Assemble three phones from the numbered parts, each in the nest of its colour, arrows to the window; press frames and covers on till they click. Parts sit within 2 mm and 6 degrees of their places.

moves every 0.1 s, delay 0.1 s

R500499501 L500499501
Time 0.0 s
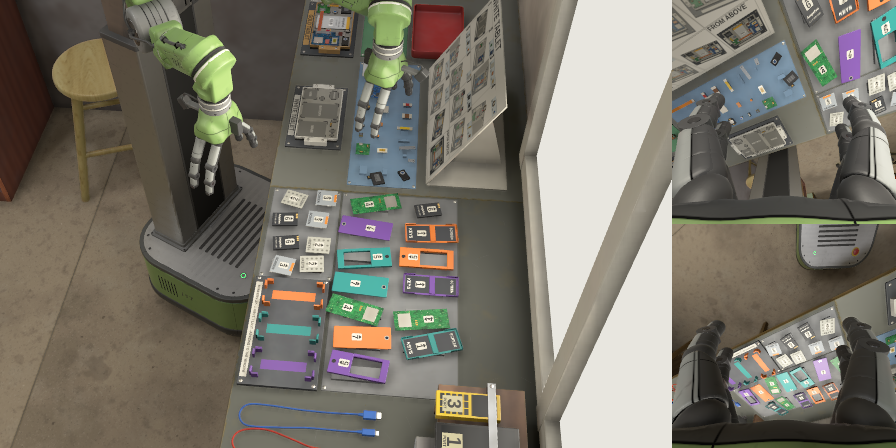C551 R440798528500600500552500585126t518426647i518574647m482574647r482426647e402762590 L520798567500600500448500415126t518574647i518426647m482426647r482574647e480750631

B500498502
B501492506
R499500501 L499500501 B503483512
B504474519
B505467525
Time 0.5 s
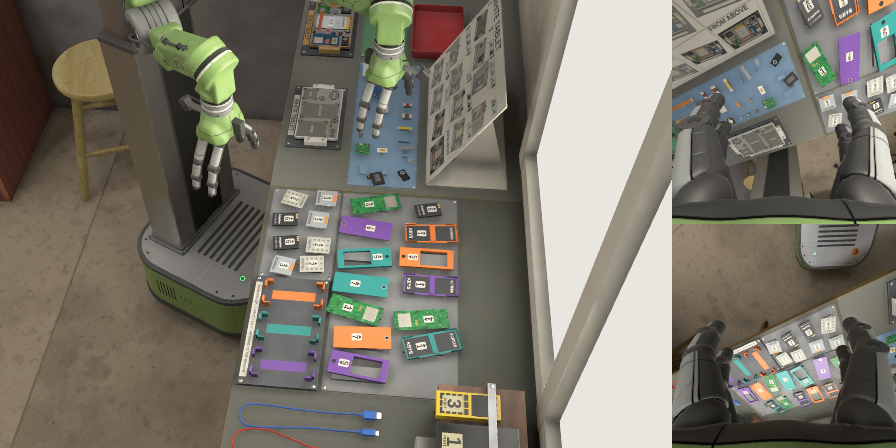C551 R442798523500600500548500588126t518426647i518574647m482574647r482426647e402762584 L521798565499600500452499412126t518574647i518426647m482426647r482574647e478750627

B507460530
B508453534
B509449538
B510446541
B511443543
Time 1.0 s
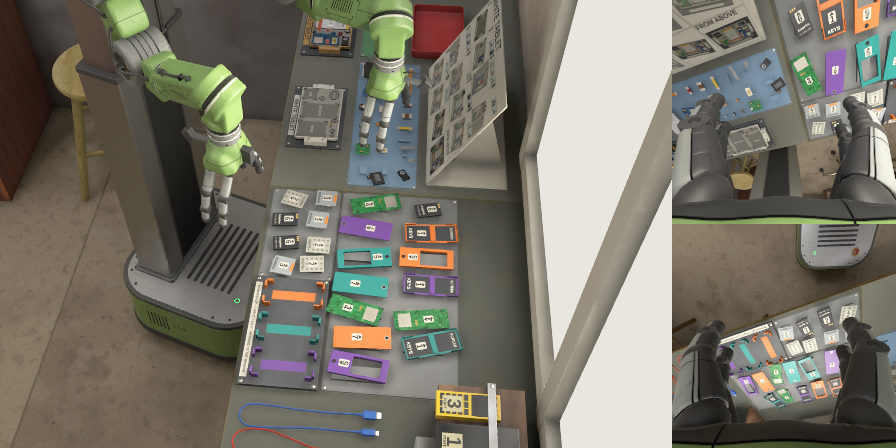C551 R447798504500600500537500593126t518426647i518574647m482574647r482426647e400762559 L520798555500600500463500407126t518574647i518426647m482426647r482574647e471750612

B511441544
B511440544
B510441543
B510444542
B509447540
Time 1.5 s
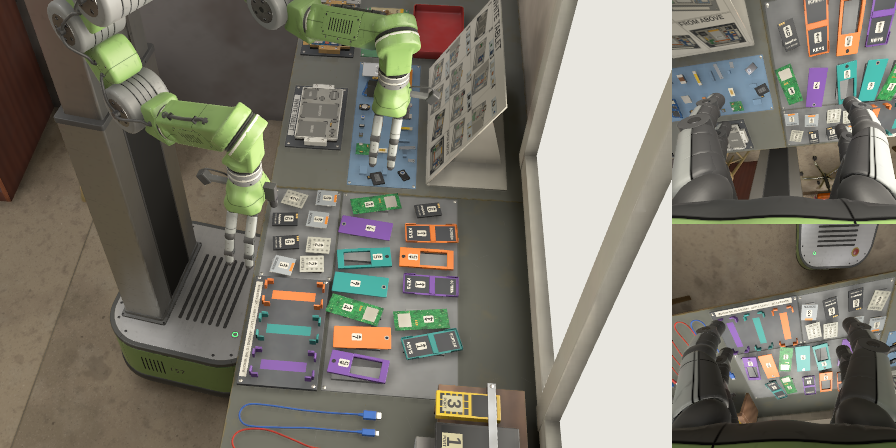C551 R459798480500600500522500598126t518426647i518574647m482574647r482426647e403762528 L522798543500600500478500402126t518574647i518426647m482426647r482574647e464750592

B509451537
B507457532
B506464527
B505471522
B504478516
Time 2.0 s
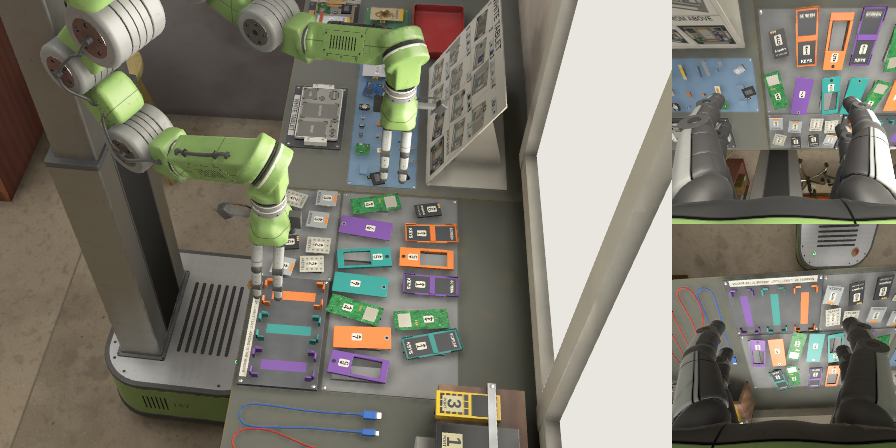C551 R469798466500600500511500599126t518426647i518574647m482574647r482426647e408762507 L525798535500600500489500401126t518574647i518426647m482426647r482574647e462751577

B502487510
hold
hold
B500500500
R499502501 L499502501
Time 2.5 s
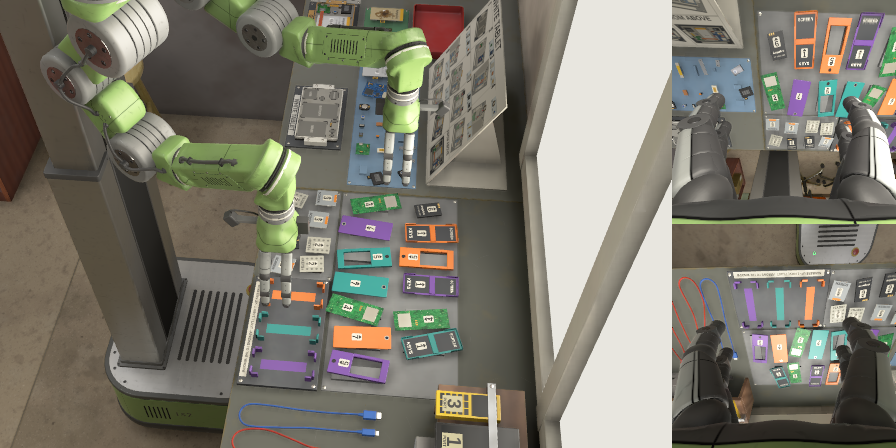C551 R471798465500600500509500600126t518426647i518574647m482574647r482426647e409762504 L526798535500600500491500400126t518574647i518426647m482426647r482574647e461751575

R499510499e502510499 L499509499e501509499
R500518498e501518499 L499518498e501517500
R499522499e500522500 L499522499e500522500
R499520501e500520500 L499519501e501521500
R499514502e500515500 L499514502e501517500
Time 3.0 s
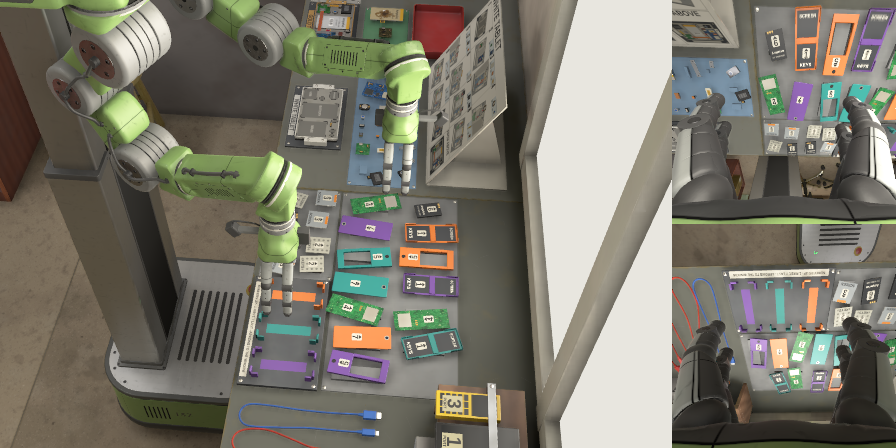C551 R471807464500600500509500600126t518426647i518574647m482574647r482426647e410770503 L526807534500600500491500400126t518574647i518426647m482426647r482574647e462759575

Re501508499
hold
hold
hold
R500500501
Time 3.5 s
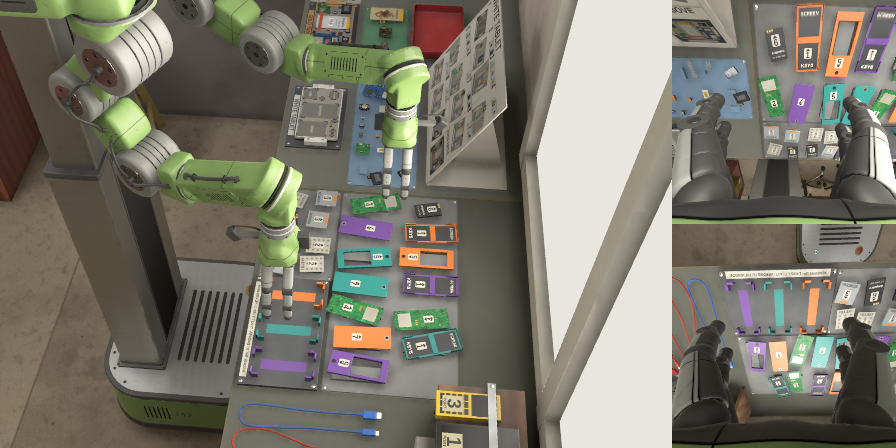C551 R471809464500600500509500600126t518426647i518574647m482574647r482426647e410772503 L526808535500600500491500400126t518574647i518426647m482426647r482574647e462761575

R502500503t500506500i500494500m500494500r500506500 L500500504
R507501507t500512500i500489500m500489500r500511500 L500500509
R518503515t500511500i500489500m500489500r500511500e506497496 L501499519e499502503
R529506524500499500500t500509499i500489499m500489499r500511499 L502499529
R539508531t500506500i500489500m500489500r500511500 L503499539
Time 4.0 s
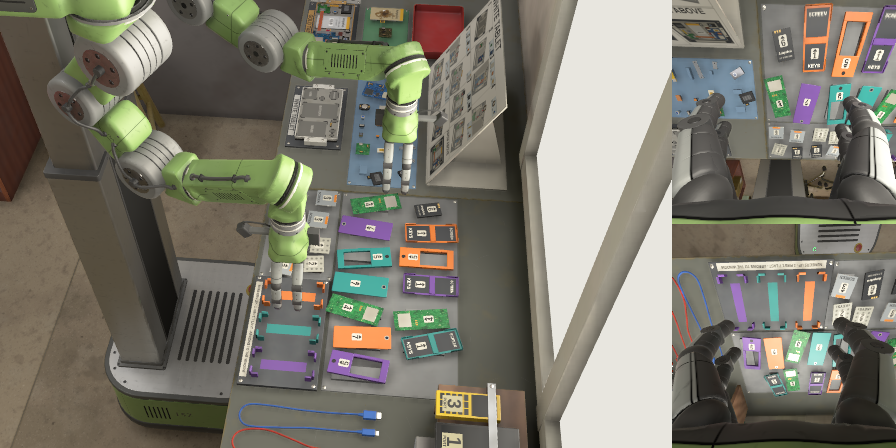C551 R478810470499600500508500600105t518439647i518561647m482561647r482439647e413772501 L527808542500600500491500400126t518574647i518426647m482426647r482574647e461762578

R545511535500499499500t500505500i500489500m500489500r500511500 L503501544
R548512536500499499500t500506500i500488500m500488500r500512500 L504500545
R548514537500498499500t500507500i500489500m500489500r500511500 L504500545
R548515537t500508500i500489500m500489500r500511500 L504499545
R547515536501499499500t500508500i500488500m500488500r500512500 L503499544
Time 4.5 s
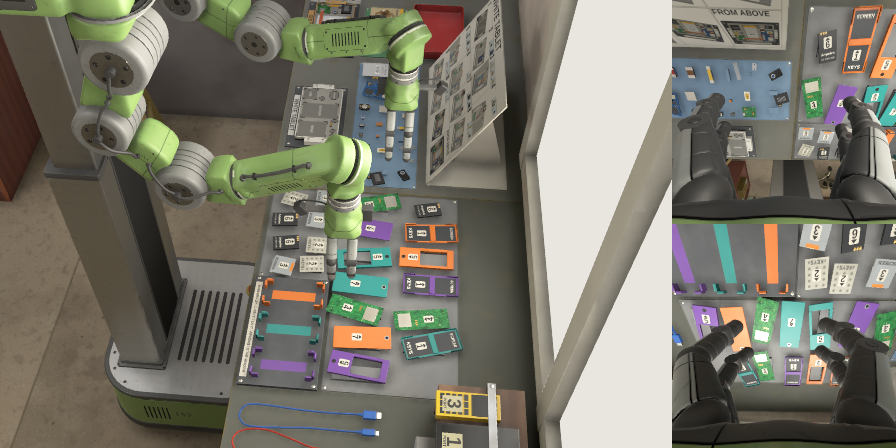C551 R503818489499600499506501600078t518449647i518544647m482544647r482456647e431777499 L529809565500600499491499400126t518574647i518426647m482426647r482574647e457764588

R547516536501499499500t500509500i500488500m500488500r500512500 L502499542
R547518536t500509500i500488500m500488500r500512500 L502500539
R548519536500498498500t500509500i500495500m500495500r500505500 L502500532
R548520535t500511500i500495500m500495500r500505500 L502500523
R545520534501499498500t500512500i500496500m500496500r500504500 L501499513
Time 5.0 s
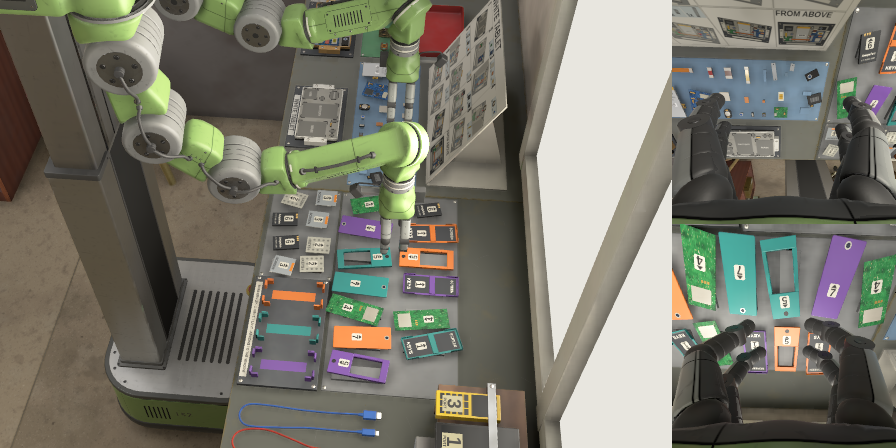C551 R529828508499600499503501600051t518464647i518531647m482531647r482469647e453775504 L530809584500600499491499400126t518574647i518426647m482426647r482574647e456763595

R541519531501499499500t500502500i500494499m500494499r500506499 L499499506
R533516524t500505498i500488497m500488497r500512497
R524512518501499498500t500501500i500499500m500499500r500501500
R513507510t500506499i500496499m500496499r500504499
R506503504t500502500i500506501m500506501r500494501
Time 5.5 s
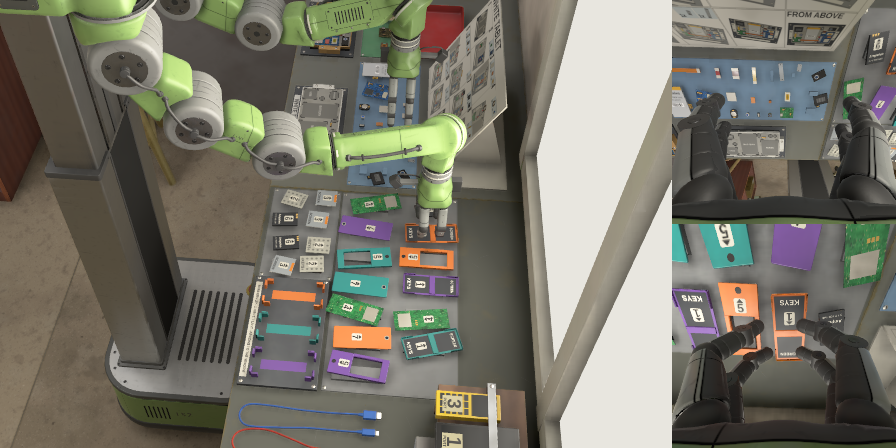C551 R545836520499600500502500600034t518473646i518523646m482523646r482477646e468767510 L530809585500600500491500400126t518574647i518426647m482426647r482574647e455763595

R501500501t500501501
hold
hold
hold
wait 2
R498499499
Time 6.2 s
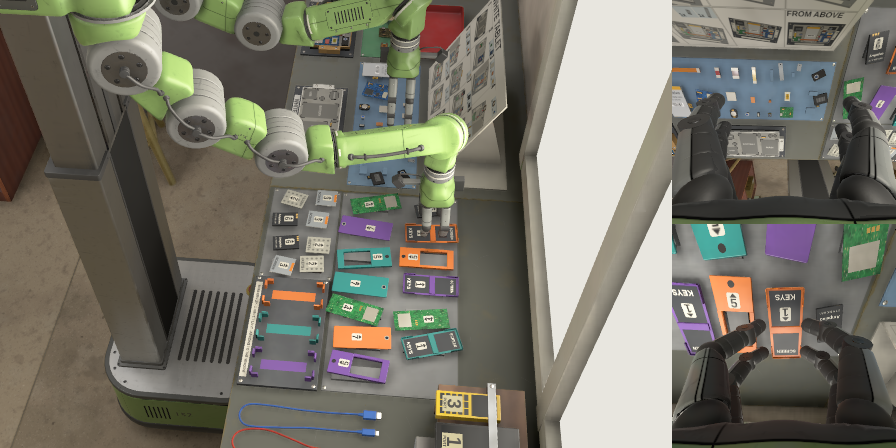C551 R545836521500600500502500600039t518473647i518527646m482527646r482473646e469767510 L530809585500600500491500400126t518574647i518426647m482426647r482574647e455763595

L498498500
hold
hold
hold
R499503501
R499508502
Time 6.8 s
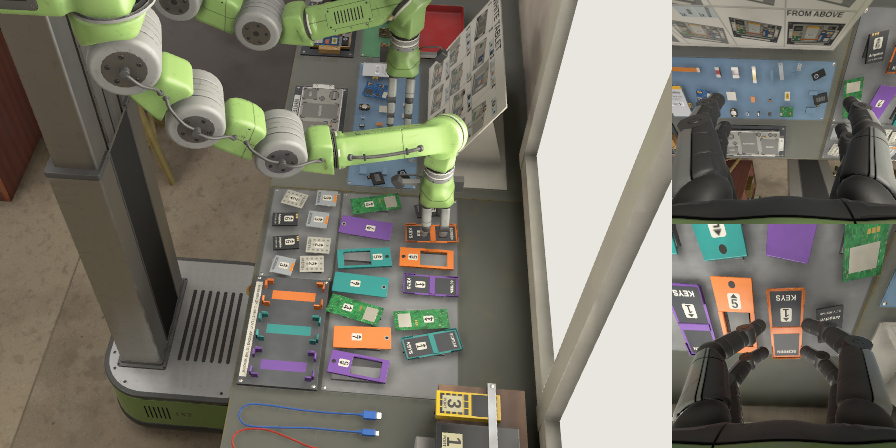C551 R545837521500600500502500600039t518473647i518527646m482527646r482473646e469767510 L530808585500600500491500400126t518574647i518426647m482426647r482574647e455763595

R499512501
R499513500
R499511500
R499508500
R499505499
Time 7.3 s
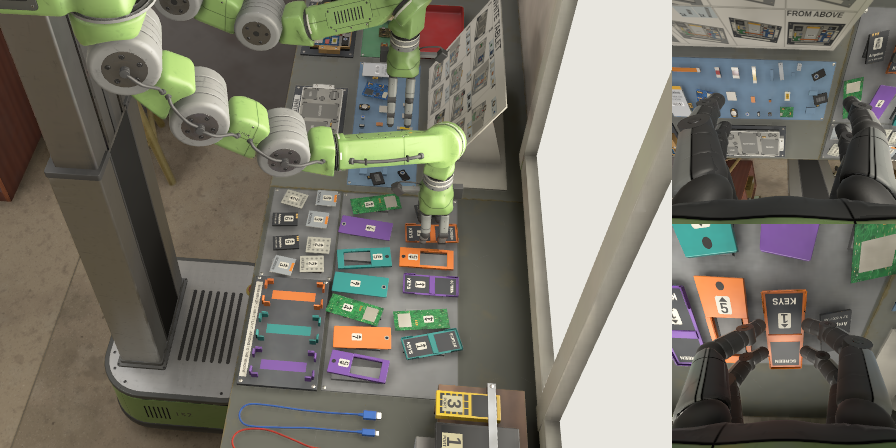C551 R545844521500600500502500600039t518473647i518527646m482527646r482473646e470766510 L530808585500600500491500400126t518574647i518426647m482426647r482574647e455763595

R499502499
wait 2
Rt500504499i500498500m500498500r500502500
Rt500506499i500496500m500496500r500504500
hold
Rt500504500i500496500m500496500r500504500
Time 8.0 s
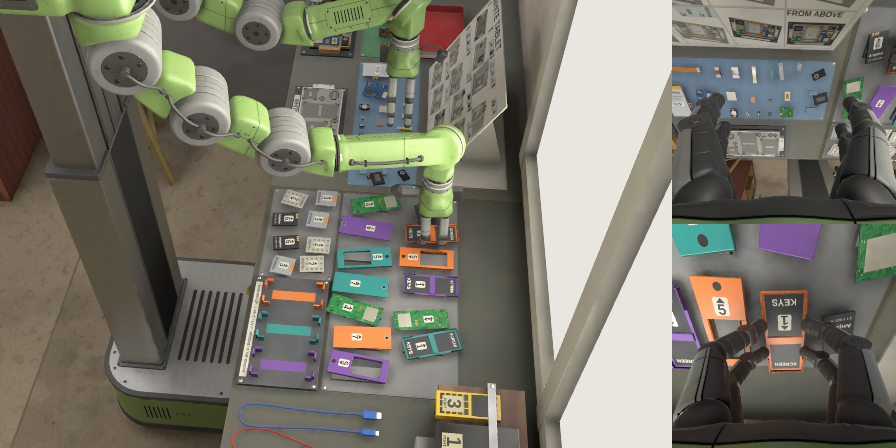C551 R545844521500600500502500600032t518477646i518525646m482525646r482475646e470766510 L530808585500600500491500400126t518574647i518426647m482426647r482574647e455763595

Rt500501500i500499500m500499500r500501500
Rt500504499i500494499m500494499r500506499
Rt500507498i500490497m500490497r500510497
R499496500
R498493500
R495488498
R490486495499501500500
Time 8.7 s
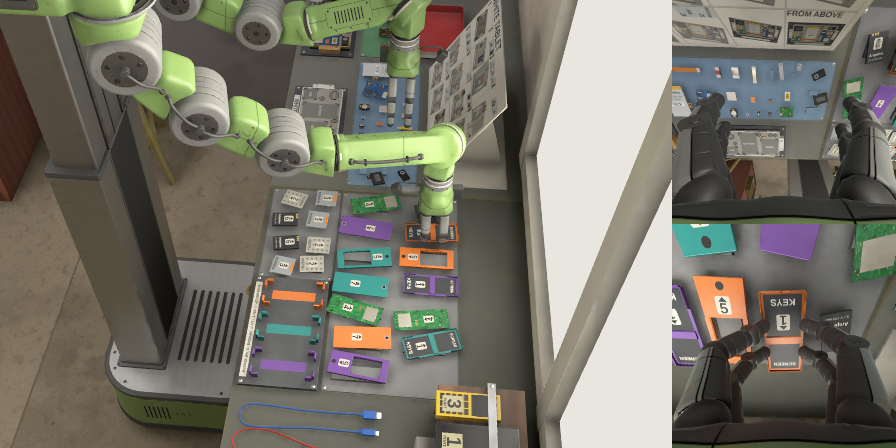C551 R545841521500600500502500600031t518478647i518525647m482525647r482475647e469767510 L530808585500600500491500400126t518574647i518426647m482426647r482574647e455763595

R477486488
R464488481500501500500
R453491476
R447493473500502501500
R445496471
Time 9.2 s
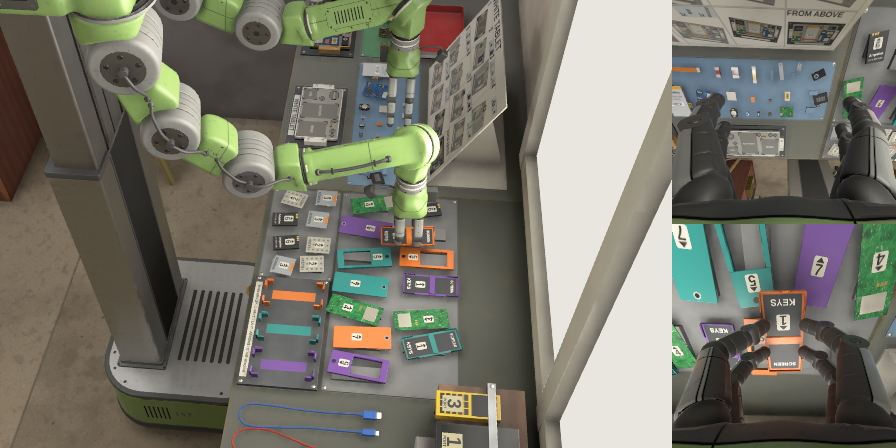C551 R526835510501600500504500600031t518478647i518525647m482525647r482475647e448779504 L530808585500600500491500400126t518574647i518426647m482426647r482574647e455763595

R445497471500502501500
R445499471
R446501471499501501500
R445503471499502501500 L499500500
R445504472
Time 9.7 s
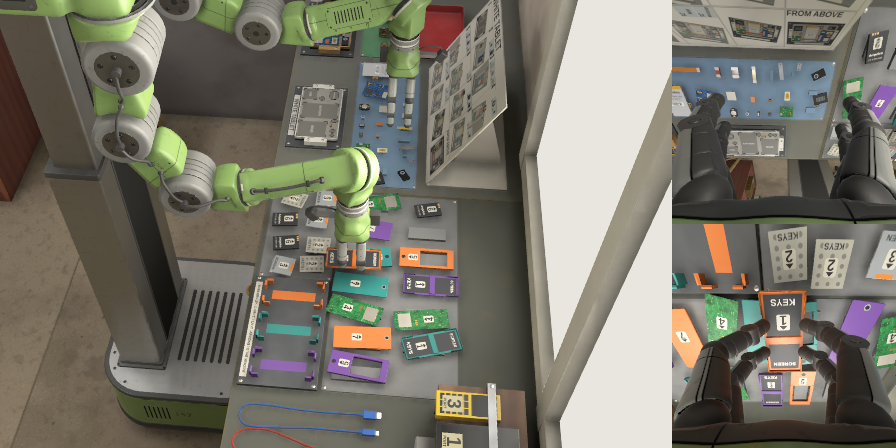C551 R497835495501600500507500600031t518478647i518525647m482525647r482475647e421785501 L530808585500600500491500400126t518574647i518426647m482426647r482574647e456763595

R447506473500501501500
R452507475500501501500
R461506480
R471505485499501501500
R482504491
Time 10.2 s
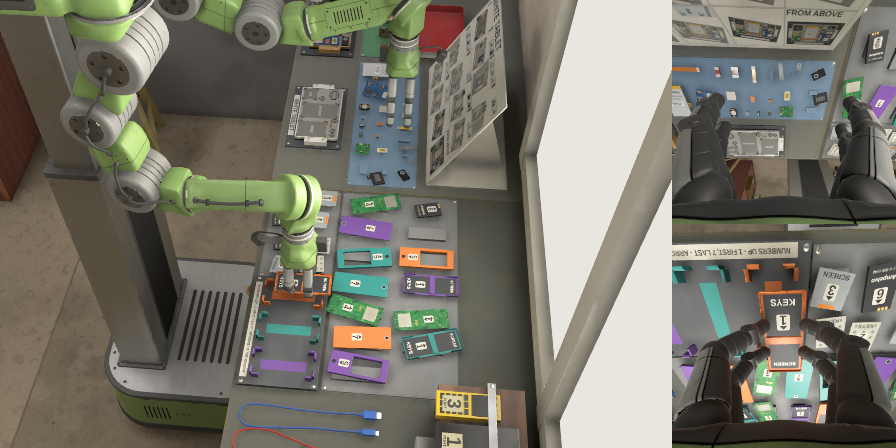C551 R475838483501600501509499600031t518478647i518525647m482525647r482475647e402784505 L530808585500600500491500400126t518574647i518426647m482426647r482574647e456763595

R492502496
R497501499
hold
hold
R499499500
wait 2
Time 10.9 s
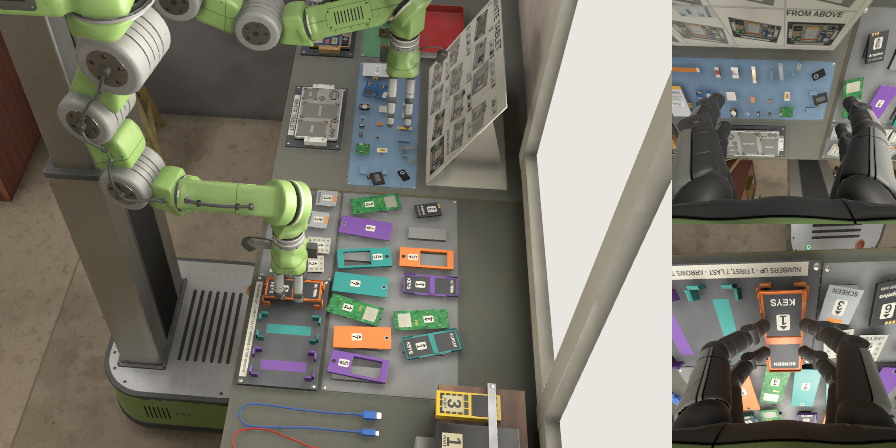C551 R473838482500600500509500600031t518478647i518525647m482525647r482475647e400784506 L530808585500600500491500400126t518574647i518426647m482426647r482574647e456763595

hold
hold
hold
R500500501
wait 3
R498502501
R498505501
R498508501
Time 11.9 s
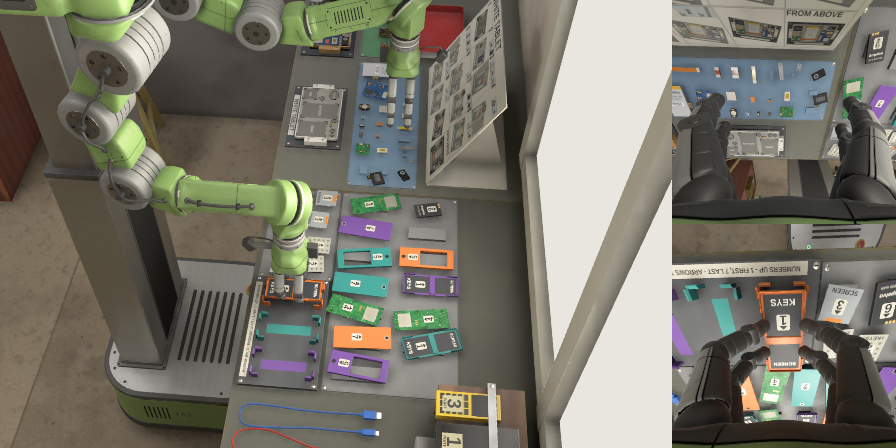C551 R473839482500600500509500600031t518478647i518525647m482525647r482475647e400784506 L530808585500600500491500400126t518574647i518426647m482426647r482574647e456763595

R499509500
R499509500
R499508501
R499504501
R499502500
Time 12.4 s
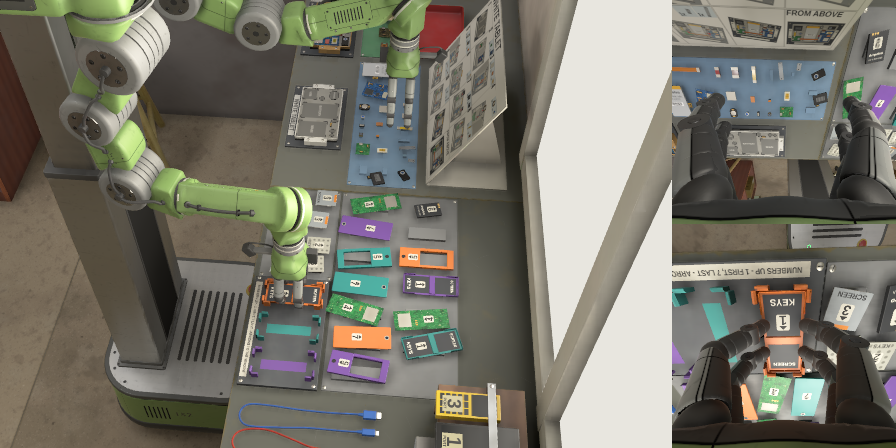C551 R473844482500600500509500600031t518477647i518525646m482525646r482474647e400785506 L530808585500600500491500400126t518574647i518426647m482426647r482574647e456763595

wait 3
Rt500506498i500491498m500491498r500509498
Rt500501499i500497499m500497499r500504499
Rt500495500i500503500m500503500r500498500
Rt500493500i500505500m500505500r500496500
Rt500493500i500506500m500506500r500495500
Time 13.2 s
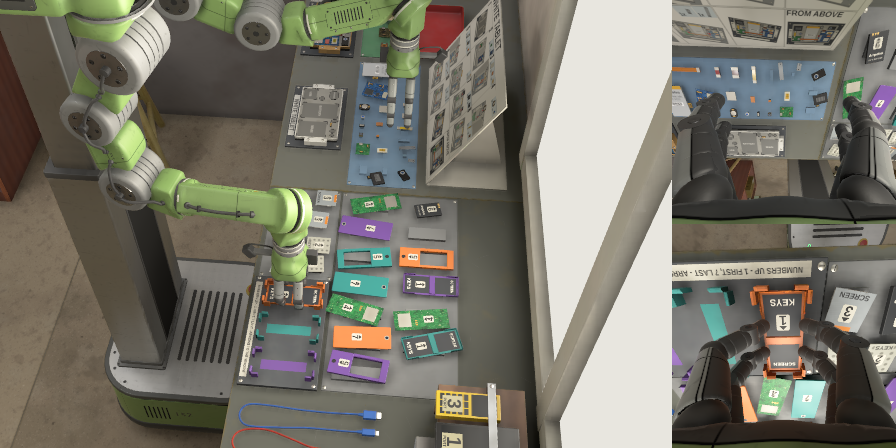C551 R473844482500600500509500600037t518473647i518527646m482527646r482473647e400785506 L530808585500600500491500400126t518574647i518426647m482426647r482574647e456763595

Ri500504500m500503500r500497500
Rt500499500i500501500
hold
R500498501
R500497501
R499497500
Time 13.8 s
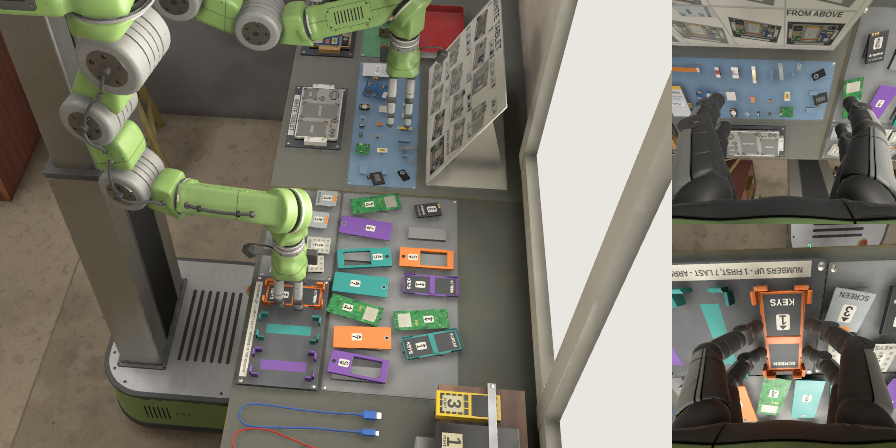C551 R473844482500600500509500600044t518470647i518530646m482530646r482470647e400785506 L530808585500600500491500400126t518574647i518426647m482426647r482574647e456763595

hold
R499499500
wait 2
R499497500t500505500i500495500m500495500r500505500
R499494501
R499491503500497500500t500505500r500505500
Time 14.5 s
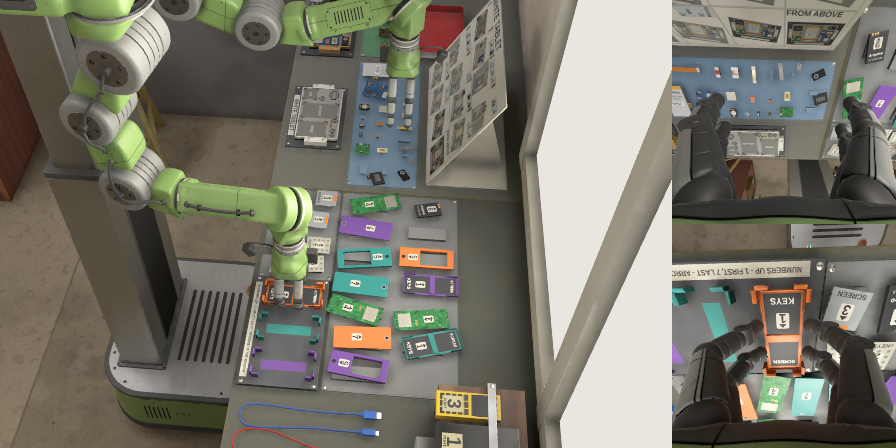C551 R473842482500600500509500600039t518472647i518528646m482528646r482472647e400785506 L530808585500600500491500400126t518574647i518426647m482426647r482574647e456763595

R499489507500491500500i500497499m500497499r500504499
R498489517500479500500t500506499i500491498m500491498r500509498
R497490527500467499500t500502500i500498500m500498500r500502500
R496493535500456499500t500499500i500501501m500501501r500499501
R496494539501450499500
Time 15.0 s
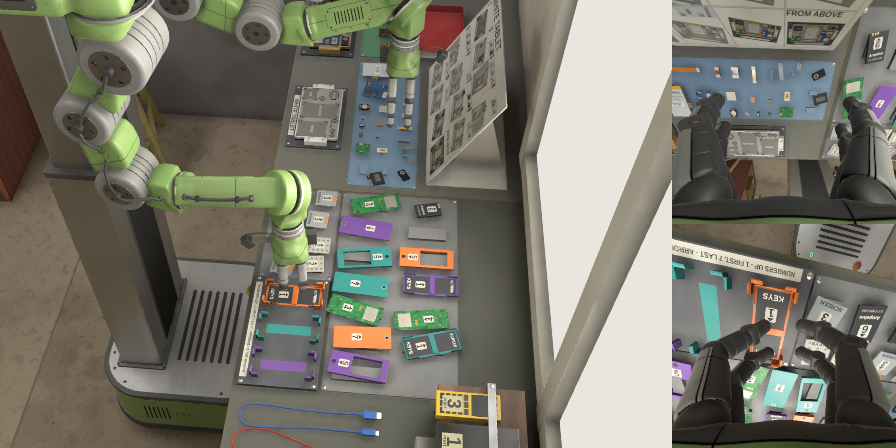C551 R472837491501600500472501596026t518478646i518521646m482521646r482479646e396783504 L530808585500600500491500400126t518574647i518426647m482426647r482574647e456763595

R495496541501448500500
R495497542501447500500
R496498542501447500500r500499500
R497498542502448500500
R496500542502448500500
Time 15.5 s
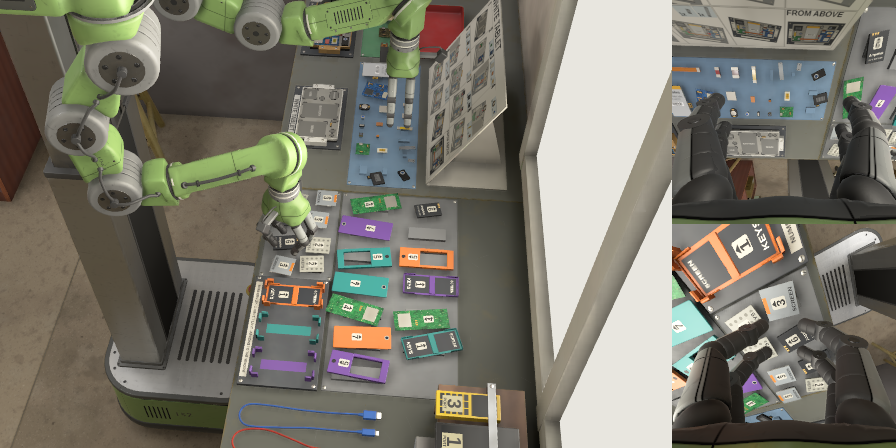C551 R470836513500600500405500531032t518476646i518524646m482524646r482477647e395781497 L530808585500600500491500400126t518574647i518426647m482426647r482574647e456763595

R496501542502447500500
R496502542502447500500
R496502542502447500500
R496503540501450500500
R497504537501454500500
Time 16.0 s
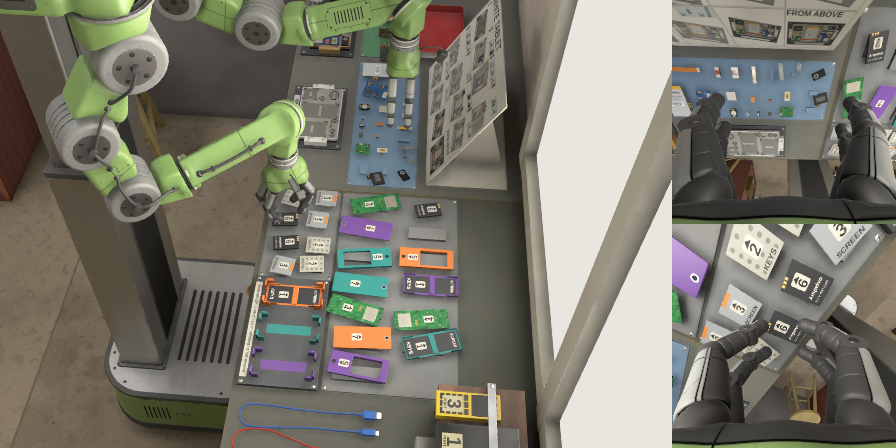C551 R468837537498600501427500432032t518476646i518524646m482524646r482476647e403781496 L530808585500600500491500400126t518574647i518426647m482426647r482574647e456763595

R497504530501463501500
R498502522501473501500
R498501512501484500500
R499501506501492500500
hold
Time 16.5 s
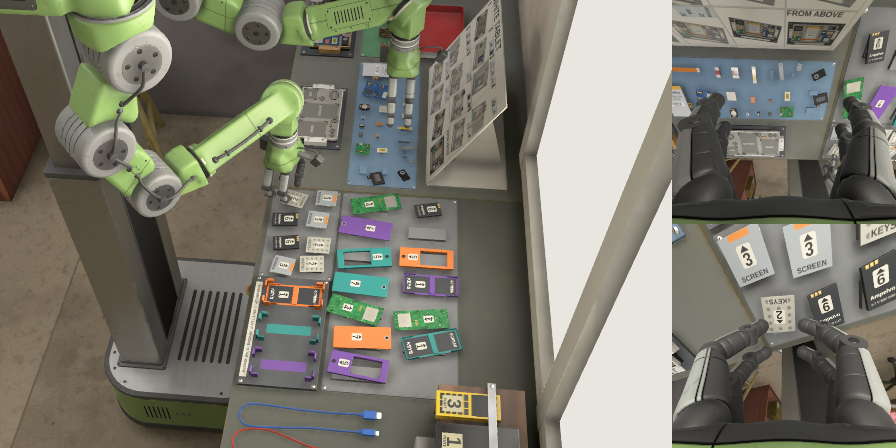C551 R467838547497600501464500407032t518476646i518524646m482524646r482476647e409781498 L530808585500600500491500400126t518574647i518426647m482426647r482574647e456763595

hold
hold
R499504500501500500500
R499509501
R499511501
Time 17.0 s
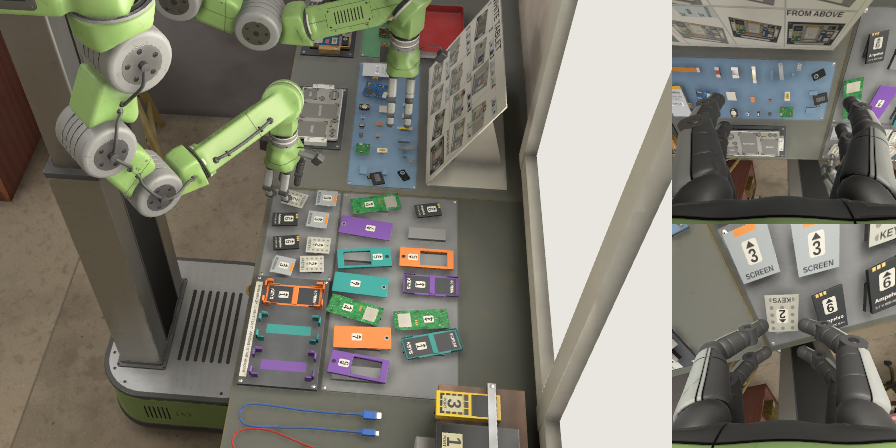C551 R467840547496600502464500407032t518476646i518524646m482524646r482476647e409782498 L530808585500600500491500400126t518574647i518426647m482426647r482574647e456763595

R499510501
R499508500
R499504500
hold
R499500499
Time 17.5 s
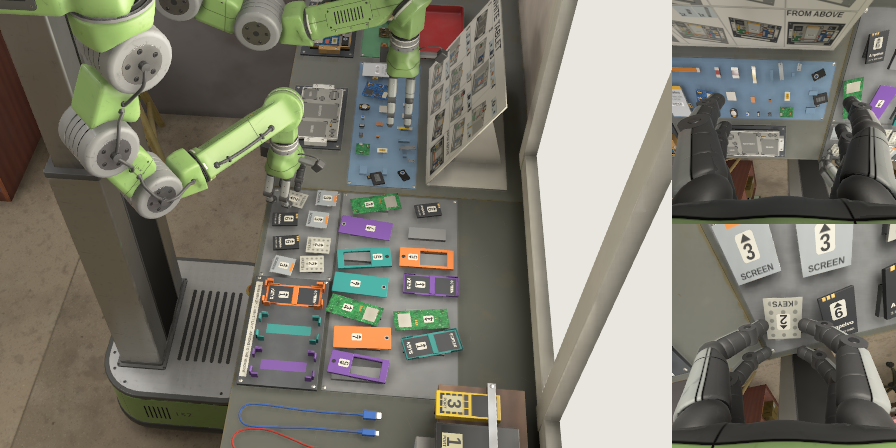C551 R467844548497600502464500407032t518476646i518524646m482524646r482476647e409782498 L530808585500600500491500400126t518574647i518426647m482426647r482574647e456763595

hold
hold
R499500500
hold
Rt500501500
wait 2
Rt500505500i500495500m500495500r500505500
hold
Rt500505500m500495500r500505500
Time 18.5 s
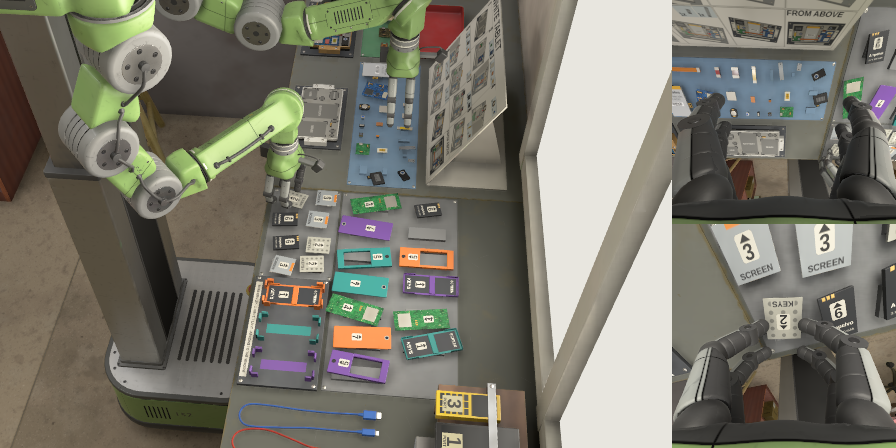C551 R467844548497600502464500407029t518478647i518523647m482522647r482478647e409782498 L530808585500600500491500400126t518574647i518426647m482426647r482574647e456763595

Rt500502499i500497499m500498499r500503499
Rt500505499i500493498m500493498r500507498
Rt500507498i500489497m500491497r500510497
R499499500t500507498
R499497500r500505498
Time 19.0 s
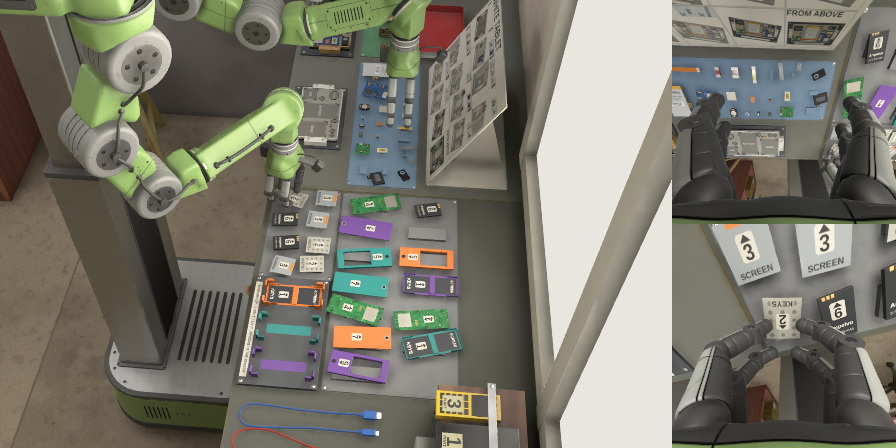C551 R467844548497600502464500407025t518480647i518521647m482511644r482489644e409782498 L530808585500600500491500400126t518574647i518426647m482426647r482574647e456763595

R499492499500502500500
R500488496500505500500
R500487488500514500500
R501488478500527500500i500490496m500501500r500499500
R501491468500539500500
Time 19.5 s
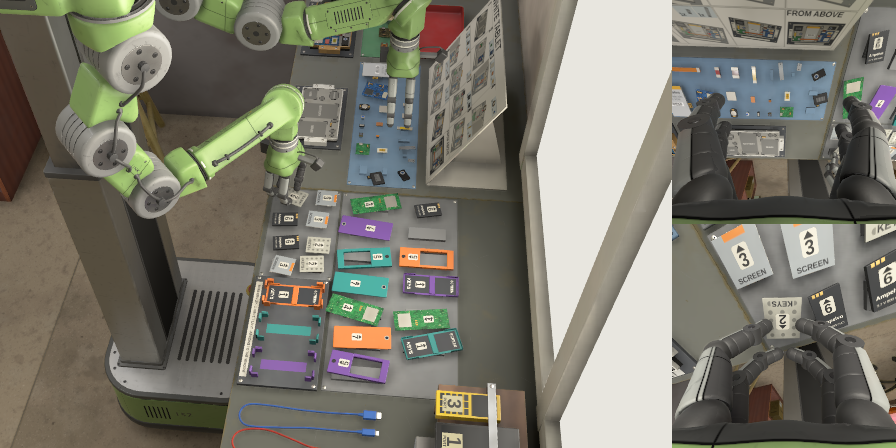C551 R467839544497600502450500413024t518480647i518521647m482510643r482491643e406781497 L530808585500600500491500400126t518574647i518426647m482426647r482574647e456763595

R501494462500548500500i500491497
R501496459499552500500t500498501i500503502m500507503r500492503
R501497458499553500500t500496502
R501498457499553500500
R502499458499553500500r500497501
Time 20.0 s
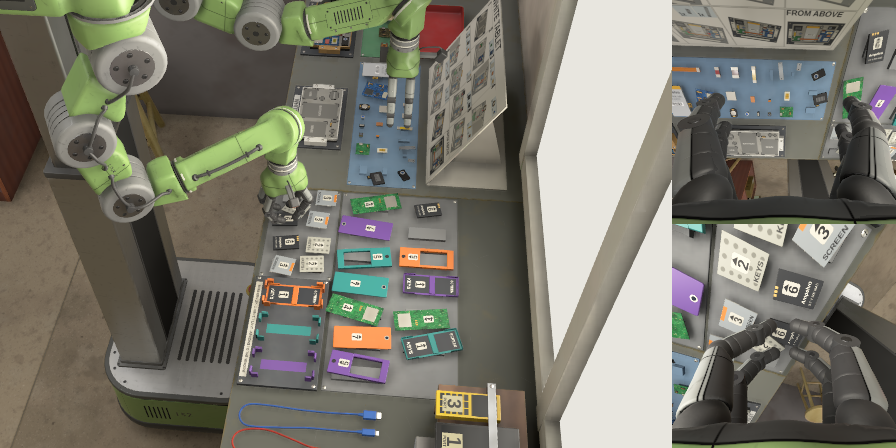C551 R468836523500600505401500486017t518483646i518516646m482516646r482484646e395781496 L530808585500600500491500400126t518574647i518426647m482426647r482574647e456763595

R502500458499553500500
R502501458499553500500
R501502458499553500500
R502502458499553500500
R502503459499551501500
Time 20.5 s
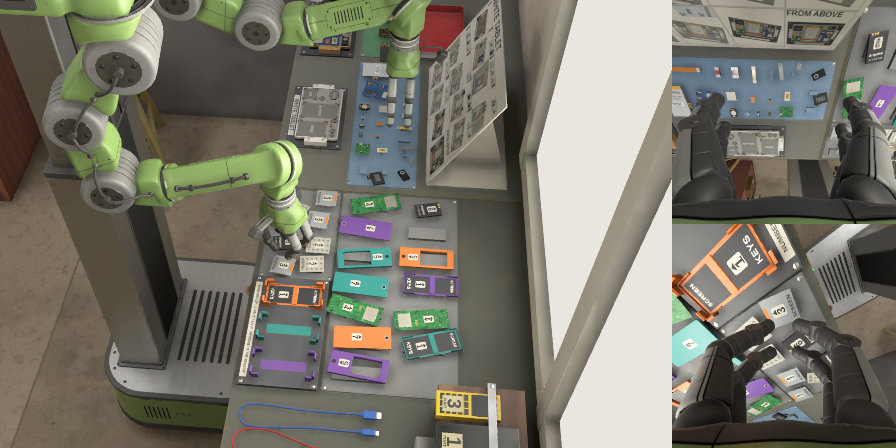C551 R470836501503600503433500574019t518483647i518517646m482517646r482483646e391782503 L530808585500600500491500400126t518574647i518426647m482426647r482574647e456763595

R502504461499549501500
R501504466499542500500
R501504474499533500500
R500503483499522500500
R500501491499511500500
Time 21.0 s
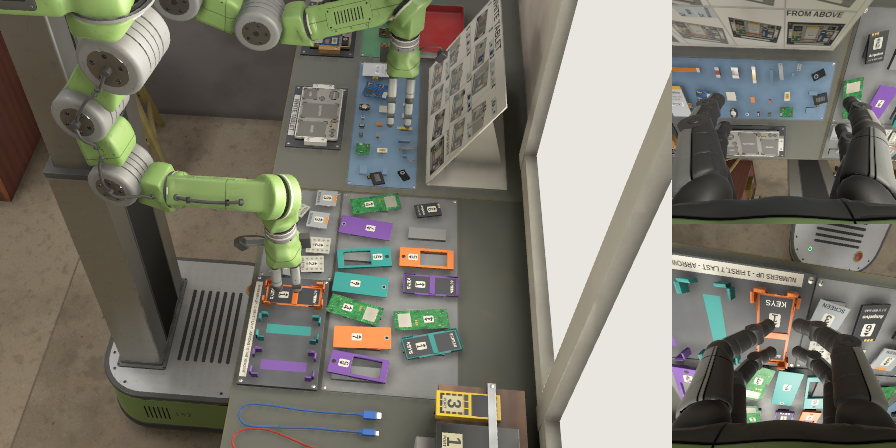C551 R471839483504600500503500600019t518483647i518517646m482517646r482483646e396784507 L530808585500600500491500400126t518574647i518426647m482426647r482574647e456763595

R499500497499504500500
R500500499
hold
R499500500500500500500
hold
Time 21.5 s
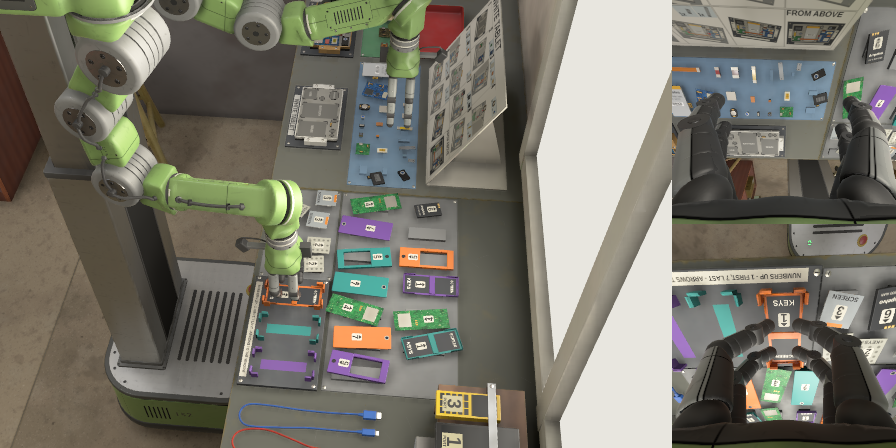C551 R471839482504600499510500600019t518483647i518517646m482517646r482483646e396784507 L530808585500600500491500400126t518574647i518426647m482426647r482574647e456763595

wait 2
R499498503500497500500t500494500i500506500m500506500r500494500
R499498507501491500500
R498497516501480500500
R497495525502468500500m500503500
R497494533503458500500
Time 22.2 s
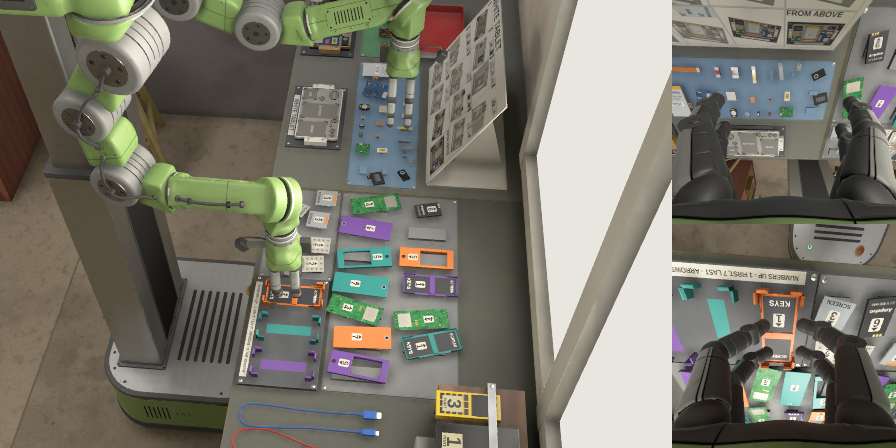C551 R471838488503600502481499598030t518477647i518523646m482523646r482477646e394783506 L530808585500600500491500400126t518574647i518426647m482426647r482574647e456763595

R497495537504452501500i500501500
R497496539503450502500
R497496539503449502500
R497497539503449503500
R497498540503449503500
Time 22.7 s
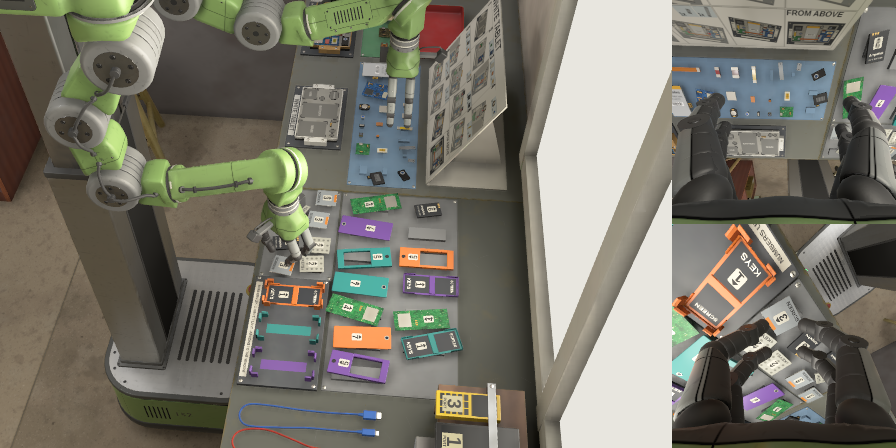C551 R469836507496600506415493553031t518477647i518524646m482524646r482477646e396781500 L530808585500600500491500400126t518574647i518426647m482426647r482574647e456763595

R497499540502449503500
R497500540501449503500
R497501540500450503500
R497502540500450503500
R498502538500452503500
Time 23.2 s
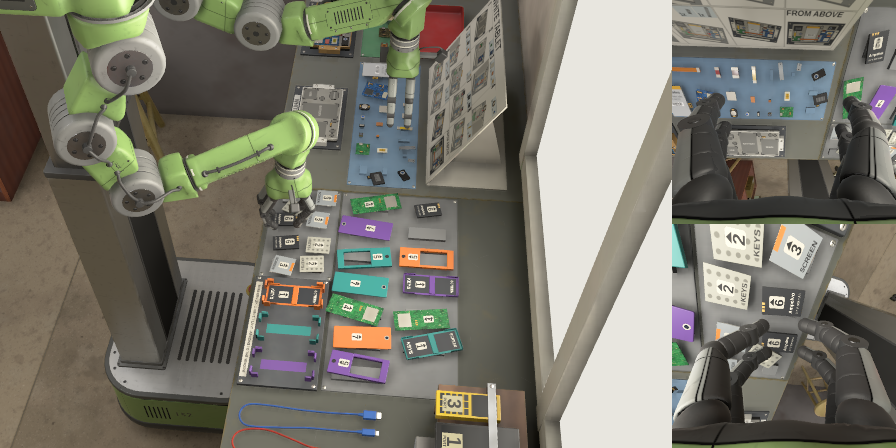C551 R467836528487599498408487463031t518477647i518524646m482524646r482477646e406780498 L530808585500600500491500400126t518574647i518426647m482426647r482574647e456763595

R497503535499456503500
R497503528499465502500
R498502521500474501500
R498501512501485501500
R499500506501493500500
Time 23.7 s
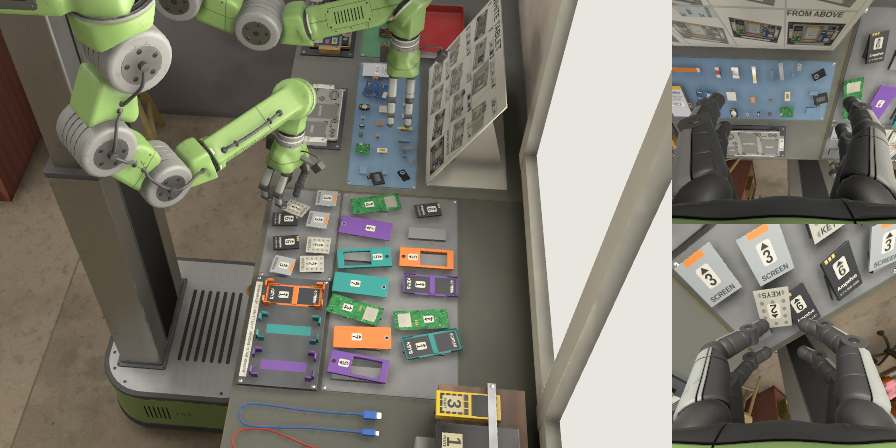C551 R466838543487598487453482414031t518477647i518524646m482524646r482477646e414779503 L530808585500600500491500400126t518574647i518426647m482426647r482574647e456763595

hold
R499500500
R499500499500500500500
hold
hold
R498505499
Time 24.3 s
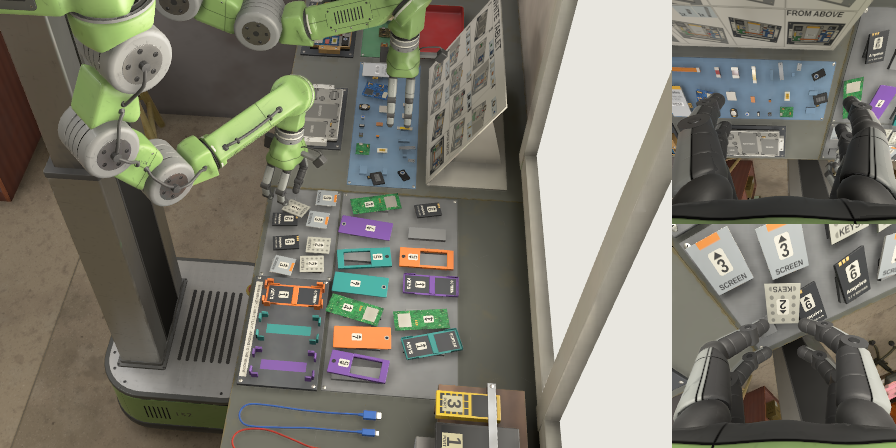C551 R466838543488598487454483413031t518477647i518524646m482524646r482477646e414779503 L530808585500600500491500400126t518574647i518426647m482426647r482574647e456763595

R497509499501501499500
R498510499
R498509499
R499507498
R499504499
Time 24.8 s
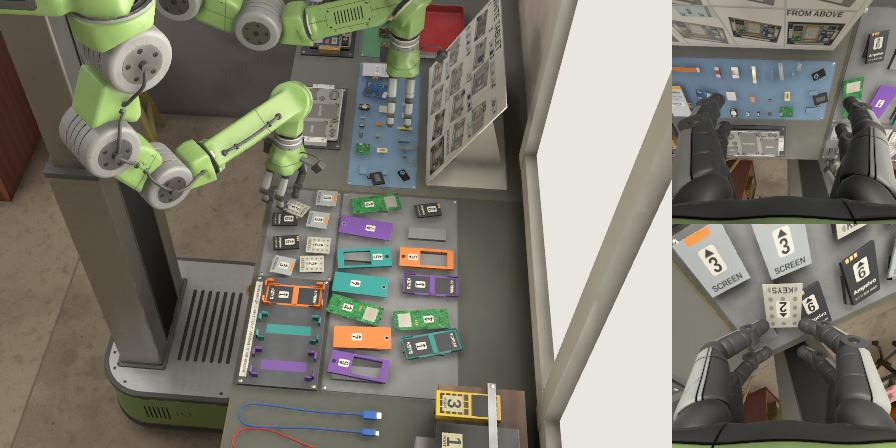C551 R465843543488599488454484413031t518477647i518524646m482524646r482477646e413780502 L530808585500600500491500400126t518574647i518426647m482426647r482574647e456763595

hold
hold
Rt500499500
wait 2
Rt500504500i500495500m500495500r500504500
hold
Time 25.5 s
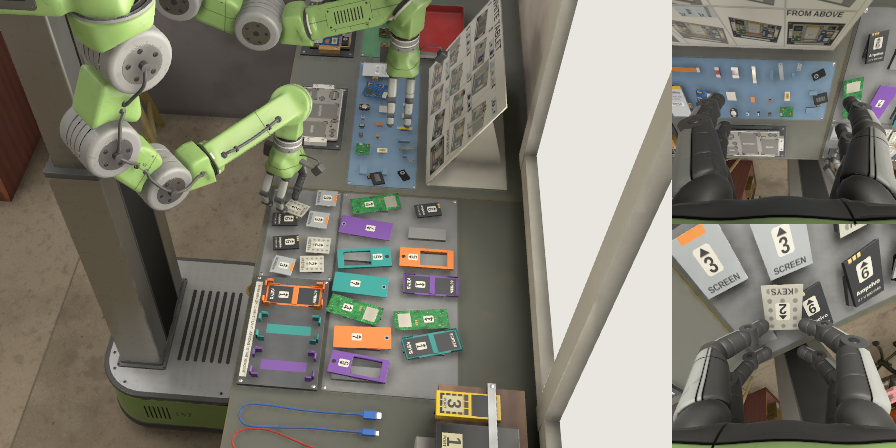C551 R465843543489599488454484413030t518477646i518523646m482523646r482477646e413780502 L530808585500600500491500400126t518574647i518426647m482426647r482574647e456763595

Rt500505500r500504500
Rt500501499i500497499m500498499
Rt500504498i500492497m500494498r500506498
Rt500505498i500489496m500492497r500508497
R499499500
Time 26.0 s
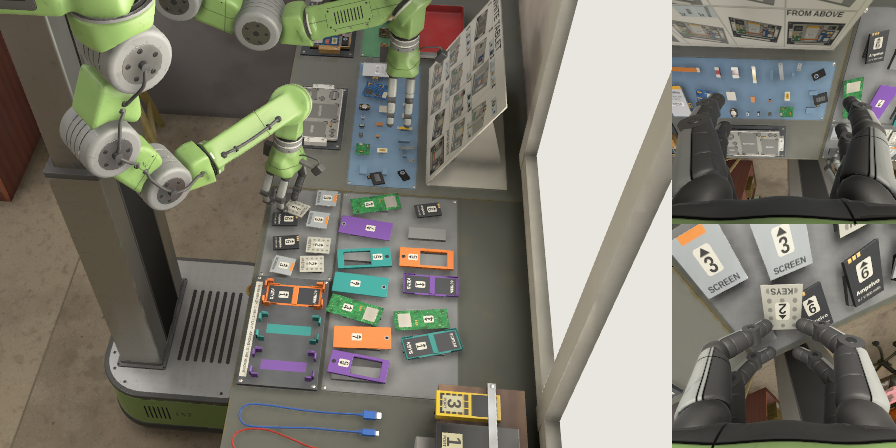C551 R465843543489599488454484413025t518480646i518521646m482514644r482486644e413780502 L530808585500600500491500400126t518574647i518426647m482426647r482574647e456763595

R499497500
R500493498500502500500i500491497m500499500r500501500
R501490496500505500500
R503490489501514500500
R507490478501526499500
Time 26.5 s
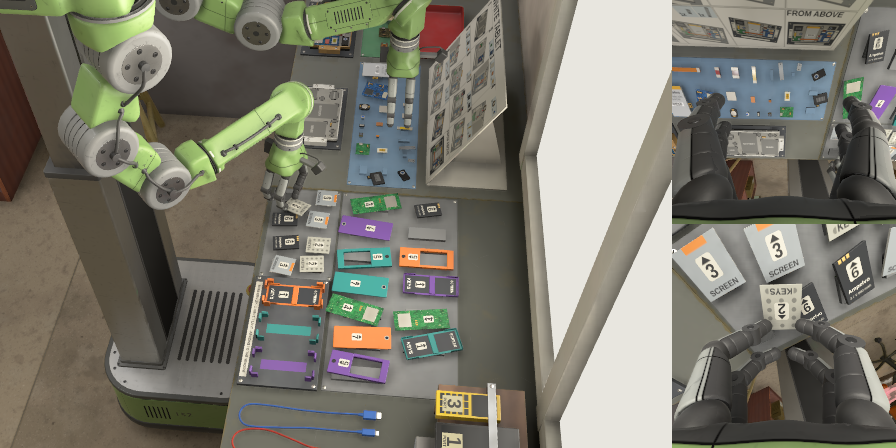C551 R466839541487599490445484418025t518480646i518520646m482512644r482488644e412780501 L530808585500600500491500400126t518574647i518426647m482426647r482574647e456763595

R510492468501537498500
R512494462501545498500
R512496460501549497500
R510497460500551497500
R508498460499551497500
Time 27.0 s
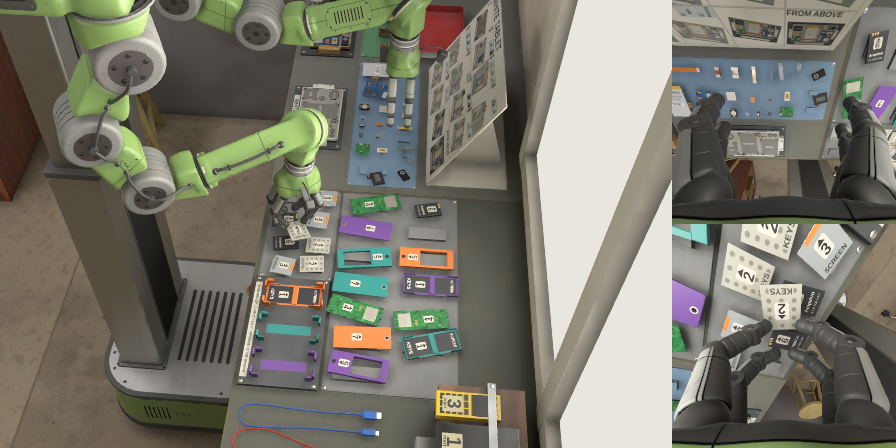C551 R473836522488599503402489484025t518480646i518520646m482512644r482488644e406781500 L530808585500600500491500400126t518574647i518426647m482426647r482574647e456763595

R506499460498551497500
R504500460498550497500
R502501461498550497500
R501501461497551498500
R499502462496551498500
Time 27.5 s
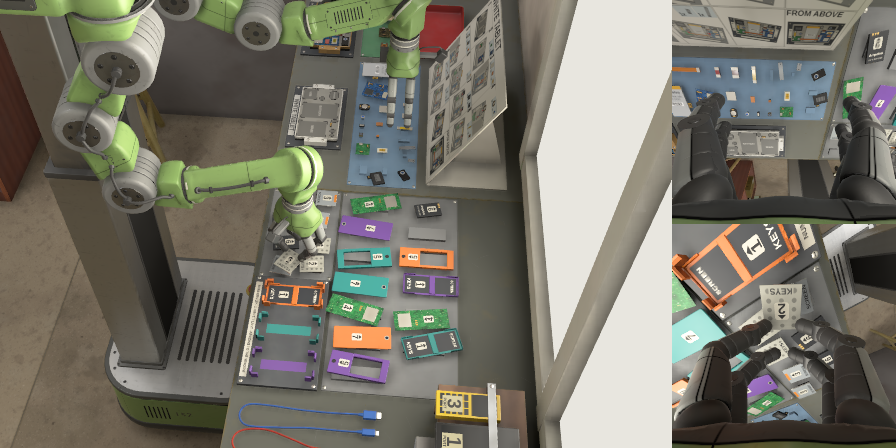C551 R476836499499600507436494577025t518480646i518520646m482512644r482488644e400783502 L530808585500600500491500400126t518574647i518426647m482426647r482574647e456763595

R497503463496549498500
R496504466496546499500
R497504471497540500500
R497504477497531500500
R497502485498521500500
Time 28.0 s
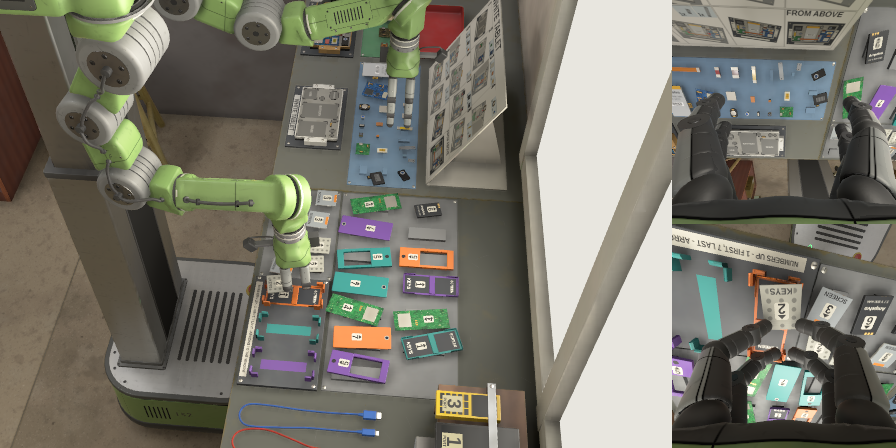C551 R475839484503600501499499600025t518480646i518520646m482512644r482488644e399784506 L530808585500600500491500400126t518574647i518426647m482426647r482574647e456763595

R498501492499511500500
R499500497499504500500
R499500499499501500500
hold
hold
R500502502500499498500
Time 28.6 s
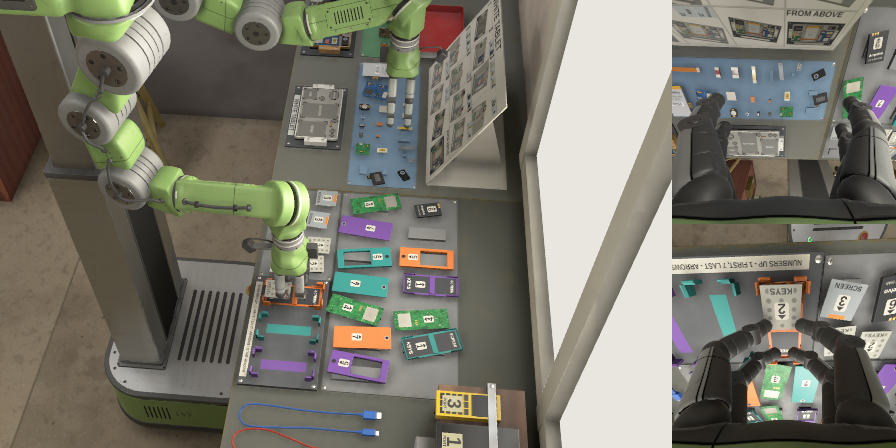C551 R474839481503600499510500600025t518480646i518520646m482512644r482488644e399784506 L530808585500600500491500400126t518574647i518426647m482426647r482574647e456763595

R500504503500499496500
R499506502
R499507501
R500506500
R499505500
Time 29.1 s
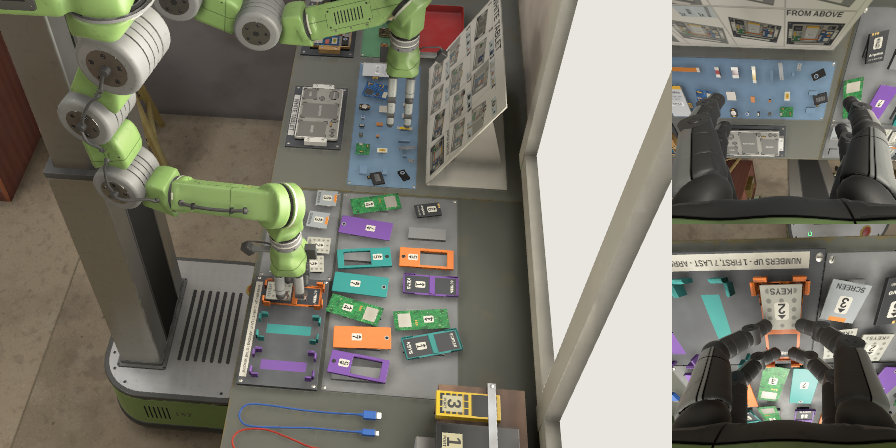C551 R475842482507600499509500600025t518480646i518520646m482512644r482488644e397785506 L530808585500600500491500400126t518574647i518426647m482426647r482574647e456763595

R499503500
hold
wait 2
Rt500505498i500492497m500501500r500499500
Rt500501499i500498499m500506501r500494501
Rt500496500i500504500m500512502r500488502
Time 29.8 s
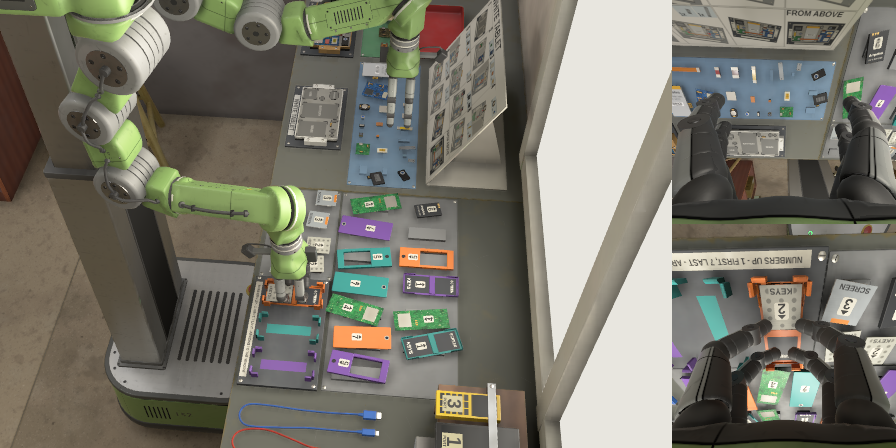C551 R475843482507600499509500600025t518479646i518520646m482515644r482485644e397785507 L530808585500600500491500400126t518574647i518426647m482426647r482574647e456763595

Rt500495501i500506501m500513503r500487503
Rt500495501i500506501
Rm500505501r500495501
hold
hold
R499499500
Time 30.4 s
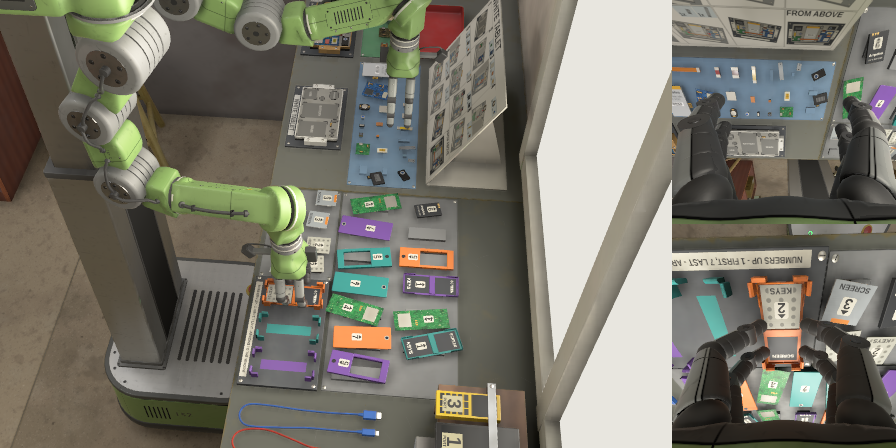C551 R475843482507600499509500600036t518474647i518526647m482526647r482474647e397785507 L530808585500600500491500400126t518574647i518426647m482426647r482574647e456763595

R499497500
hold
R499498500
hold
hold
hold
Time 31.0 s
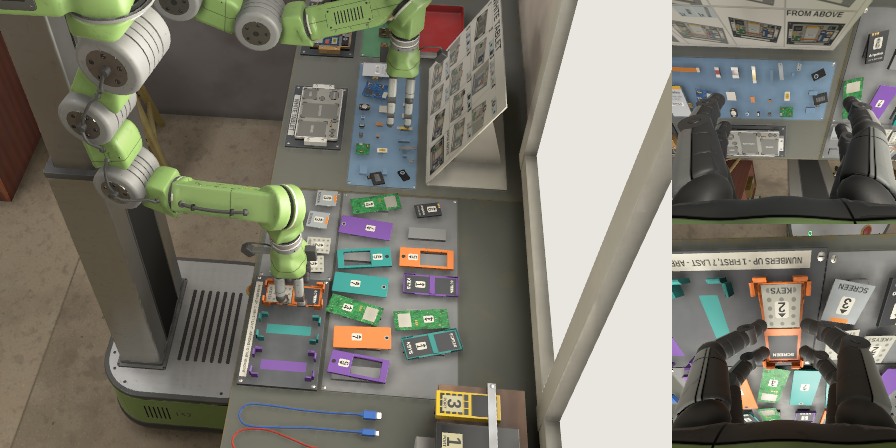C551 R475842482507600499509500600036t518474647i518526647m482526647r482474647e397785507 L530808585500600500491500400126t518574647i518426647m482426647r482574647e456763595

R499498501t500503499i500496499m500496499r500504499
R499496501t500507498i500491497m500491497r500510497
R500493504t500502499i500497499m500497499r500503499
R501491509t500498501i500502501m500502501r500498501
R502490521500501502500
R503490535500502503500t500498501
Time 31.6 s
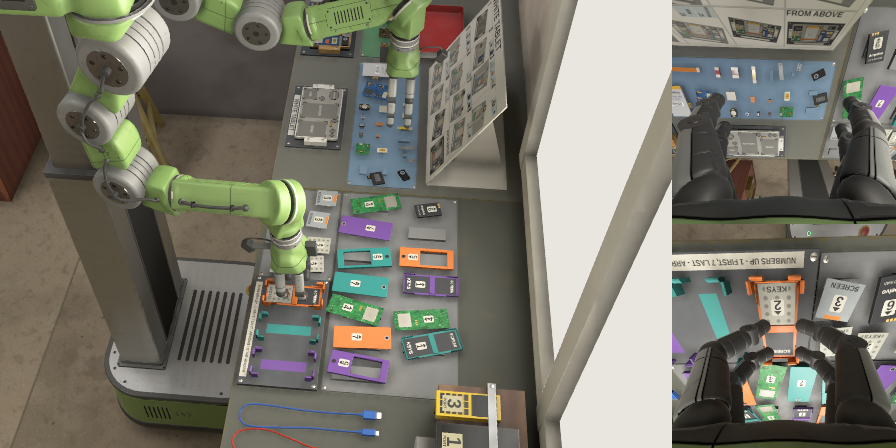C551 R475839485507600499509500600031t518476646i518523646m482523646r482477646e397784505 L530808585500600500491500400126t518574647i518426647m482426647r482574647e456763595

R504493546500502504500
R505495551501503505500
R506497554502503505500
R505499554502503505500
R505502552502503505500
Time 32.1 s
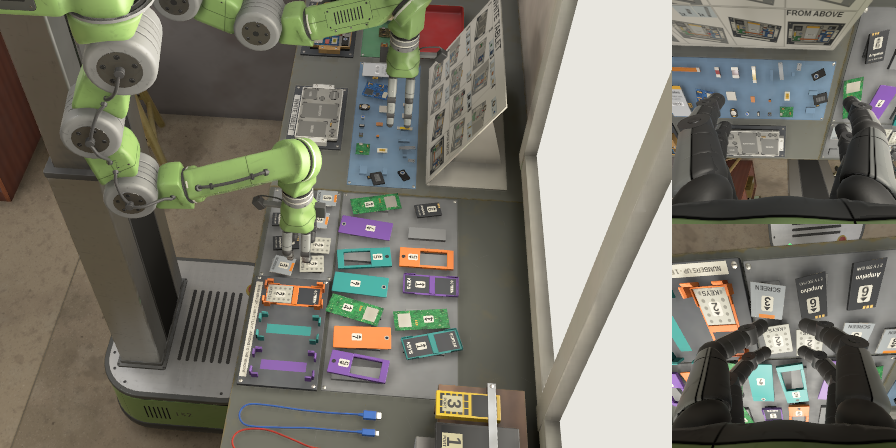C551 R477836513497600499514501599033t518475647i518524647m482524647r482476647e404785500 L530808585500600500491500400126t518574647i518426647m482426647r482574647e456763595

R504503547502502504500
R503503538502502503500
R502503529502502503500
R501502517
R500501508
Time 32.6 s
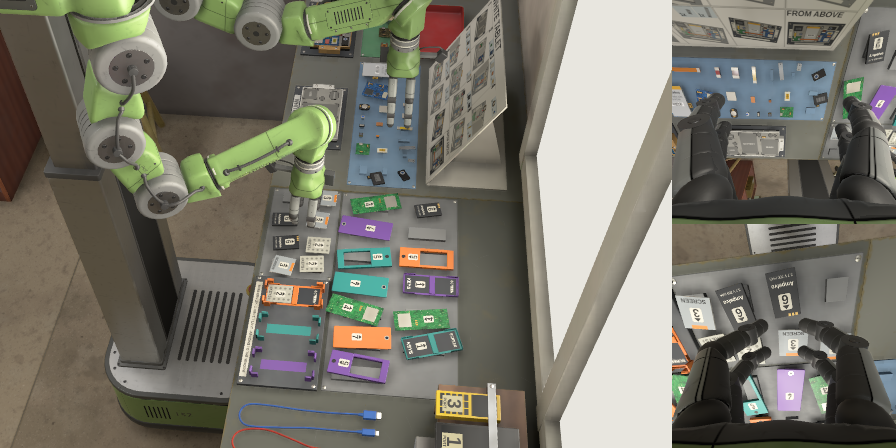C551 R479838531492600501517501598033t518475647i518524647m482524647r482476647e414786502 L530808585500600500491500400126t518574647i518426647m482426647r482574647e456763595

hold
hold
hold
hold
R500504500
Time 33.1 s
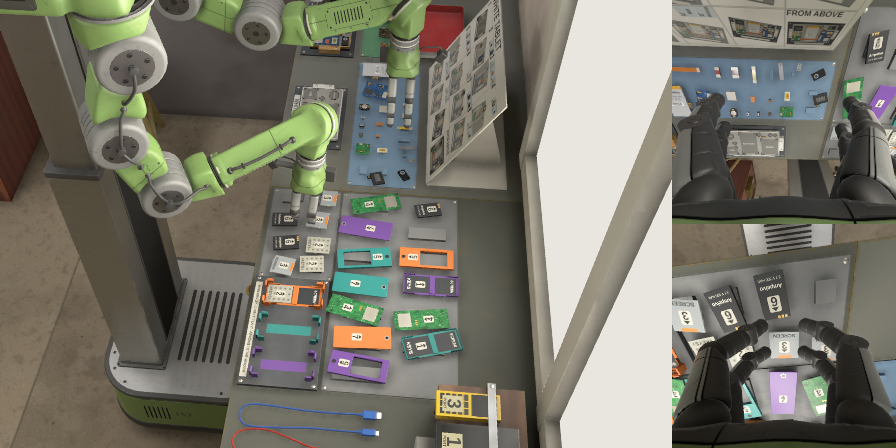C551 R479838532491600501517500598033t518475647i518524647m482524647r482476647e414786502 L530808585500600500491500400126t518574647i518426647m482426647r482574647e456763595

R500509500
R500511500
R500510500
R499507500
R498504500
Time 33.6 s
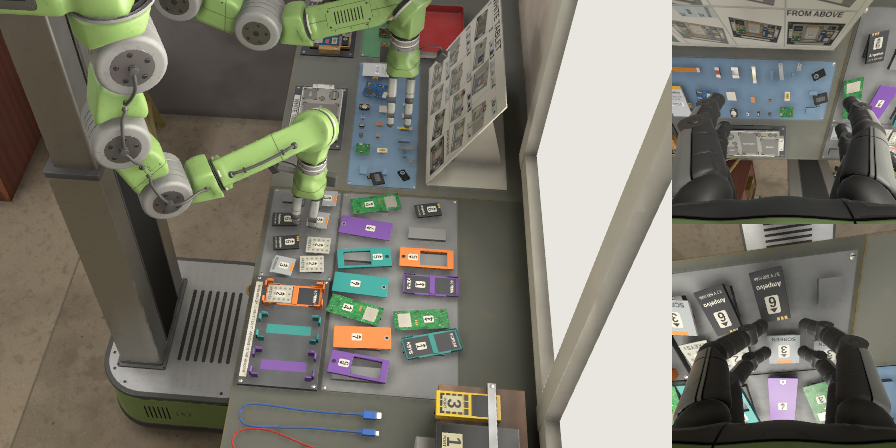C551 R479843532491600501517500598033t518475647i518524647m482524647r482476647e414787502 L530808585500600500491500400126t518574647i518426647m482426647r482574647e456763595

hold
R499501500
hold
hold
hold
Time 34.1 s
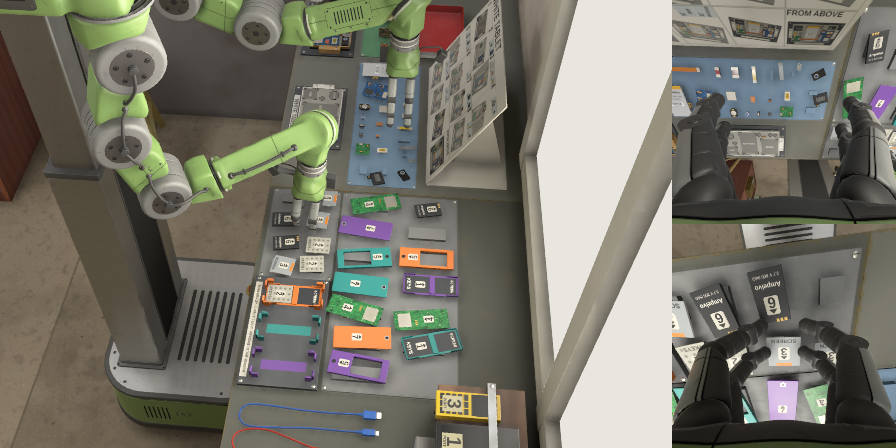C551 R479844532492600501518500598033t518475647i518524647m482524647r482476646e414787502 L530808585500600500491500400126t518574647i518426647m482426647r482574647e456763595

Rt500502500i500499500m500499500r500501500
Rt500504499i500494499m500494499r500506499
Rt500508498i500489497m500489497r500511497
Rt500508497i500488496m500487496r500513496
Rt500506498i500491497
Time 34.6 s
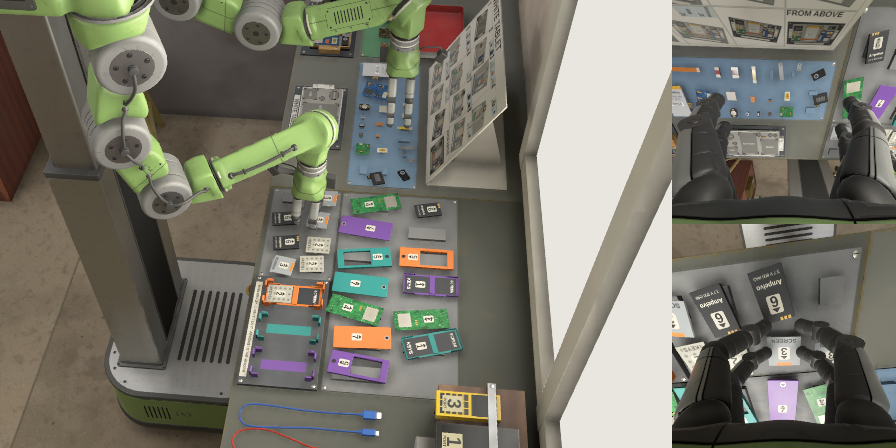C551 R479844532492600501517500598017t518482645i518515644m482522646r482477646e414787502 L530808585500600500491500400126t518574647i518426647m482426647r482574647e456763595

Ri500496499
R498499500t500501500
R498497500
R499492498
R499488494
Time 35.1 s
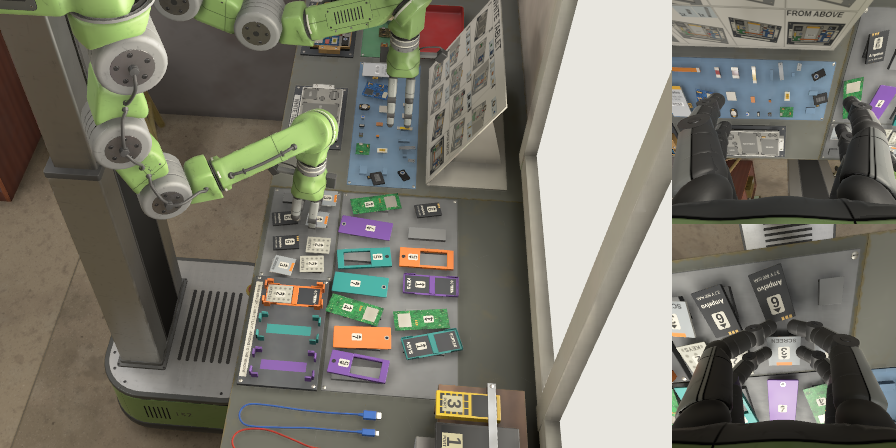C551 R479841532491600502517500598010t518485644i518511643m482522646r482477646e413787502 L530808585500600500491500400126t518574647i518426647m482426647r482574647e456763595

R498488485
R497488472500499500500r500512497
R495491458500498500500
R494494450500497500500
R494497446499497500500t500495502i500509503m500498500r500503500
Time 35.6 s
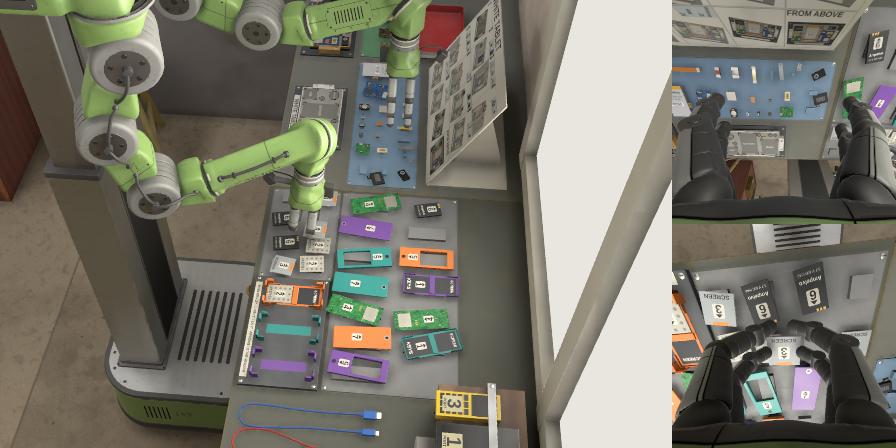C551 R478837515491600502515499599010t518485644i518511643m482522646r482477647e408785501 L530808585500600500491500400126t518574647i518426647m482426647r482574647e456763595

R495499445499497500500t500495503r500504500
R495501446499497500500m500497500
R495503449i500503501m500496500r500505499
R495504456498498500500r500505499
R496504466m500495500
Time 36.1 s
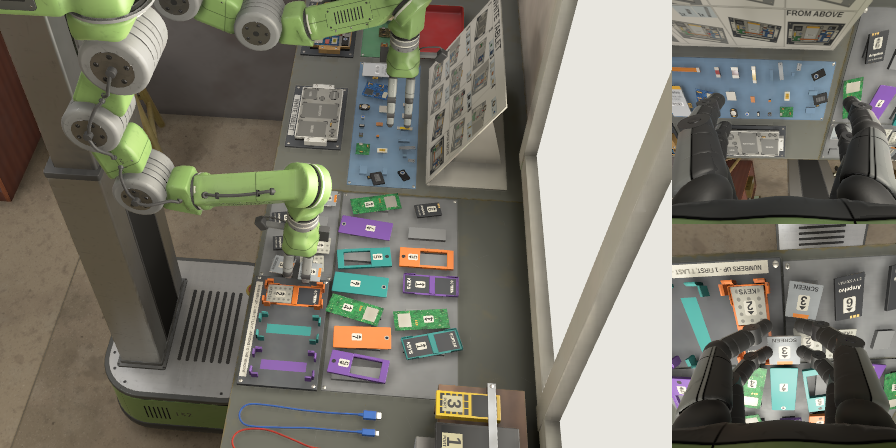C551 R476838488491600502511499599024t518480647i518520646m482523647r482478647e406784503 L530808585500600500491500400126t518574647i518426647m482426647r482574647e456763595

R497503477m500494499r500505499
R498502488499499500500r500506499
R499501495m500493498
hold
Rr500507498
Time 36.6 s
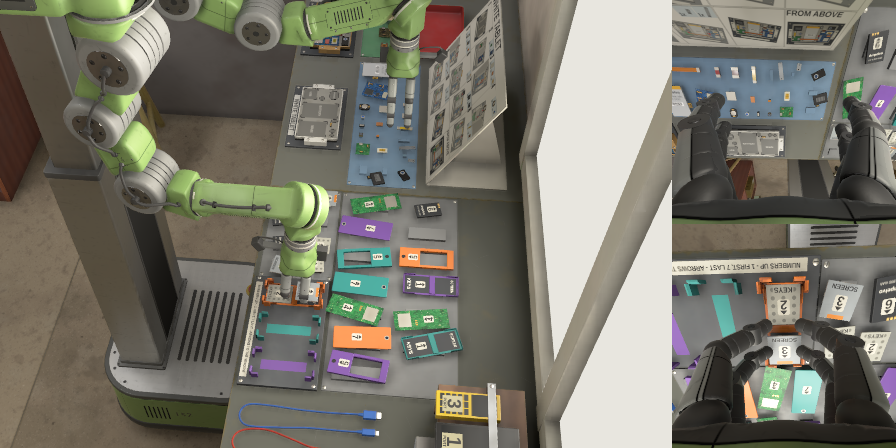C551 R475839481491600501509500600024t518480647i518520646m482523648r482478648e407784503 L530808585500600500491500400126t518574647i518426647m482426647r482574647e456763595

Rm500492497
Rr500508497
hold
Rm500491497r500509497
R500501500r500509497
R501503501500499498500m500490497
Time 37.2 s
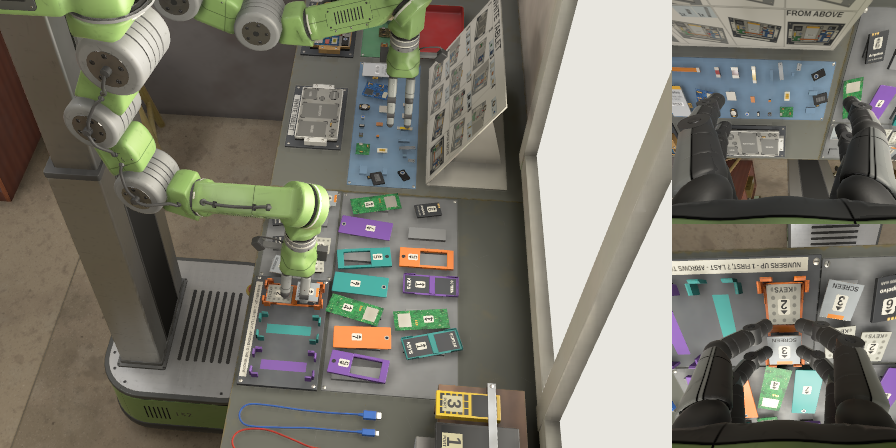C551 R475839481491600501509500600024t518480647i518520646m482523647r482477647e407784503 L530808585500600500491500400126t518574647i518426647m482426647r482574647e456763595

R500504501m500490496r500510496
R499506501m500489496
R499506500r500511496
R499506500m500488496
R499504500r500512496
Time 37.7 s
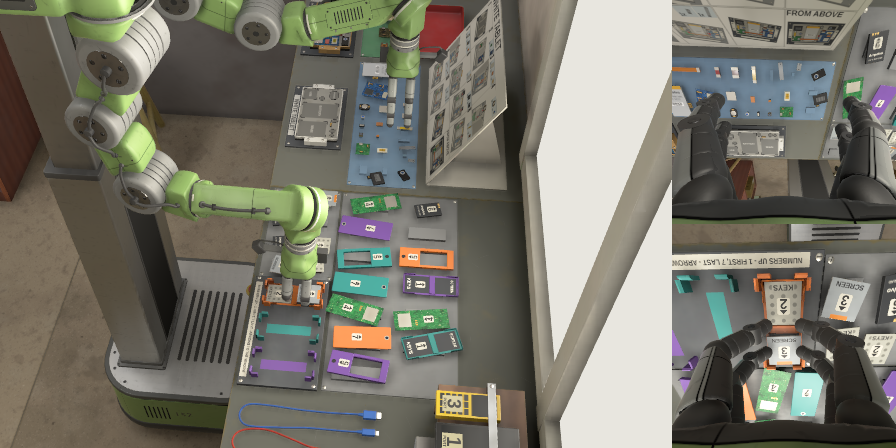C551 R476842481493600501508500600024t518480647i518520646m482523647r482477647e406785503 L530808585500600500491500400126t518574647i518426647m482426647r482574647e456763595

hold
Rm500487496r500513496
hold
R499500500r500514496
Rm500486495
Rr500515495
Rm500485495
Rt500494500i500506501m500491496r500510496
Rt500489499i500511500m500497496r500503496
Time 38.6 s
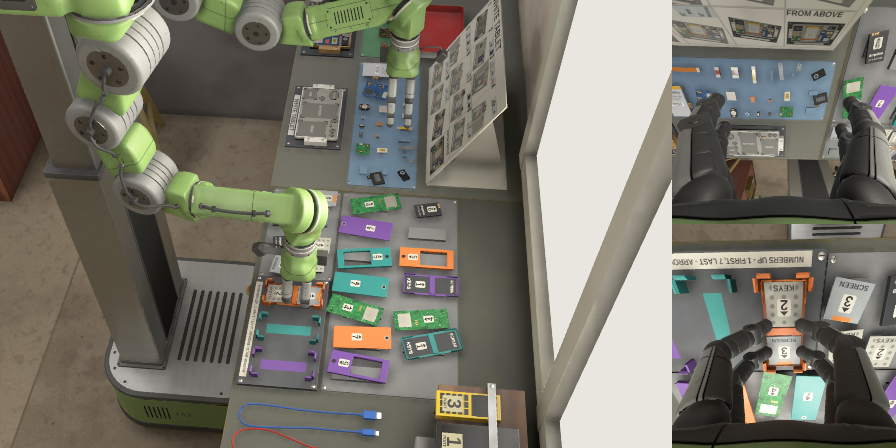C551 R476843481493600501508500600024t518480647i518520646m482522647r482477647e406785503 L530808585500600500491500400126t518574647i518426647m482426647r482574647e456763595

Rt500486500i500515500m500504497r500497497
Rt500490500m500506498r500494498
Rm500508500r500492500
Rm500509502r500491502
Rm500508502r500492502
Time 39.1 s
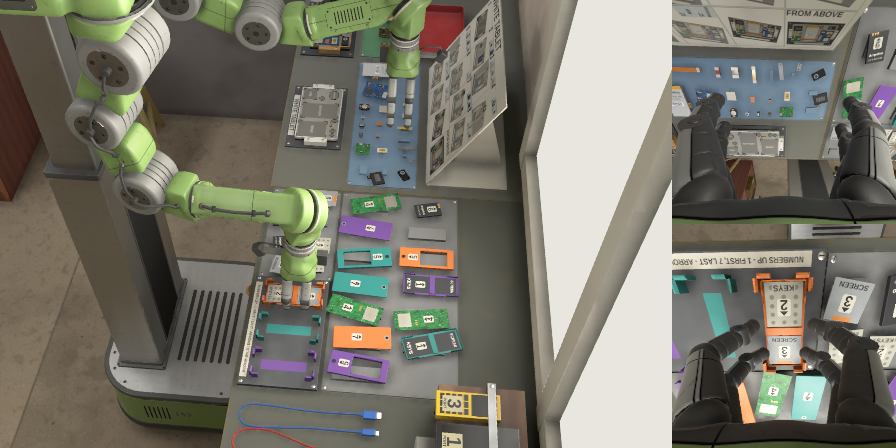C551 R476843481493600501508500600054t518465647i518535646m482529644r482471644e406785503 L530808585500600500491500400126t518574647i518426647m482426647r482574647e456763595

hold
hold
hold
R499497501t500503500i500497500m500498500r500502500
R500494501t500505500i500492500m500492500r500508500
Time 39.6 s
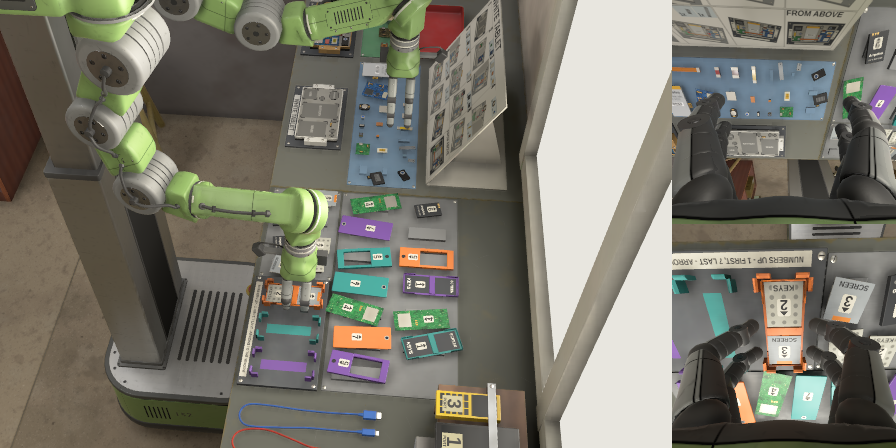C551 R476843481493600501508500600054t518465647i518535646m482535646r482465646e406785503 L530808585500600500491500400126t518574647i518426647m482426647r482574647e456763595

R502491503500499500500t500505500i500490500m500490500r500510500
R505490509t500505500i500495500m500496500r500505500
R513489522500498499500t500505500i500496500m500496500r500504500
R522489534500496499500t500504499i500496499m500496499r500504499
R530491544500494498500t500507498i500490498m500490498r500510498
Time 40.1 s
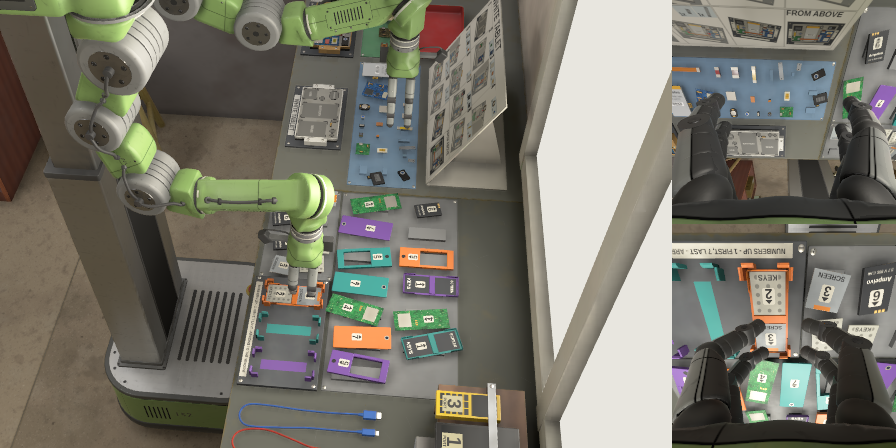C551 R483837492494600500504500600035t518474646i518525646m482525646r482475646e410785502 L530808585500600500491500400126t518574647i518426647m482426647r482574647e456763595

R534494551500494498500t500502500i500499500m500499500r500501500
R535496554500494498500t500505499i500495499m500495499r500505499
R536497554501494498500t500498501i500504501m500504501r500496501
R536500553501494498500m500503501
R535502553501494498500
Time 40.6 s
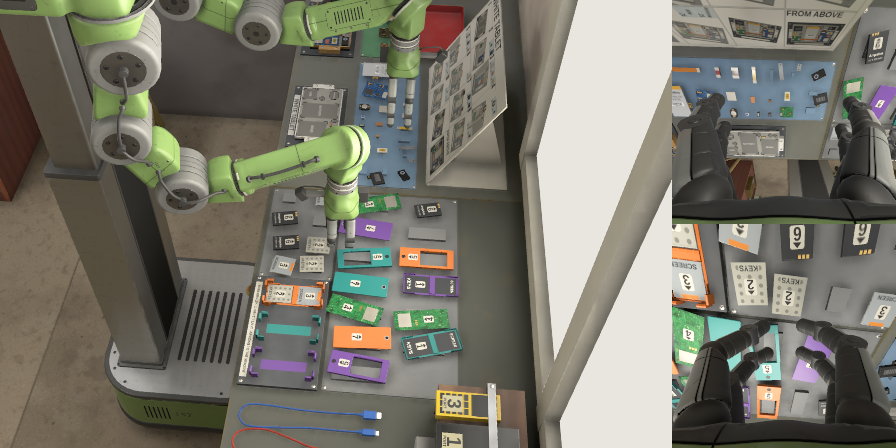C551 R500836518497600498494501600032t518476646i518524646m482524646r482477646e427784504 L530808585500600500491500400126t518574647i518426647m482426647r482574647e456763595

R533503551502494497500r500498501
R531504547502495497500
R525504537501496498500
R518504527501497498500
R510503516
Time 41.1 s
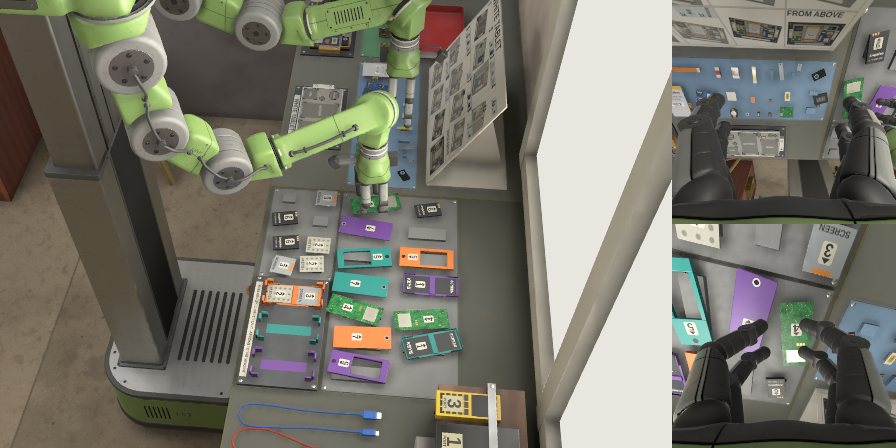C551 R515838540499600499485501599034t518475647i518525646m482525646r482475647e443781513 L530809585500600500491500400126t518574647i518426647m482426647r482574647e455763595

R504501507501499499500
R501500502
hold
hold
R499504499
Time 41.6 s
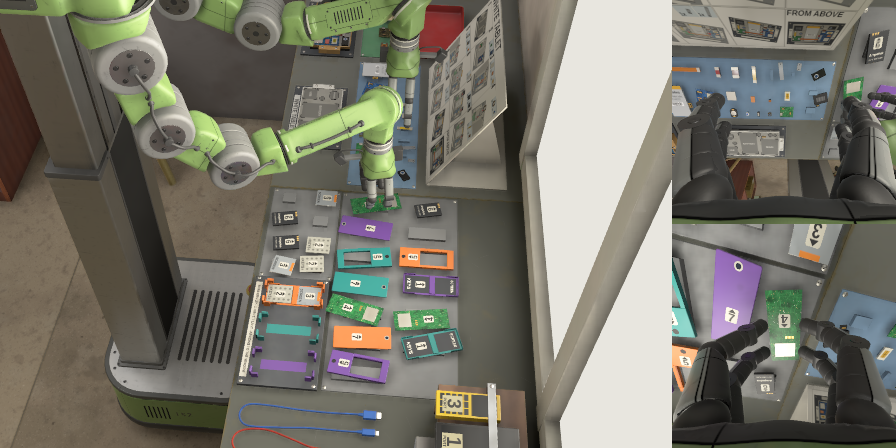C551 R516839542500600500484500599034t518475647i518525646m482525646r482475647e444780514 L530808585500600500491500400126t518574647i518426647m482426647r482574647e455763595

R500509500
R500510500
R499509500
R498507499
R499504499
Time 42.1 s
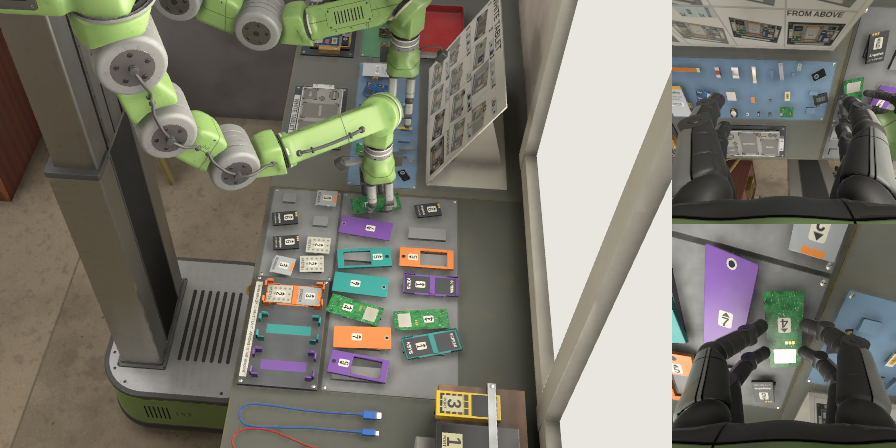C551 R516844542500600500484500599034t518475647i518525646m482525646r482475647e444781514 L530808585500600500491500400126t518574647i518426647m482426647r482574647e455763595

hold
hold
Rt500503500i500498500m500498500r500503500
Rt500505500i500496500m500496500r500505500
Rr500505500
Rt500502500i500500501m500499500r500502500
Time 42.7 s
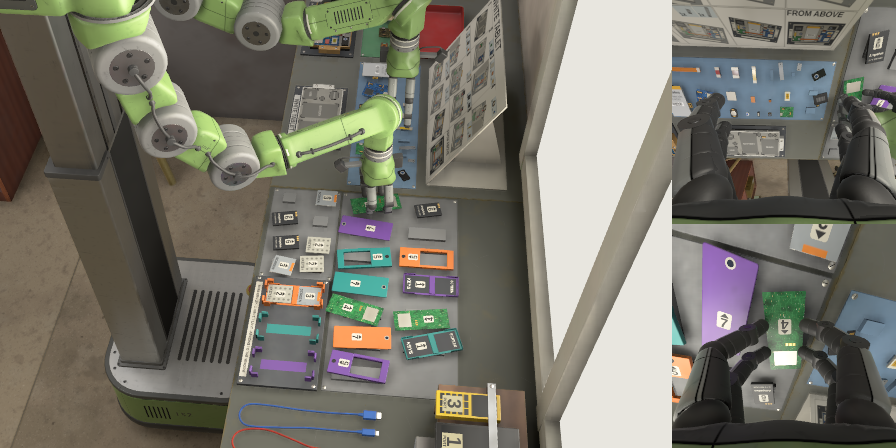C551 R517844542500600500484500599030t518478647i518524646m482524647r482476647e444781514 L530808585500600500491500400126t518574647i518426647m482426647r482574647e455763595

Rt500502499i500496499m500495499r500506498
Rt500505498i500491497m500490497r500511496
hold
R499497500
R498493500
R497489497
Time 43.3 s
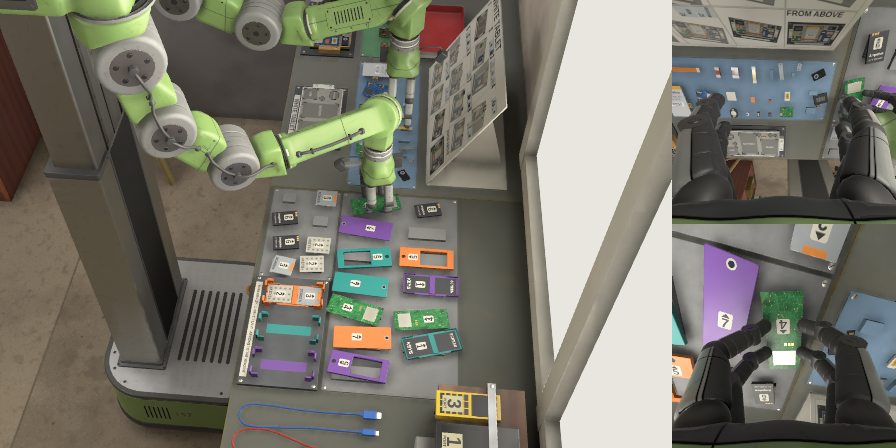C551 R516843542500600500484500599028t518479646i518523646m482523646r482477647e444781514 L530808585500600500491500400126t518574647i518426647m482426647r482574647e455763595

R493486491500501500500
R484485478500503500500
R474487465500504500500
R466491455500505500500
R462494449500506500500
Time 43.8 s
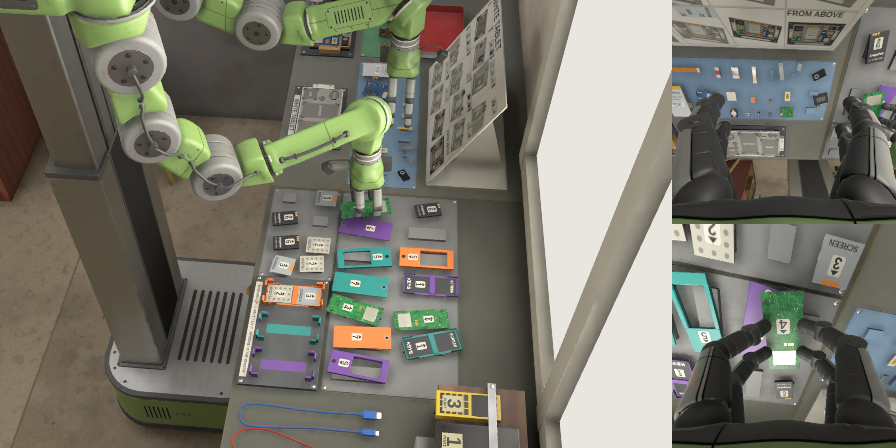C551 R507836529501600500490500599028t518479646i518523646m482523646r482477647e432784507 L530808585500600500491500400126t518574647i518426647m482426647r482574647e455763595

R460496446500506500500
R461498446499506501500
R461501447499507501500
R461504447499507501500
R462505449499506501500
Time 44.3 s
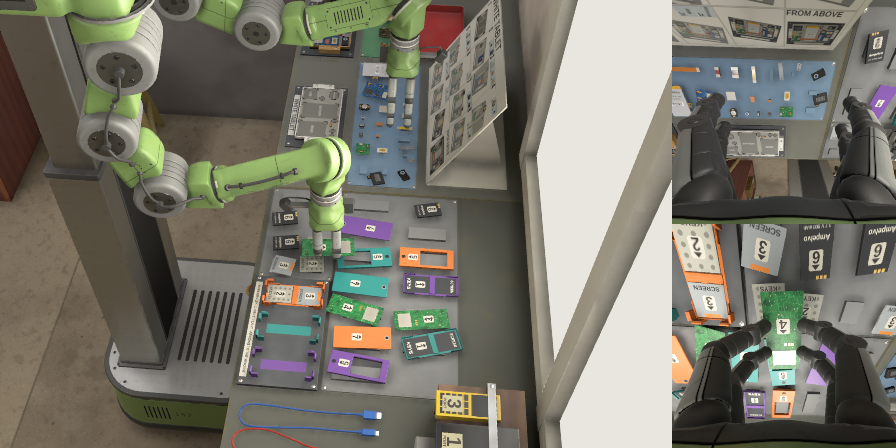C551 R486836500501600501502499600028t518479646i518523646m482523646r482477647e410785501 L530808585500600500491500400126t518574647i518426647m482426647r482574647e456763595

R465506453499505500500
R471506463499505500500
R479505472498504501500
R488503483
R494502492
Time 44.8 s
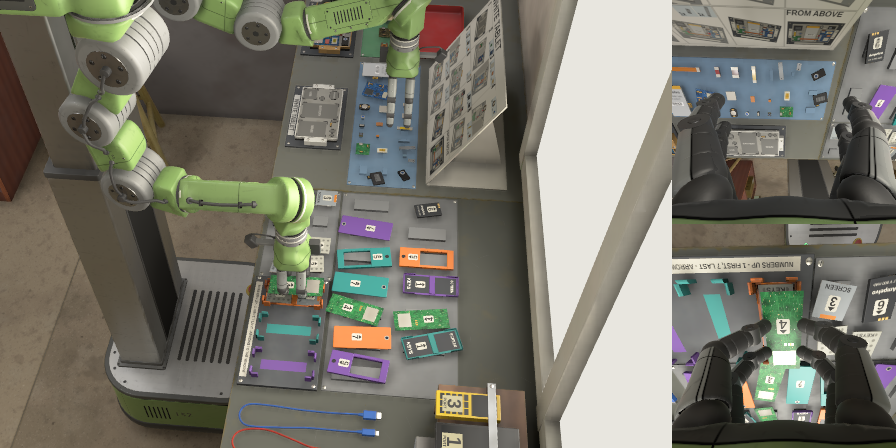C551 R474838482500600500509500600028t518479646i518523646m482523646r482477647e401784505 L530808585500600500491500400126t518574647i518426647m482426647r482574647e456763595

R497501497
hold
hold
hold
R499502501500501500500
R499505502
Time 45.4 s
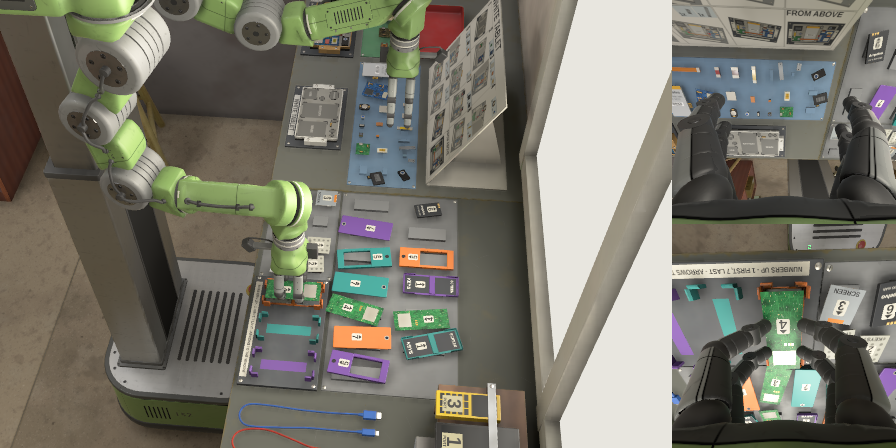C551 R473839482500600500509500600028t518479646i518523646m482523646r482477647e400784505 L530808585500600500491500400126t518574647i518426647m482426647r482574647e456763595

R499507502
R499507500
R499506500
R499505500500500499500
R499503500
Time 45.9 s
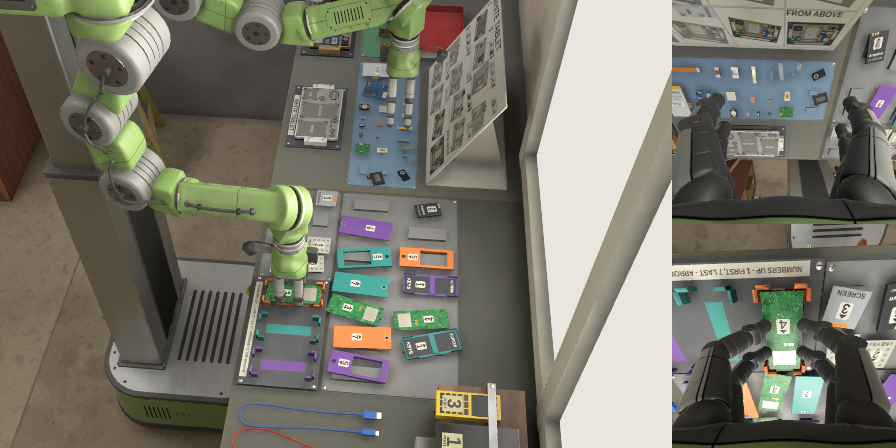C551 R473843482500600500510500600028t518479646i518523646m482523646r482477647e400785506 L530808585500600500491500400126t518574647i518426647m482426647r482574647e456763595

R499501500
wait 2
Rm500491497
Rt500503499i500495498m500494498r500507498
Rt500497500i500500499m500500499r500501499
Rt500494500i500504500m500504500r500496500
Rt500493501i500505501m500505501r500495500
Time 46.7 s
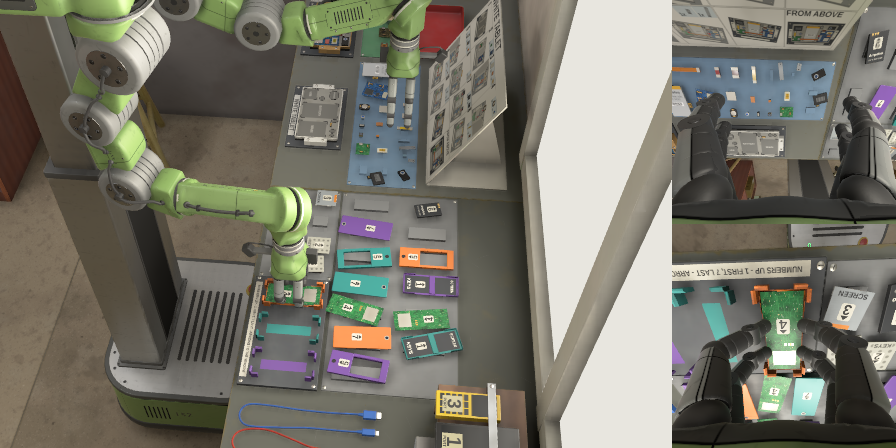C551 R473843482500600500510500600029t518478646i518523646m482523646r482476647e399785506 L530808585500600500491500400126t518574647i518426647m482426647r482574647e456763595

Ri500505501m500505501r500495500
Rt500497500m500502500
Rt500499500i500501500r500499500
hold
R499498500t500501500r500501500
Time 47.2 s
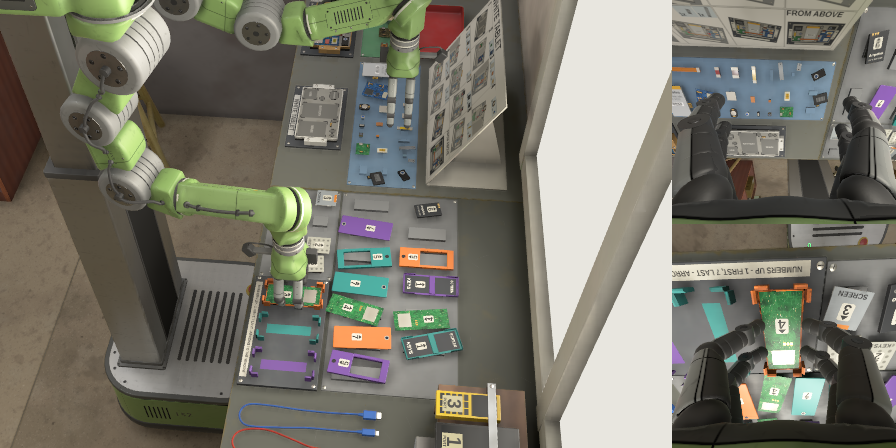C551 R473843482500600500510500600040t518472647i518528647m482527646r482471647e399785506 L530808585500600500491500400126t518574647i518426647m482426647r482574647e456763595

R499497500
R499497500
hold
hold
hold
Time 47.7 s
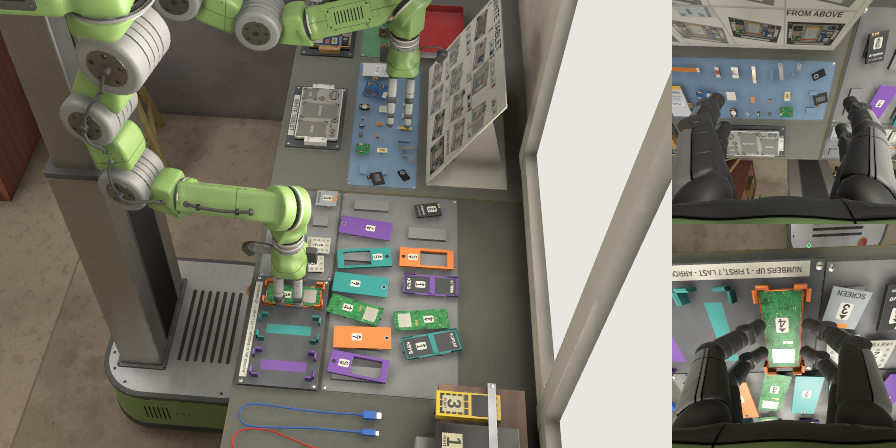C551 R473842482500600500510500600039t518472647i518528647m482527646r482472647e399785506 L530808585500600500491500400126t518574647i518426647m482426647r482574647e456763595

R499498500
R500495500500499500500
R502492501500497500500
R505491503500492500500
R514491505500480500500
R524491507500468500500
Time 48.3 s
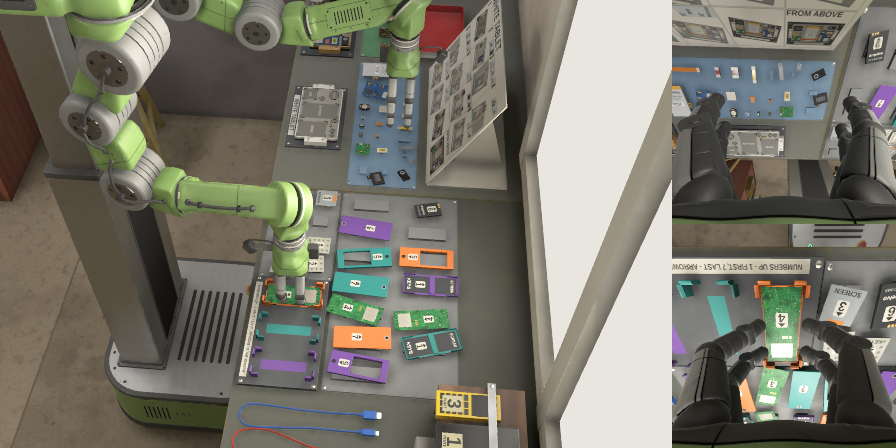C551 R475839483500600500500500600039t518472647i518528647m482527646r482472647e402785504 L530808585500600500491500400126t518574647i518426647m482426647r482574647e456763595

R532492510500458500500
R536494512500452500500
R538495512500449500500
R538495512501449500500
R538496512501449500500
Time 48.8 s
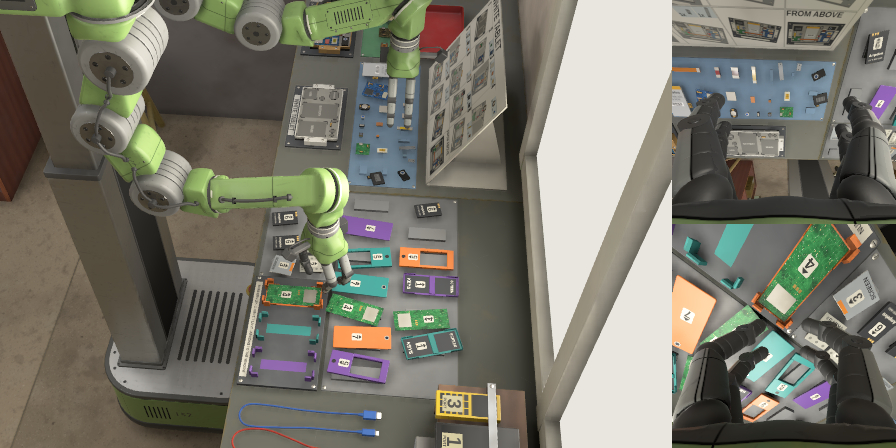C551 R493836488500600500426500568039t518472647i518528647m482527646r482472647e420783500 L530808585500600500491500400126t518574647i518426647m482426647r482574647e456763595

R537497512500449499500
R537497511500449499500
R537498512500449499500
R538499512501449499500
R537501512500449499500
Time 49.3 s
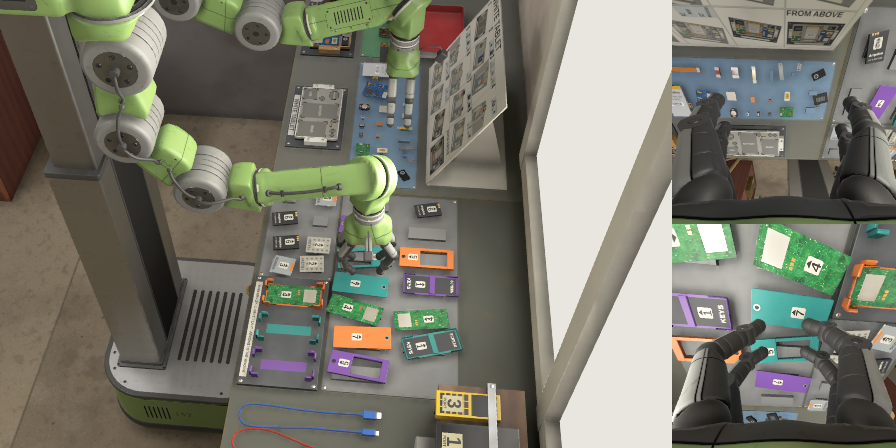C551 R514835495499600500402499480039t518472647i518528647m482527646r482472647e440778500 L530808585500600500491500400126t518574647i518426647m482426647r482574647e455763595

R537501512500449499500
R537502511500449499500
R535502511501452499500
R532503510501456499500
R526503508500464499500
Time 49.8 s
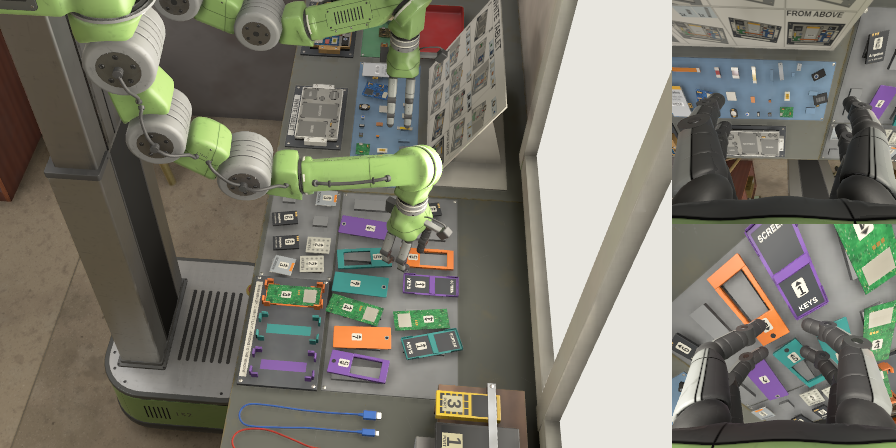C551 R534837501499600500456499410039t518472647i518528647m482527646r482472647e459770502 L530808585500600500491500400126t518574647i518426647m482426647r482574647e455763595

R518502506500474499500
R510501503500484499500
R504500501500492499500
hold
R499500500
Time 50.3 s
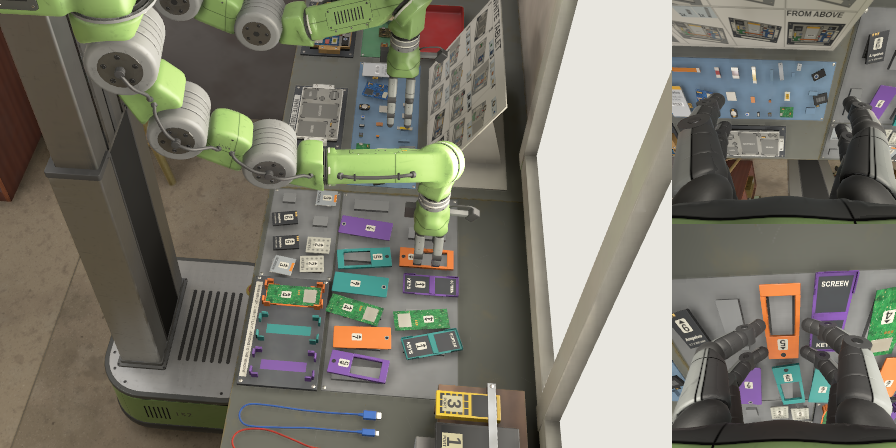C551 R541838504499600500491500400039t518472647i518528647m482527646r482472647e465766502 L530808585500600500491500400126t518574647i518426647m482426647r482574647e455763595

hold
hold
hold
R499504500500501499500
R499508501
R499510501
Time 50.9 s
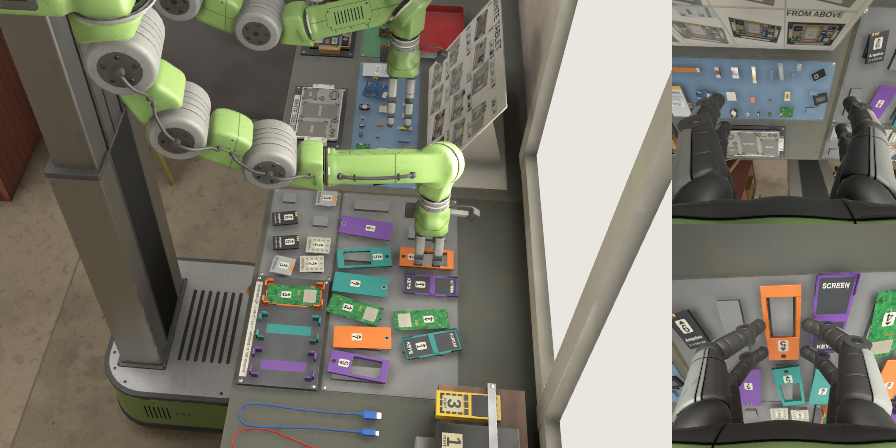C551 R542839504500600500490500401039t518472647i518528647m482527646r482472647e465767503 L530808585500600500491500400126t518574647i518426647m482426647r482574647e455763595

R499509500500501500500
R499507500
R500503500
R499501500
hold
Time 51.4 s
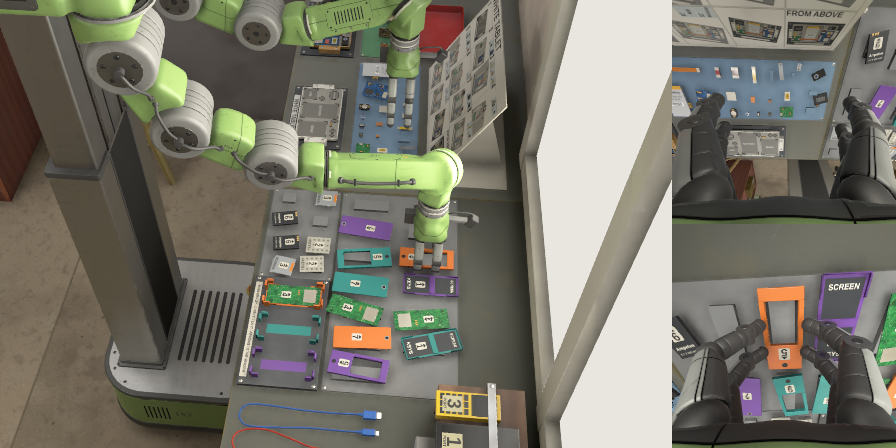C551 R542843504500600500489500401039t518472647i518528647m482527646r482472647e465767503 L530808585500600500491500400126t518574647i518426647m482426647r482574647e455763595

hold
Rt500505500i500495500m500495500r500505500
hold
Rt500505500i500495500r500505500
Rt500506500i500494500m500499500r500505500
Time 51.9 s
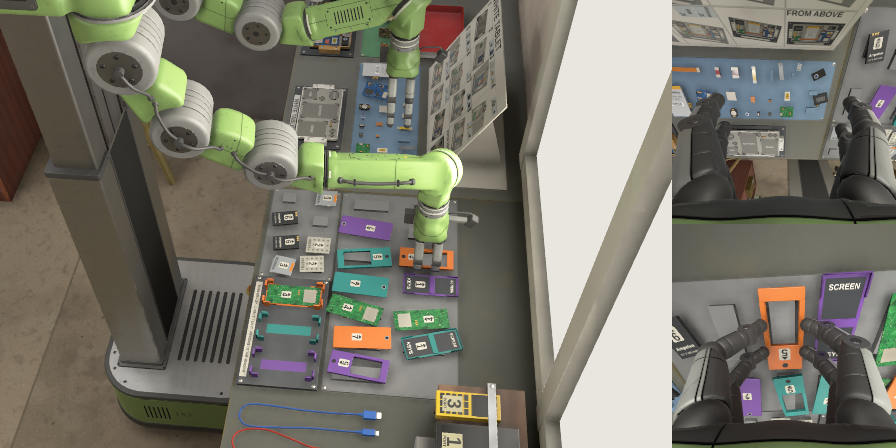C551 R542843504500600500489500401032t518476647i518525647m482525647r482475647e465767503 L530808585500600500491500400126t518574647i518426647m482426647r482574647e455763595

Rt500503499i500496499m500496499r500504499
Rt500507498i500489497m500489497r500511497
Rt500511496i500483494m500483495r500517495
Rt500512496i500481494m500482494r500518494
R498500500
R498497500
R497492499500502500500
R496487498500505499500
R489486497500513499500
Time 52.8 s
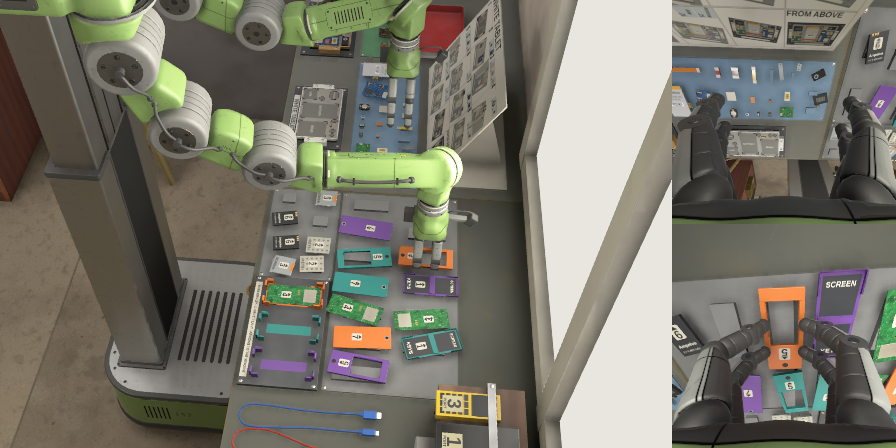C551 R541840504501600500485500401031t518477647i518525647m482525647r482475647e464767502 L530809585500600500491500400126t518574647i518426647m482426647r482574647e455763595

R478488494500526500500
R470491491501538501500
R464493489501546501500
R461495488500549501500
R460497488500550501500
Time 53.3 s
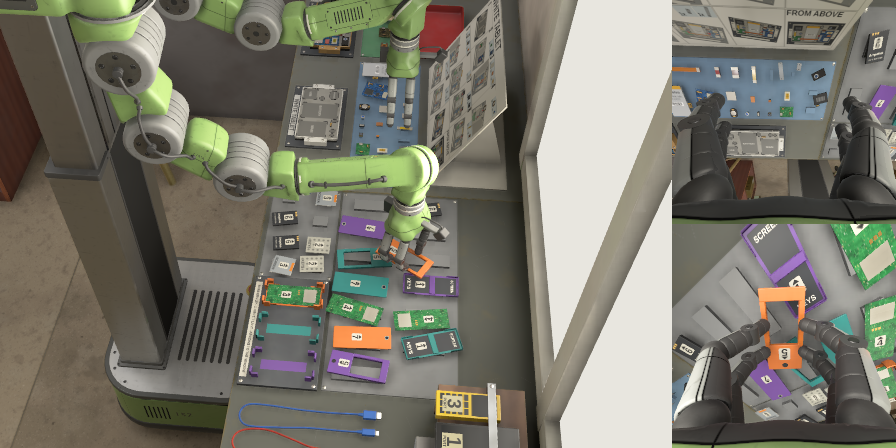C551 R526836499501600500426501433031t518477647i518525647m482525647r482475647e448775501 L530808585500600500491500400126t518574647i518426647m482426647r482574647e455763595

R460498488500551501500
R461498487500551501500
R461499487500551501500
R461500488500551501500
R460501488500551501500
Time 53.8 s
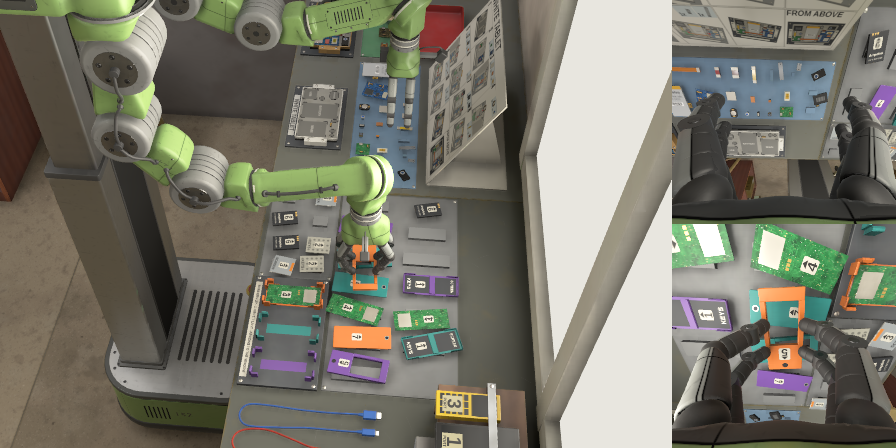C551 R503835491501600500405501530031t518477647i518525647m482525647r482475647e428781500 L530808585500600500491500400126t518574647i518426647m482426647r482574647e456763595

R460502488500551501500
R461503488500551501500
R461503488500551501500
R462504488500549501500
R463505489500547501500
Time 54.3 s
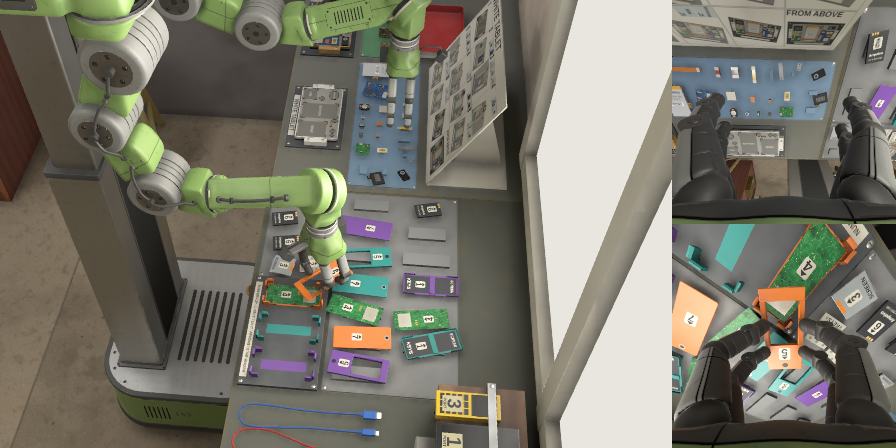C551 R483836484501600501466500594031t518477647i518525647m482525647r482475647e410784502 L530808585500600500491500400126t518574647i518426647m482426647r482574647e456763595

R469504491499540501500
R476504493499531501500
R484503496500521500500
R491502498500511500500
R496501499500504501500
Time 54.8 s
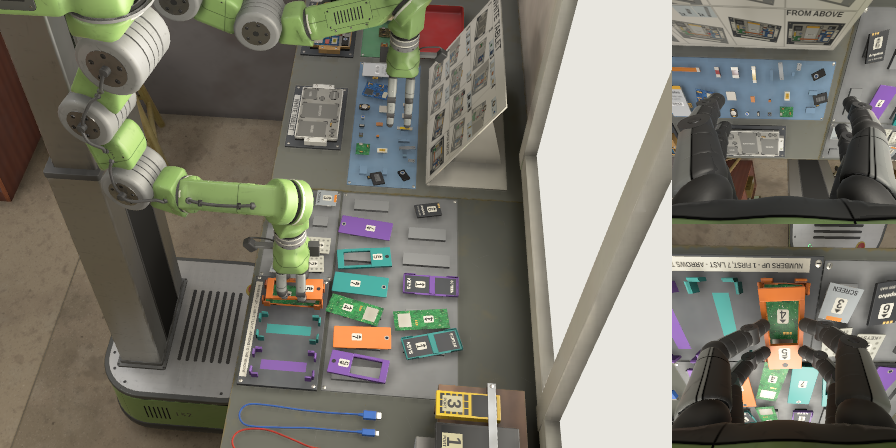C551 R473838482500600500509500600031t518477647i518525647m482525647r482475647e400784505 L530808585500600500491500400126t518574647i518426647m482426647r482574647e456763595

hold
hold
hold
R499501500500501499500
R499504500
R500506500499501499500
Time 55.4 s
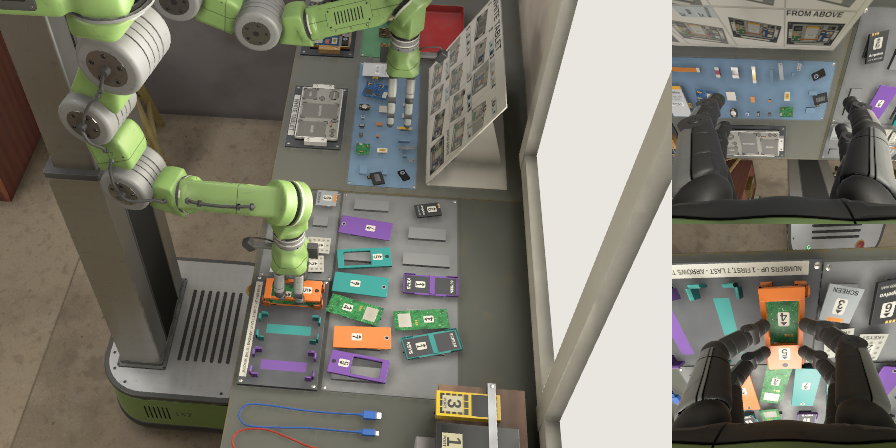C551 R473839481500600500510500600031t518477647i518525647m482525647r482475647e400784506 L530808585500600500491500400126t518574647i518426647m482426647r482574647e456763595

R500506500
R499505500
R499507500
R499510500
R499513500
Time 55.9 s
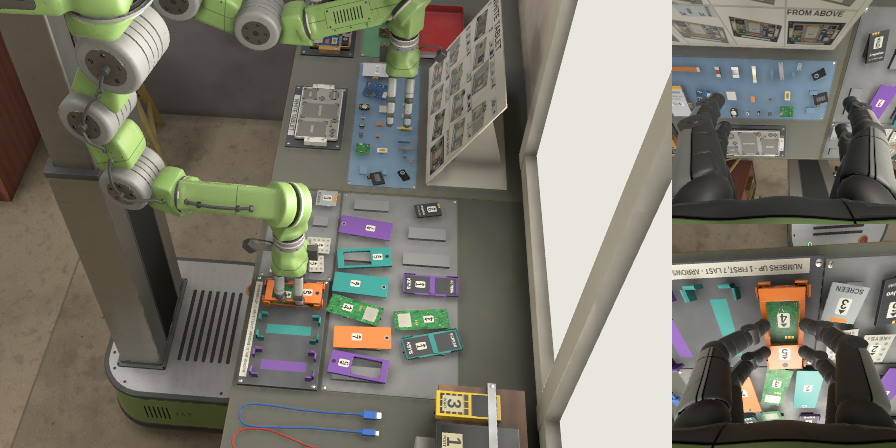C551 R474840481501600499511501599031t519477647i518525647m482525647r482475647e400784505 L530808585500600500491500400126t518574647i518426647m482426647r482574647e456763595

R499516500
R500513498
R499514497t500501499
R499515497i500484495
hold
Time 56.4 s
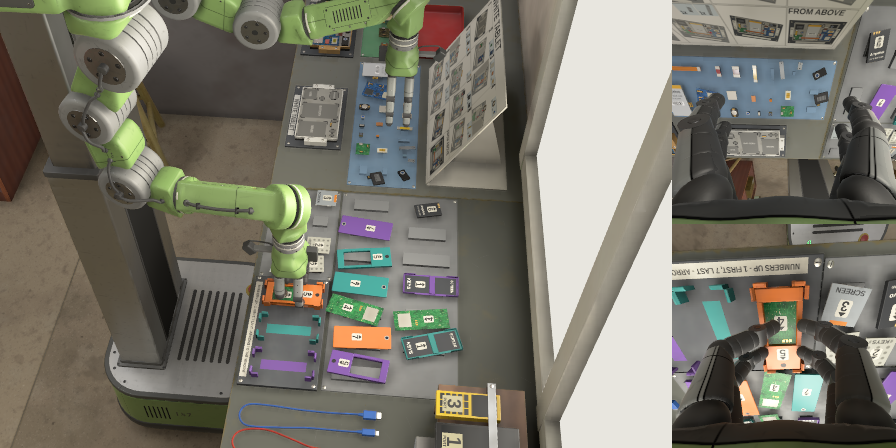C551 R474842482502600499511501599017t519489643i518522645m482523646r482472646e400785506 L529808586500600500491500400126t518574647i518426647m482426647r482574647e456763595

hold
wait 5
R499514496
hold
R499511496t500497501i500487497m500488496r500518496
R499507496t500490503i500497500m500497499r500509499
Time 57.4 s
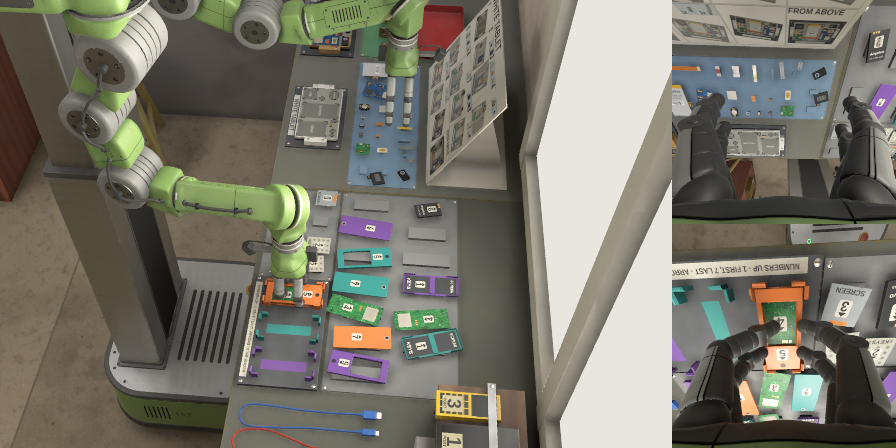C551 R474842482502600499511500599018t519488643i518522645m482523646r482472646e400785506 L529808586500600500491500400126t518574647i518426647m482426647r482574647e456763595

R499504496t500484503i500505501m500505500r500501500
R499501497t500485503i500507502m500506501r500497501
R499499498t500488502i500507501m500507501
R499497499t500489502i500507501m500504500
Rt500496501m500502500r500499500
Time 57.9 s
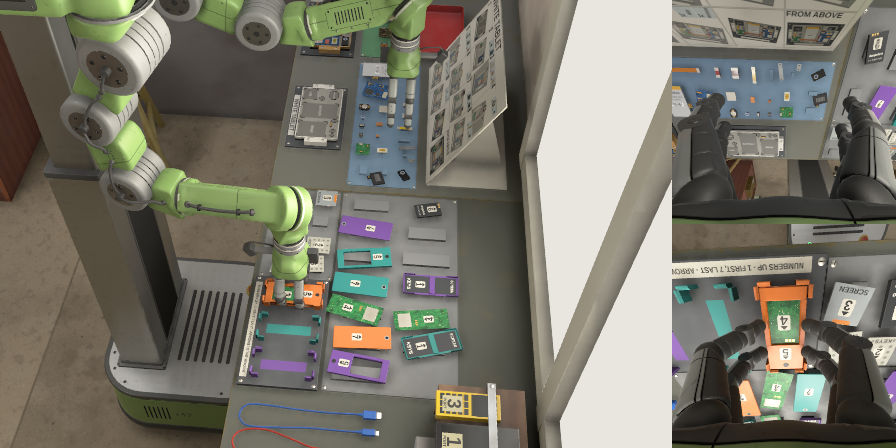C551 R474842481501600499510501599046t519469647i518531647m482530646r482470647e400785506 L530808585500600500491500400126t518574647i518426647m482426647r482574647e456763595

R498498501t500500501i500501500
Rt500502500i500499500
hold
Rt500502499m500499500r500502500
R500499500t500506500i500494500m500494500r500505500
R499497500t500505500i500495500m500490500r500505500
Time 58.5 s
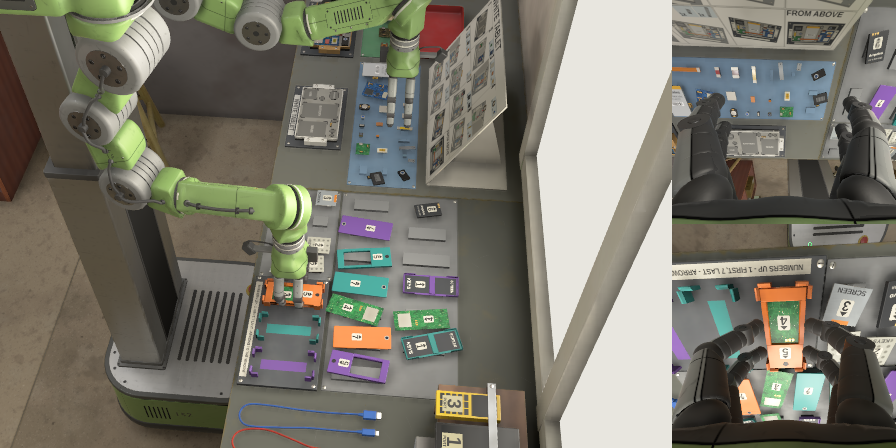C551 R473841481501600499510501599043t519471647i518530647m482530646r482471647e400785506 L530808585500600500491500400126t518574647i518426647m482426647r482574647e456763595

R499495504500499500500t500505500i500495500m500495500r500506500
R498493509t500505500i500495500m500495500r500505500
R496492523500496500500i500495500r500504500
R493492539501494500500t500503499i500496499m500495499r500504499
R491494551501492500500t499500500i500498500m500499500r500501500
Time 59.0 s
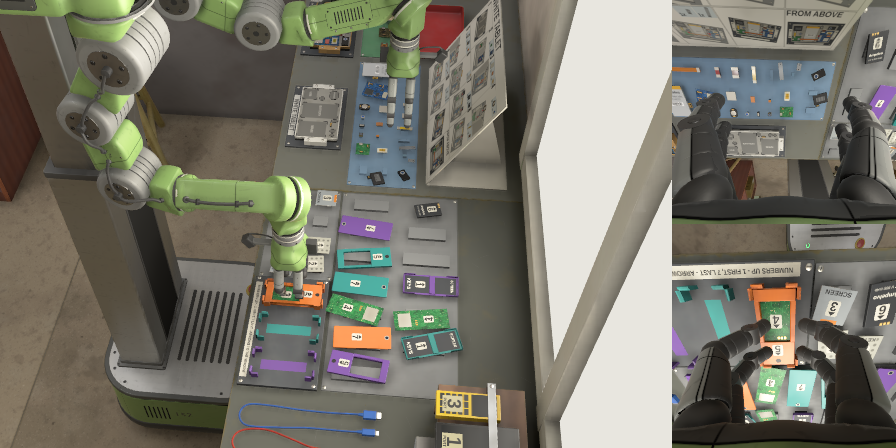C551 R472838488501600499506501600027t519479647i518522647m482521646r482479647e396784504 L530808585500600500491500400126t518574647i518426647m482426647r482574647e456763595

R491497556501491500500t500499500i500499500
R491501550501492500500t500500501
R493503539501494500500
R496502526501496501500
R498501514
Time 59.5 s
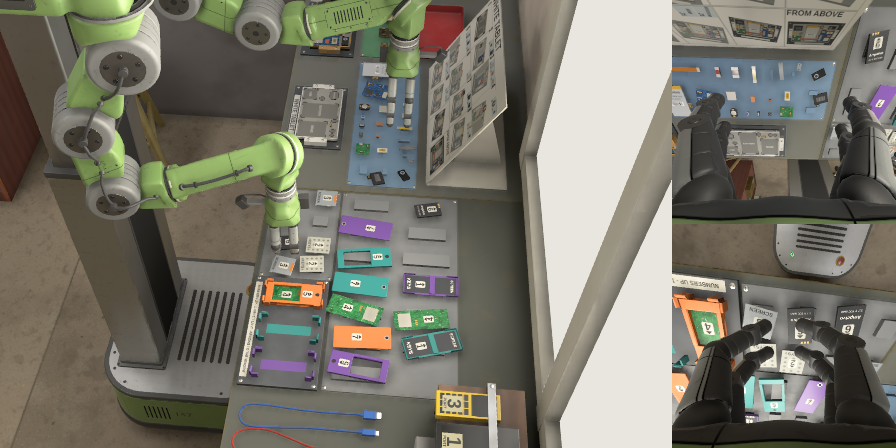C551 R468838512501600499493501600025t518480647i518521646m482520646r482479647e393783497 L530808585500600500491500400126t518574647i518426647m482426647r482574647e456763595

R499501506
hold
hold
R499505500
R499509500501500499500
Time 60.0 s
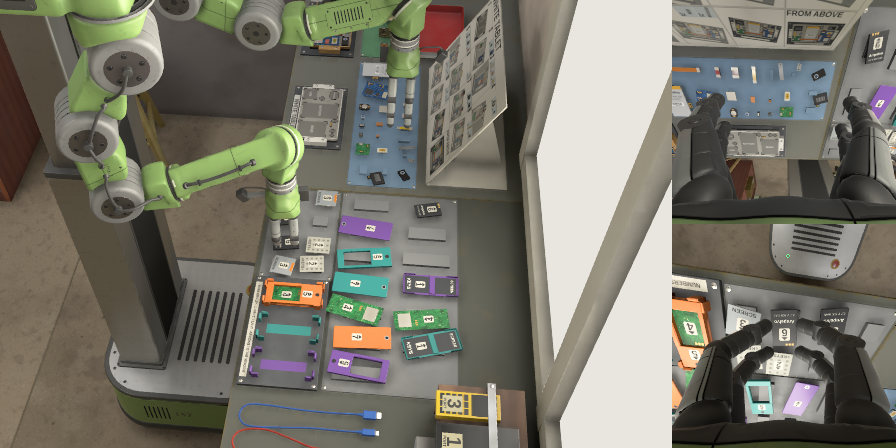C551 R468838515500600500492500600025t518480647i518521646m482520646r482479647e394784497 L530808585500600500491500400126t518574647i518426647m482426647r482574647e456763595

R499511500
R500510500
R499507500
R499504501
hold
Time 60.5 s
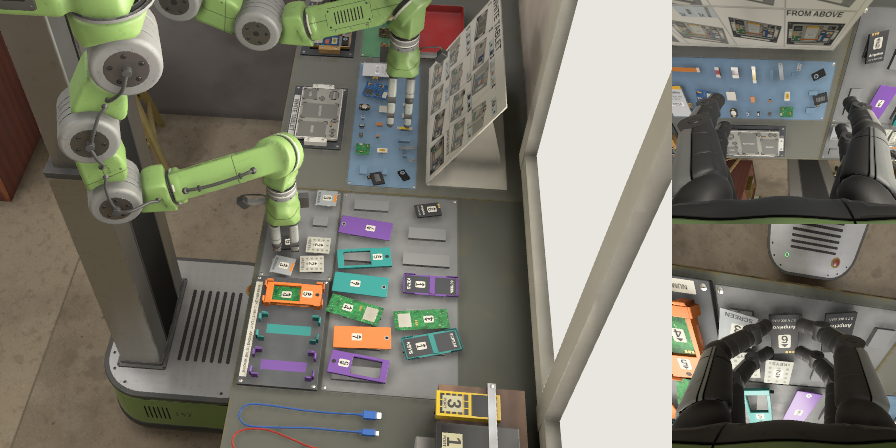C551 R468843515500600501493499600025t518480647i518521646m482520646r482479647e393784497 L530808585500600500491500400126t518574647i518426647m482426647r482574647e456763595

hold
Rt500504499i500498500m500498500r500503499
Rt500506499i500496500m500496500r500505499
Rr500505500
Rt500505500i500495500m500495500
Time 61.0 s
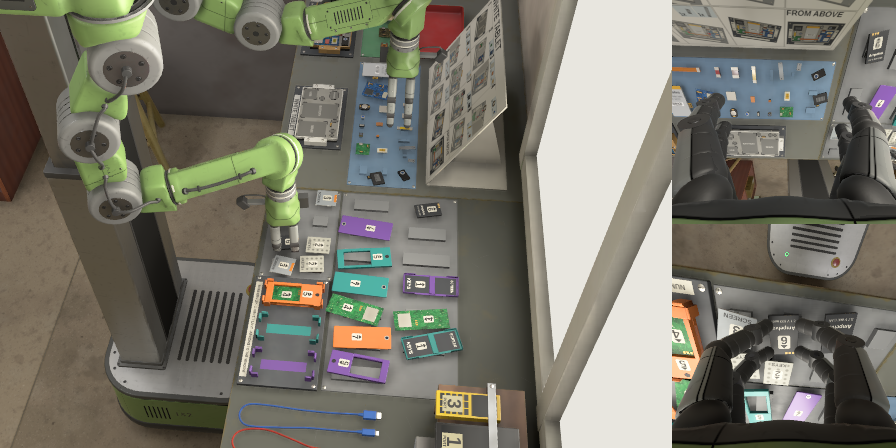C551 R468843515501600501492499600019t518484646i518519647m482519647r482481647e393784497 L530808585500600500491500400126t518574647i518426647m482426647r482574647e456763595

Rt500499500i500495500m500501500r500499500
Rt500503498i500495498m500495498r500505498
R499502499t500507497i500489496m500489496r500511496
Rt500512495i500484493m500483493r500518493
R499501499i500483493
R499498499
R499495499
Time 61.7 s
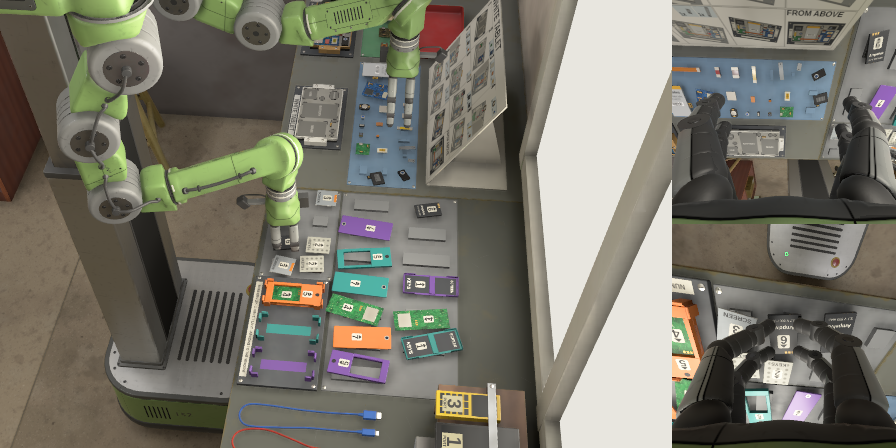C551 R468843515501600501493499600019t518483646i518518647m482518647r482481647e393784497 L530808585500600500491500400126t518574647i518426647m482426647r482574647e456763595

R501490495500501500500
R502487488500502500500
R505487473500504500500
R506490457499506500500
R504494448499508500500
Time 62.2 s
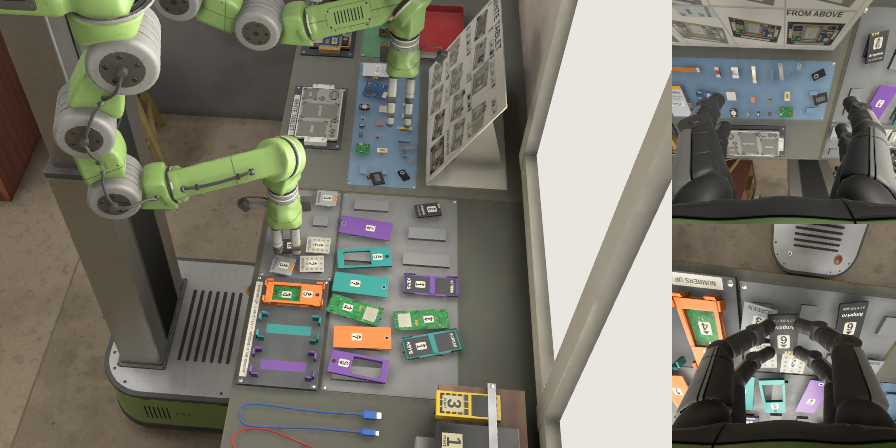C551 R471837501501600501500499600019t518483646i518518647m482518647r482481647e394783501 L530808585500600500491500400126t518574647i518426647m482426647r482574647e456763595

R500499446499508500500
R496502454499506500500
R494503465499505501500
R495503479
R497501490
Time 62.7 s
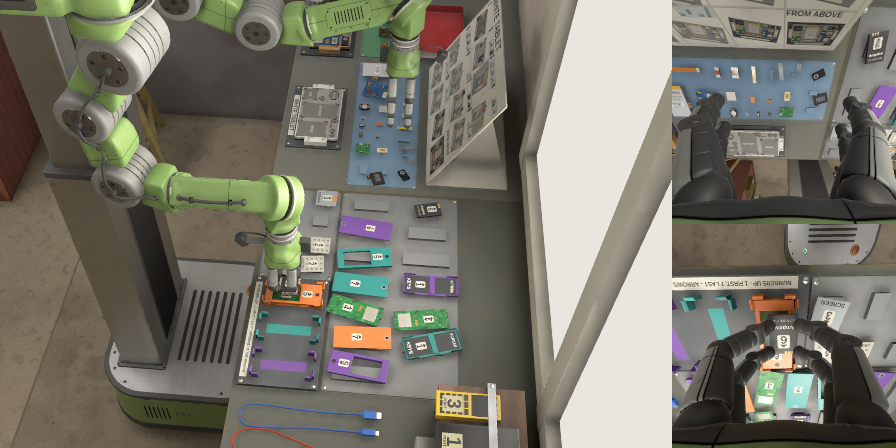C551 R470838483500600501509499600019t518483646i518518647m482518647r482481647e397784507 L530808585500600500491500400126t518574647i518426647m482426647r482574647e456763595

R499500497499501500500
hold
R499500500499500500500
hold
hold
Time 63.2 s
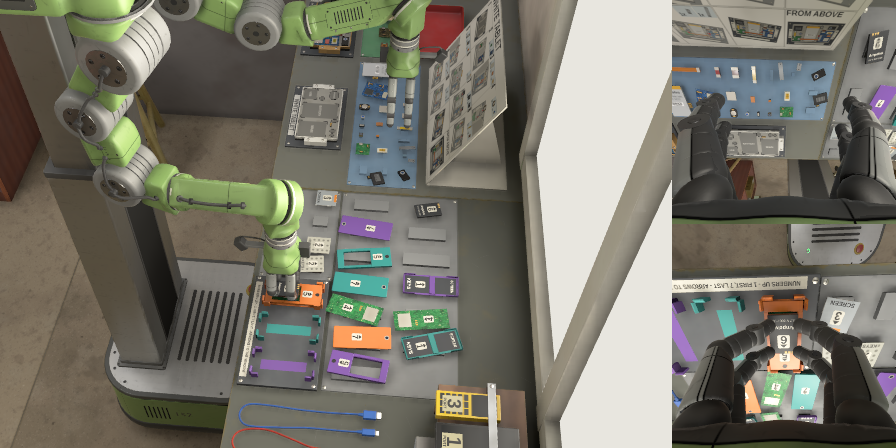C551 R469838482500600500509500600019t518483646i518518647m482518647r482481647e397784507 L530808585500600500491500400126t518574647i518426647m482426647r482574647e456763595

hold
R500501500
R501503501500500499500
R500504501
R499505500
R499505500
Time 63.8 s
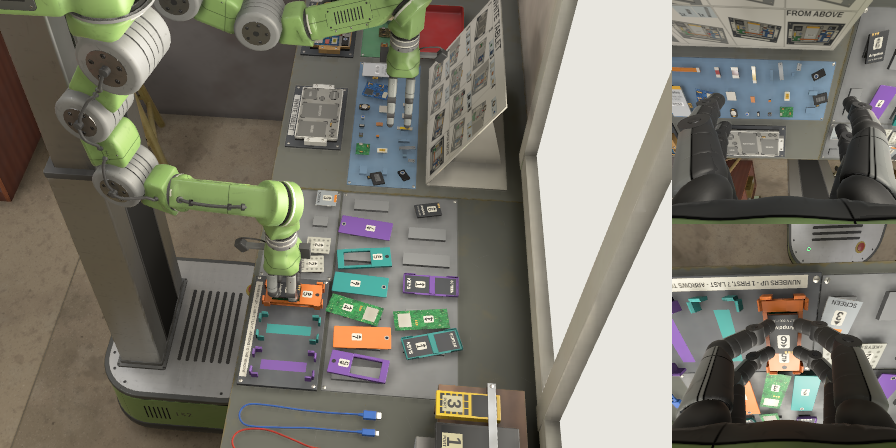C551 R470840482501600500509500600019t518483646i518518647m482518647r482481647e397784507 L530808585500600500491500400126t518574647i518426647m482426647r482574647e456763595

R499503500
R499502500
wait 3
Rt500510496i500485494m500485494r500516494
Rt500504498i500493497m500492497r500508497
Rt500496500i500502500m500501500r500500499
Rt500494500i500505500m500505500r500496500
Rt500493501i500506500m500506500
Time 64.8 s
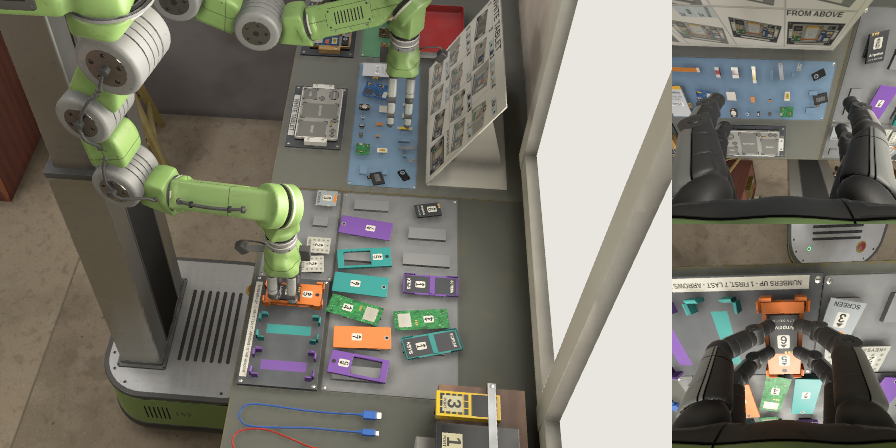C551 R470841482501600500509500600020t518482646i518518646m482518646r482480646e397784507 L530808585500600500491500400126t518574647i518426647m482426647r482574647e456763595

Rt500494500i500506500m500505500
Rt500498500i500502500m500502500
hold
R500498500i500499500
R499497500
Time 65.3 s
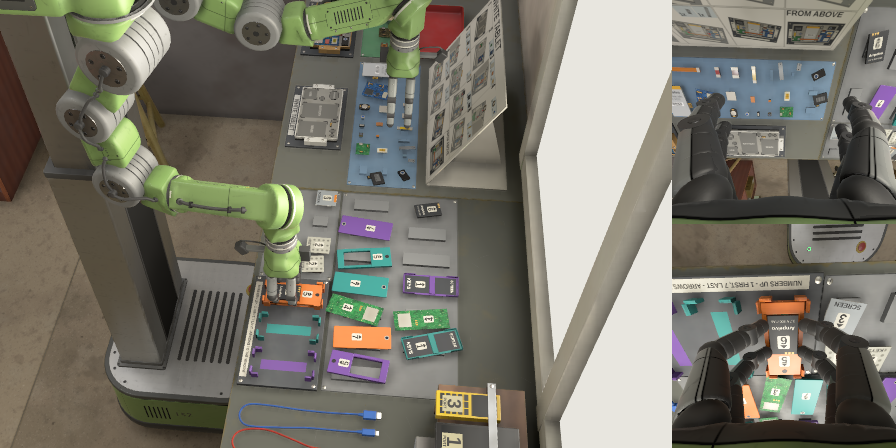C551 R470841482501600500509500600032t518476646i518524646m482524646r482477647e397784507 L530808585500600500491500400126t518574647i518426647m482426647r482574647e456763595

R499497500
hold
hold
hold
Rt500504500i500496500m500495500r500505500
hold
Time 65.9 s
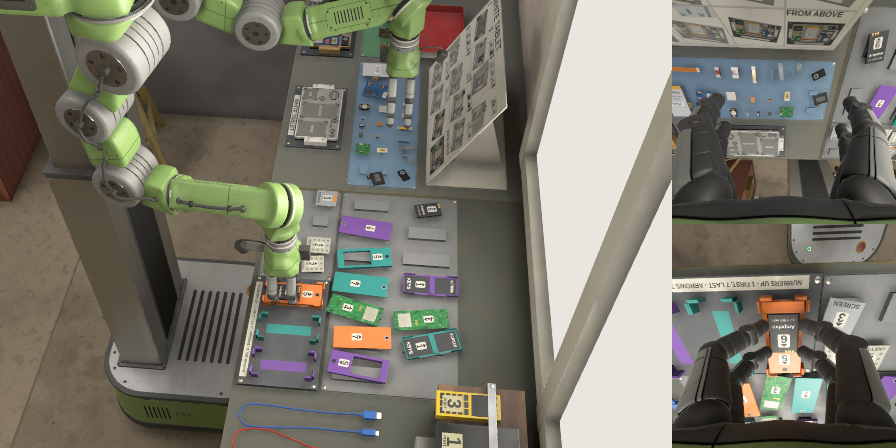C551 R470841482501600500509500600029t518477646i518523646m482523646r482478647e397784507 L530808585500600500491500400126t518574647i518426647m482426647r482574647e456763595

Rt500504500i500496500r500505500
Rt500504500i500496500m500495500r500505500
Rt500504500i500496500m500496500
Rt501500500i500499500m500499500r500501500
Rt500504499i500494498m500494498r500507498
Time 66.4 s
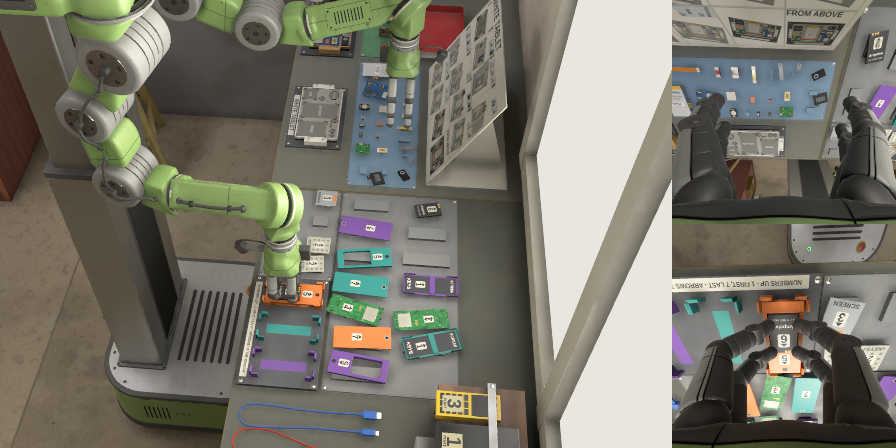C551 R470841482501600500509500600018t518483646i518517646m482516646r482484647e397784507 L530808585500600500491500400126t518574647i518426647m482426647r482574647e456763595

Rt500501500i500498500m500499500r500501500
Rt500502500i500496499m500496499r500504499
Rt500506498i500491497m500491497r500509497
R499500501t500501500i500499500m500499500r500501500
R499503501t500499501i500503502m500503502r500496502
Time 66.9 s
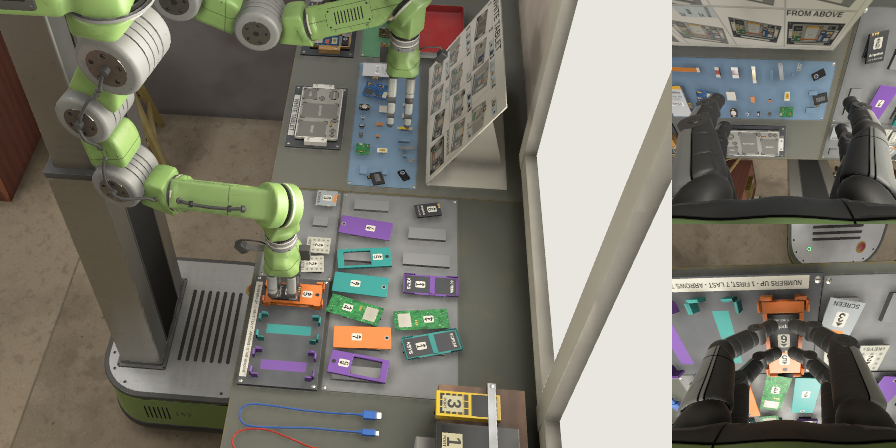C551 R470841482501600500509500600005t519488645i518509644m482509644r482492644e397784507 L530808585500600500491500400126t518574647i518426647m482426647r482574647e456763595

R498506500500500501500r500493502
R498508500
R498511500t500498501i500504501m500504501r500496501
R498511500r500496501
R498512500i500505502m500505502
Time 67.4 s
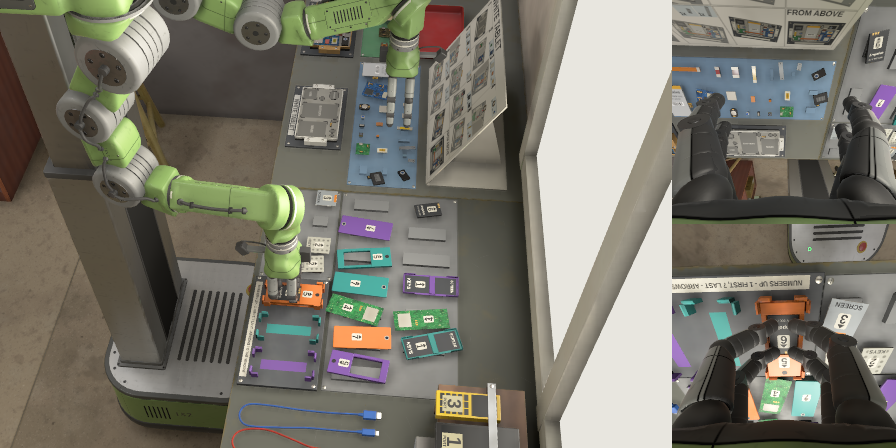C551 R470842482500600499509501600010t519487645i518513645m482512645r482487645e397784507 L530808586500600500491500400126t518574647i518426647m482426647r482574647e456763595

Rt500497502m500505502r500495502
R498510500t499496502m500506502
R498505500i500506502
R498501500501500500500i500506503m500507503r500494503
R498496500t500495503i500506503m500507503
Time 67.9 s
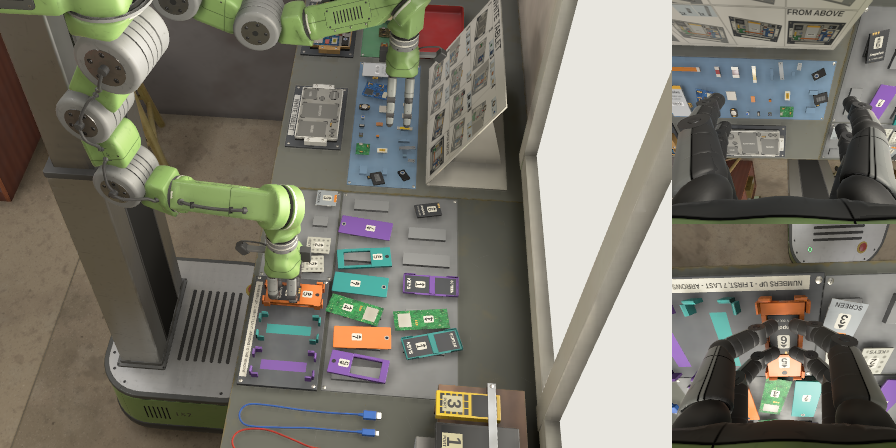C551 R470842482500600500509500600015t518484647i518516647m482516647r482485647e397784507 L530809585500600500491500400126t518574647i518426647m482426647r482574647e456763595

R498494500t500496502r500494502
R498494500t501500500i500501500m500501500r500498500
Rt500503499i500497499m500497499r500502499
R499498501m500496499r500504499
Rt500502499i500497499m500497499r500503499
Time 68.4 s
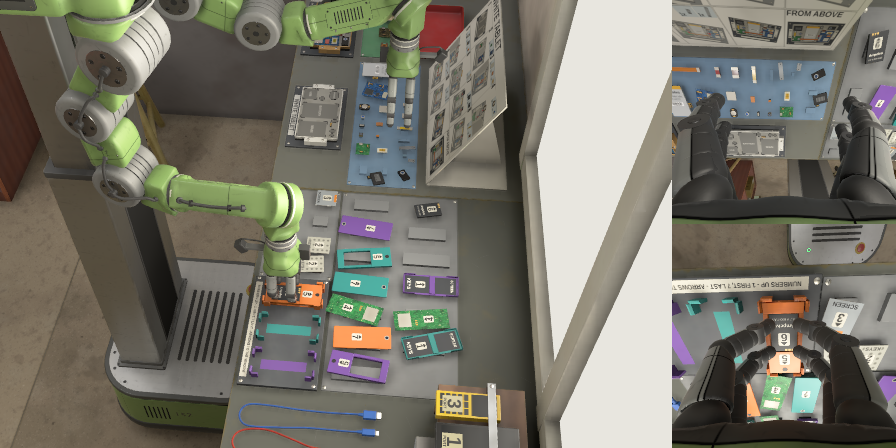C551 R469840482500600500509500600016t518484647i518516647m482517647r482483647e397784507 L530808585500600500491500400126t518574647i518426647m482426647r482574647e456763595

hold
hold
R499499500t500495500i500504500m500504500r500496500
R500498499t500489500i500510500m500510500r500490500
R502497498t500488500i500512500m500511500r500489500
R507495494
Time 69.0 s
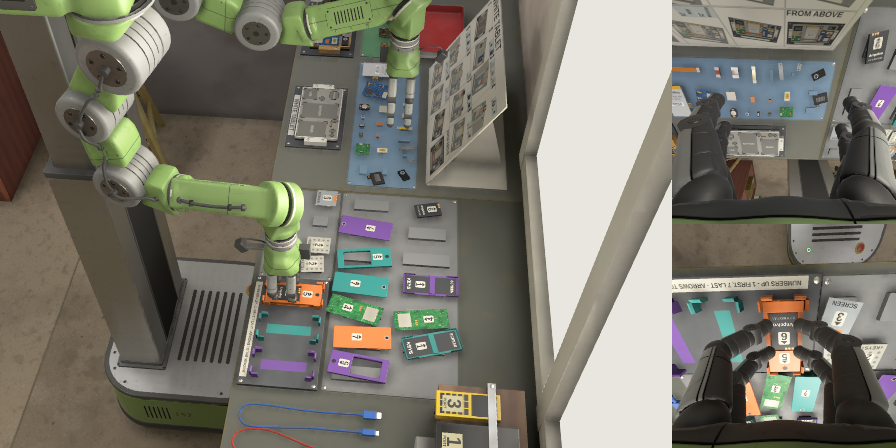C551 R470839481500600500509500600034t518474647i518524647m482524647r482476647e397784507 L530808585500600500491500400126t518574647i518426647m482426647r482574647e456763595

R520494486500499500500t500497500
R534494477500498500500r500498500
R544495469
R549496465500498500500
R549498465
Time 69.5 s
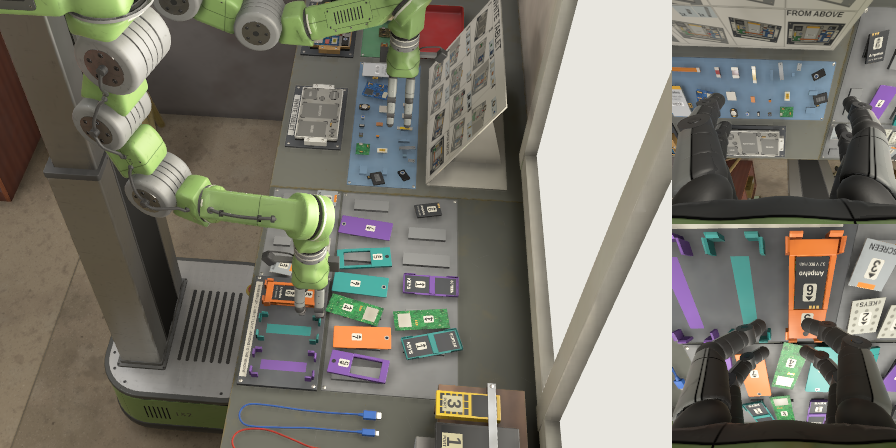C551 R492837467499600501506500600039t518473647i518527647m482527647r482473647e419785499 L530808585500600500491500400126t518574647i518426647m482426647r482574647e456763595

R544501468499498499500
R535502475
R525502482
R514502490
R506501496
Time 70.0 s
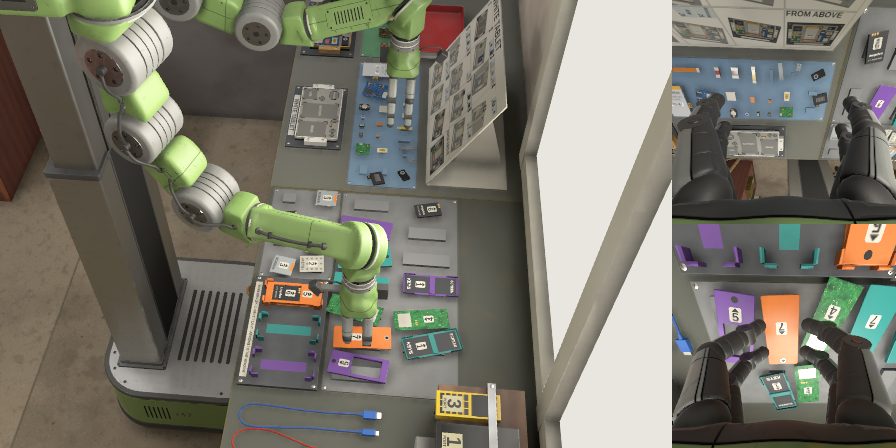C551 R506838457500600500505500600039t518473647i518527647m482527647r482473647e437782490 L530808585500600500491500400126t518574647i518426647m482426647r482574647e455763595

R502500499
hold
hold
hold
R499504501500499500500
R500509501
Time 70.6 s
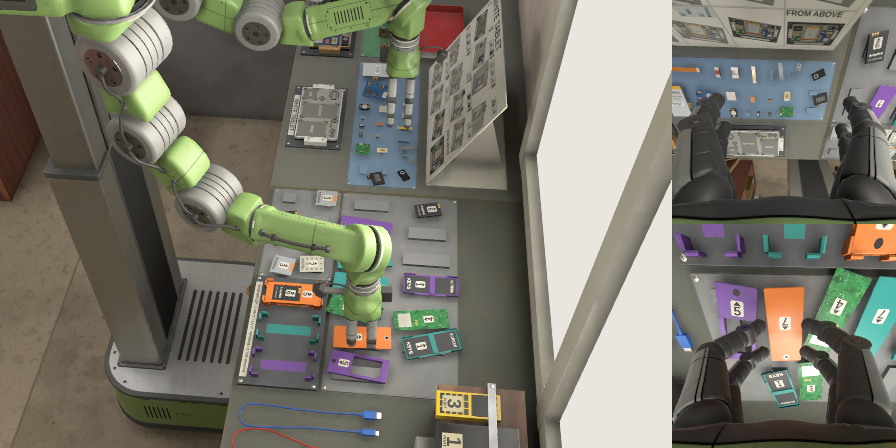C551 R507839456500600500504500600039t518473647i518527647m482527647r482473647e437782490 L530808585500600500491500400126t518574647i518426647m482426647r482574647e455763595

R500510501
R499509501
R499506501
R499504501
hold
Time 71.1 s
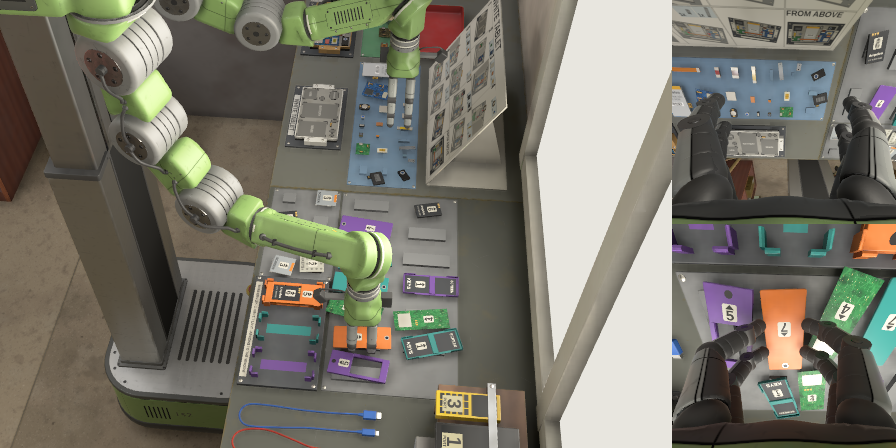C551 R507844457500600500504500600039t518473647i518527647m482527647r482473647e437782490 L530808585500600500491500400126t518574647i518426647m482426647r482574647e455763595

R499500500
hold
Rm500501500
Rt500503500i500497500m500497500r500503500
Rt500506500i500494500m500495500r500505500
Rr500505500
Rt500506500i500494500m500499500r500506500
Rt500502499i500497499m500497499r500503499
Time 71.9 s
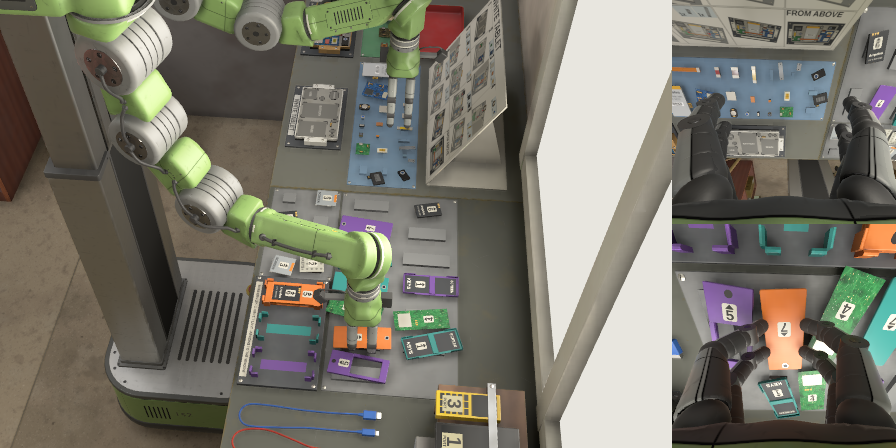C551 R507844456500600500504500600031t518478647i518525647m482525647r482475647e437782490 L530808585500600500491500400126t518574647i518426647m482426647r482574647e456763595

Rt500505498i500491497m500491497r500509497
Rt500509496i500484495m500484495r500516495
Rt500512496i500481494m500481494r500519494
hold
R499498500
R498494501
R496489503
R491487506
R480487515500501500500
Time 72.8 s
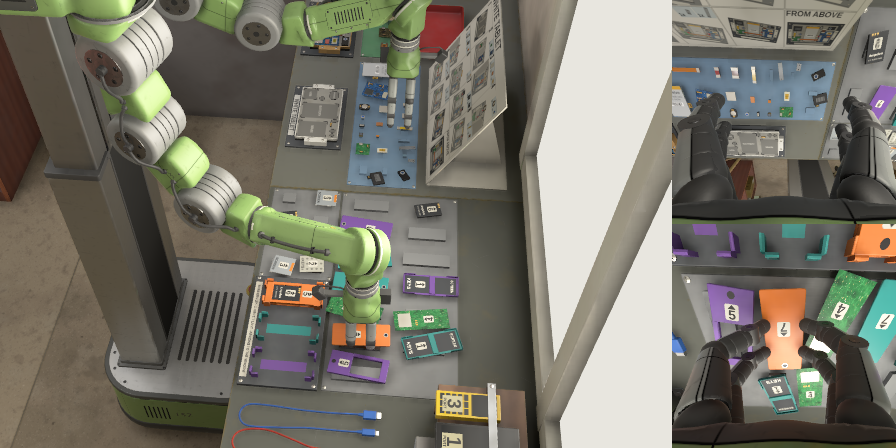C551 R505839458500600500504500600031t518478647i518525647m482525647r482475647e435782491 L530808585500600500491500400126t518574647i518426647m482426647r482574647e455763595

R469489524
R459493531500502500500
R454497534
R454500534501502501500
R457503532501502501500
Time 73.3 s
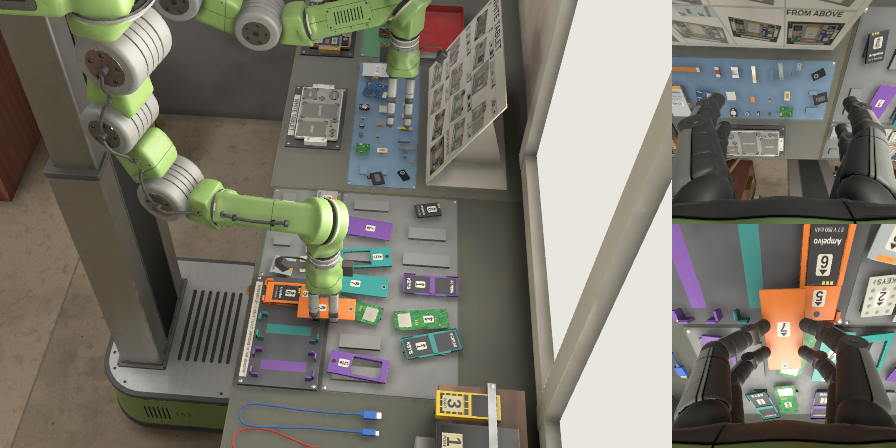C551 R485837473501600500507500600031t518478647i518525647m482525647r482475647e414785501 L530808585500600500491500400126t518574647i518426647m482426647r482574647e456763595

R465504526
R474504519500501500500
R485503511
R493502505
R497501502
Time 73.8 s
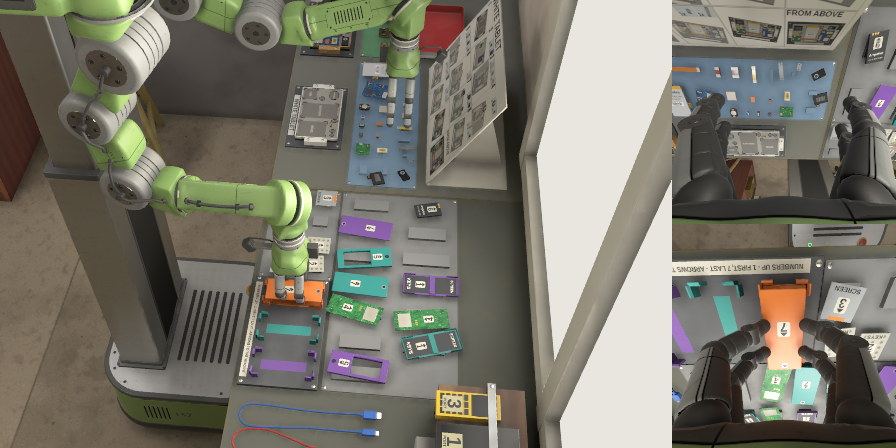C551 R473838481501600500509500600031t518478647i518525647m482525647r482475647e400784506 L530808585500600500491500400126t518574647i518426647m482426647r482574647e456763595

hold
hold
hold
R499501500501501501500
R499504500
R499505500
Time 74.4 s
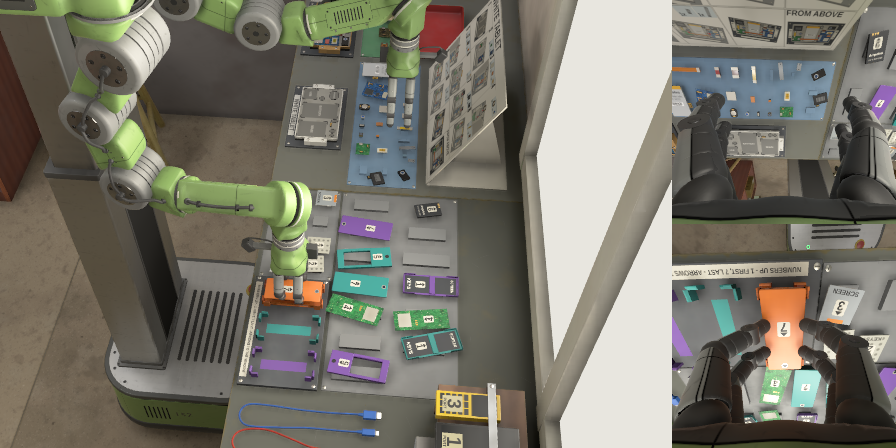C551 R473840482500600501510499600031t518478647i518525647m482525647r482475647e401784505 L530808585500600500491500400126t518574647i518426647m482426647r482574647e456763595

R499506500
R499507500
R499507500
R499511500
R499514500
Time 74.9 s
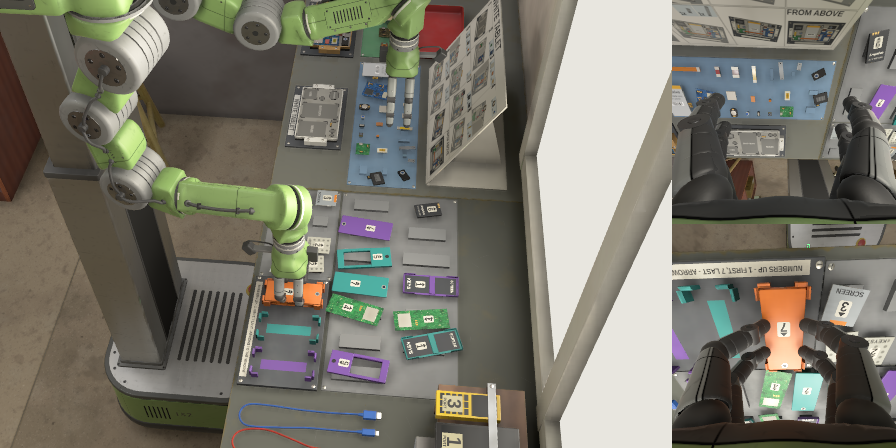C551 R473841482500600500510500600031t518478647i518525647m482525647r482475647e401785505 L530808585500600500491500400126t518574647i518426647m482426647r482574647e456763595

R499515500
R499516500
hold
hold
R498511499t500511496i500484495m500484495r500518495
R498506499t500504499i500492498m500492498r500509498
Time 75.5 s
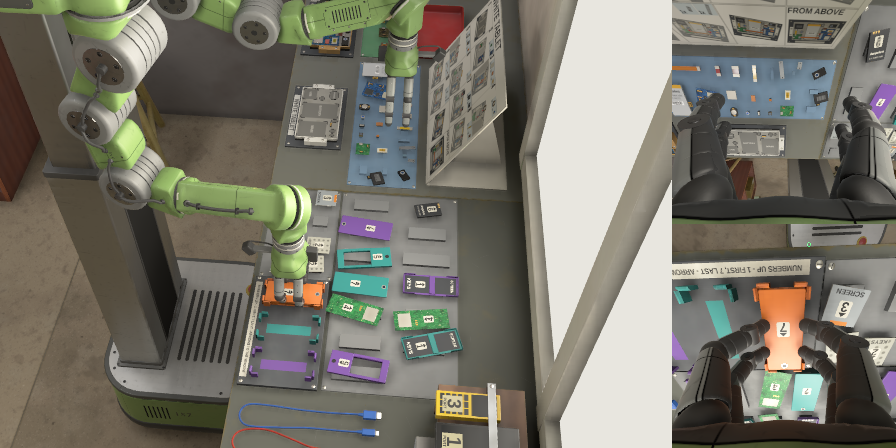C551 R473841482501600500509500600031t518477647i518525646m482525647r482474647e401785505 L529808586500600500491500400126t518574647i518426647m482426647r482574647e456763595

R499503500t500496500i500501500m500501500r500499500
R499500500t500493500i500505500m500505500r500496500
R499498500500500500500t500492500i500506500m500506500r500495500
R499497500t500493500m500506500r500494500
R498496500t500498500i500502500m500502500r500497500
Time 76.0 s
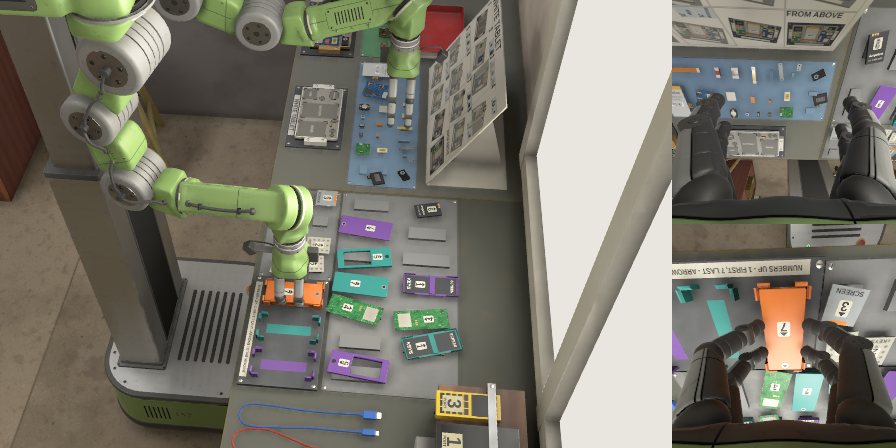C551 R473841481500600500510500600045t518469646i518530646m482530646r482470646e400785506 L530808585500600500491500400126t518574647i518426647m482426647r482574647e456763595

Rr500499500
Rt500501500r500501500
Rt500501500
Rt500502500i500498500m500497500r500502500
Rt500502500i500496500m500496500r500503500
R500498500t500506499i500491498m500491498r500509498
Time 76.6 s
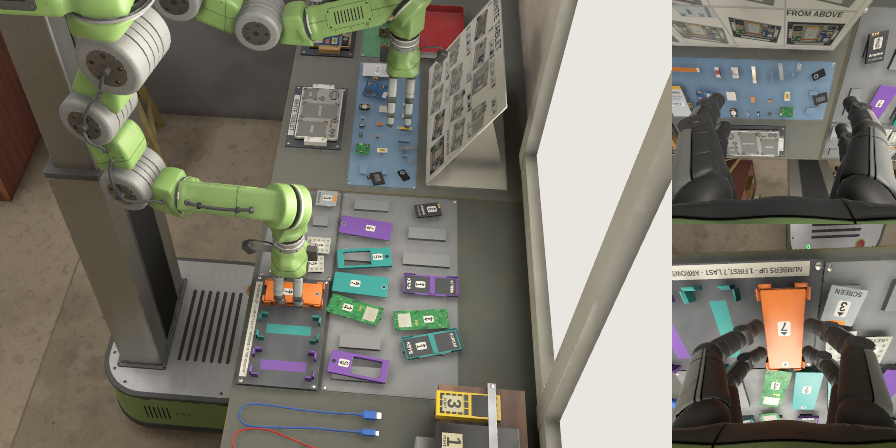C551 R473840481500600500510500600042t518471646i518529646m482528646r482471646e400785506 L530808585500600500491500400126t518574647i518426647m482426647r482574647e456763595

R503496499t500501500i500499500m500498500r500502500
R509494496500499500500t500505499i500493499m500493499r500507499
R522493490500497500500t500499501i500503501m500503501r500497501
R536492483500495500500
R548493478500493500500
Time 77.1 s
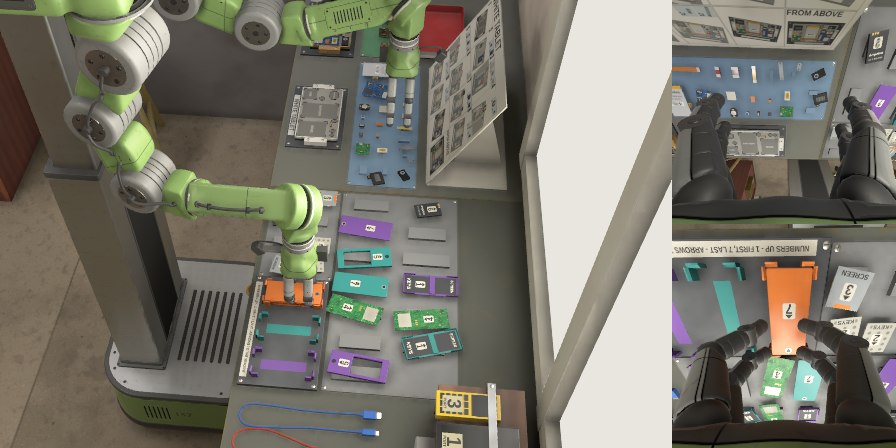C551 R482837477500600501506499600035t518474647i518525646m482525646r482474646e411785502 L530808585500600500491500400126t518574647i518426647m482426647r482574647e456763595

R555494475500493500500t500499500
R557495474500493499500
R556497474499493499500m500501500
R556499475499492499500
R556501475499492499500
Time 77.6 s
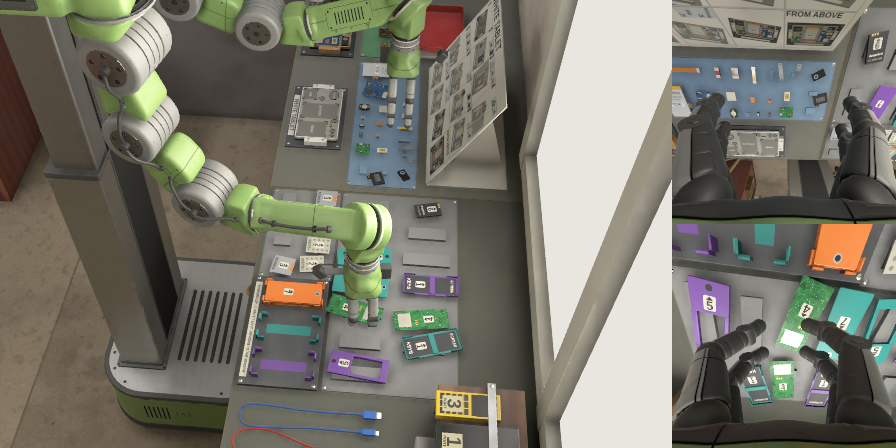C551 R516836463499600500490499600038t518473647i518527646m482527646r482473646e441780491 L530808585500600500491500400126t518574647i518426647m482426647r482574647e455763595

R553503476500493499500
R549504478500494498500
R540504482499495498500
R529504487499496498500
R516502493
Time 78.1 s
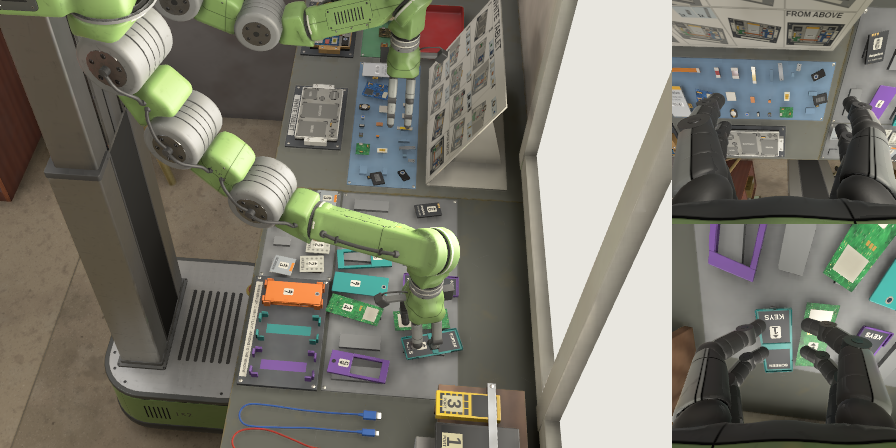C551 R538839453499600501481499598038t518473647i518527646m482527646r482473646e465766481 L530808585500600500491500400126t518574647i518426647m482426647r482574647e455763595

R506501498
R501500500
hold
hold
hold
hold
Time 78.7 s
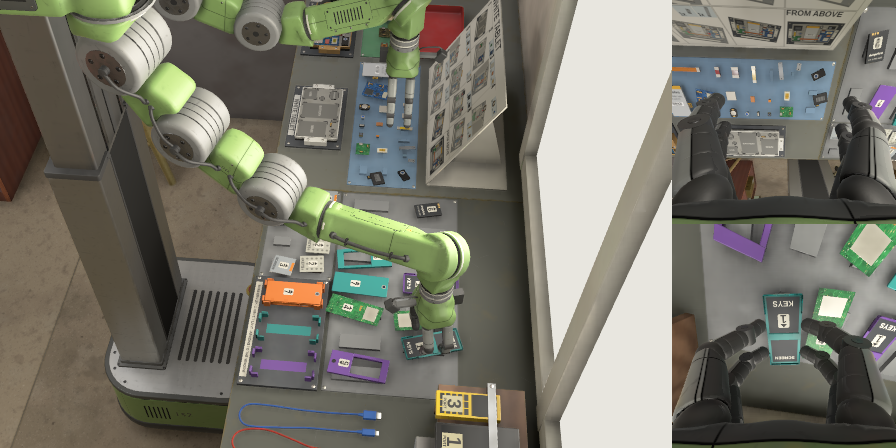C551 R539839453500600500481500598038t518473647i518527646m482527646r482473646e467765480 L530808585500600500491500400126t518574647i518426647m482426647r482574647e455763595

R502505501
R505509502
R504510502
R500509502500500500500
R498506501
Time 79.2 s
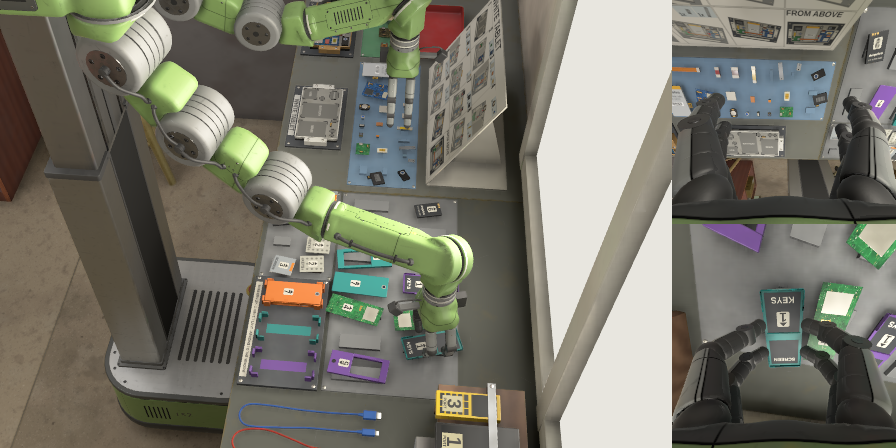C551 R541843453500600500481500598038t518473647i518527646m482527646r482473646e470763480 L530808585500600500491500400126t518574647i518426647m482426647r482574647e455763595

R499503500
R499501500
hold
hold
Rt500503500i500498500m500497500r500502501
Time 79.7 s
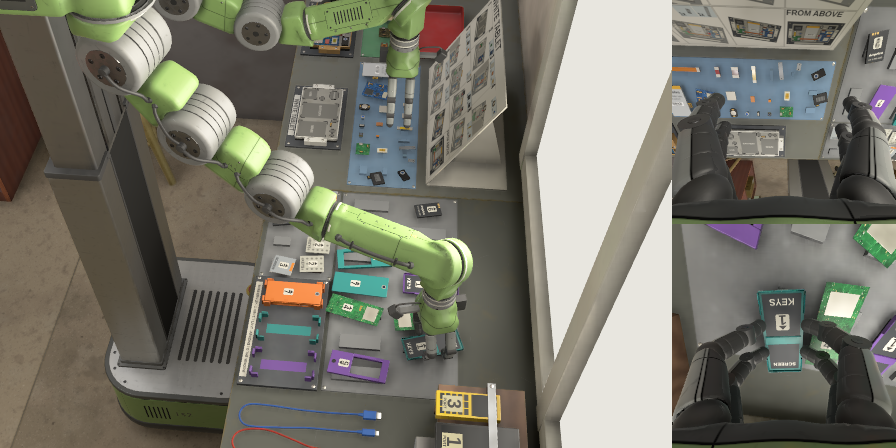C551 R541844453500600500481500598037t518473647i518527646m482527646r482474646e470762479 L530808585500600500491500400126t518574647i518426647m482426647r482574647e455763595

Rt500505500i500495500m500495500r500504500
Rt500505500
Rt500505500i500495500m500495500r500505500
Rt500501499i500498499m500497499r500503499
Rt500505498i500493498m500492498r500508498
R498501501t500507498i500489497m500489497r500511497
R498498501t500507498
R497494501
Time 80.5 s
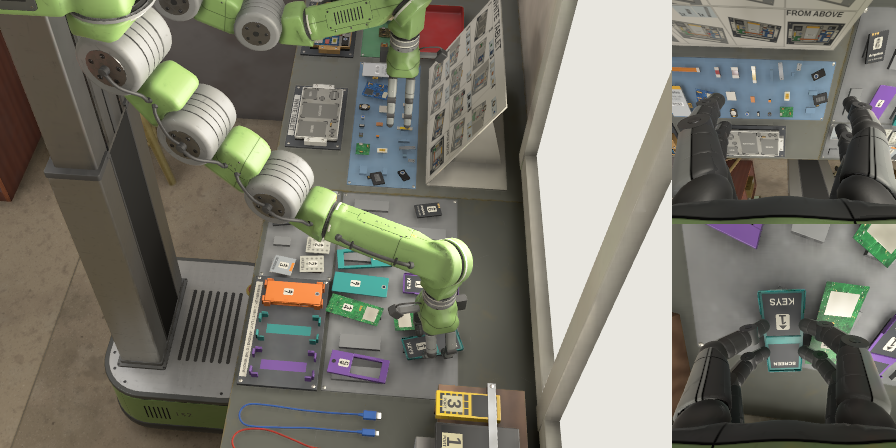C551 R541844453500600500481500598031t518477647i518524647m482525647r482474647e470763480 L530808585500600500491500400126t518574647i518426647m482426647r482574647e455763595

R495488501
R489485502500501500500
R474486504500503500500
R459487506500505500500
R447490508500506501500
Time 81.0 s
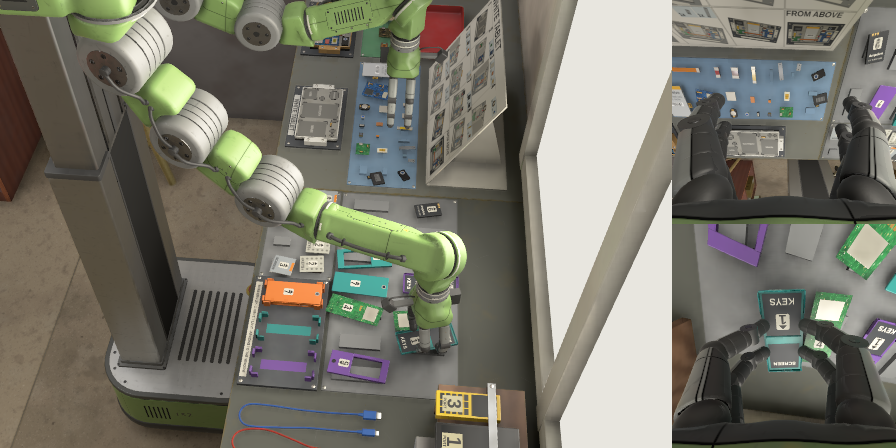C551 R534838454501600500483500599031t518477647i518524647m482525647r482474647e458771483 L530809585500600500491500400126t518574647i518426647m482426647r482574647e455763595

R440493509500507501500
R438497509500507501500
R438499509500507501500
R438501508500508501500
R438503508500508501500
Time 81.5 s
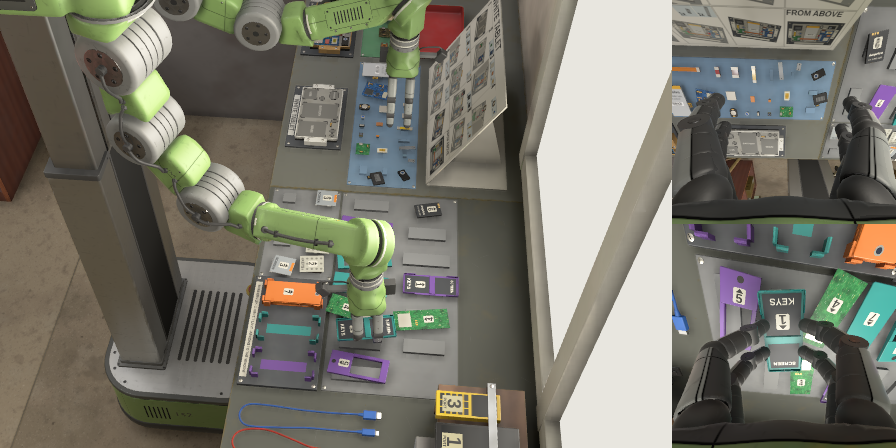C551 R502836458501600500496501600031t518477647i518524647m482525647r482474647e430783493 L530808585500600500491500400126t518574647i518426647m482426647r482574647e456763595

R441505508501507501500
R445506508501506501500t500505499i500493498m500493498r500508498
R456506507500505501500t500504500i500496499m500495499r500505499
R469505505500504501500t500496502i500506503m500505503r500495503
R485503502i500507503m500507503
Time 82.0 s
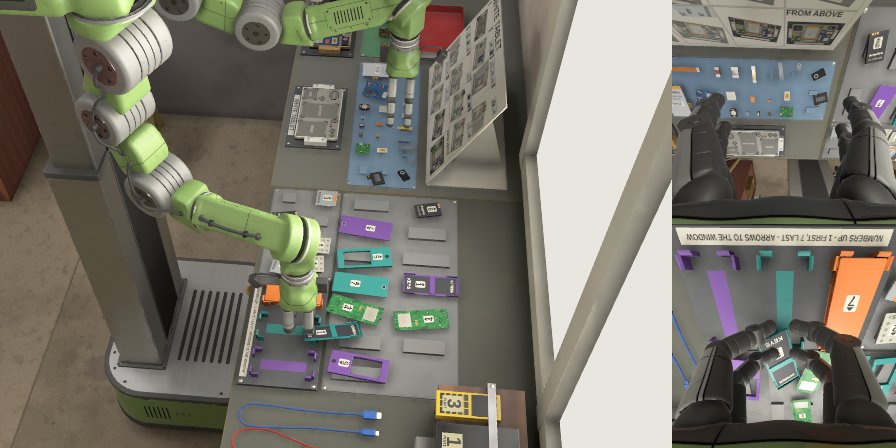C551 R475838461501600500508500600011t518486645i518513644m482513644r482487644e409785504 L530808585500600500491500400126t518574647i518426647m482426647r482574647e456763595

Rr500494502
hold
R499498500500500500500t500495500i500505500m500505500r500495500
R499496500t500492500i500508500m500508500r500492500
R500494501
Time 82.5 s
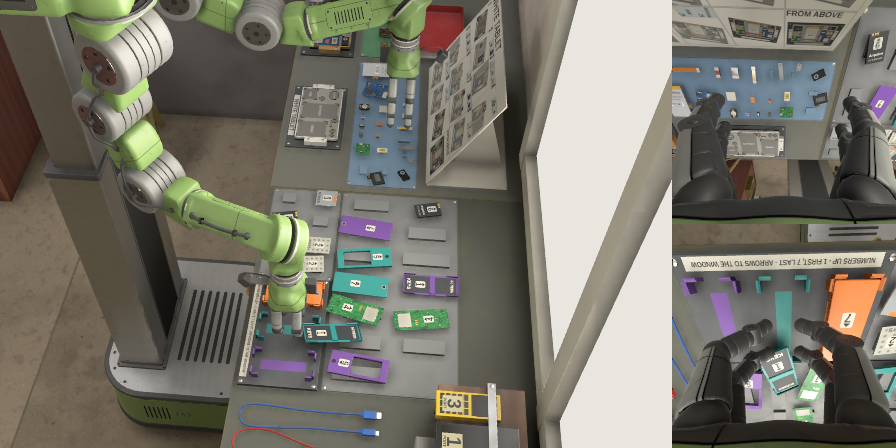C551 R473838461501600500509500600031t518476646i518523647m482523647r482477647e409784504 L530808585500600500491500400126t518574647i518426647m482426647r482574647e456763595

R503492501499499500500
R511491500498497502500t500499500
R523492498496494505500
R533496498495491506500
R537500498494490507500
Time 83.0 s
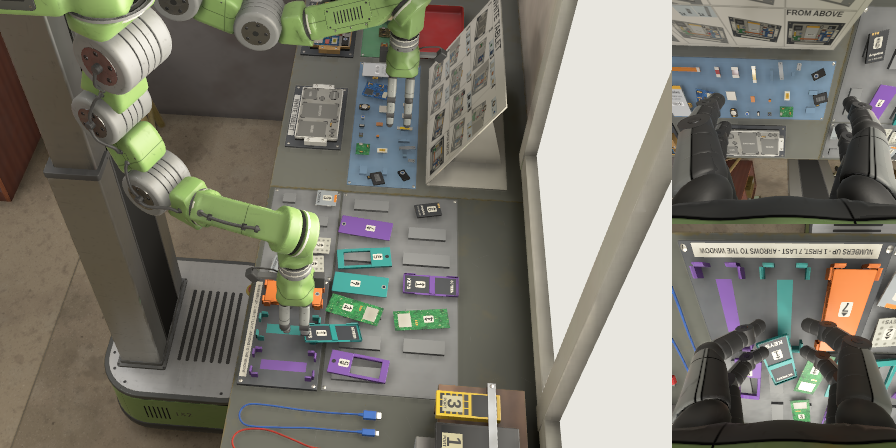C551 R480835461496600496502504600039t518472646i518527647m482527647r482473647e417784499 L530808585500600500491500400126t518574647i518426647m482426647r482574647e456763595

R535502498494491506500
R527502498494493504500
R518502499496495503500
R509501500498497501500
R503500500499498500500
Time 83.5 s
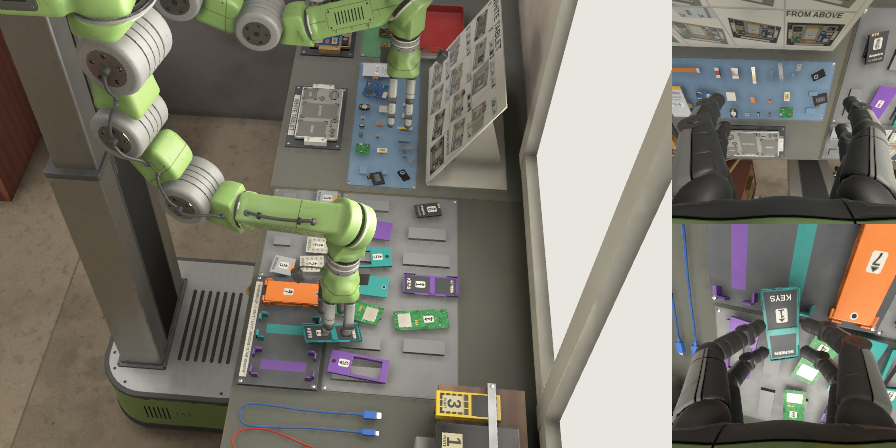C551 R495836460488598485488513598039t518472646i518527647m482527647r482473647e430782495 L530808585500600500491500400126t518574647i518426647m482426647r482574647e455763595

hold
hold
hold
R500504500500500501500
R499509499500500502500
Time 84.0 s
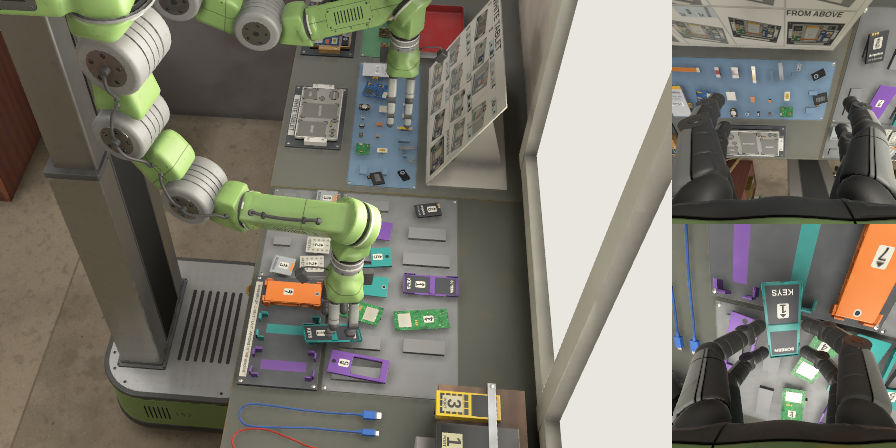C551 R495837460487598485487513598039t518472646i518527647m482527647r482473647e431782495 L530808585500600500491500400126t518574647i518426647m482426647r482574647e456763595

R498511498
R497510499
R498507499
R498505499500500500500
R499503500
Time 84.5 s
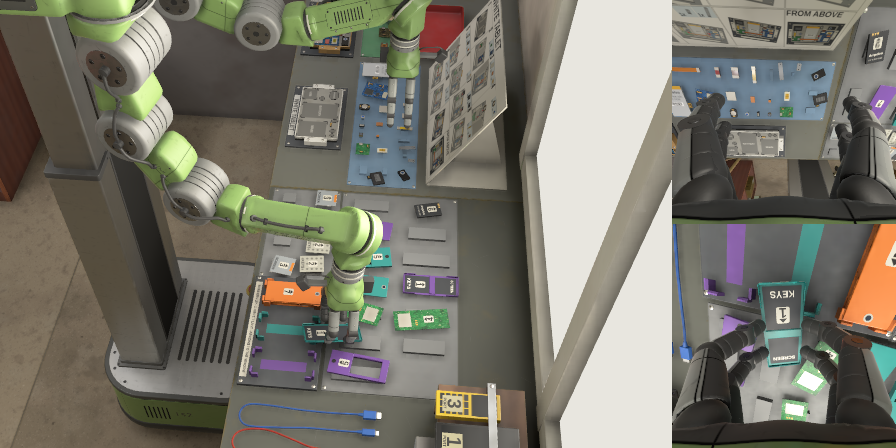C551 R495842459486598485486513598039t518472646i518527647m482527647r482473647e431783495 L530808585500600500491500400126t518574647i518426647m482426647r482574647e455763595

R499502500
hold
hold
Rt500502500i500497500m500497500r500503500
Rt500505500i500495500m500495500r500505500
Rm500495500
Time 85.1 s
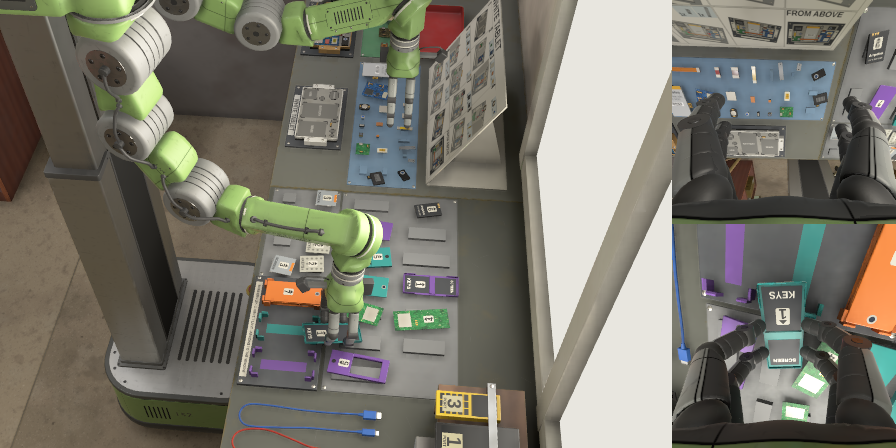C551 R495842459486598485487513598036t518474647i518526647m482526647r482474647e431783495 L530808585500600500491500400126t518574647i518426647m482426647r482574647e456763595

Rt500505500i500495500m500495500r500505500
Rt500501499i500498499m500497499r500502499
Rt500503499i500493498m500492498r500508498
Rt500506498i500489497m500489497r500511497
R499498500i500489497m500489497
R498496500
R496493501501501499500r500512497
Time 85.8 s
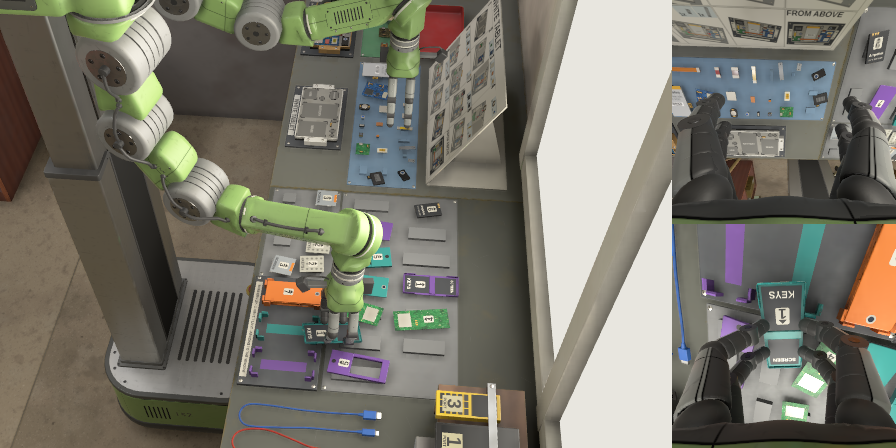C551 R495842459486598485486513598031t518477646i518524647m482524647r482474647e431783495 L530808585500600500491500400126t518574647i518426647m482426647r482574647e456763595

R492491501502502498500
R481490502503505497500
R470492504505508495500
R464496505506510493500
R463499505506511492500
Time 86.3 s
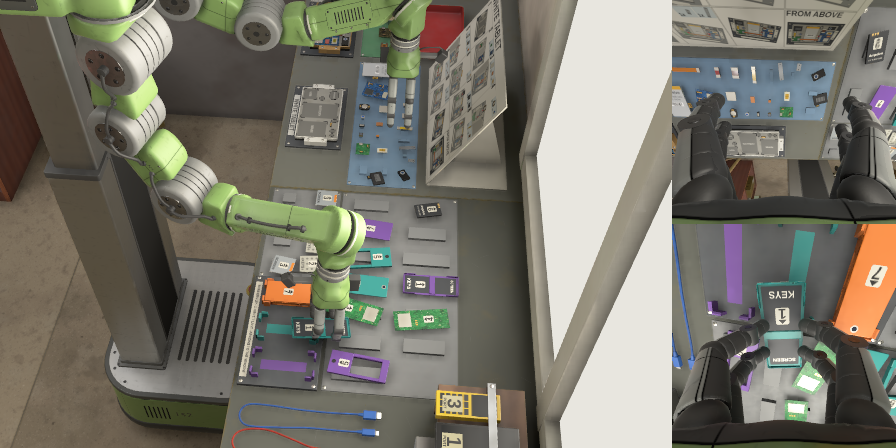C551 R485838460491599492496507600031t518477646i518524647m482524647r482474647e419784498 L530808585500600500491500400126t518574647i518426647m482426647r482574647e455763595

R469501504505509494500
R477502503504506496500
R486502502502504497500
R493502501
R497501500
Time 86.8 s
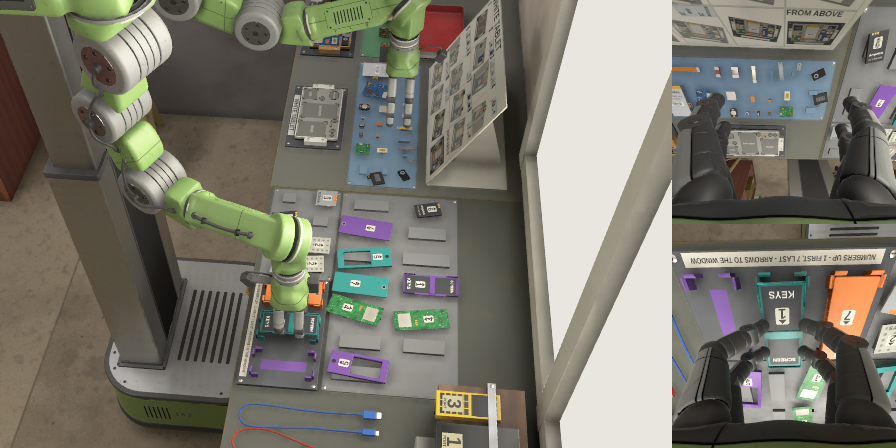C551 R473839462500600500509500600031t518477646i518524647m482524647r482474647e409785504 L530808585500600500491500400126t518574647i518426647m482426647r482574647e456763595

hold
hold
hold
R499502501500501500500
R499505501
R499508501
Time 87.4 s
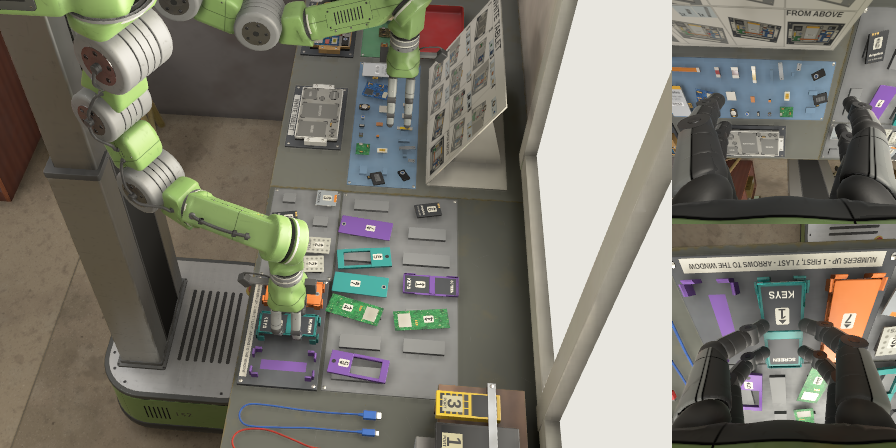C551 R473840462500600500510500599031t518477646i518524647m482524647r482474647e409785504 L530808585500600500491500400126t518574647i518426647m482426647r482574647e456763595

R499509500
R499508501
R499506500
R499504500
hold
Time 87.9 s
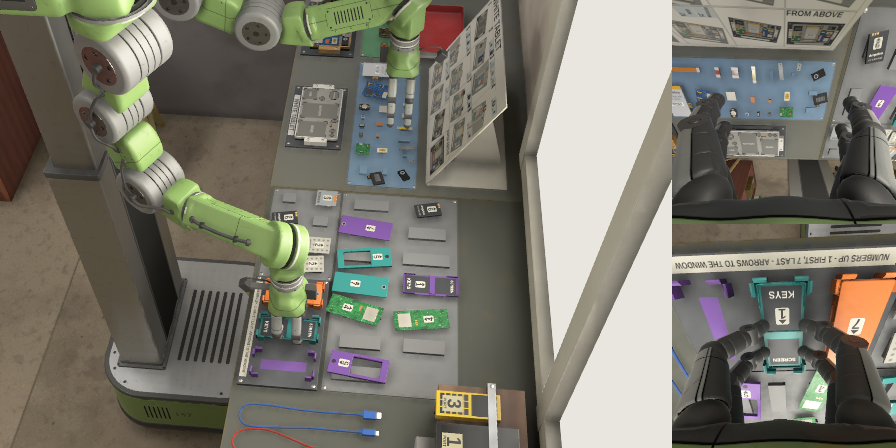C551 R473844462500600500510500600031t518477646i518524647m482524647r482474647e408785504 L530808585500600500491500400126t518574647i518426647m482426647r482574647e456763595

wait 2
Rt500505498i500491497m500490497r500510497
Rt500500499i500497498m500496498r500505498
Rt500495500i500503499m500503499r500498499
Rt500494501i500506501m500506500r500496500
Ri500507501m500506500
Ri500504500
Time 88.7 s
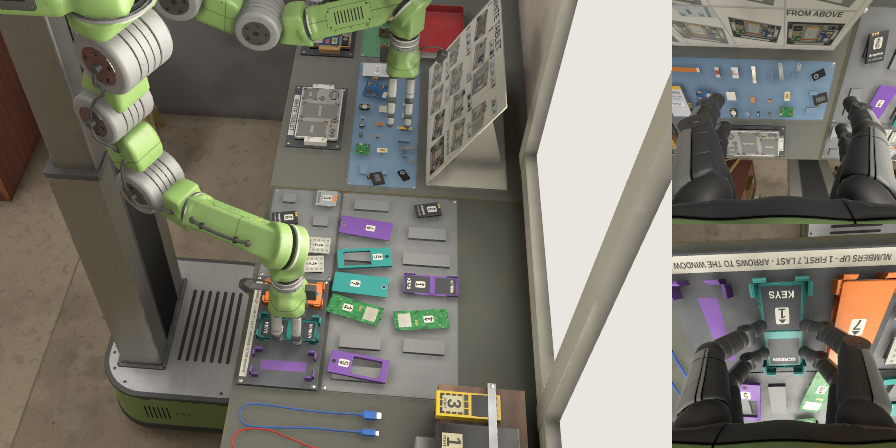C551 R473844462500600500510500599041t518471647i518529647m482529646r482471646e408785504 L530808585500600500491500400126t518574647i518426647m482426647r482574647e456763595

Rt500499500i500501500m500501500
R499497501
hold
R499498500
hold
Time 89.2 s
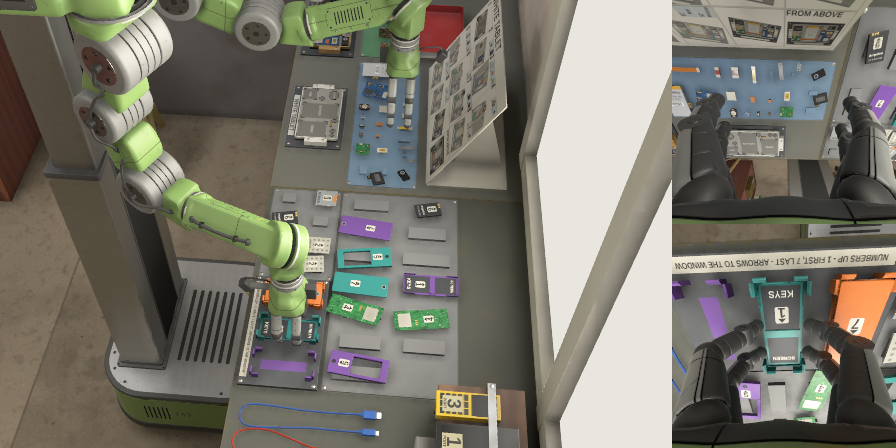C551 R473843462500600500510500599044t518470647i518530647m482530646r482470647e408785504 L530808585500600500491500400126t518574647i518426647m482426647r482574647e456763595

hold
hold
R500497500t500506500i500495500m500495500r500505500
R500494501
R500490504i500495500r500505500
R502488510500499500500t500503499i500496499m500497499r500504499
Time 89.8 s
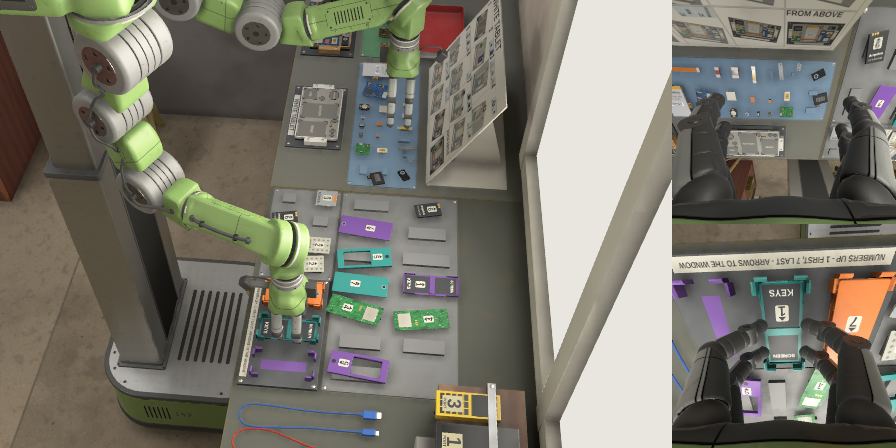C551 R473841462500600500510500599034t518476647i518525647m482525646r482475647e408785504 L530808585500600500491500400126t518574647i518426647m482426647r482574647e456763595

R508488522500498499500t500507498i500491498m500491498r500509498
R514490535500497499500t500500499i500499500m500499500r500501500
R518493547500496499500t500498501m500501501
R520496553501495499500
R520500552501495498500
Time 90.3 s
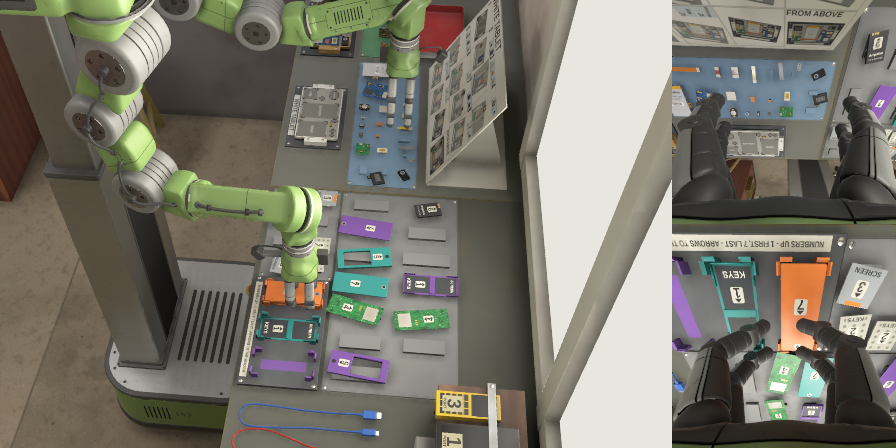C551 R482837485502600499503501600030t518476647i518523646m482523646r482477646e406785503 L530808585500600500491500400126t518574647i518426647m482426647r482574647e456763595

R519502548501496498500
R515503539501497498500i500501500
R511503529501498499500
R506502518
R503501508501499499500
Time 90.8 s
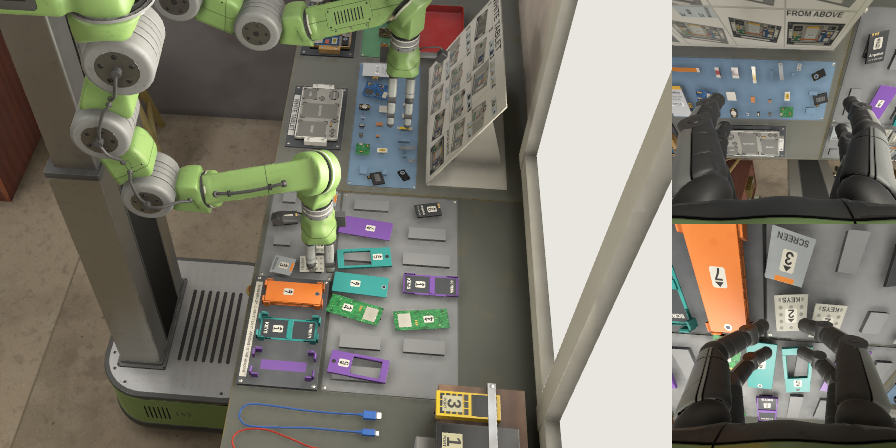C551 R488838501503600499499501600032t518476647i518524646m482524646r482477646e409786501 L530808585500600500491500400126t518574647i518426647m482426647r482574647e456763595

hold
hold
R499499500
hold
hold
R498505501
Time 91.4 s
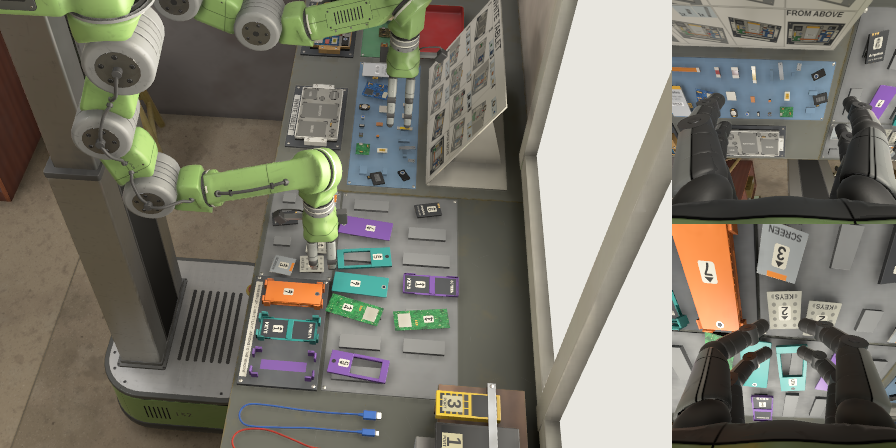C551 R488838501504600500498500600032t518476647i518524646m482524646r482477646e409786501 L530808585500600500491500400126t518574647i518426647m482426647r482574647e456763595

R496509501
R496510500
R498510500
R499507500
R500504500
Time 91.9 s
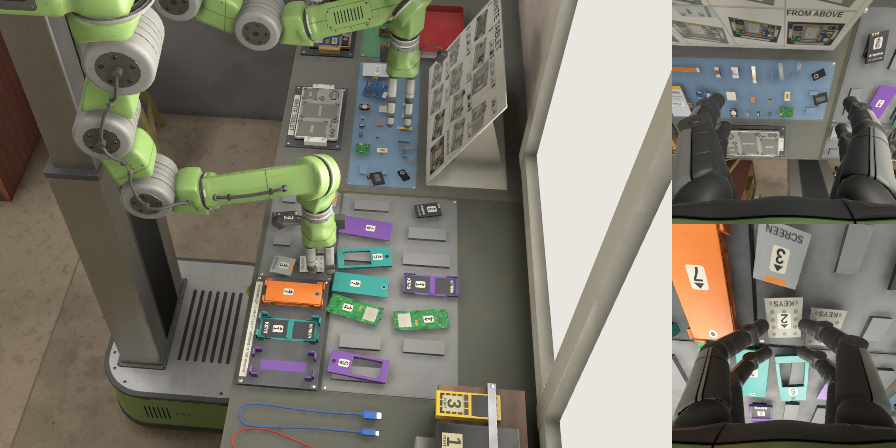C551 R487843501504600500498500600032t518476647i518524646m482524646r482477646e408786501 L530808585500600500491500400126t518574647i518426647m482426647r482574647e456763595

hold
R499500500
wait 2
Ri500498500m500498500r500502500
Ri500496500m500495500r500505500
hold
Rt500501500i500495500m500496500
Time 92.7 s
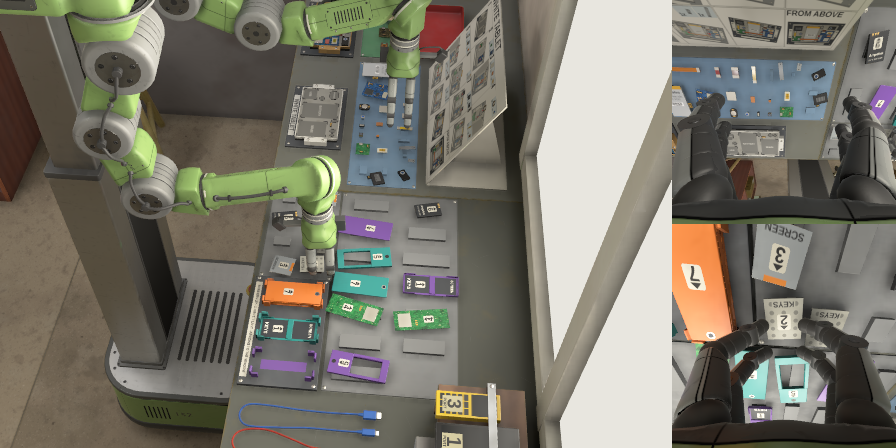C551 R487844501504600500498500600031t518476647i518523646m482521646r482480646e408786501 L530808585500600500491500400126t518574647i518426647m482426647r482574647e456763595

Ri500499500m500499500r500501500
Rt500506498i500495498m500495498r500505498
Rt500509497i500490497m500491497r500509497
hold
hold
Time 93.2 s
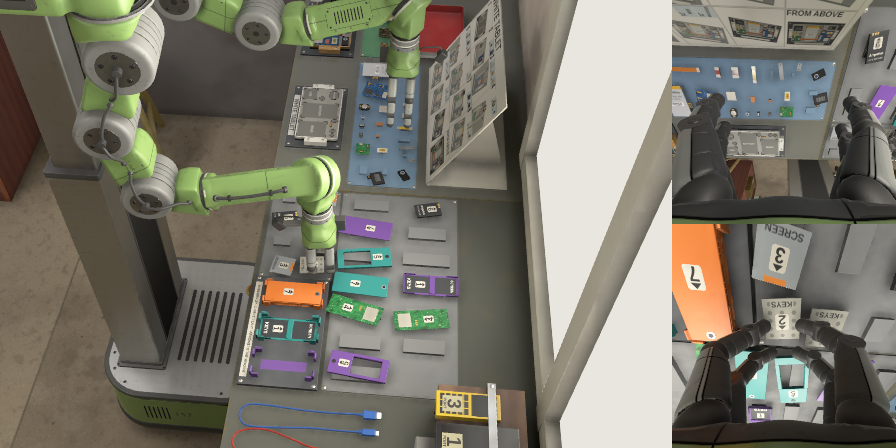C551 R487844501504600500498500600025t518479646i518520646m482512644r482488644e408786501 L530808585500600500491500400126t518574647i518426647m482426647r482574647e456763595

R499497500m500498499
R499494499
R498490496
R495487491500501500500
R489487479500502500500
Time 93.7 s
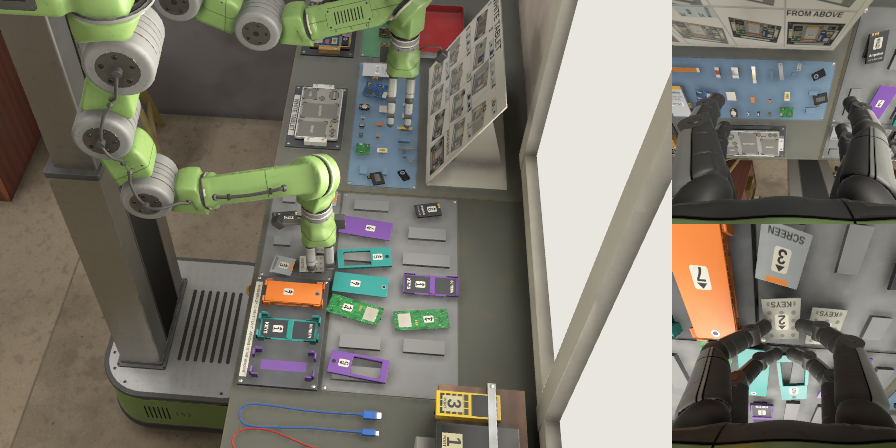C551 R487840499504600500499500600025t518479646i518520646m482510643r482490644e407786502 L530808585500600500491500400126t518574647i518426647m482426647r482574647e456763595

R483489465500503500500
R478493454500504500500
R474497448500504500500
R475500448499504500500
R477503452499504501500
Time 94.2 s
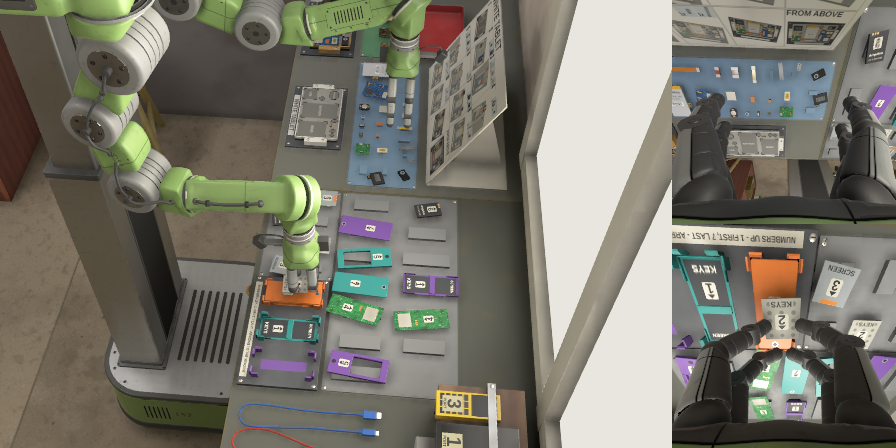C551 R476837476504600501505499600025t518479646i518520646m482510643r482490644e403784506 L530808585500600500491500400126t518574647i518426647m482426647r482574647e456763595

R481504461499503501500
R485504471499502501500
R491502483
R496501492499501500500
R498500497
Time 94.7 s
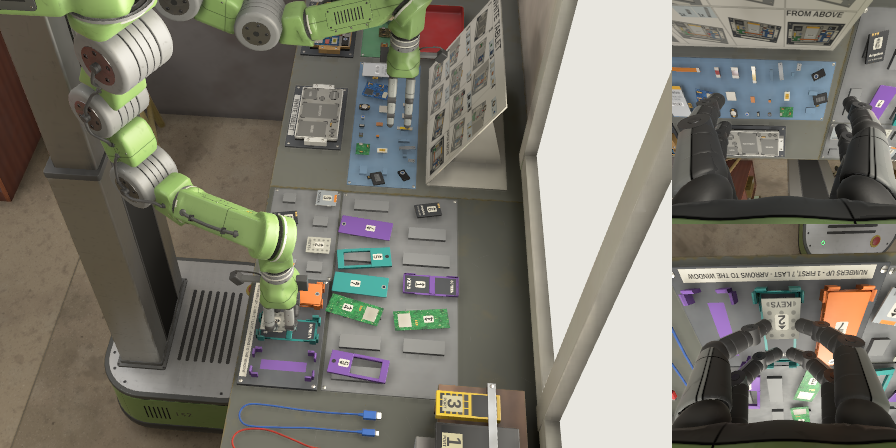C551 R470839462504600501509499600025t518479646i518520646m482510643r482490644e405784507 L530808585500600500491500400126t518574647i518426647m482426647r482574647e456763595

hold
R499500501499500500500
hold
hold
hold
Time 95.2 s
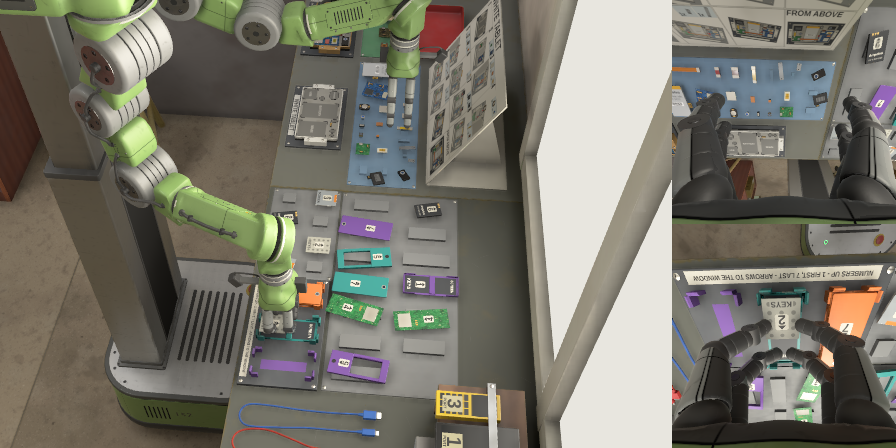C551 R470839462504600499509500600025t518479646i518520646m482510643r482490644e405784507 L530808585500600500491500400126t518574647i518426647m482426647r482574647e456763595

R499502501
R499504502
R499506502
R499507501
R499507500
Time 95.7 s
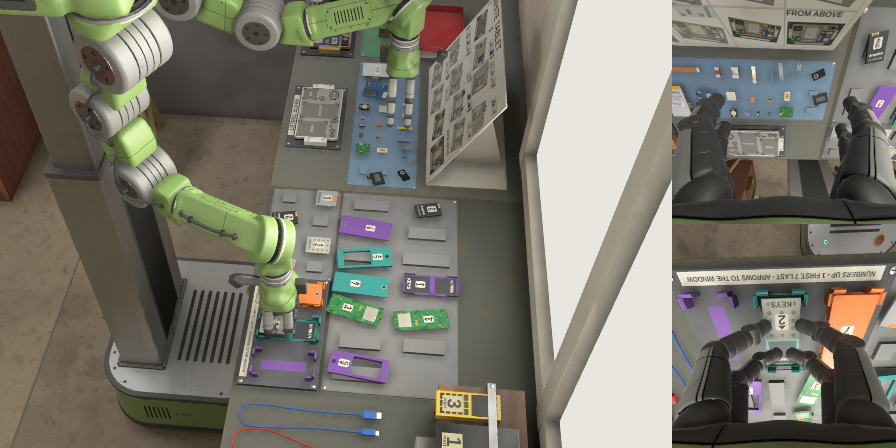C551 R469842462504600500509500600025t518479646i518520646m482510643r482490644e404785507 L530808585500600500491500400126t518574647i518426647m482426647r482574647e456763595

R499505500
R500503500
R500501500
R499500500
hold
hold
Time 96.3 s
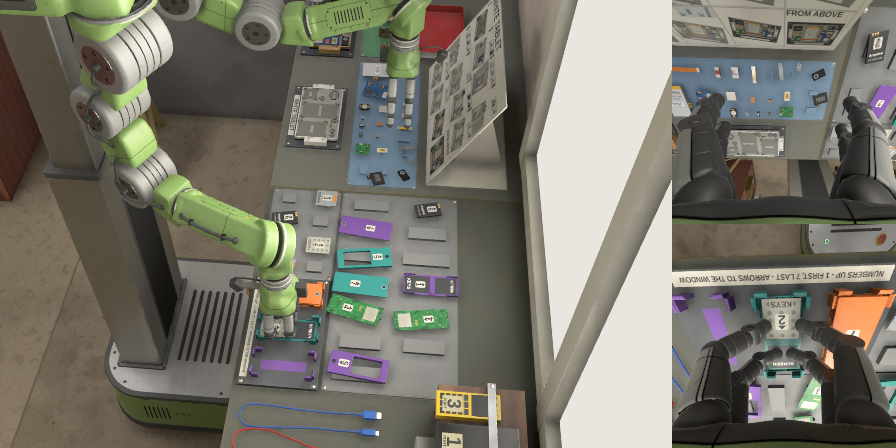C551 R469843462504600499509500600025t518479646i518520646m482510643r482490644e404785507 L530808585500600500491500400126t518574647i518426647m482426647r482574647e456763595

hold
Rt500504499i500493498m500502501r500498501
Rt500501500i500498499m500508502r500493502
Rt500496500i500504500m500514503r500486502
Rt500495500i500506500m500514502r500486502
Ri500507501m500510502
Ri500504501r500495501
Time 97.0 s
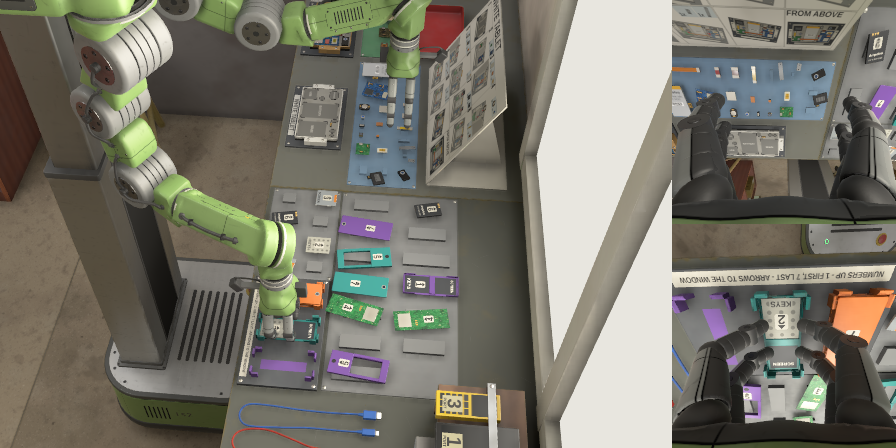C551 R469843462504600499509500600034t518474646i518525646m482524646r482476646e404785507 L530808585500600500491500400126t518574647i518426647m482426647r482574647e456763595

R499499500
R499497500
R499496500
hold
hold
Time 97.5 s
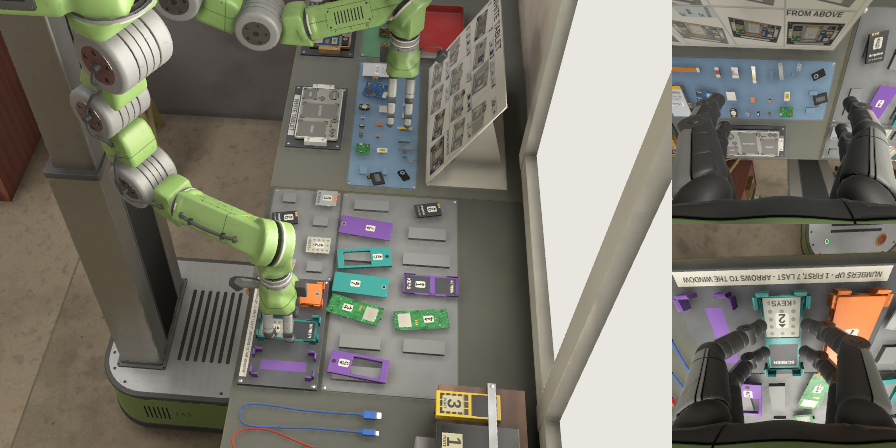C551 R469842462504600499509500600036t518474646i518527647m482526647r482474647e404785507 L530808585500600500491500400126t518574647i518426647m482426647r482574647e456763595

hold
R500498501t500501500i500496499m500497499r500503499
R500495501t500505499i500491498m500491498r500508498
R498492504t500501500i500497499m500497499r500502499
R497490509500501501500i500502501m500502501r500498501
R495490523501503502500i500504501
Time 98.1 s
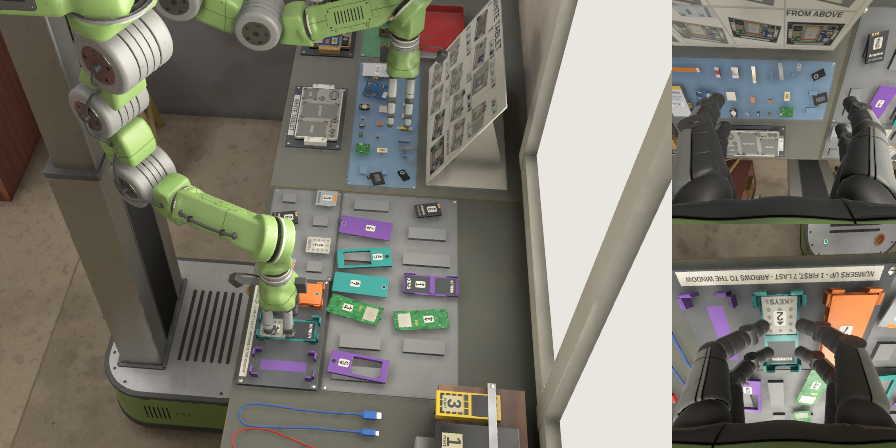C551 R469840464503600499510500600030t518476646i518522646m482522646r482478646e404784508 L530808585500600500491500400126t518574647i518426647m482426647r482574647e456763595

R493491536501505503500m500503501
R490494547501506504500
R489497553501507505500
R489500553501507505500
R490502549502506504500
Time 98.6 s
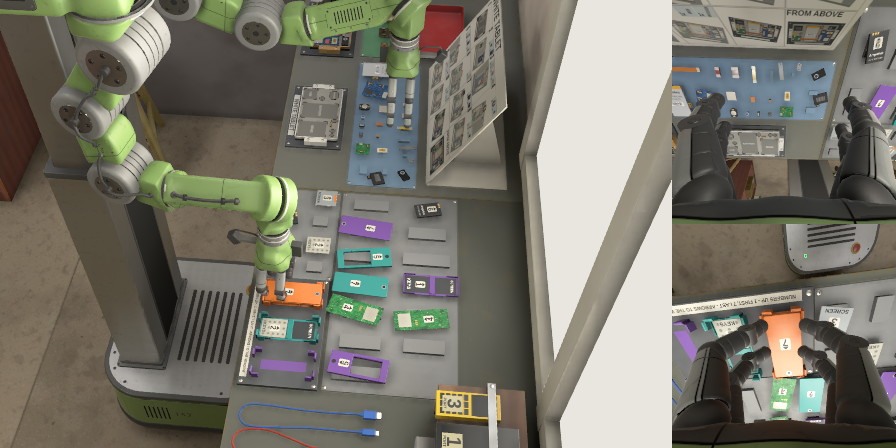C551 R464837488496600500521501598033t518475646i518525647m482525647r482476647e392782506 L530808585500600500491500400126t518574647i518426647m482426647r482574647e456763595

R492503539502505503500
R494503529502504503500
R496502517
R498501508
R499500503
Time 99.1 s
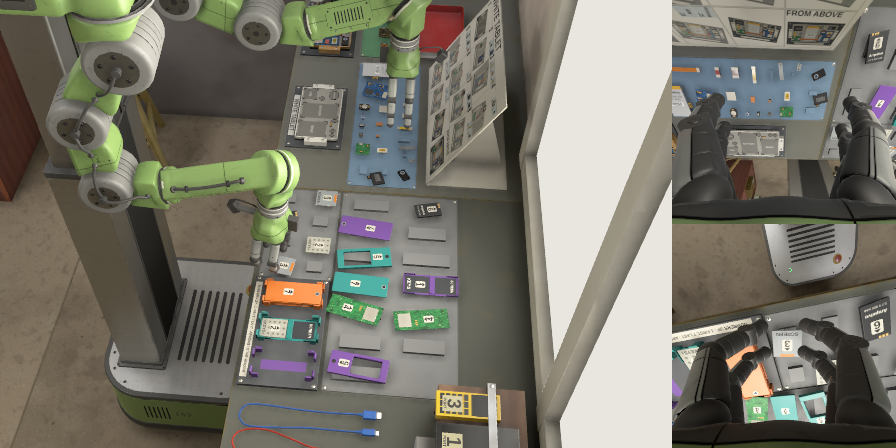C551 R461838501492600502526501596033t518475646i518525647m482525647r482475647e390782502 L530808585500600500491500400126t518574647i518426647m482426647r482574647e456763595

R500500501
hold
R499500500500501500500
hold
hold
R500504500
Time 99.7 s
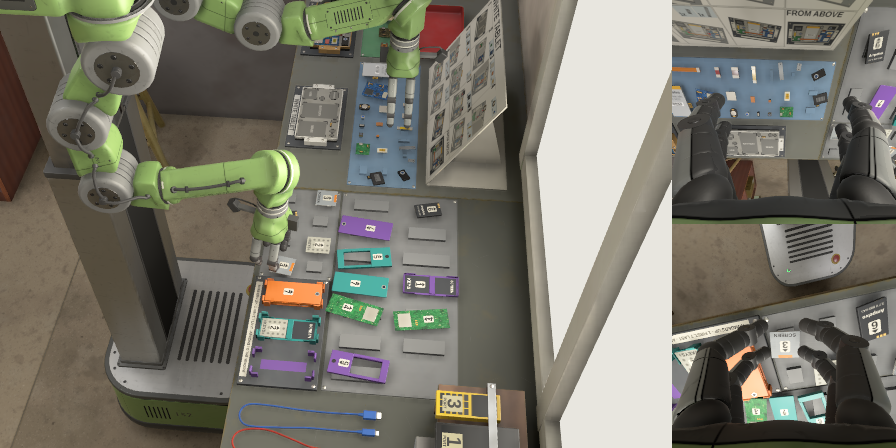C551 R461838502492600502527500596033t518475646i518525647m482525647r482475647e390783502 L530808585500600500491500400126t518574647i518426647m482426647r482574647e456763595

R500509500
R499511500
R499510500
R499507500
R499504501
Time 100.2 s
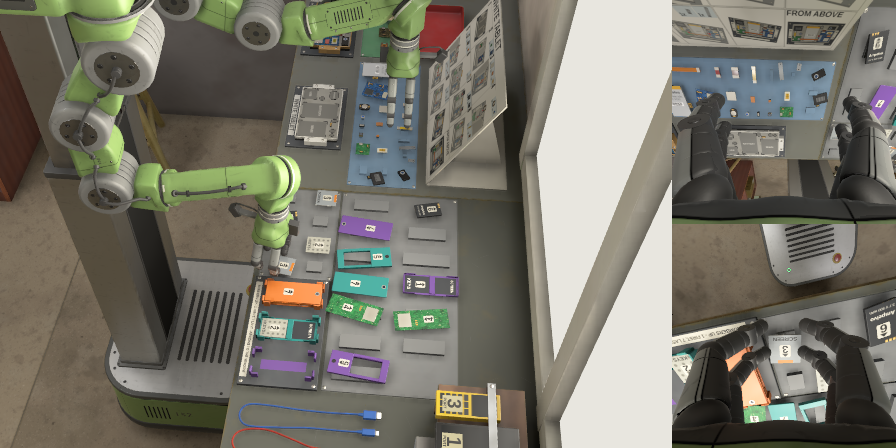C551 R462843502491600502527500596033t518475646i518525647m482525647r482475647e390783502 L530808585500600500491500400126t518574647i518426647m482426647r482574647e456763595

hold
hold
hold
Rt500504501i500496500m500496500r500505500
hold
Rt500501500i500499500m500499500r500501500
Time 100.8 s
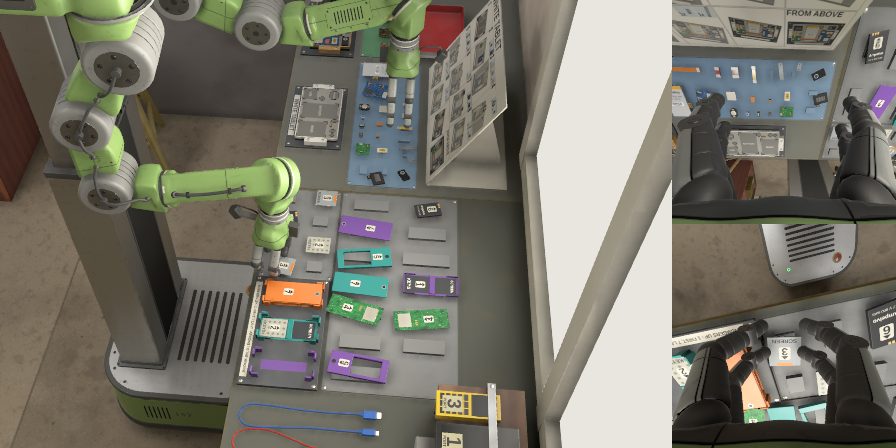C551 R462843502492600502527500596030t518477647i518523647m482524647r482476647e390783502 L530808585500600500491500400126t518574647i518426647m482426647r482574647e456763595

Rt500503498i500494498m500493498r500507498
R499500499t500501500i500499500m500497500r500503500
R499497499r500503500
R499492498500499500500i500501501m500496500r500504500
R501488495r500504499
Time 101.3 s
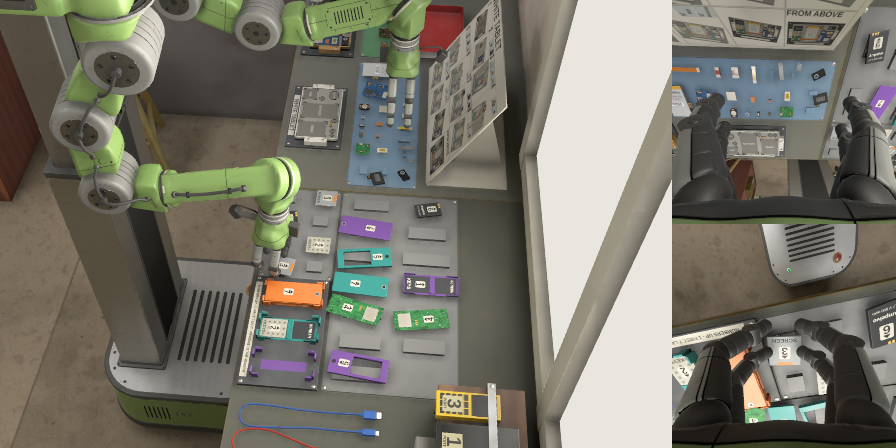C551 R462842501492600502527500596025t518479647i518520647m482523647r482477647e390783502 L530808585500600500491500400126t518574647i518426647m482426647r482574647e456763595

R503488485500498500500m500495499
R507489470500496500500r500505499
R511492458500495500500m500494499
R515495449500494500500m500494498r500506498
R516498445499493500500
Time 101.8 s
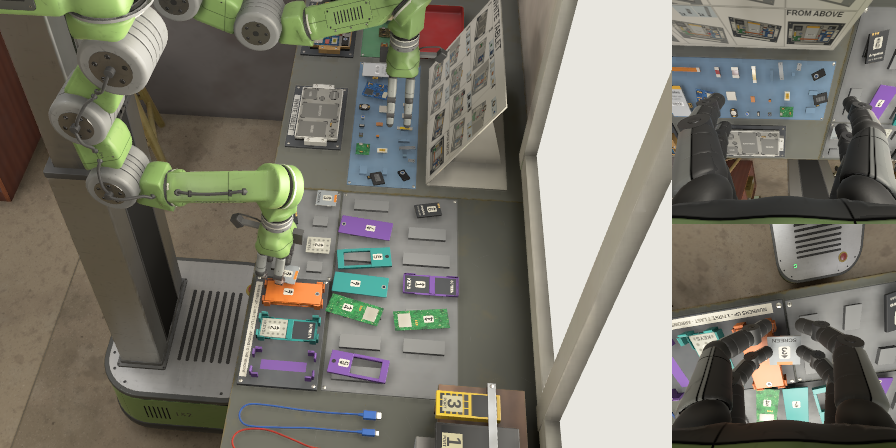C551 R466837487492600502521499598025t518479647i518520647m482522648r482477648e399783506 L530808585500600500491500400126t518574647i518426647m482426647r482574647e456763595

R515501447499493500500m500493498
R512503454499494500500r500507498
R508503465499495500500m500492498
R505502477r500508497
R503501488499498500500m500491497
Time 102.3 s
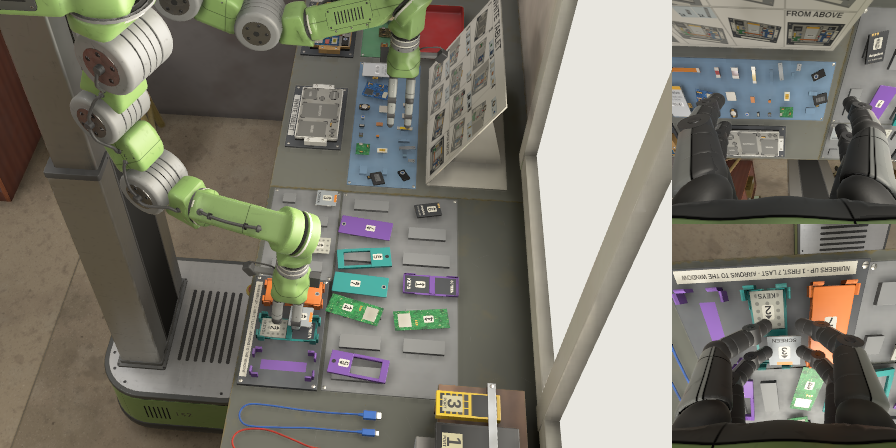C551 R473839464491600502510499599025t518479647i518520647m482523647r482477647e413784501 L530808585500600500491500400126t518574647i518426647m482426647r482574647e456763595

R501500495r500509497
Rm500490497r500509497
Rr500510497
hold
Rm500489497
Rm500489496r500511496
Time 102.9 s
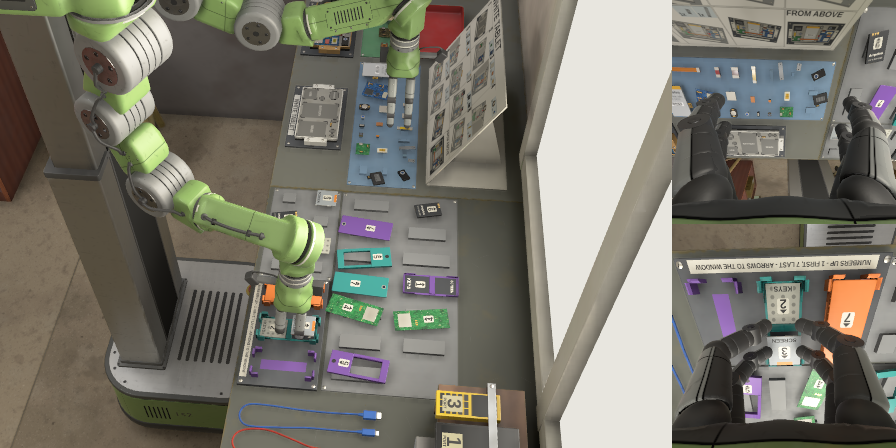C551 R473839461491600501509500600025t518479647i518520647m482522647r482477647e413784501 L530808585500600500491500400126t518574647i518426647m482426647r482574647e456763595

Rm500488496
R499501500r500512496
R500503501499501499500
R500505501m500487496r500513496
R499506500m500487495
R499506500500500499500r500514496
R499505500m500486495
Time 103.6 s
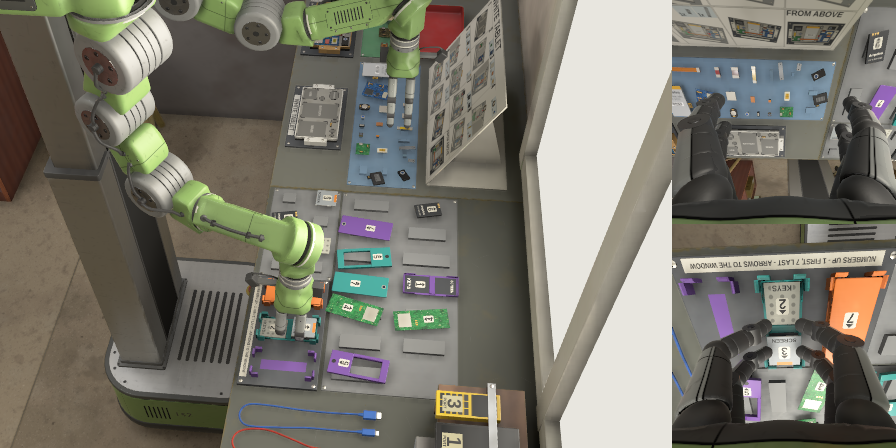C551 R474841461492600500510500600025t518479647i518520647m482522647r482477647e413785501 L530808585500600500491500400126t518574647i518426647m482426647r482574647e456763595

R499503500r500515495
R499502500m500485495
Rr500516495
hold
Rm500484495r500517495
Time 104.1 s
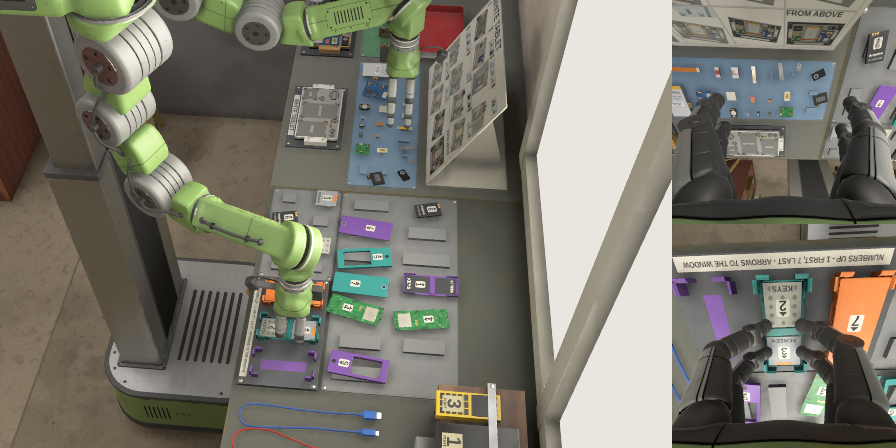C551 R474843461493600500510500600025t518479647i518520647m482522647r482477647e412785502 L530808585500600500491500400126t518574647i518426647m482426647r482574647e456763595

Rm500484494r500518494
hold
Rt500495500i500506500m500489495r500512495
Rt500489500i500511500m500496496r500505496
Rt500486500i500515500m500502497r500499497
Ri500511500m500504498r500497497
Rm500506499r500494499
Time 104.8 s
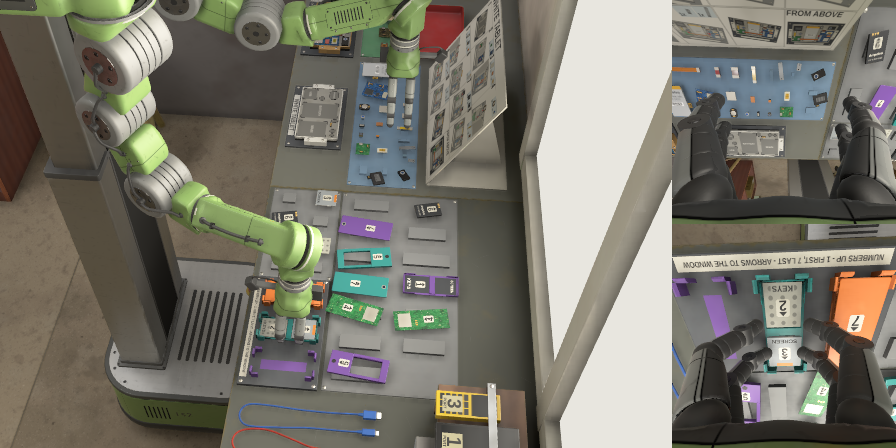C551 R474843461493600500510500600051t518466647i518533647m482524644r482477644e412785502 L530808585500600500491500400126t518574647i518426647m482426647r482574647e456763595

Rm500509501r500490501
Rm500509503r500490503
Rm500507502
Rr500496501
hold
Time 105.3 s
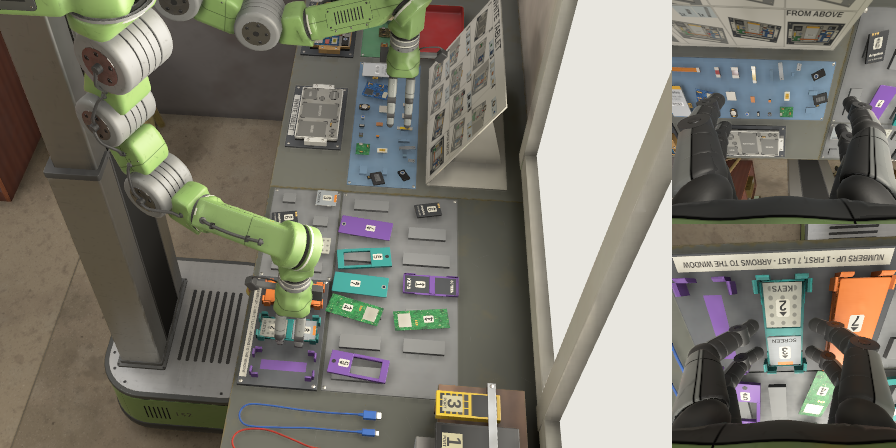C551 R474843461493600500510500600055t518465647i518536647m482535646r482465647e412785502 L530808585500600500491500400126t518574647i518426647m482426647r482574647e456763595

hold
R500497501t500505500i500494500m500494500r500505500
R500494501i500490500m500490500r500510500
R503491502500501500500t500506500i500495500m500494500r500505500
R510490504500503499500t500506500i500495500m500495500r500505500
R524490509500506498500t500502500m500499500r500502500
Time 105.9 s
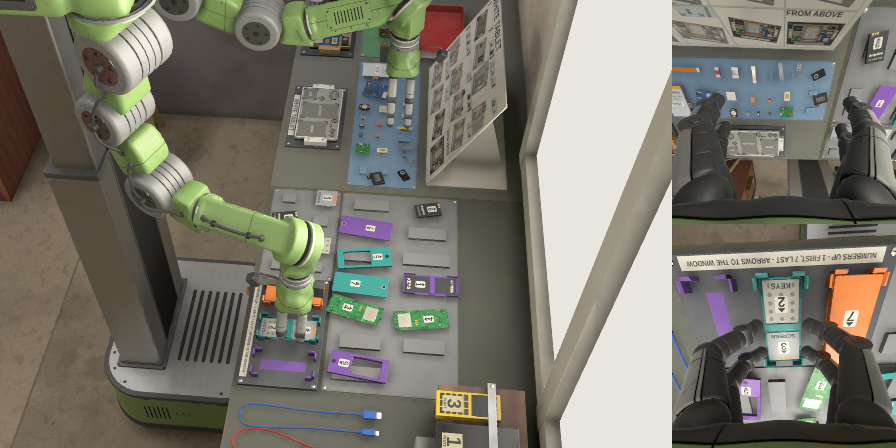C551 R476840462493600500512500599041t518471647i518529647m482528646r482471647e414785501 L530808585500600500491500400126t518574647i518426647m482426647r482574647e456763595

R538491514500509497500t500505498i500491498m500493498r500508498
R547495518500511497500t500502500i500498500m500498500r500502500
R548499519500511497500t500504499i500496499m500496499r500504499
R541502516499510496500t500507498i500492497m500492498r500508498
R531502512499507497500t500499501i500502501m500501501r500499501
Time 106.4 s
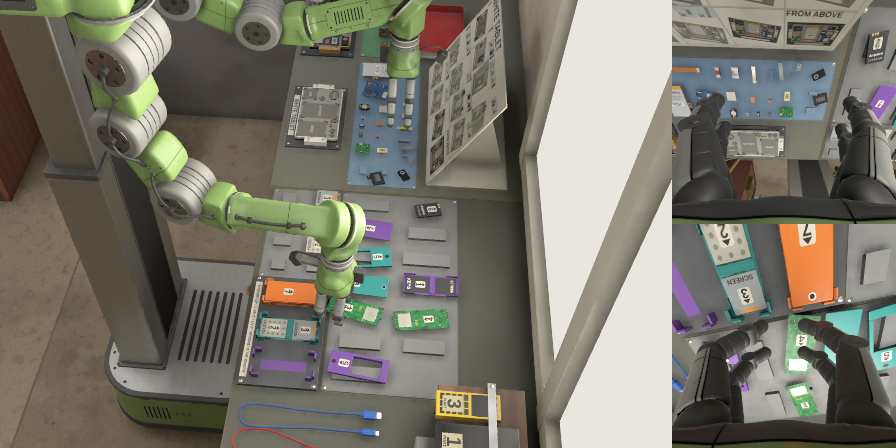C551 R500839471498600500531501595024t518479645i518519645m482520645r482480645e427784496 L530809585500600500491500400126t518574647i518426647m482426647r482574647e456763595

R518501507500504498500t500497501i500504501
R507500503500502498500
R501500501
Rr500499500
hold
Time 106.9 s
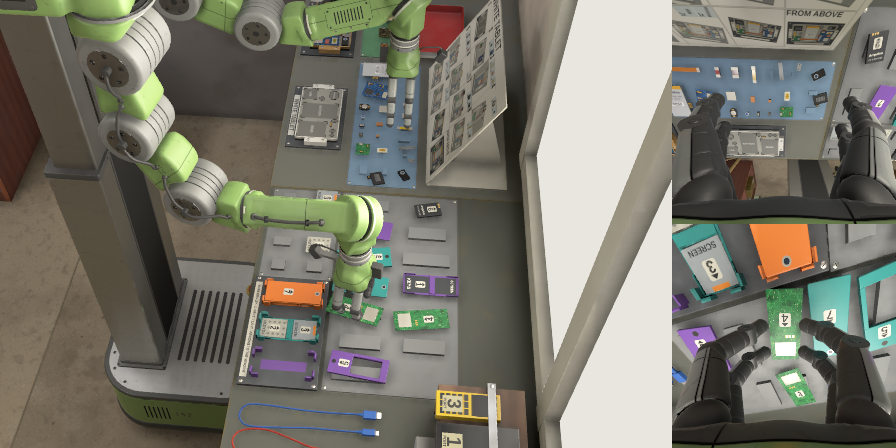C551 R504839473500600500533500594034t518475647i518525646m482525647r482475647e430784496 L530808585500600500491500400126t518574647i518426647m482426647r482574647e455763595

hold
R500505501501501500500
R500509501
R499511501
R499510501
R499507500
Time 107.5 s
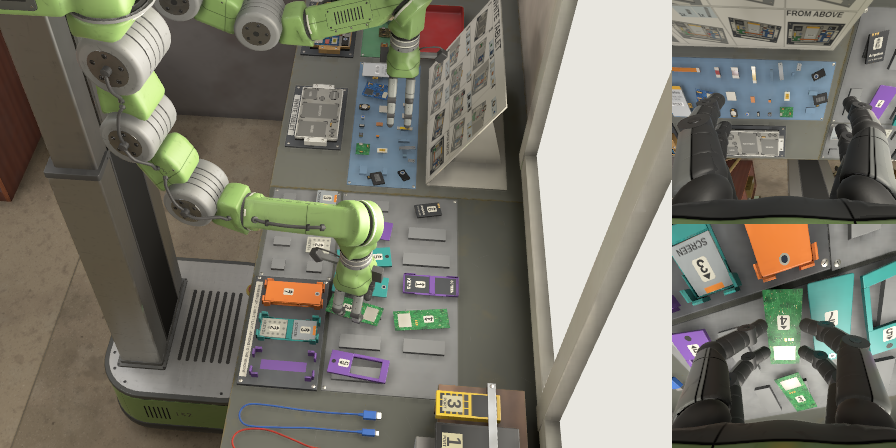C551 R504843473500600501534499594034t518475647i518525646m482525647r482475647e430785496 L530808585500600500491500400126t518574647i518426647m482426647r482574647e456763595

R499503500
R499501500
hold
hold
Rt500505500i500495500m500495500r500505500
hold
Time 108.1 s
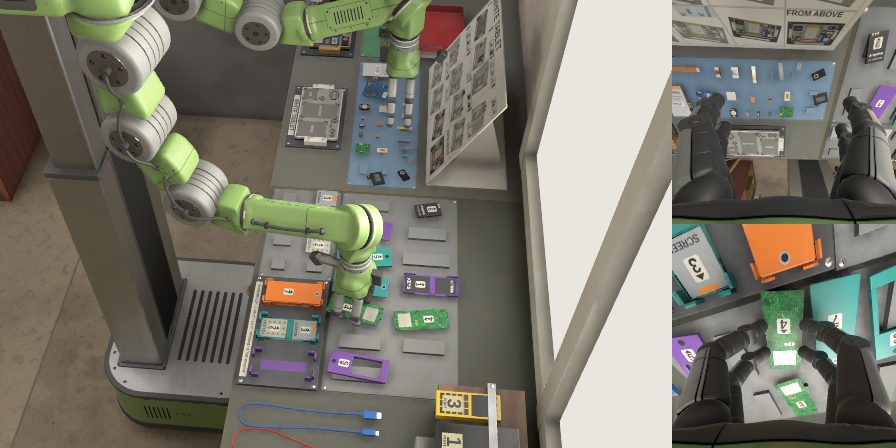C551 R504844473500600501534499594031t518476647i518524646m482524647r482476647e430785496 L530808585500600500491500400126t518574647i518426647m482426647r482574647e456763595

Rt500505500r500505500
Rt500501499i500498499m500498499r500502499
Rt500503499i500493498m500493498r500507498
Rt500506498i500490497m500489497r500511497
R498499500m500489497r500511497
R498496500
R497492500500499500500
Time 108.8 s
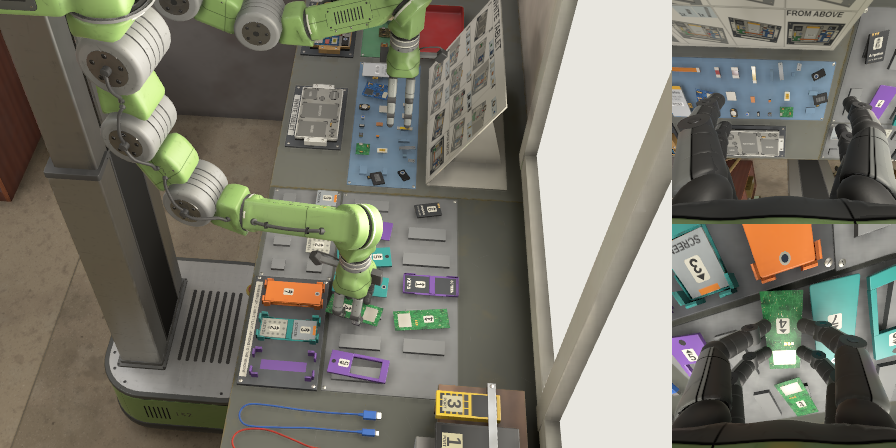C551 R504844473500600500534500594028t518479646i518522646m482523647r482477647e430785496 L530808585500600500491500400126t518574647i518426647m482426647r482574647e456763595

R493487498500498500500
R480486494500496500500
R464487488500492500500
R451492484500489500500
R446497482500488500500
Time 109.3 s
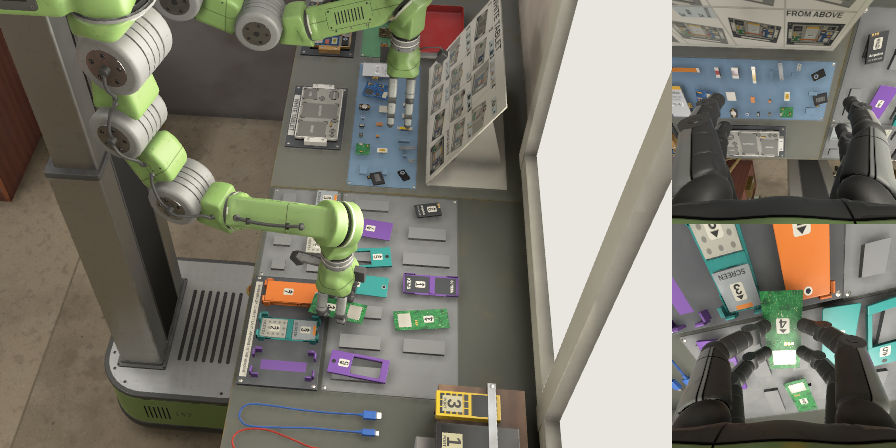C551 R490838468501600501524499597028t518479646i518522646m482523647r482477647e420785498 L530808585500600500491500400126t518574647i518426647m482426647r482574647e455763595

R449501484499489501500
R459503487499491501500
R472504491499494501500
R485502495500497501500
R494501498
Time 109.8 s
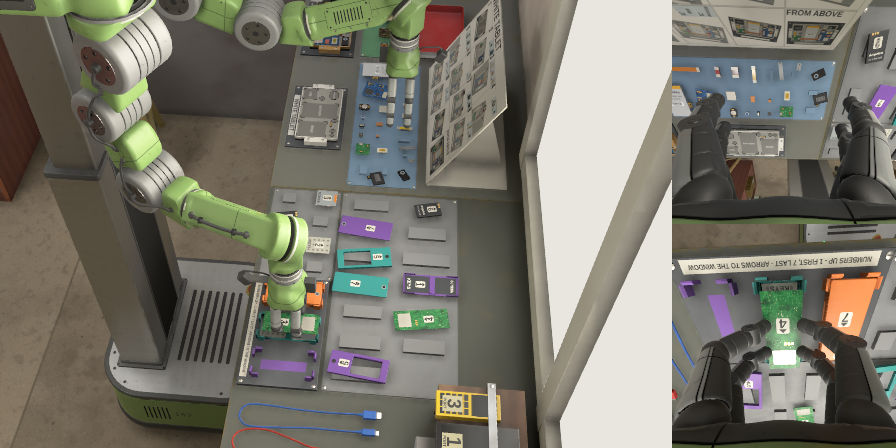C551 R472839462500600500510500600028t518479646i518522646m482523647r482477647e408785504 L530808585500600500491500400126t518574647i518426647m482426647r482574647e456763595

R498500500500499500500
hold
R499500500499500500500
hold
hold
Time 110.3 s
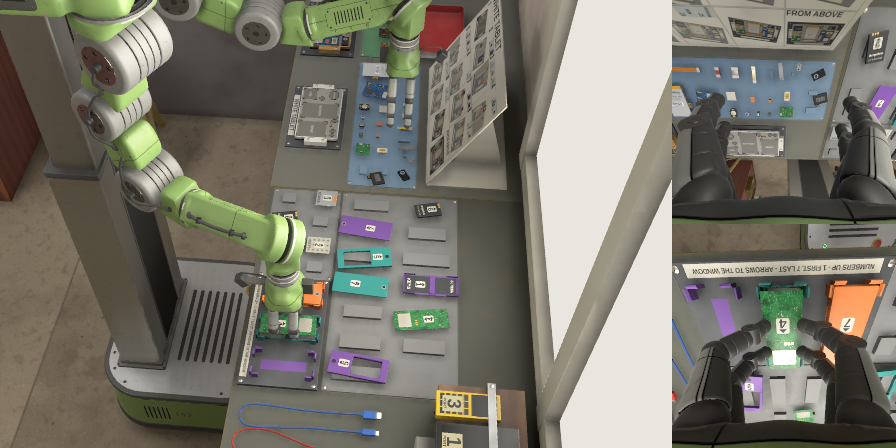C551 R471839462500600500509500600028t518479646i518522646m482523647r482477647e408785505 L530808585500600500491500400126t518574647i518426647m482426647r482574647e456763595

R499499501
R499500501
R499503501500501500500
R499506500
R499507500
R499507500
R499506501
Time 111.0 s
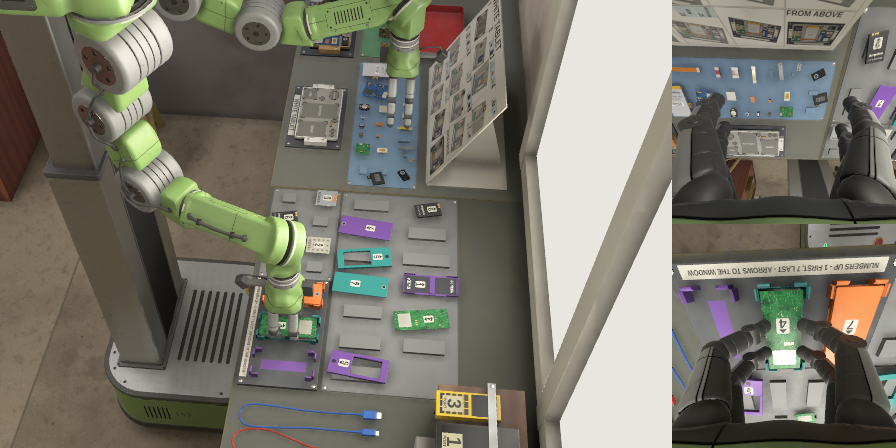C551 R471842462500600500510500599028t518479646i518522646m482523647r482477647e408785505 L530808585500600500491500400126t518574647i518426647m482426647r482574647e456763595

R499504500
hold
R499500500
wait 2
Rt500505498i500492497m500491497r500510497
Rt500500499i500497498m500497498r500504498
Rt500495500i500503500m500503500r500498500
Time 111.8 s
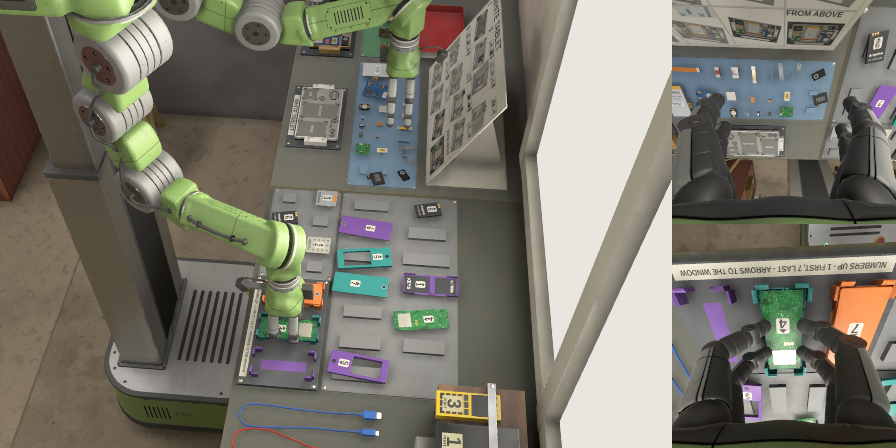C551 R471843462500600500510500599028t518479646i518522646m482523647r482477647e408785505 L530808585500600500491500400126t518574647i518426647m482426647r482574647e456763595

Rt500494500i500505500m500505500r500496500
Rt500494501i500506501m500506501r500495500
Rm500503500
R499499501t500499500i500502500r500498500
R499497501
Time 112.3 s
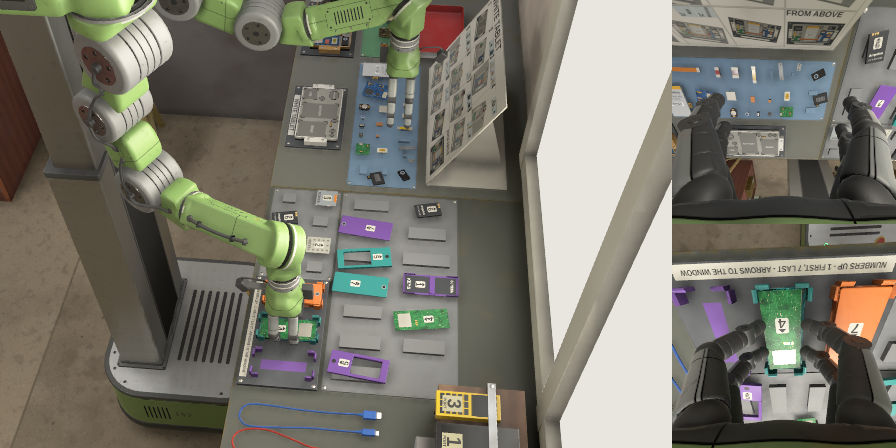C551 R471843462500600500510500599040t518472647i518528647m482527647r482472647e408785505 L530808585500600500491500400126t518574647i518426647m482426647r482574647e456763595

R499497500r500501500
R499498500
hold
hold
R499500500501500499500
R500501501501499499500
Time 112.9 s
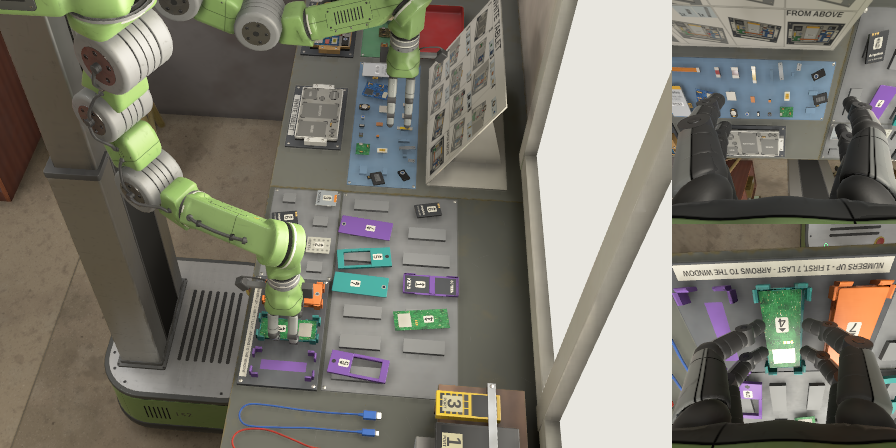C551 R471843462500600500510500599040t518472646i518528646m482527646r482472647e408785505 L530808585500600500491500400126t518574647i518426647m482426647r482574647e456763595

R500500502
R500500503
R499499503
R499499503
hold
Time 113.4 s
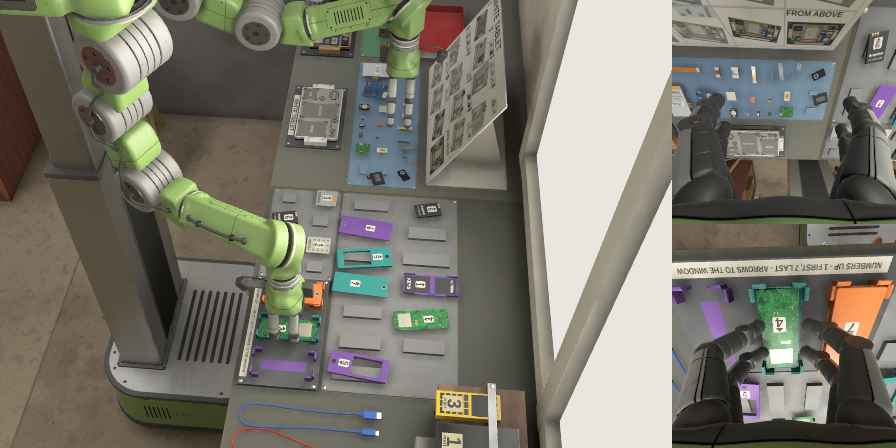C551 R471843463501600501509499600040t518472646i518528646m482527646r482472647e407785505 L530808585500600500491500400126t518574647i518426647m482426647r482574647e456763595

hold
R499500499
R499499498
R499499498
R499498497
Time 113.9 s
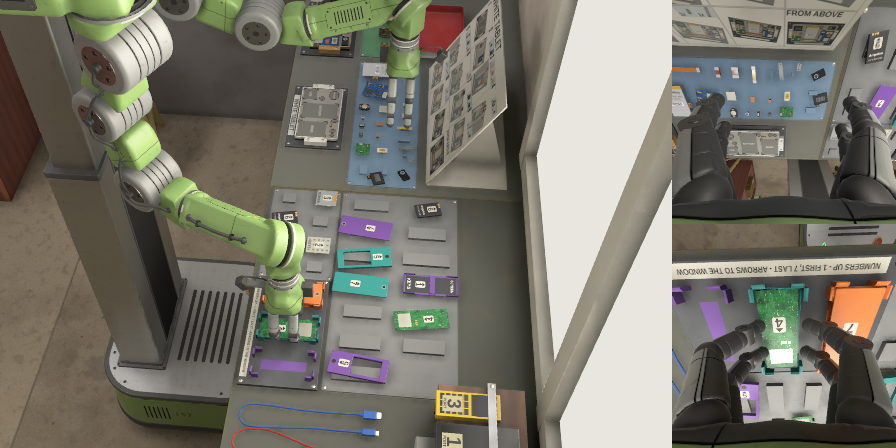C551 R471843462501600501509499600040t518472646i518528646m482527646r482472647e407785505 L530808585500600500491500400126t518574647i518426647m482426647r482574647e456763595

hold
hold
hold
R499500501
R500501501499500500500
R500501502
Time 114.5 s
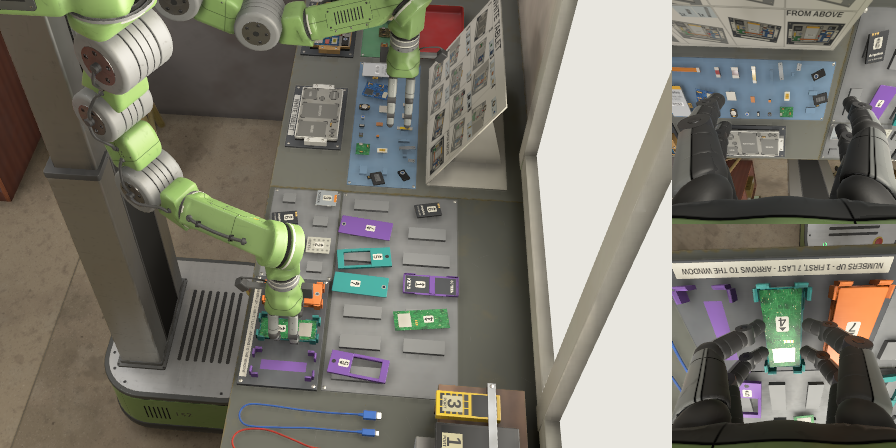C551 R471843462501600501509499600040t518472646i518528646m482527646r482472647e407785505 L530808585500600500491500400126t518574647i518426647m482426647r482574647e456763595

R499500503
R499500503
R500500503
hold
R499499500
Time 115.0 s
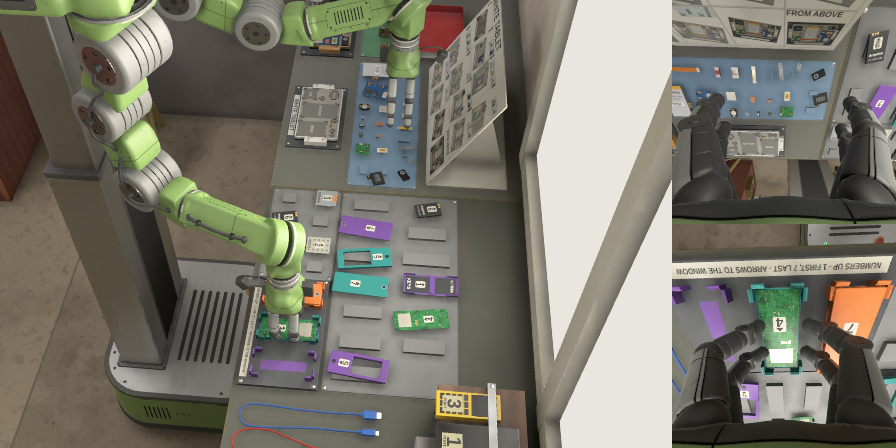C551 R472843463501600500509500600040t518472646i518528646m482527646r482472647e407785505 L530808585500600500491500400126t518574647i518426647m482426647r482574647e456763595

hold
R499499498
R499498497
R499498497
hold
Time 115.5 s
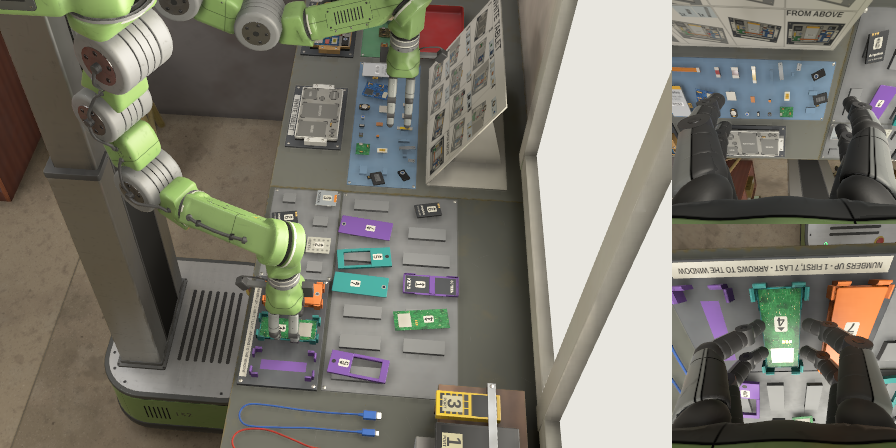C551 R472842462501600500509500600040t518472646i518528646m482527646r482472647e407785505 L530808585500600500491500400126t518574647i518426647m482426647r482574647e456763595

hold
R499499500
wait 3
R499498501i500499500
R500495501
R502492503
R506490508500499500500
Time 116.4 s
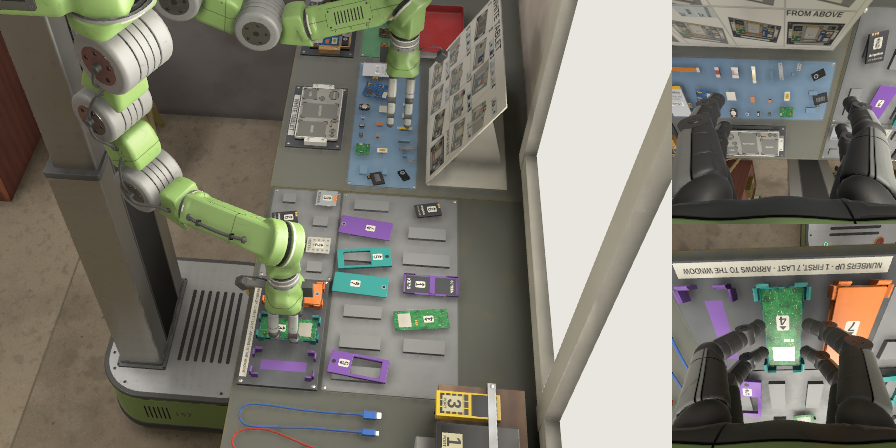C551 R472841462501600500509500600039t518472646i518527646m482527646r482472647e408785505 L530808585500600500491500400126t518574647i518426647m482426647r482574647e456763595

R516489519500497500500
R526490529500496500500
R534492538500496500500
R539494543501495500500
R541496546501495500500
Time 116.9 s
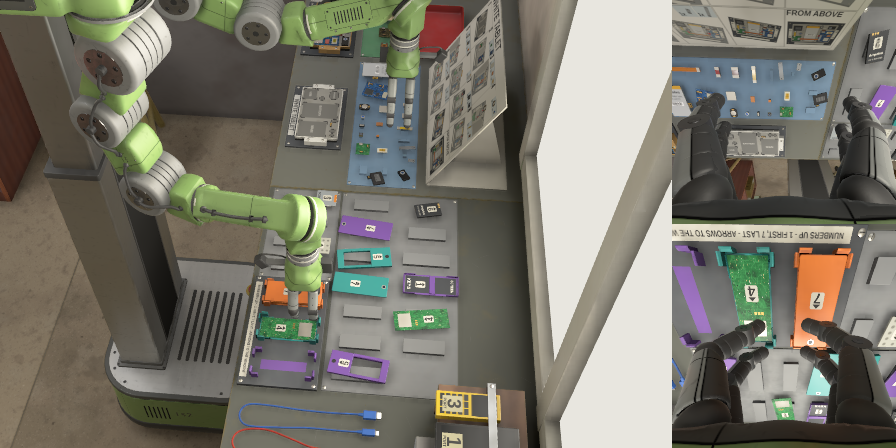C551 R484837476500600499503501600039t518472646i518527646m482527646r482472647e414785501 L530808585500600500491500400126t518574647i518426647m482426647r482574647e456763595

R540498546501495500500
R538501544501495499500
R535503541501496499500
R529503533501496499500
R521503524
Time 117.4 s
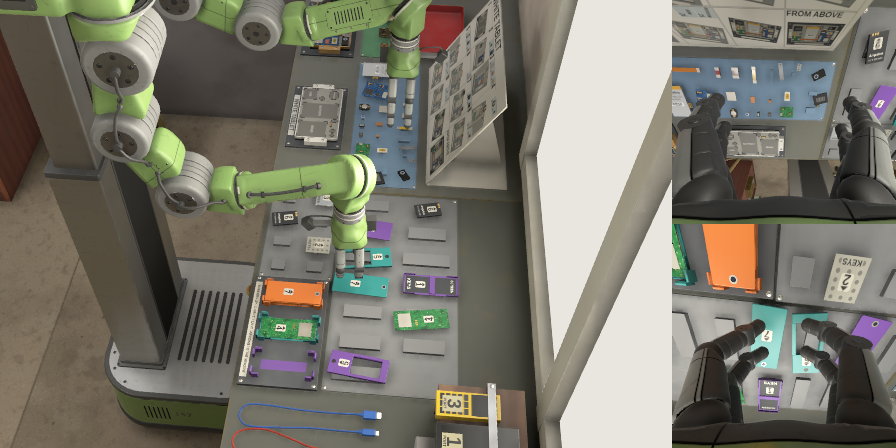C551 R506837500500600499494501600039t518472646i518527646m482527646r482472647e429784501 L530808585500600500491500400126t518574647i518426647m482426647r482574647e455763595

R512502513501498499500
R505501506
hold
hold
hold
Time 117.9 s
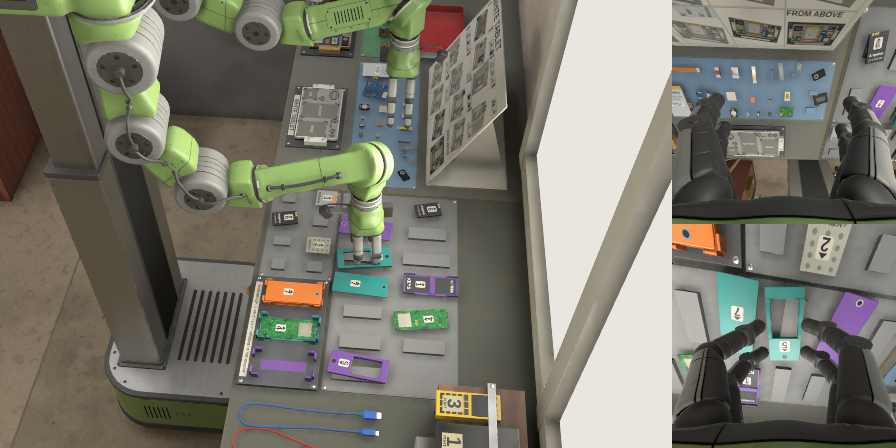C551 R509838504500600500492500600039t518472646i518527646m482527646r482472647e432784502 L530808585500600500491500400126t518574647i518426647m482426647r482574647e455763595

R499504501500502500500
R500509501
R500510500500502500500
R499509500
R499507500
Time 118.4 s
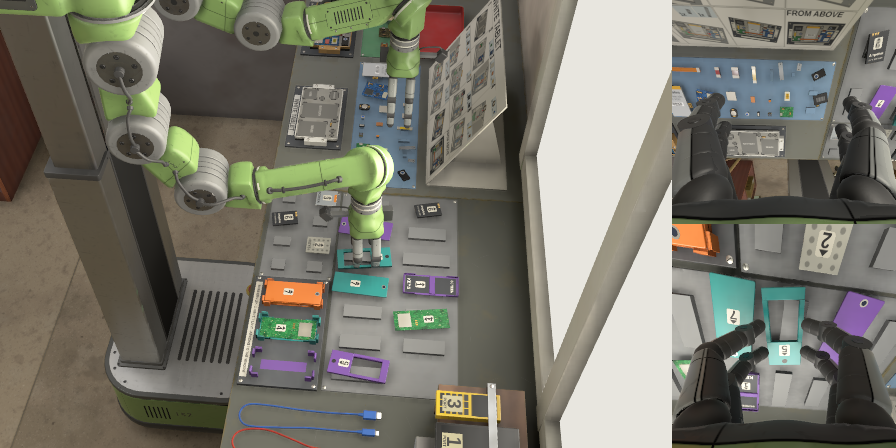C551 R510842504500600500495500600039t518472646i518527646m482527646r482472647e432784502 L530808585500600500491500400126t518574647i518426647m482426647r482574647e456763595

R499504500
R499501500
R499500500
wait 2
Rt500505500i500496500m500496500r500505500
Rt500510500
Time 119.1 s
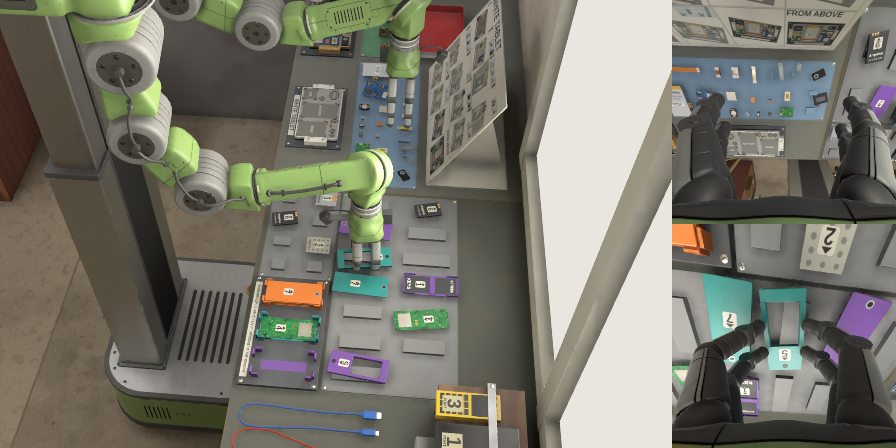C551 R509843504500600500495500600036t518474646i518527646m482527646r482473647e432785502 L530808585500600500491500400126t518574647i518426647m482426647r482574647e456763595

Rt500504500i500496500m500496500
Rt500505500i500495500m500495500r500505500
Rt500501500i500499500m500499500r500501500
Rt500505499i500493498m500493498r500507498
Rt500509497i500487496m500487496r500514496
Rt500513495i500482494m500482494r500518494
R499499500
R499496500
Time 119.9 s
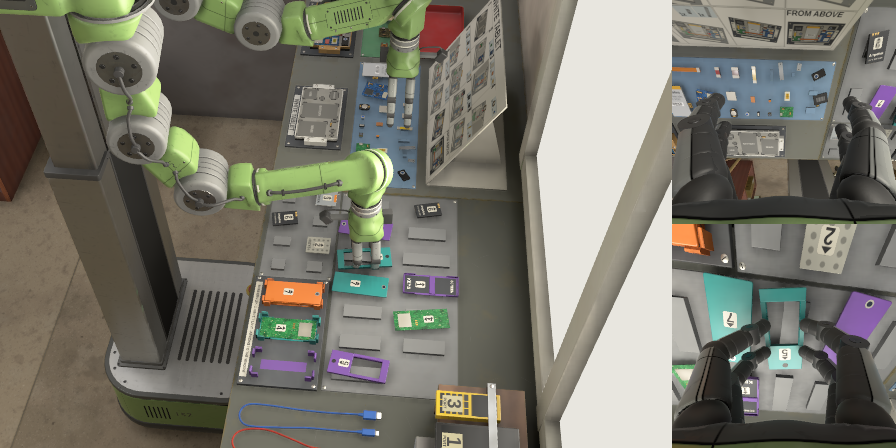C551 R509843504500600500495500600031t518478647i518525647m482525647r482475647e432784502 L530808585500600500491500400126t518574647i518426647m482426647r482574647e456763595

R498492498
R495488496
R487487488500501500500
R477487476500502500500
R468490465500503500500
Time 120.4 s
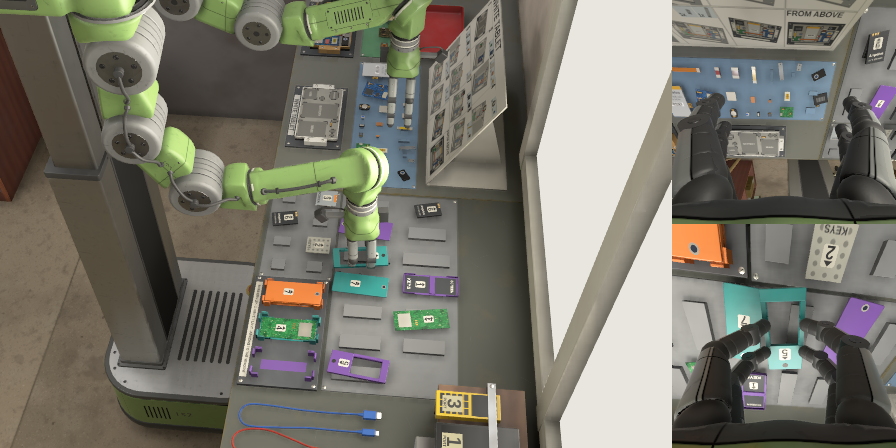C551 R505837499500600500496500600031t518478647i518525647m482525647r482475647e427784501 L530808585500600500491500400126t518574647i518426647m482426647r482574647e455763595

R461493458500504500500
R458497455499505501500
R457499454499505501500
R459502455499505501500
R461504457499504500500
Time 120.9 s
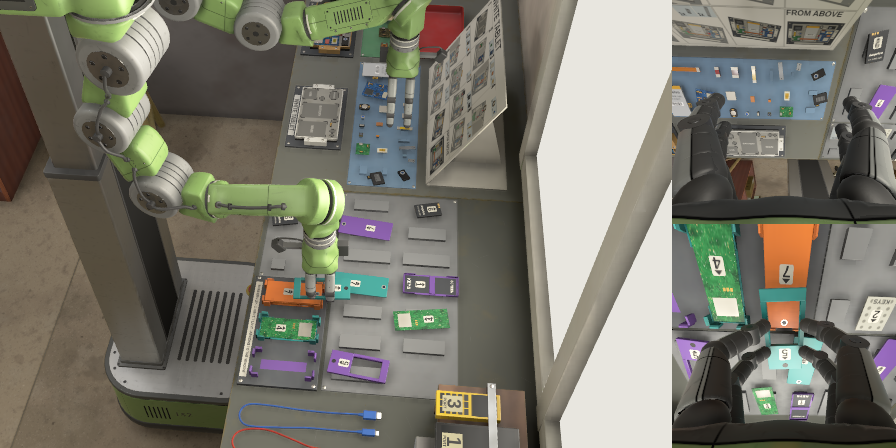C551 R484836475500600501505499600031t518478647i518525647m482525647r482475647e412785502 L530808585500600500491500400126t518574647i518426647m482426647r482574647e456763595

R466505463499503500500
R473505472499503501500
R482503481
R491502490
R496501496
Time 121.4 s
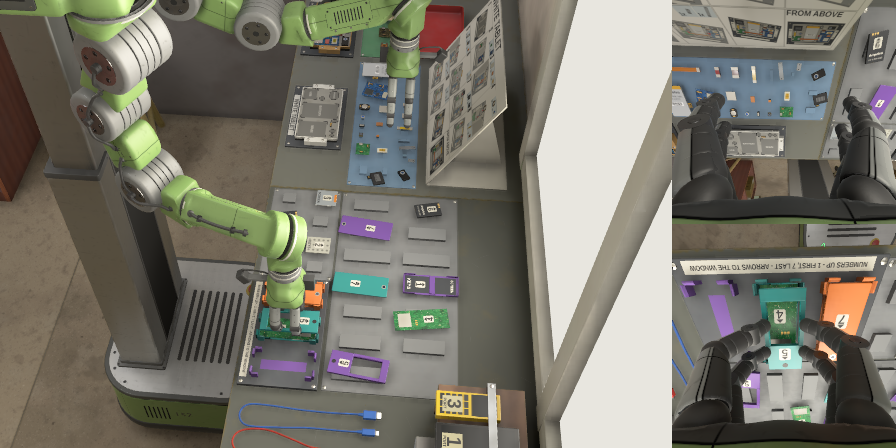C551 R472838462500600500509500600031t518478647i518525647m482525647r482475647e408785504 L530808585500600500491500400126t518574647i518426647m482426647r482574647e456763595

hold
R499499500500501500500
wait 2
R499500500
hold
R499501500
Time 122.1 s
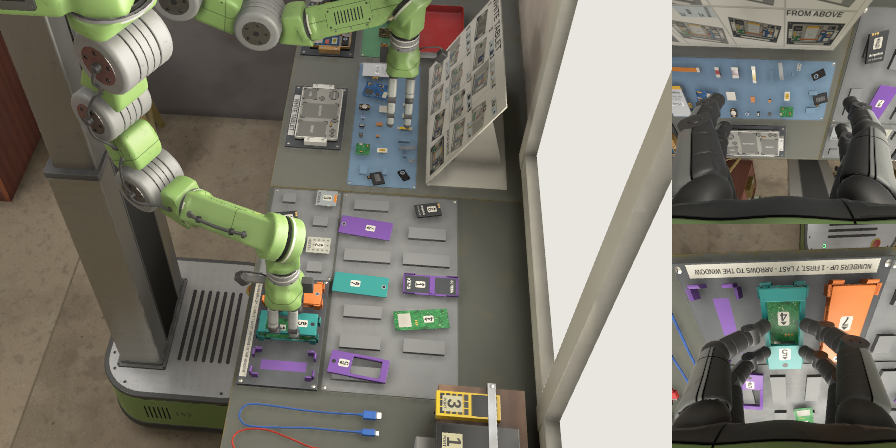C551 R471838462500600500509500600031t518478647i518525647m482525647r482475647e408785504 L530808585500600500491500400126t518574647i518426647m482426647r482574647e456763595

R499503500499500499500
R499504500
R498505501500500499500
R498506500
R499506500
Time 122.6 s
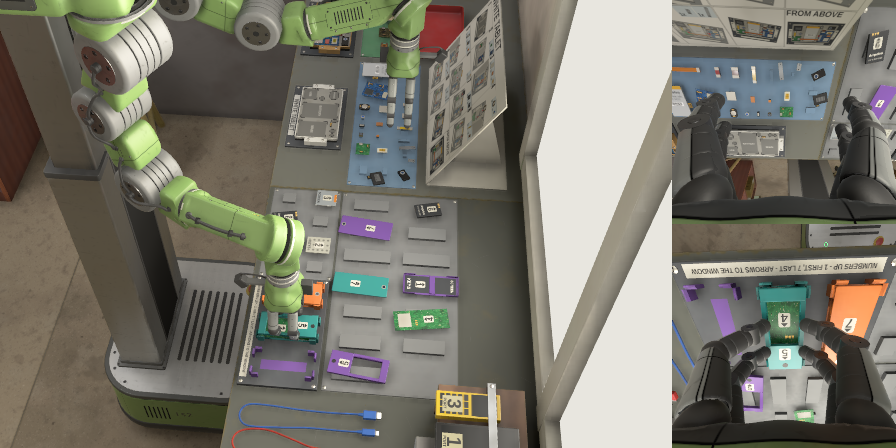C551 R471840461501600500509500600031t518478647i518525647m482525647r482475647e407785505 L530808585500600500491500400126t518574647i518426647m482426647r482574647e456763595

R499506500
R499506500
R499508501
R499512501
R499514500
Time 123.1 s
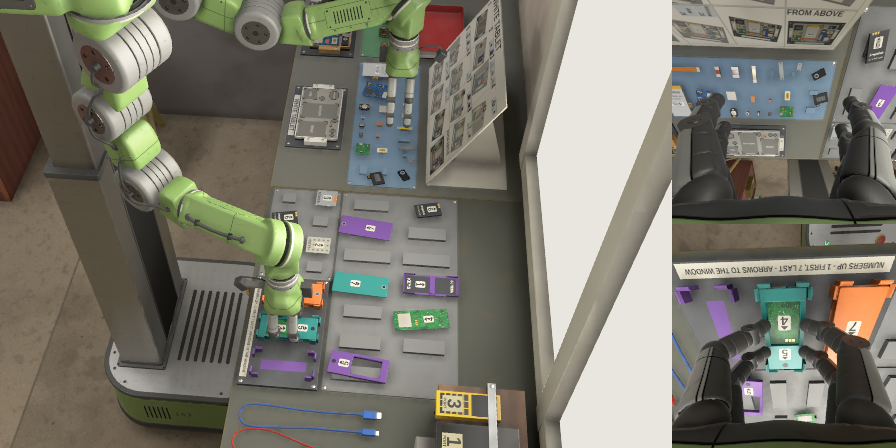C551 R472842461502600499510501600031t518478646i518526646m482526647r482475647e407785505 L530808586500600500491500400126t518574647i518426647m482426647r482574647e456763595

R498514500
R498515500
hold
hold
R498510501t500510497i500484496m500484495r500516495
R498506501t500503499i500492499m500492498r500508498
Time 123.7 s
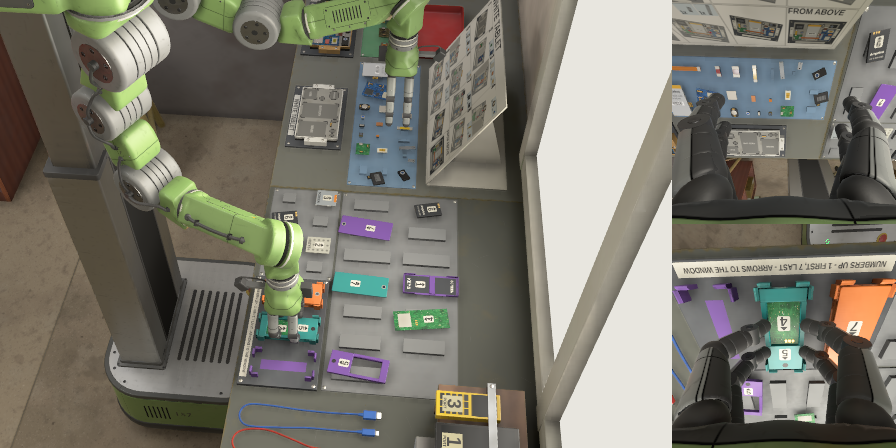C551 R472842461502600499509501600032t519478646i518526646m482526646r482475647e408785505 L530808586500600500491500400126t518574647i518426647m482426647r482574647e456763595

R498503500t500495500i500501500m500501499r500498499
R498500500t500492500i500504501m500504500r500495500
R498498500t500491501i500505501m500505501r500494501
R498496501t500492501i500506501m500504501r500495501
Rt500498500i500503500r500498500
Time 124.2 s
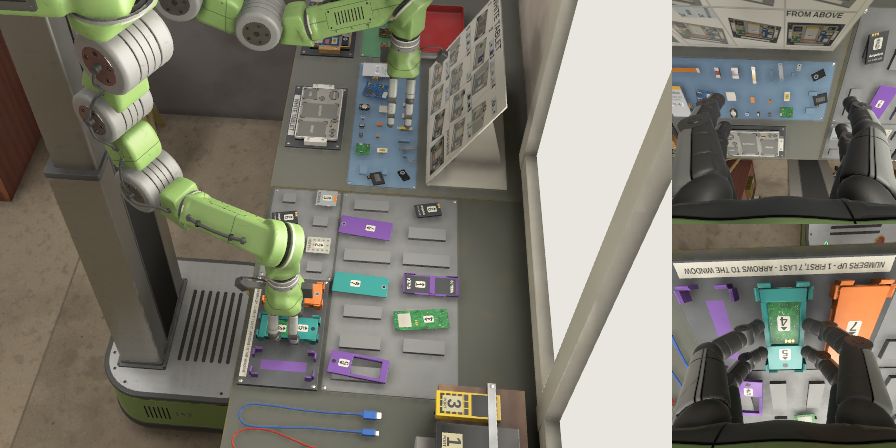C551 R471842461501600500509500600045t519469647i518530647m482530647r482470647e407785505 L530808585500600500491500400126t518574647i518426647m482426647r482574647e456763595

Rt500501500
Ri500499500
R500499500
Rt500502500i500497500m500497500r500503500
R499498500t500505500i500495500m500495500r500505500
R499497501t500505500i500495500m500495500r500505500
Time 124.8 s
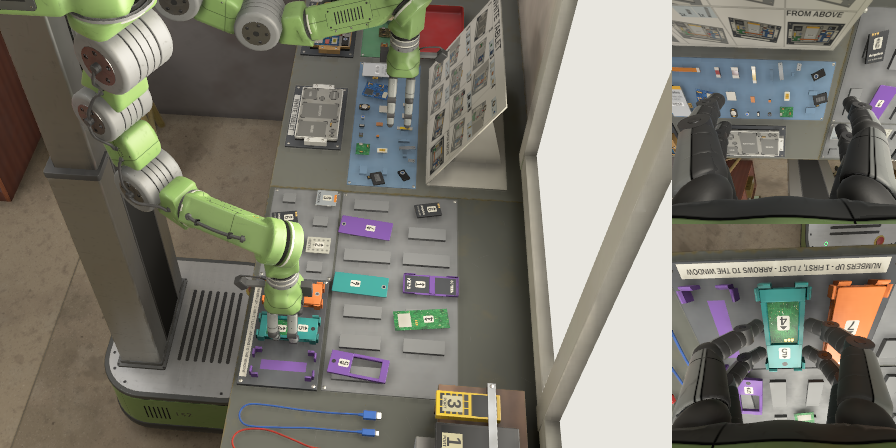C551 R471841461501600500509500600042t519471647i518529647m482529647r482471647e407785505 L530808585500600500491500400126t518574647i518426647m482426647r482574647e456763595

R499494504t500505500i500495500m500495500r500505500
R499492510t500505500i500495500m500495500r500505500
R498492525500499500500t500501500i500499500m500499500r500501500
R497492540t500504499i500494498m500493498r500506498
R496492552500498500500t500502500i500498500m500498500r500502500
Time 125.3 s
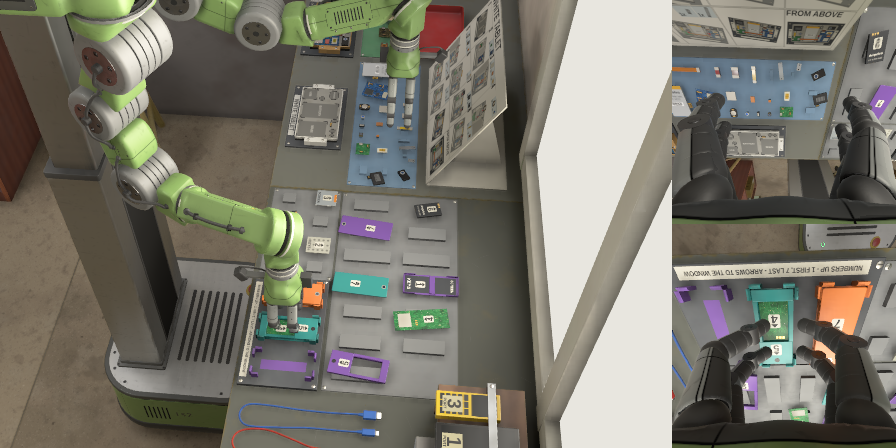C551 R471838469501600499509501600029t519477647i518523646m482523647r482477647e402784507 L530808585500600500491500400126t518574647i518426647m482426647r482574647e456763595

R496494559501498500500t500503499i500496499m500495499r500504499
R496496561501498500500t500507498i500491498m500491497r500509498
R496498561501498501500t500500501i500500501m500501501r500500501
R496500561501498500500t500498501
R496502561502498500500
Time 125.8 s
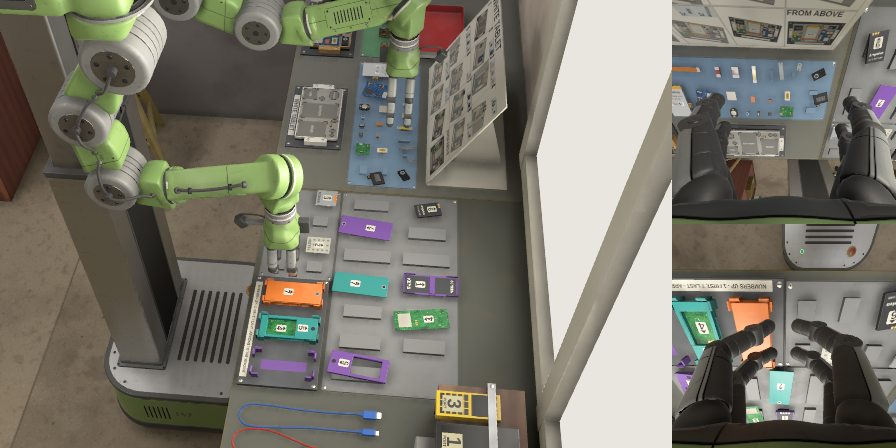C551 R469835500500600498505502600019t519482646i518517646m482517646r482483646e392783500 L530808585500600500491500400126t518574647i518426647m482426647r482574647e456763595

R496503559502498500500
R497504555502498501500m500501500
R497505544502498501500i500501500
R498504533
R499503520501499500500
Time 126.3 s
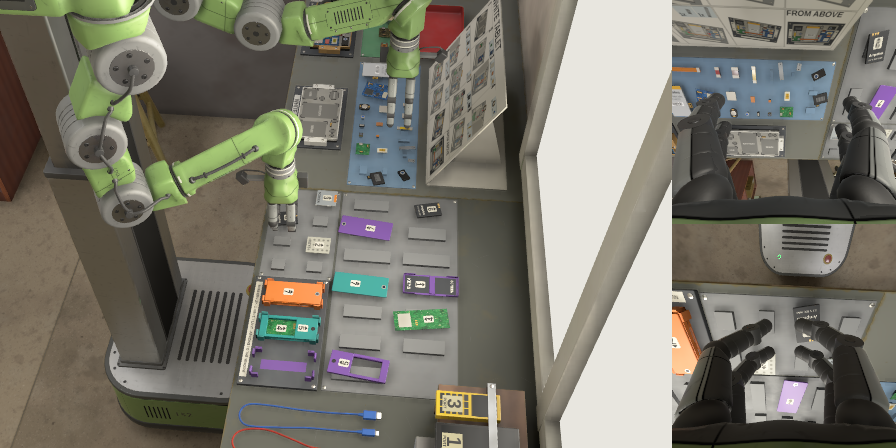C551 R467837528500600499502501600025t519480647i518520647m482521647r482480647e399785495 L530808585500600500491500400126t518574647i518426647m482426647r482574647e456763595

R499501509
R499500503
hold
hold
hold
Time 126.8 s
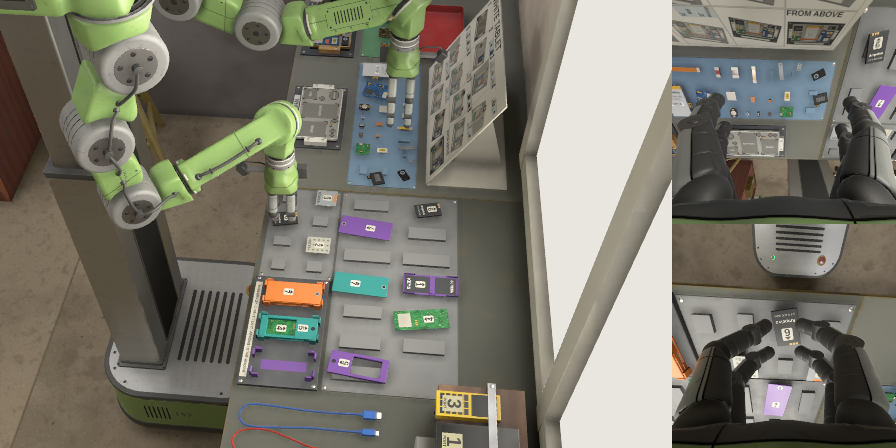C551 R467838531500600500501500600025t519480647i518521647m482521647r482480647e400785495 L530808585500600500491500400126t518574647i518426647m482426647r482574647e456763595

R499505501500493499500
R499509503501488499500
R499511502501491500500
R499510501
R498507500
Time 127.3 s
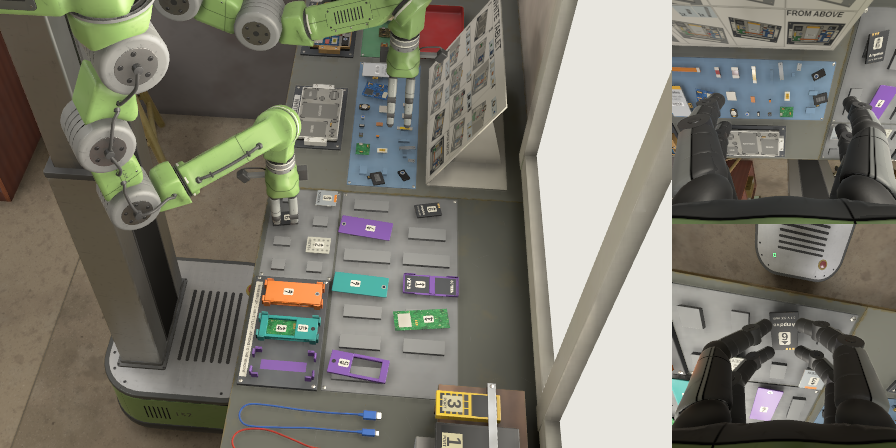C551 R467842532500600501489499599025t519480647i518521647m482521647r482480647e400786494 L530808585500600500491500400126t518574647i518426647m482426647r482574647e456763595

R499504500
hold
hold
Rt500503500i500497500m500497500r500503500
Rt500505500i500495500m500495500r500505500
Rr500506500
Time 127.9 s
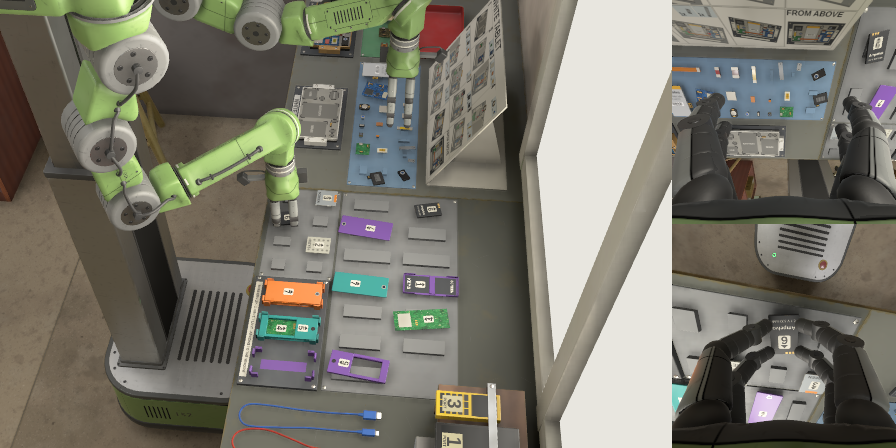C551 R467843532500600501489499599020t519483647i518519647m482519647r482481647e399786494 L530808585500600500491500400126t518574647i518426647m482426647r482574647e456763595

Rt500505500i500494500m500494500
Rt500503499i500494498m500493498r500507498
Rt500507497i500487495m500487495r500513495
Rt500511495i500482492m500482492r500519492
R499499499
R499495499
R499490496
R499486490
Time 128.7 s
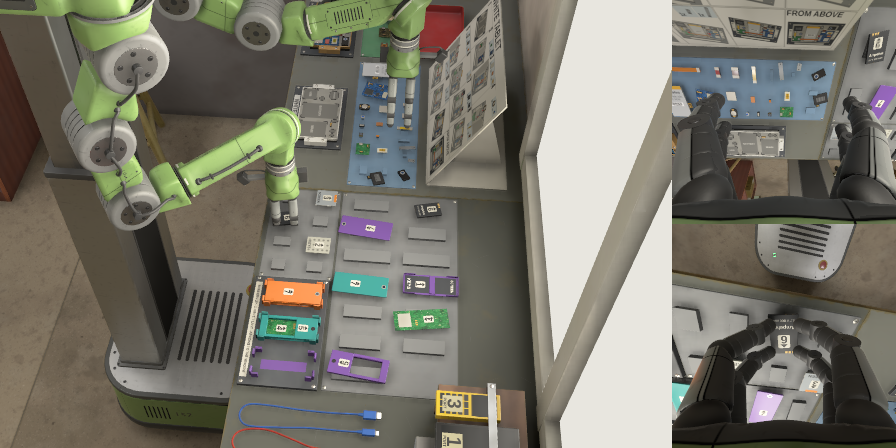C551 R467842531500600501489499599018t519484647i518518647m482518647r482481647e399785494 L530808585500600500491500400126t518574647i518426647m482426647r482574647e456763595

R499486476500502500500
R499488461499504500500
R499491449499505500500
R499494441499505500500
R500497438499505500500
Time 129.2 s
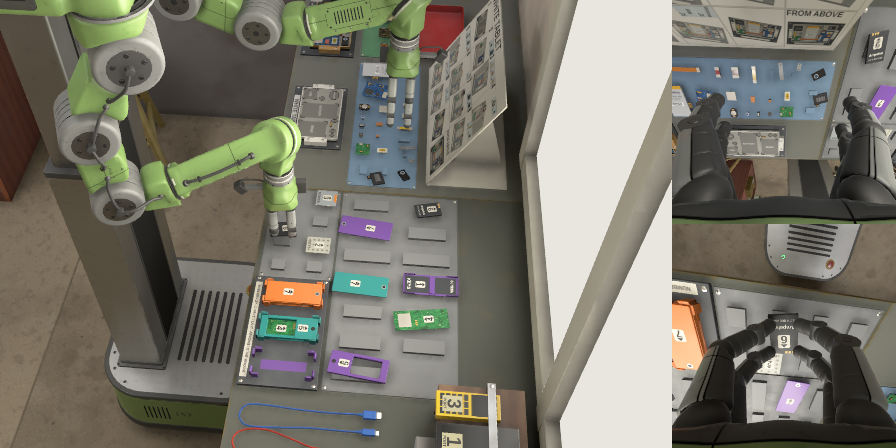C551 R467836513500600501495499600018t519484647i518518647m482518647r482481647e391783499 L530808585500600500491500400126t518574647i518426647m482426647r482574647e456763595

R500498438499505500500
R500500439499505500500
R499503439498505500500
R500504440498505500500
R499505445498504500500
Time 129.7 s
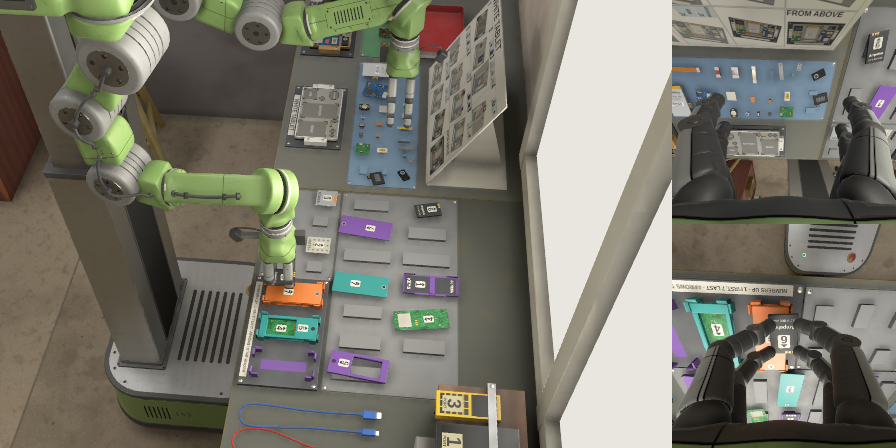C551 R468836480500600501504499600018t519484647i518518647m482518647r482481647e398783508 L530808585500600500491500400126t518574647i518426647m482426647r482574647e456763595

R499504456499503500500
R499503468499503500500
R500502481
R500501491
R500500497
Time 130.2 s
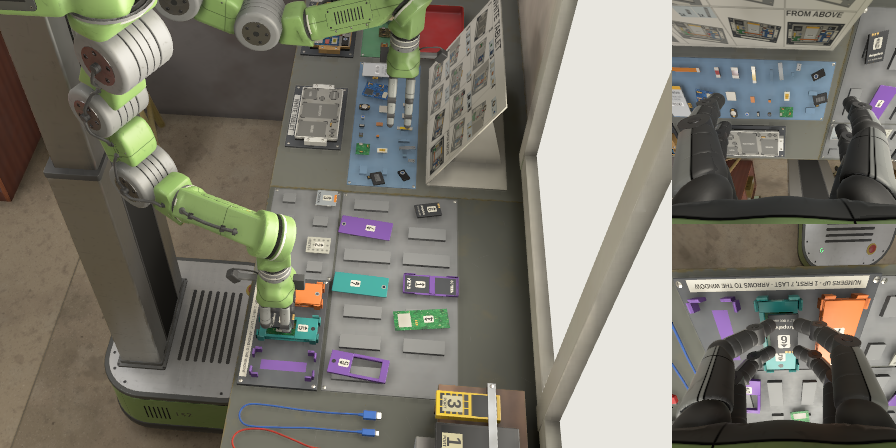C551 R468838462500600501509499600018t519484647i518518647m482518647r482481647e406784507 L530808585500600500491500400126t518574647i518426647m482426647r482574647e456763595

hold
R499500500
hold
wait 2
R500501501
R500503501499500500500
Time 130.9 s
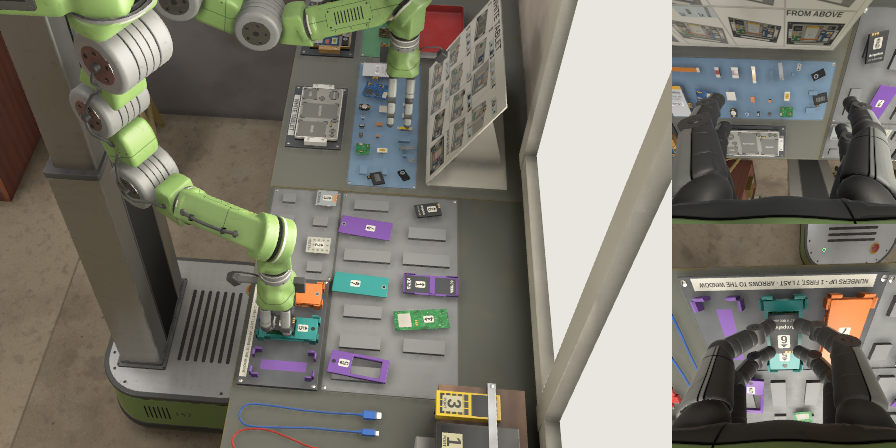C551 R468838462500600500509500600018t519484647i518518647m482518647r482481647e406784506 L530808585500600500491500400126t518574647i518426647m482426647r482574647e456763595

R500504500
R500505500
R499505500
R499503500
R499501500
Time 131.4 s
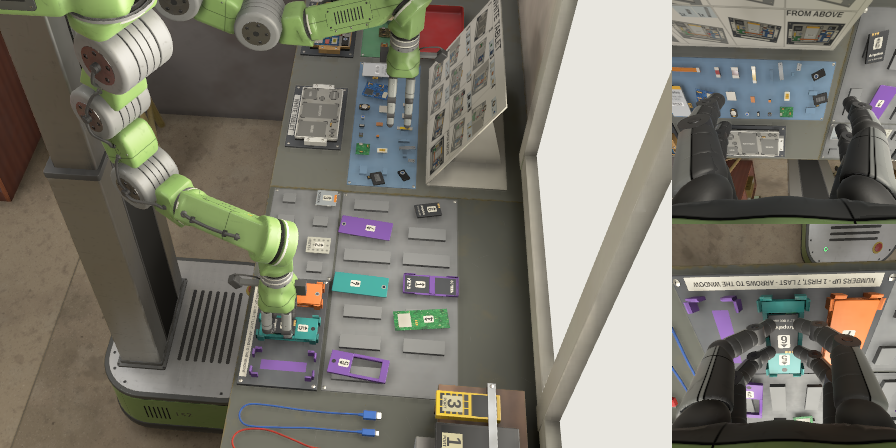C551 R468841462500600499509500600018t519484647i518518647m482518647r482481647e405785507 L530808585500600500491500400126t518574647i518426647m482426647r482574647e456763595

R499501500
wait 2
Rt500509496i500484493m500484493r500517493
Rt500503498i500492496m500492496r500508496
Rt500496500i500501499m500501499r500499499
Rt500493500i500505499m500505499r500496499
Rt500493500i500506500r500495500
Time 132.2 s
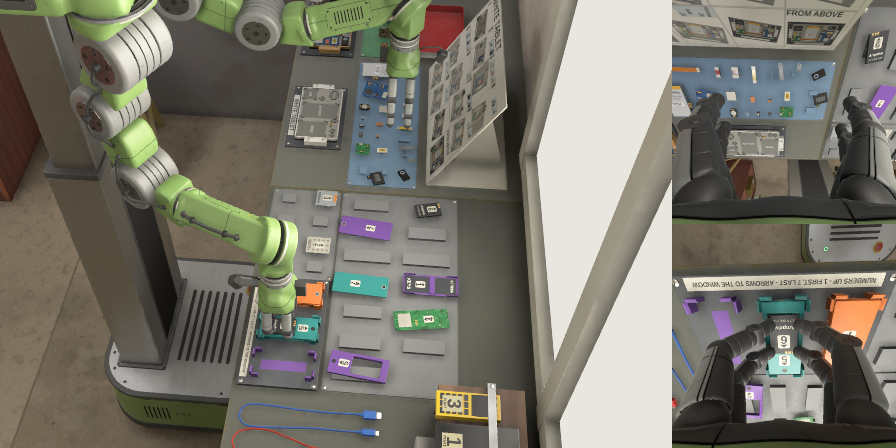C551 R468841462500600500509500600020t519482646i518519646m482519646r482481646e405785507 L530808585500600500491500400126t518574647i518426647m482426647r482574647e456763595

Rt500495500r500496500
Rt500499500i500502500
hold
Ri500499500
R500497501
R499496501
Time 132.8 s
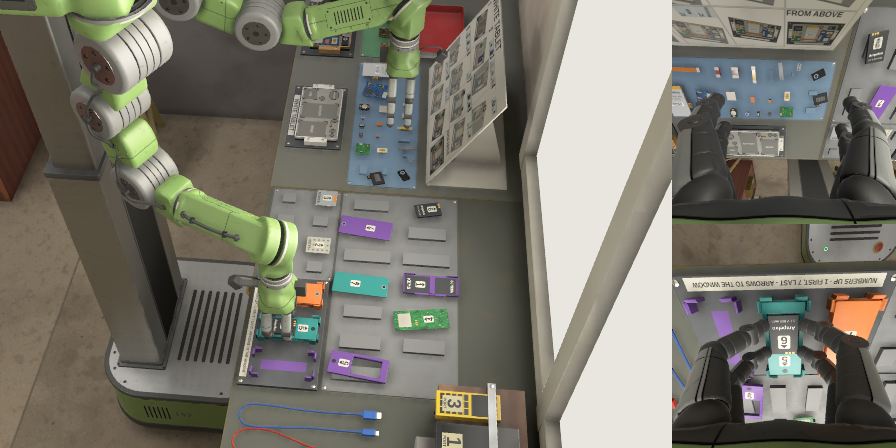C551 R468841462500600500509500600030t519477646i518523646m482523646r482476646e405785507 L530808585500600500491500400126t518574647i518426647m482426647r482574647e456763595

hold
R499499500
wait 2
Rt500504500i500496500m500496500r500505500
hold
Rt500504500
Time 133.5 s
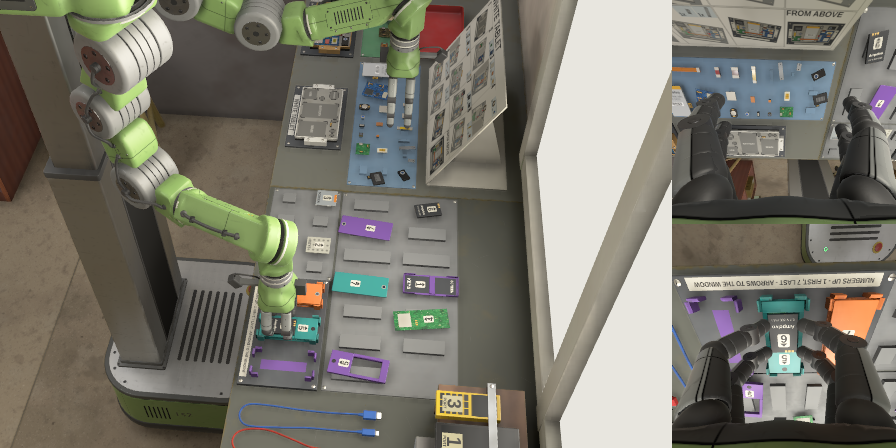C551 R468841462500600500509500600023t519480646i518520646m482520646r482480646e405785507 L530808585500600500491500400126t518574647i518426647m482426647r482574647e456763595

Rt500504500i500496500m500496500r500505500
Rt500504500i500496500m500496500r500504500
hold
Ri500497499m500497499r500503499
Rt500505498i500492497m500492497r500509497
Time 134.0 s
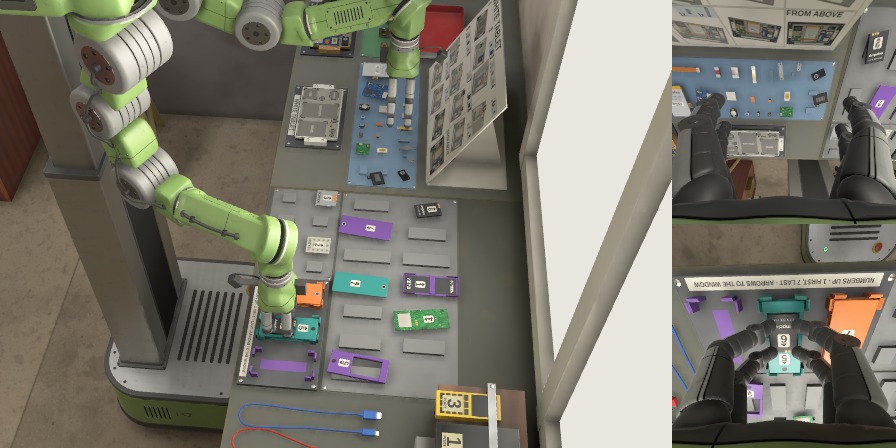C551 R468841462500600500509500600015t519485646i518516646m482516646r482485646e405785507 L530808585500600500491500400126t518574647i518426647m482426647r482574647e456763595

R499501500t500501500i500499500m500499500r500501500
R498503501501501500500t500504499i500495499m500495499r500505499
R498505501t500498501i500503502m500503502r500496502
R499508501t500498501
R499510501i500504502
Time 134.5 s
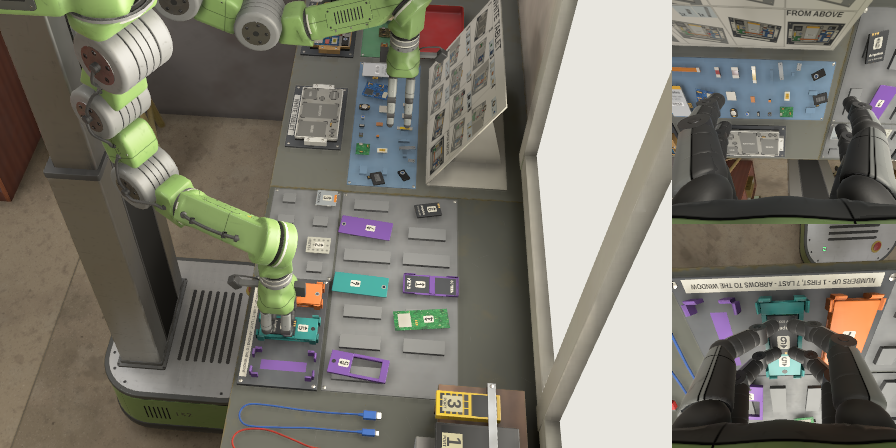C551 R468842462500600500510500600009t519487645i518512645m482513645r482488645e405785507 L530808585500600500491500400126t518574647i518426647m482426647r482574647e456763595

R498510501t500497502i500504502m500503502r500496502
R498512501t500496502i500505502m500504502r500495502
Rr500494502
R498510500t500495503i500506503
R498505500m500505503r500493502
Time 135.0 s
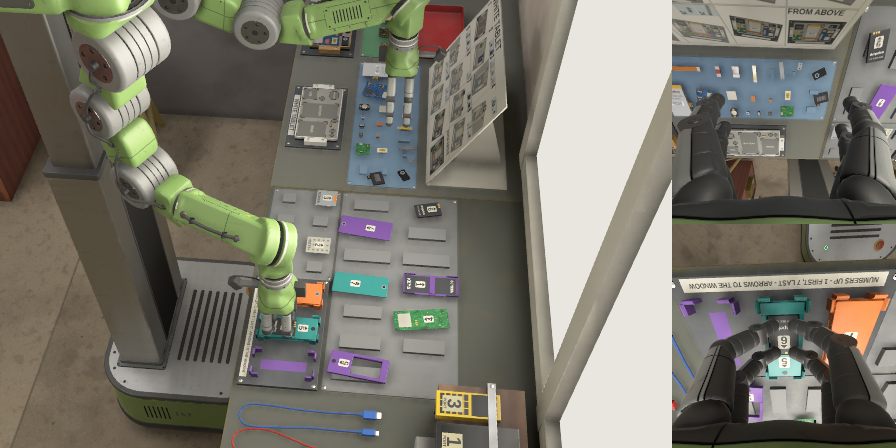C551 R468842462500600499510500600009t519487646i518512645m482513645r482488646e406785506 L530808586500600500491500400126t518574647i518426647m482426647r482574647e456763595

R498501501t499494503i500507503r500493502
R498497501m500505502r500494502
R498495501t499495501i500506501
R498494500t500498500i500502500r500501500
R498495500t501502499i500498499m500499499r500503499
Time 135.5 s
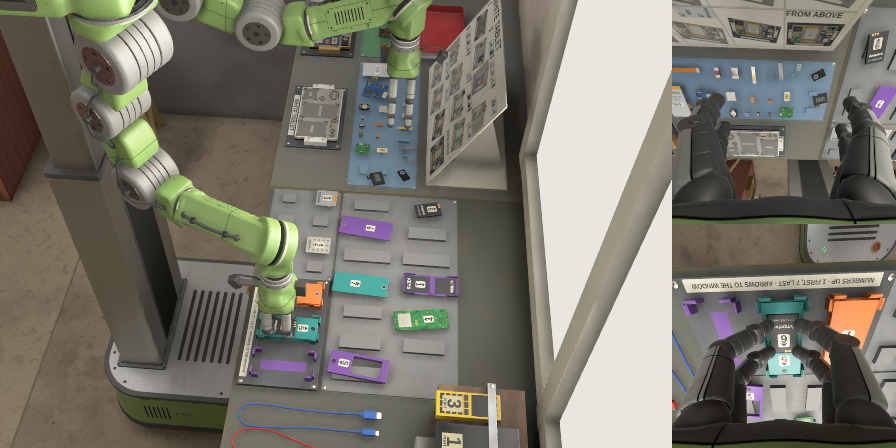C551 R468840462500600500510500600022t518482648i518519648m482518648r482481648e405785507 L530808585500600500491500400126t518574647i518426647m482426647r482574647e456763595

Rt501503499i500496499m500497499r500504499
hold
Rt500502499
hold
hold
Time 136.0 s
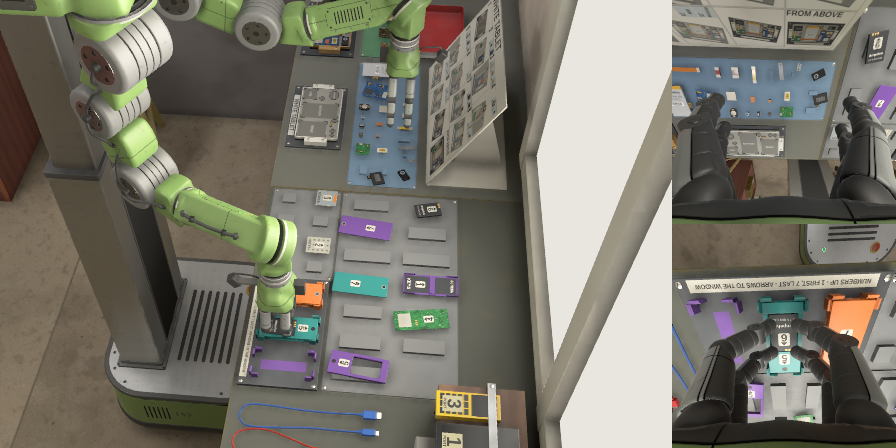C551 R468840462500600500510500600014t519485647i518516647m482515647r482485647e406785507 L530808585500600500491500400126t518574647i518426647m482426647r482574647e456763595

R499499501t500498500i500502500m500502500r500498500
R500498501t500492500i500508500m500508500r500492500
R503496503t500488500i500512500m500512500r500488500
R508495506
R522494514500501500500
R536494523500502500500
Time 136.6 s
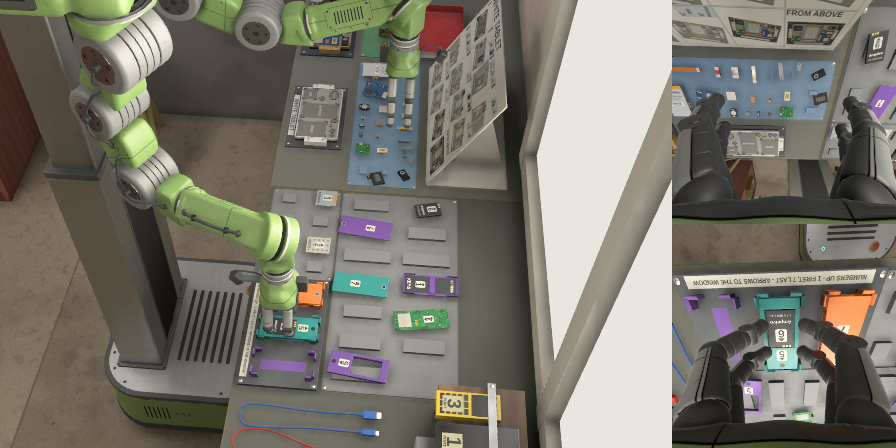C551 R473838465500600500510500599038t519473647i518527647m482526647r482474647e407785505 L530808585500600500491500400126t518574647i518426647m482426647r482574647e456763595

R546495531500502500500
R551496534500502499500
R552499535501502499500
R548501532501503499500
R539503526
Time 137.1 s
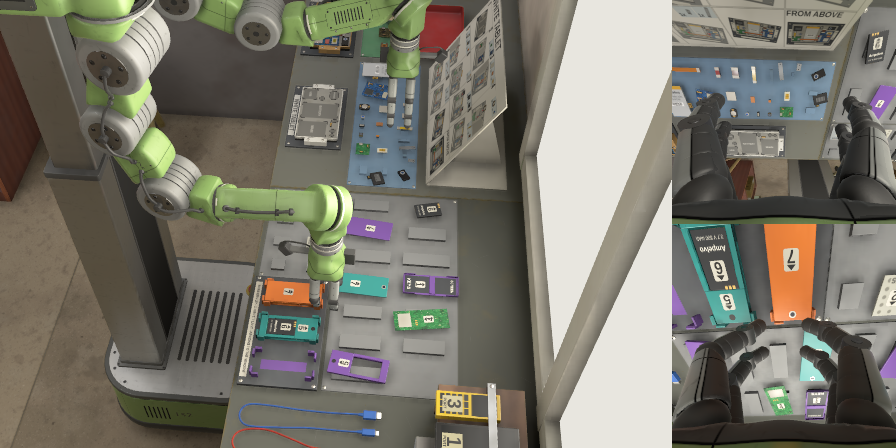C551 R496837480500600500514500599039t519473647i518528647m482527647r482473647e424785499 L530808585500600500491500400126t518574647i518426647m482426647r482574647e456763595

R528503519
R516502511500501499500
R507500505
R501500502
hold
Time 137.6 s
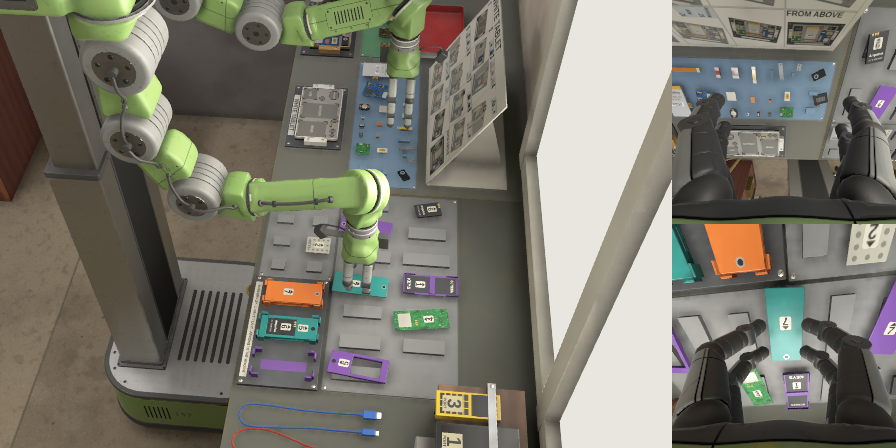C551 R507838488500600499516501599039t519473647i518528647m482527647r482473647e431784499 L530808585500600500491500400126t518574647i518426647m482426647r482574647e455763595

hold
R499505500501499500500
R499509501
R499511501
R499510500
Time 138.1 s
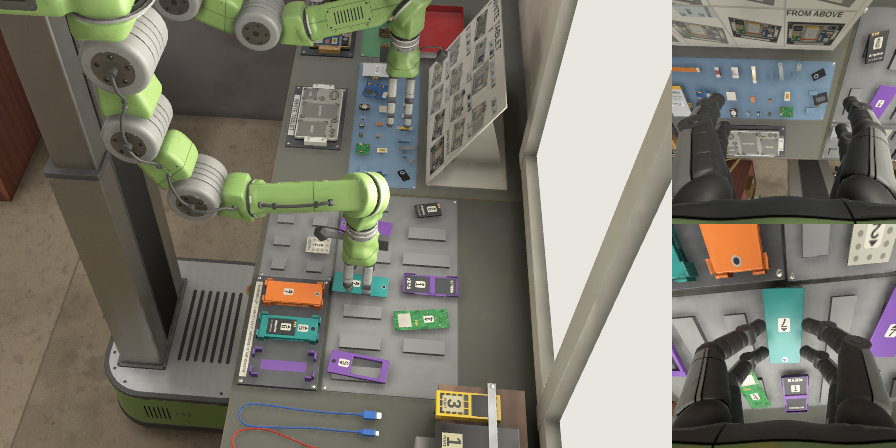C551 R507842488500600500515500599039t519473647i518528647m482527647r482473647e431785499 L530808585500600500491500400126t518574647i518426647m482426647r482574647e456763595

R499507500
R499503500
R499501500
hold
hold
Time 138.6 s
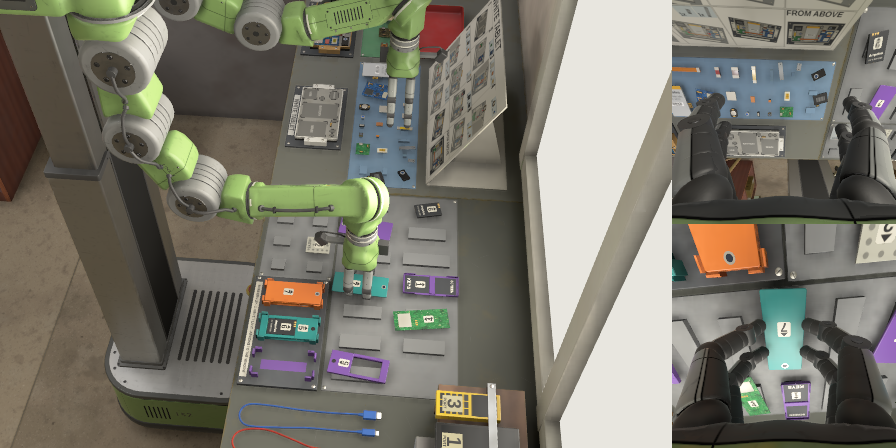C551 R507844488500600500515500599039t519473647i518528647m482527647r482473647e431785499 L530808585500600500491500400126t518574647i518426647m482426647r482574647e456763595

Rt500505500i500494500m500494500r500506500
hold
Rt500505500
Rm500498499r500502499
Rt500504498i500492497m500491497r500509497
Rt500508497i500485495m500485495r500515495
R499501500500499500500t500511496i500481493m500481493r500520493
hold
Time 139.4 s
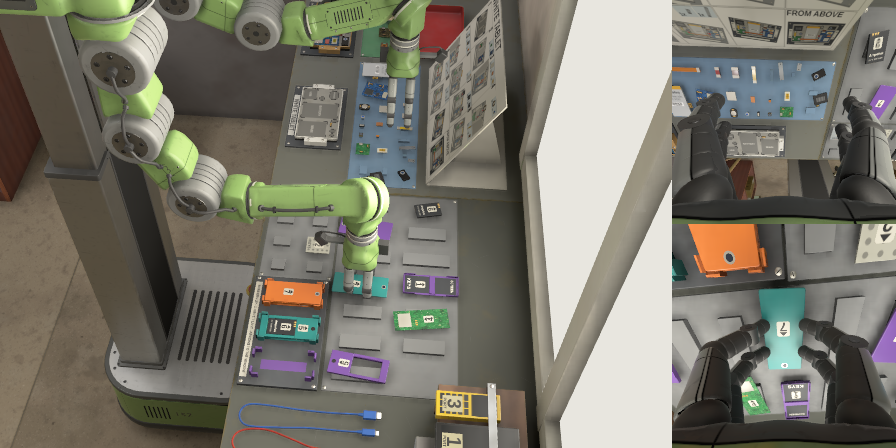C551 R507844488500600500515500599031t519477646i518525647m482525647r482475647e431785499 L530808585500600500491500400126t518574647i518426647m482426647r482574647e456763595

R499499500
R499497500
R497492499
R494487497
R485486490
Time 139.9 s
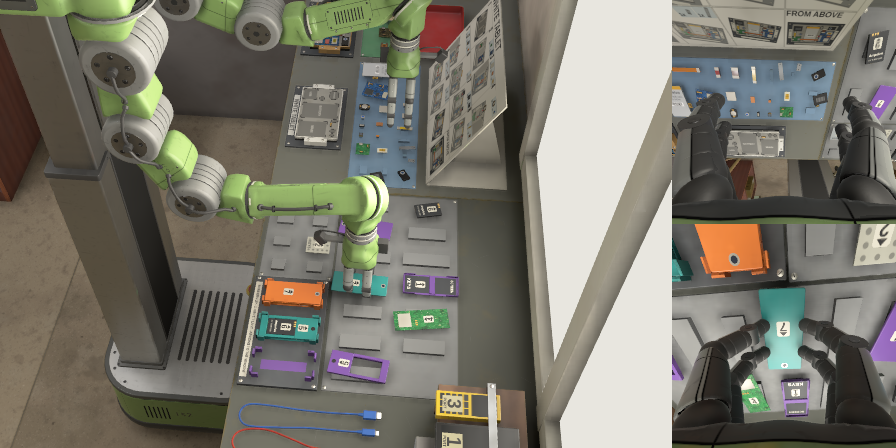C551 R506840487500600500514500599031t519477646i518525647m482525647r482475647e430785499 L530808585500600500491500400126t518574647i518426647m482426647r482574647e456763595

R473487481500499500500
R461491473500498500500
R453495467500498500500
R451499465499498501500
R453502466499498501500
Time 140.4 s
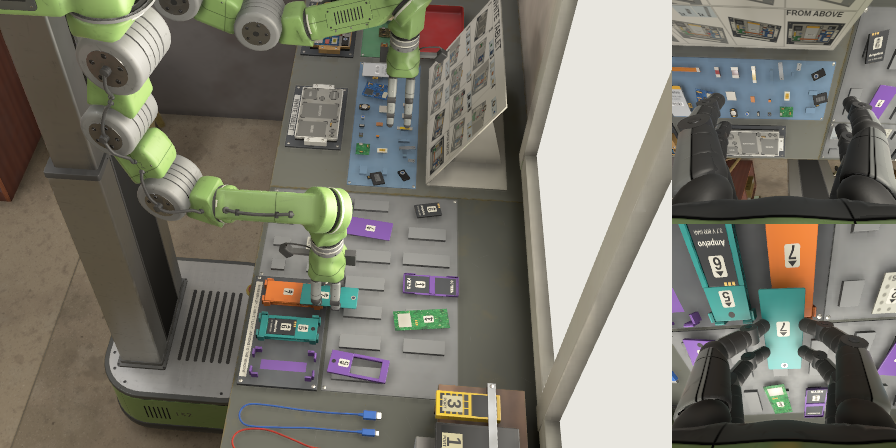C551 R484837471501600501511499599031t519477646i518524647m482525647r482475647e415785501 L530808585500600500491500400126t518574647i518426647m482426647r482574647e456763595

R460503471
R468504478499499501500
R478504485499499501500
R488503492
R495501496
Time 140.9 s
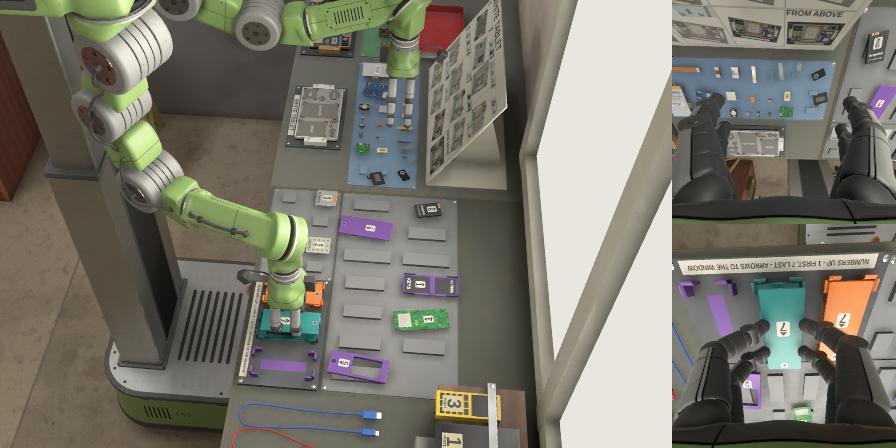C551 R472839462500600500510500600031t519477646i518524647m482525647r482475647e408785505 L530808585500600500491500400126t518574647i518426647m482426647r482574647e456763595

R498500499
hold
hold
R500502500
R500504500500499500500
R500505500
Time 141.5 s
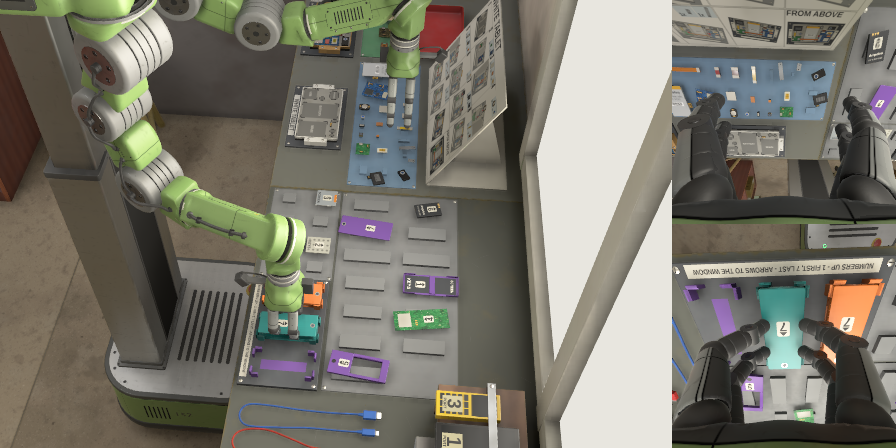C551 R472839461500600500509500600031t519477646i518524647m482525647r482475647e408785504 L530808585500600500491500400126t518574647i518426647m482426647r482574647e456763595

R499505501
R499506501
R499508500
R499511500500500500500
R499514500
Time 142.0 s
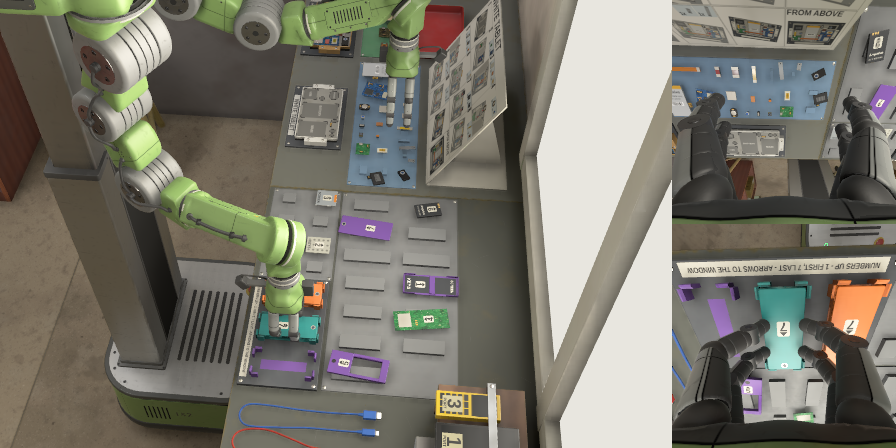C551 R472841462501600499509501600031t519478646i518525647m482525647r482475646e408785505 L530808586500600500491500400126t518574647i518426647m482426647r482574647e456763595

R499515500
R499515500
R499515500
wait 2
R499511500t500510497i500483496m500483495r500518495
R499506500t500503499i500492498m500492498r500509498
R499503500t500496500i500502500m500502500r500499500
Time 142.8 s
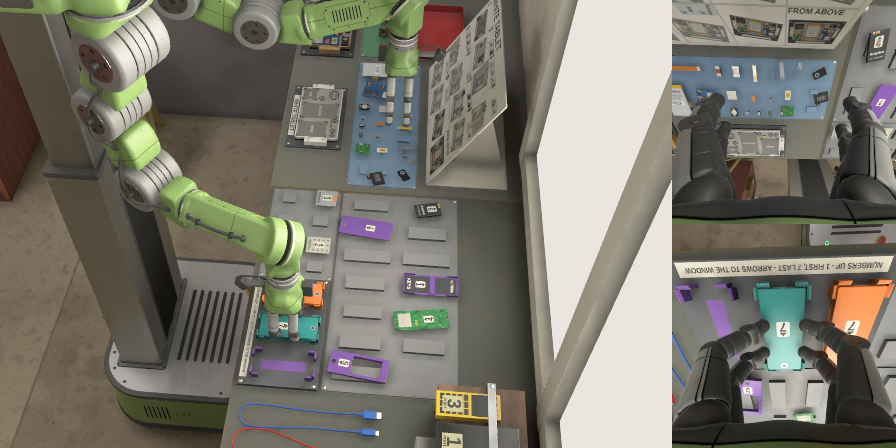C551 R472841462501600499509501600032t519477646i518525646m482525646r482474646e408785505 L530808586500600500491500400126t518574647i518426647m482426647r482574647e456763595

R499500500t500493500i500505500m500505500r500496500
R499498500t500492501i500506501m500506501
R499497500m500506501r500495501
Rt500499500m500502500r500498500
R499498501
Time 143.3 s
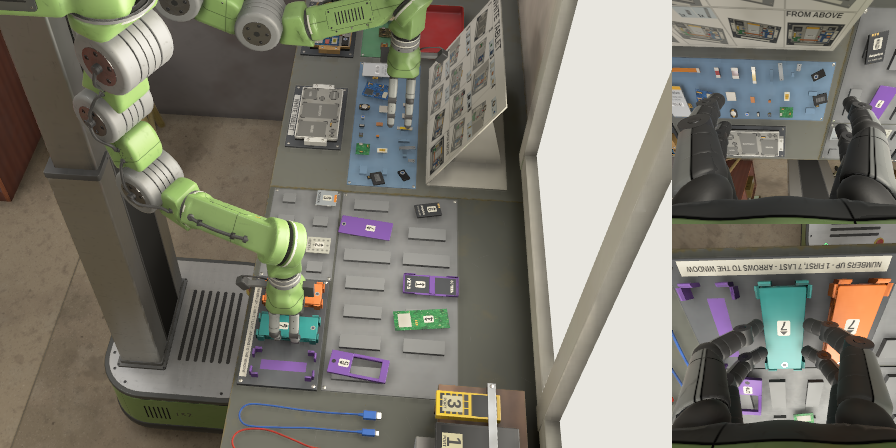C551 R472841461500600500509500600045t519469647i518530647m482531647r482470647e408785505 L530808585500600500491500400126t518574647i518426647m482426647r482574647e456763595

Ri500499500
Ri500499500
R499499500t500502500i500497500m500498500r500502500
Ri500496499m500496500r500504500
R500498500t500507499i500490498m500490498r500510498
R503495502t500501500i500498500m500499500r500501500
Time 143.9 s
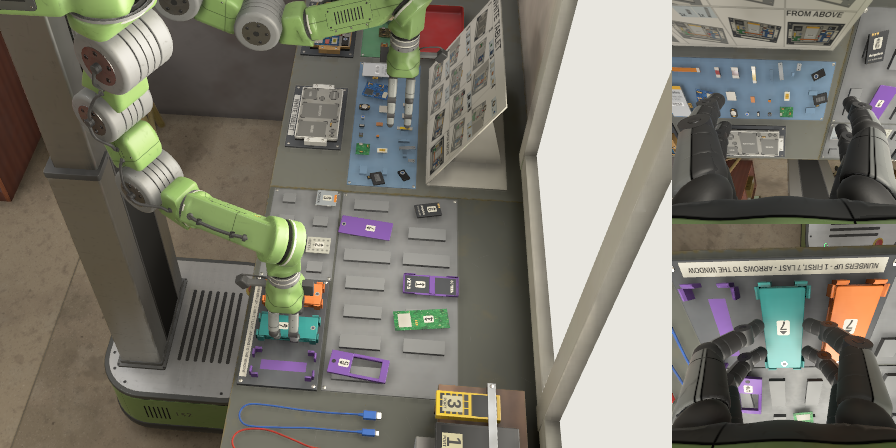C551 R472840462500600500509500600037t519473646i518526646m482526646r482474646e408785505 L530808585500600500491500400126t518574647i518426647m482426647r482574647e456763595

R509493504i500502501
R524492509
R540492514
R552493518i500501500
R559494521
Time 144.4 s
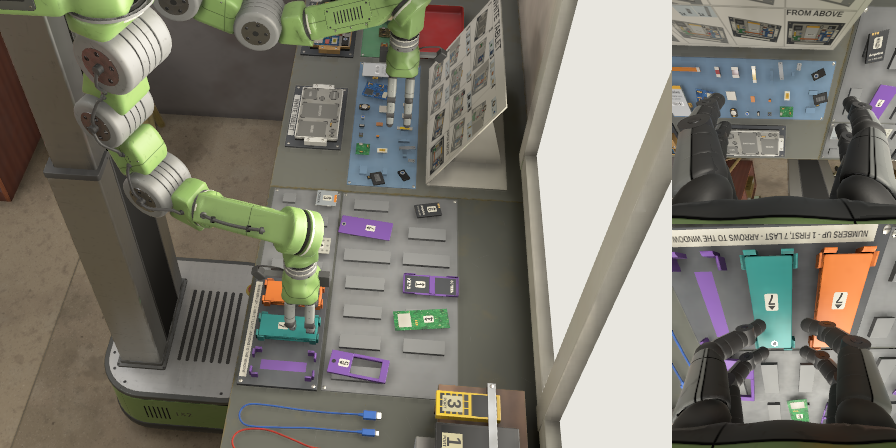C551 R485837466500600499509501600038t519473646i518527647m482527646r482473646e418785499 L530808585500600500491500400126t518574647i518426647m482426647r482574647e456763595

R562496522
R562497523
R562499523
R561501522
R559503521
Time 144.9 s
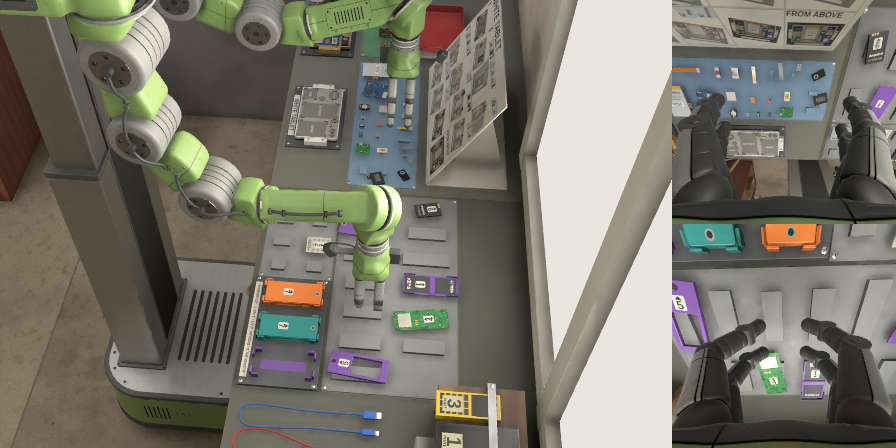C551 R518836478499600499509501600038t519473646i518527647m482527646r482473646e446779495 L530808585500600500491500400126t518574647i518426647m482426647r482574647e455763595

R554505519
R543505515
R531504511
R518502506
R507500502
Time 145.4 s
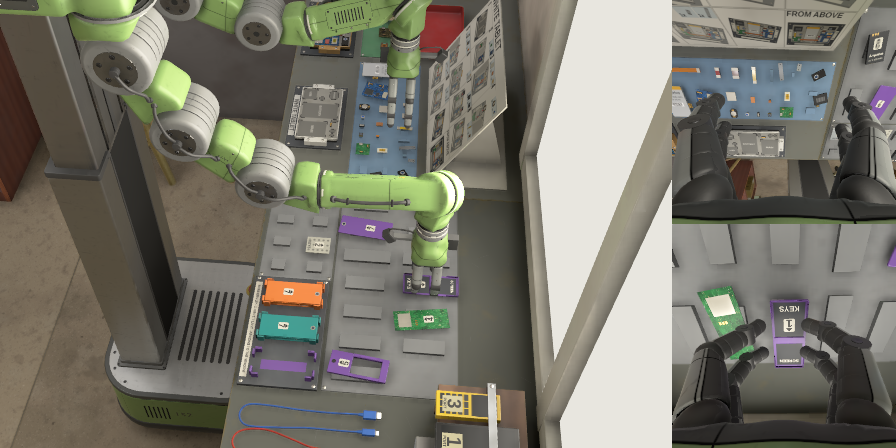C551 R542839487499600500509501600038t519473646i518527647m482527646r482473646e465770496 L530809585500600500491500400126t518574647i518426647m482426647r482574647e455763595

R501500501
hold
hold
hold
R499504500
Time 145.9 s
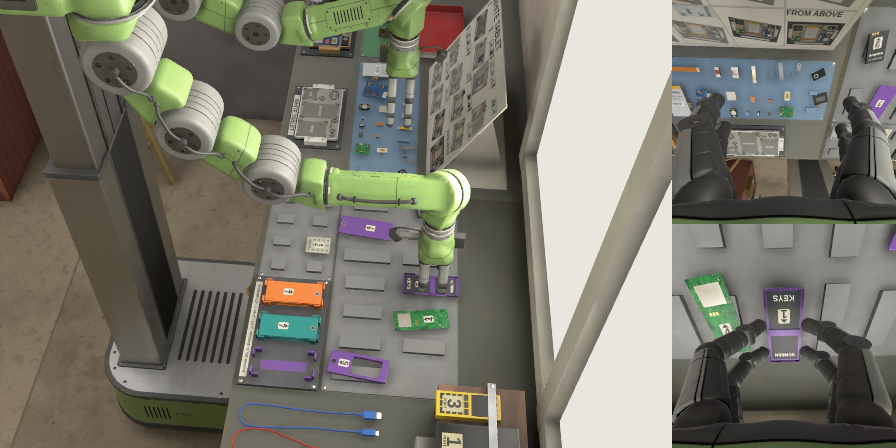C551 R543839487500600500509500600038t519473646i518527647m482527646r482473646e466769496 L530808585500600500491500400126t518574647i518426647m482426647r482574647e455763595

R499509500501501500500
R499510501
R499509500
R499507500
R498504500
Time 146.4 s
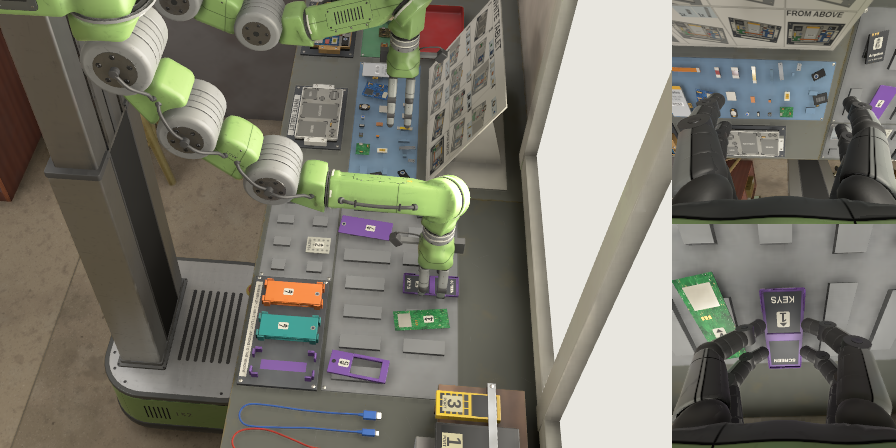C551 R543844488500600501510499600038t519473646i518527647m482527646r482473646e467769495 L530808585500600500491500400126t518574647i518426647m482426647r482574647e455763595

hold
R499500500
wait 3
Rt500502500i500497500m500498500r500502500
Rt500504500i500495500m500496500r500504500
hold
Rt500505500i500494500m500496500r500505500
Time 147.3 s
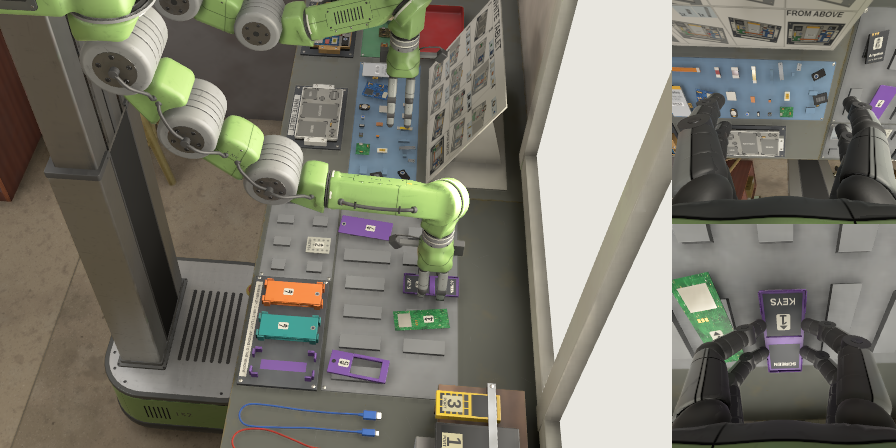C551 R543844488500600501510499600035t519475646i518525647m482526646r482474646e467769495 L530808585500600500491500400126t518574647i518426647m482426647r482574647e455763595

Rt500504500i500499500m500501500r500500501
Rt500501500i500496499m500497499r500504499
Rt500504498i500490497m500491497r500509497
Rt500505498i500488496m500489497r500511497
hold
R498497500r500511497
R498494500
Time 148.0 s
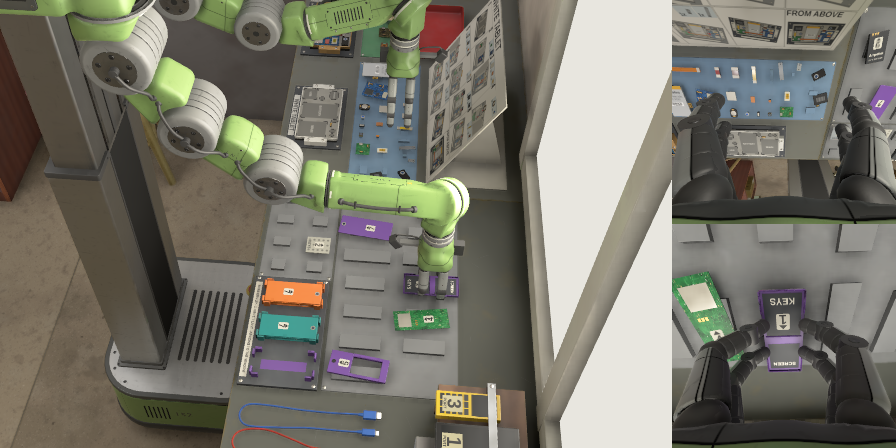C551 R543844488500600501510499600031t519477646i518524647m482525646r482474647e467769496 L530808585500600500491500400126t518574647i518426647m482426647r482574647e455763595

R496489498i500489497
R490486495
R477485487
R463487479
R452491472
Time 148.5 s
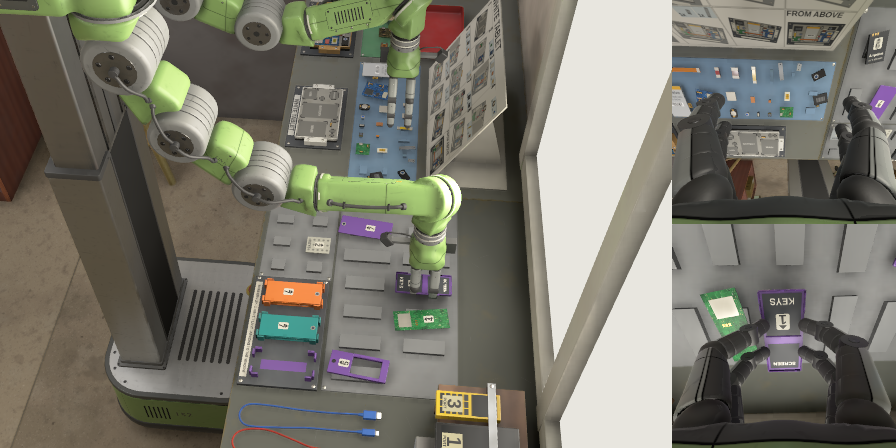C551 R534838482501600501510499600031t519477646i518524647m482525646r482474647e457775494 L530809585500600500491500400126t518574647i518426647m482426647r482574647e455763595

R447493468
R445496467
R444498467
R444499467
R444500467499499501500
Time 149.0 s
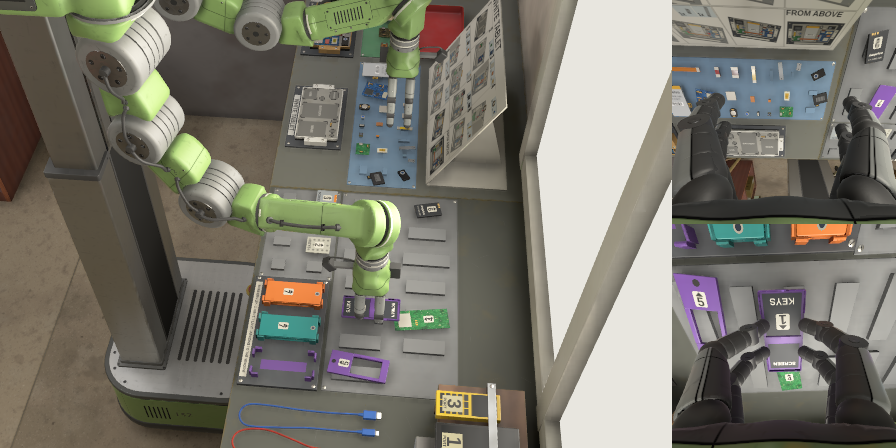C551 R503835462501600501510499600031t519477646i518524647m482525646r482474647e434782493 L530808585500600500491500400126t518574647i518426647m482426647r482574647e456763595

R444502467
R445504467
R447505468
R451506470
R461506476
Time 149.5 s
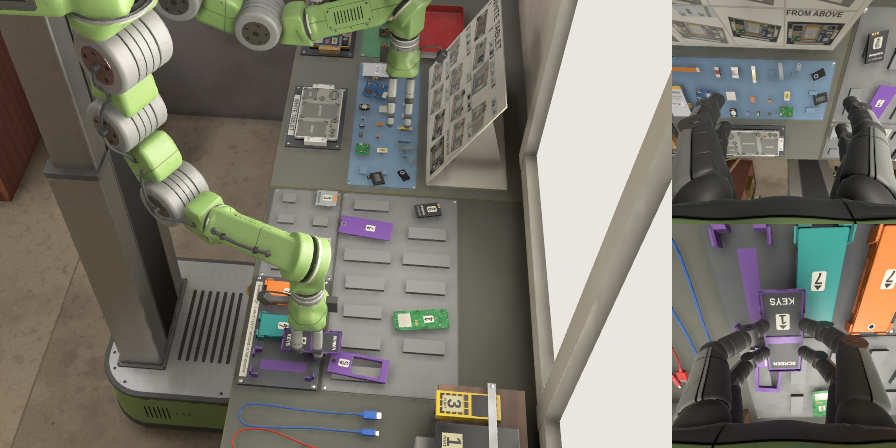C551 R478837447501600501509499600031t519477646i518524647m482525646r482474647e419784496 L530808585500600500491500400126t518574647i518426647m482426647r482574647e456763595

R471505483
R482503490
R491502495
hold
hold
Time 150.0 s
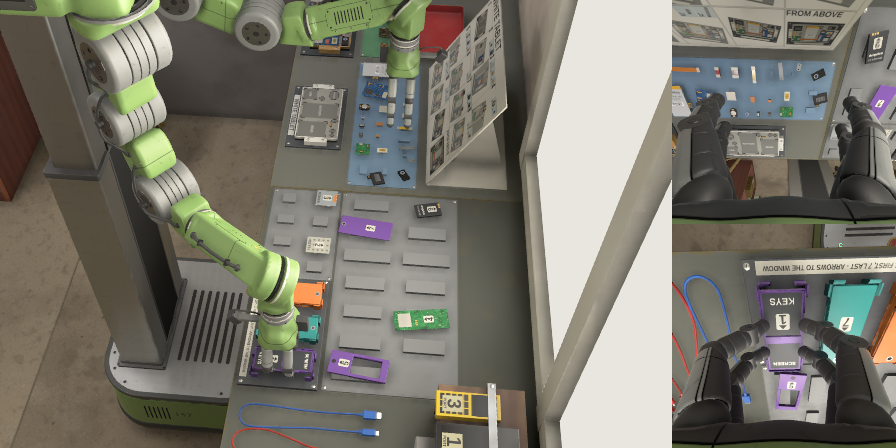C551 R470839442500600500509500600031t519477646i518524647m482525646r482474647e417785497 L530808585500600500491500400126t518574647i518426647m482426647r482574647e456763595

R499499501
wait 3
R499502501
R498505501500501500500
R498508501
R499509501
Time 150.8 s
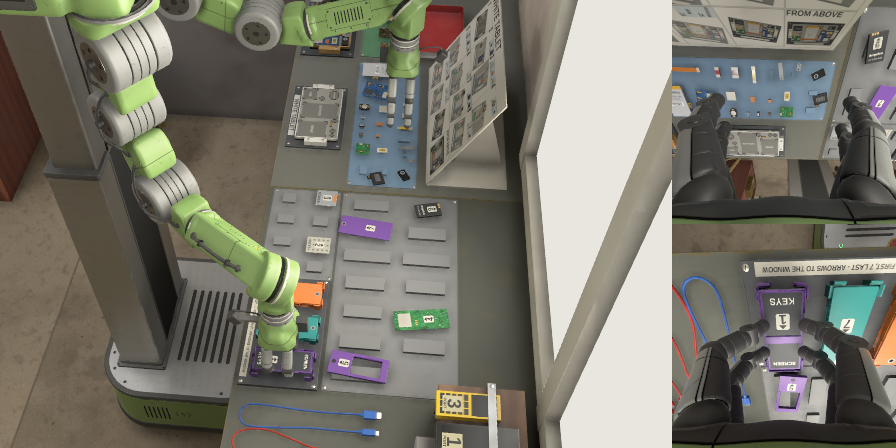C551 R469840442500600500510500600031t519477646i518524647m482525646r482474647e416785497 L530808585500600500491500400126t518574647i518426647m482426647r482574647e456763595

R499508501
R499506500
R499504500
hold
R499500501
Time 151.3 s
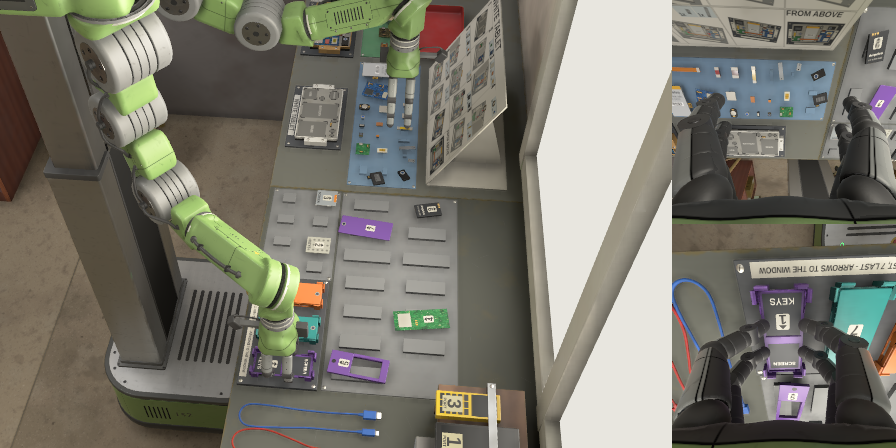C551 R469844442500600500510500600031t519477646i518524647m482525646r482474647e416785498 L530808585500600500491500400126t518574647i518426647m482426647r482574647e456763595

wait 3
Ri500491497m500491497r500510497
Rt500500499i500497499m500497499r500504499
Rt500495500i500503500m500503500r500498500
Rt500493500i500506500m500505500r500496500
Rt500494501i500507500m500506501r500495500
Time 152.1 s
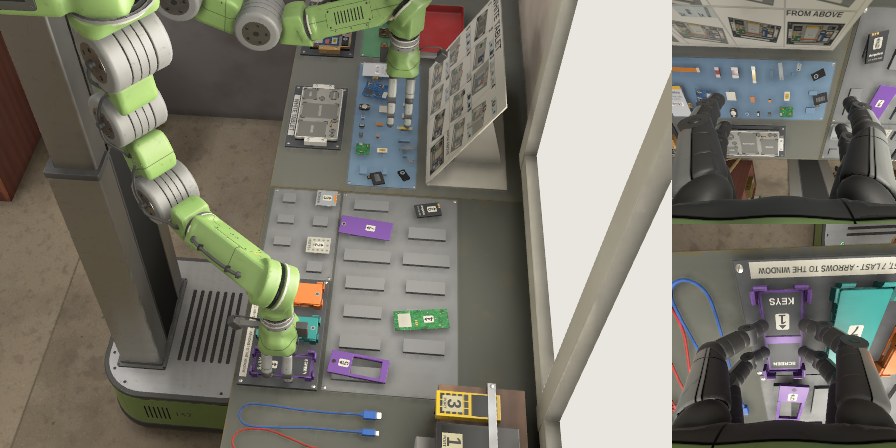C551 R469844442500600500510500600037t519473646i518526647m482527646r482473647e416785498 L530808585500600500491500400126t518574647i518426647m482426647r482574647e456763595

Ri500504500r500497500
Rm500501500
hold
R499498500
R499497500
R499497501
R499498501
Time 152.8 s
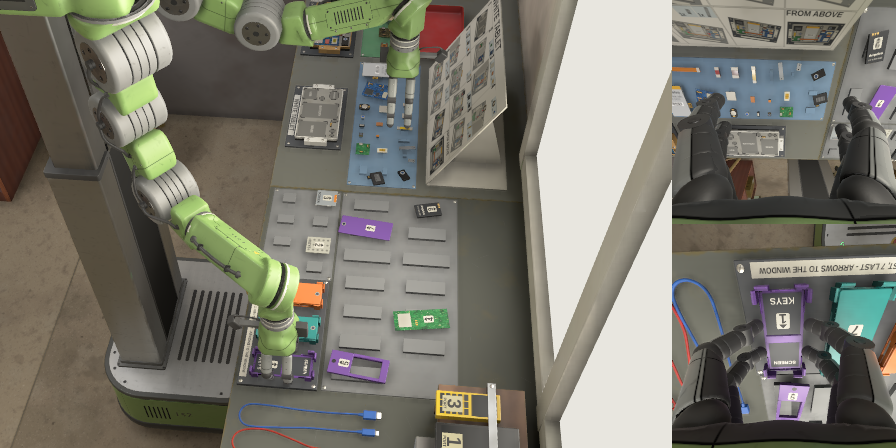C551 R469844442500600500510500600044t519470647i518530647m482529646r482470647e416785498 L530808585500600500491500400126t518574647i518426647m482426647r482574647e456763595

hold
hold
R500497500t500503500i500497500m500498500r500503500
R500494501t500505500i500495500m500495500r500505500
R500490505t500505500i500495500r500505500
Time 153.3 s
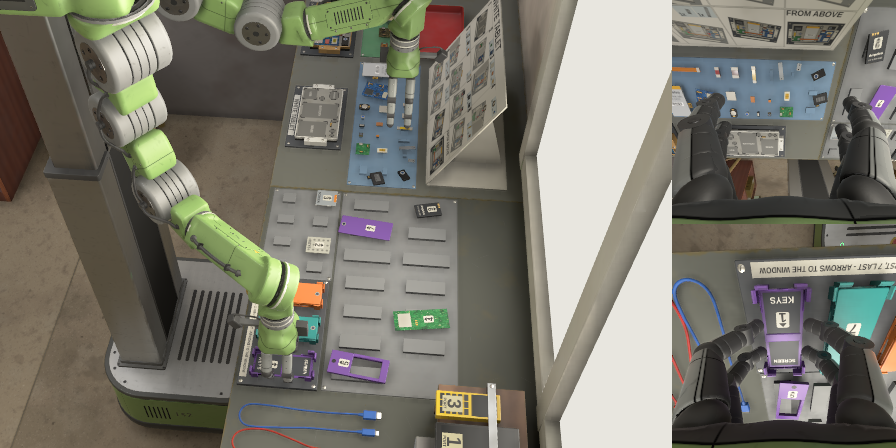C551 R470842442500600500510500600039t519472647i518528647m482528646r482472647e416785498 L530808585500600500491500400126t518574647i518426647m482426647r482574647e456763595

R502488511t500501500i500498500m500499500r500502500
R507487525t500505498i500493498m500494498r500507498
R511488540t500502500i500498500m500498500r500502500
R515491552500500499500t500504499i500495499m500495499r500505499
R518493560t500507499i500491498m500491498r500509498
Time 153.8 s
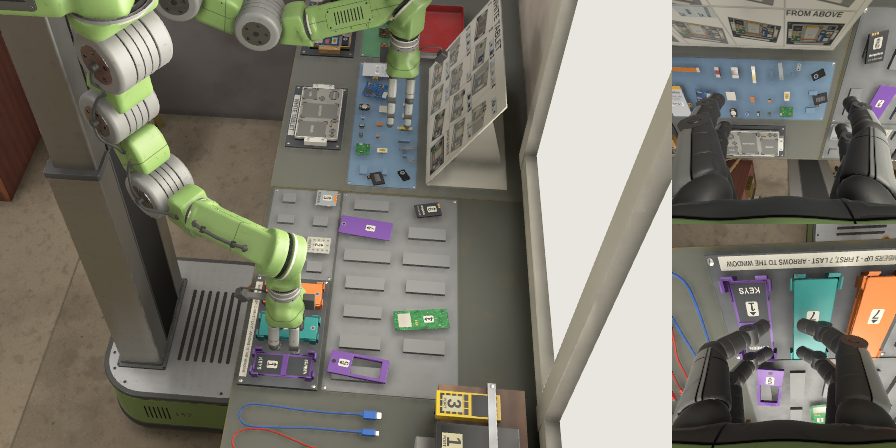C551 R475836461501600499510501600027t519478646i518521646m482522646r482479646e411785502 L530808585500600500491500400126t518574647i518426647m482426647r482574647e456763595

R518496563t500499501i500502501m500501501r500498501
R518498563501500498500t500497501i500504501r500496501
R519501562m500506502
R519502562
R518503560501499499500
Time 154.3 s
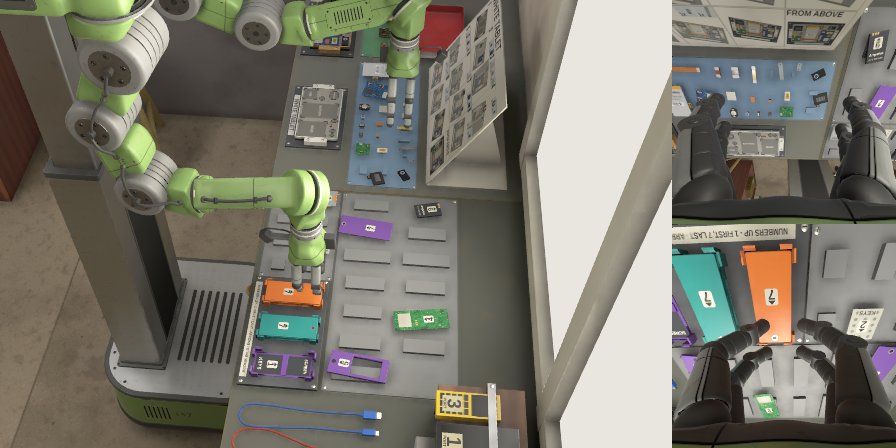C551 R484836491502600499510501600030t519477647i518523646m482523647r482477646e407785502 L530808585500600500491500400126t518574647i518426647m482426647r482574647e456763595

R516505555
R513505545501500498500
R510504533
R505503519
R502502509
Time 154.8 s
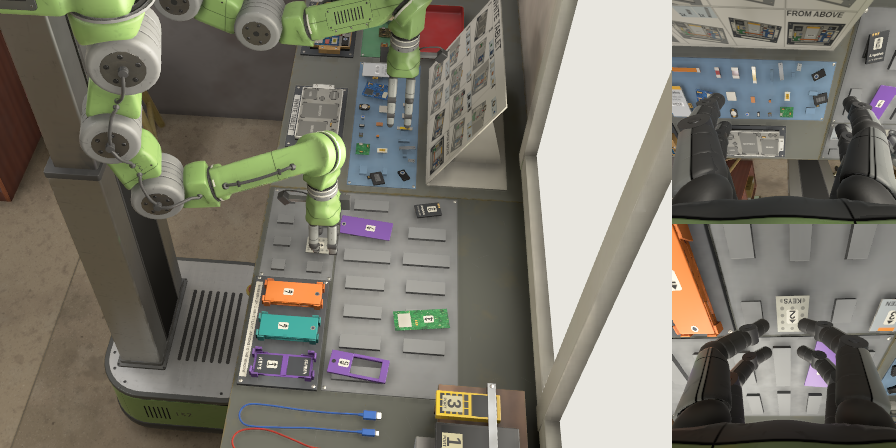C551 R490838512503600499509501600031t519477647i518523646m482524647r482477646e412786501 L530808585500600500491500400126t518574647i518426647m482426647r482574647e456763595

R500501503
hold
hold
R499504500
R499509500501500500500
R499511500
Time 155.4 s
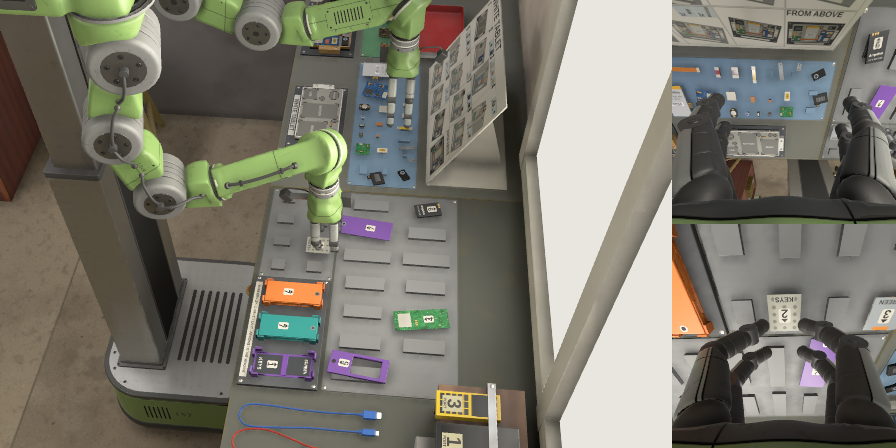C551 R490840513503600500509500600031t519477647i518523646m482524647r482477646e412787501 L530808585500600500491500400126t518574647i518426647m482426647r482574647e456763595

R500509500
R499507500
R499504500
hold
hold
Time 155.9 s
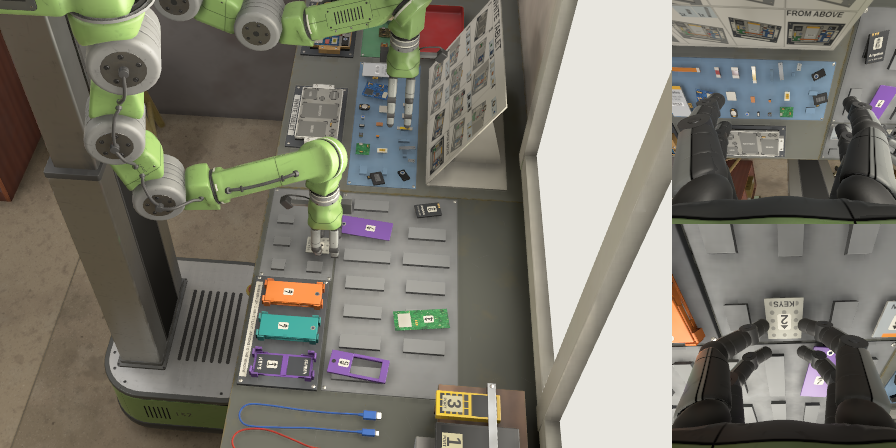C551 R491844513503600500509499600031t519476647i518523646m482524647r482477646e412787501 L530808585500600500491500400126t518574647i518426647m482426647r482574647e456763595

Rt500503500i500498500m500497500r500502500
Rt500505500i500496500m500495500r500504500
Rm500495500r500504500
Rt500504500i500496500m500496500r500504500
Rt500503499i500496499m500495499r500504499
Rt500507498i500491497m500491497r500508497
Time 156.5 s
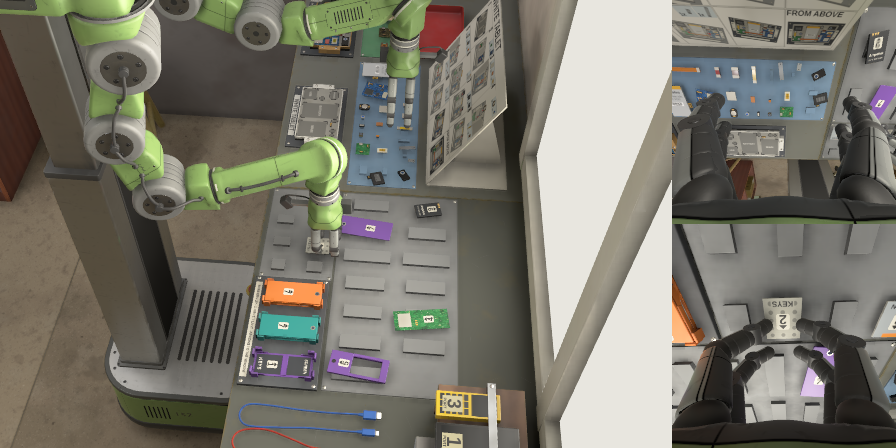C551 R491844513503600500509499600025t519481647i518521647m482518647r482481646e412787501 L530808585500600500491500400126t518574647i518426647m482426647r482574647e456763595

Rt500507497i500490496m500491496r500508497
R499498500i500490497
R499494499m500498499
R498489496
R496487490
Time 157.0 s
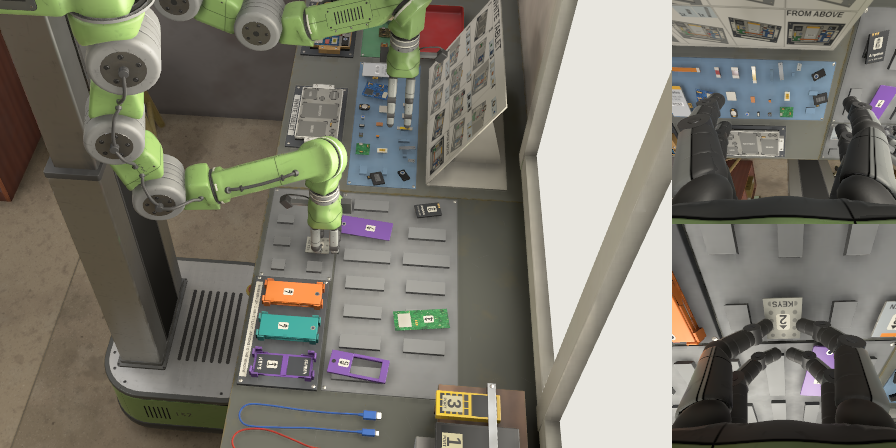C551 R490842512503600500509499600025t519481646i518522647m482510643r482489643e412787501 L530808585500600500491500400126t518574647i518426647m482426647r482574647e456763595

R491486475
R486488460
R482490448
R480493441
R479496438
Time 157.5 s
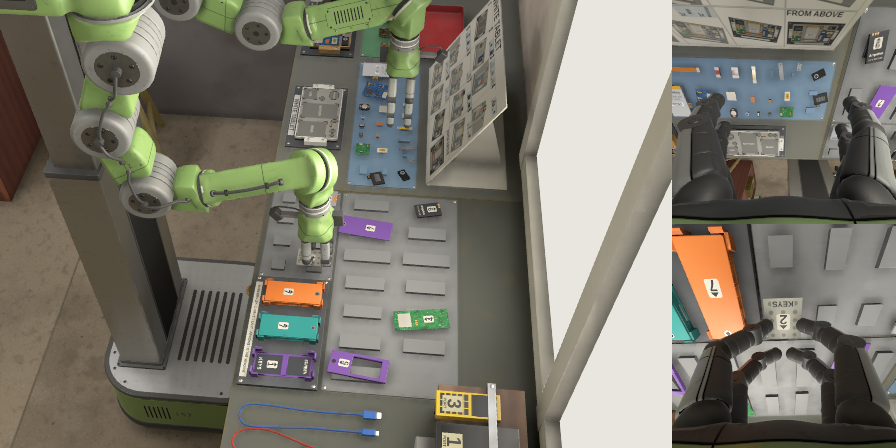C551 R484836494504600501509499600025t519481646i518522647m482510643r482489643e406785503 L530808585500600500491500400126t518574647i518426647m482426647r482574647e456763595

R478499437
R478501437
R478503438
R479504440
R481505445
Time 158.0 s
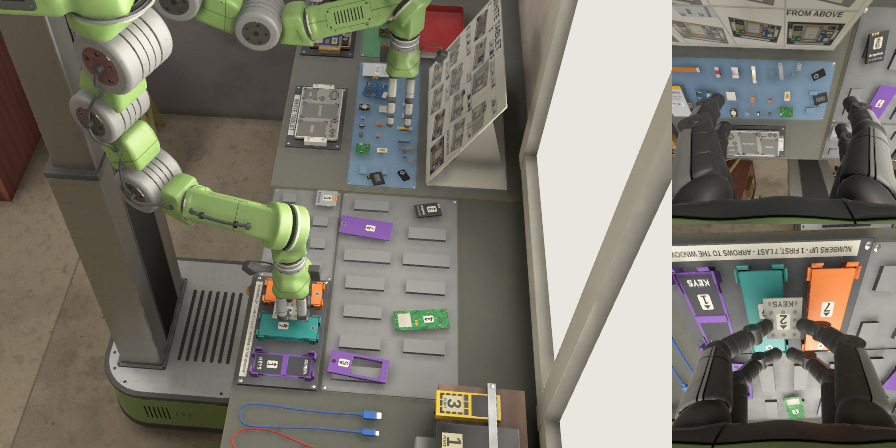C551 R473837457504600501509498600025t519481646i518522647m482510643r482489643e410785503 L530808585500600500491500400126t518574647i518426647m482426647r482574647e456763595

R485505456
R489504467
R493503480
R496501491
R498500497
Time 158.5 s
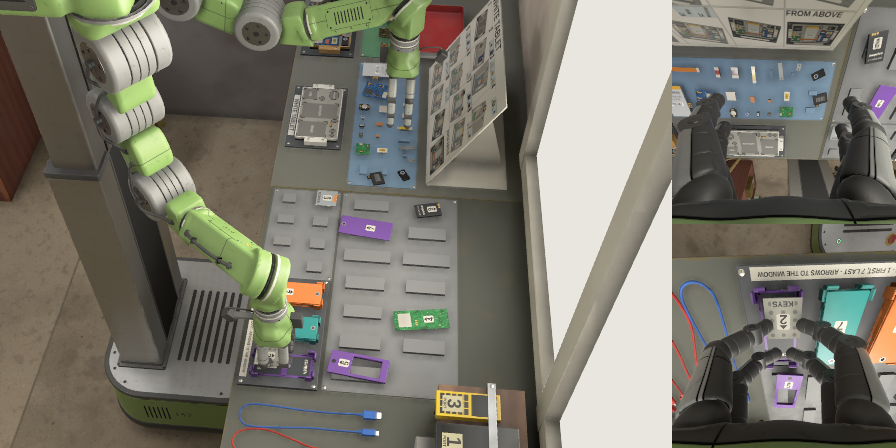C551 R468839442504600501509499600025t519481646i518522647m482510643r482489643e415785499 L530808585500600500491500400126t518574647i518426647m482426647r482574647e456763595

hold
R499499501499500500500
R499499501
hold
hold
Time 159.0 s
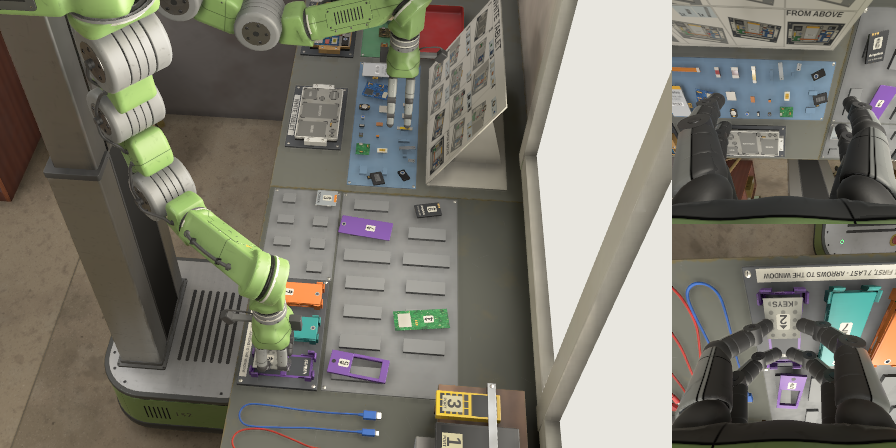C551 R468839442504600500509500600025t519481646i518522647m482510643r482489643e415785499 L530808585500600500491500400126t518574647i518426647m482426647r482574647e456763595

R499502501
R499504502
R500506502
R500507501
R499507501
R499505500
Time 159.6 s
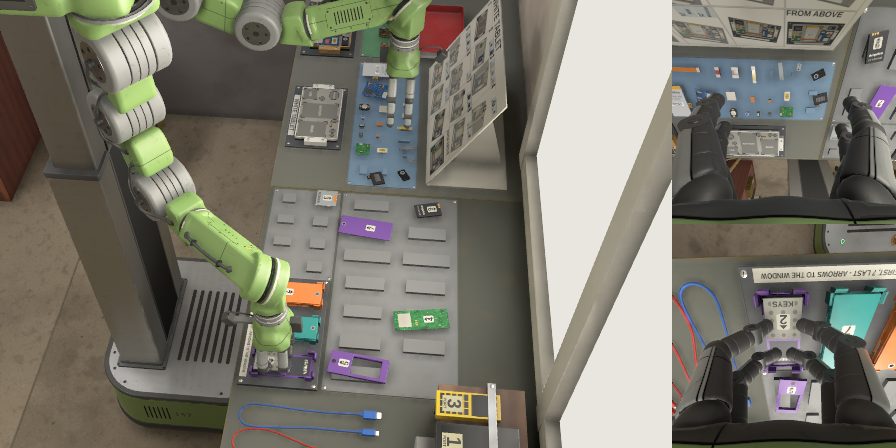C551 R468842442504600500509500600025t519481646i518522647m482510643r482489643e414786500 L530808585500600500491500400126t518574647i518426647m482426647r482574647e456763595

R499503500
hold
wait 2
Rt500506498i500491497m500501500r500499500
Rt500500499i500496499m500507502r500493502
Rt500495500i500502500m500514503r500487503
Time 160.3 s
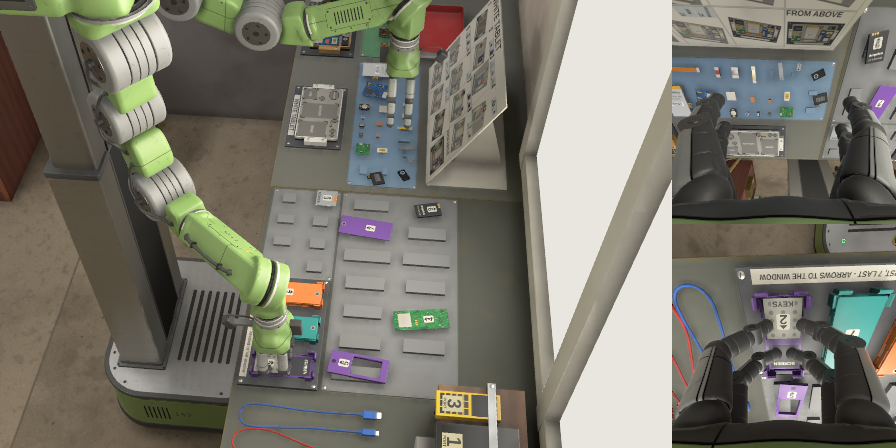C551 R468843442504600500509500600025t519481646i518522646m482511644r482488644e414786500 L530808585500600500491500400126t518574647i518426647m482426647r482574647e456763595

Rt500493500i500505500m500515503r500486503
hold
hold
hold
hold
hold
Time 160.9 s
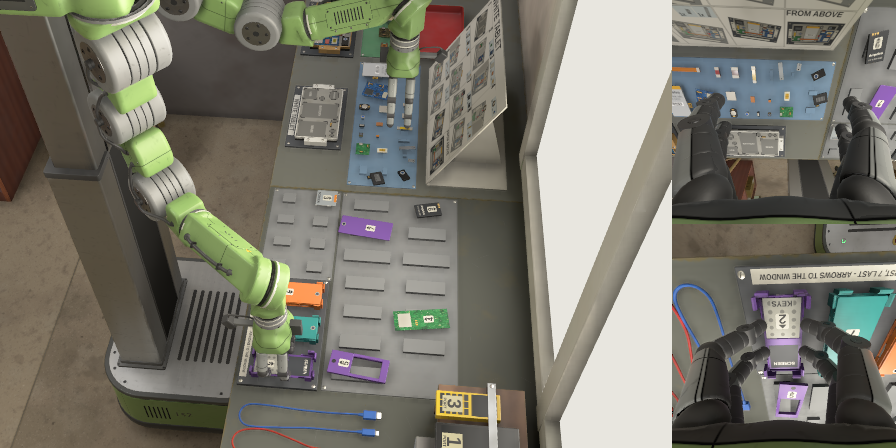C551 R468843442504600500509500600037t519474646i518526647m482526647r482474647e414786500 L530808585500600500491500400126t518574647i518426647m482426647r482574647e456763595

R499497501
R499496501
hold
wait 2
R499498500t500501500i500497500m500497500r500503500
R500495501t500505499i500492498m500492498r500508498
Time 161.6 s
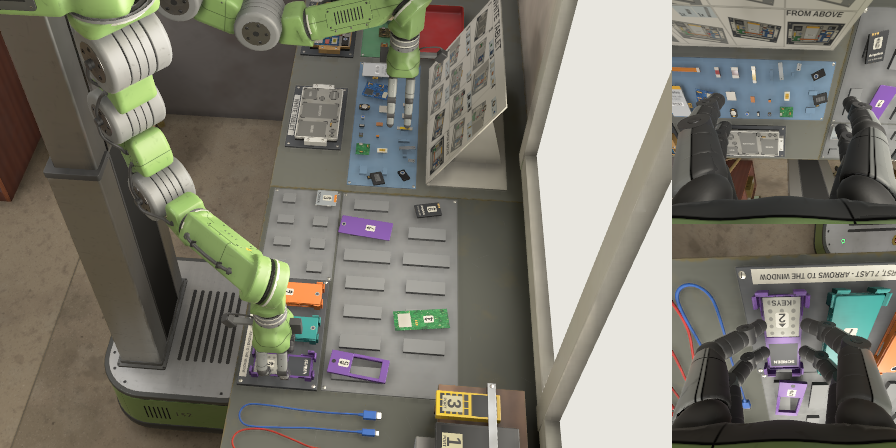C551 R468842442504600500509500600037t519474646i518526647m482526647r482474647e414786500 L530808585500600500491500400126t518574647i518426647m482426647r482574647e456763595

R500492505t500501500i500498500m500498500r500503500
R501491511i500501500m500502500r500498500
R503490527i500503501m500504501r500496501
R507490543500500501500
R508492557501500502500
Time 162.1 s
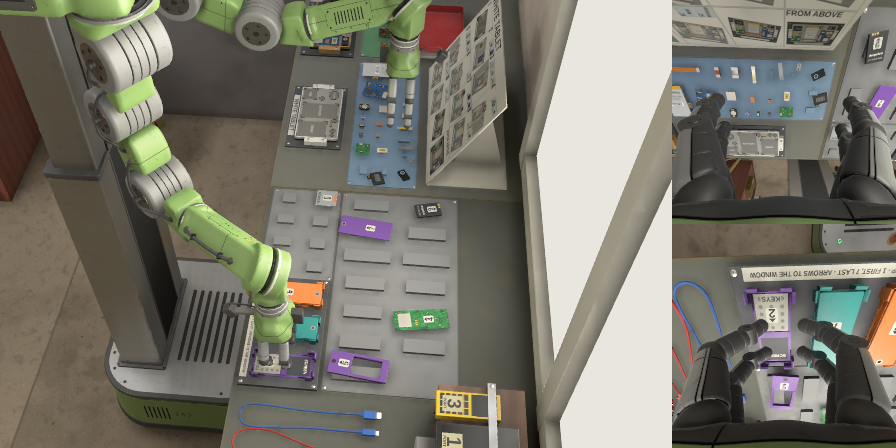C551 R469838450503600499509500600033t519475646i518524646m482524646r482476646e410785504 L530808585500600500491500400126t518574647i518426647m482426647r482574647e456763595

R510493564501500502500
R510495567501500502500
R510496567501500502500
R511498567501500502500
R511499567502500502500
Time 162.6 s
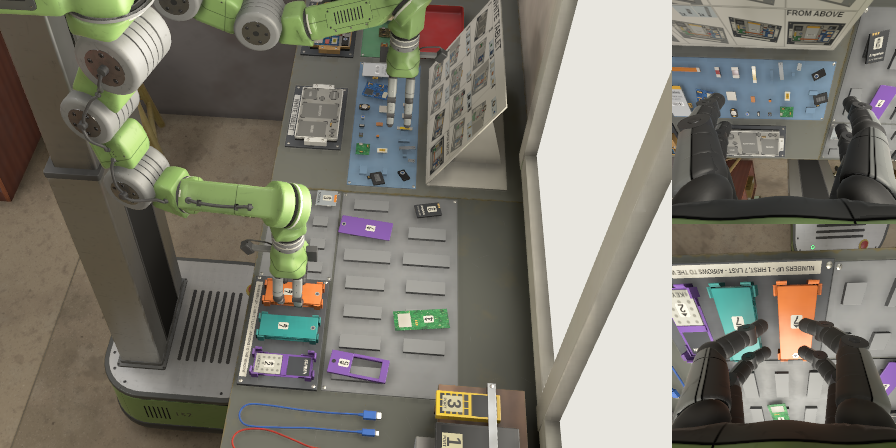C551 R474835484499600499509501600033t519475646i518524647m482525647r482475647e401784504 L530808585500600500491500400126t518574647i518426647m482426647r482574647e456763595

R511500568502500502500
R510501568502501502500
R510502568502501502500
R511503567502500502500
R511503564502500502500
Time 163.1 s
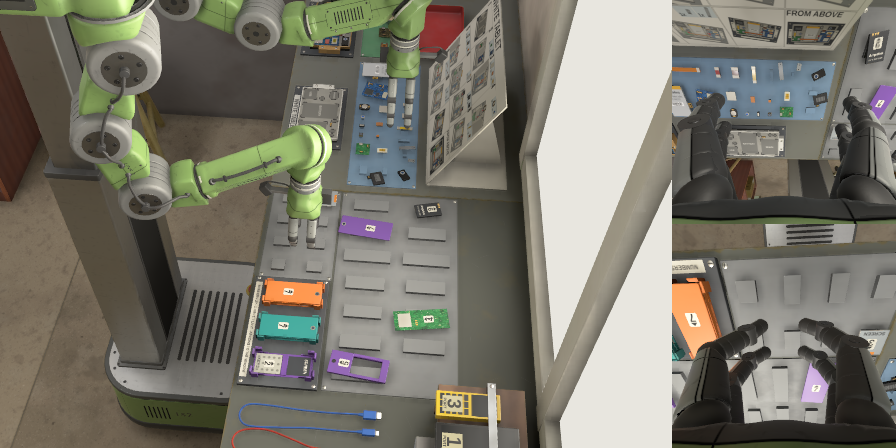C551 R480836523494600499510501600033t519475646i518524647m482525647r482475647e411786501 L530808585500600500491500400126t518574647i518426647m482426647r482574647e456763595

R509503559502500502500
R507504548
R506503535501500501500
R503502521
R501501510
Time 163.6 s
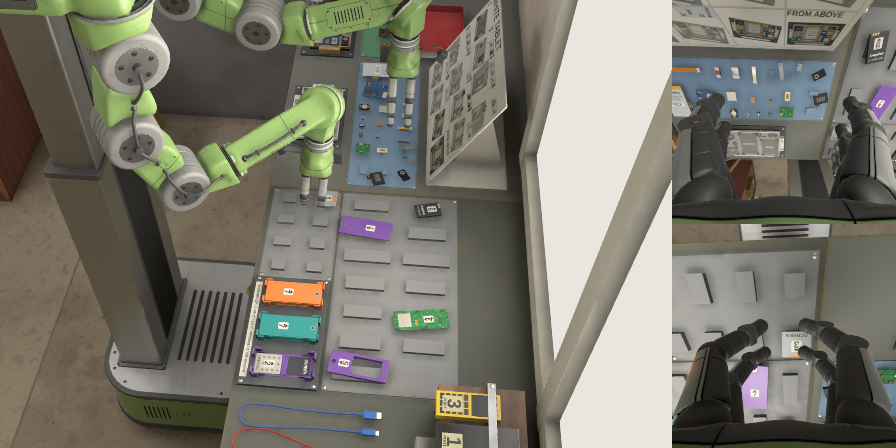C551 R484838545492600500510501600033t519475646i518524647m482525647r482475647e423786507 L530808585500600500491500400126t518574647i518426647m482426647r482574647e456763595

hold
R500499500501500500500
hold
hold
hold
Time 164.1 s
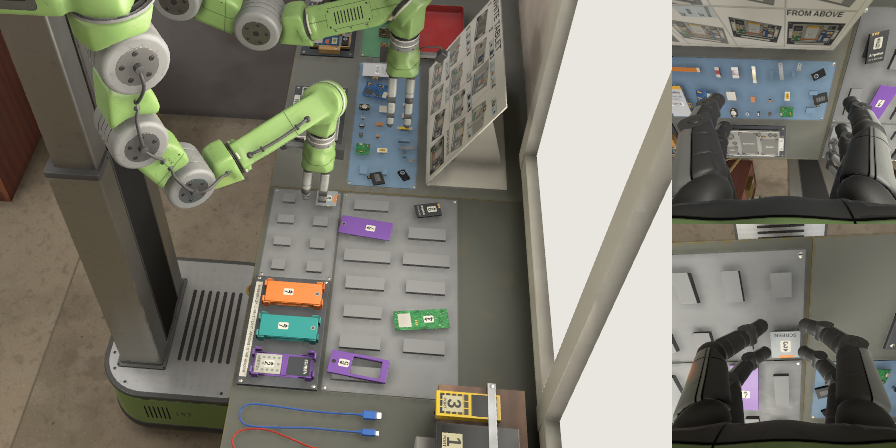C551 R484838547491600501510500600033t519475646i518524647m482525647r482475647e423786508 L530808585500600500491500400126t518574647i518426647m482426647r482574647e456763595

R499504501500501500500
R500509501
R500511500501501499500
R499510499
R499507499500500500500
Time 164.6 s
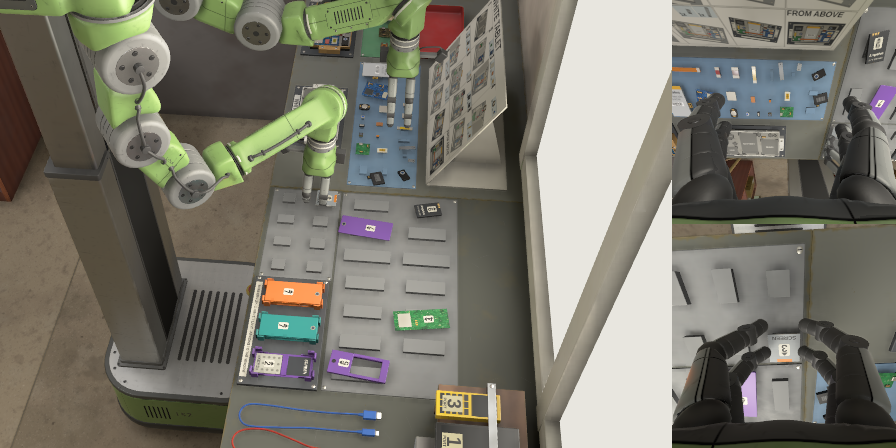C551 R484843547492600502511499599033t519475646i518524647m482525647r482475647e423787507 L530808585500600500491500400126t518574647i518426647m482426647r482574647e456763595

R499504500
hold
R499500500
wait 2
Rt500504500i500496500m500496500r500505500
hold
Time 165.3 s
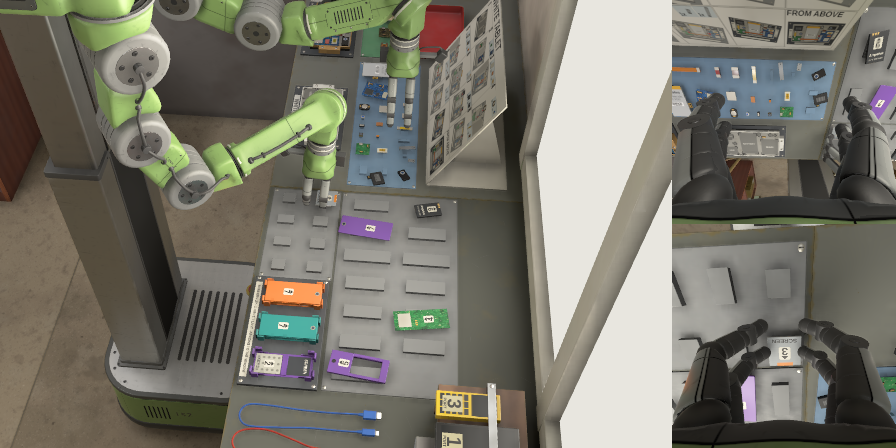C551 R484844547491600501511500599032t519476646i518524647m482524646r482475647e423787507 L530808585500600500491500400126t518574647i518426647m482426647r482574647e456763595

Rt500504500
Ri500495499m500494499r500506499
Rt500505498i500491497m500490497r500510497
Rt500506498i500490496m500487496r500513496
R499499500
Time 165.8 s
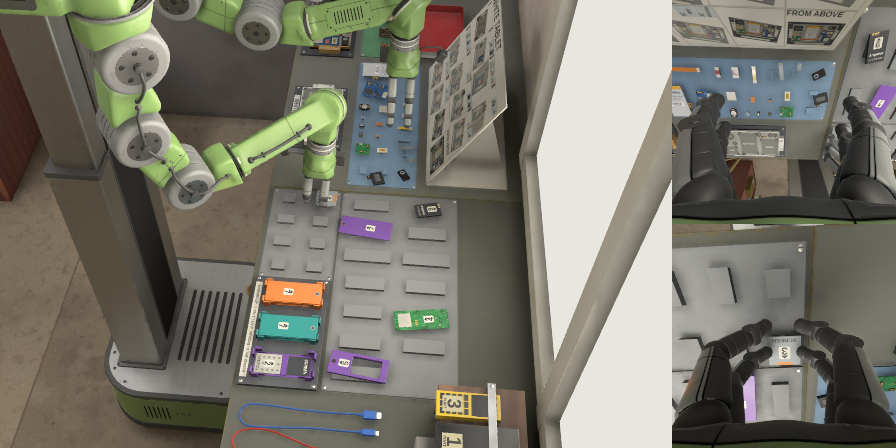C551 R484843547492600501511500599018t519482645i518515645m482523647r482477647e423787507 L530808585500600500491500400126t518574647i518426647m482426647r482574647e456763595

R499497500
R499493498t500495502i500509504m500497500r500503500
R498489494
R497487483i500508503m500496500r500504499
R495488468
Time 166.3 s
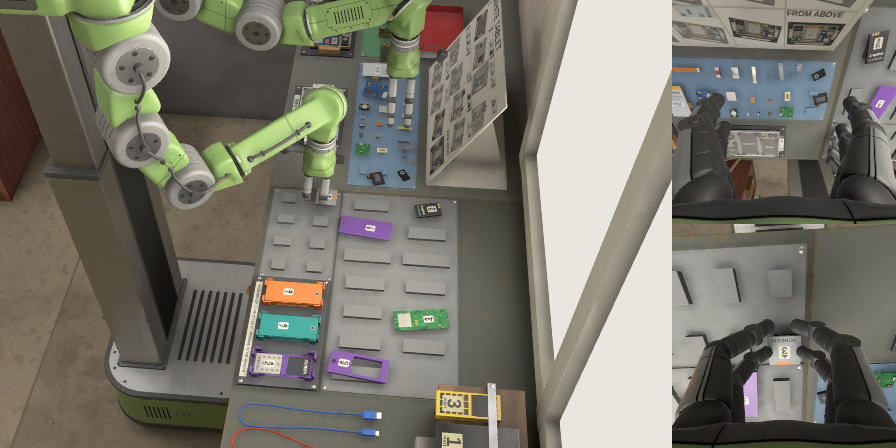C551 R484840545491600501511500599022t519481646i518518646m482523647r482478647e422786506 L530808585500600500491500400126t518574647i518426647m482426647r482574647e456763595

R493491455m500495499
R492494446r500505498
R492495442m500494498
R492496441499499500500m500493498
R492497440r500506499
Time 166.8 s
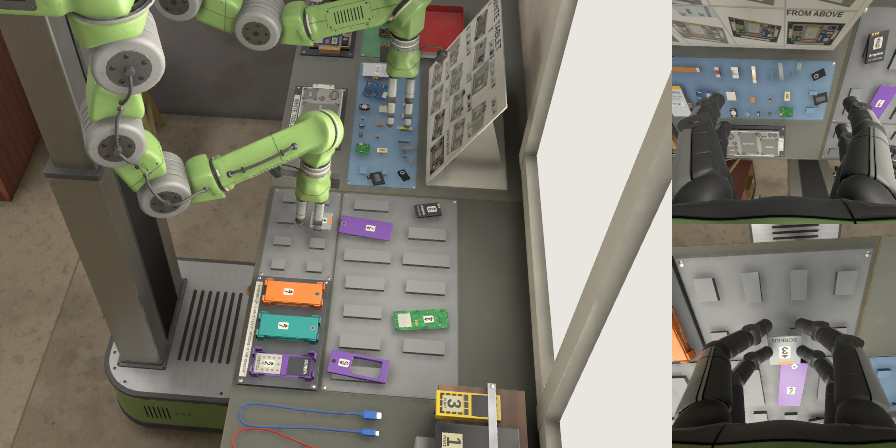C551 R481836519491600502511499599024t519480646i518520647m482523648r482478647e411785501 L530808585500600500491500400126t518574647i518426647m482426647r482574647e456763595

R492498440
R492499440m500492497r500507498
R491500440
R492501440m500491497r500508498
R492502440
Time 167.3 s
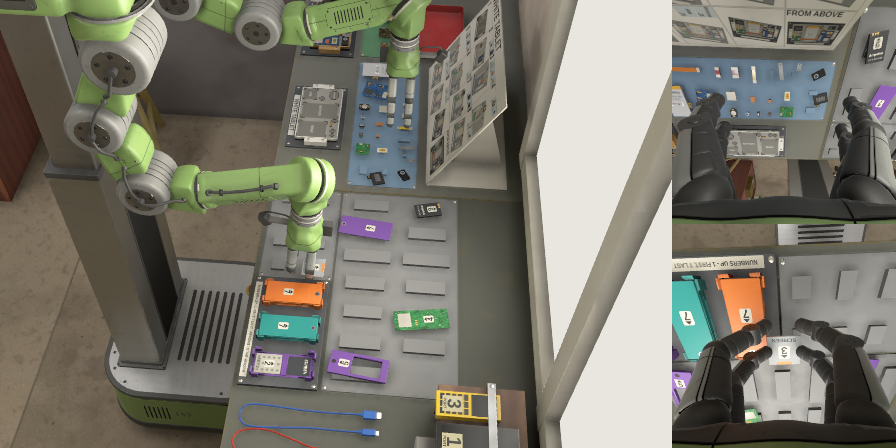C551 R477836484492600502510499599024t519480646i518520647m482522647r482477647e408784503 L530808585500600500491500400126t518574647i518426647m482426647r482574647e456763595

R492502440499499500500r500509497
R491503440m500491497r500510497
R492504441r500511497
R493504445m500490497
R494504452r500512496
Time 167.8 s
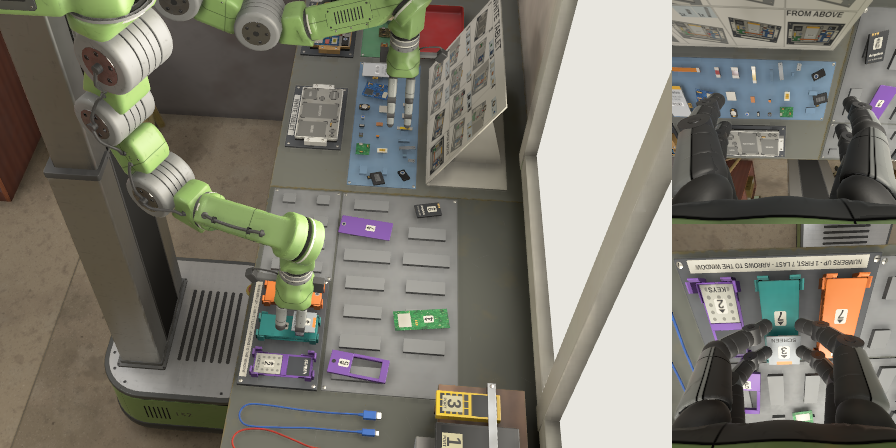C551 R473837456492600503510498600024t519480646i518520647m482522647r482477647e417784498 L530808585500600500491500400126t518574647i518426647m482426647r482574647e456763595

R495503463
R496502476m500489496
R498501488m500488496r500513496
R499500495
Rr500514495
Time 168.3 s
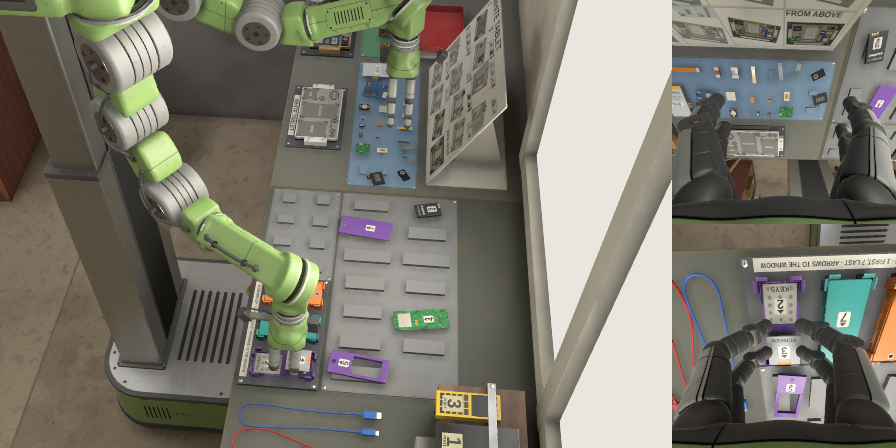C551 R472839442492600502510499600024t519480646i518520647m482522647r482477647e421783493 L530808585500600500491500400126t518574647i518426647m482426647r482574647e456763595

Rm500487496
Rr500515495
Rm500486495
Rr500515495
Rm500485495r500516495
R499501501499500499500
R499503501m500484495r500517494
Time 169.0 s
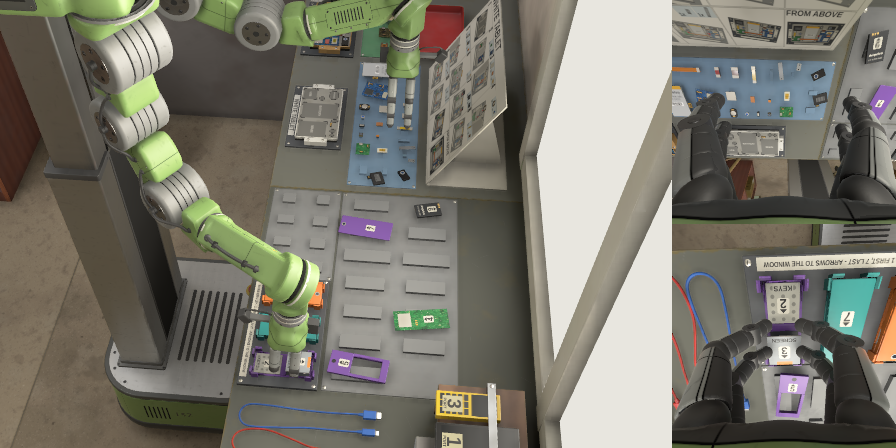C551 R472839441492600501510500600024t519480646i518520647m482523647r482477647e421784494 L530808585500600500491500400126t518574647i518426647m482426647r482574647e456763595

R499505501499500498500
R500506501
R499506501m500483494r500518494
R499505500
R499504500m500482494r500519493
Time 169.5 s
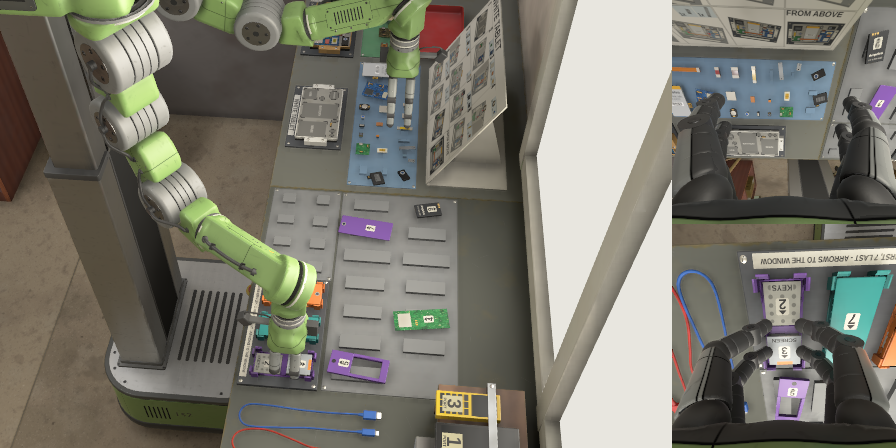C551 R472842441494600500509500600024t519480646i518520647m482523647r482478647e420784494 L530808585500600500491500400126t518574647i518426647m482426647r482574647e456763595

hold
Rm500481493
Rr500520493
hold
Rm500480492
Rr500521492
Rt500494500i500506500m500486493r500515493
Rt500488500i500512500m500492494r500508494
Rt500486500i500515500m500498496r500502496
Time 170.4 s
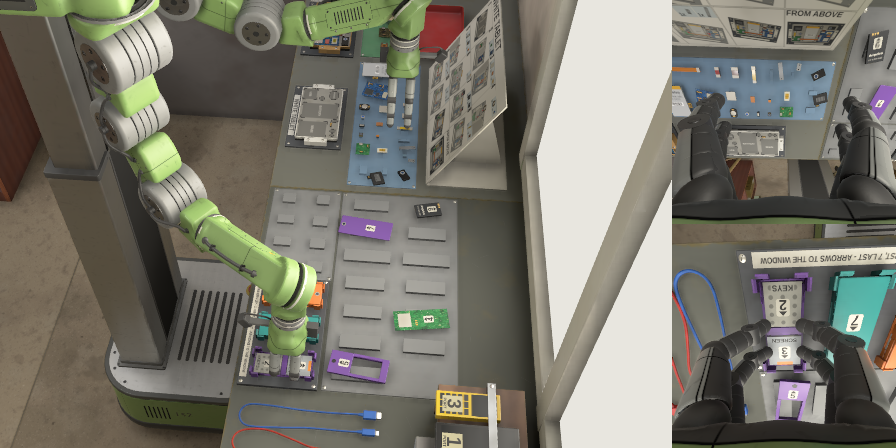C551 R472843442494600500509500600035t519474646i518525647m482523646r482477646e420785494 L530808585500600500491500400126t518574647i518426647m482426647r482574647e456763595

Rm500500497r500500497
Rm500502499r500498499
Rm500504500r500496500
Rm500507501r500492501
Rm500509503r500490503
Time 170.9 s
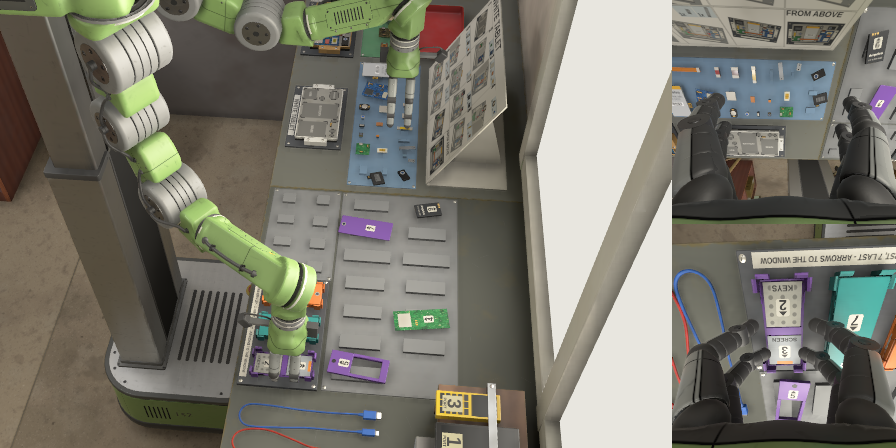C551 R472843442494600500509500600055t519465646i518536647m482527644r482473644e420785494 L530808585500600500491500400126t518574647i518426647m482426647r482574647e456763595

Rm500508502r500491502
Rm500506502
Rr500497501
hold
hold
R499497501t500505500i500494500m500494500r500506500
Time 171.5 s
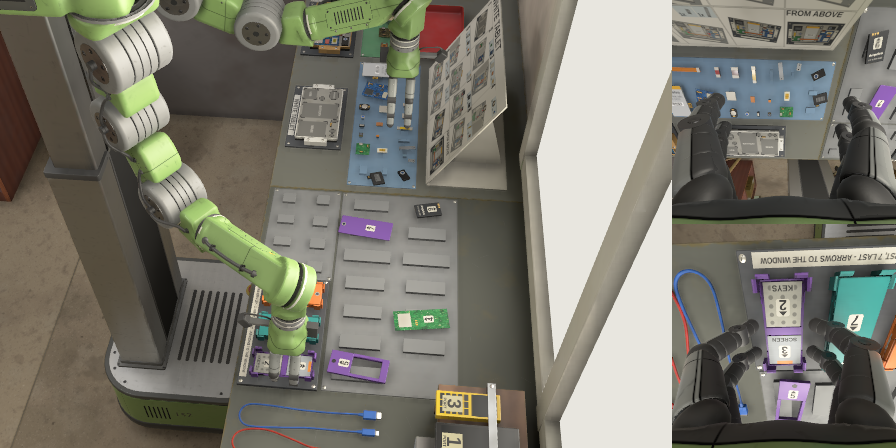C551 R472843442494600500509500600055t519465646i518536647m482536647r482464647e420785494 L530808585500600500491500400126t518574647i518426647m482426647r482574647e456763595

R500495501t500510500i500490500m500490500r500511500
R502492501500497500500t500504500i500494499m500494499r500506499
R505490503500491500500i500499500m500499500r500501500
R513489506500479500500t500503500i500497500m500497500r500503500
R522490510500466499500t500506499i500494499m500493499r500507499
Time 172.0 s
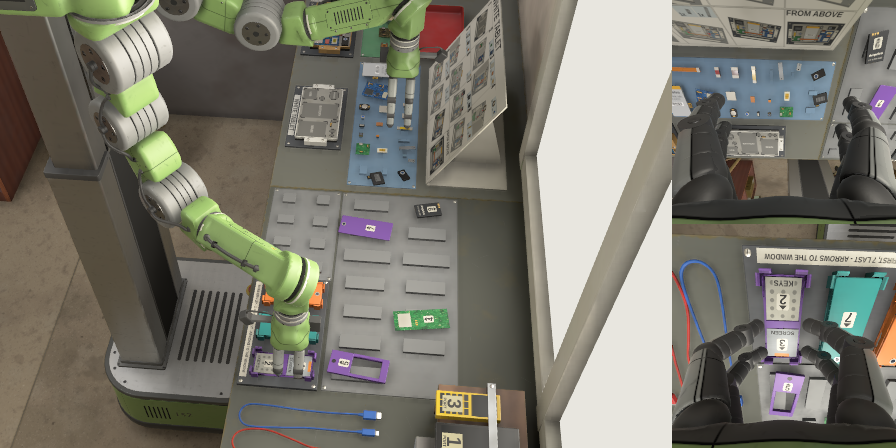C551 R475839443494600499494500600042t519471646i518529646m482529647r482471647e421784494 L530808585500600500491500400126t518574647i518426647m482426647r482574647e456763595

R530492512500455499500t500501500i500499500m500498500r500502500
R534495514501450499500t500502500i500497500m500497500r500503500
R536496514501447499500t500506499i500492498m500492498r500508498
R535496514501446499500t500501500i500498500m500498500r500503500
R535496514501447499500i500502501m500502501r500498501
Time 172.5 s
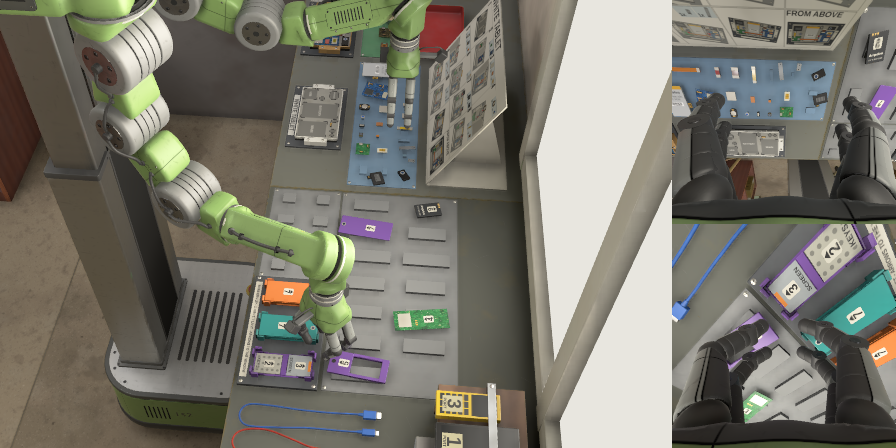C551 R493836450497600496417499556027t519478646i518521645m482520645r482480645e429781492 L530808585500600500491500400126t518574647i518426647m482426647r482574647e456763595

R535497514501447499500t500497501r500495501
R535499514502447499500
R535499514502446499500i500501500
R535500514501446499500
R535501514501447499500
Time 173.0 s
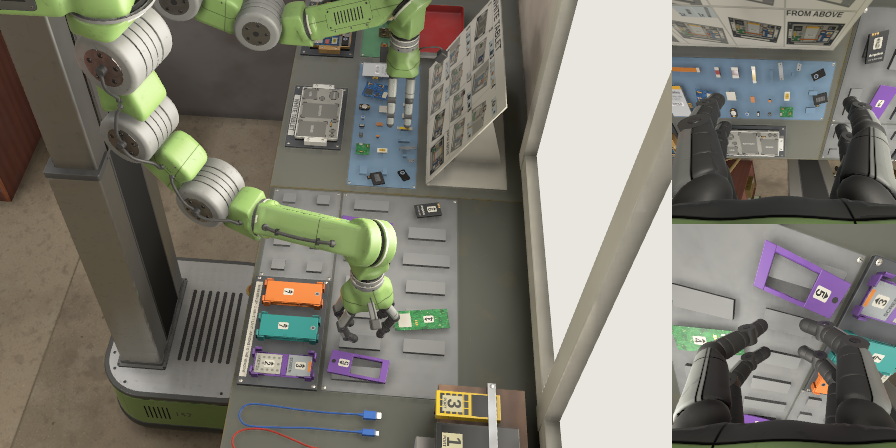C551 R514836458500600498412499453034t519475647i518525647m482525647r482475646e441776489 L530808585500600500491500400126t518574647i518426647m482426647r482574647e455763595

R536502514501447500500
R535502514501447500500
R533502513501449500500
R530503512501453500500
R524502510500462500500
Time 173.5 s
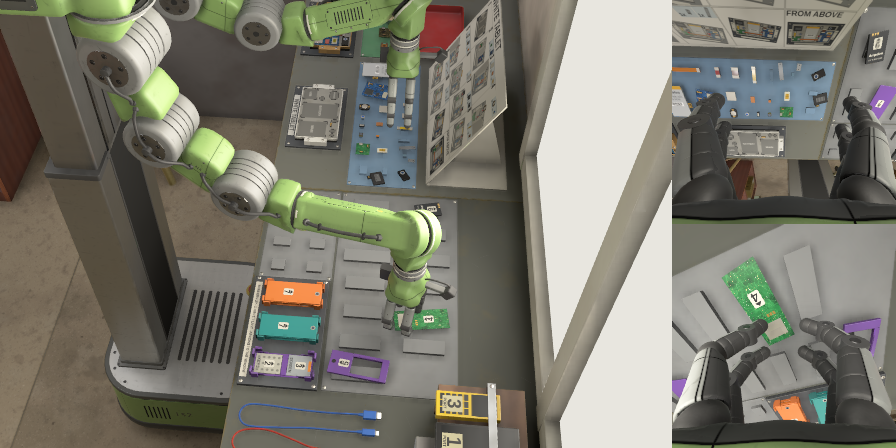C551 R531838465500600500477500403034t519475647i518525647m482525647r482475646e457769487 L530808585500600500491500400126t518574647i518426647m482426647r482574647e455763595

R517502508500473500500
R510501505500484499500
R504500502500492499500
R500500501
hold
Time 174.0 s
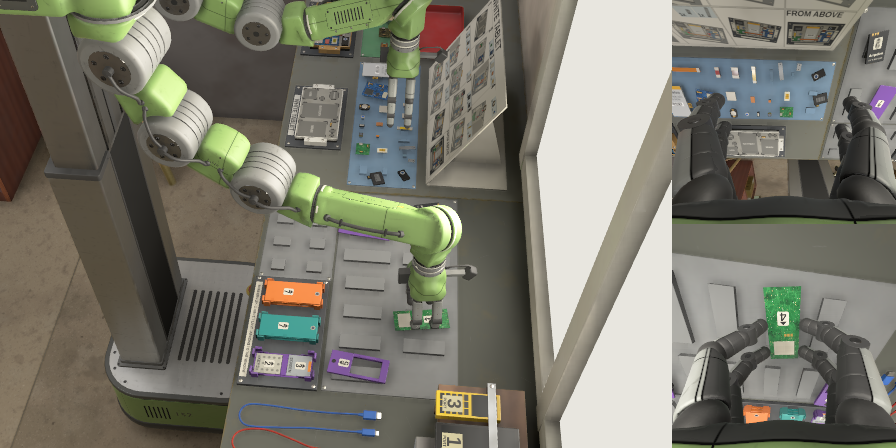C551 R537839467500600500506500400034t519475647i518525647m482525647r482475646e463766488 L530808585500600500491500400126t518574647i518426647m482426647r482574647e455763595

hold
hold
R499503500
R499508500500501500500
R499510500
R499509500
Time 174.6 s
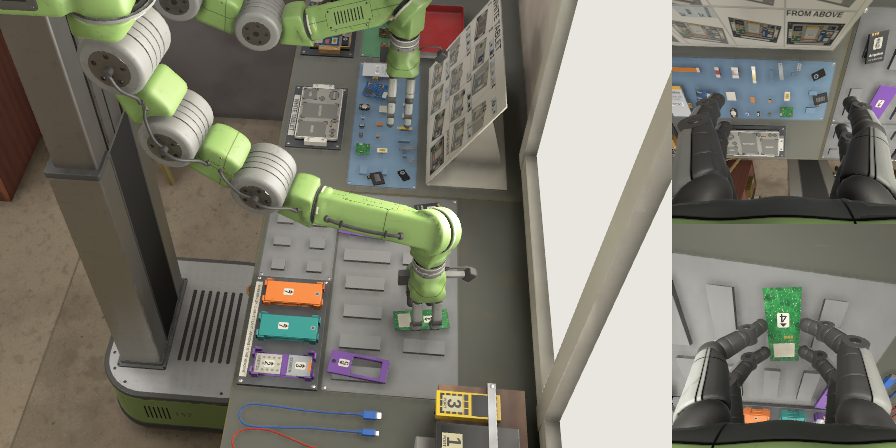C551 R537842467500600500505500400034t519475647i518525647m482525647r482475646e463766487 L530808585500600500491500400126t518574647i518426647m482426647r482574647e455763595

R498507500
R499504501
R499501501
hold
hold
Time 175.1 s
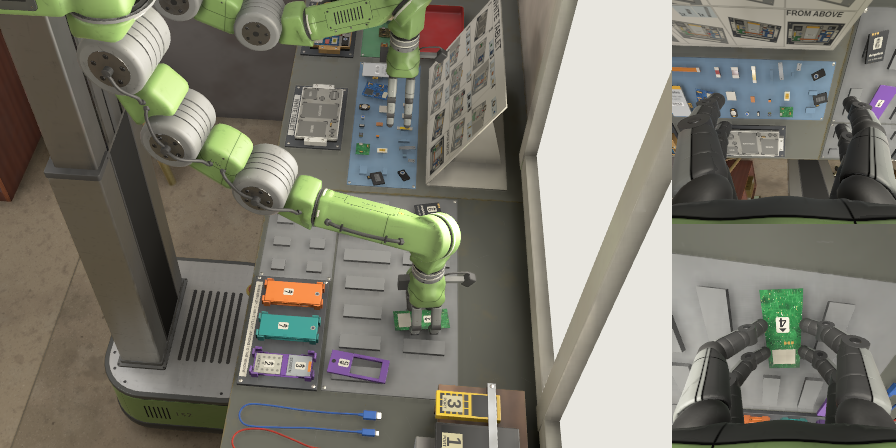C551 R537844467500600500505500400034t519475647i518525647m482525647r482475646e464766487 L530808585500600500491500400126t518574647i518426647m482426647r482574647e455763595

Rt500503500i500497500m500497500r500502501
Rt500505500i500495500m500494500r500504501
Rt500505500
Rt500504500i500496500r500505500
Rt500502499i500496499m500495498r500505499
Rt500506498i500491497m500490496r500510497
R499501500t500507497i500489496m500488496r500511496
R499498500
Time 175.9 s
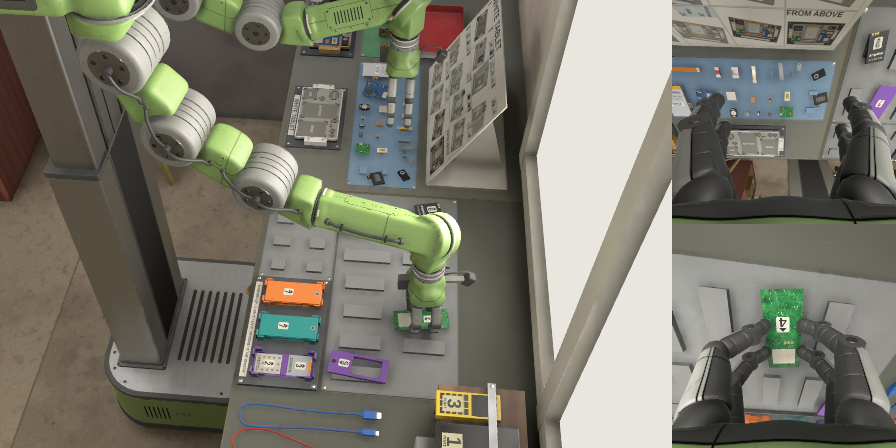C551 R537844467500600500505500400027t519479647i518522647m482522647r482476647e464766487 L530808585500600500491500400126t518574647i518426647m482426647r482574647e455763595

R498494500500501499500
R497489499500504499500
R492486498500509500500
R484486495500521500500
R474489492500533500500
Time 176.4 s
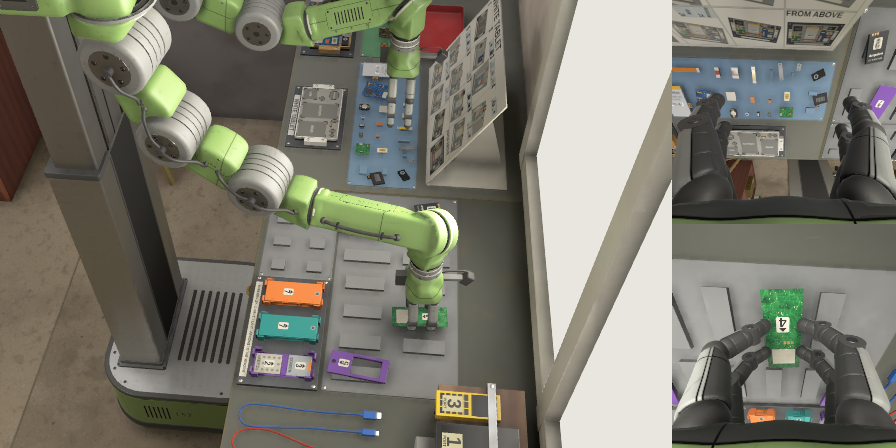C551 R534839466501600500489500401027t519479646i518522647m482522647r482476647e459768487 L530808585500600500491500400126t518574647i518426647m482426647r482574647e455763595

R467492489500544500500
R463494487500550501500
R462496487500553501500
R462496487500553501500
R461498487500553501500
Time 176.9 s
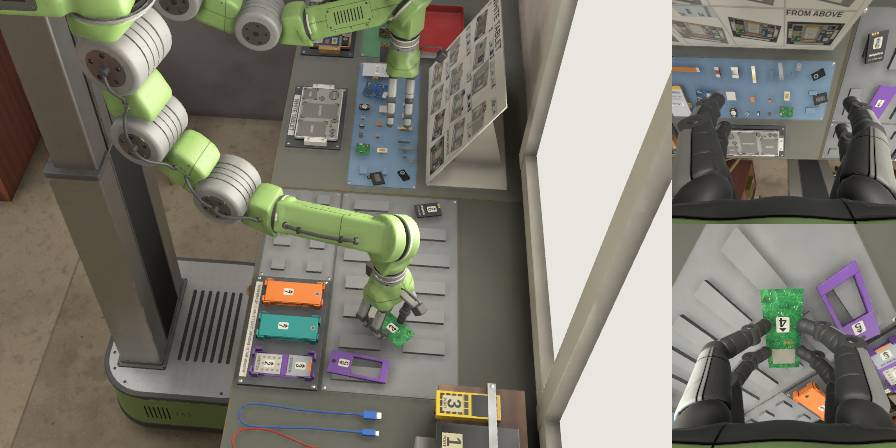C551 R513836458501600500410500456027t519479646i518522647m482522647r482476647e443775489 L530808585500600500491500400126t518574647i518426647m482426647r482574647e455763595

R461498486500554500500
R461499486500553501500
R462500487500553501500
R462501487500553501500
R462502487500553501500
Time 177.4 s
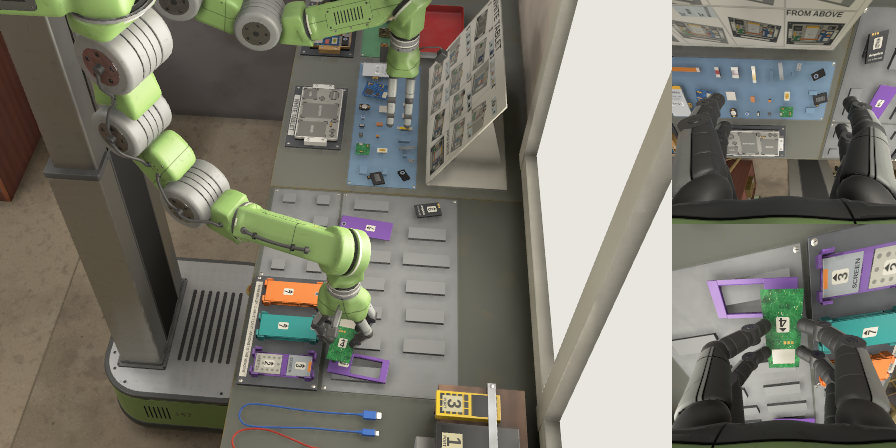C551 R493836450500600500414500551027t519479646i518522647m482522647r482476647e429780491 L530808585500600500491500400126t518574647i518426647m482426647r482574647e456763595

R462503486500553501500
R462503486500553500500
R464504488500550500500
R467504489500546501500
R473504491500537501500
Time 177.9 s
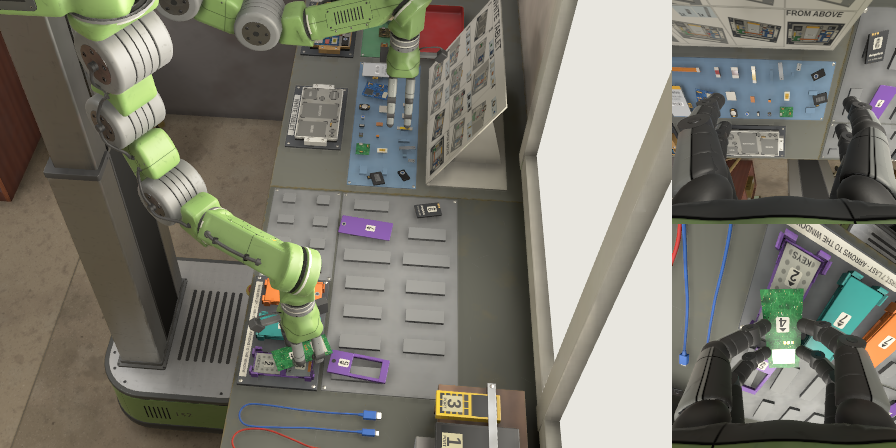C551 R476838444501600500480500598027t519479646i518522647m482522647r482476647e419783496 L530808585500600500491500400126t518574647i518426647m482426647r482574647e456763595

R480503493500527501500
R488502496500517501500
R494501498500508500500
R497500500
R499499501499500500500
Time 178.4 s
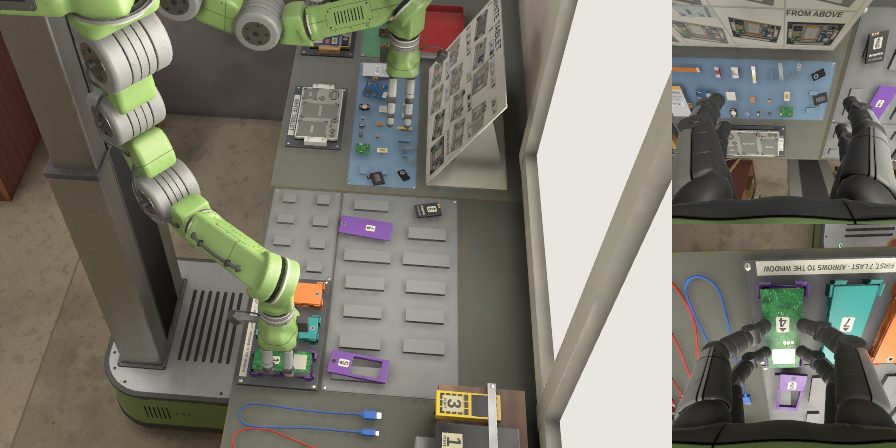C551 R470839441500600500509500600027t519479646i518522647m482522647r482476647e417784497 L530808585500600500491500400126t518574647i518426647m482426647r482574647e456763595

hold
hold
hold
R500502501
R500504501
R500506501
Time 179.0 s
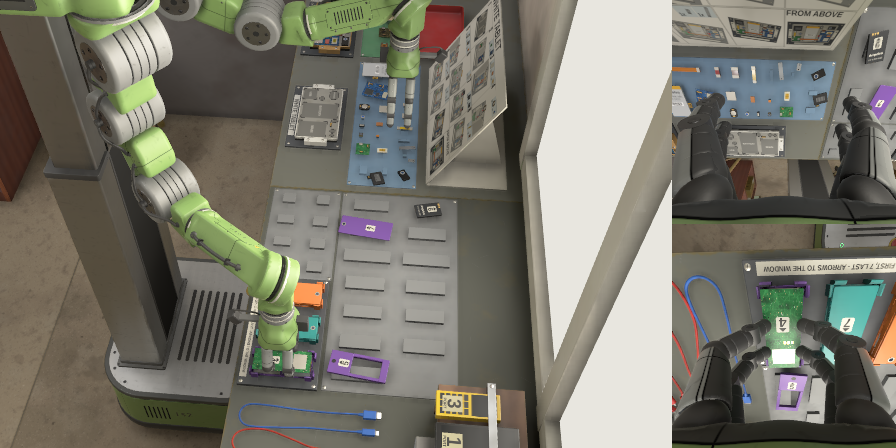C551 R470840442500600500509500600027t519479646i518522647m482522647r482476647e417784497 L530808585500600500491500400126t518574647i518426647m482426647r482574647e456763595

R499507501
R499507501
R499505501
hold
R499501500
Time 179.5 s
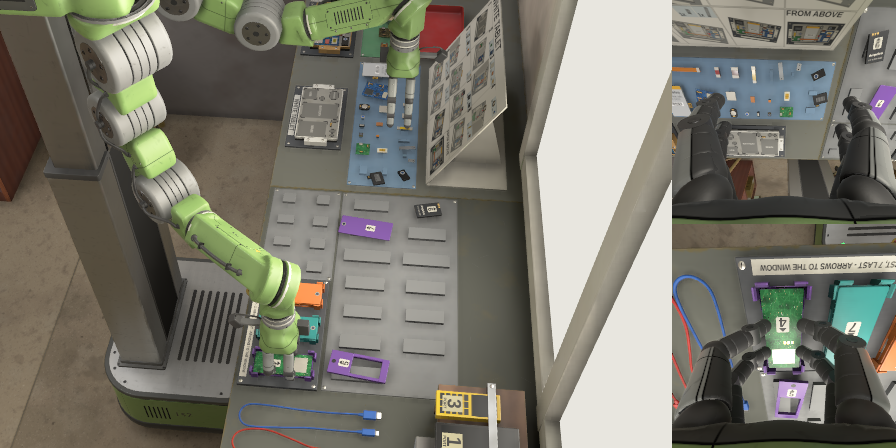C551 R470843442500600500509500600027t519479646i518522647m482522647r482476647e416785498 L530808585500600500491500400126t518574647i518426647m482426647r482574647e456763595

hold
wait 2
R499499501
R499498501501499500500
R500499501
hold
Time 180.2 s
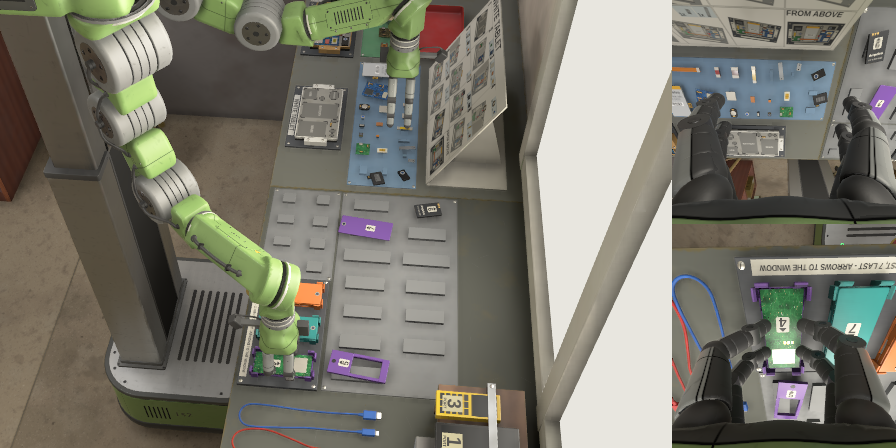C551 R470843442500600501508499600027t519479646i518522647m482522647r482476647e417785497 L530808585500600500491500400126t518574647i518426647m482426647r482574647e456763595

R499500501
R499500501
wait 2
Rt500507498i500490497m500489496
Rt500504499i500493498m500493498r500508498
Rt500498500i500500499m500500499r500502499
Rt500494500i500505500m500505500r500497500
Rt500493500i500506500m500506500r500496500
Rt500495500
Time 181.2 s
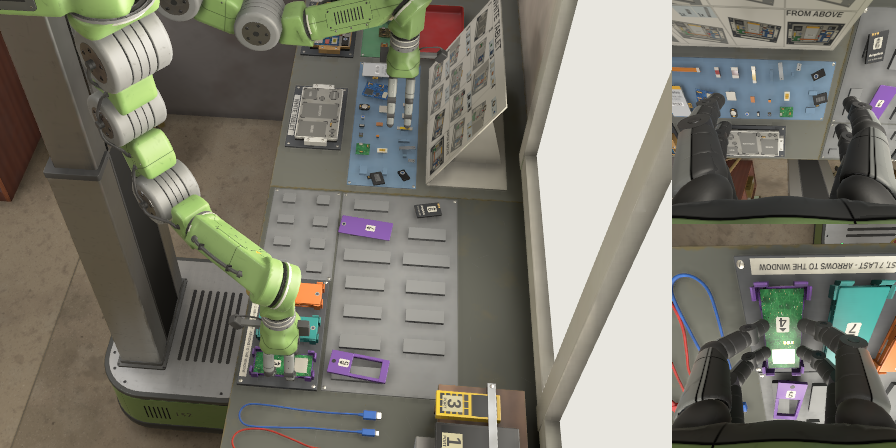C551 R470843442500600501508499600038t519473647i518526647m482526647r482473647e417785497 L530808585500600500491500400126t518574647i518426647m482426647r482574647e456763595

Rr500498500
Ri500501500
hold
R499498500
R499496500
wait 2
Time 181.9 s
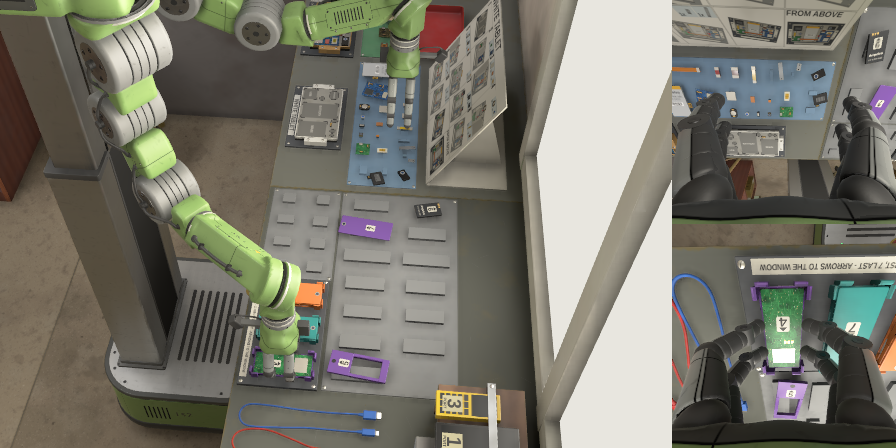C551 R470843442500600501508499600040t519472647i518528647m482528647r482472647e417785497 L530808585500600500491500400126t518574647i518426647m482426647r482574647e456763595

hold
R499497501t500501500r500501500
R500495501
R501492500500497500500
R502491500500492500500
R507492500500481500500
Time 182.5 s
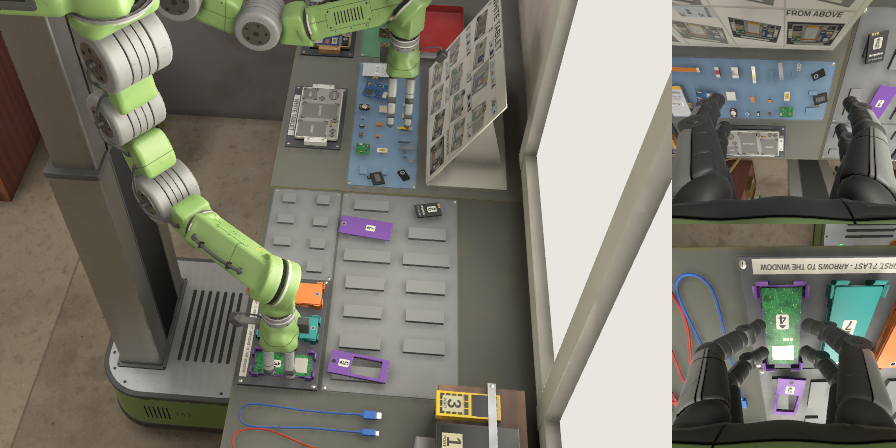C551 R470840442500600501505499600039t519473647i518528647m482528647r482473647e417784497 L530808585500600500491500400126t518574647i518426647m482426647r482574647e456763595

R512493500500469500500
R516494499500460499500
R518496499500454499500
R519497499500452500500
R519497499499451500500
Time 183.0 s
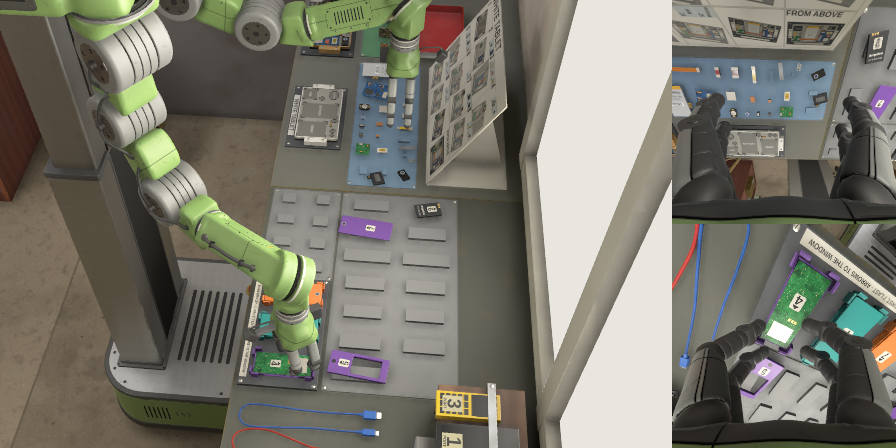C551 R478838442500600501442499581039t519473647i518528647m482528647r482473647e423782492 L530808585500600500491500400126t518574647i518426647m482426647r482574647e456763595

R519497500499451499500
R519497500500451499500
R518498499500451500500
R519499499500451500500
R519499499500452499500
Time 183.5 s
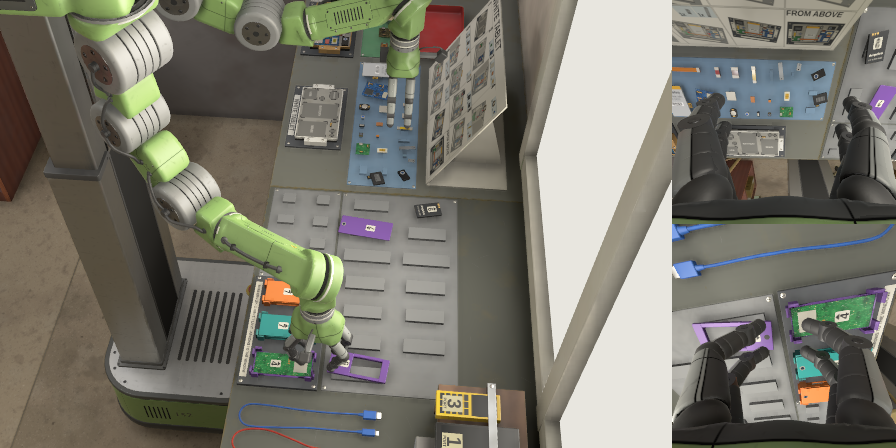C551 R490837441499600500400499495039t519473647i518528647m482528647r482473647e430779488 L530808585500600500491500400126t518574647i518426647m482426647r482574647e456763595

R519499500500452499500
R519500500500451499500
R518500499500451499500
R517500499500454499500
R516500500500458500500
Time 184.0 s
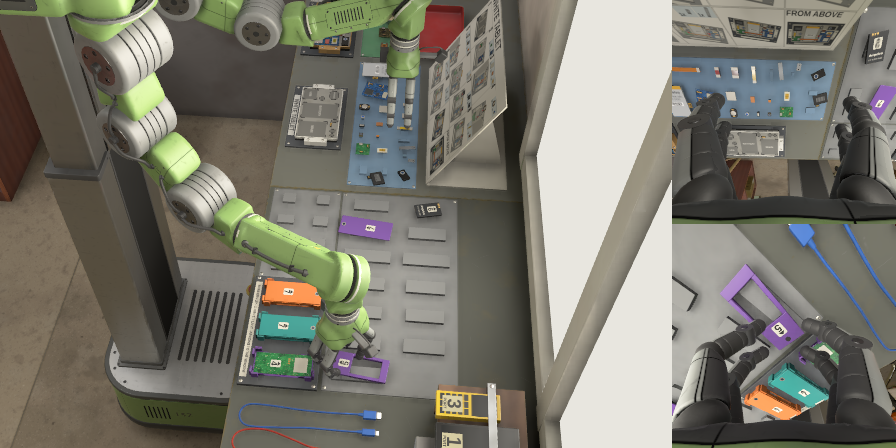C551 R499837441500600500434500425039t519473647i518528647m482528647r482473647e437775484 L530808585500600500491500400126t518574647i518426647m482426647r482574647e456763595

R513500500500466500500
R509501500500475499500
R505500500500485499500
R502499501500493499500
hold
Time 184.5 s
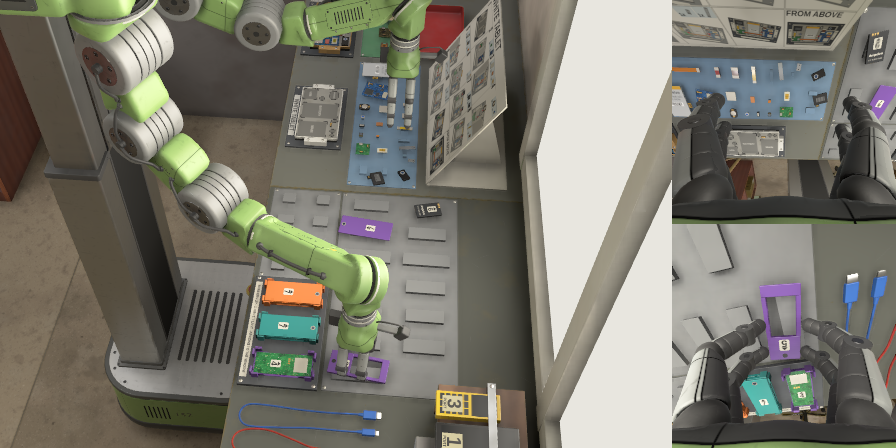C551 R505838440500600500477500403039t519473647i518528647m482528647r482473647e441773483 L530808585500600500491500400126t518574647i518426647m482426647r482574647e455763595

R499499500499499500500
R499499500
R499499501500500500500
hold
hold
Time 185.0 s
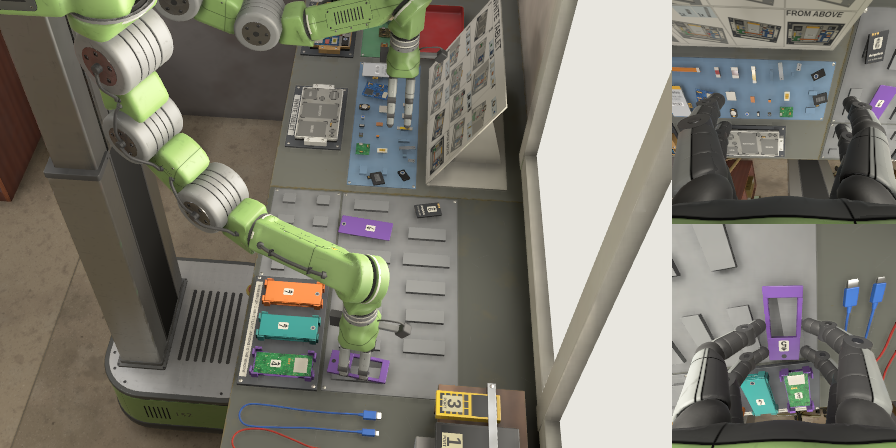C551 R505838440500600500478500402039t519473647i518528647m482528647r482473647e441773483 L530808585500600500491500400126t518574647i518426647m482426647r482574647e455763595

R499504501500501500500
R499509501
R499511501500501500500
R499510500
R499507501
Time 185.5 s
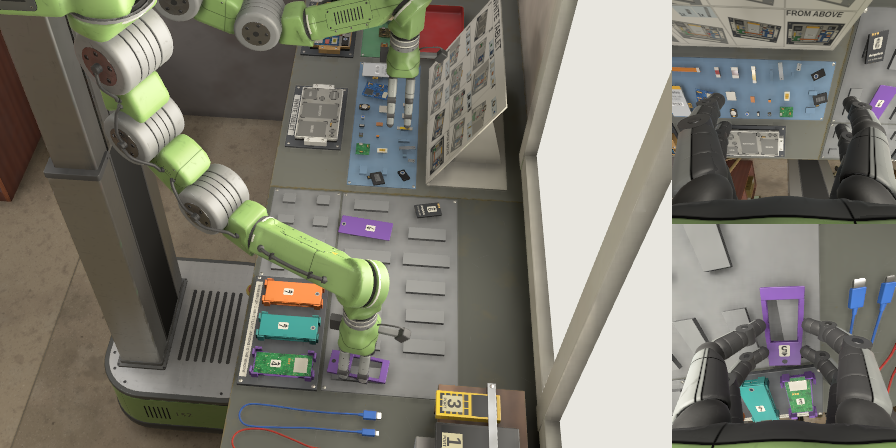C551 R505843440500600500477500403039t519473647i518528647m482528647r482473647e441774483 L530808585500600500491500400126t518574647i518426647m482426647r482574647e455763595

R499503501
hold
R499500501
Rm500499500
Rr500499500
R499500500t500503500i500497500m500497500r500503500
Rt500505500i500495500m500494500r500505500
hold
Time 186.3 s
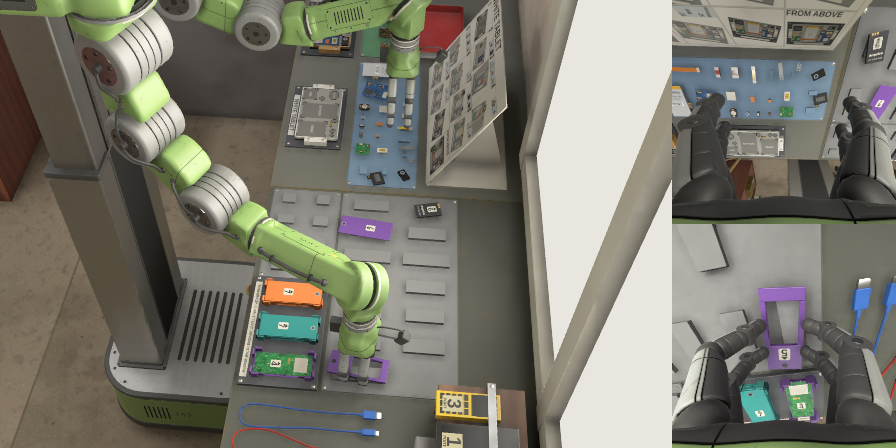C551 R505843440500600500477500403036t519474647i518527647m482527647r482473647e441774483 L530808585500600500491500400126t518574647i518426647m482426647r482574647e456763595

Rt500505500i500495500m500494500r500506500
Rt500501500i500494500m500493500r500501500
Rm500493499
Rt500502499i500497499m500496499r500503499
Rt500507498i500493497m500492497r500510497
Rt500511497i500486495m500485495r500516495
Rt500514495i500482493m500481493r500521493
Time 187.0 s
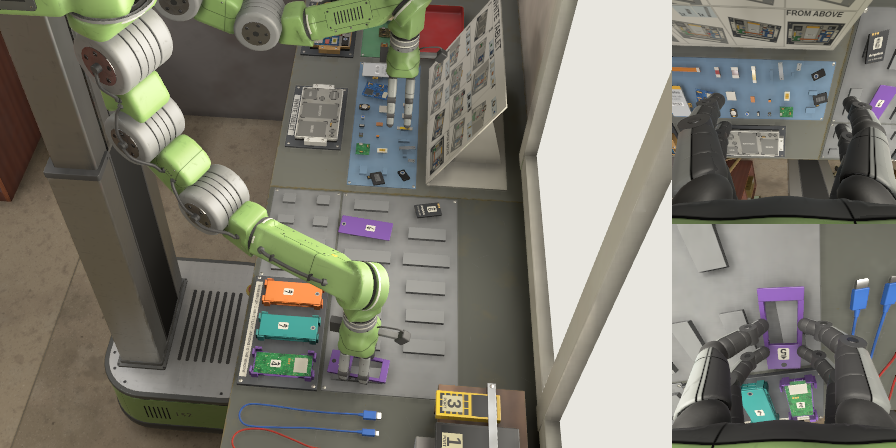C551 R505843440500600500477500403031t519477647i518524647m482524647r482474647e441774483 L530808585500600500491500400126t518574647i518426647m482426647r482574647e456763595

R499501501
R499498501
R499495501500501499500i500481494
R498490500500503499500
R496487500500508500500
R491488501500519500500
R486491501500531500500
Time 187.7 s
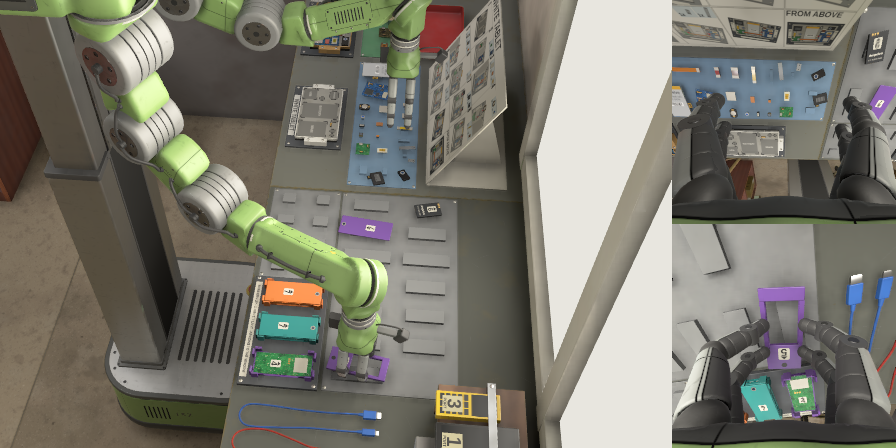C551 R504839440500600500468500405031t519477647i518524647m482524647r482474647e439774484 L530808585500600500491500400126t518574647i518426647m482426647r482574647e455763595

R482494502500540500500
R481496502500546500500
R479498501500549500500
R479498501500549501500
R479498502500548501500
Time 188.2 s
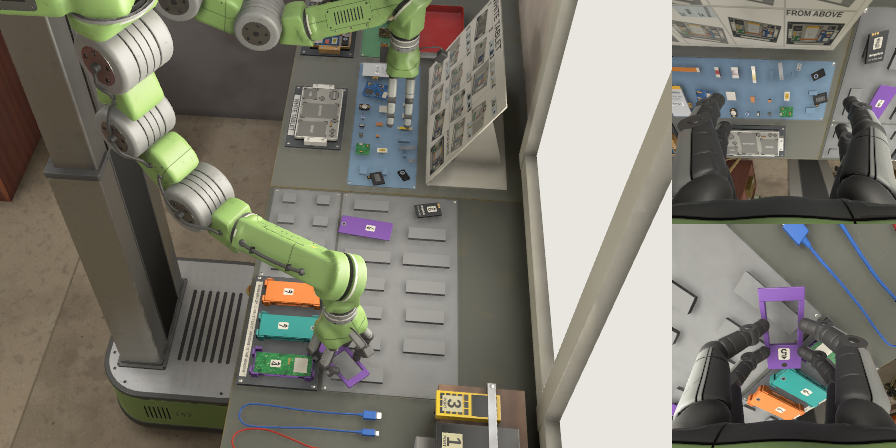C551 R495837441501600500410501456031t519477647i518524647m482524647r482474647e432778487 L530808585500600500491500400126t518574647i518426647m482426647r482574647e456763595

R479499501500548500500
R479500502500549500500
R480500501500549500500
R480500501500549500500
R479501501501549501500
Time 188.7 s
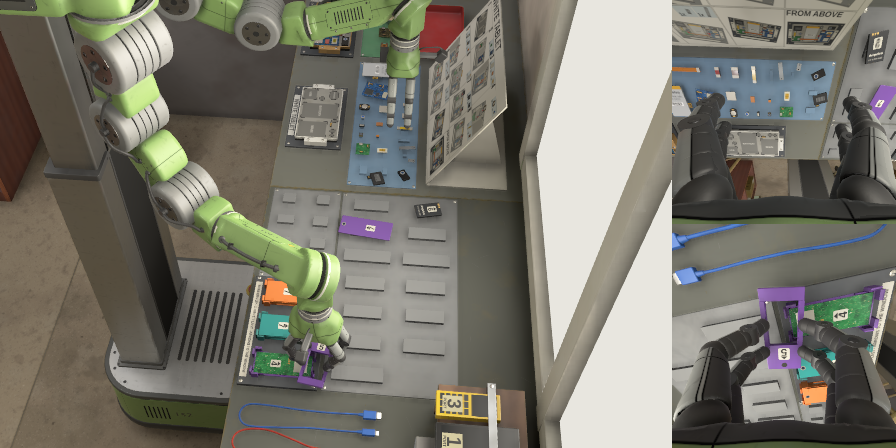C551 R483837441500600500414501551031t519477647i518524647m482524647r482474647e424781491 L530808585500600500491500400126t518574647i518426647m482426647r482574647e456763595

R479501501501549501500
R479501502500548500500
R480501501499546500500
R482502501500542500500
R486502501500534500500
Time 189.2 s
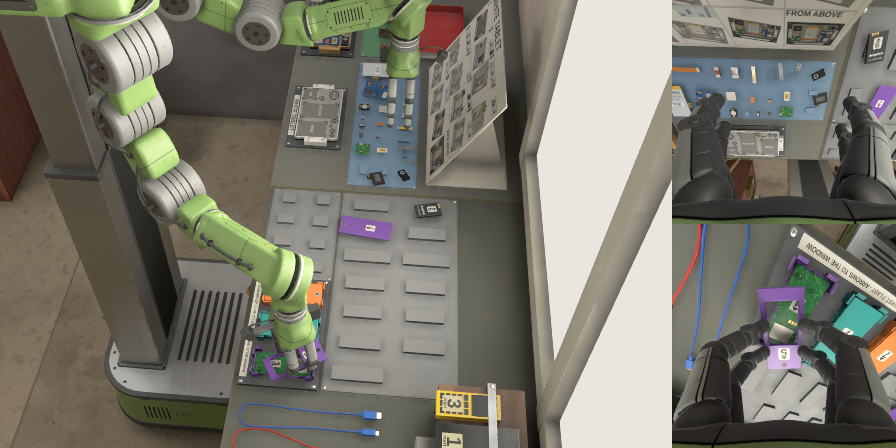C551 R474837441500600500475500597031t519477647i518524647m482524647r482474647e418783496 L530808585500600500491500400126t518574647i518426647m482426647r482574647e456763595

R489501501500525501500
R493500501500515501500
R497500501500507500500
hold
hold
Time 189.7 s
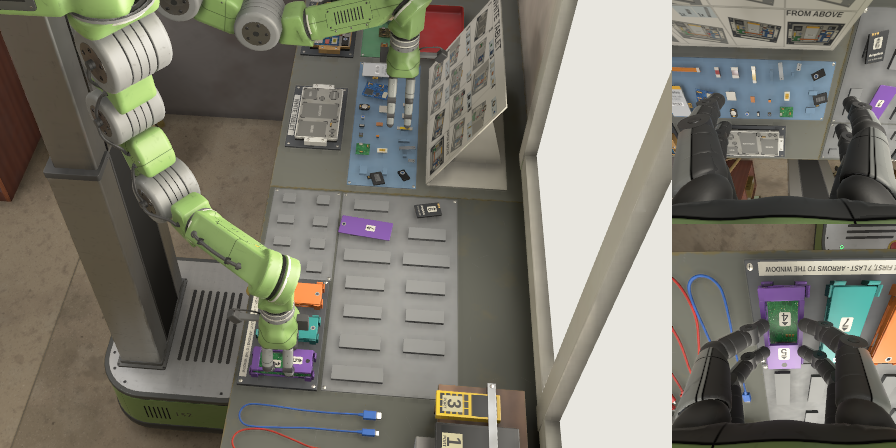C551 R470838441500600500509500600031t519477647i518524647m482524647r482474647e417784497 L530808585500600500491500400126t518574647i518426647m482426647r482574647e456763595

R499500501500500500500
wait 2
R499499500
hold
R499501501501501499500
R499503502501501498500
R499505502500501499500
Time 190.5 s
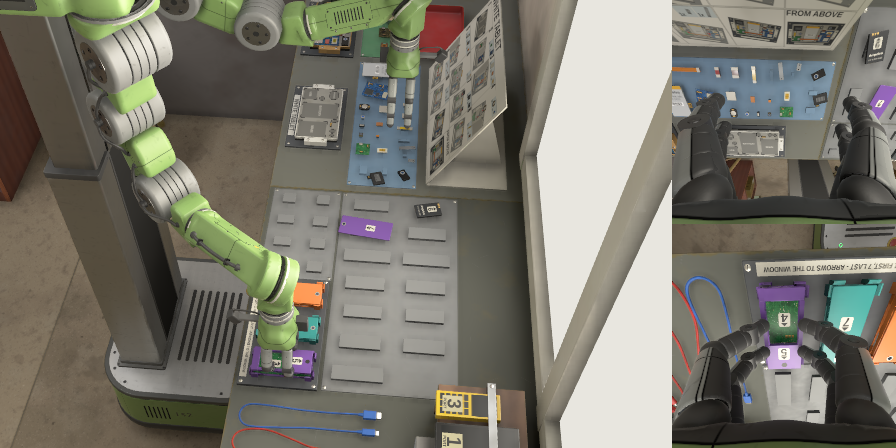C551 R470839442501600501510499600031t519477647i518524647m482524647r482474647e416784497 L530808585500600500491500400126t518574647i518426647m482426647r482574647e456763595

R499506501
R499506501
R499506501
R499505500
R499506501
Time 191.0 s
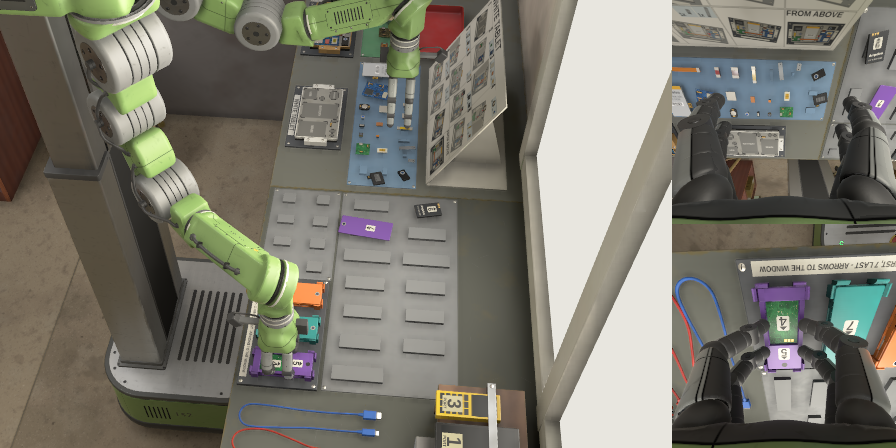C551 R470842442501600500510500599031t519477647i518524647m482524647r482474647e416785498 L530808585500600500491500400126t518574647i518426647m482426647r482574647e456763595

R499510501
R499513501
R499514501
R498515501501500500500
R498515501
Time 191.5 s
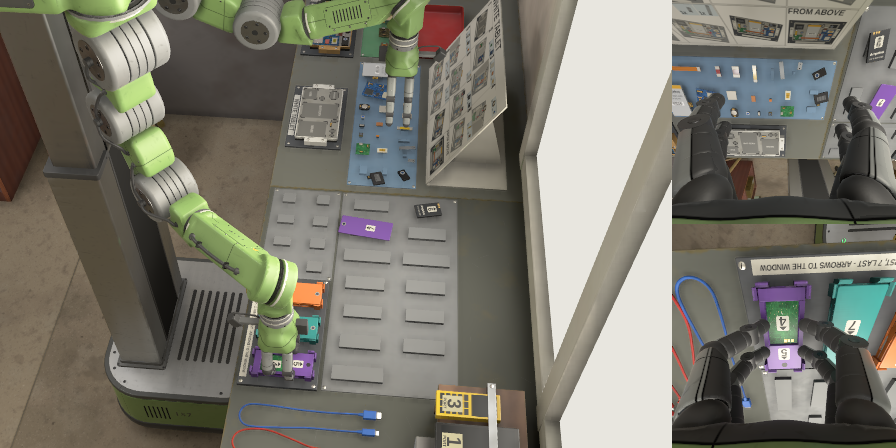C551 R470842442502600499510500599031t519477646i518524646m482524647r482474647e416785497 L530808586500600500491500400126t518574647i518426647m482426647r482574647e456763595

hold
hold
hold
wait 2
R498510501t500513497i500482495m500481494r500519495
R498506501t500507498i500489497m500488496r500512497
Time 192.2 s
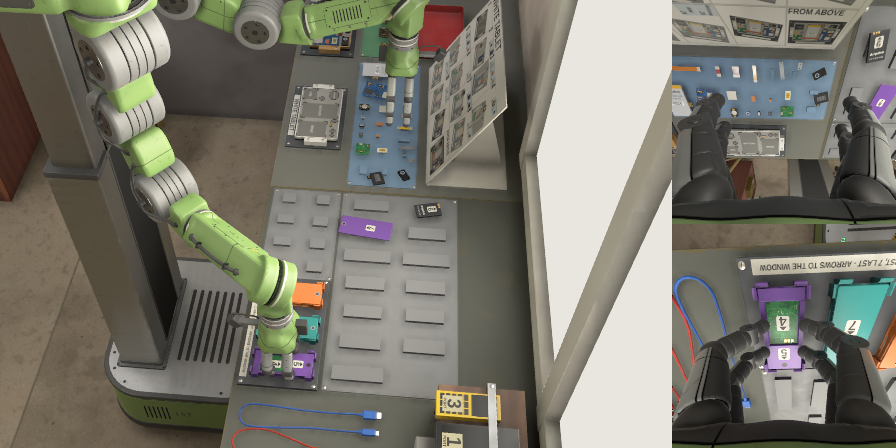C551 R470842442502600500510500599031t519477646i518524646m482524647r482474647e417785497 L530808586500600500491500400126t518574647i518426647m482426647r482574647e456763595

R498503501t500498500i500499500m500499499r500502499
R498500501t500494500i500505500m500505500r500496500
R498498501t500493500i500506500m500506500
R498496501t500492500i500507500m500506500r500495500
Rt500495500i500503500m500503500r500497500
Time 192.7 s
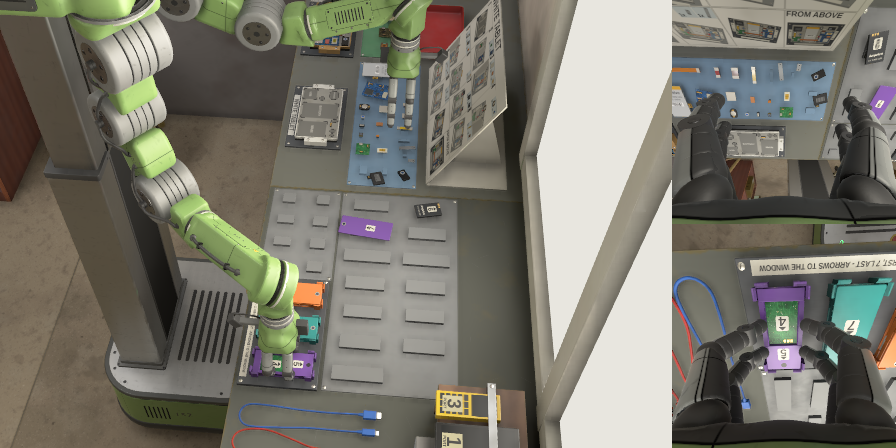C551 R470842442501600500510499599043t519470646i518529646m482529647r482471647e416785498 L530808585500600500491500400126t518574647i518426647m482426647r482574647e456763595

Rt500499500r500499500
Rt500501500
hold
Rt500502500i500498500m500497500r500503500
R499498501t500507500i500492500m500495500r500505500
R500496501t500510500i500494500r500505500
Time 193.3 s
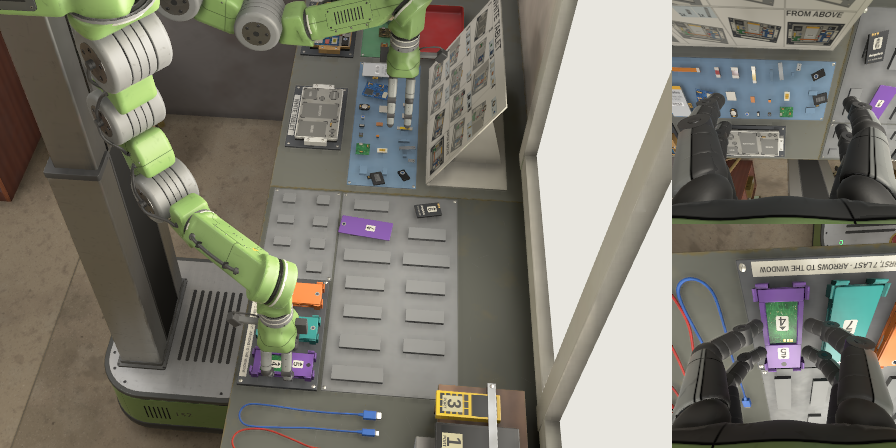C551 R470841442502600500510499599037t519474646i518526646m482527646r482473646e416785498 L530808585500600500491500400126t518574647i518426647m482426647r482574647e456763595

R502495503t500504500m500495500r500505500
R505494508500499500500t500504500i500496500m500495500r500505500
R514493520500498500500m500495500r500505500
R524492531500498500500t500504499i500496499m500496499r500504499
R531493540500497500500t500501500i500499500m500499500r500502500
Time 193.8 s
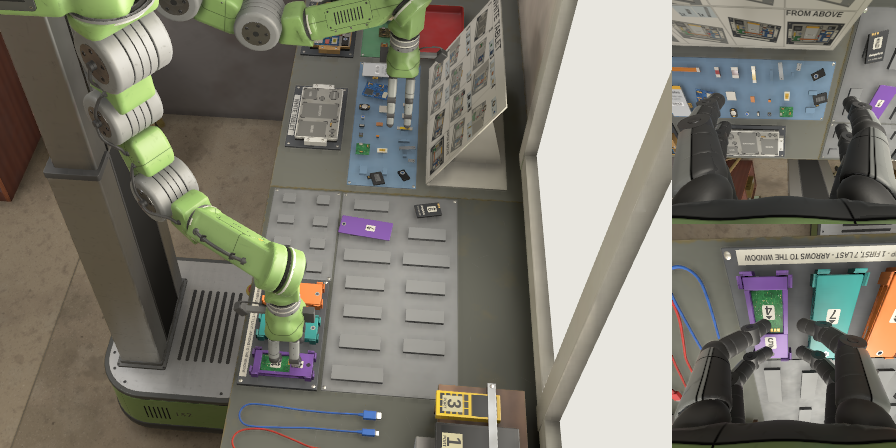C551 R477837452501600500508500600025t519480646i518521646m482521646r482479646e416784499 L530808585500600500491500400126t518574647i518426647m482426647r482574647e456763595

R535494545500497500500t500502499i500496499m500496499r500504499
R537495547500497500500t500506498i500491497m500491497r500509497
R538496548501496500500t500500501i500499500m500499500r500501500
R538497547501496499500t500497501i500503501m500503501r500497501
R538497547501497499500i500505502
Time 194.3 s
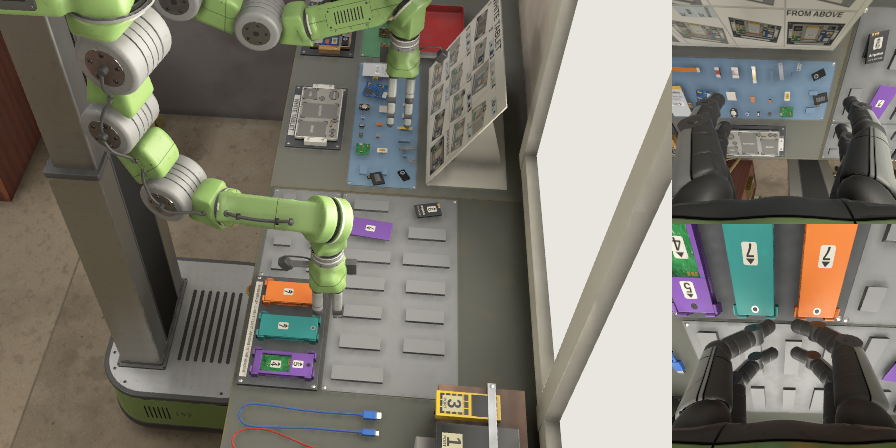C551 R495836474500600499502501600020t519481646i518518645m482518645r482483645e422784498 L530808585500600500491500400126t518574647i518426647m482426647r482574647e456763595

R537498548501497500500m500503501
R537498548501496500500
R538498548501496499500
R538499547501496499500
R538500547501497499500
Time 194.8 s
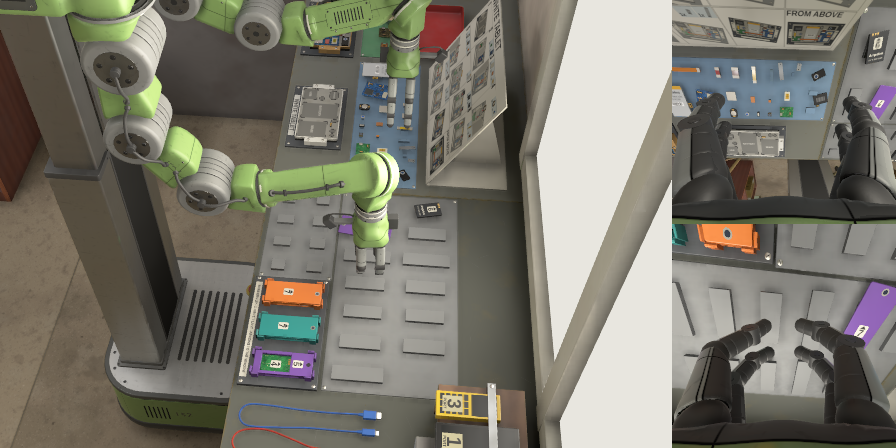C551 R515835500500600499495500600025t519479646i518520646m482520646r482480646e439782501 L530808585500600500491500400126t518574647i518426647m482426647r482574647e455763595

R538501547501497499500
R538502548501496500500
R537502547501496500500
R536502544501497499500
R533502540500497499500
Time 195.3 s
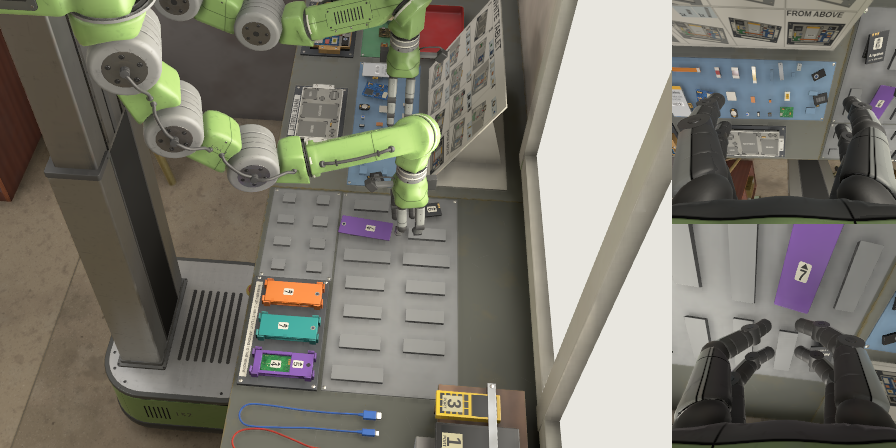C551 R535837525499600500489500599025t519479646i518520646m482520646r482480646e460773511 L530808585500600500491500400126t518574647i518426647m482426647r482574647e455763595

R526502533
R519502524501498499500
R511501513
R505500505
R501500501
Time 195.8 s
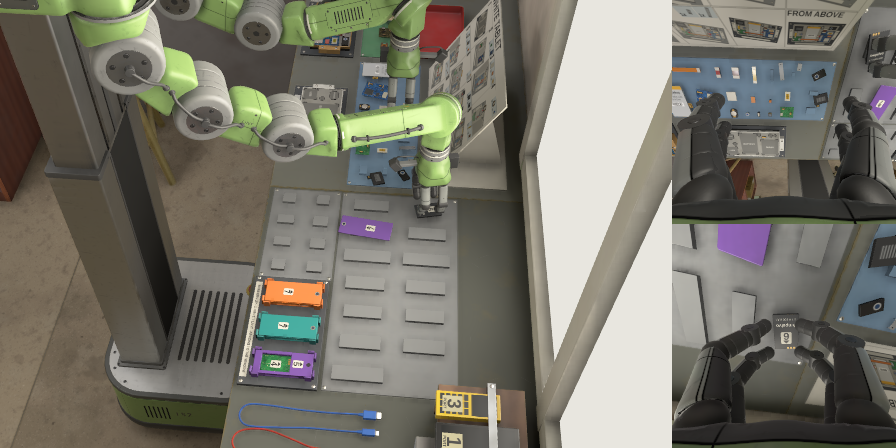C551 R544838537499600500486500599025t519479646i518520646m482520646r482480646e471764517 L530808585500600500491500400126t518574647i518426647m482426647r482574647e455763595

hold
hold
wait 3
R498498499
hold
hold
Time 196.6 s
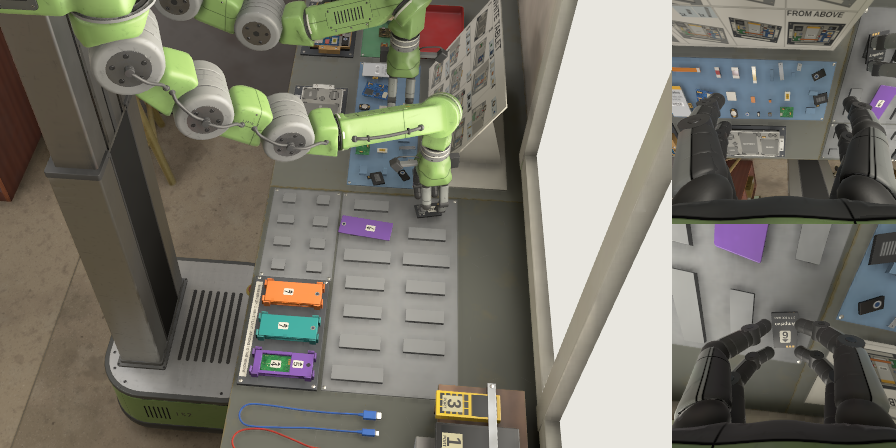C551 R544838537500600500486500599025t519479646i518520646m482520646r482480646e470764517 L530808585500600500491500400126t518574647i518426647m482426647r482574647e455763595

hold
R500504500499500501500
R500508501498501501500
R500508501
R499508500499500500500
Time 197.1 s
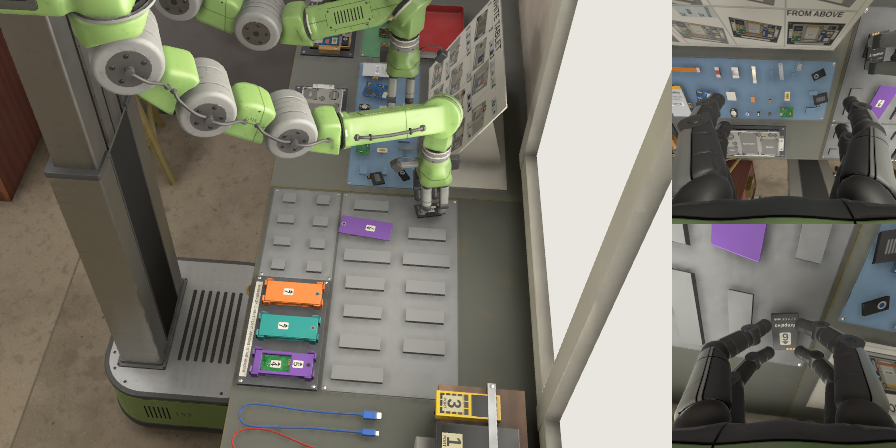C551 R545841537499600498487501599025t519479646i518520646m482520646r482480646e472762518 L530808585500600500491500400126t518574647i518426647m482426647r482574647e455763595

R498506499
hold
R499500499
hold
hold
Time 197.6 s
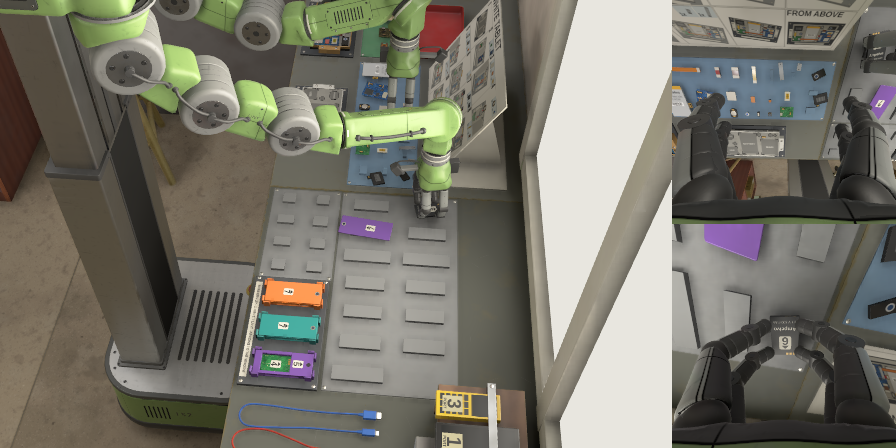C551 R545843537498600498487502599025t519479646i518520646m482520646r482480646e473761518 L530808585500600500491500400126t518574647i518426647m482426647r482574647e455763595

hold
R498499500t500504500i500496500m500496500r500504500
hold
Rt500504500i500496500m500495500r500504500
Rt500504500i500496500m500496500r500504500
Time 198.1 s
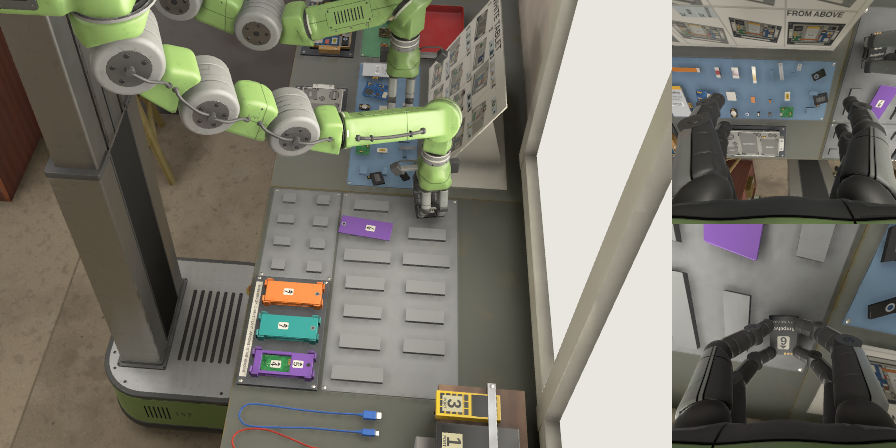C551 R545843537498600498487502599018t519483646i518517646m482517646r482483646e473762518 L530808585500600500491500400126t518574647i518426647m482426647r482574647e455763595

Rt499500500i500499500m500499500r500501500
Rt500503499i500494498m500494498r500506498
Rt500501500i500499500m500498500r500501500
Rt500502500i500497499m500497499r500503499
Rt500505498i500493497m500492497r500507497
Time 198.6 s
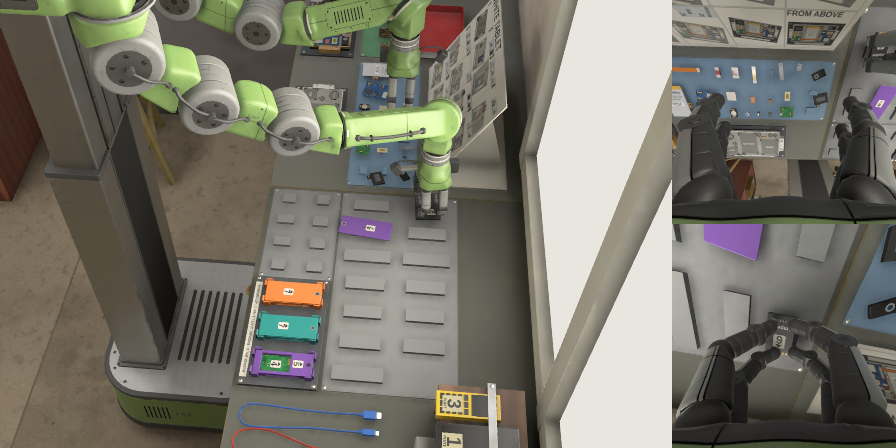C551 R545843537498600498487502599011t518486646i518513646m482512646r482487646e473762518 L530808585500600500491500400126t518574647i518426647m482426647r482574647e455763595

Rt500510496i500486494m500486494r500514494
R499498499t500499501i500502501m500501501r500498501
R499495499t500500501i500500501m500499500r500501501
R497492498t500495502i500508504m500507503r500494503
R494489495t500498501
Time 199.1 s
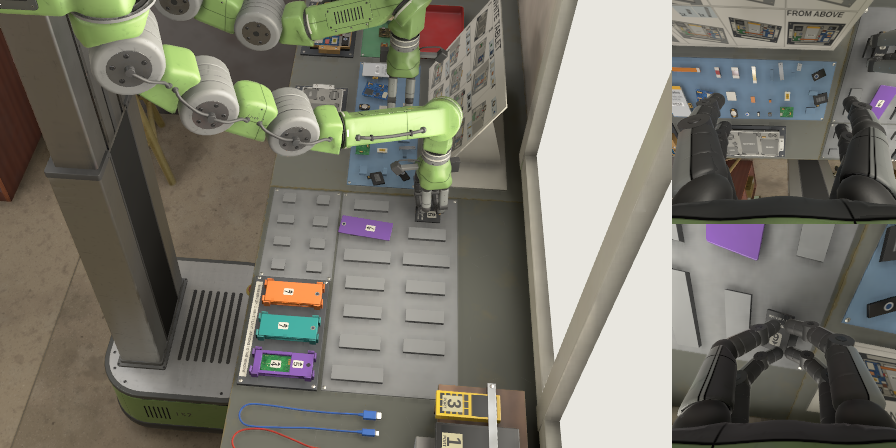C551 R545841537499600498487502599004t518489645i518509645m482508645r482491645e472762518 L530808585500600500491500400126t518574647i518426647m482426647r482574647e455763595

R487488486500501500500
R478489475500502500500t500499501
R468492464501503500500
R462494456501503500500
R459496452500503500500
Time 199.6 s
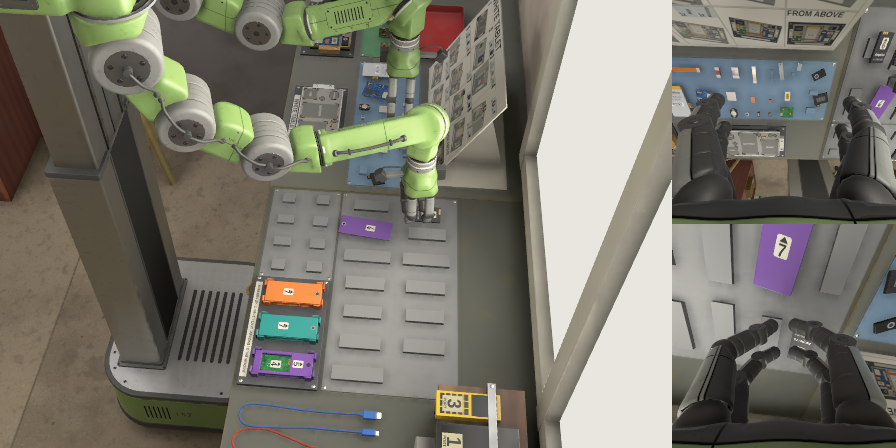C551 R533836522499600499490501600011t518486647i518513647m482513646r482487646e457774509 L530808585500600500491500400126t518574647i518426647m482426647r482574647e455763595

R458496452500503501500
R459497452500503501500
R459498452499503501500
R458499452499503501500
R458500452500503501500
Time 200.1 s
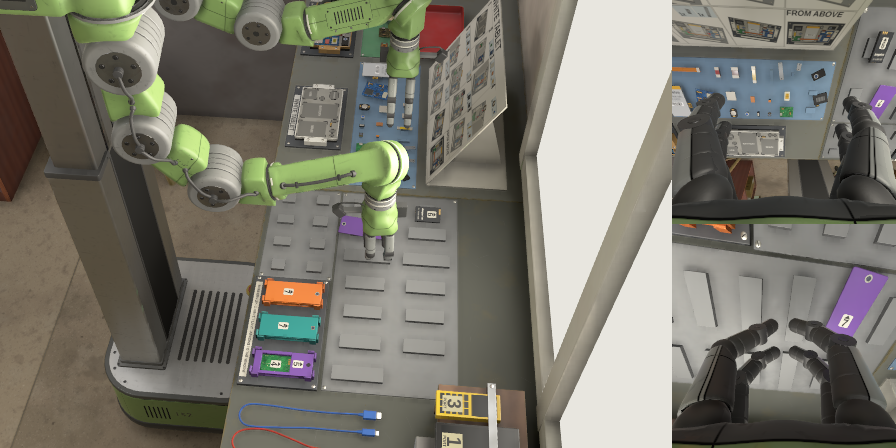C551 R511835497500600499496501600011t518486647i518513647m482513646r482487646e435782500 L530808585500600500491500400126t518574647i518426647m482426647r482574647e456763595

R459500452500504500500
R459501452499504500500
R459502452499503501500
R458503452499503501500
R458503452499503500500
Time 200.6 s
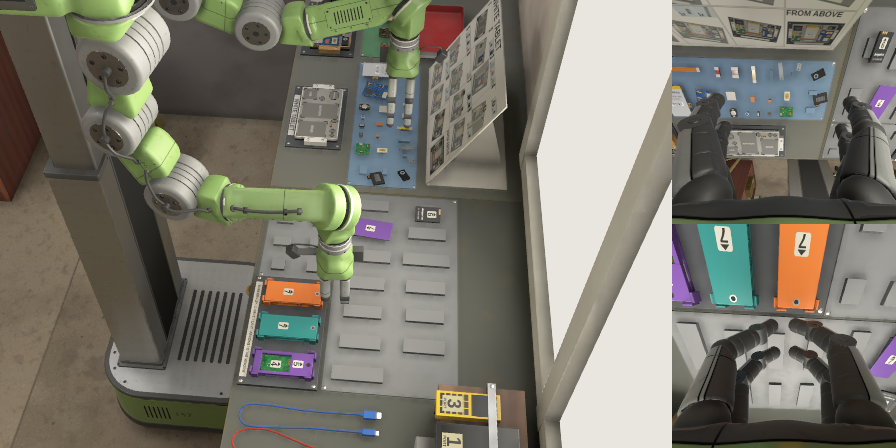C551 R488835468500600500503500600011t518486647i518513647m482513646r482487646e419784499 L530808585500600500491500400126t518574647i518426647m482426647r482574647e456763595

R459504452499503500500
R460504454500503501500
R461504456499503501500
R466505462499503501500
R474504470
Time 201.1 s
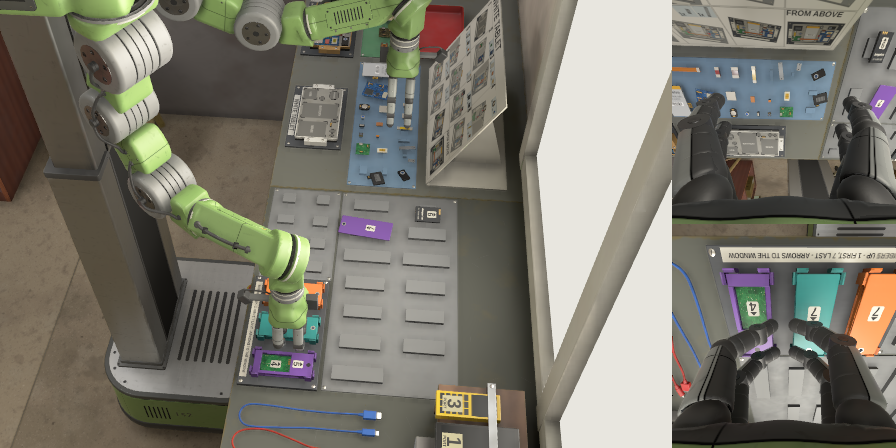C551 R471837448500600501508499600011t518486647i518513647m482513646r482487646e415784500 L530808585500600500491500400126t518574647i518426647m482426647r482574647e456763595

R483503480499501500500
R491501489499501500500
R495500496
R498500499
hold
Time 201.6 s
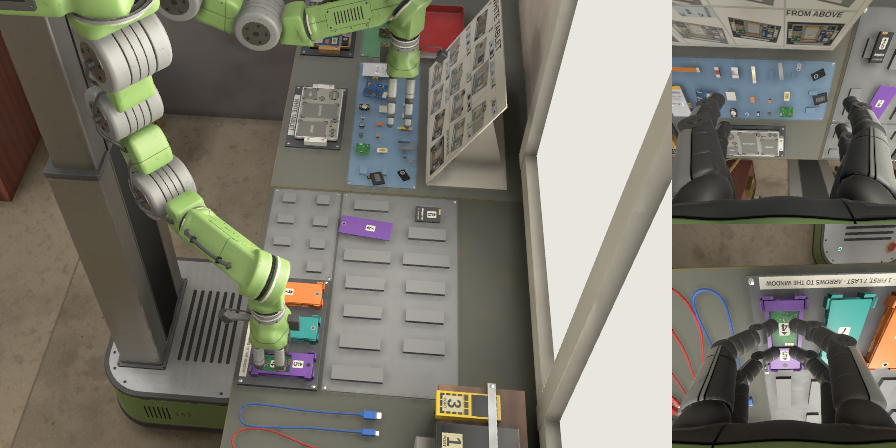C551 R466838442500600500509500600011t518486647i518513647m482513646r482487646e415784499 L530808585500600500491500400126t518574647i518426647m482426647r482574647e456763595

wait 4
R499500502
hold
hold
hold
R502498503t500495500i500506500m500506500r500494500
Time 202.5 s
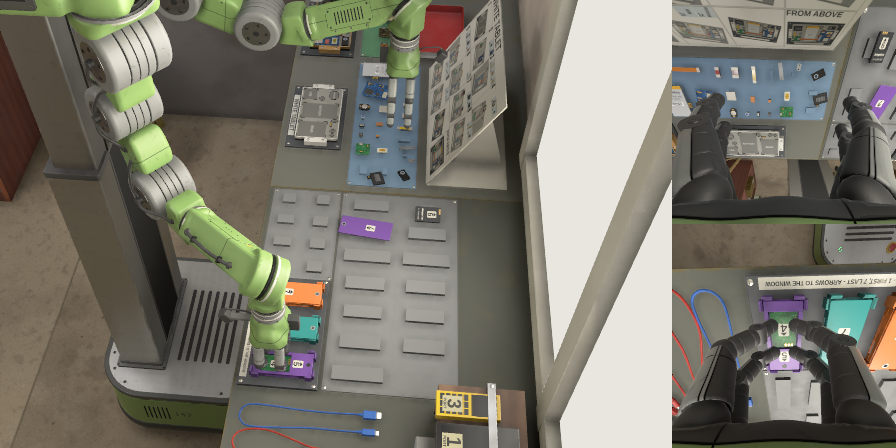C551 R466838442500600500509500600011t518486647i518513647m482513647r482487646e415784499 L530808585500600500491500400126t518574647i518426647m482426647r482574647e456763595

R507497509t500493500i500507500m500508500r500492500
R517496521501500500500
R528495533502500500500
R537494542503500500500m500501500
R541495548503500499500i500501500
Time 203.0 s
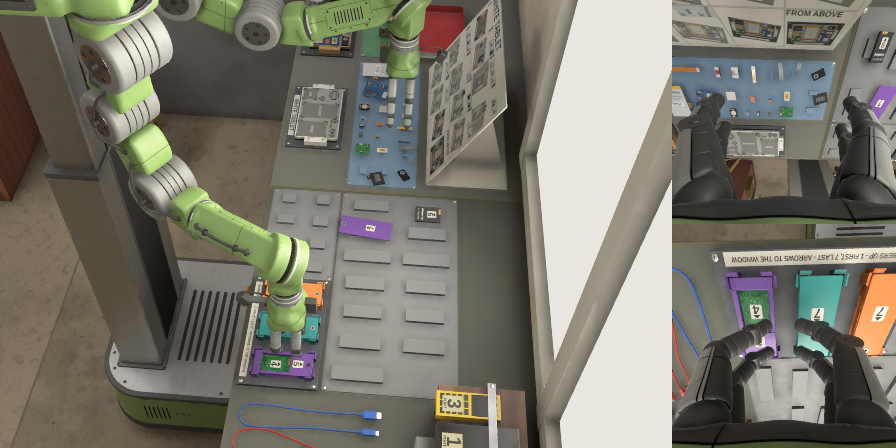C551 R477836455500600502509498600024t518480647i518520647m482521647r482480646e416784499 L530808585500600500491500400126t518574647i518426647m482426647r482574647e456763595

R543496551503500499500
R544496551503500499500
R544496551504500499500
R544497551504500499500
R544498551504500499500
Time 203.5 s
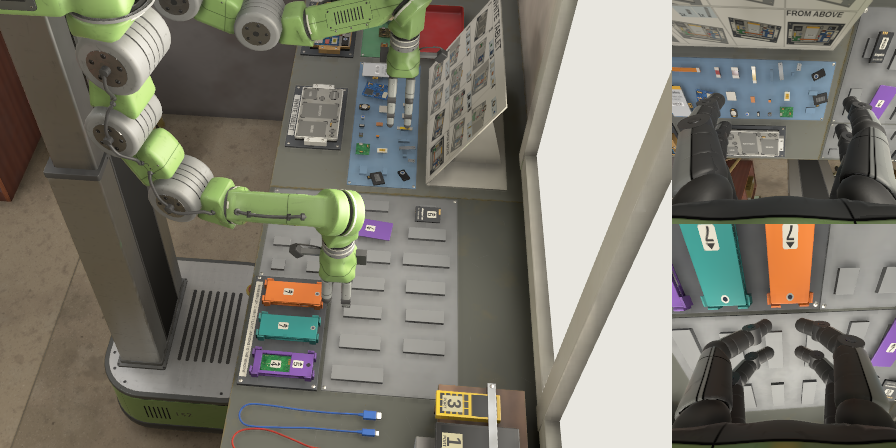C551 R503835485500600507509493599025t518480647i518521647m482521647r482479646e427784498 L530808585500600500491500400126t518574647i518426647m482426647r482574647e456763595

R544499551
R544500551503500499500
R544501551504500498500
R544502551504500498500
R544502550504500499500
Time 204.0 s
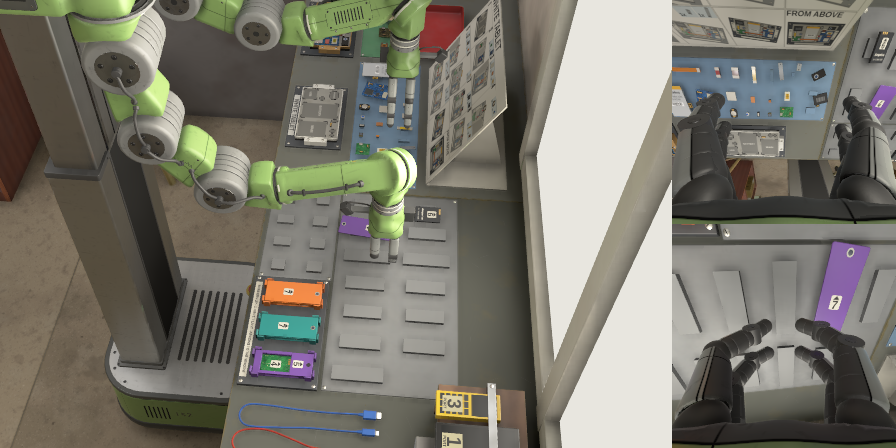C551 R524836510500599512509488599025t518480647i518521647m482521647r482479646e447780502 L530808585500600500491500400126t518574647i518426647m482426647r482574647e455763595

R542503547
R539503544503501498500
R531503535503501498500
R522501525
R513501515
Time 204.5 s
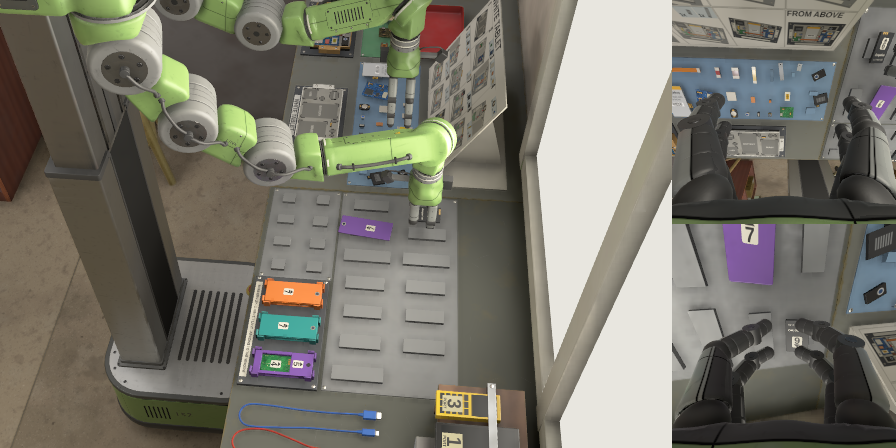C551 R543838532501599515509485598025t518480647i518521647m482521647r482479646e465770510 L530809585500600500491500400126t518574647i518426647m482426647r482574647e455763595

R506500507501500499500
hold
hold
hold
hold
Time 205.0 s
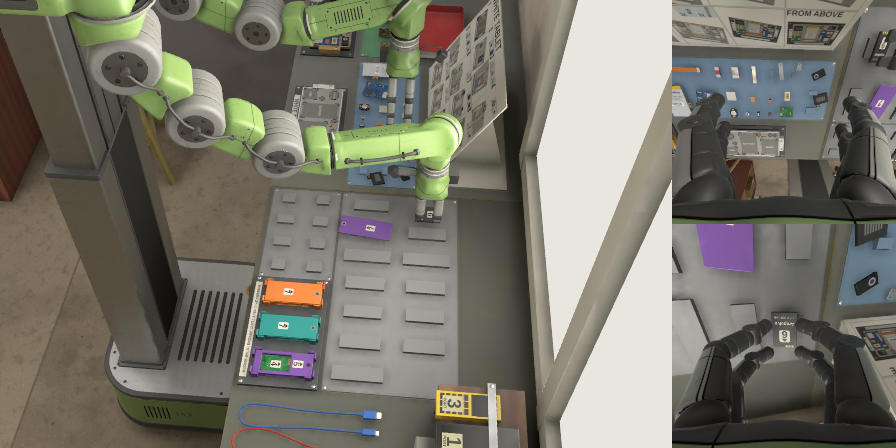C551 R544838533501599516509484598025t518480647i518521647m482521647r482479646e467768510 L530808585500600500491500400126t518574647i518426647m482426647r482574647e455763595

hold
R499499499
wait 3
R500504500501500499500
R501509501
R500510502
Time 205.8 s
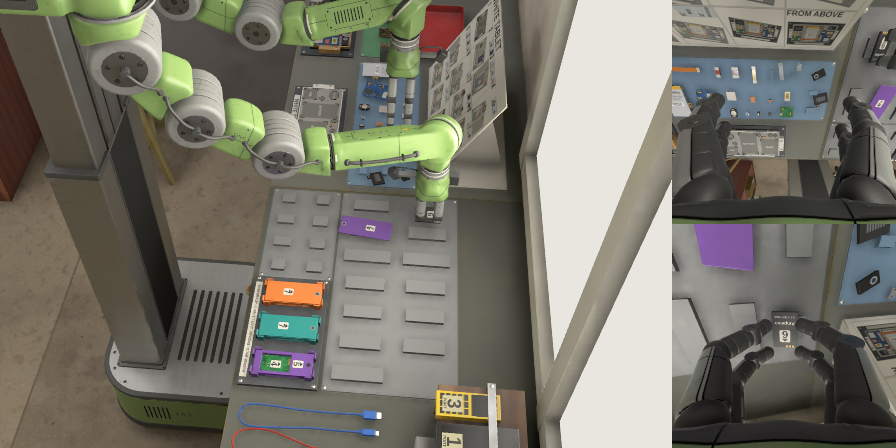C551 R545841533502599517509483598025t518480647i518521647m482521647r482479646e468768510 L530808585500600500491500400126t518574647i518426647m482426647r482574647e455763595

R499508502
R499506501
R499504500
R499502500
hold
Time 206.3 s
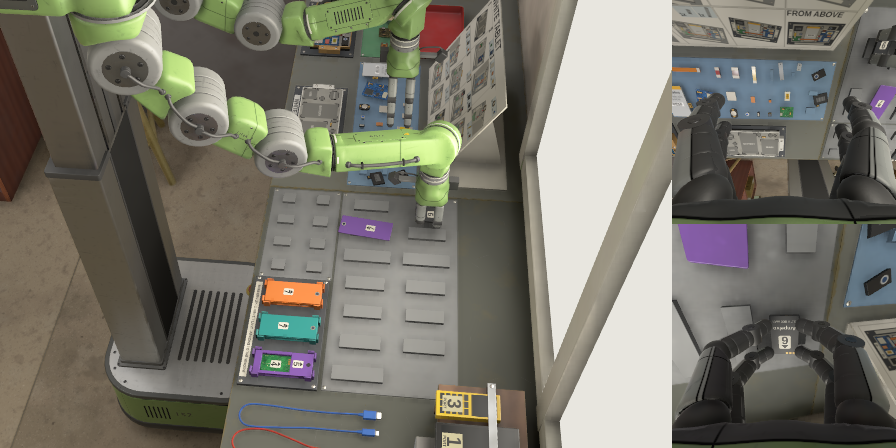C551 R545844534502599517509483598025t518480647i518521647m482521647r482479646e468768511 L530808585500600500491500400126t518574647i518426647m482426647r482574647e455763595

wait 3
Rt500505500i500495500m500495500r500504500
hold
Rt500506500m500495500r500504500
Rt500502499i500498499m500498499r500501499
Rt500505498i500492497m500492497r500508497
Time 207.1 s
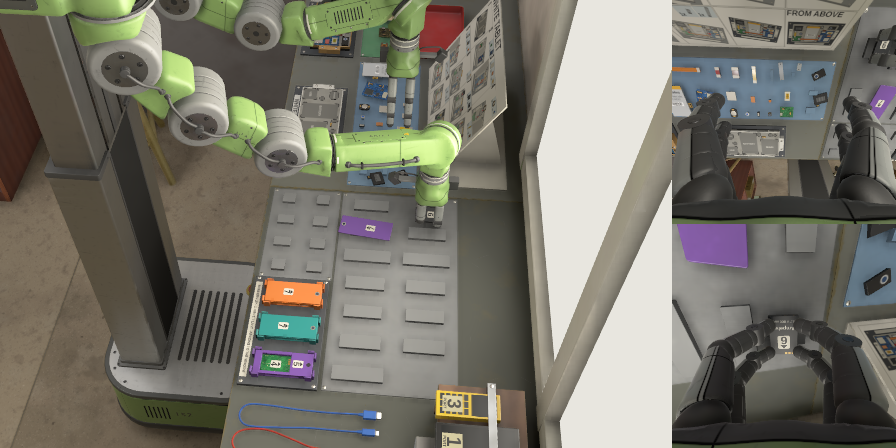C551 R545843534502598517509483598019t518484647i518518647m482518647r482481646e468768511 L530808585500600500491500400126t518574647i518426647m482426647r482574647e455763595

Rt500509496i500486495m500486495r500514495
Rt500511495i500483493m500482493r500517493
hold
R499499500
R499496500
R497491498r500517494
R495486495
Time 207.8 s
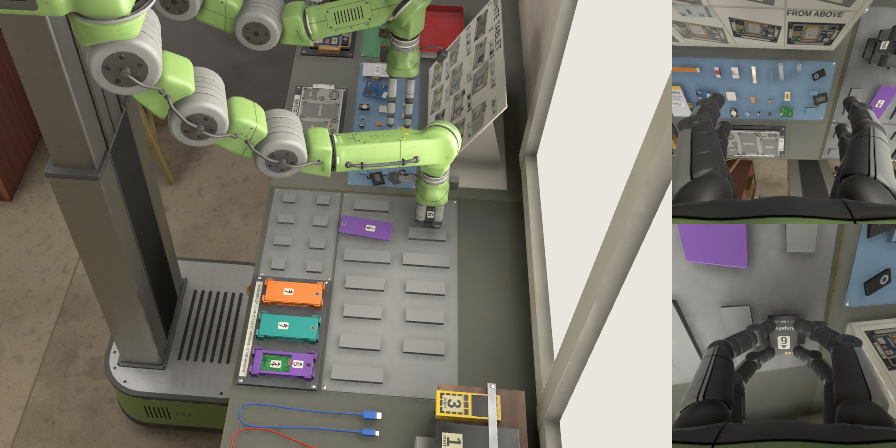C551 R545843534502599517509483598019t518484646i518519647m482518647r482481646e468768510 L530808585500600500491500400126t518574647i518426647m482426647r482574647e455763595

R488486487
R478487476499500500500
R468490466498500500500
R462493459498500501500
R460495455497500501500
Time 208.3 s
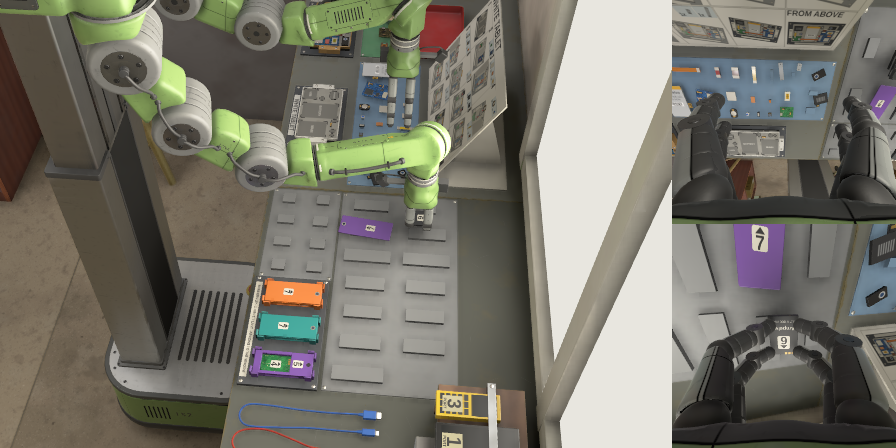C551 R534836522503599515509484598019t518484646i518518647m482518647r482481646e454777504 L530808585500600500491500400126t518574647i518426647m482426647r482574647e455763595

R459496453497500501500
R459497454497500501500
R459498454497500501500
R459499454497500501500
R459500454497500502500
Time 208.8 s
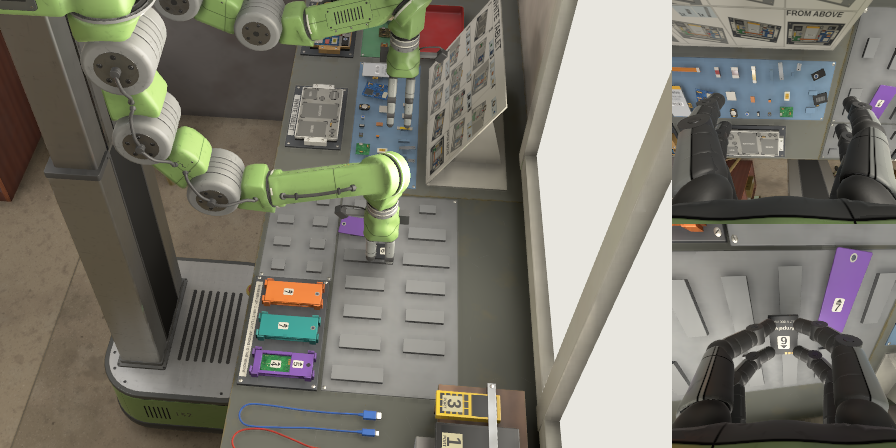C551 R513835497502599511509489599019t518484646i518518647m482518647r482481646e434783498 L530808585500600500491500400126t518574647i518426647m482426647r482574647e456763595

R459500455497500502500
R458501454497500501500
R458502453497500501500
R458502454497500501500
R459502454496500501500
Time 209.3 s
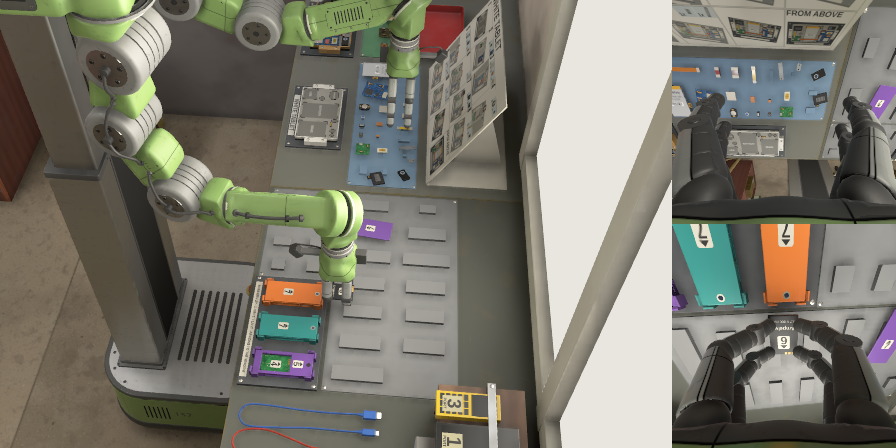C551 R490835470502600507509493599019t518484646i518518647m482518647r482481646e420784498 L530808585500600500491500400126t518574647i518426647m482426647r482574647e456763595

R459504454496500501500
R460504456497500501500
R462504458497500501500
R467504464497500501500
R474504472497500501500
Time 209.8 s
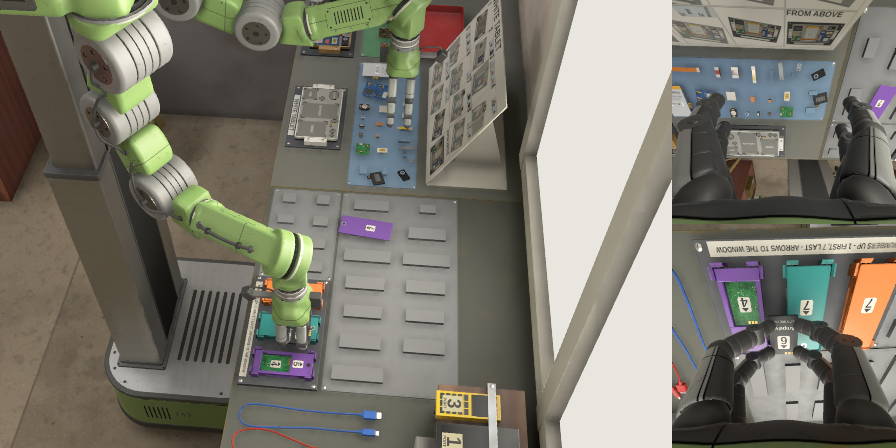C551 R471837448501600502509498600019t518484646i518518647m482518647r482481646e415784499 L530808585500600500491500400126t518574647i518426647m482426647r482574647e456763595

R482503481
R490502490
R496501496
R498500499499500501500
hold
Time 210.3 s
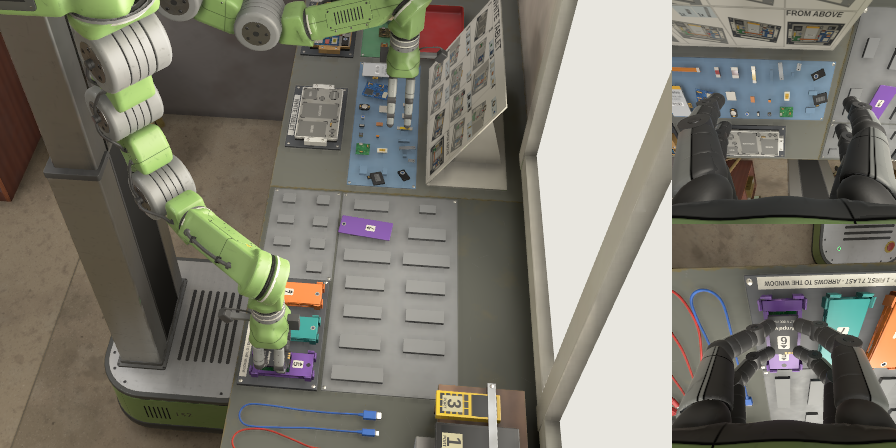C551 R466838442500600501509499600019t518484646i518518647m482518647r482481646e415784499 L530808585500600500491500400126t518574647i518426647m482426647r482574647e456763595

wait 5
R499500501
hold
hold
hold
R499501501500499499500
R499503501
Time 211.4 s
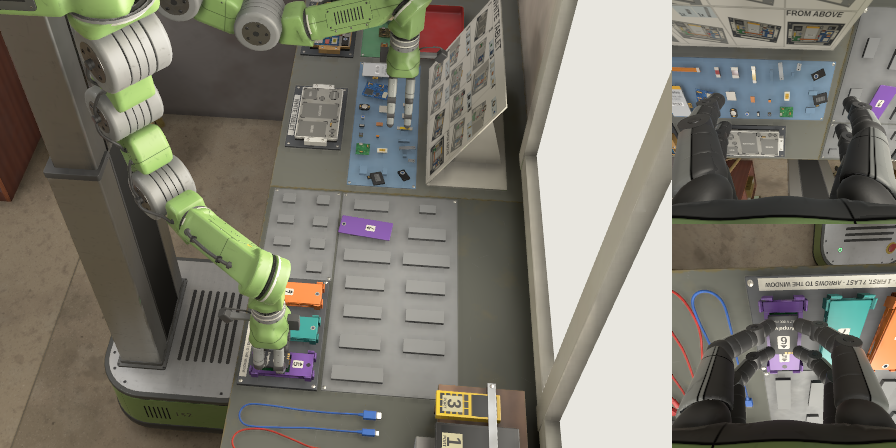C551 R466839442501600500508500600019t518484646i518518647m482518647r482481646e415784499 L530808585500600500491500400126t518574647i518426647m482426647r482574647e456763595

R499504501
R500504500
R500504501
R499503501
R499502500
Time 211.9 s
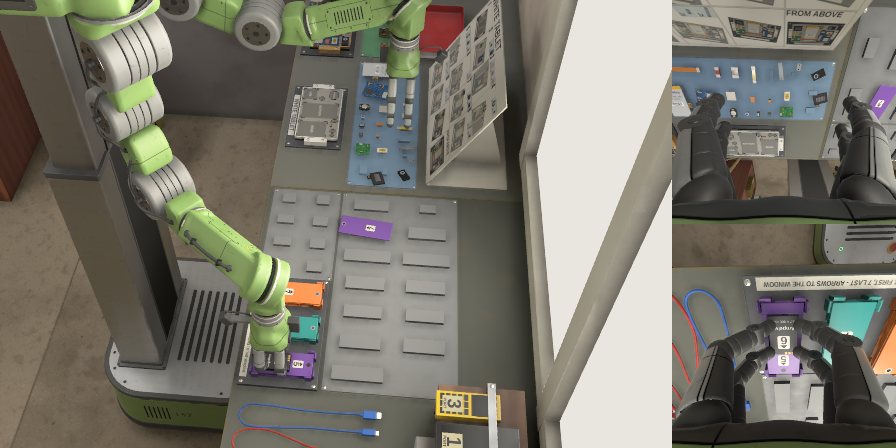C551 R466841442501600500508500600019t518484646i518518646m482518647r482481647e414784499 L530808585500600500491500400126t518574647i518426647m482426647r482574647e456763595

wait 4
Rt500507497i500488495m500488495r500513495
Rt500499499i500497498m500497498r500503498
Rt500494500i500504500m500504500r500497500
Rt500493500i500505500m500505500r500496500
Rt500494501i500506501m500506501r500496501
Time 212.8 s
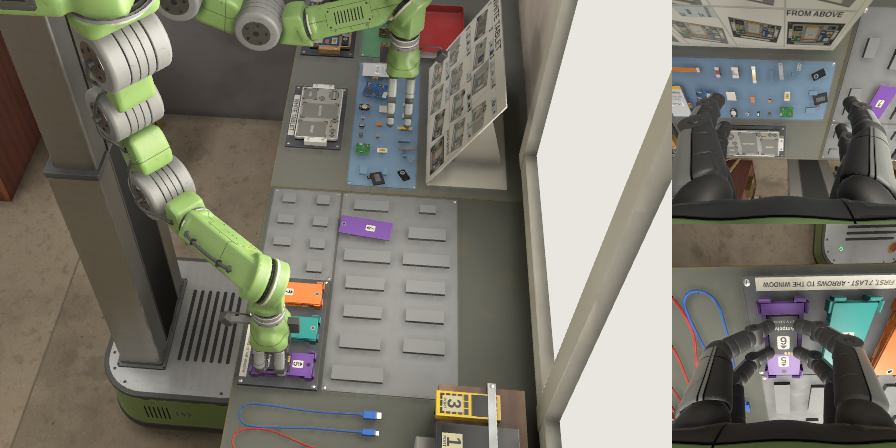C551 R466841442501600500508500600025t518479646i518520646m482520646r482479646e414785499 L530808585500600500491500400126t518574647i518426647m482426647r482574647e456763595

Rm500503501
R499498501i500501500m500501500r500499500
R499496501t500501500
Rt500501500
hold
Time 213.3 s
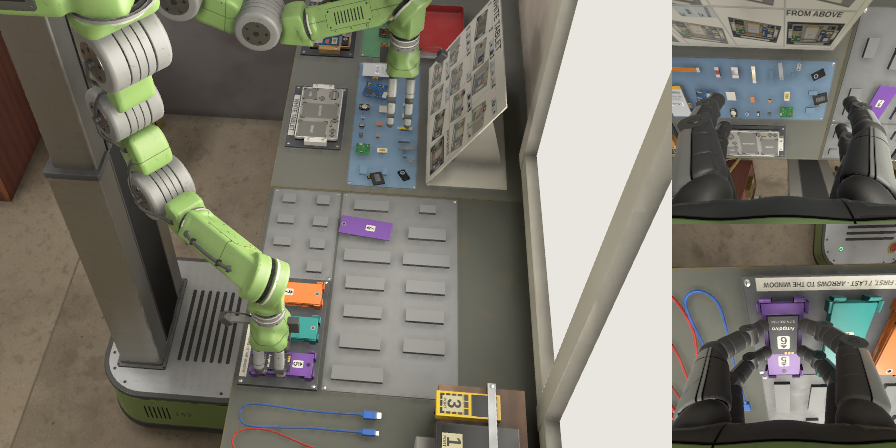C551 R466841442501600500508500600030t518477647i518523646m482523647r482477646e414784500 L530808585500600500491500400126t518574647i518426647m482426647r482574647e456763595

hold
Rt500505500i500496500m500495500r500505500
hold
Rt500505500m500495500
Rt500504500i500496500m500495500r500505500
Ri500496500r500504500
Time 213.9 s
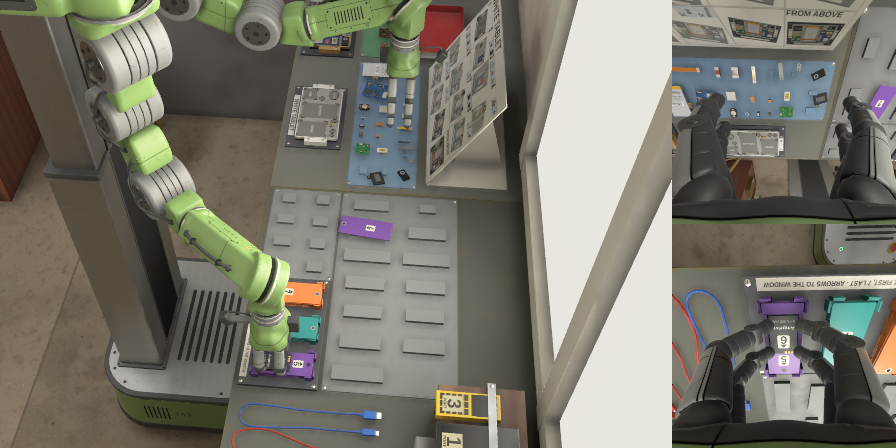C551 R466841442501600500508500600021t518482647i518520646m482518647r482481646e414784500 L530808585500600500491500400126t518574647i518426647m482426647r482574647e456763595

Ri500496500
Rt500503499i500496499m500495499r500504499
Rt500501500i500499500m500499500r500501500
R499500500
R500503500i500500501
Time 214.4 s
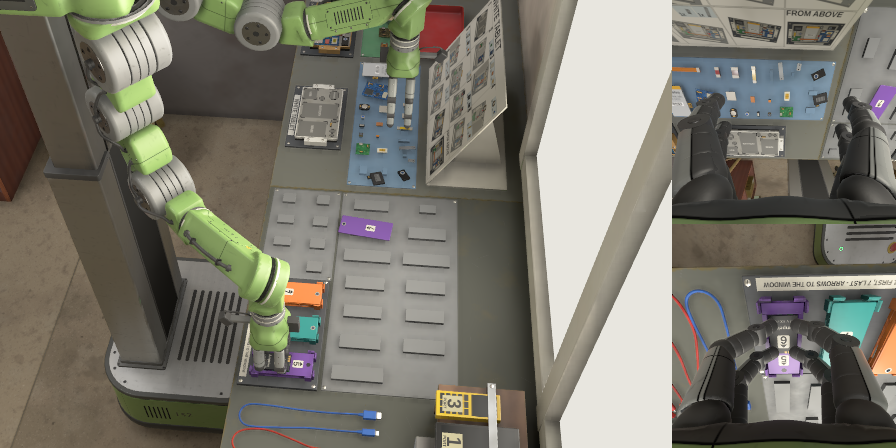C551 R466841442501600500508500600013t518486646i518515646m482514646r482486646e414784499 L530808585500600500491500400126t518574647i518426647m482426647r482574647e456763595

R500506500t500499500m500501500
R499509501
R499512501m500502500
R499513501m500502501
R499513501t500499501
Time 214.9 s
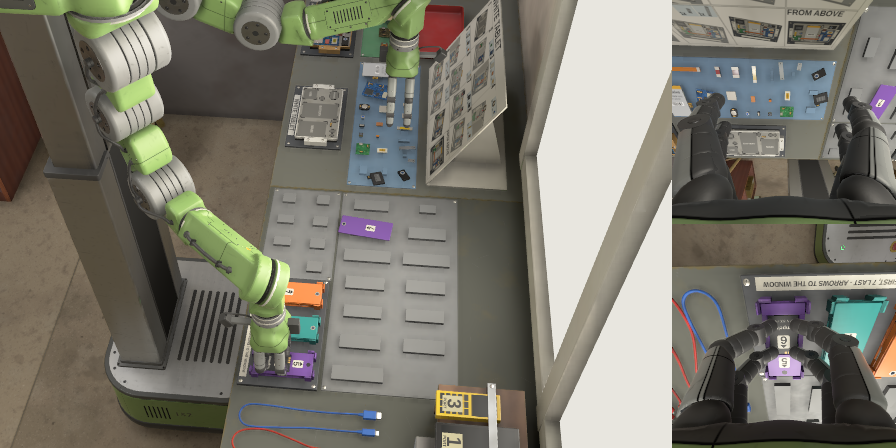C551 R466842442501600499509501600013t518486646i518515646m482514646r482485646e415785499 L530808586500600500491500400126t518574647i518426647m482426647r482574647e456763595

Rt500501500i500497500m500498500r500503500
R498511501t500504499i500492498m500493498r500508498
R498506500t500508497i500488496m500488495r500512495
R499501501m500489496r500510496
R499495502t500497503i500506503m500507503r500493503
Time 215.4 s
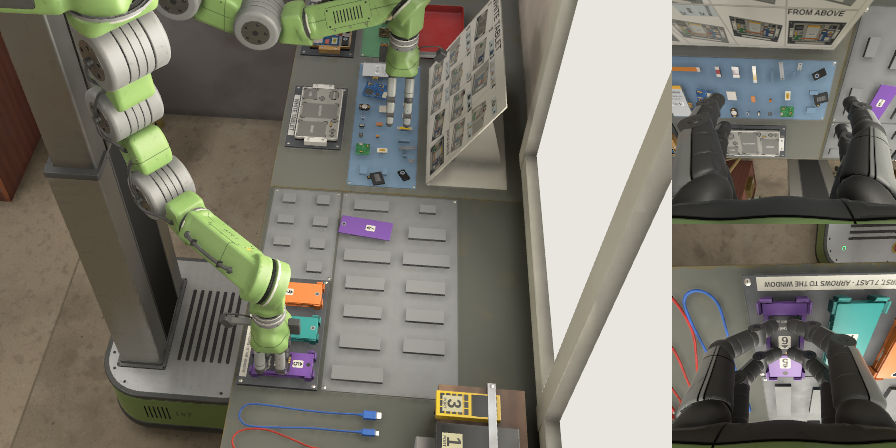C551 R466843442500600499508501600000t518490644i518506643m482507643r482493643e415785499 L530809585500600500491500400126t518574647i518426647m482426647r482574647e456763595

R498492501t500492504
R498492501t500494503
R499495502t500498500i500504501r500497501
Rm500501500
hold
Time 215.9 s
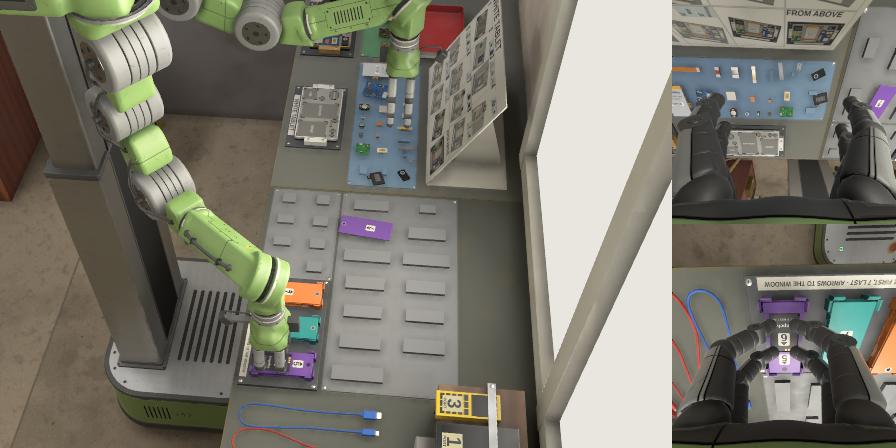C551 R466840442501600500508500600014t518485647i518515647m482515647r482486647e414784499 L530808585500600500491500400126t518574647i518426647m482426647r482574647e456763595

hold
R499499500t500497500i500504500m500504500r500496500
R499498501t500491500i500509500m500509500r500490500
R500497504500497500500t500488500i500512500m500512500r500488500
R503495508500492500500t500491500
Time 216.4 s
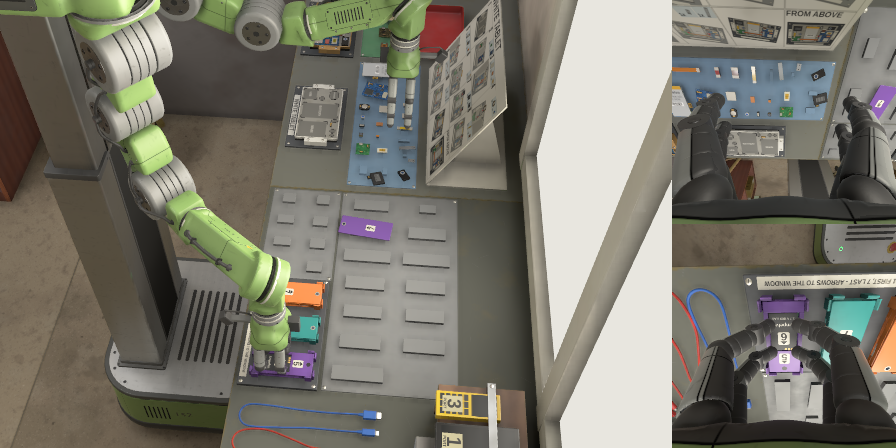C551 R466840443501600500507500600029t518477647i518522647m482522647r482478647e414784500 L530808585500600500491500400126t518574647i518426647m482426647r482574647e456763595

R510494519500481500500
R516494530500469500500
R521494539500459500500
R524494544500454500500
R525495547500452500500
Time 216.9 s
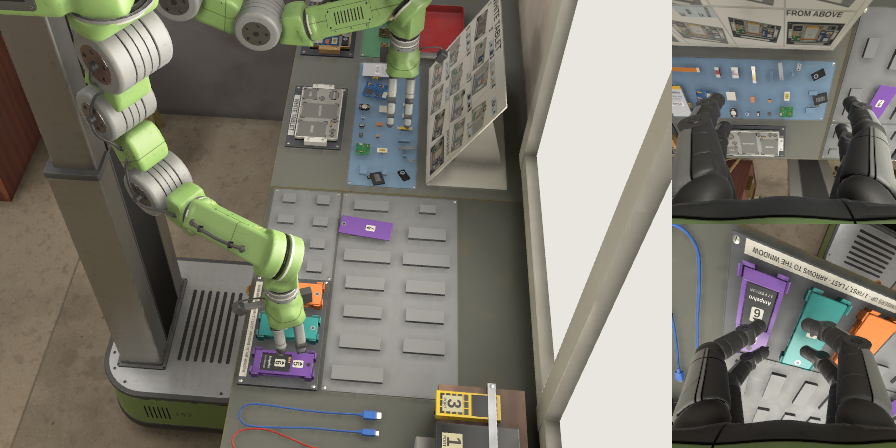C551 R474837457500600500457500590039t518472647i518527647m482527647r482473647e412783502 L530808585500600500491500400126t518574647i518426647m482426647r482574647e456763595

R524496547501451499500
R524497546501451499500
R525498546501451500500
R526499546501451500500
R526500546501451499500
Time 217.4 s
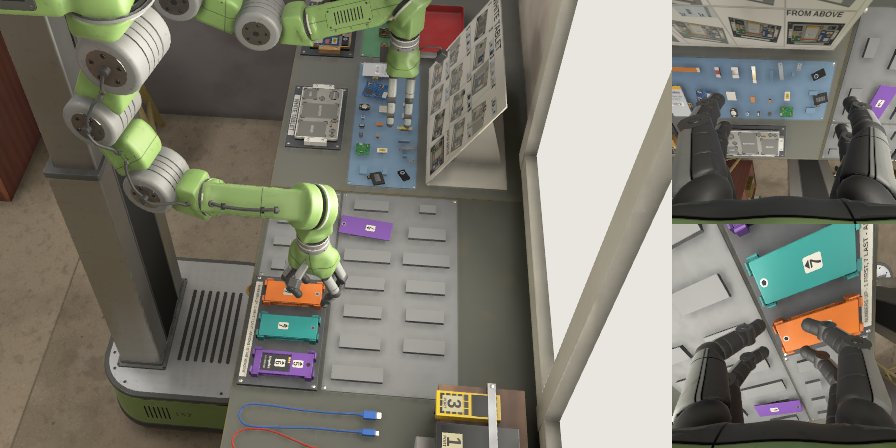C551 R487835481499600500403499523039t518472647i518527647m482527647r482473647e414781501 L530808585500600500491500400126t518574647i518426647m482426647r482574647e456763595

R525500547501451499500
R525501547501451500500
R525502546501452500500
R525502546501452499500
R524503544501454499500
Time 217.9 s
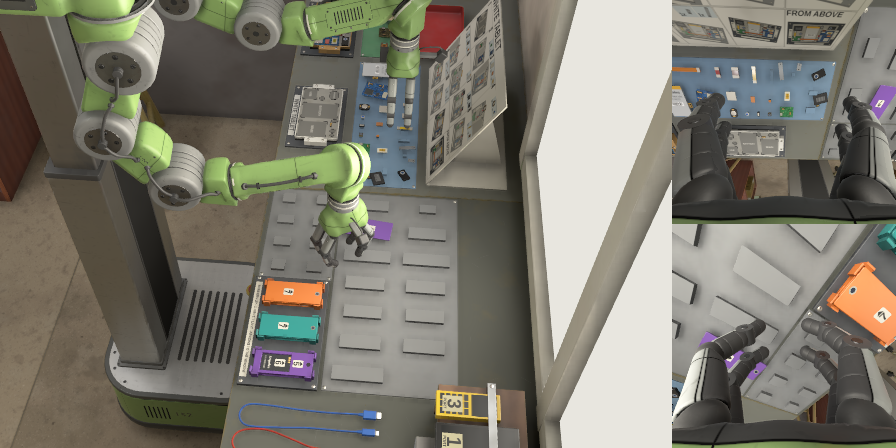C551 R502837509499600499428499431039t518472647i518527647m482527647r482473647e426780503 L530808585500600500491500400126t518574647i518426647m482426647r482574647e456763595

R522504540501458499500
R518504532501466499500
R513502524501475499500
R508501514501485499500
R503501506501493500500
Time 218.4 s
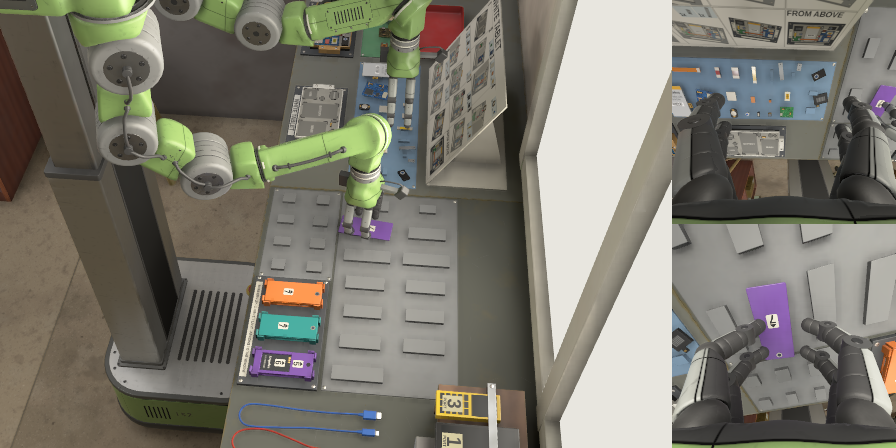C551 R511838524500600499476499403039t518472647i518527647m482527647r482473647e435778507 L530808585500600500491500400126t518574647i518426647m482426647r482574647e455763595

R500500501501497500500
hold
hold
R499500500
hold
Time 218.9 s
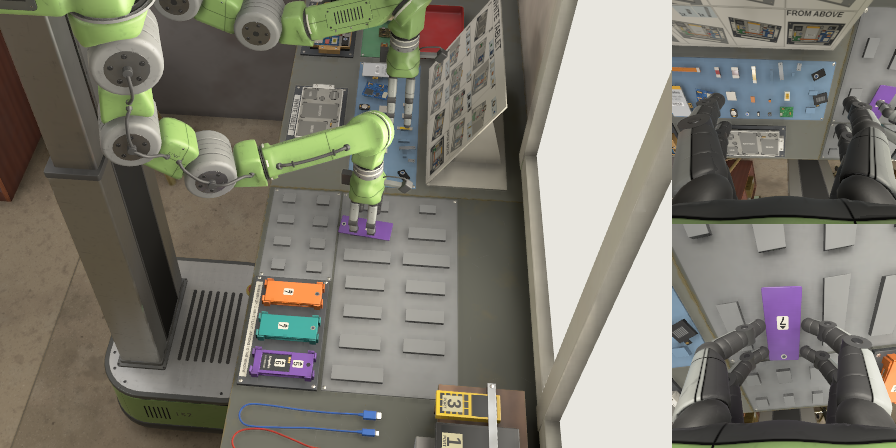C551 R511839525500600500478500402039t518472647i518527647m482527647r482473647e436778507 L530808585500600500491500400126t518574647i518426647m482426647r482574647e455763595

hold
R499504500
R499508501500501500500
R499510501
R499509500
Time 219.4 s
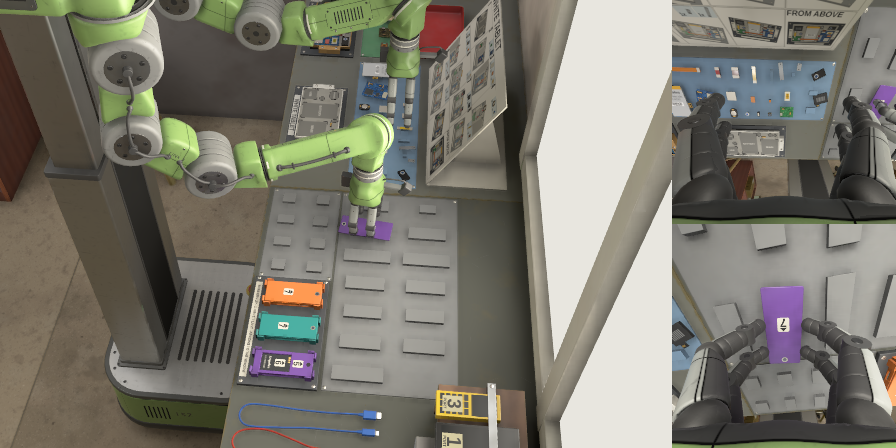C551 R511842525500600500478500403039t518472647i518527647m482527647r482473647e436778507 L530808585500600500491500400126t518574647i518426647m482426647r482574647e456763595

R499507499
R499504500
hold
R499500500
Rr500499500
hold
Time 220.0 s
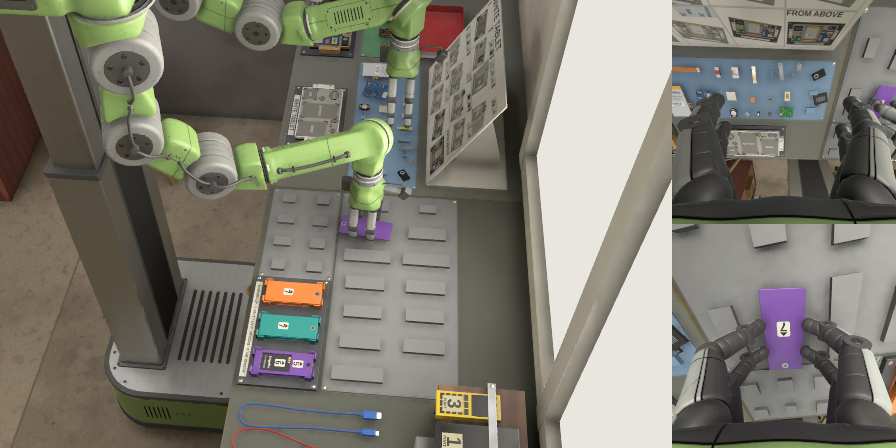C551 R511844525500600500478500403037t518474647i518527647m482527647r482473647e436779507 L530808585500600500491500400126t518574647i518426647m482426647r482574647e456763595

Rt500503500i500497500m500497500r500503500
Rt500505500i500495500m500495500r500505500
Rt500505500i500495500
Rt500505500i500494500m500495500r500506500
Rt500502500i500497500m500499500r500502500
Rt500504499i500492498m500492498r500508498
Rt500509497i500486495m500486495r500514495
Rt500512495i500481493m500481493r500519493
hold
R499498500t500512496
R499494499
R498490497500503499500
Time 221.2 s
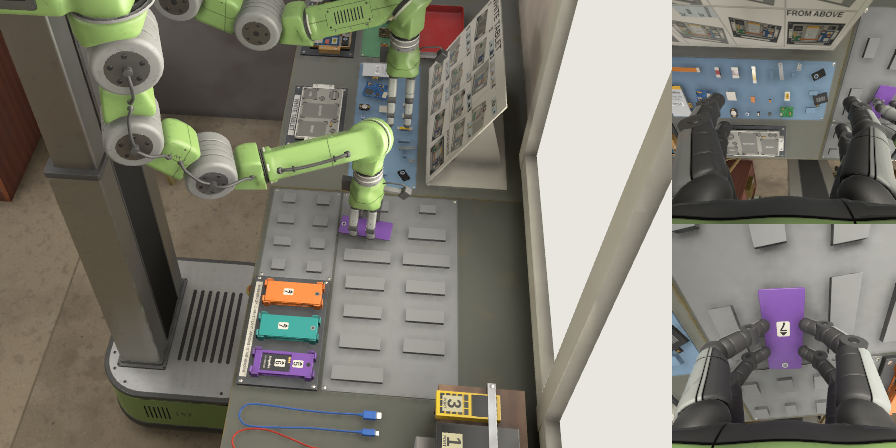C551 R511843525500600500478500403031t519477647i518524647m482525647r482475647e436779507 L530808585500600500491500400126t518574647i518426647m482426647r482574647e456763595

R495487492500508499500
R489487481499519500500
R484489470500531501500
R480492461500541500500
R477494456500546500500
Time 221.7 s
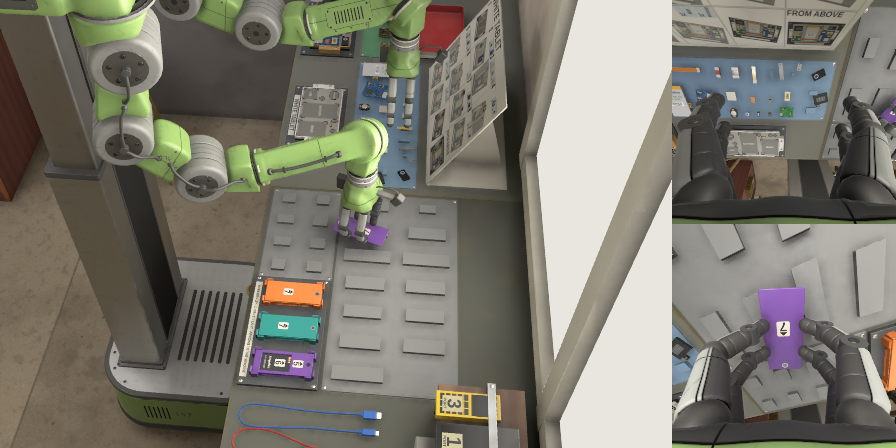C551 R506837515500600500445500416031t519477647i518524647m482525647r482475647e428779503 L530808585500600500491500400126t518574647i518426647m482426647r482574647e455763595

R476495453499548500500
R476496453499549501500
R476498454500549501500
R476499453500549501500
R476499453499549501500
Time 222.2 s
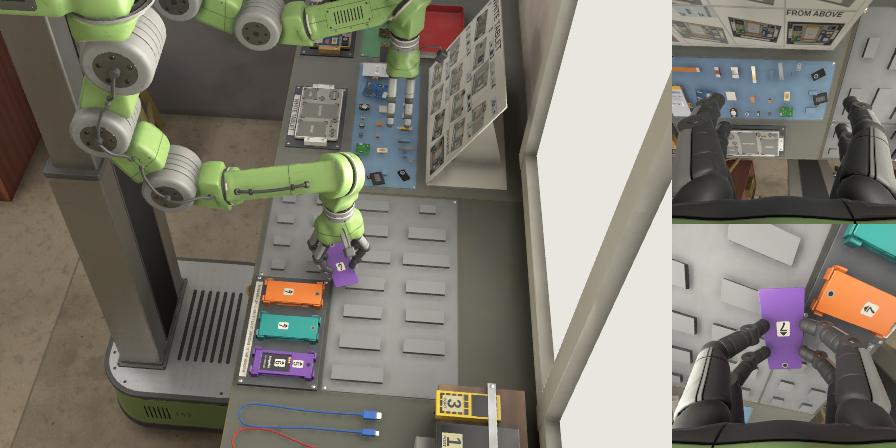C551 R494835491500600501400500490031t519477647i518524647m482525647r482475647e417781501 L530808585500600500491500400126t518574647i518426647m482426647r482574647e456763595

R475500453499549501500
R475501453499549500500
R476502453499549500500
R476503453499549501500
R477504453499548501500
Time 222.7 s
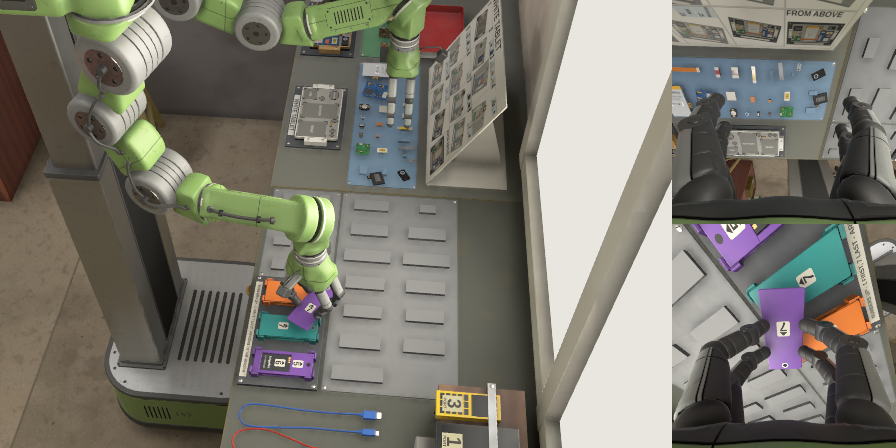C551 R481836465501600501431500572031t519477647i518524647m482525647r482475647e414783501 L530808585500600500491500400126t518574647i518426647m482426647r482574647e456763595

R477505455499546501500
R479505459499543501500
R483504467499535501500
R487503476499525500500
R492502486499515500500
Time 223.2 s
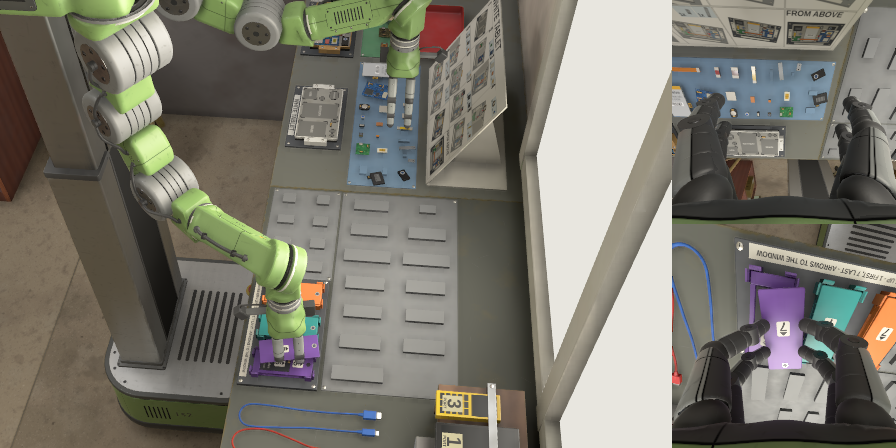C551 R471838443500600500503499600031t519477647i518524647m482525647r482475647e416784498 L530808585500600500491500400126t518574647i518426647m482426647r482574647e456763595

R496501494500507500500
R498499498
R499499500
R499499500499500500500
hold
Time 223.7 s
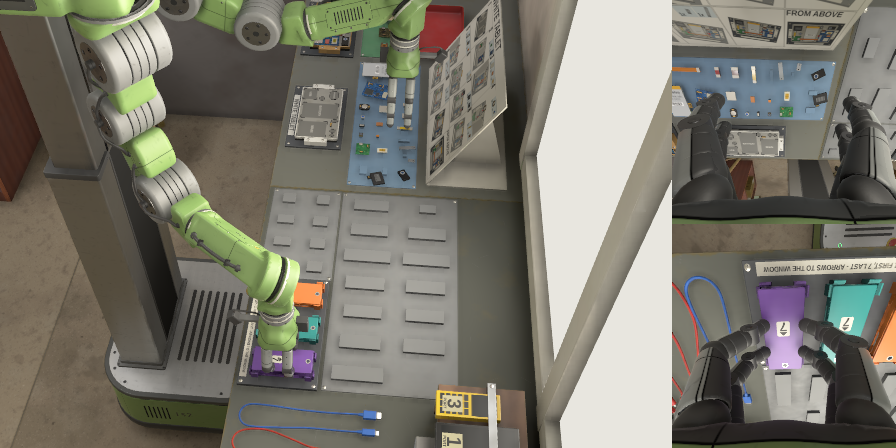C551 R470839442500600501509499600031t519477647i518524647m482525647r482475647e417784497 L530808585500600500491500400126t518574647i518426647m482426647r482574647e456763595

hold
hold
R500502501
R500504502
R499505502
R499505501
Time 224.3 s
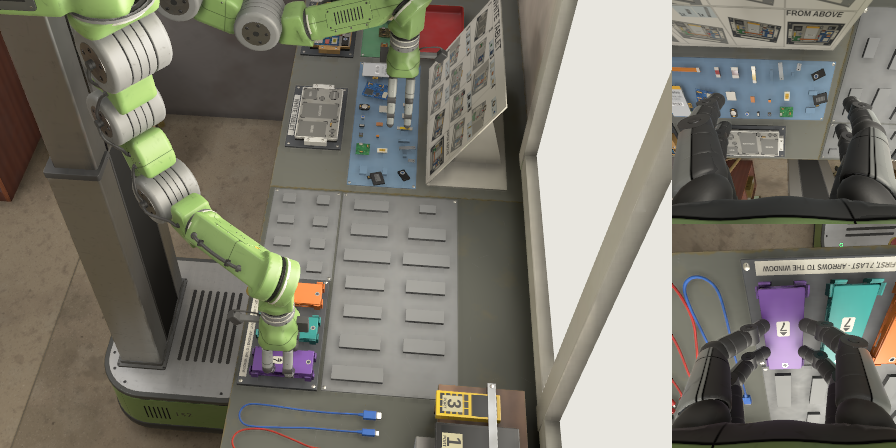C551 R470840442500600500509500600031t519477647i518524647m482525647r482475647e417784497 L530808585500600500491500400126t518574647i518426647m482426647r482574647e456763595

R499506500
R499508500
R499511501
R499514501
R499515501
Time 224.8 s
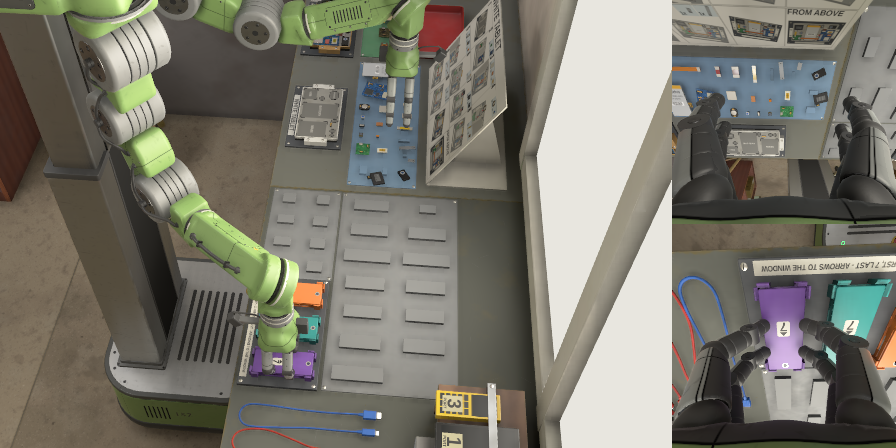C551 R470841442501600499510501600031t519477647i518525646m482525646r482475647e417785497 L530808586500600500491500400126t518574647i518426647m482426647r482574647e456763595

R499516500
hold
hold
R499511501i500481495m500482495
R499506501t500507498i500487497m500487497r500513497
R499503501t500499499i500497499m500497499r500503499
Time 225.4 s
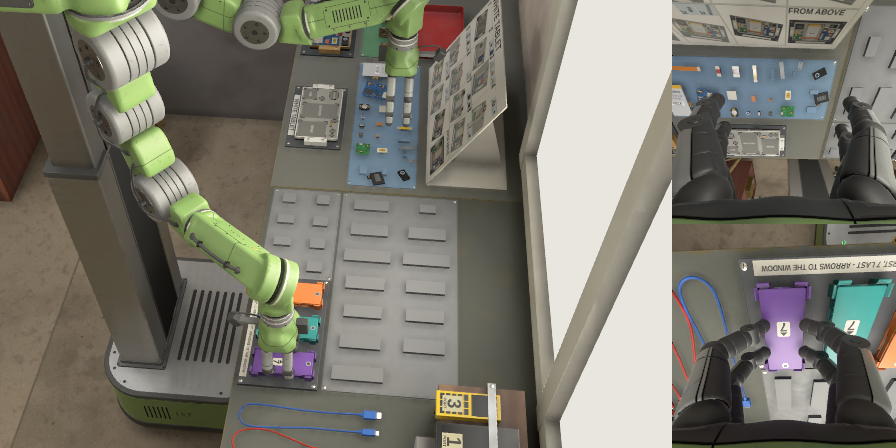C551 R470841442500600499510501600032t519477646i518525646m482525646r482475646e417785497 L530808586500600500491500400126t518574647i518426647m482426647r482574647e456763595

R499500501t500493500i500504500m500504500r500496500
R499498501t500492500i500505500m500505500r500495500
R499496501i500506501m500506501r500494501
Rt500498500m500503500
Ri500501500r500499500
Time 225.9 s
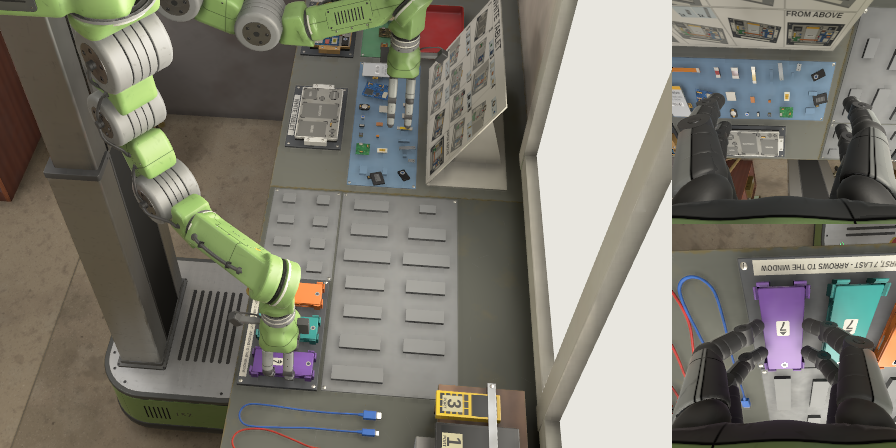C551 R470841442500600500509500600044t519470646i518530646m482530647r482470647e417785497 L530808585500600500491500400126t518574647i518426647m482426647r482574647e456763595

hold
hold
R500499500t500497500i500503500m500503500r500497500
R500497501t500491500i500509500m500509500r500491500
R499493503t500486500i500514500m500514500r500486500
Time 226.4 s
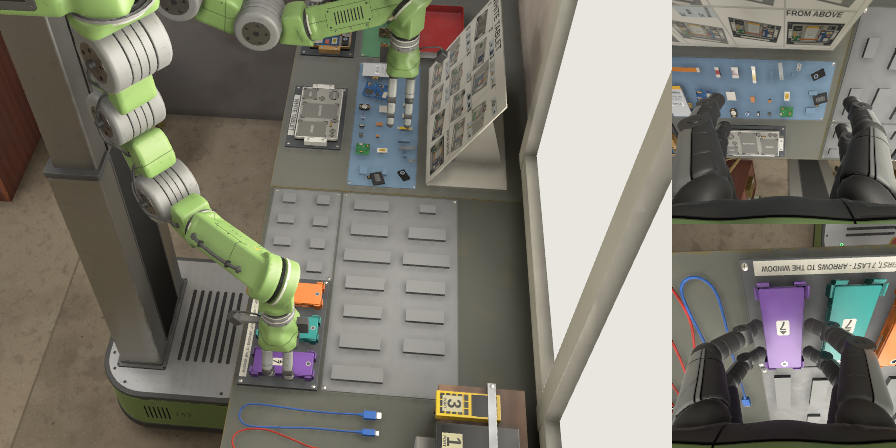C551 R470840442500600500509500600054t519464646i518535646m482535646r482465647e417784497 L530808585500600500491500400126t518574647i518426647m482426647r482574647e456763595

R498489507t500483500i500518500m500517500r500483500
R497481516t500485500i500516500m500515500r500485500
R497474525r500490500
R496471531
R496472532
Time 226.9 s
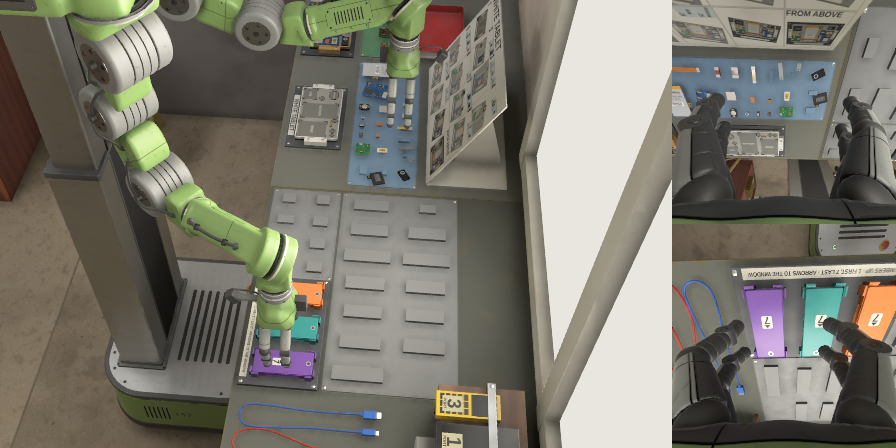C551 R469829451500600499509501600089t519447646i518552647m482552646r482448647e412782502 L530808585500600500491500400126t518574647i518426647m482426647r482574647e456763595

R497477527
R498484520
R498491512
R499496506
hold
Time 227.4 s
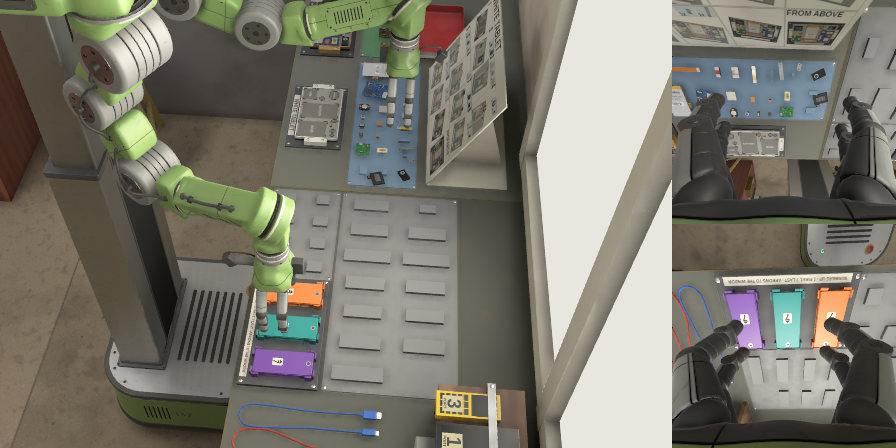C551 R468822461500600500509500600090t519447646i518553647m482552646r482448647e408780505 L530808585500600500491500400126t518574647i518426647m482426647r482574647e456763595

hold
hold
hold
hold
hold
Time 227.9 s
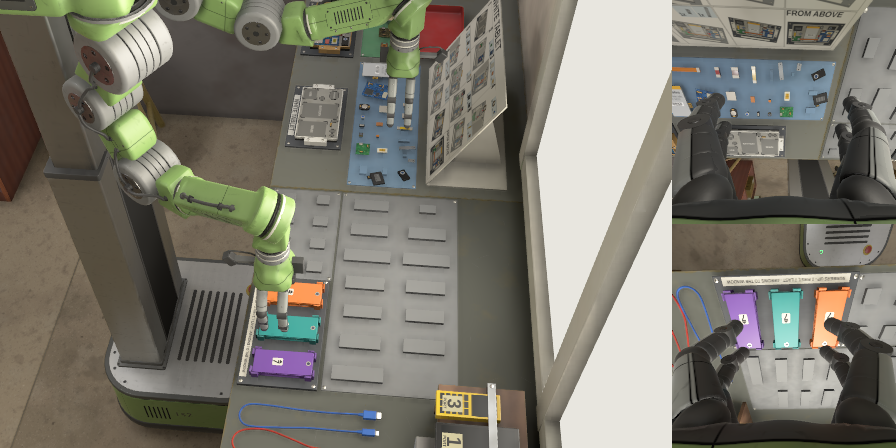C551 R468822461500600500509500600090t519447646i518553647m482552646r482448647e408780505 L530808585500600500491500400126t518574647i518426647m482426647r482574647e456763595

hold
hold
hold
hold
hold
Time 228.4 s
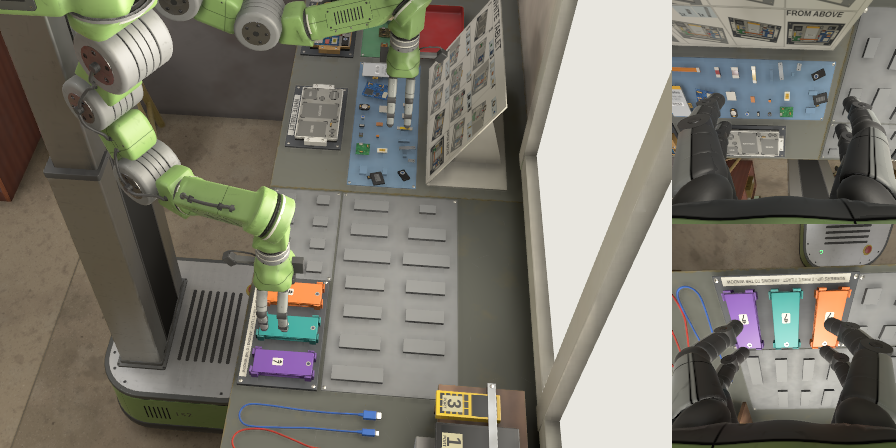C551 R468822461500600500509500600090t519447646i518553647m482552646r482448647e408780505 L530808585500600500491500400126t518574647i518426647m482426647r482574647e456763595

done
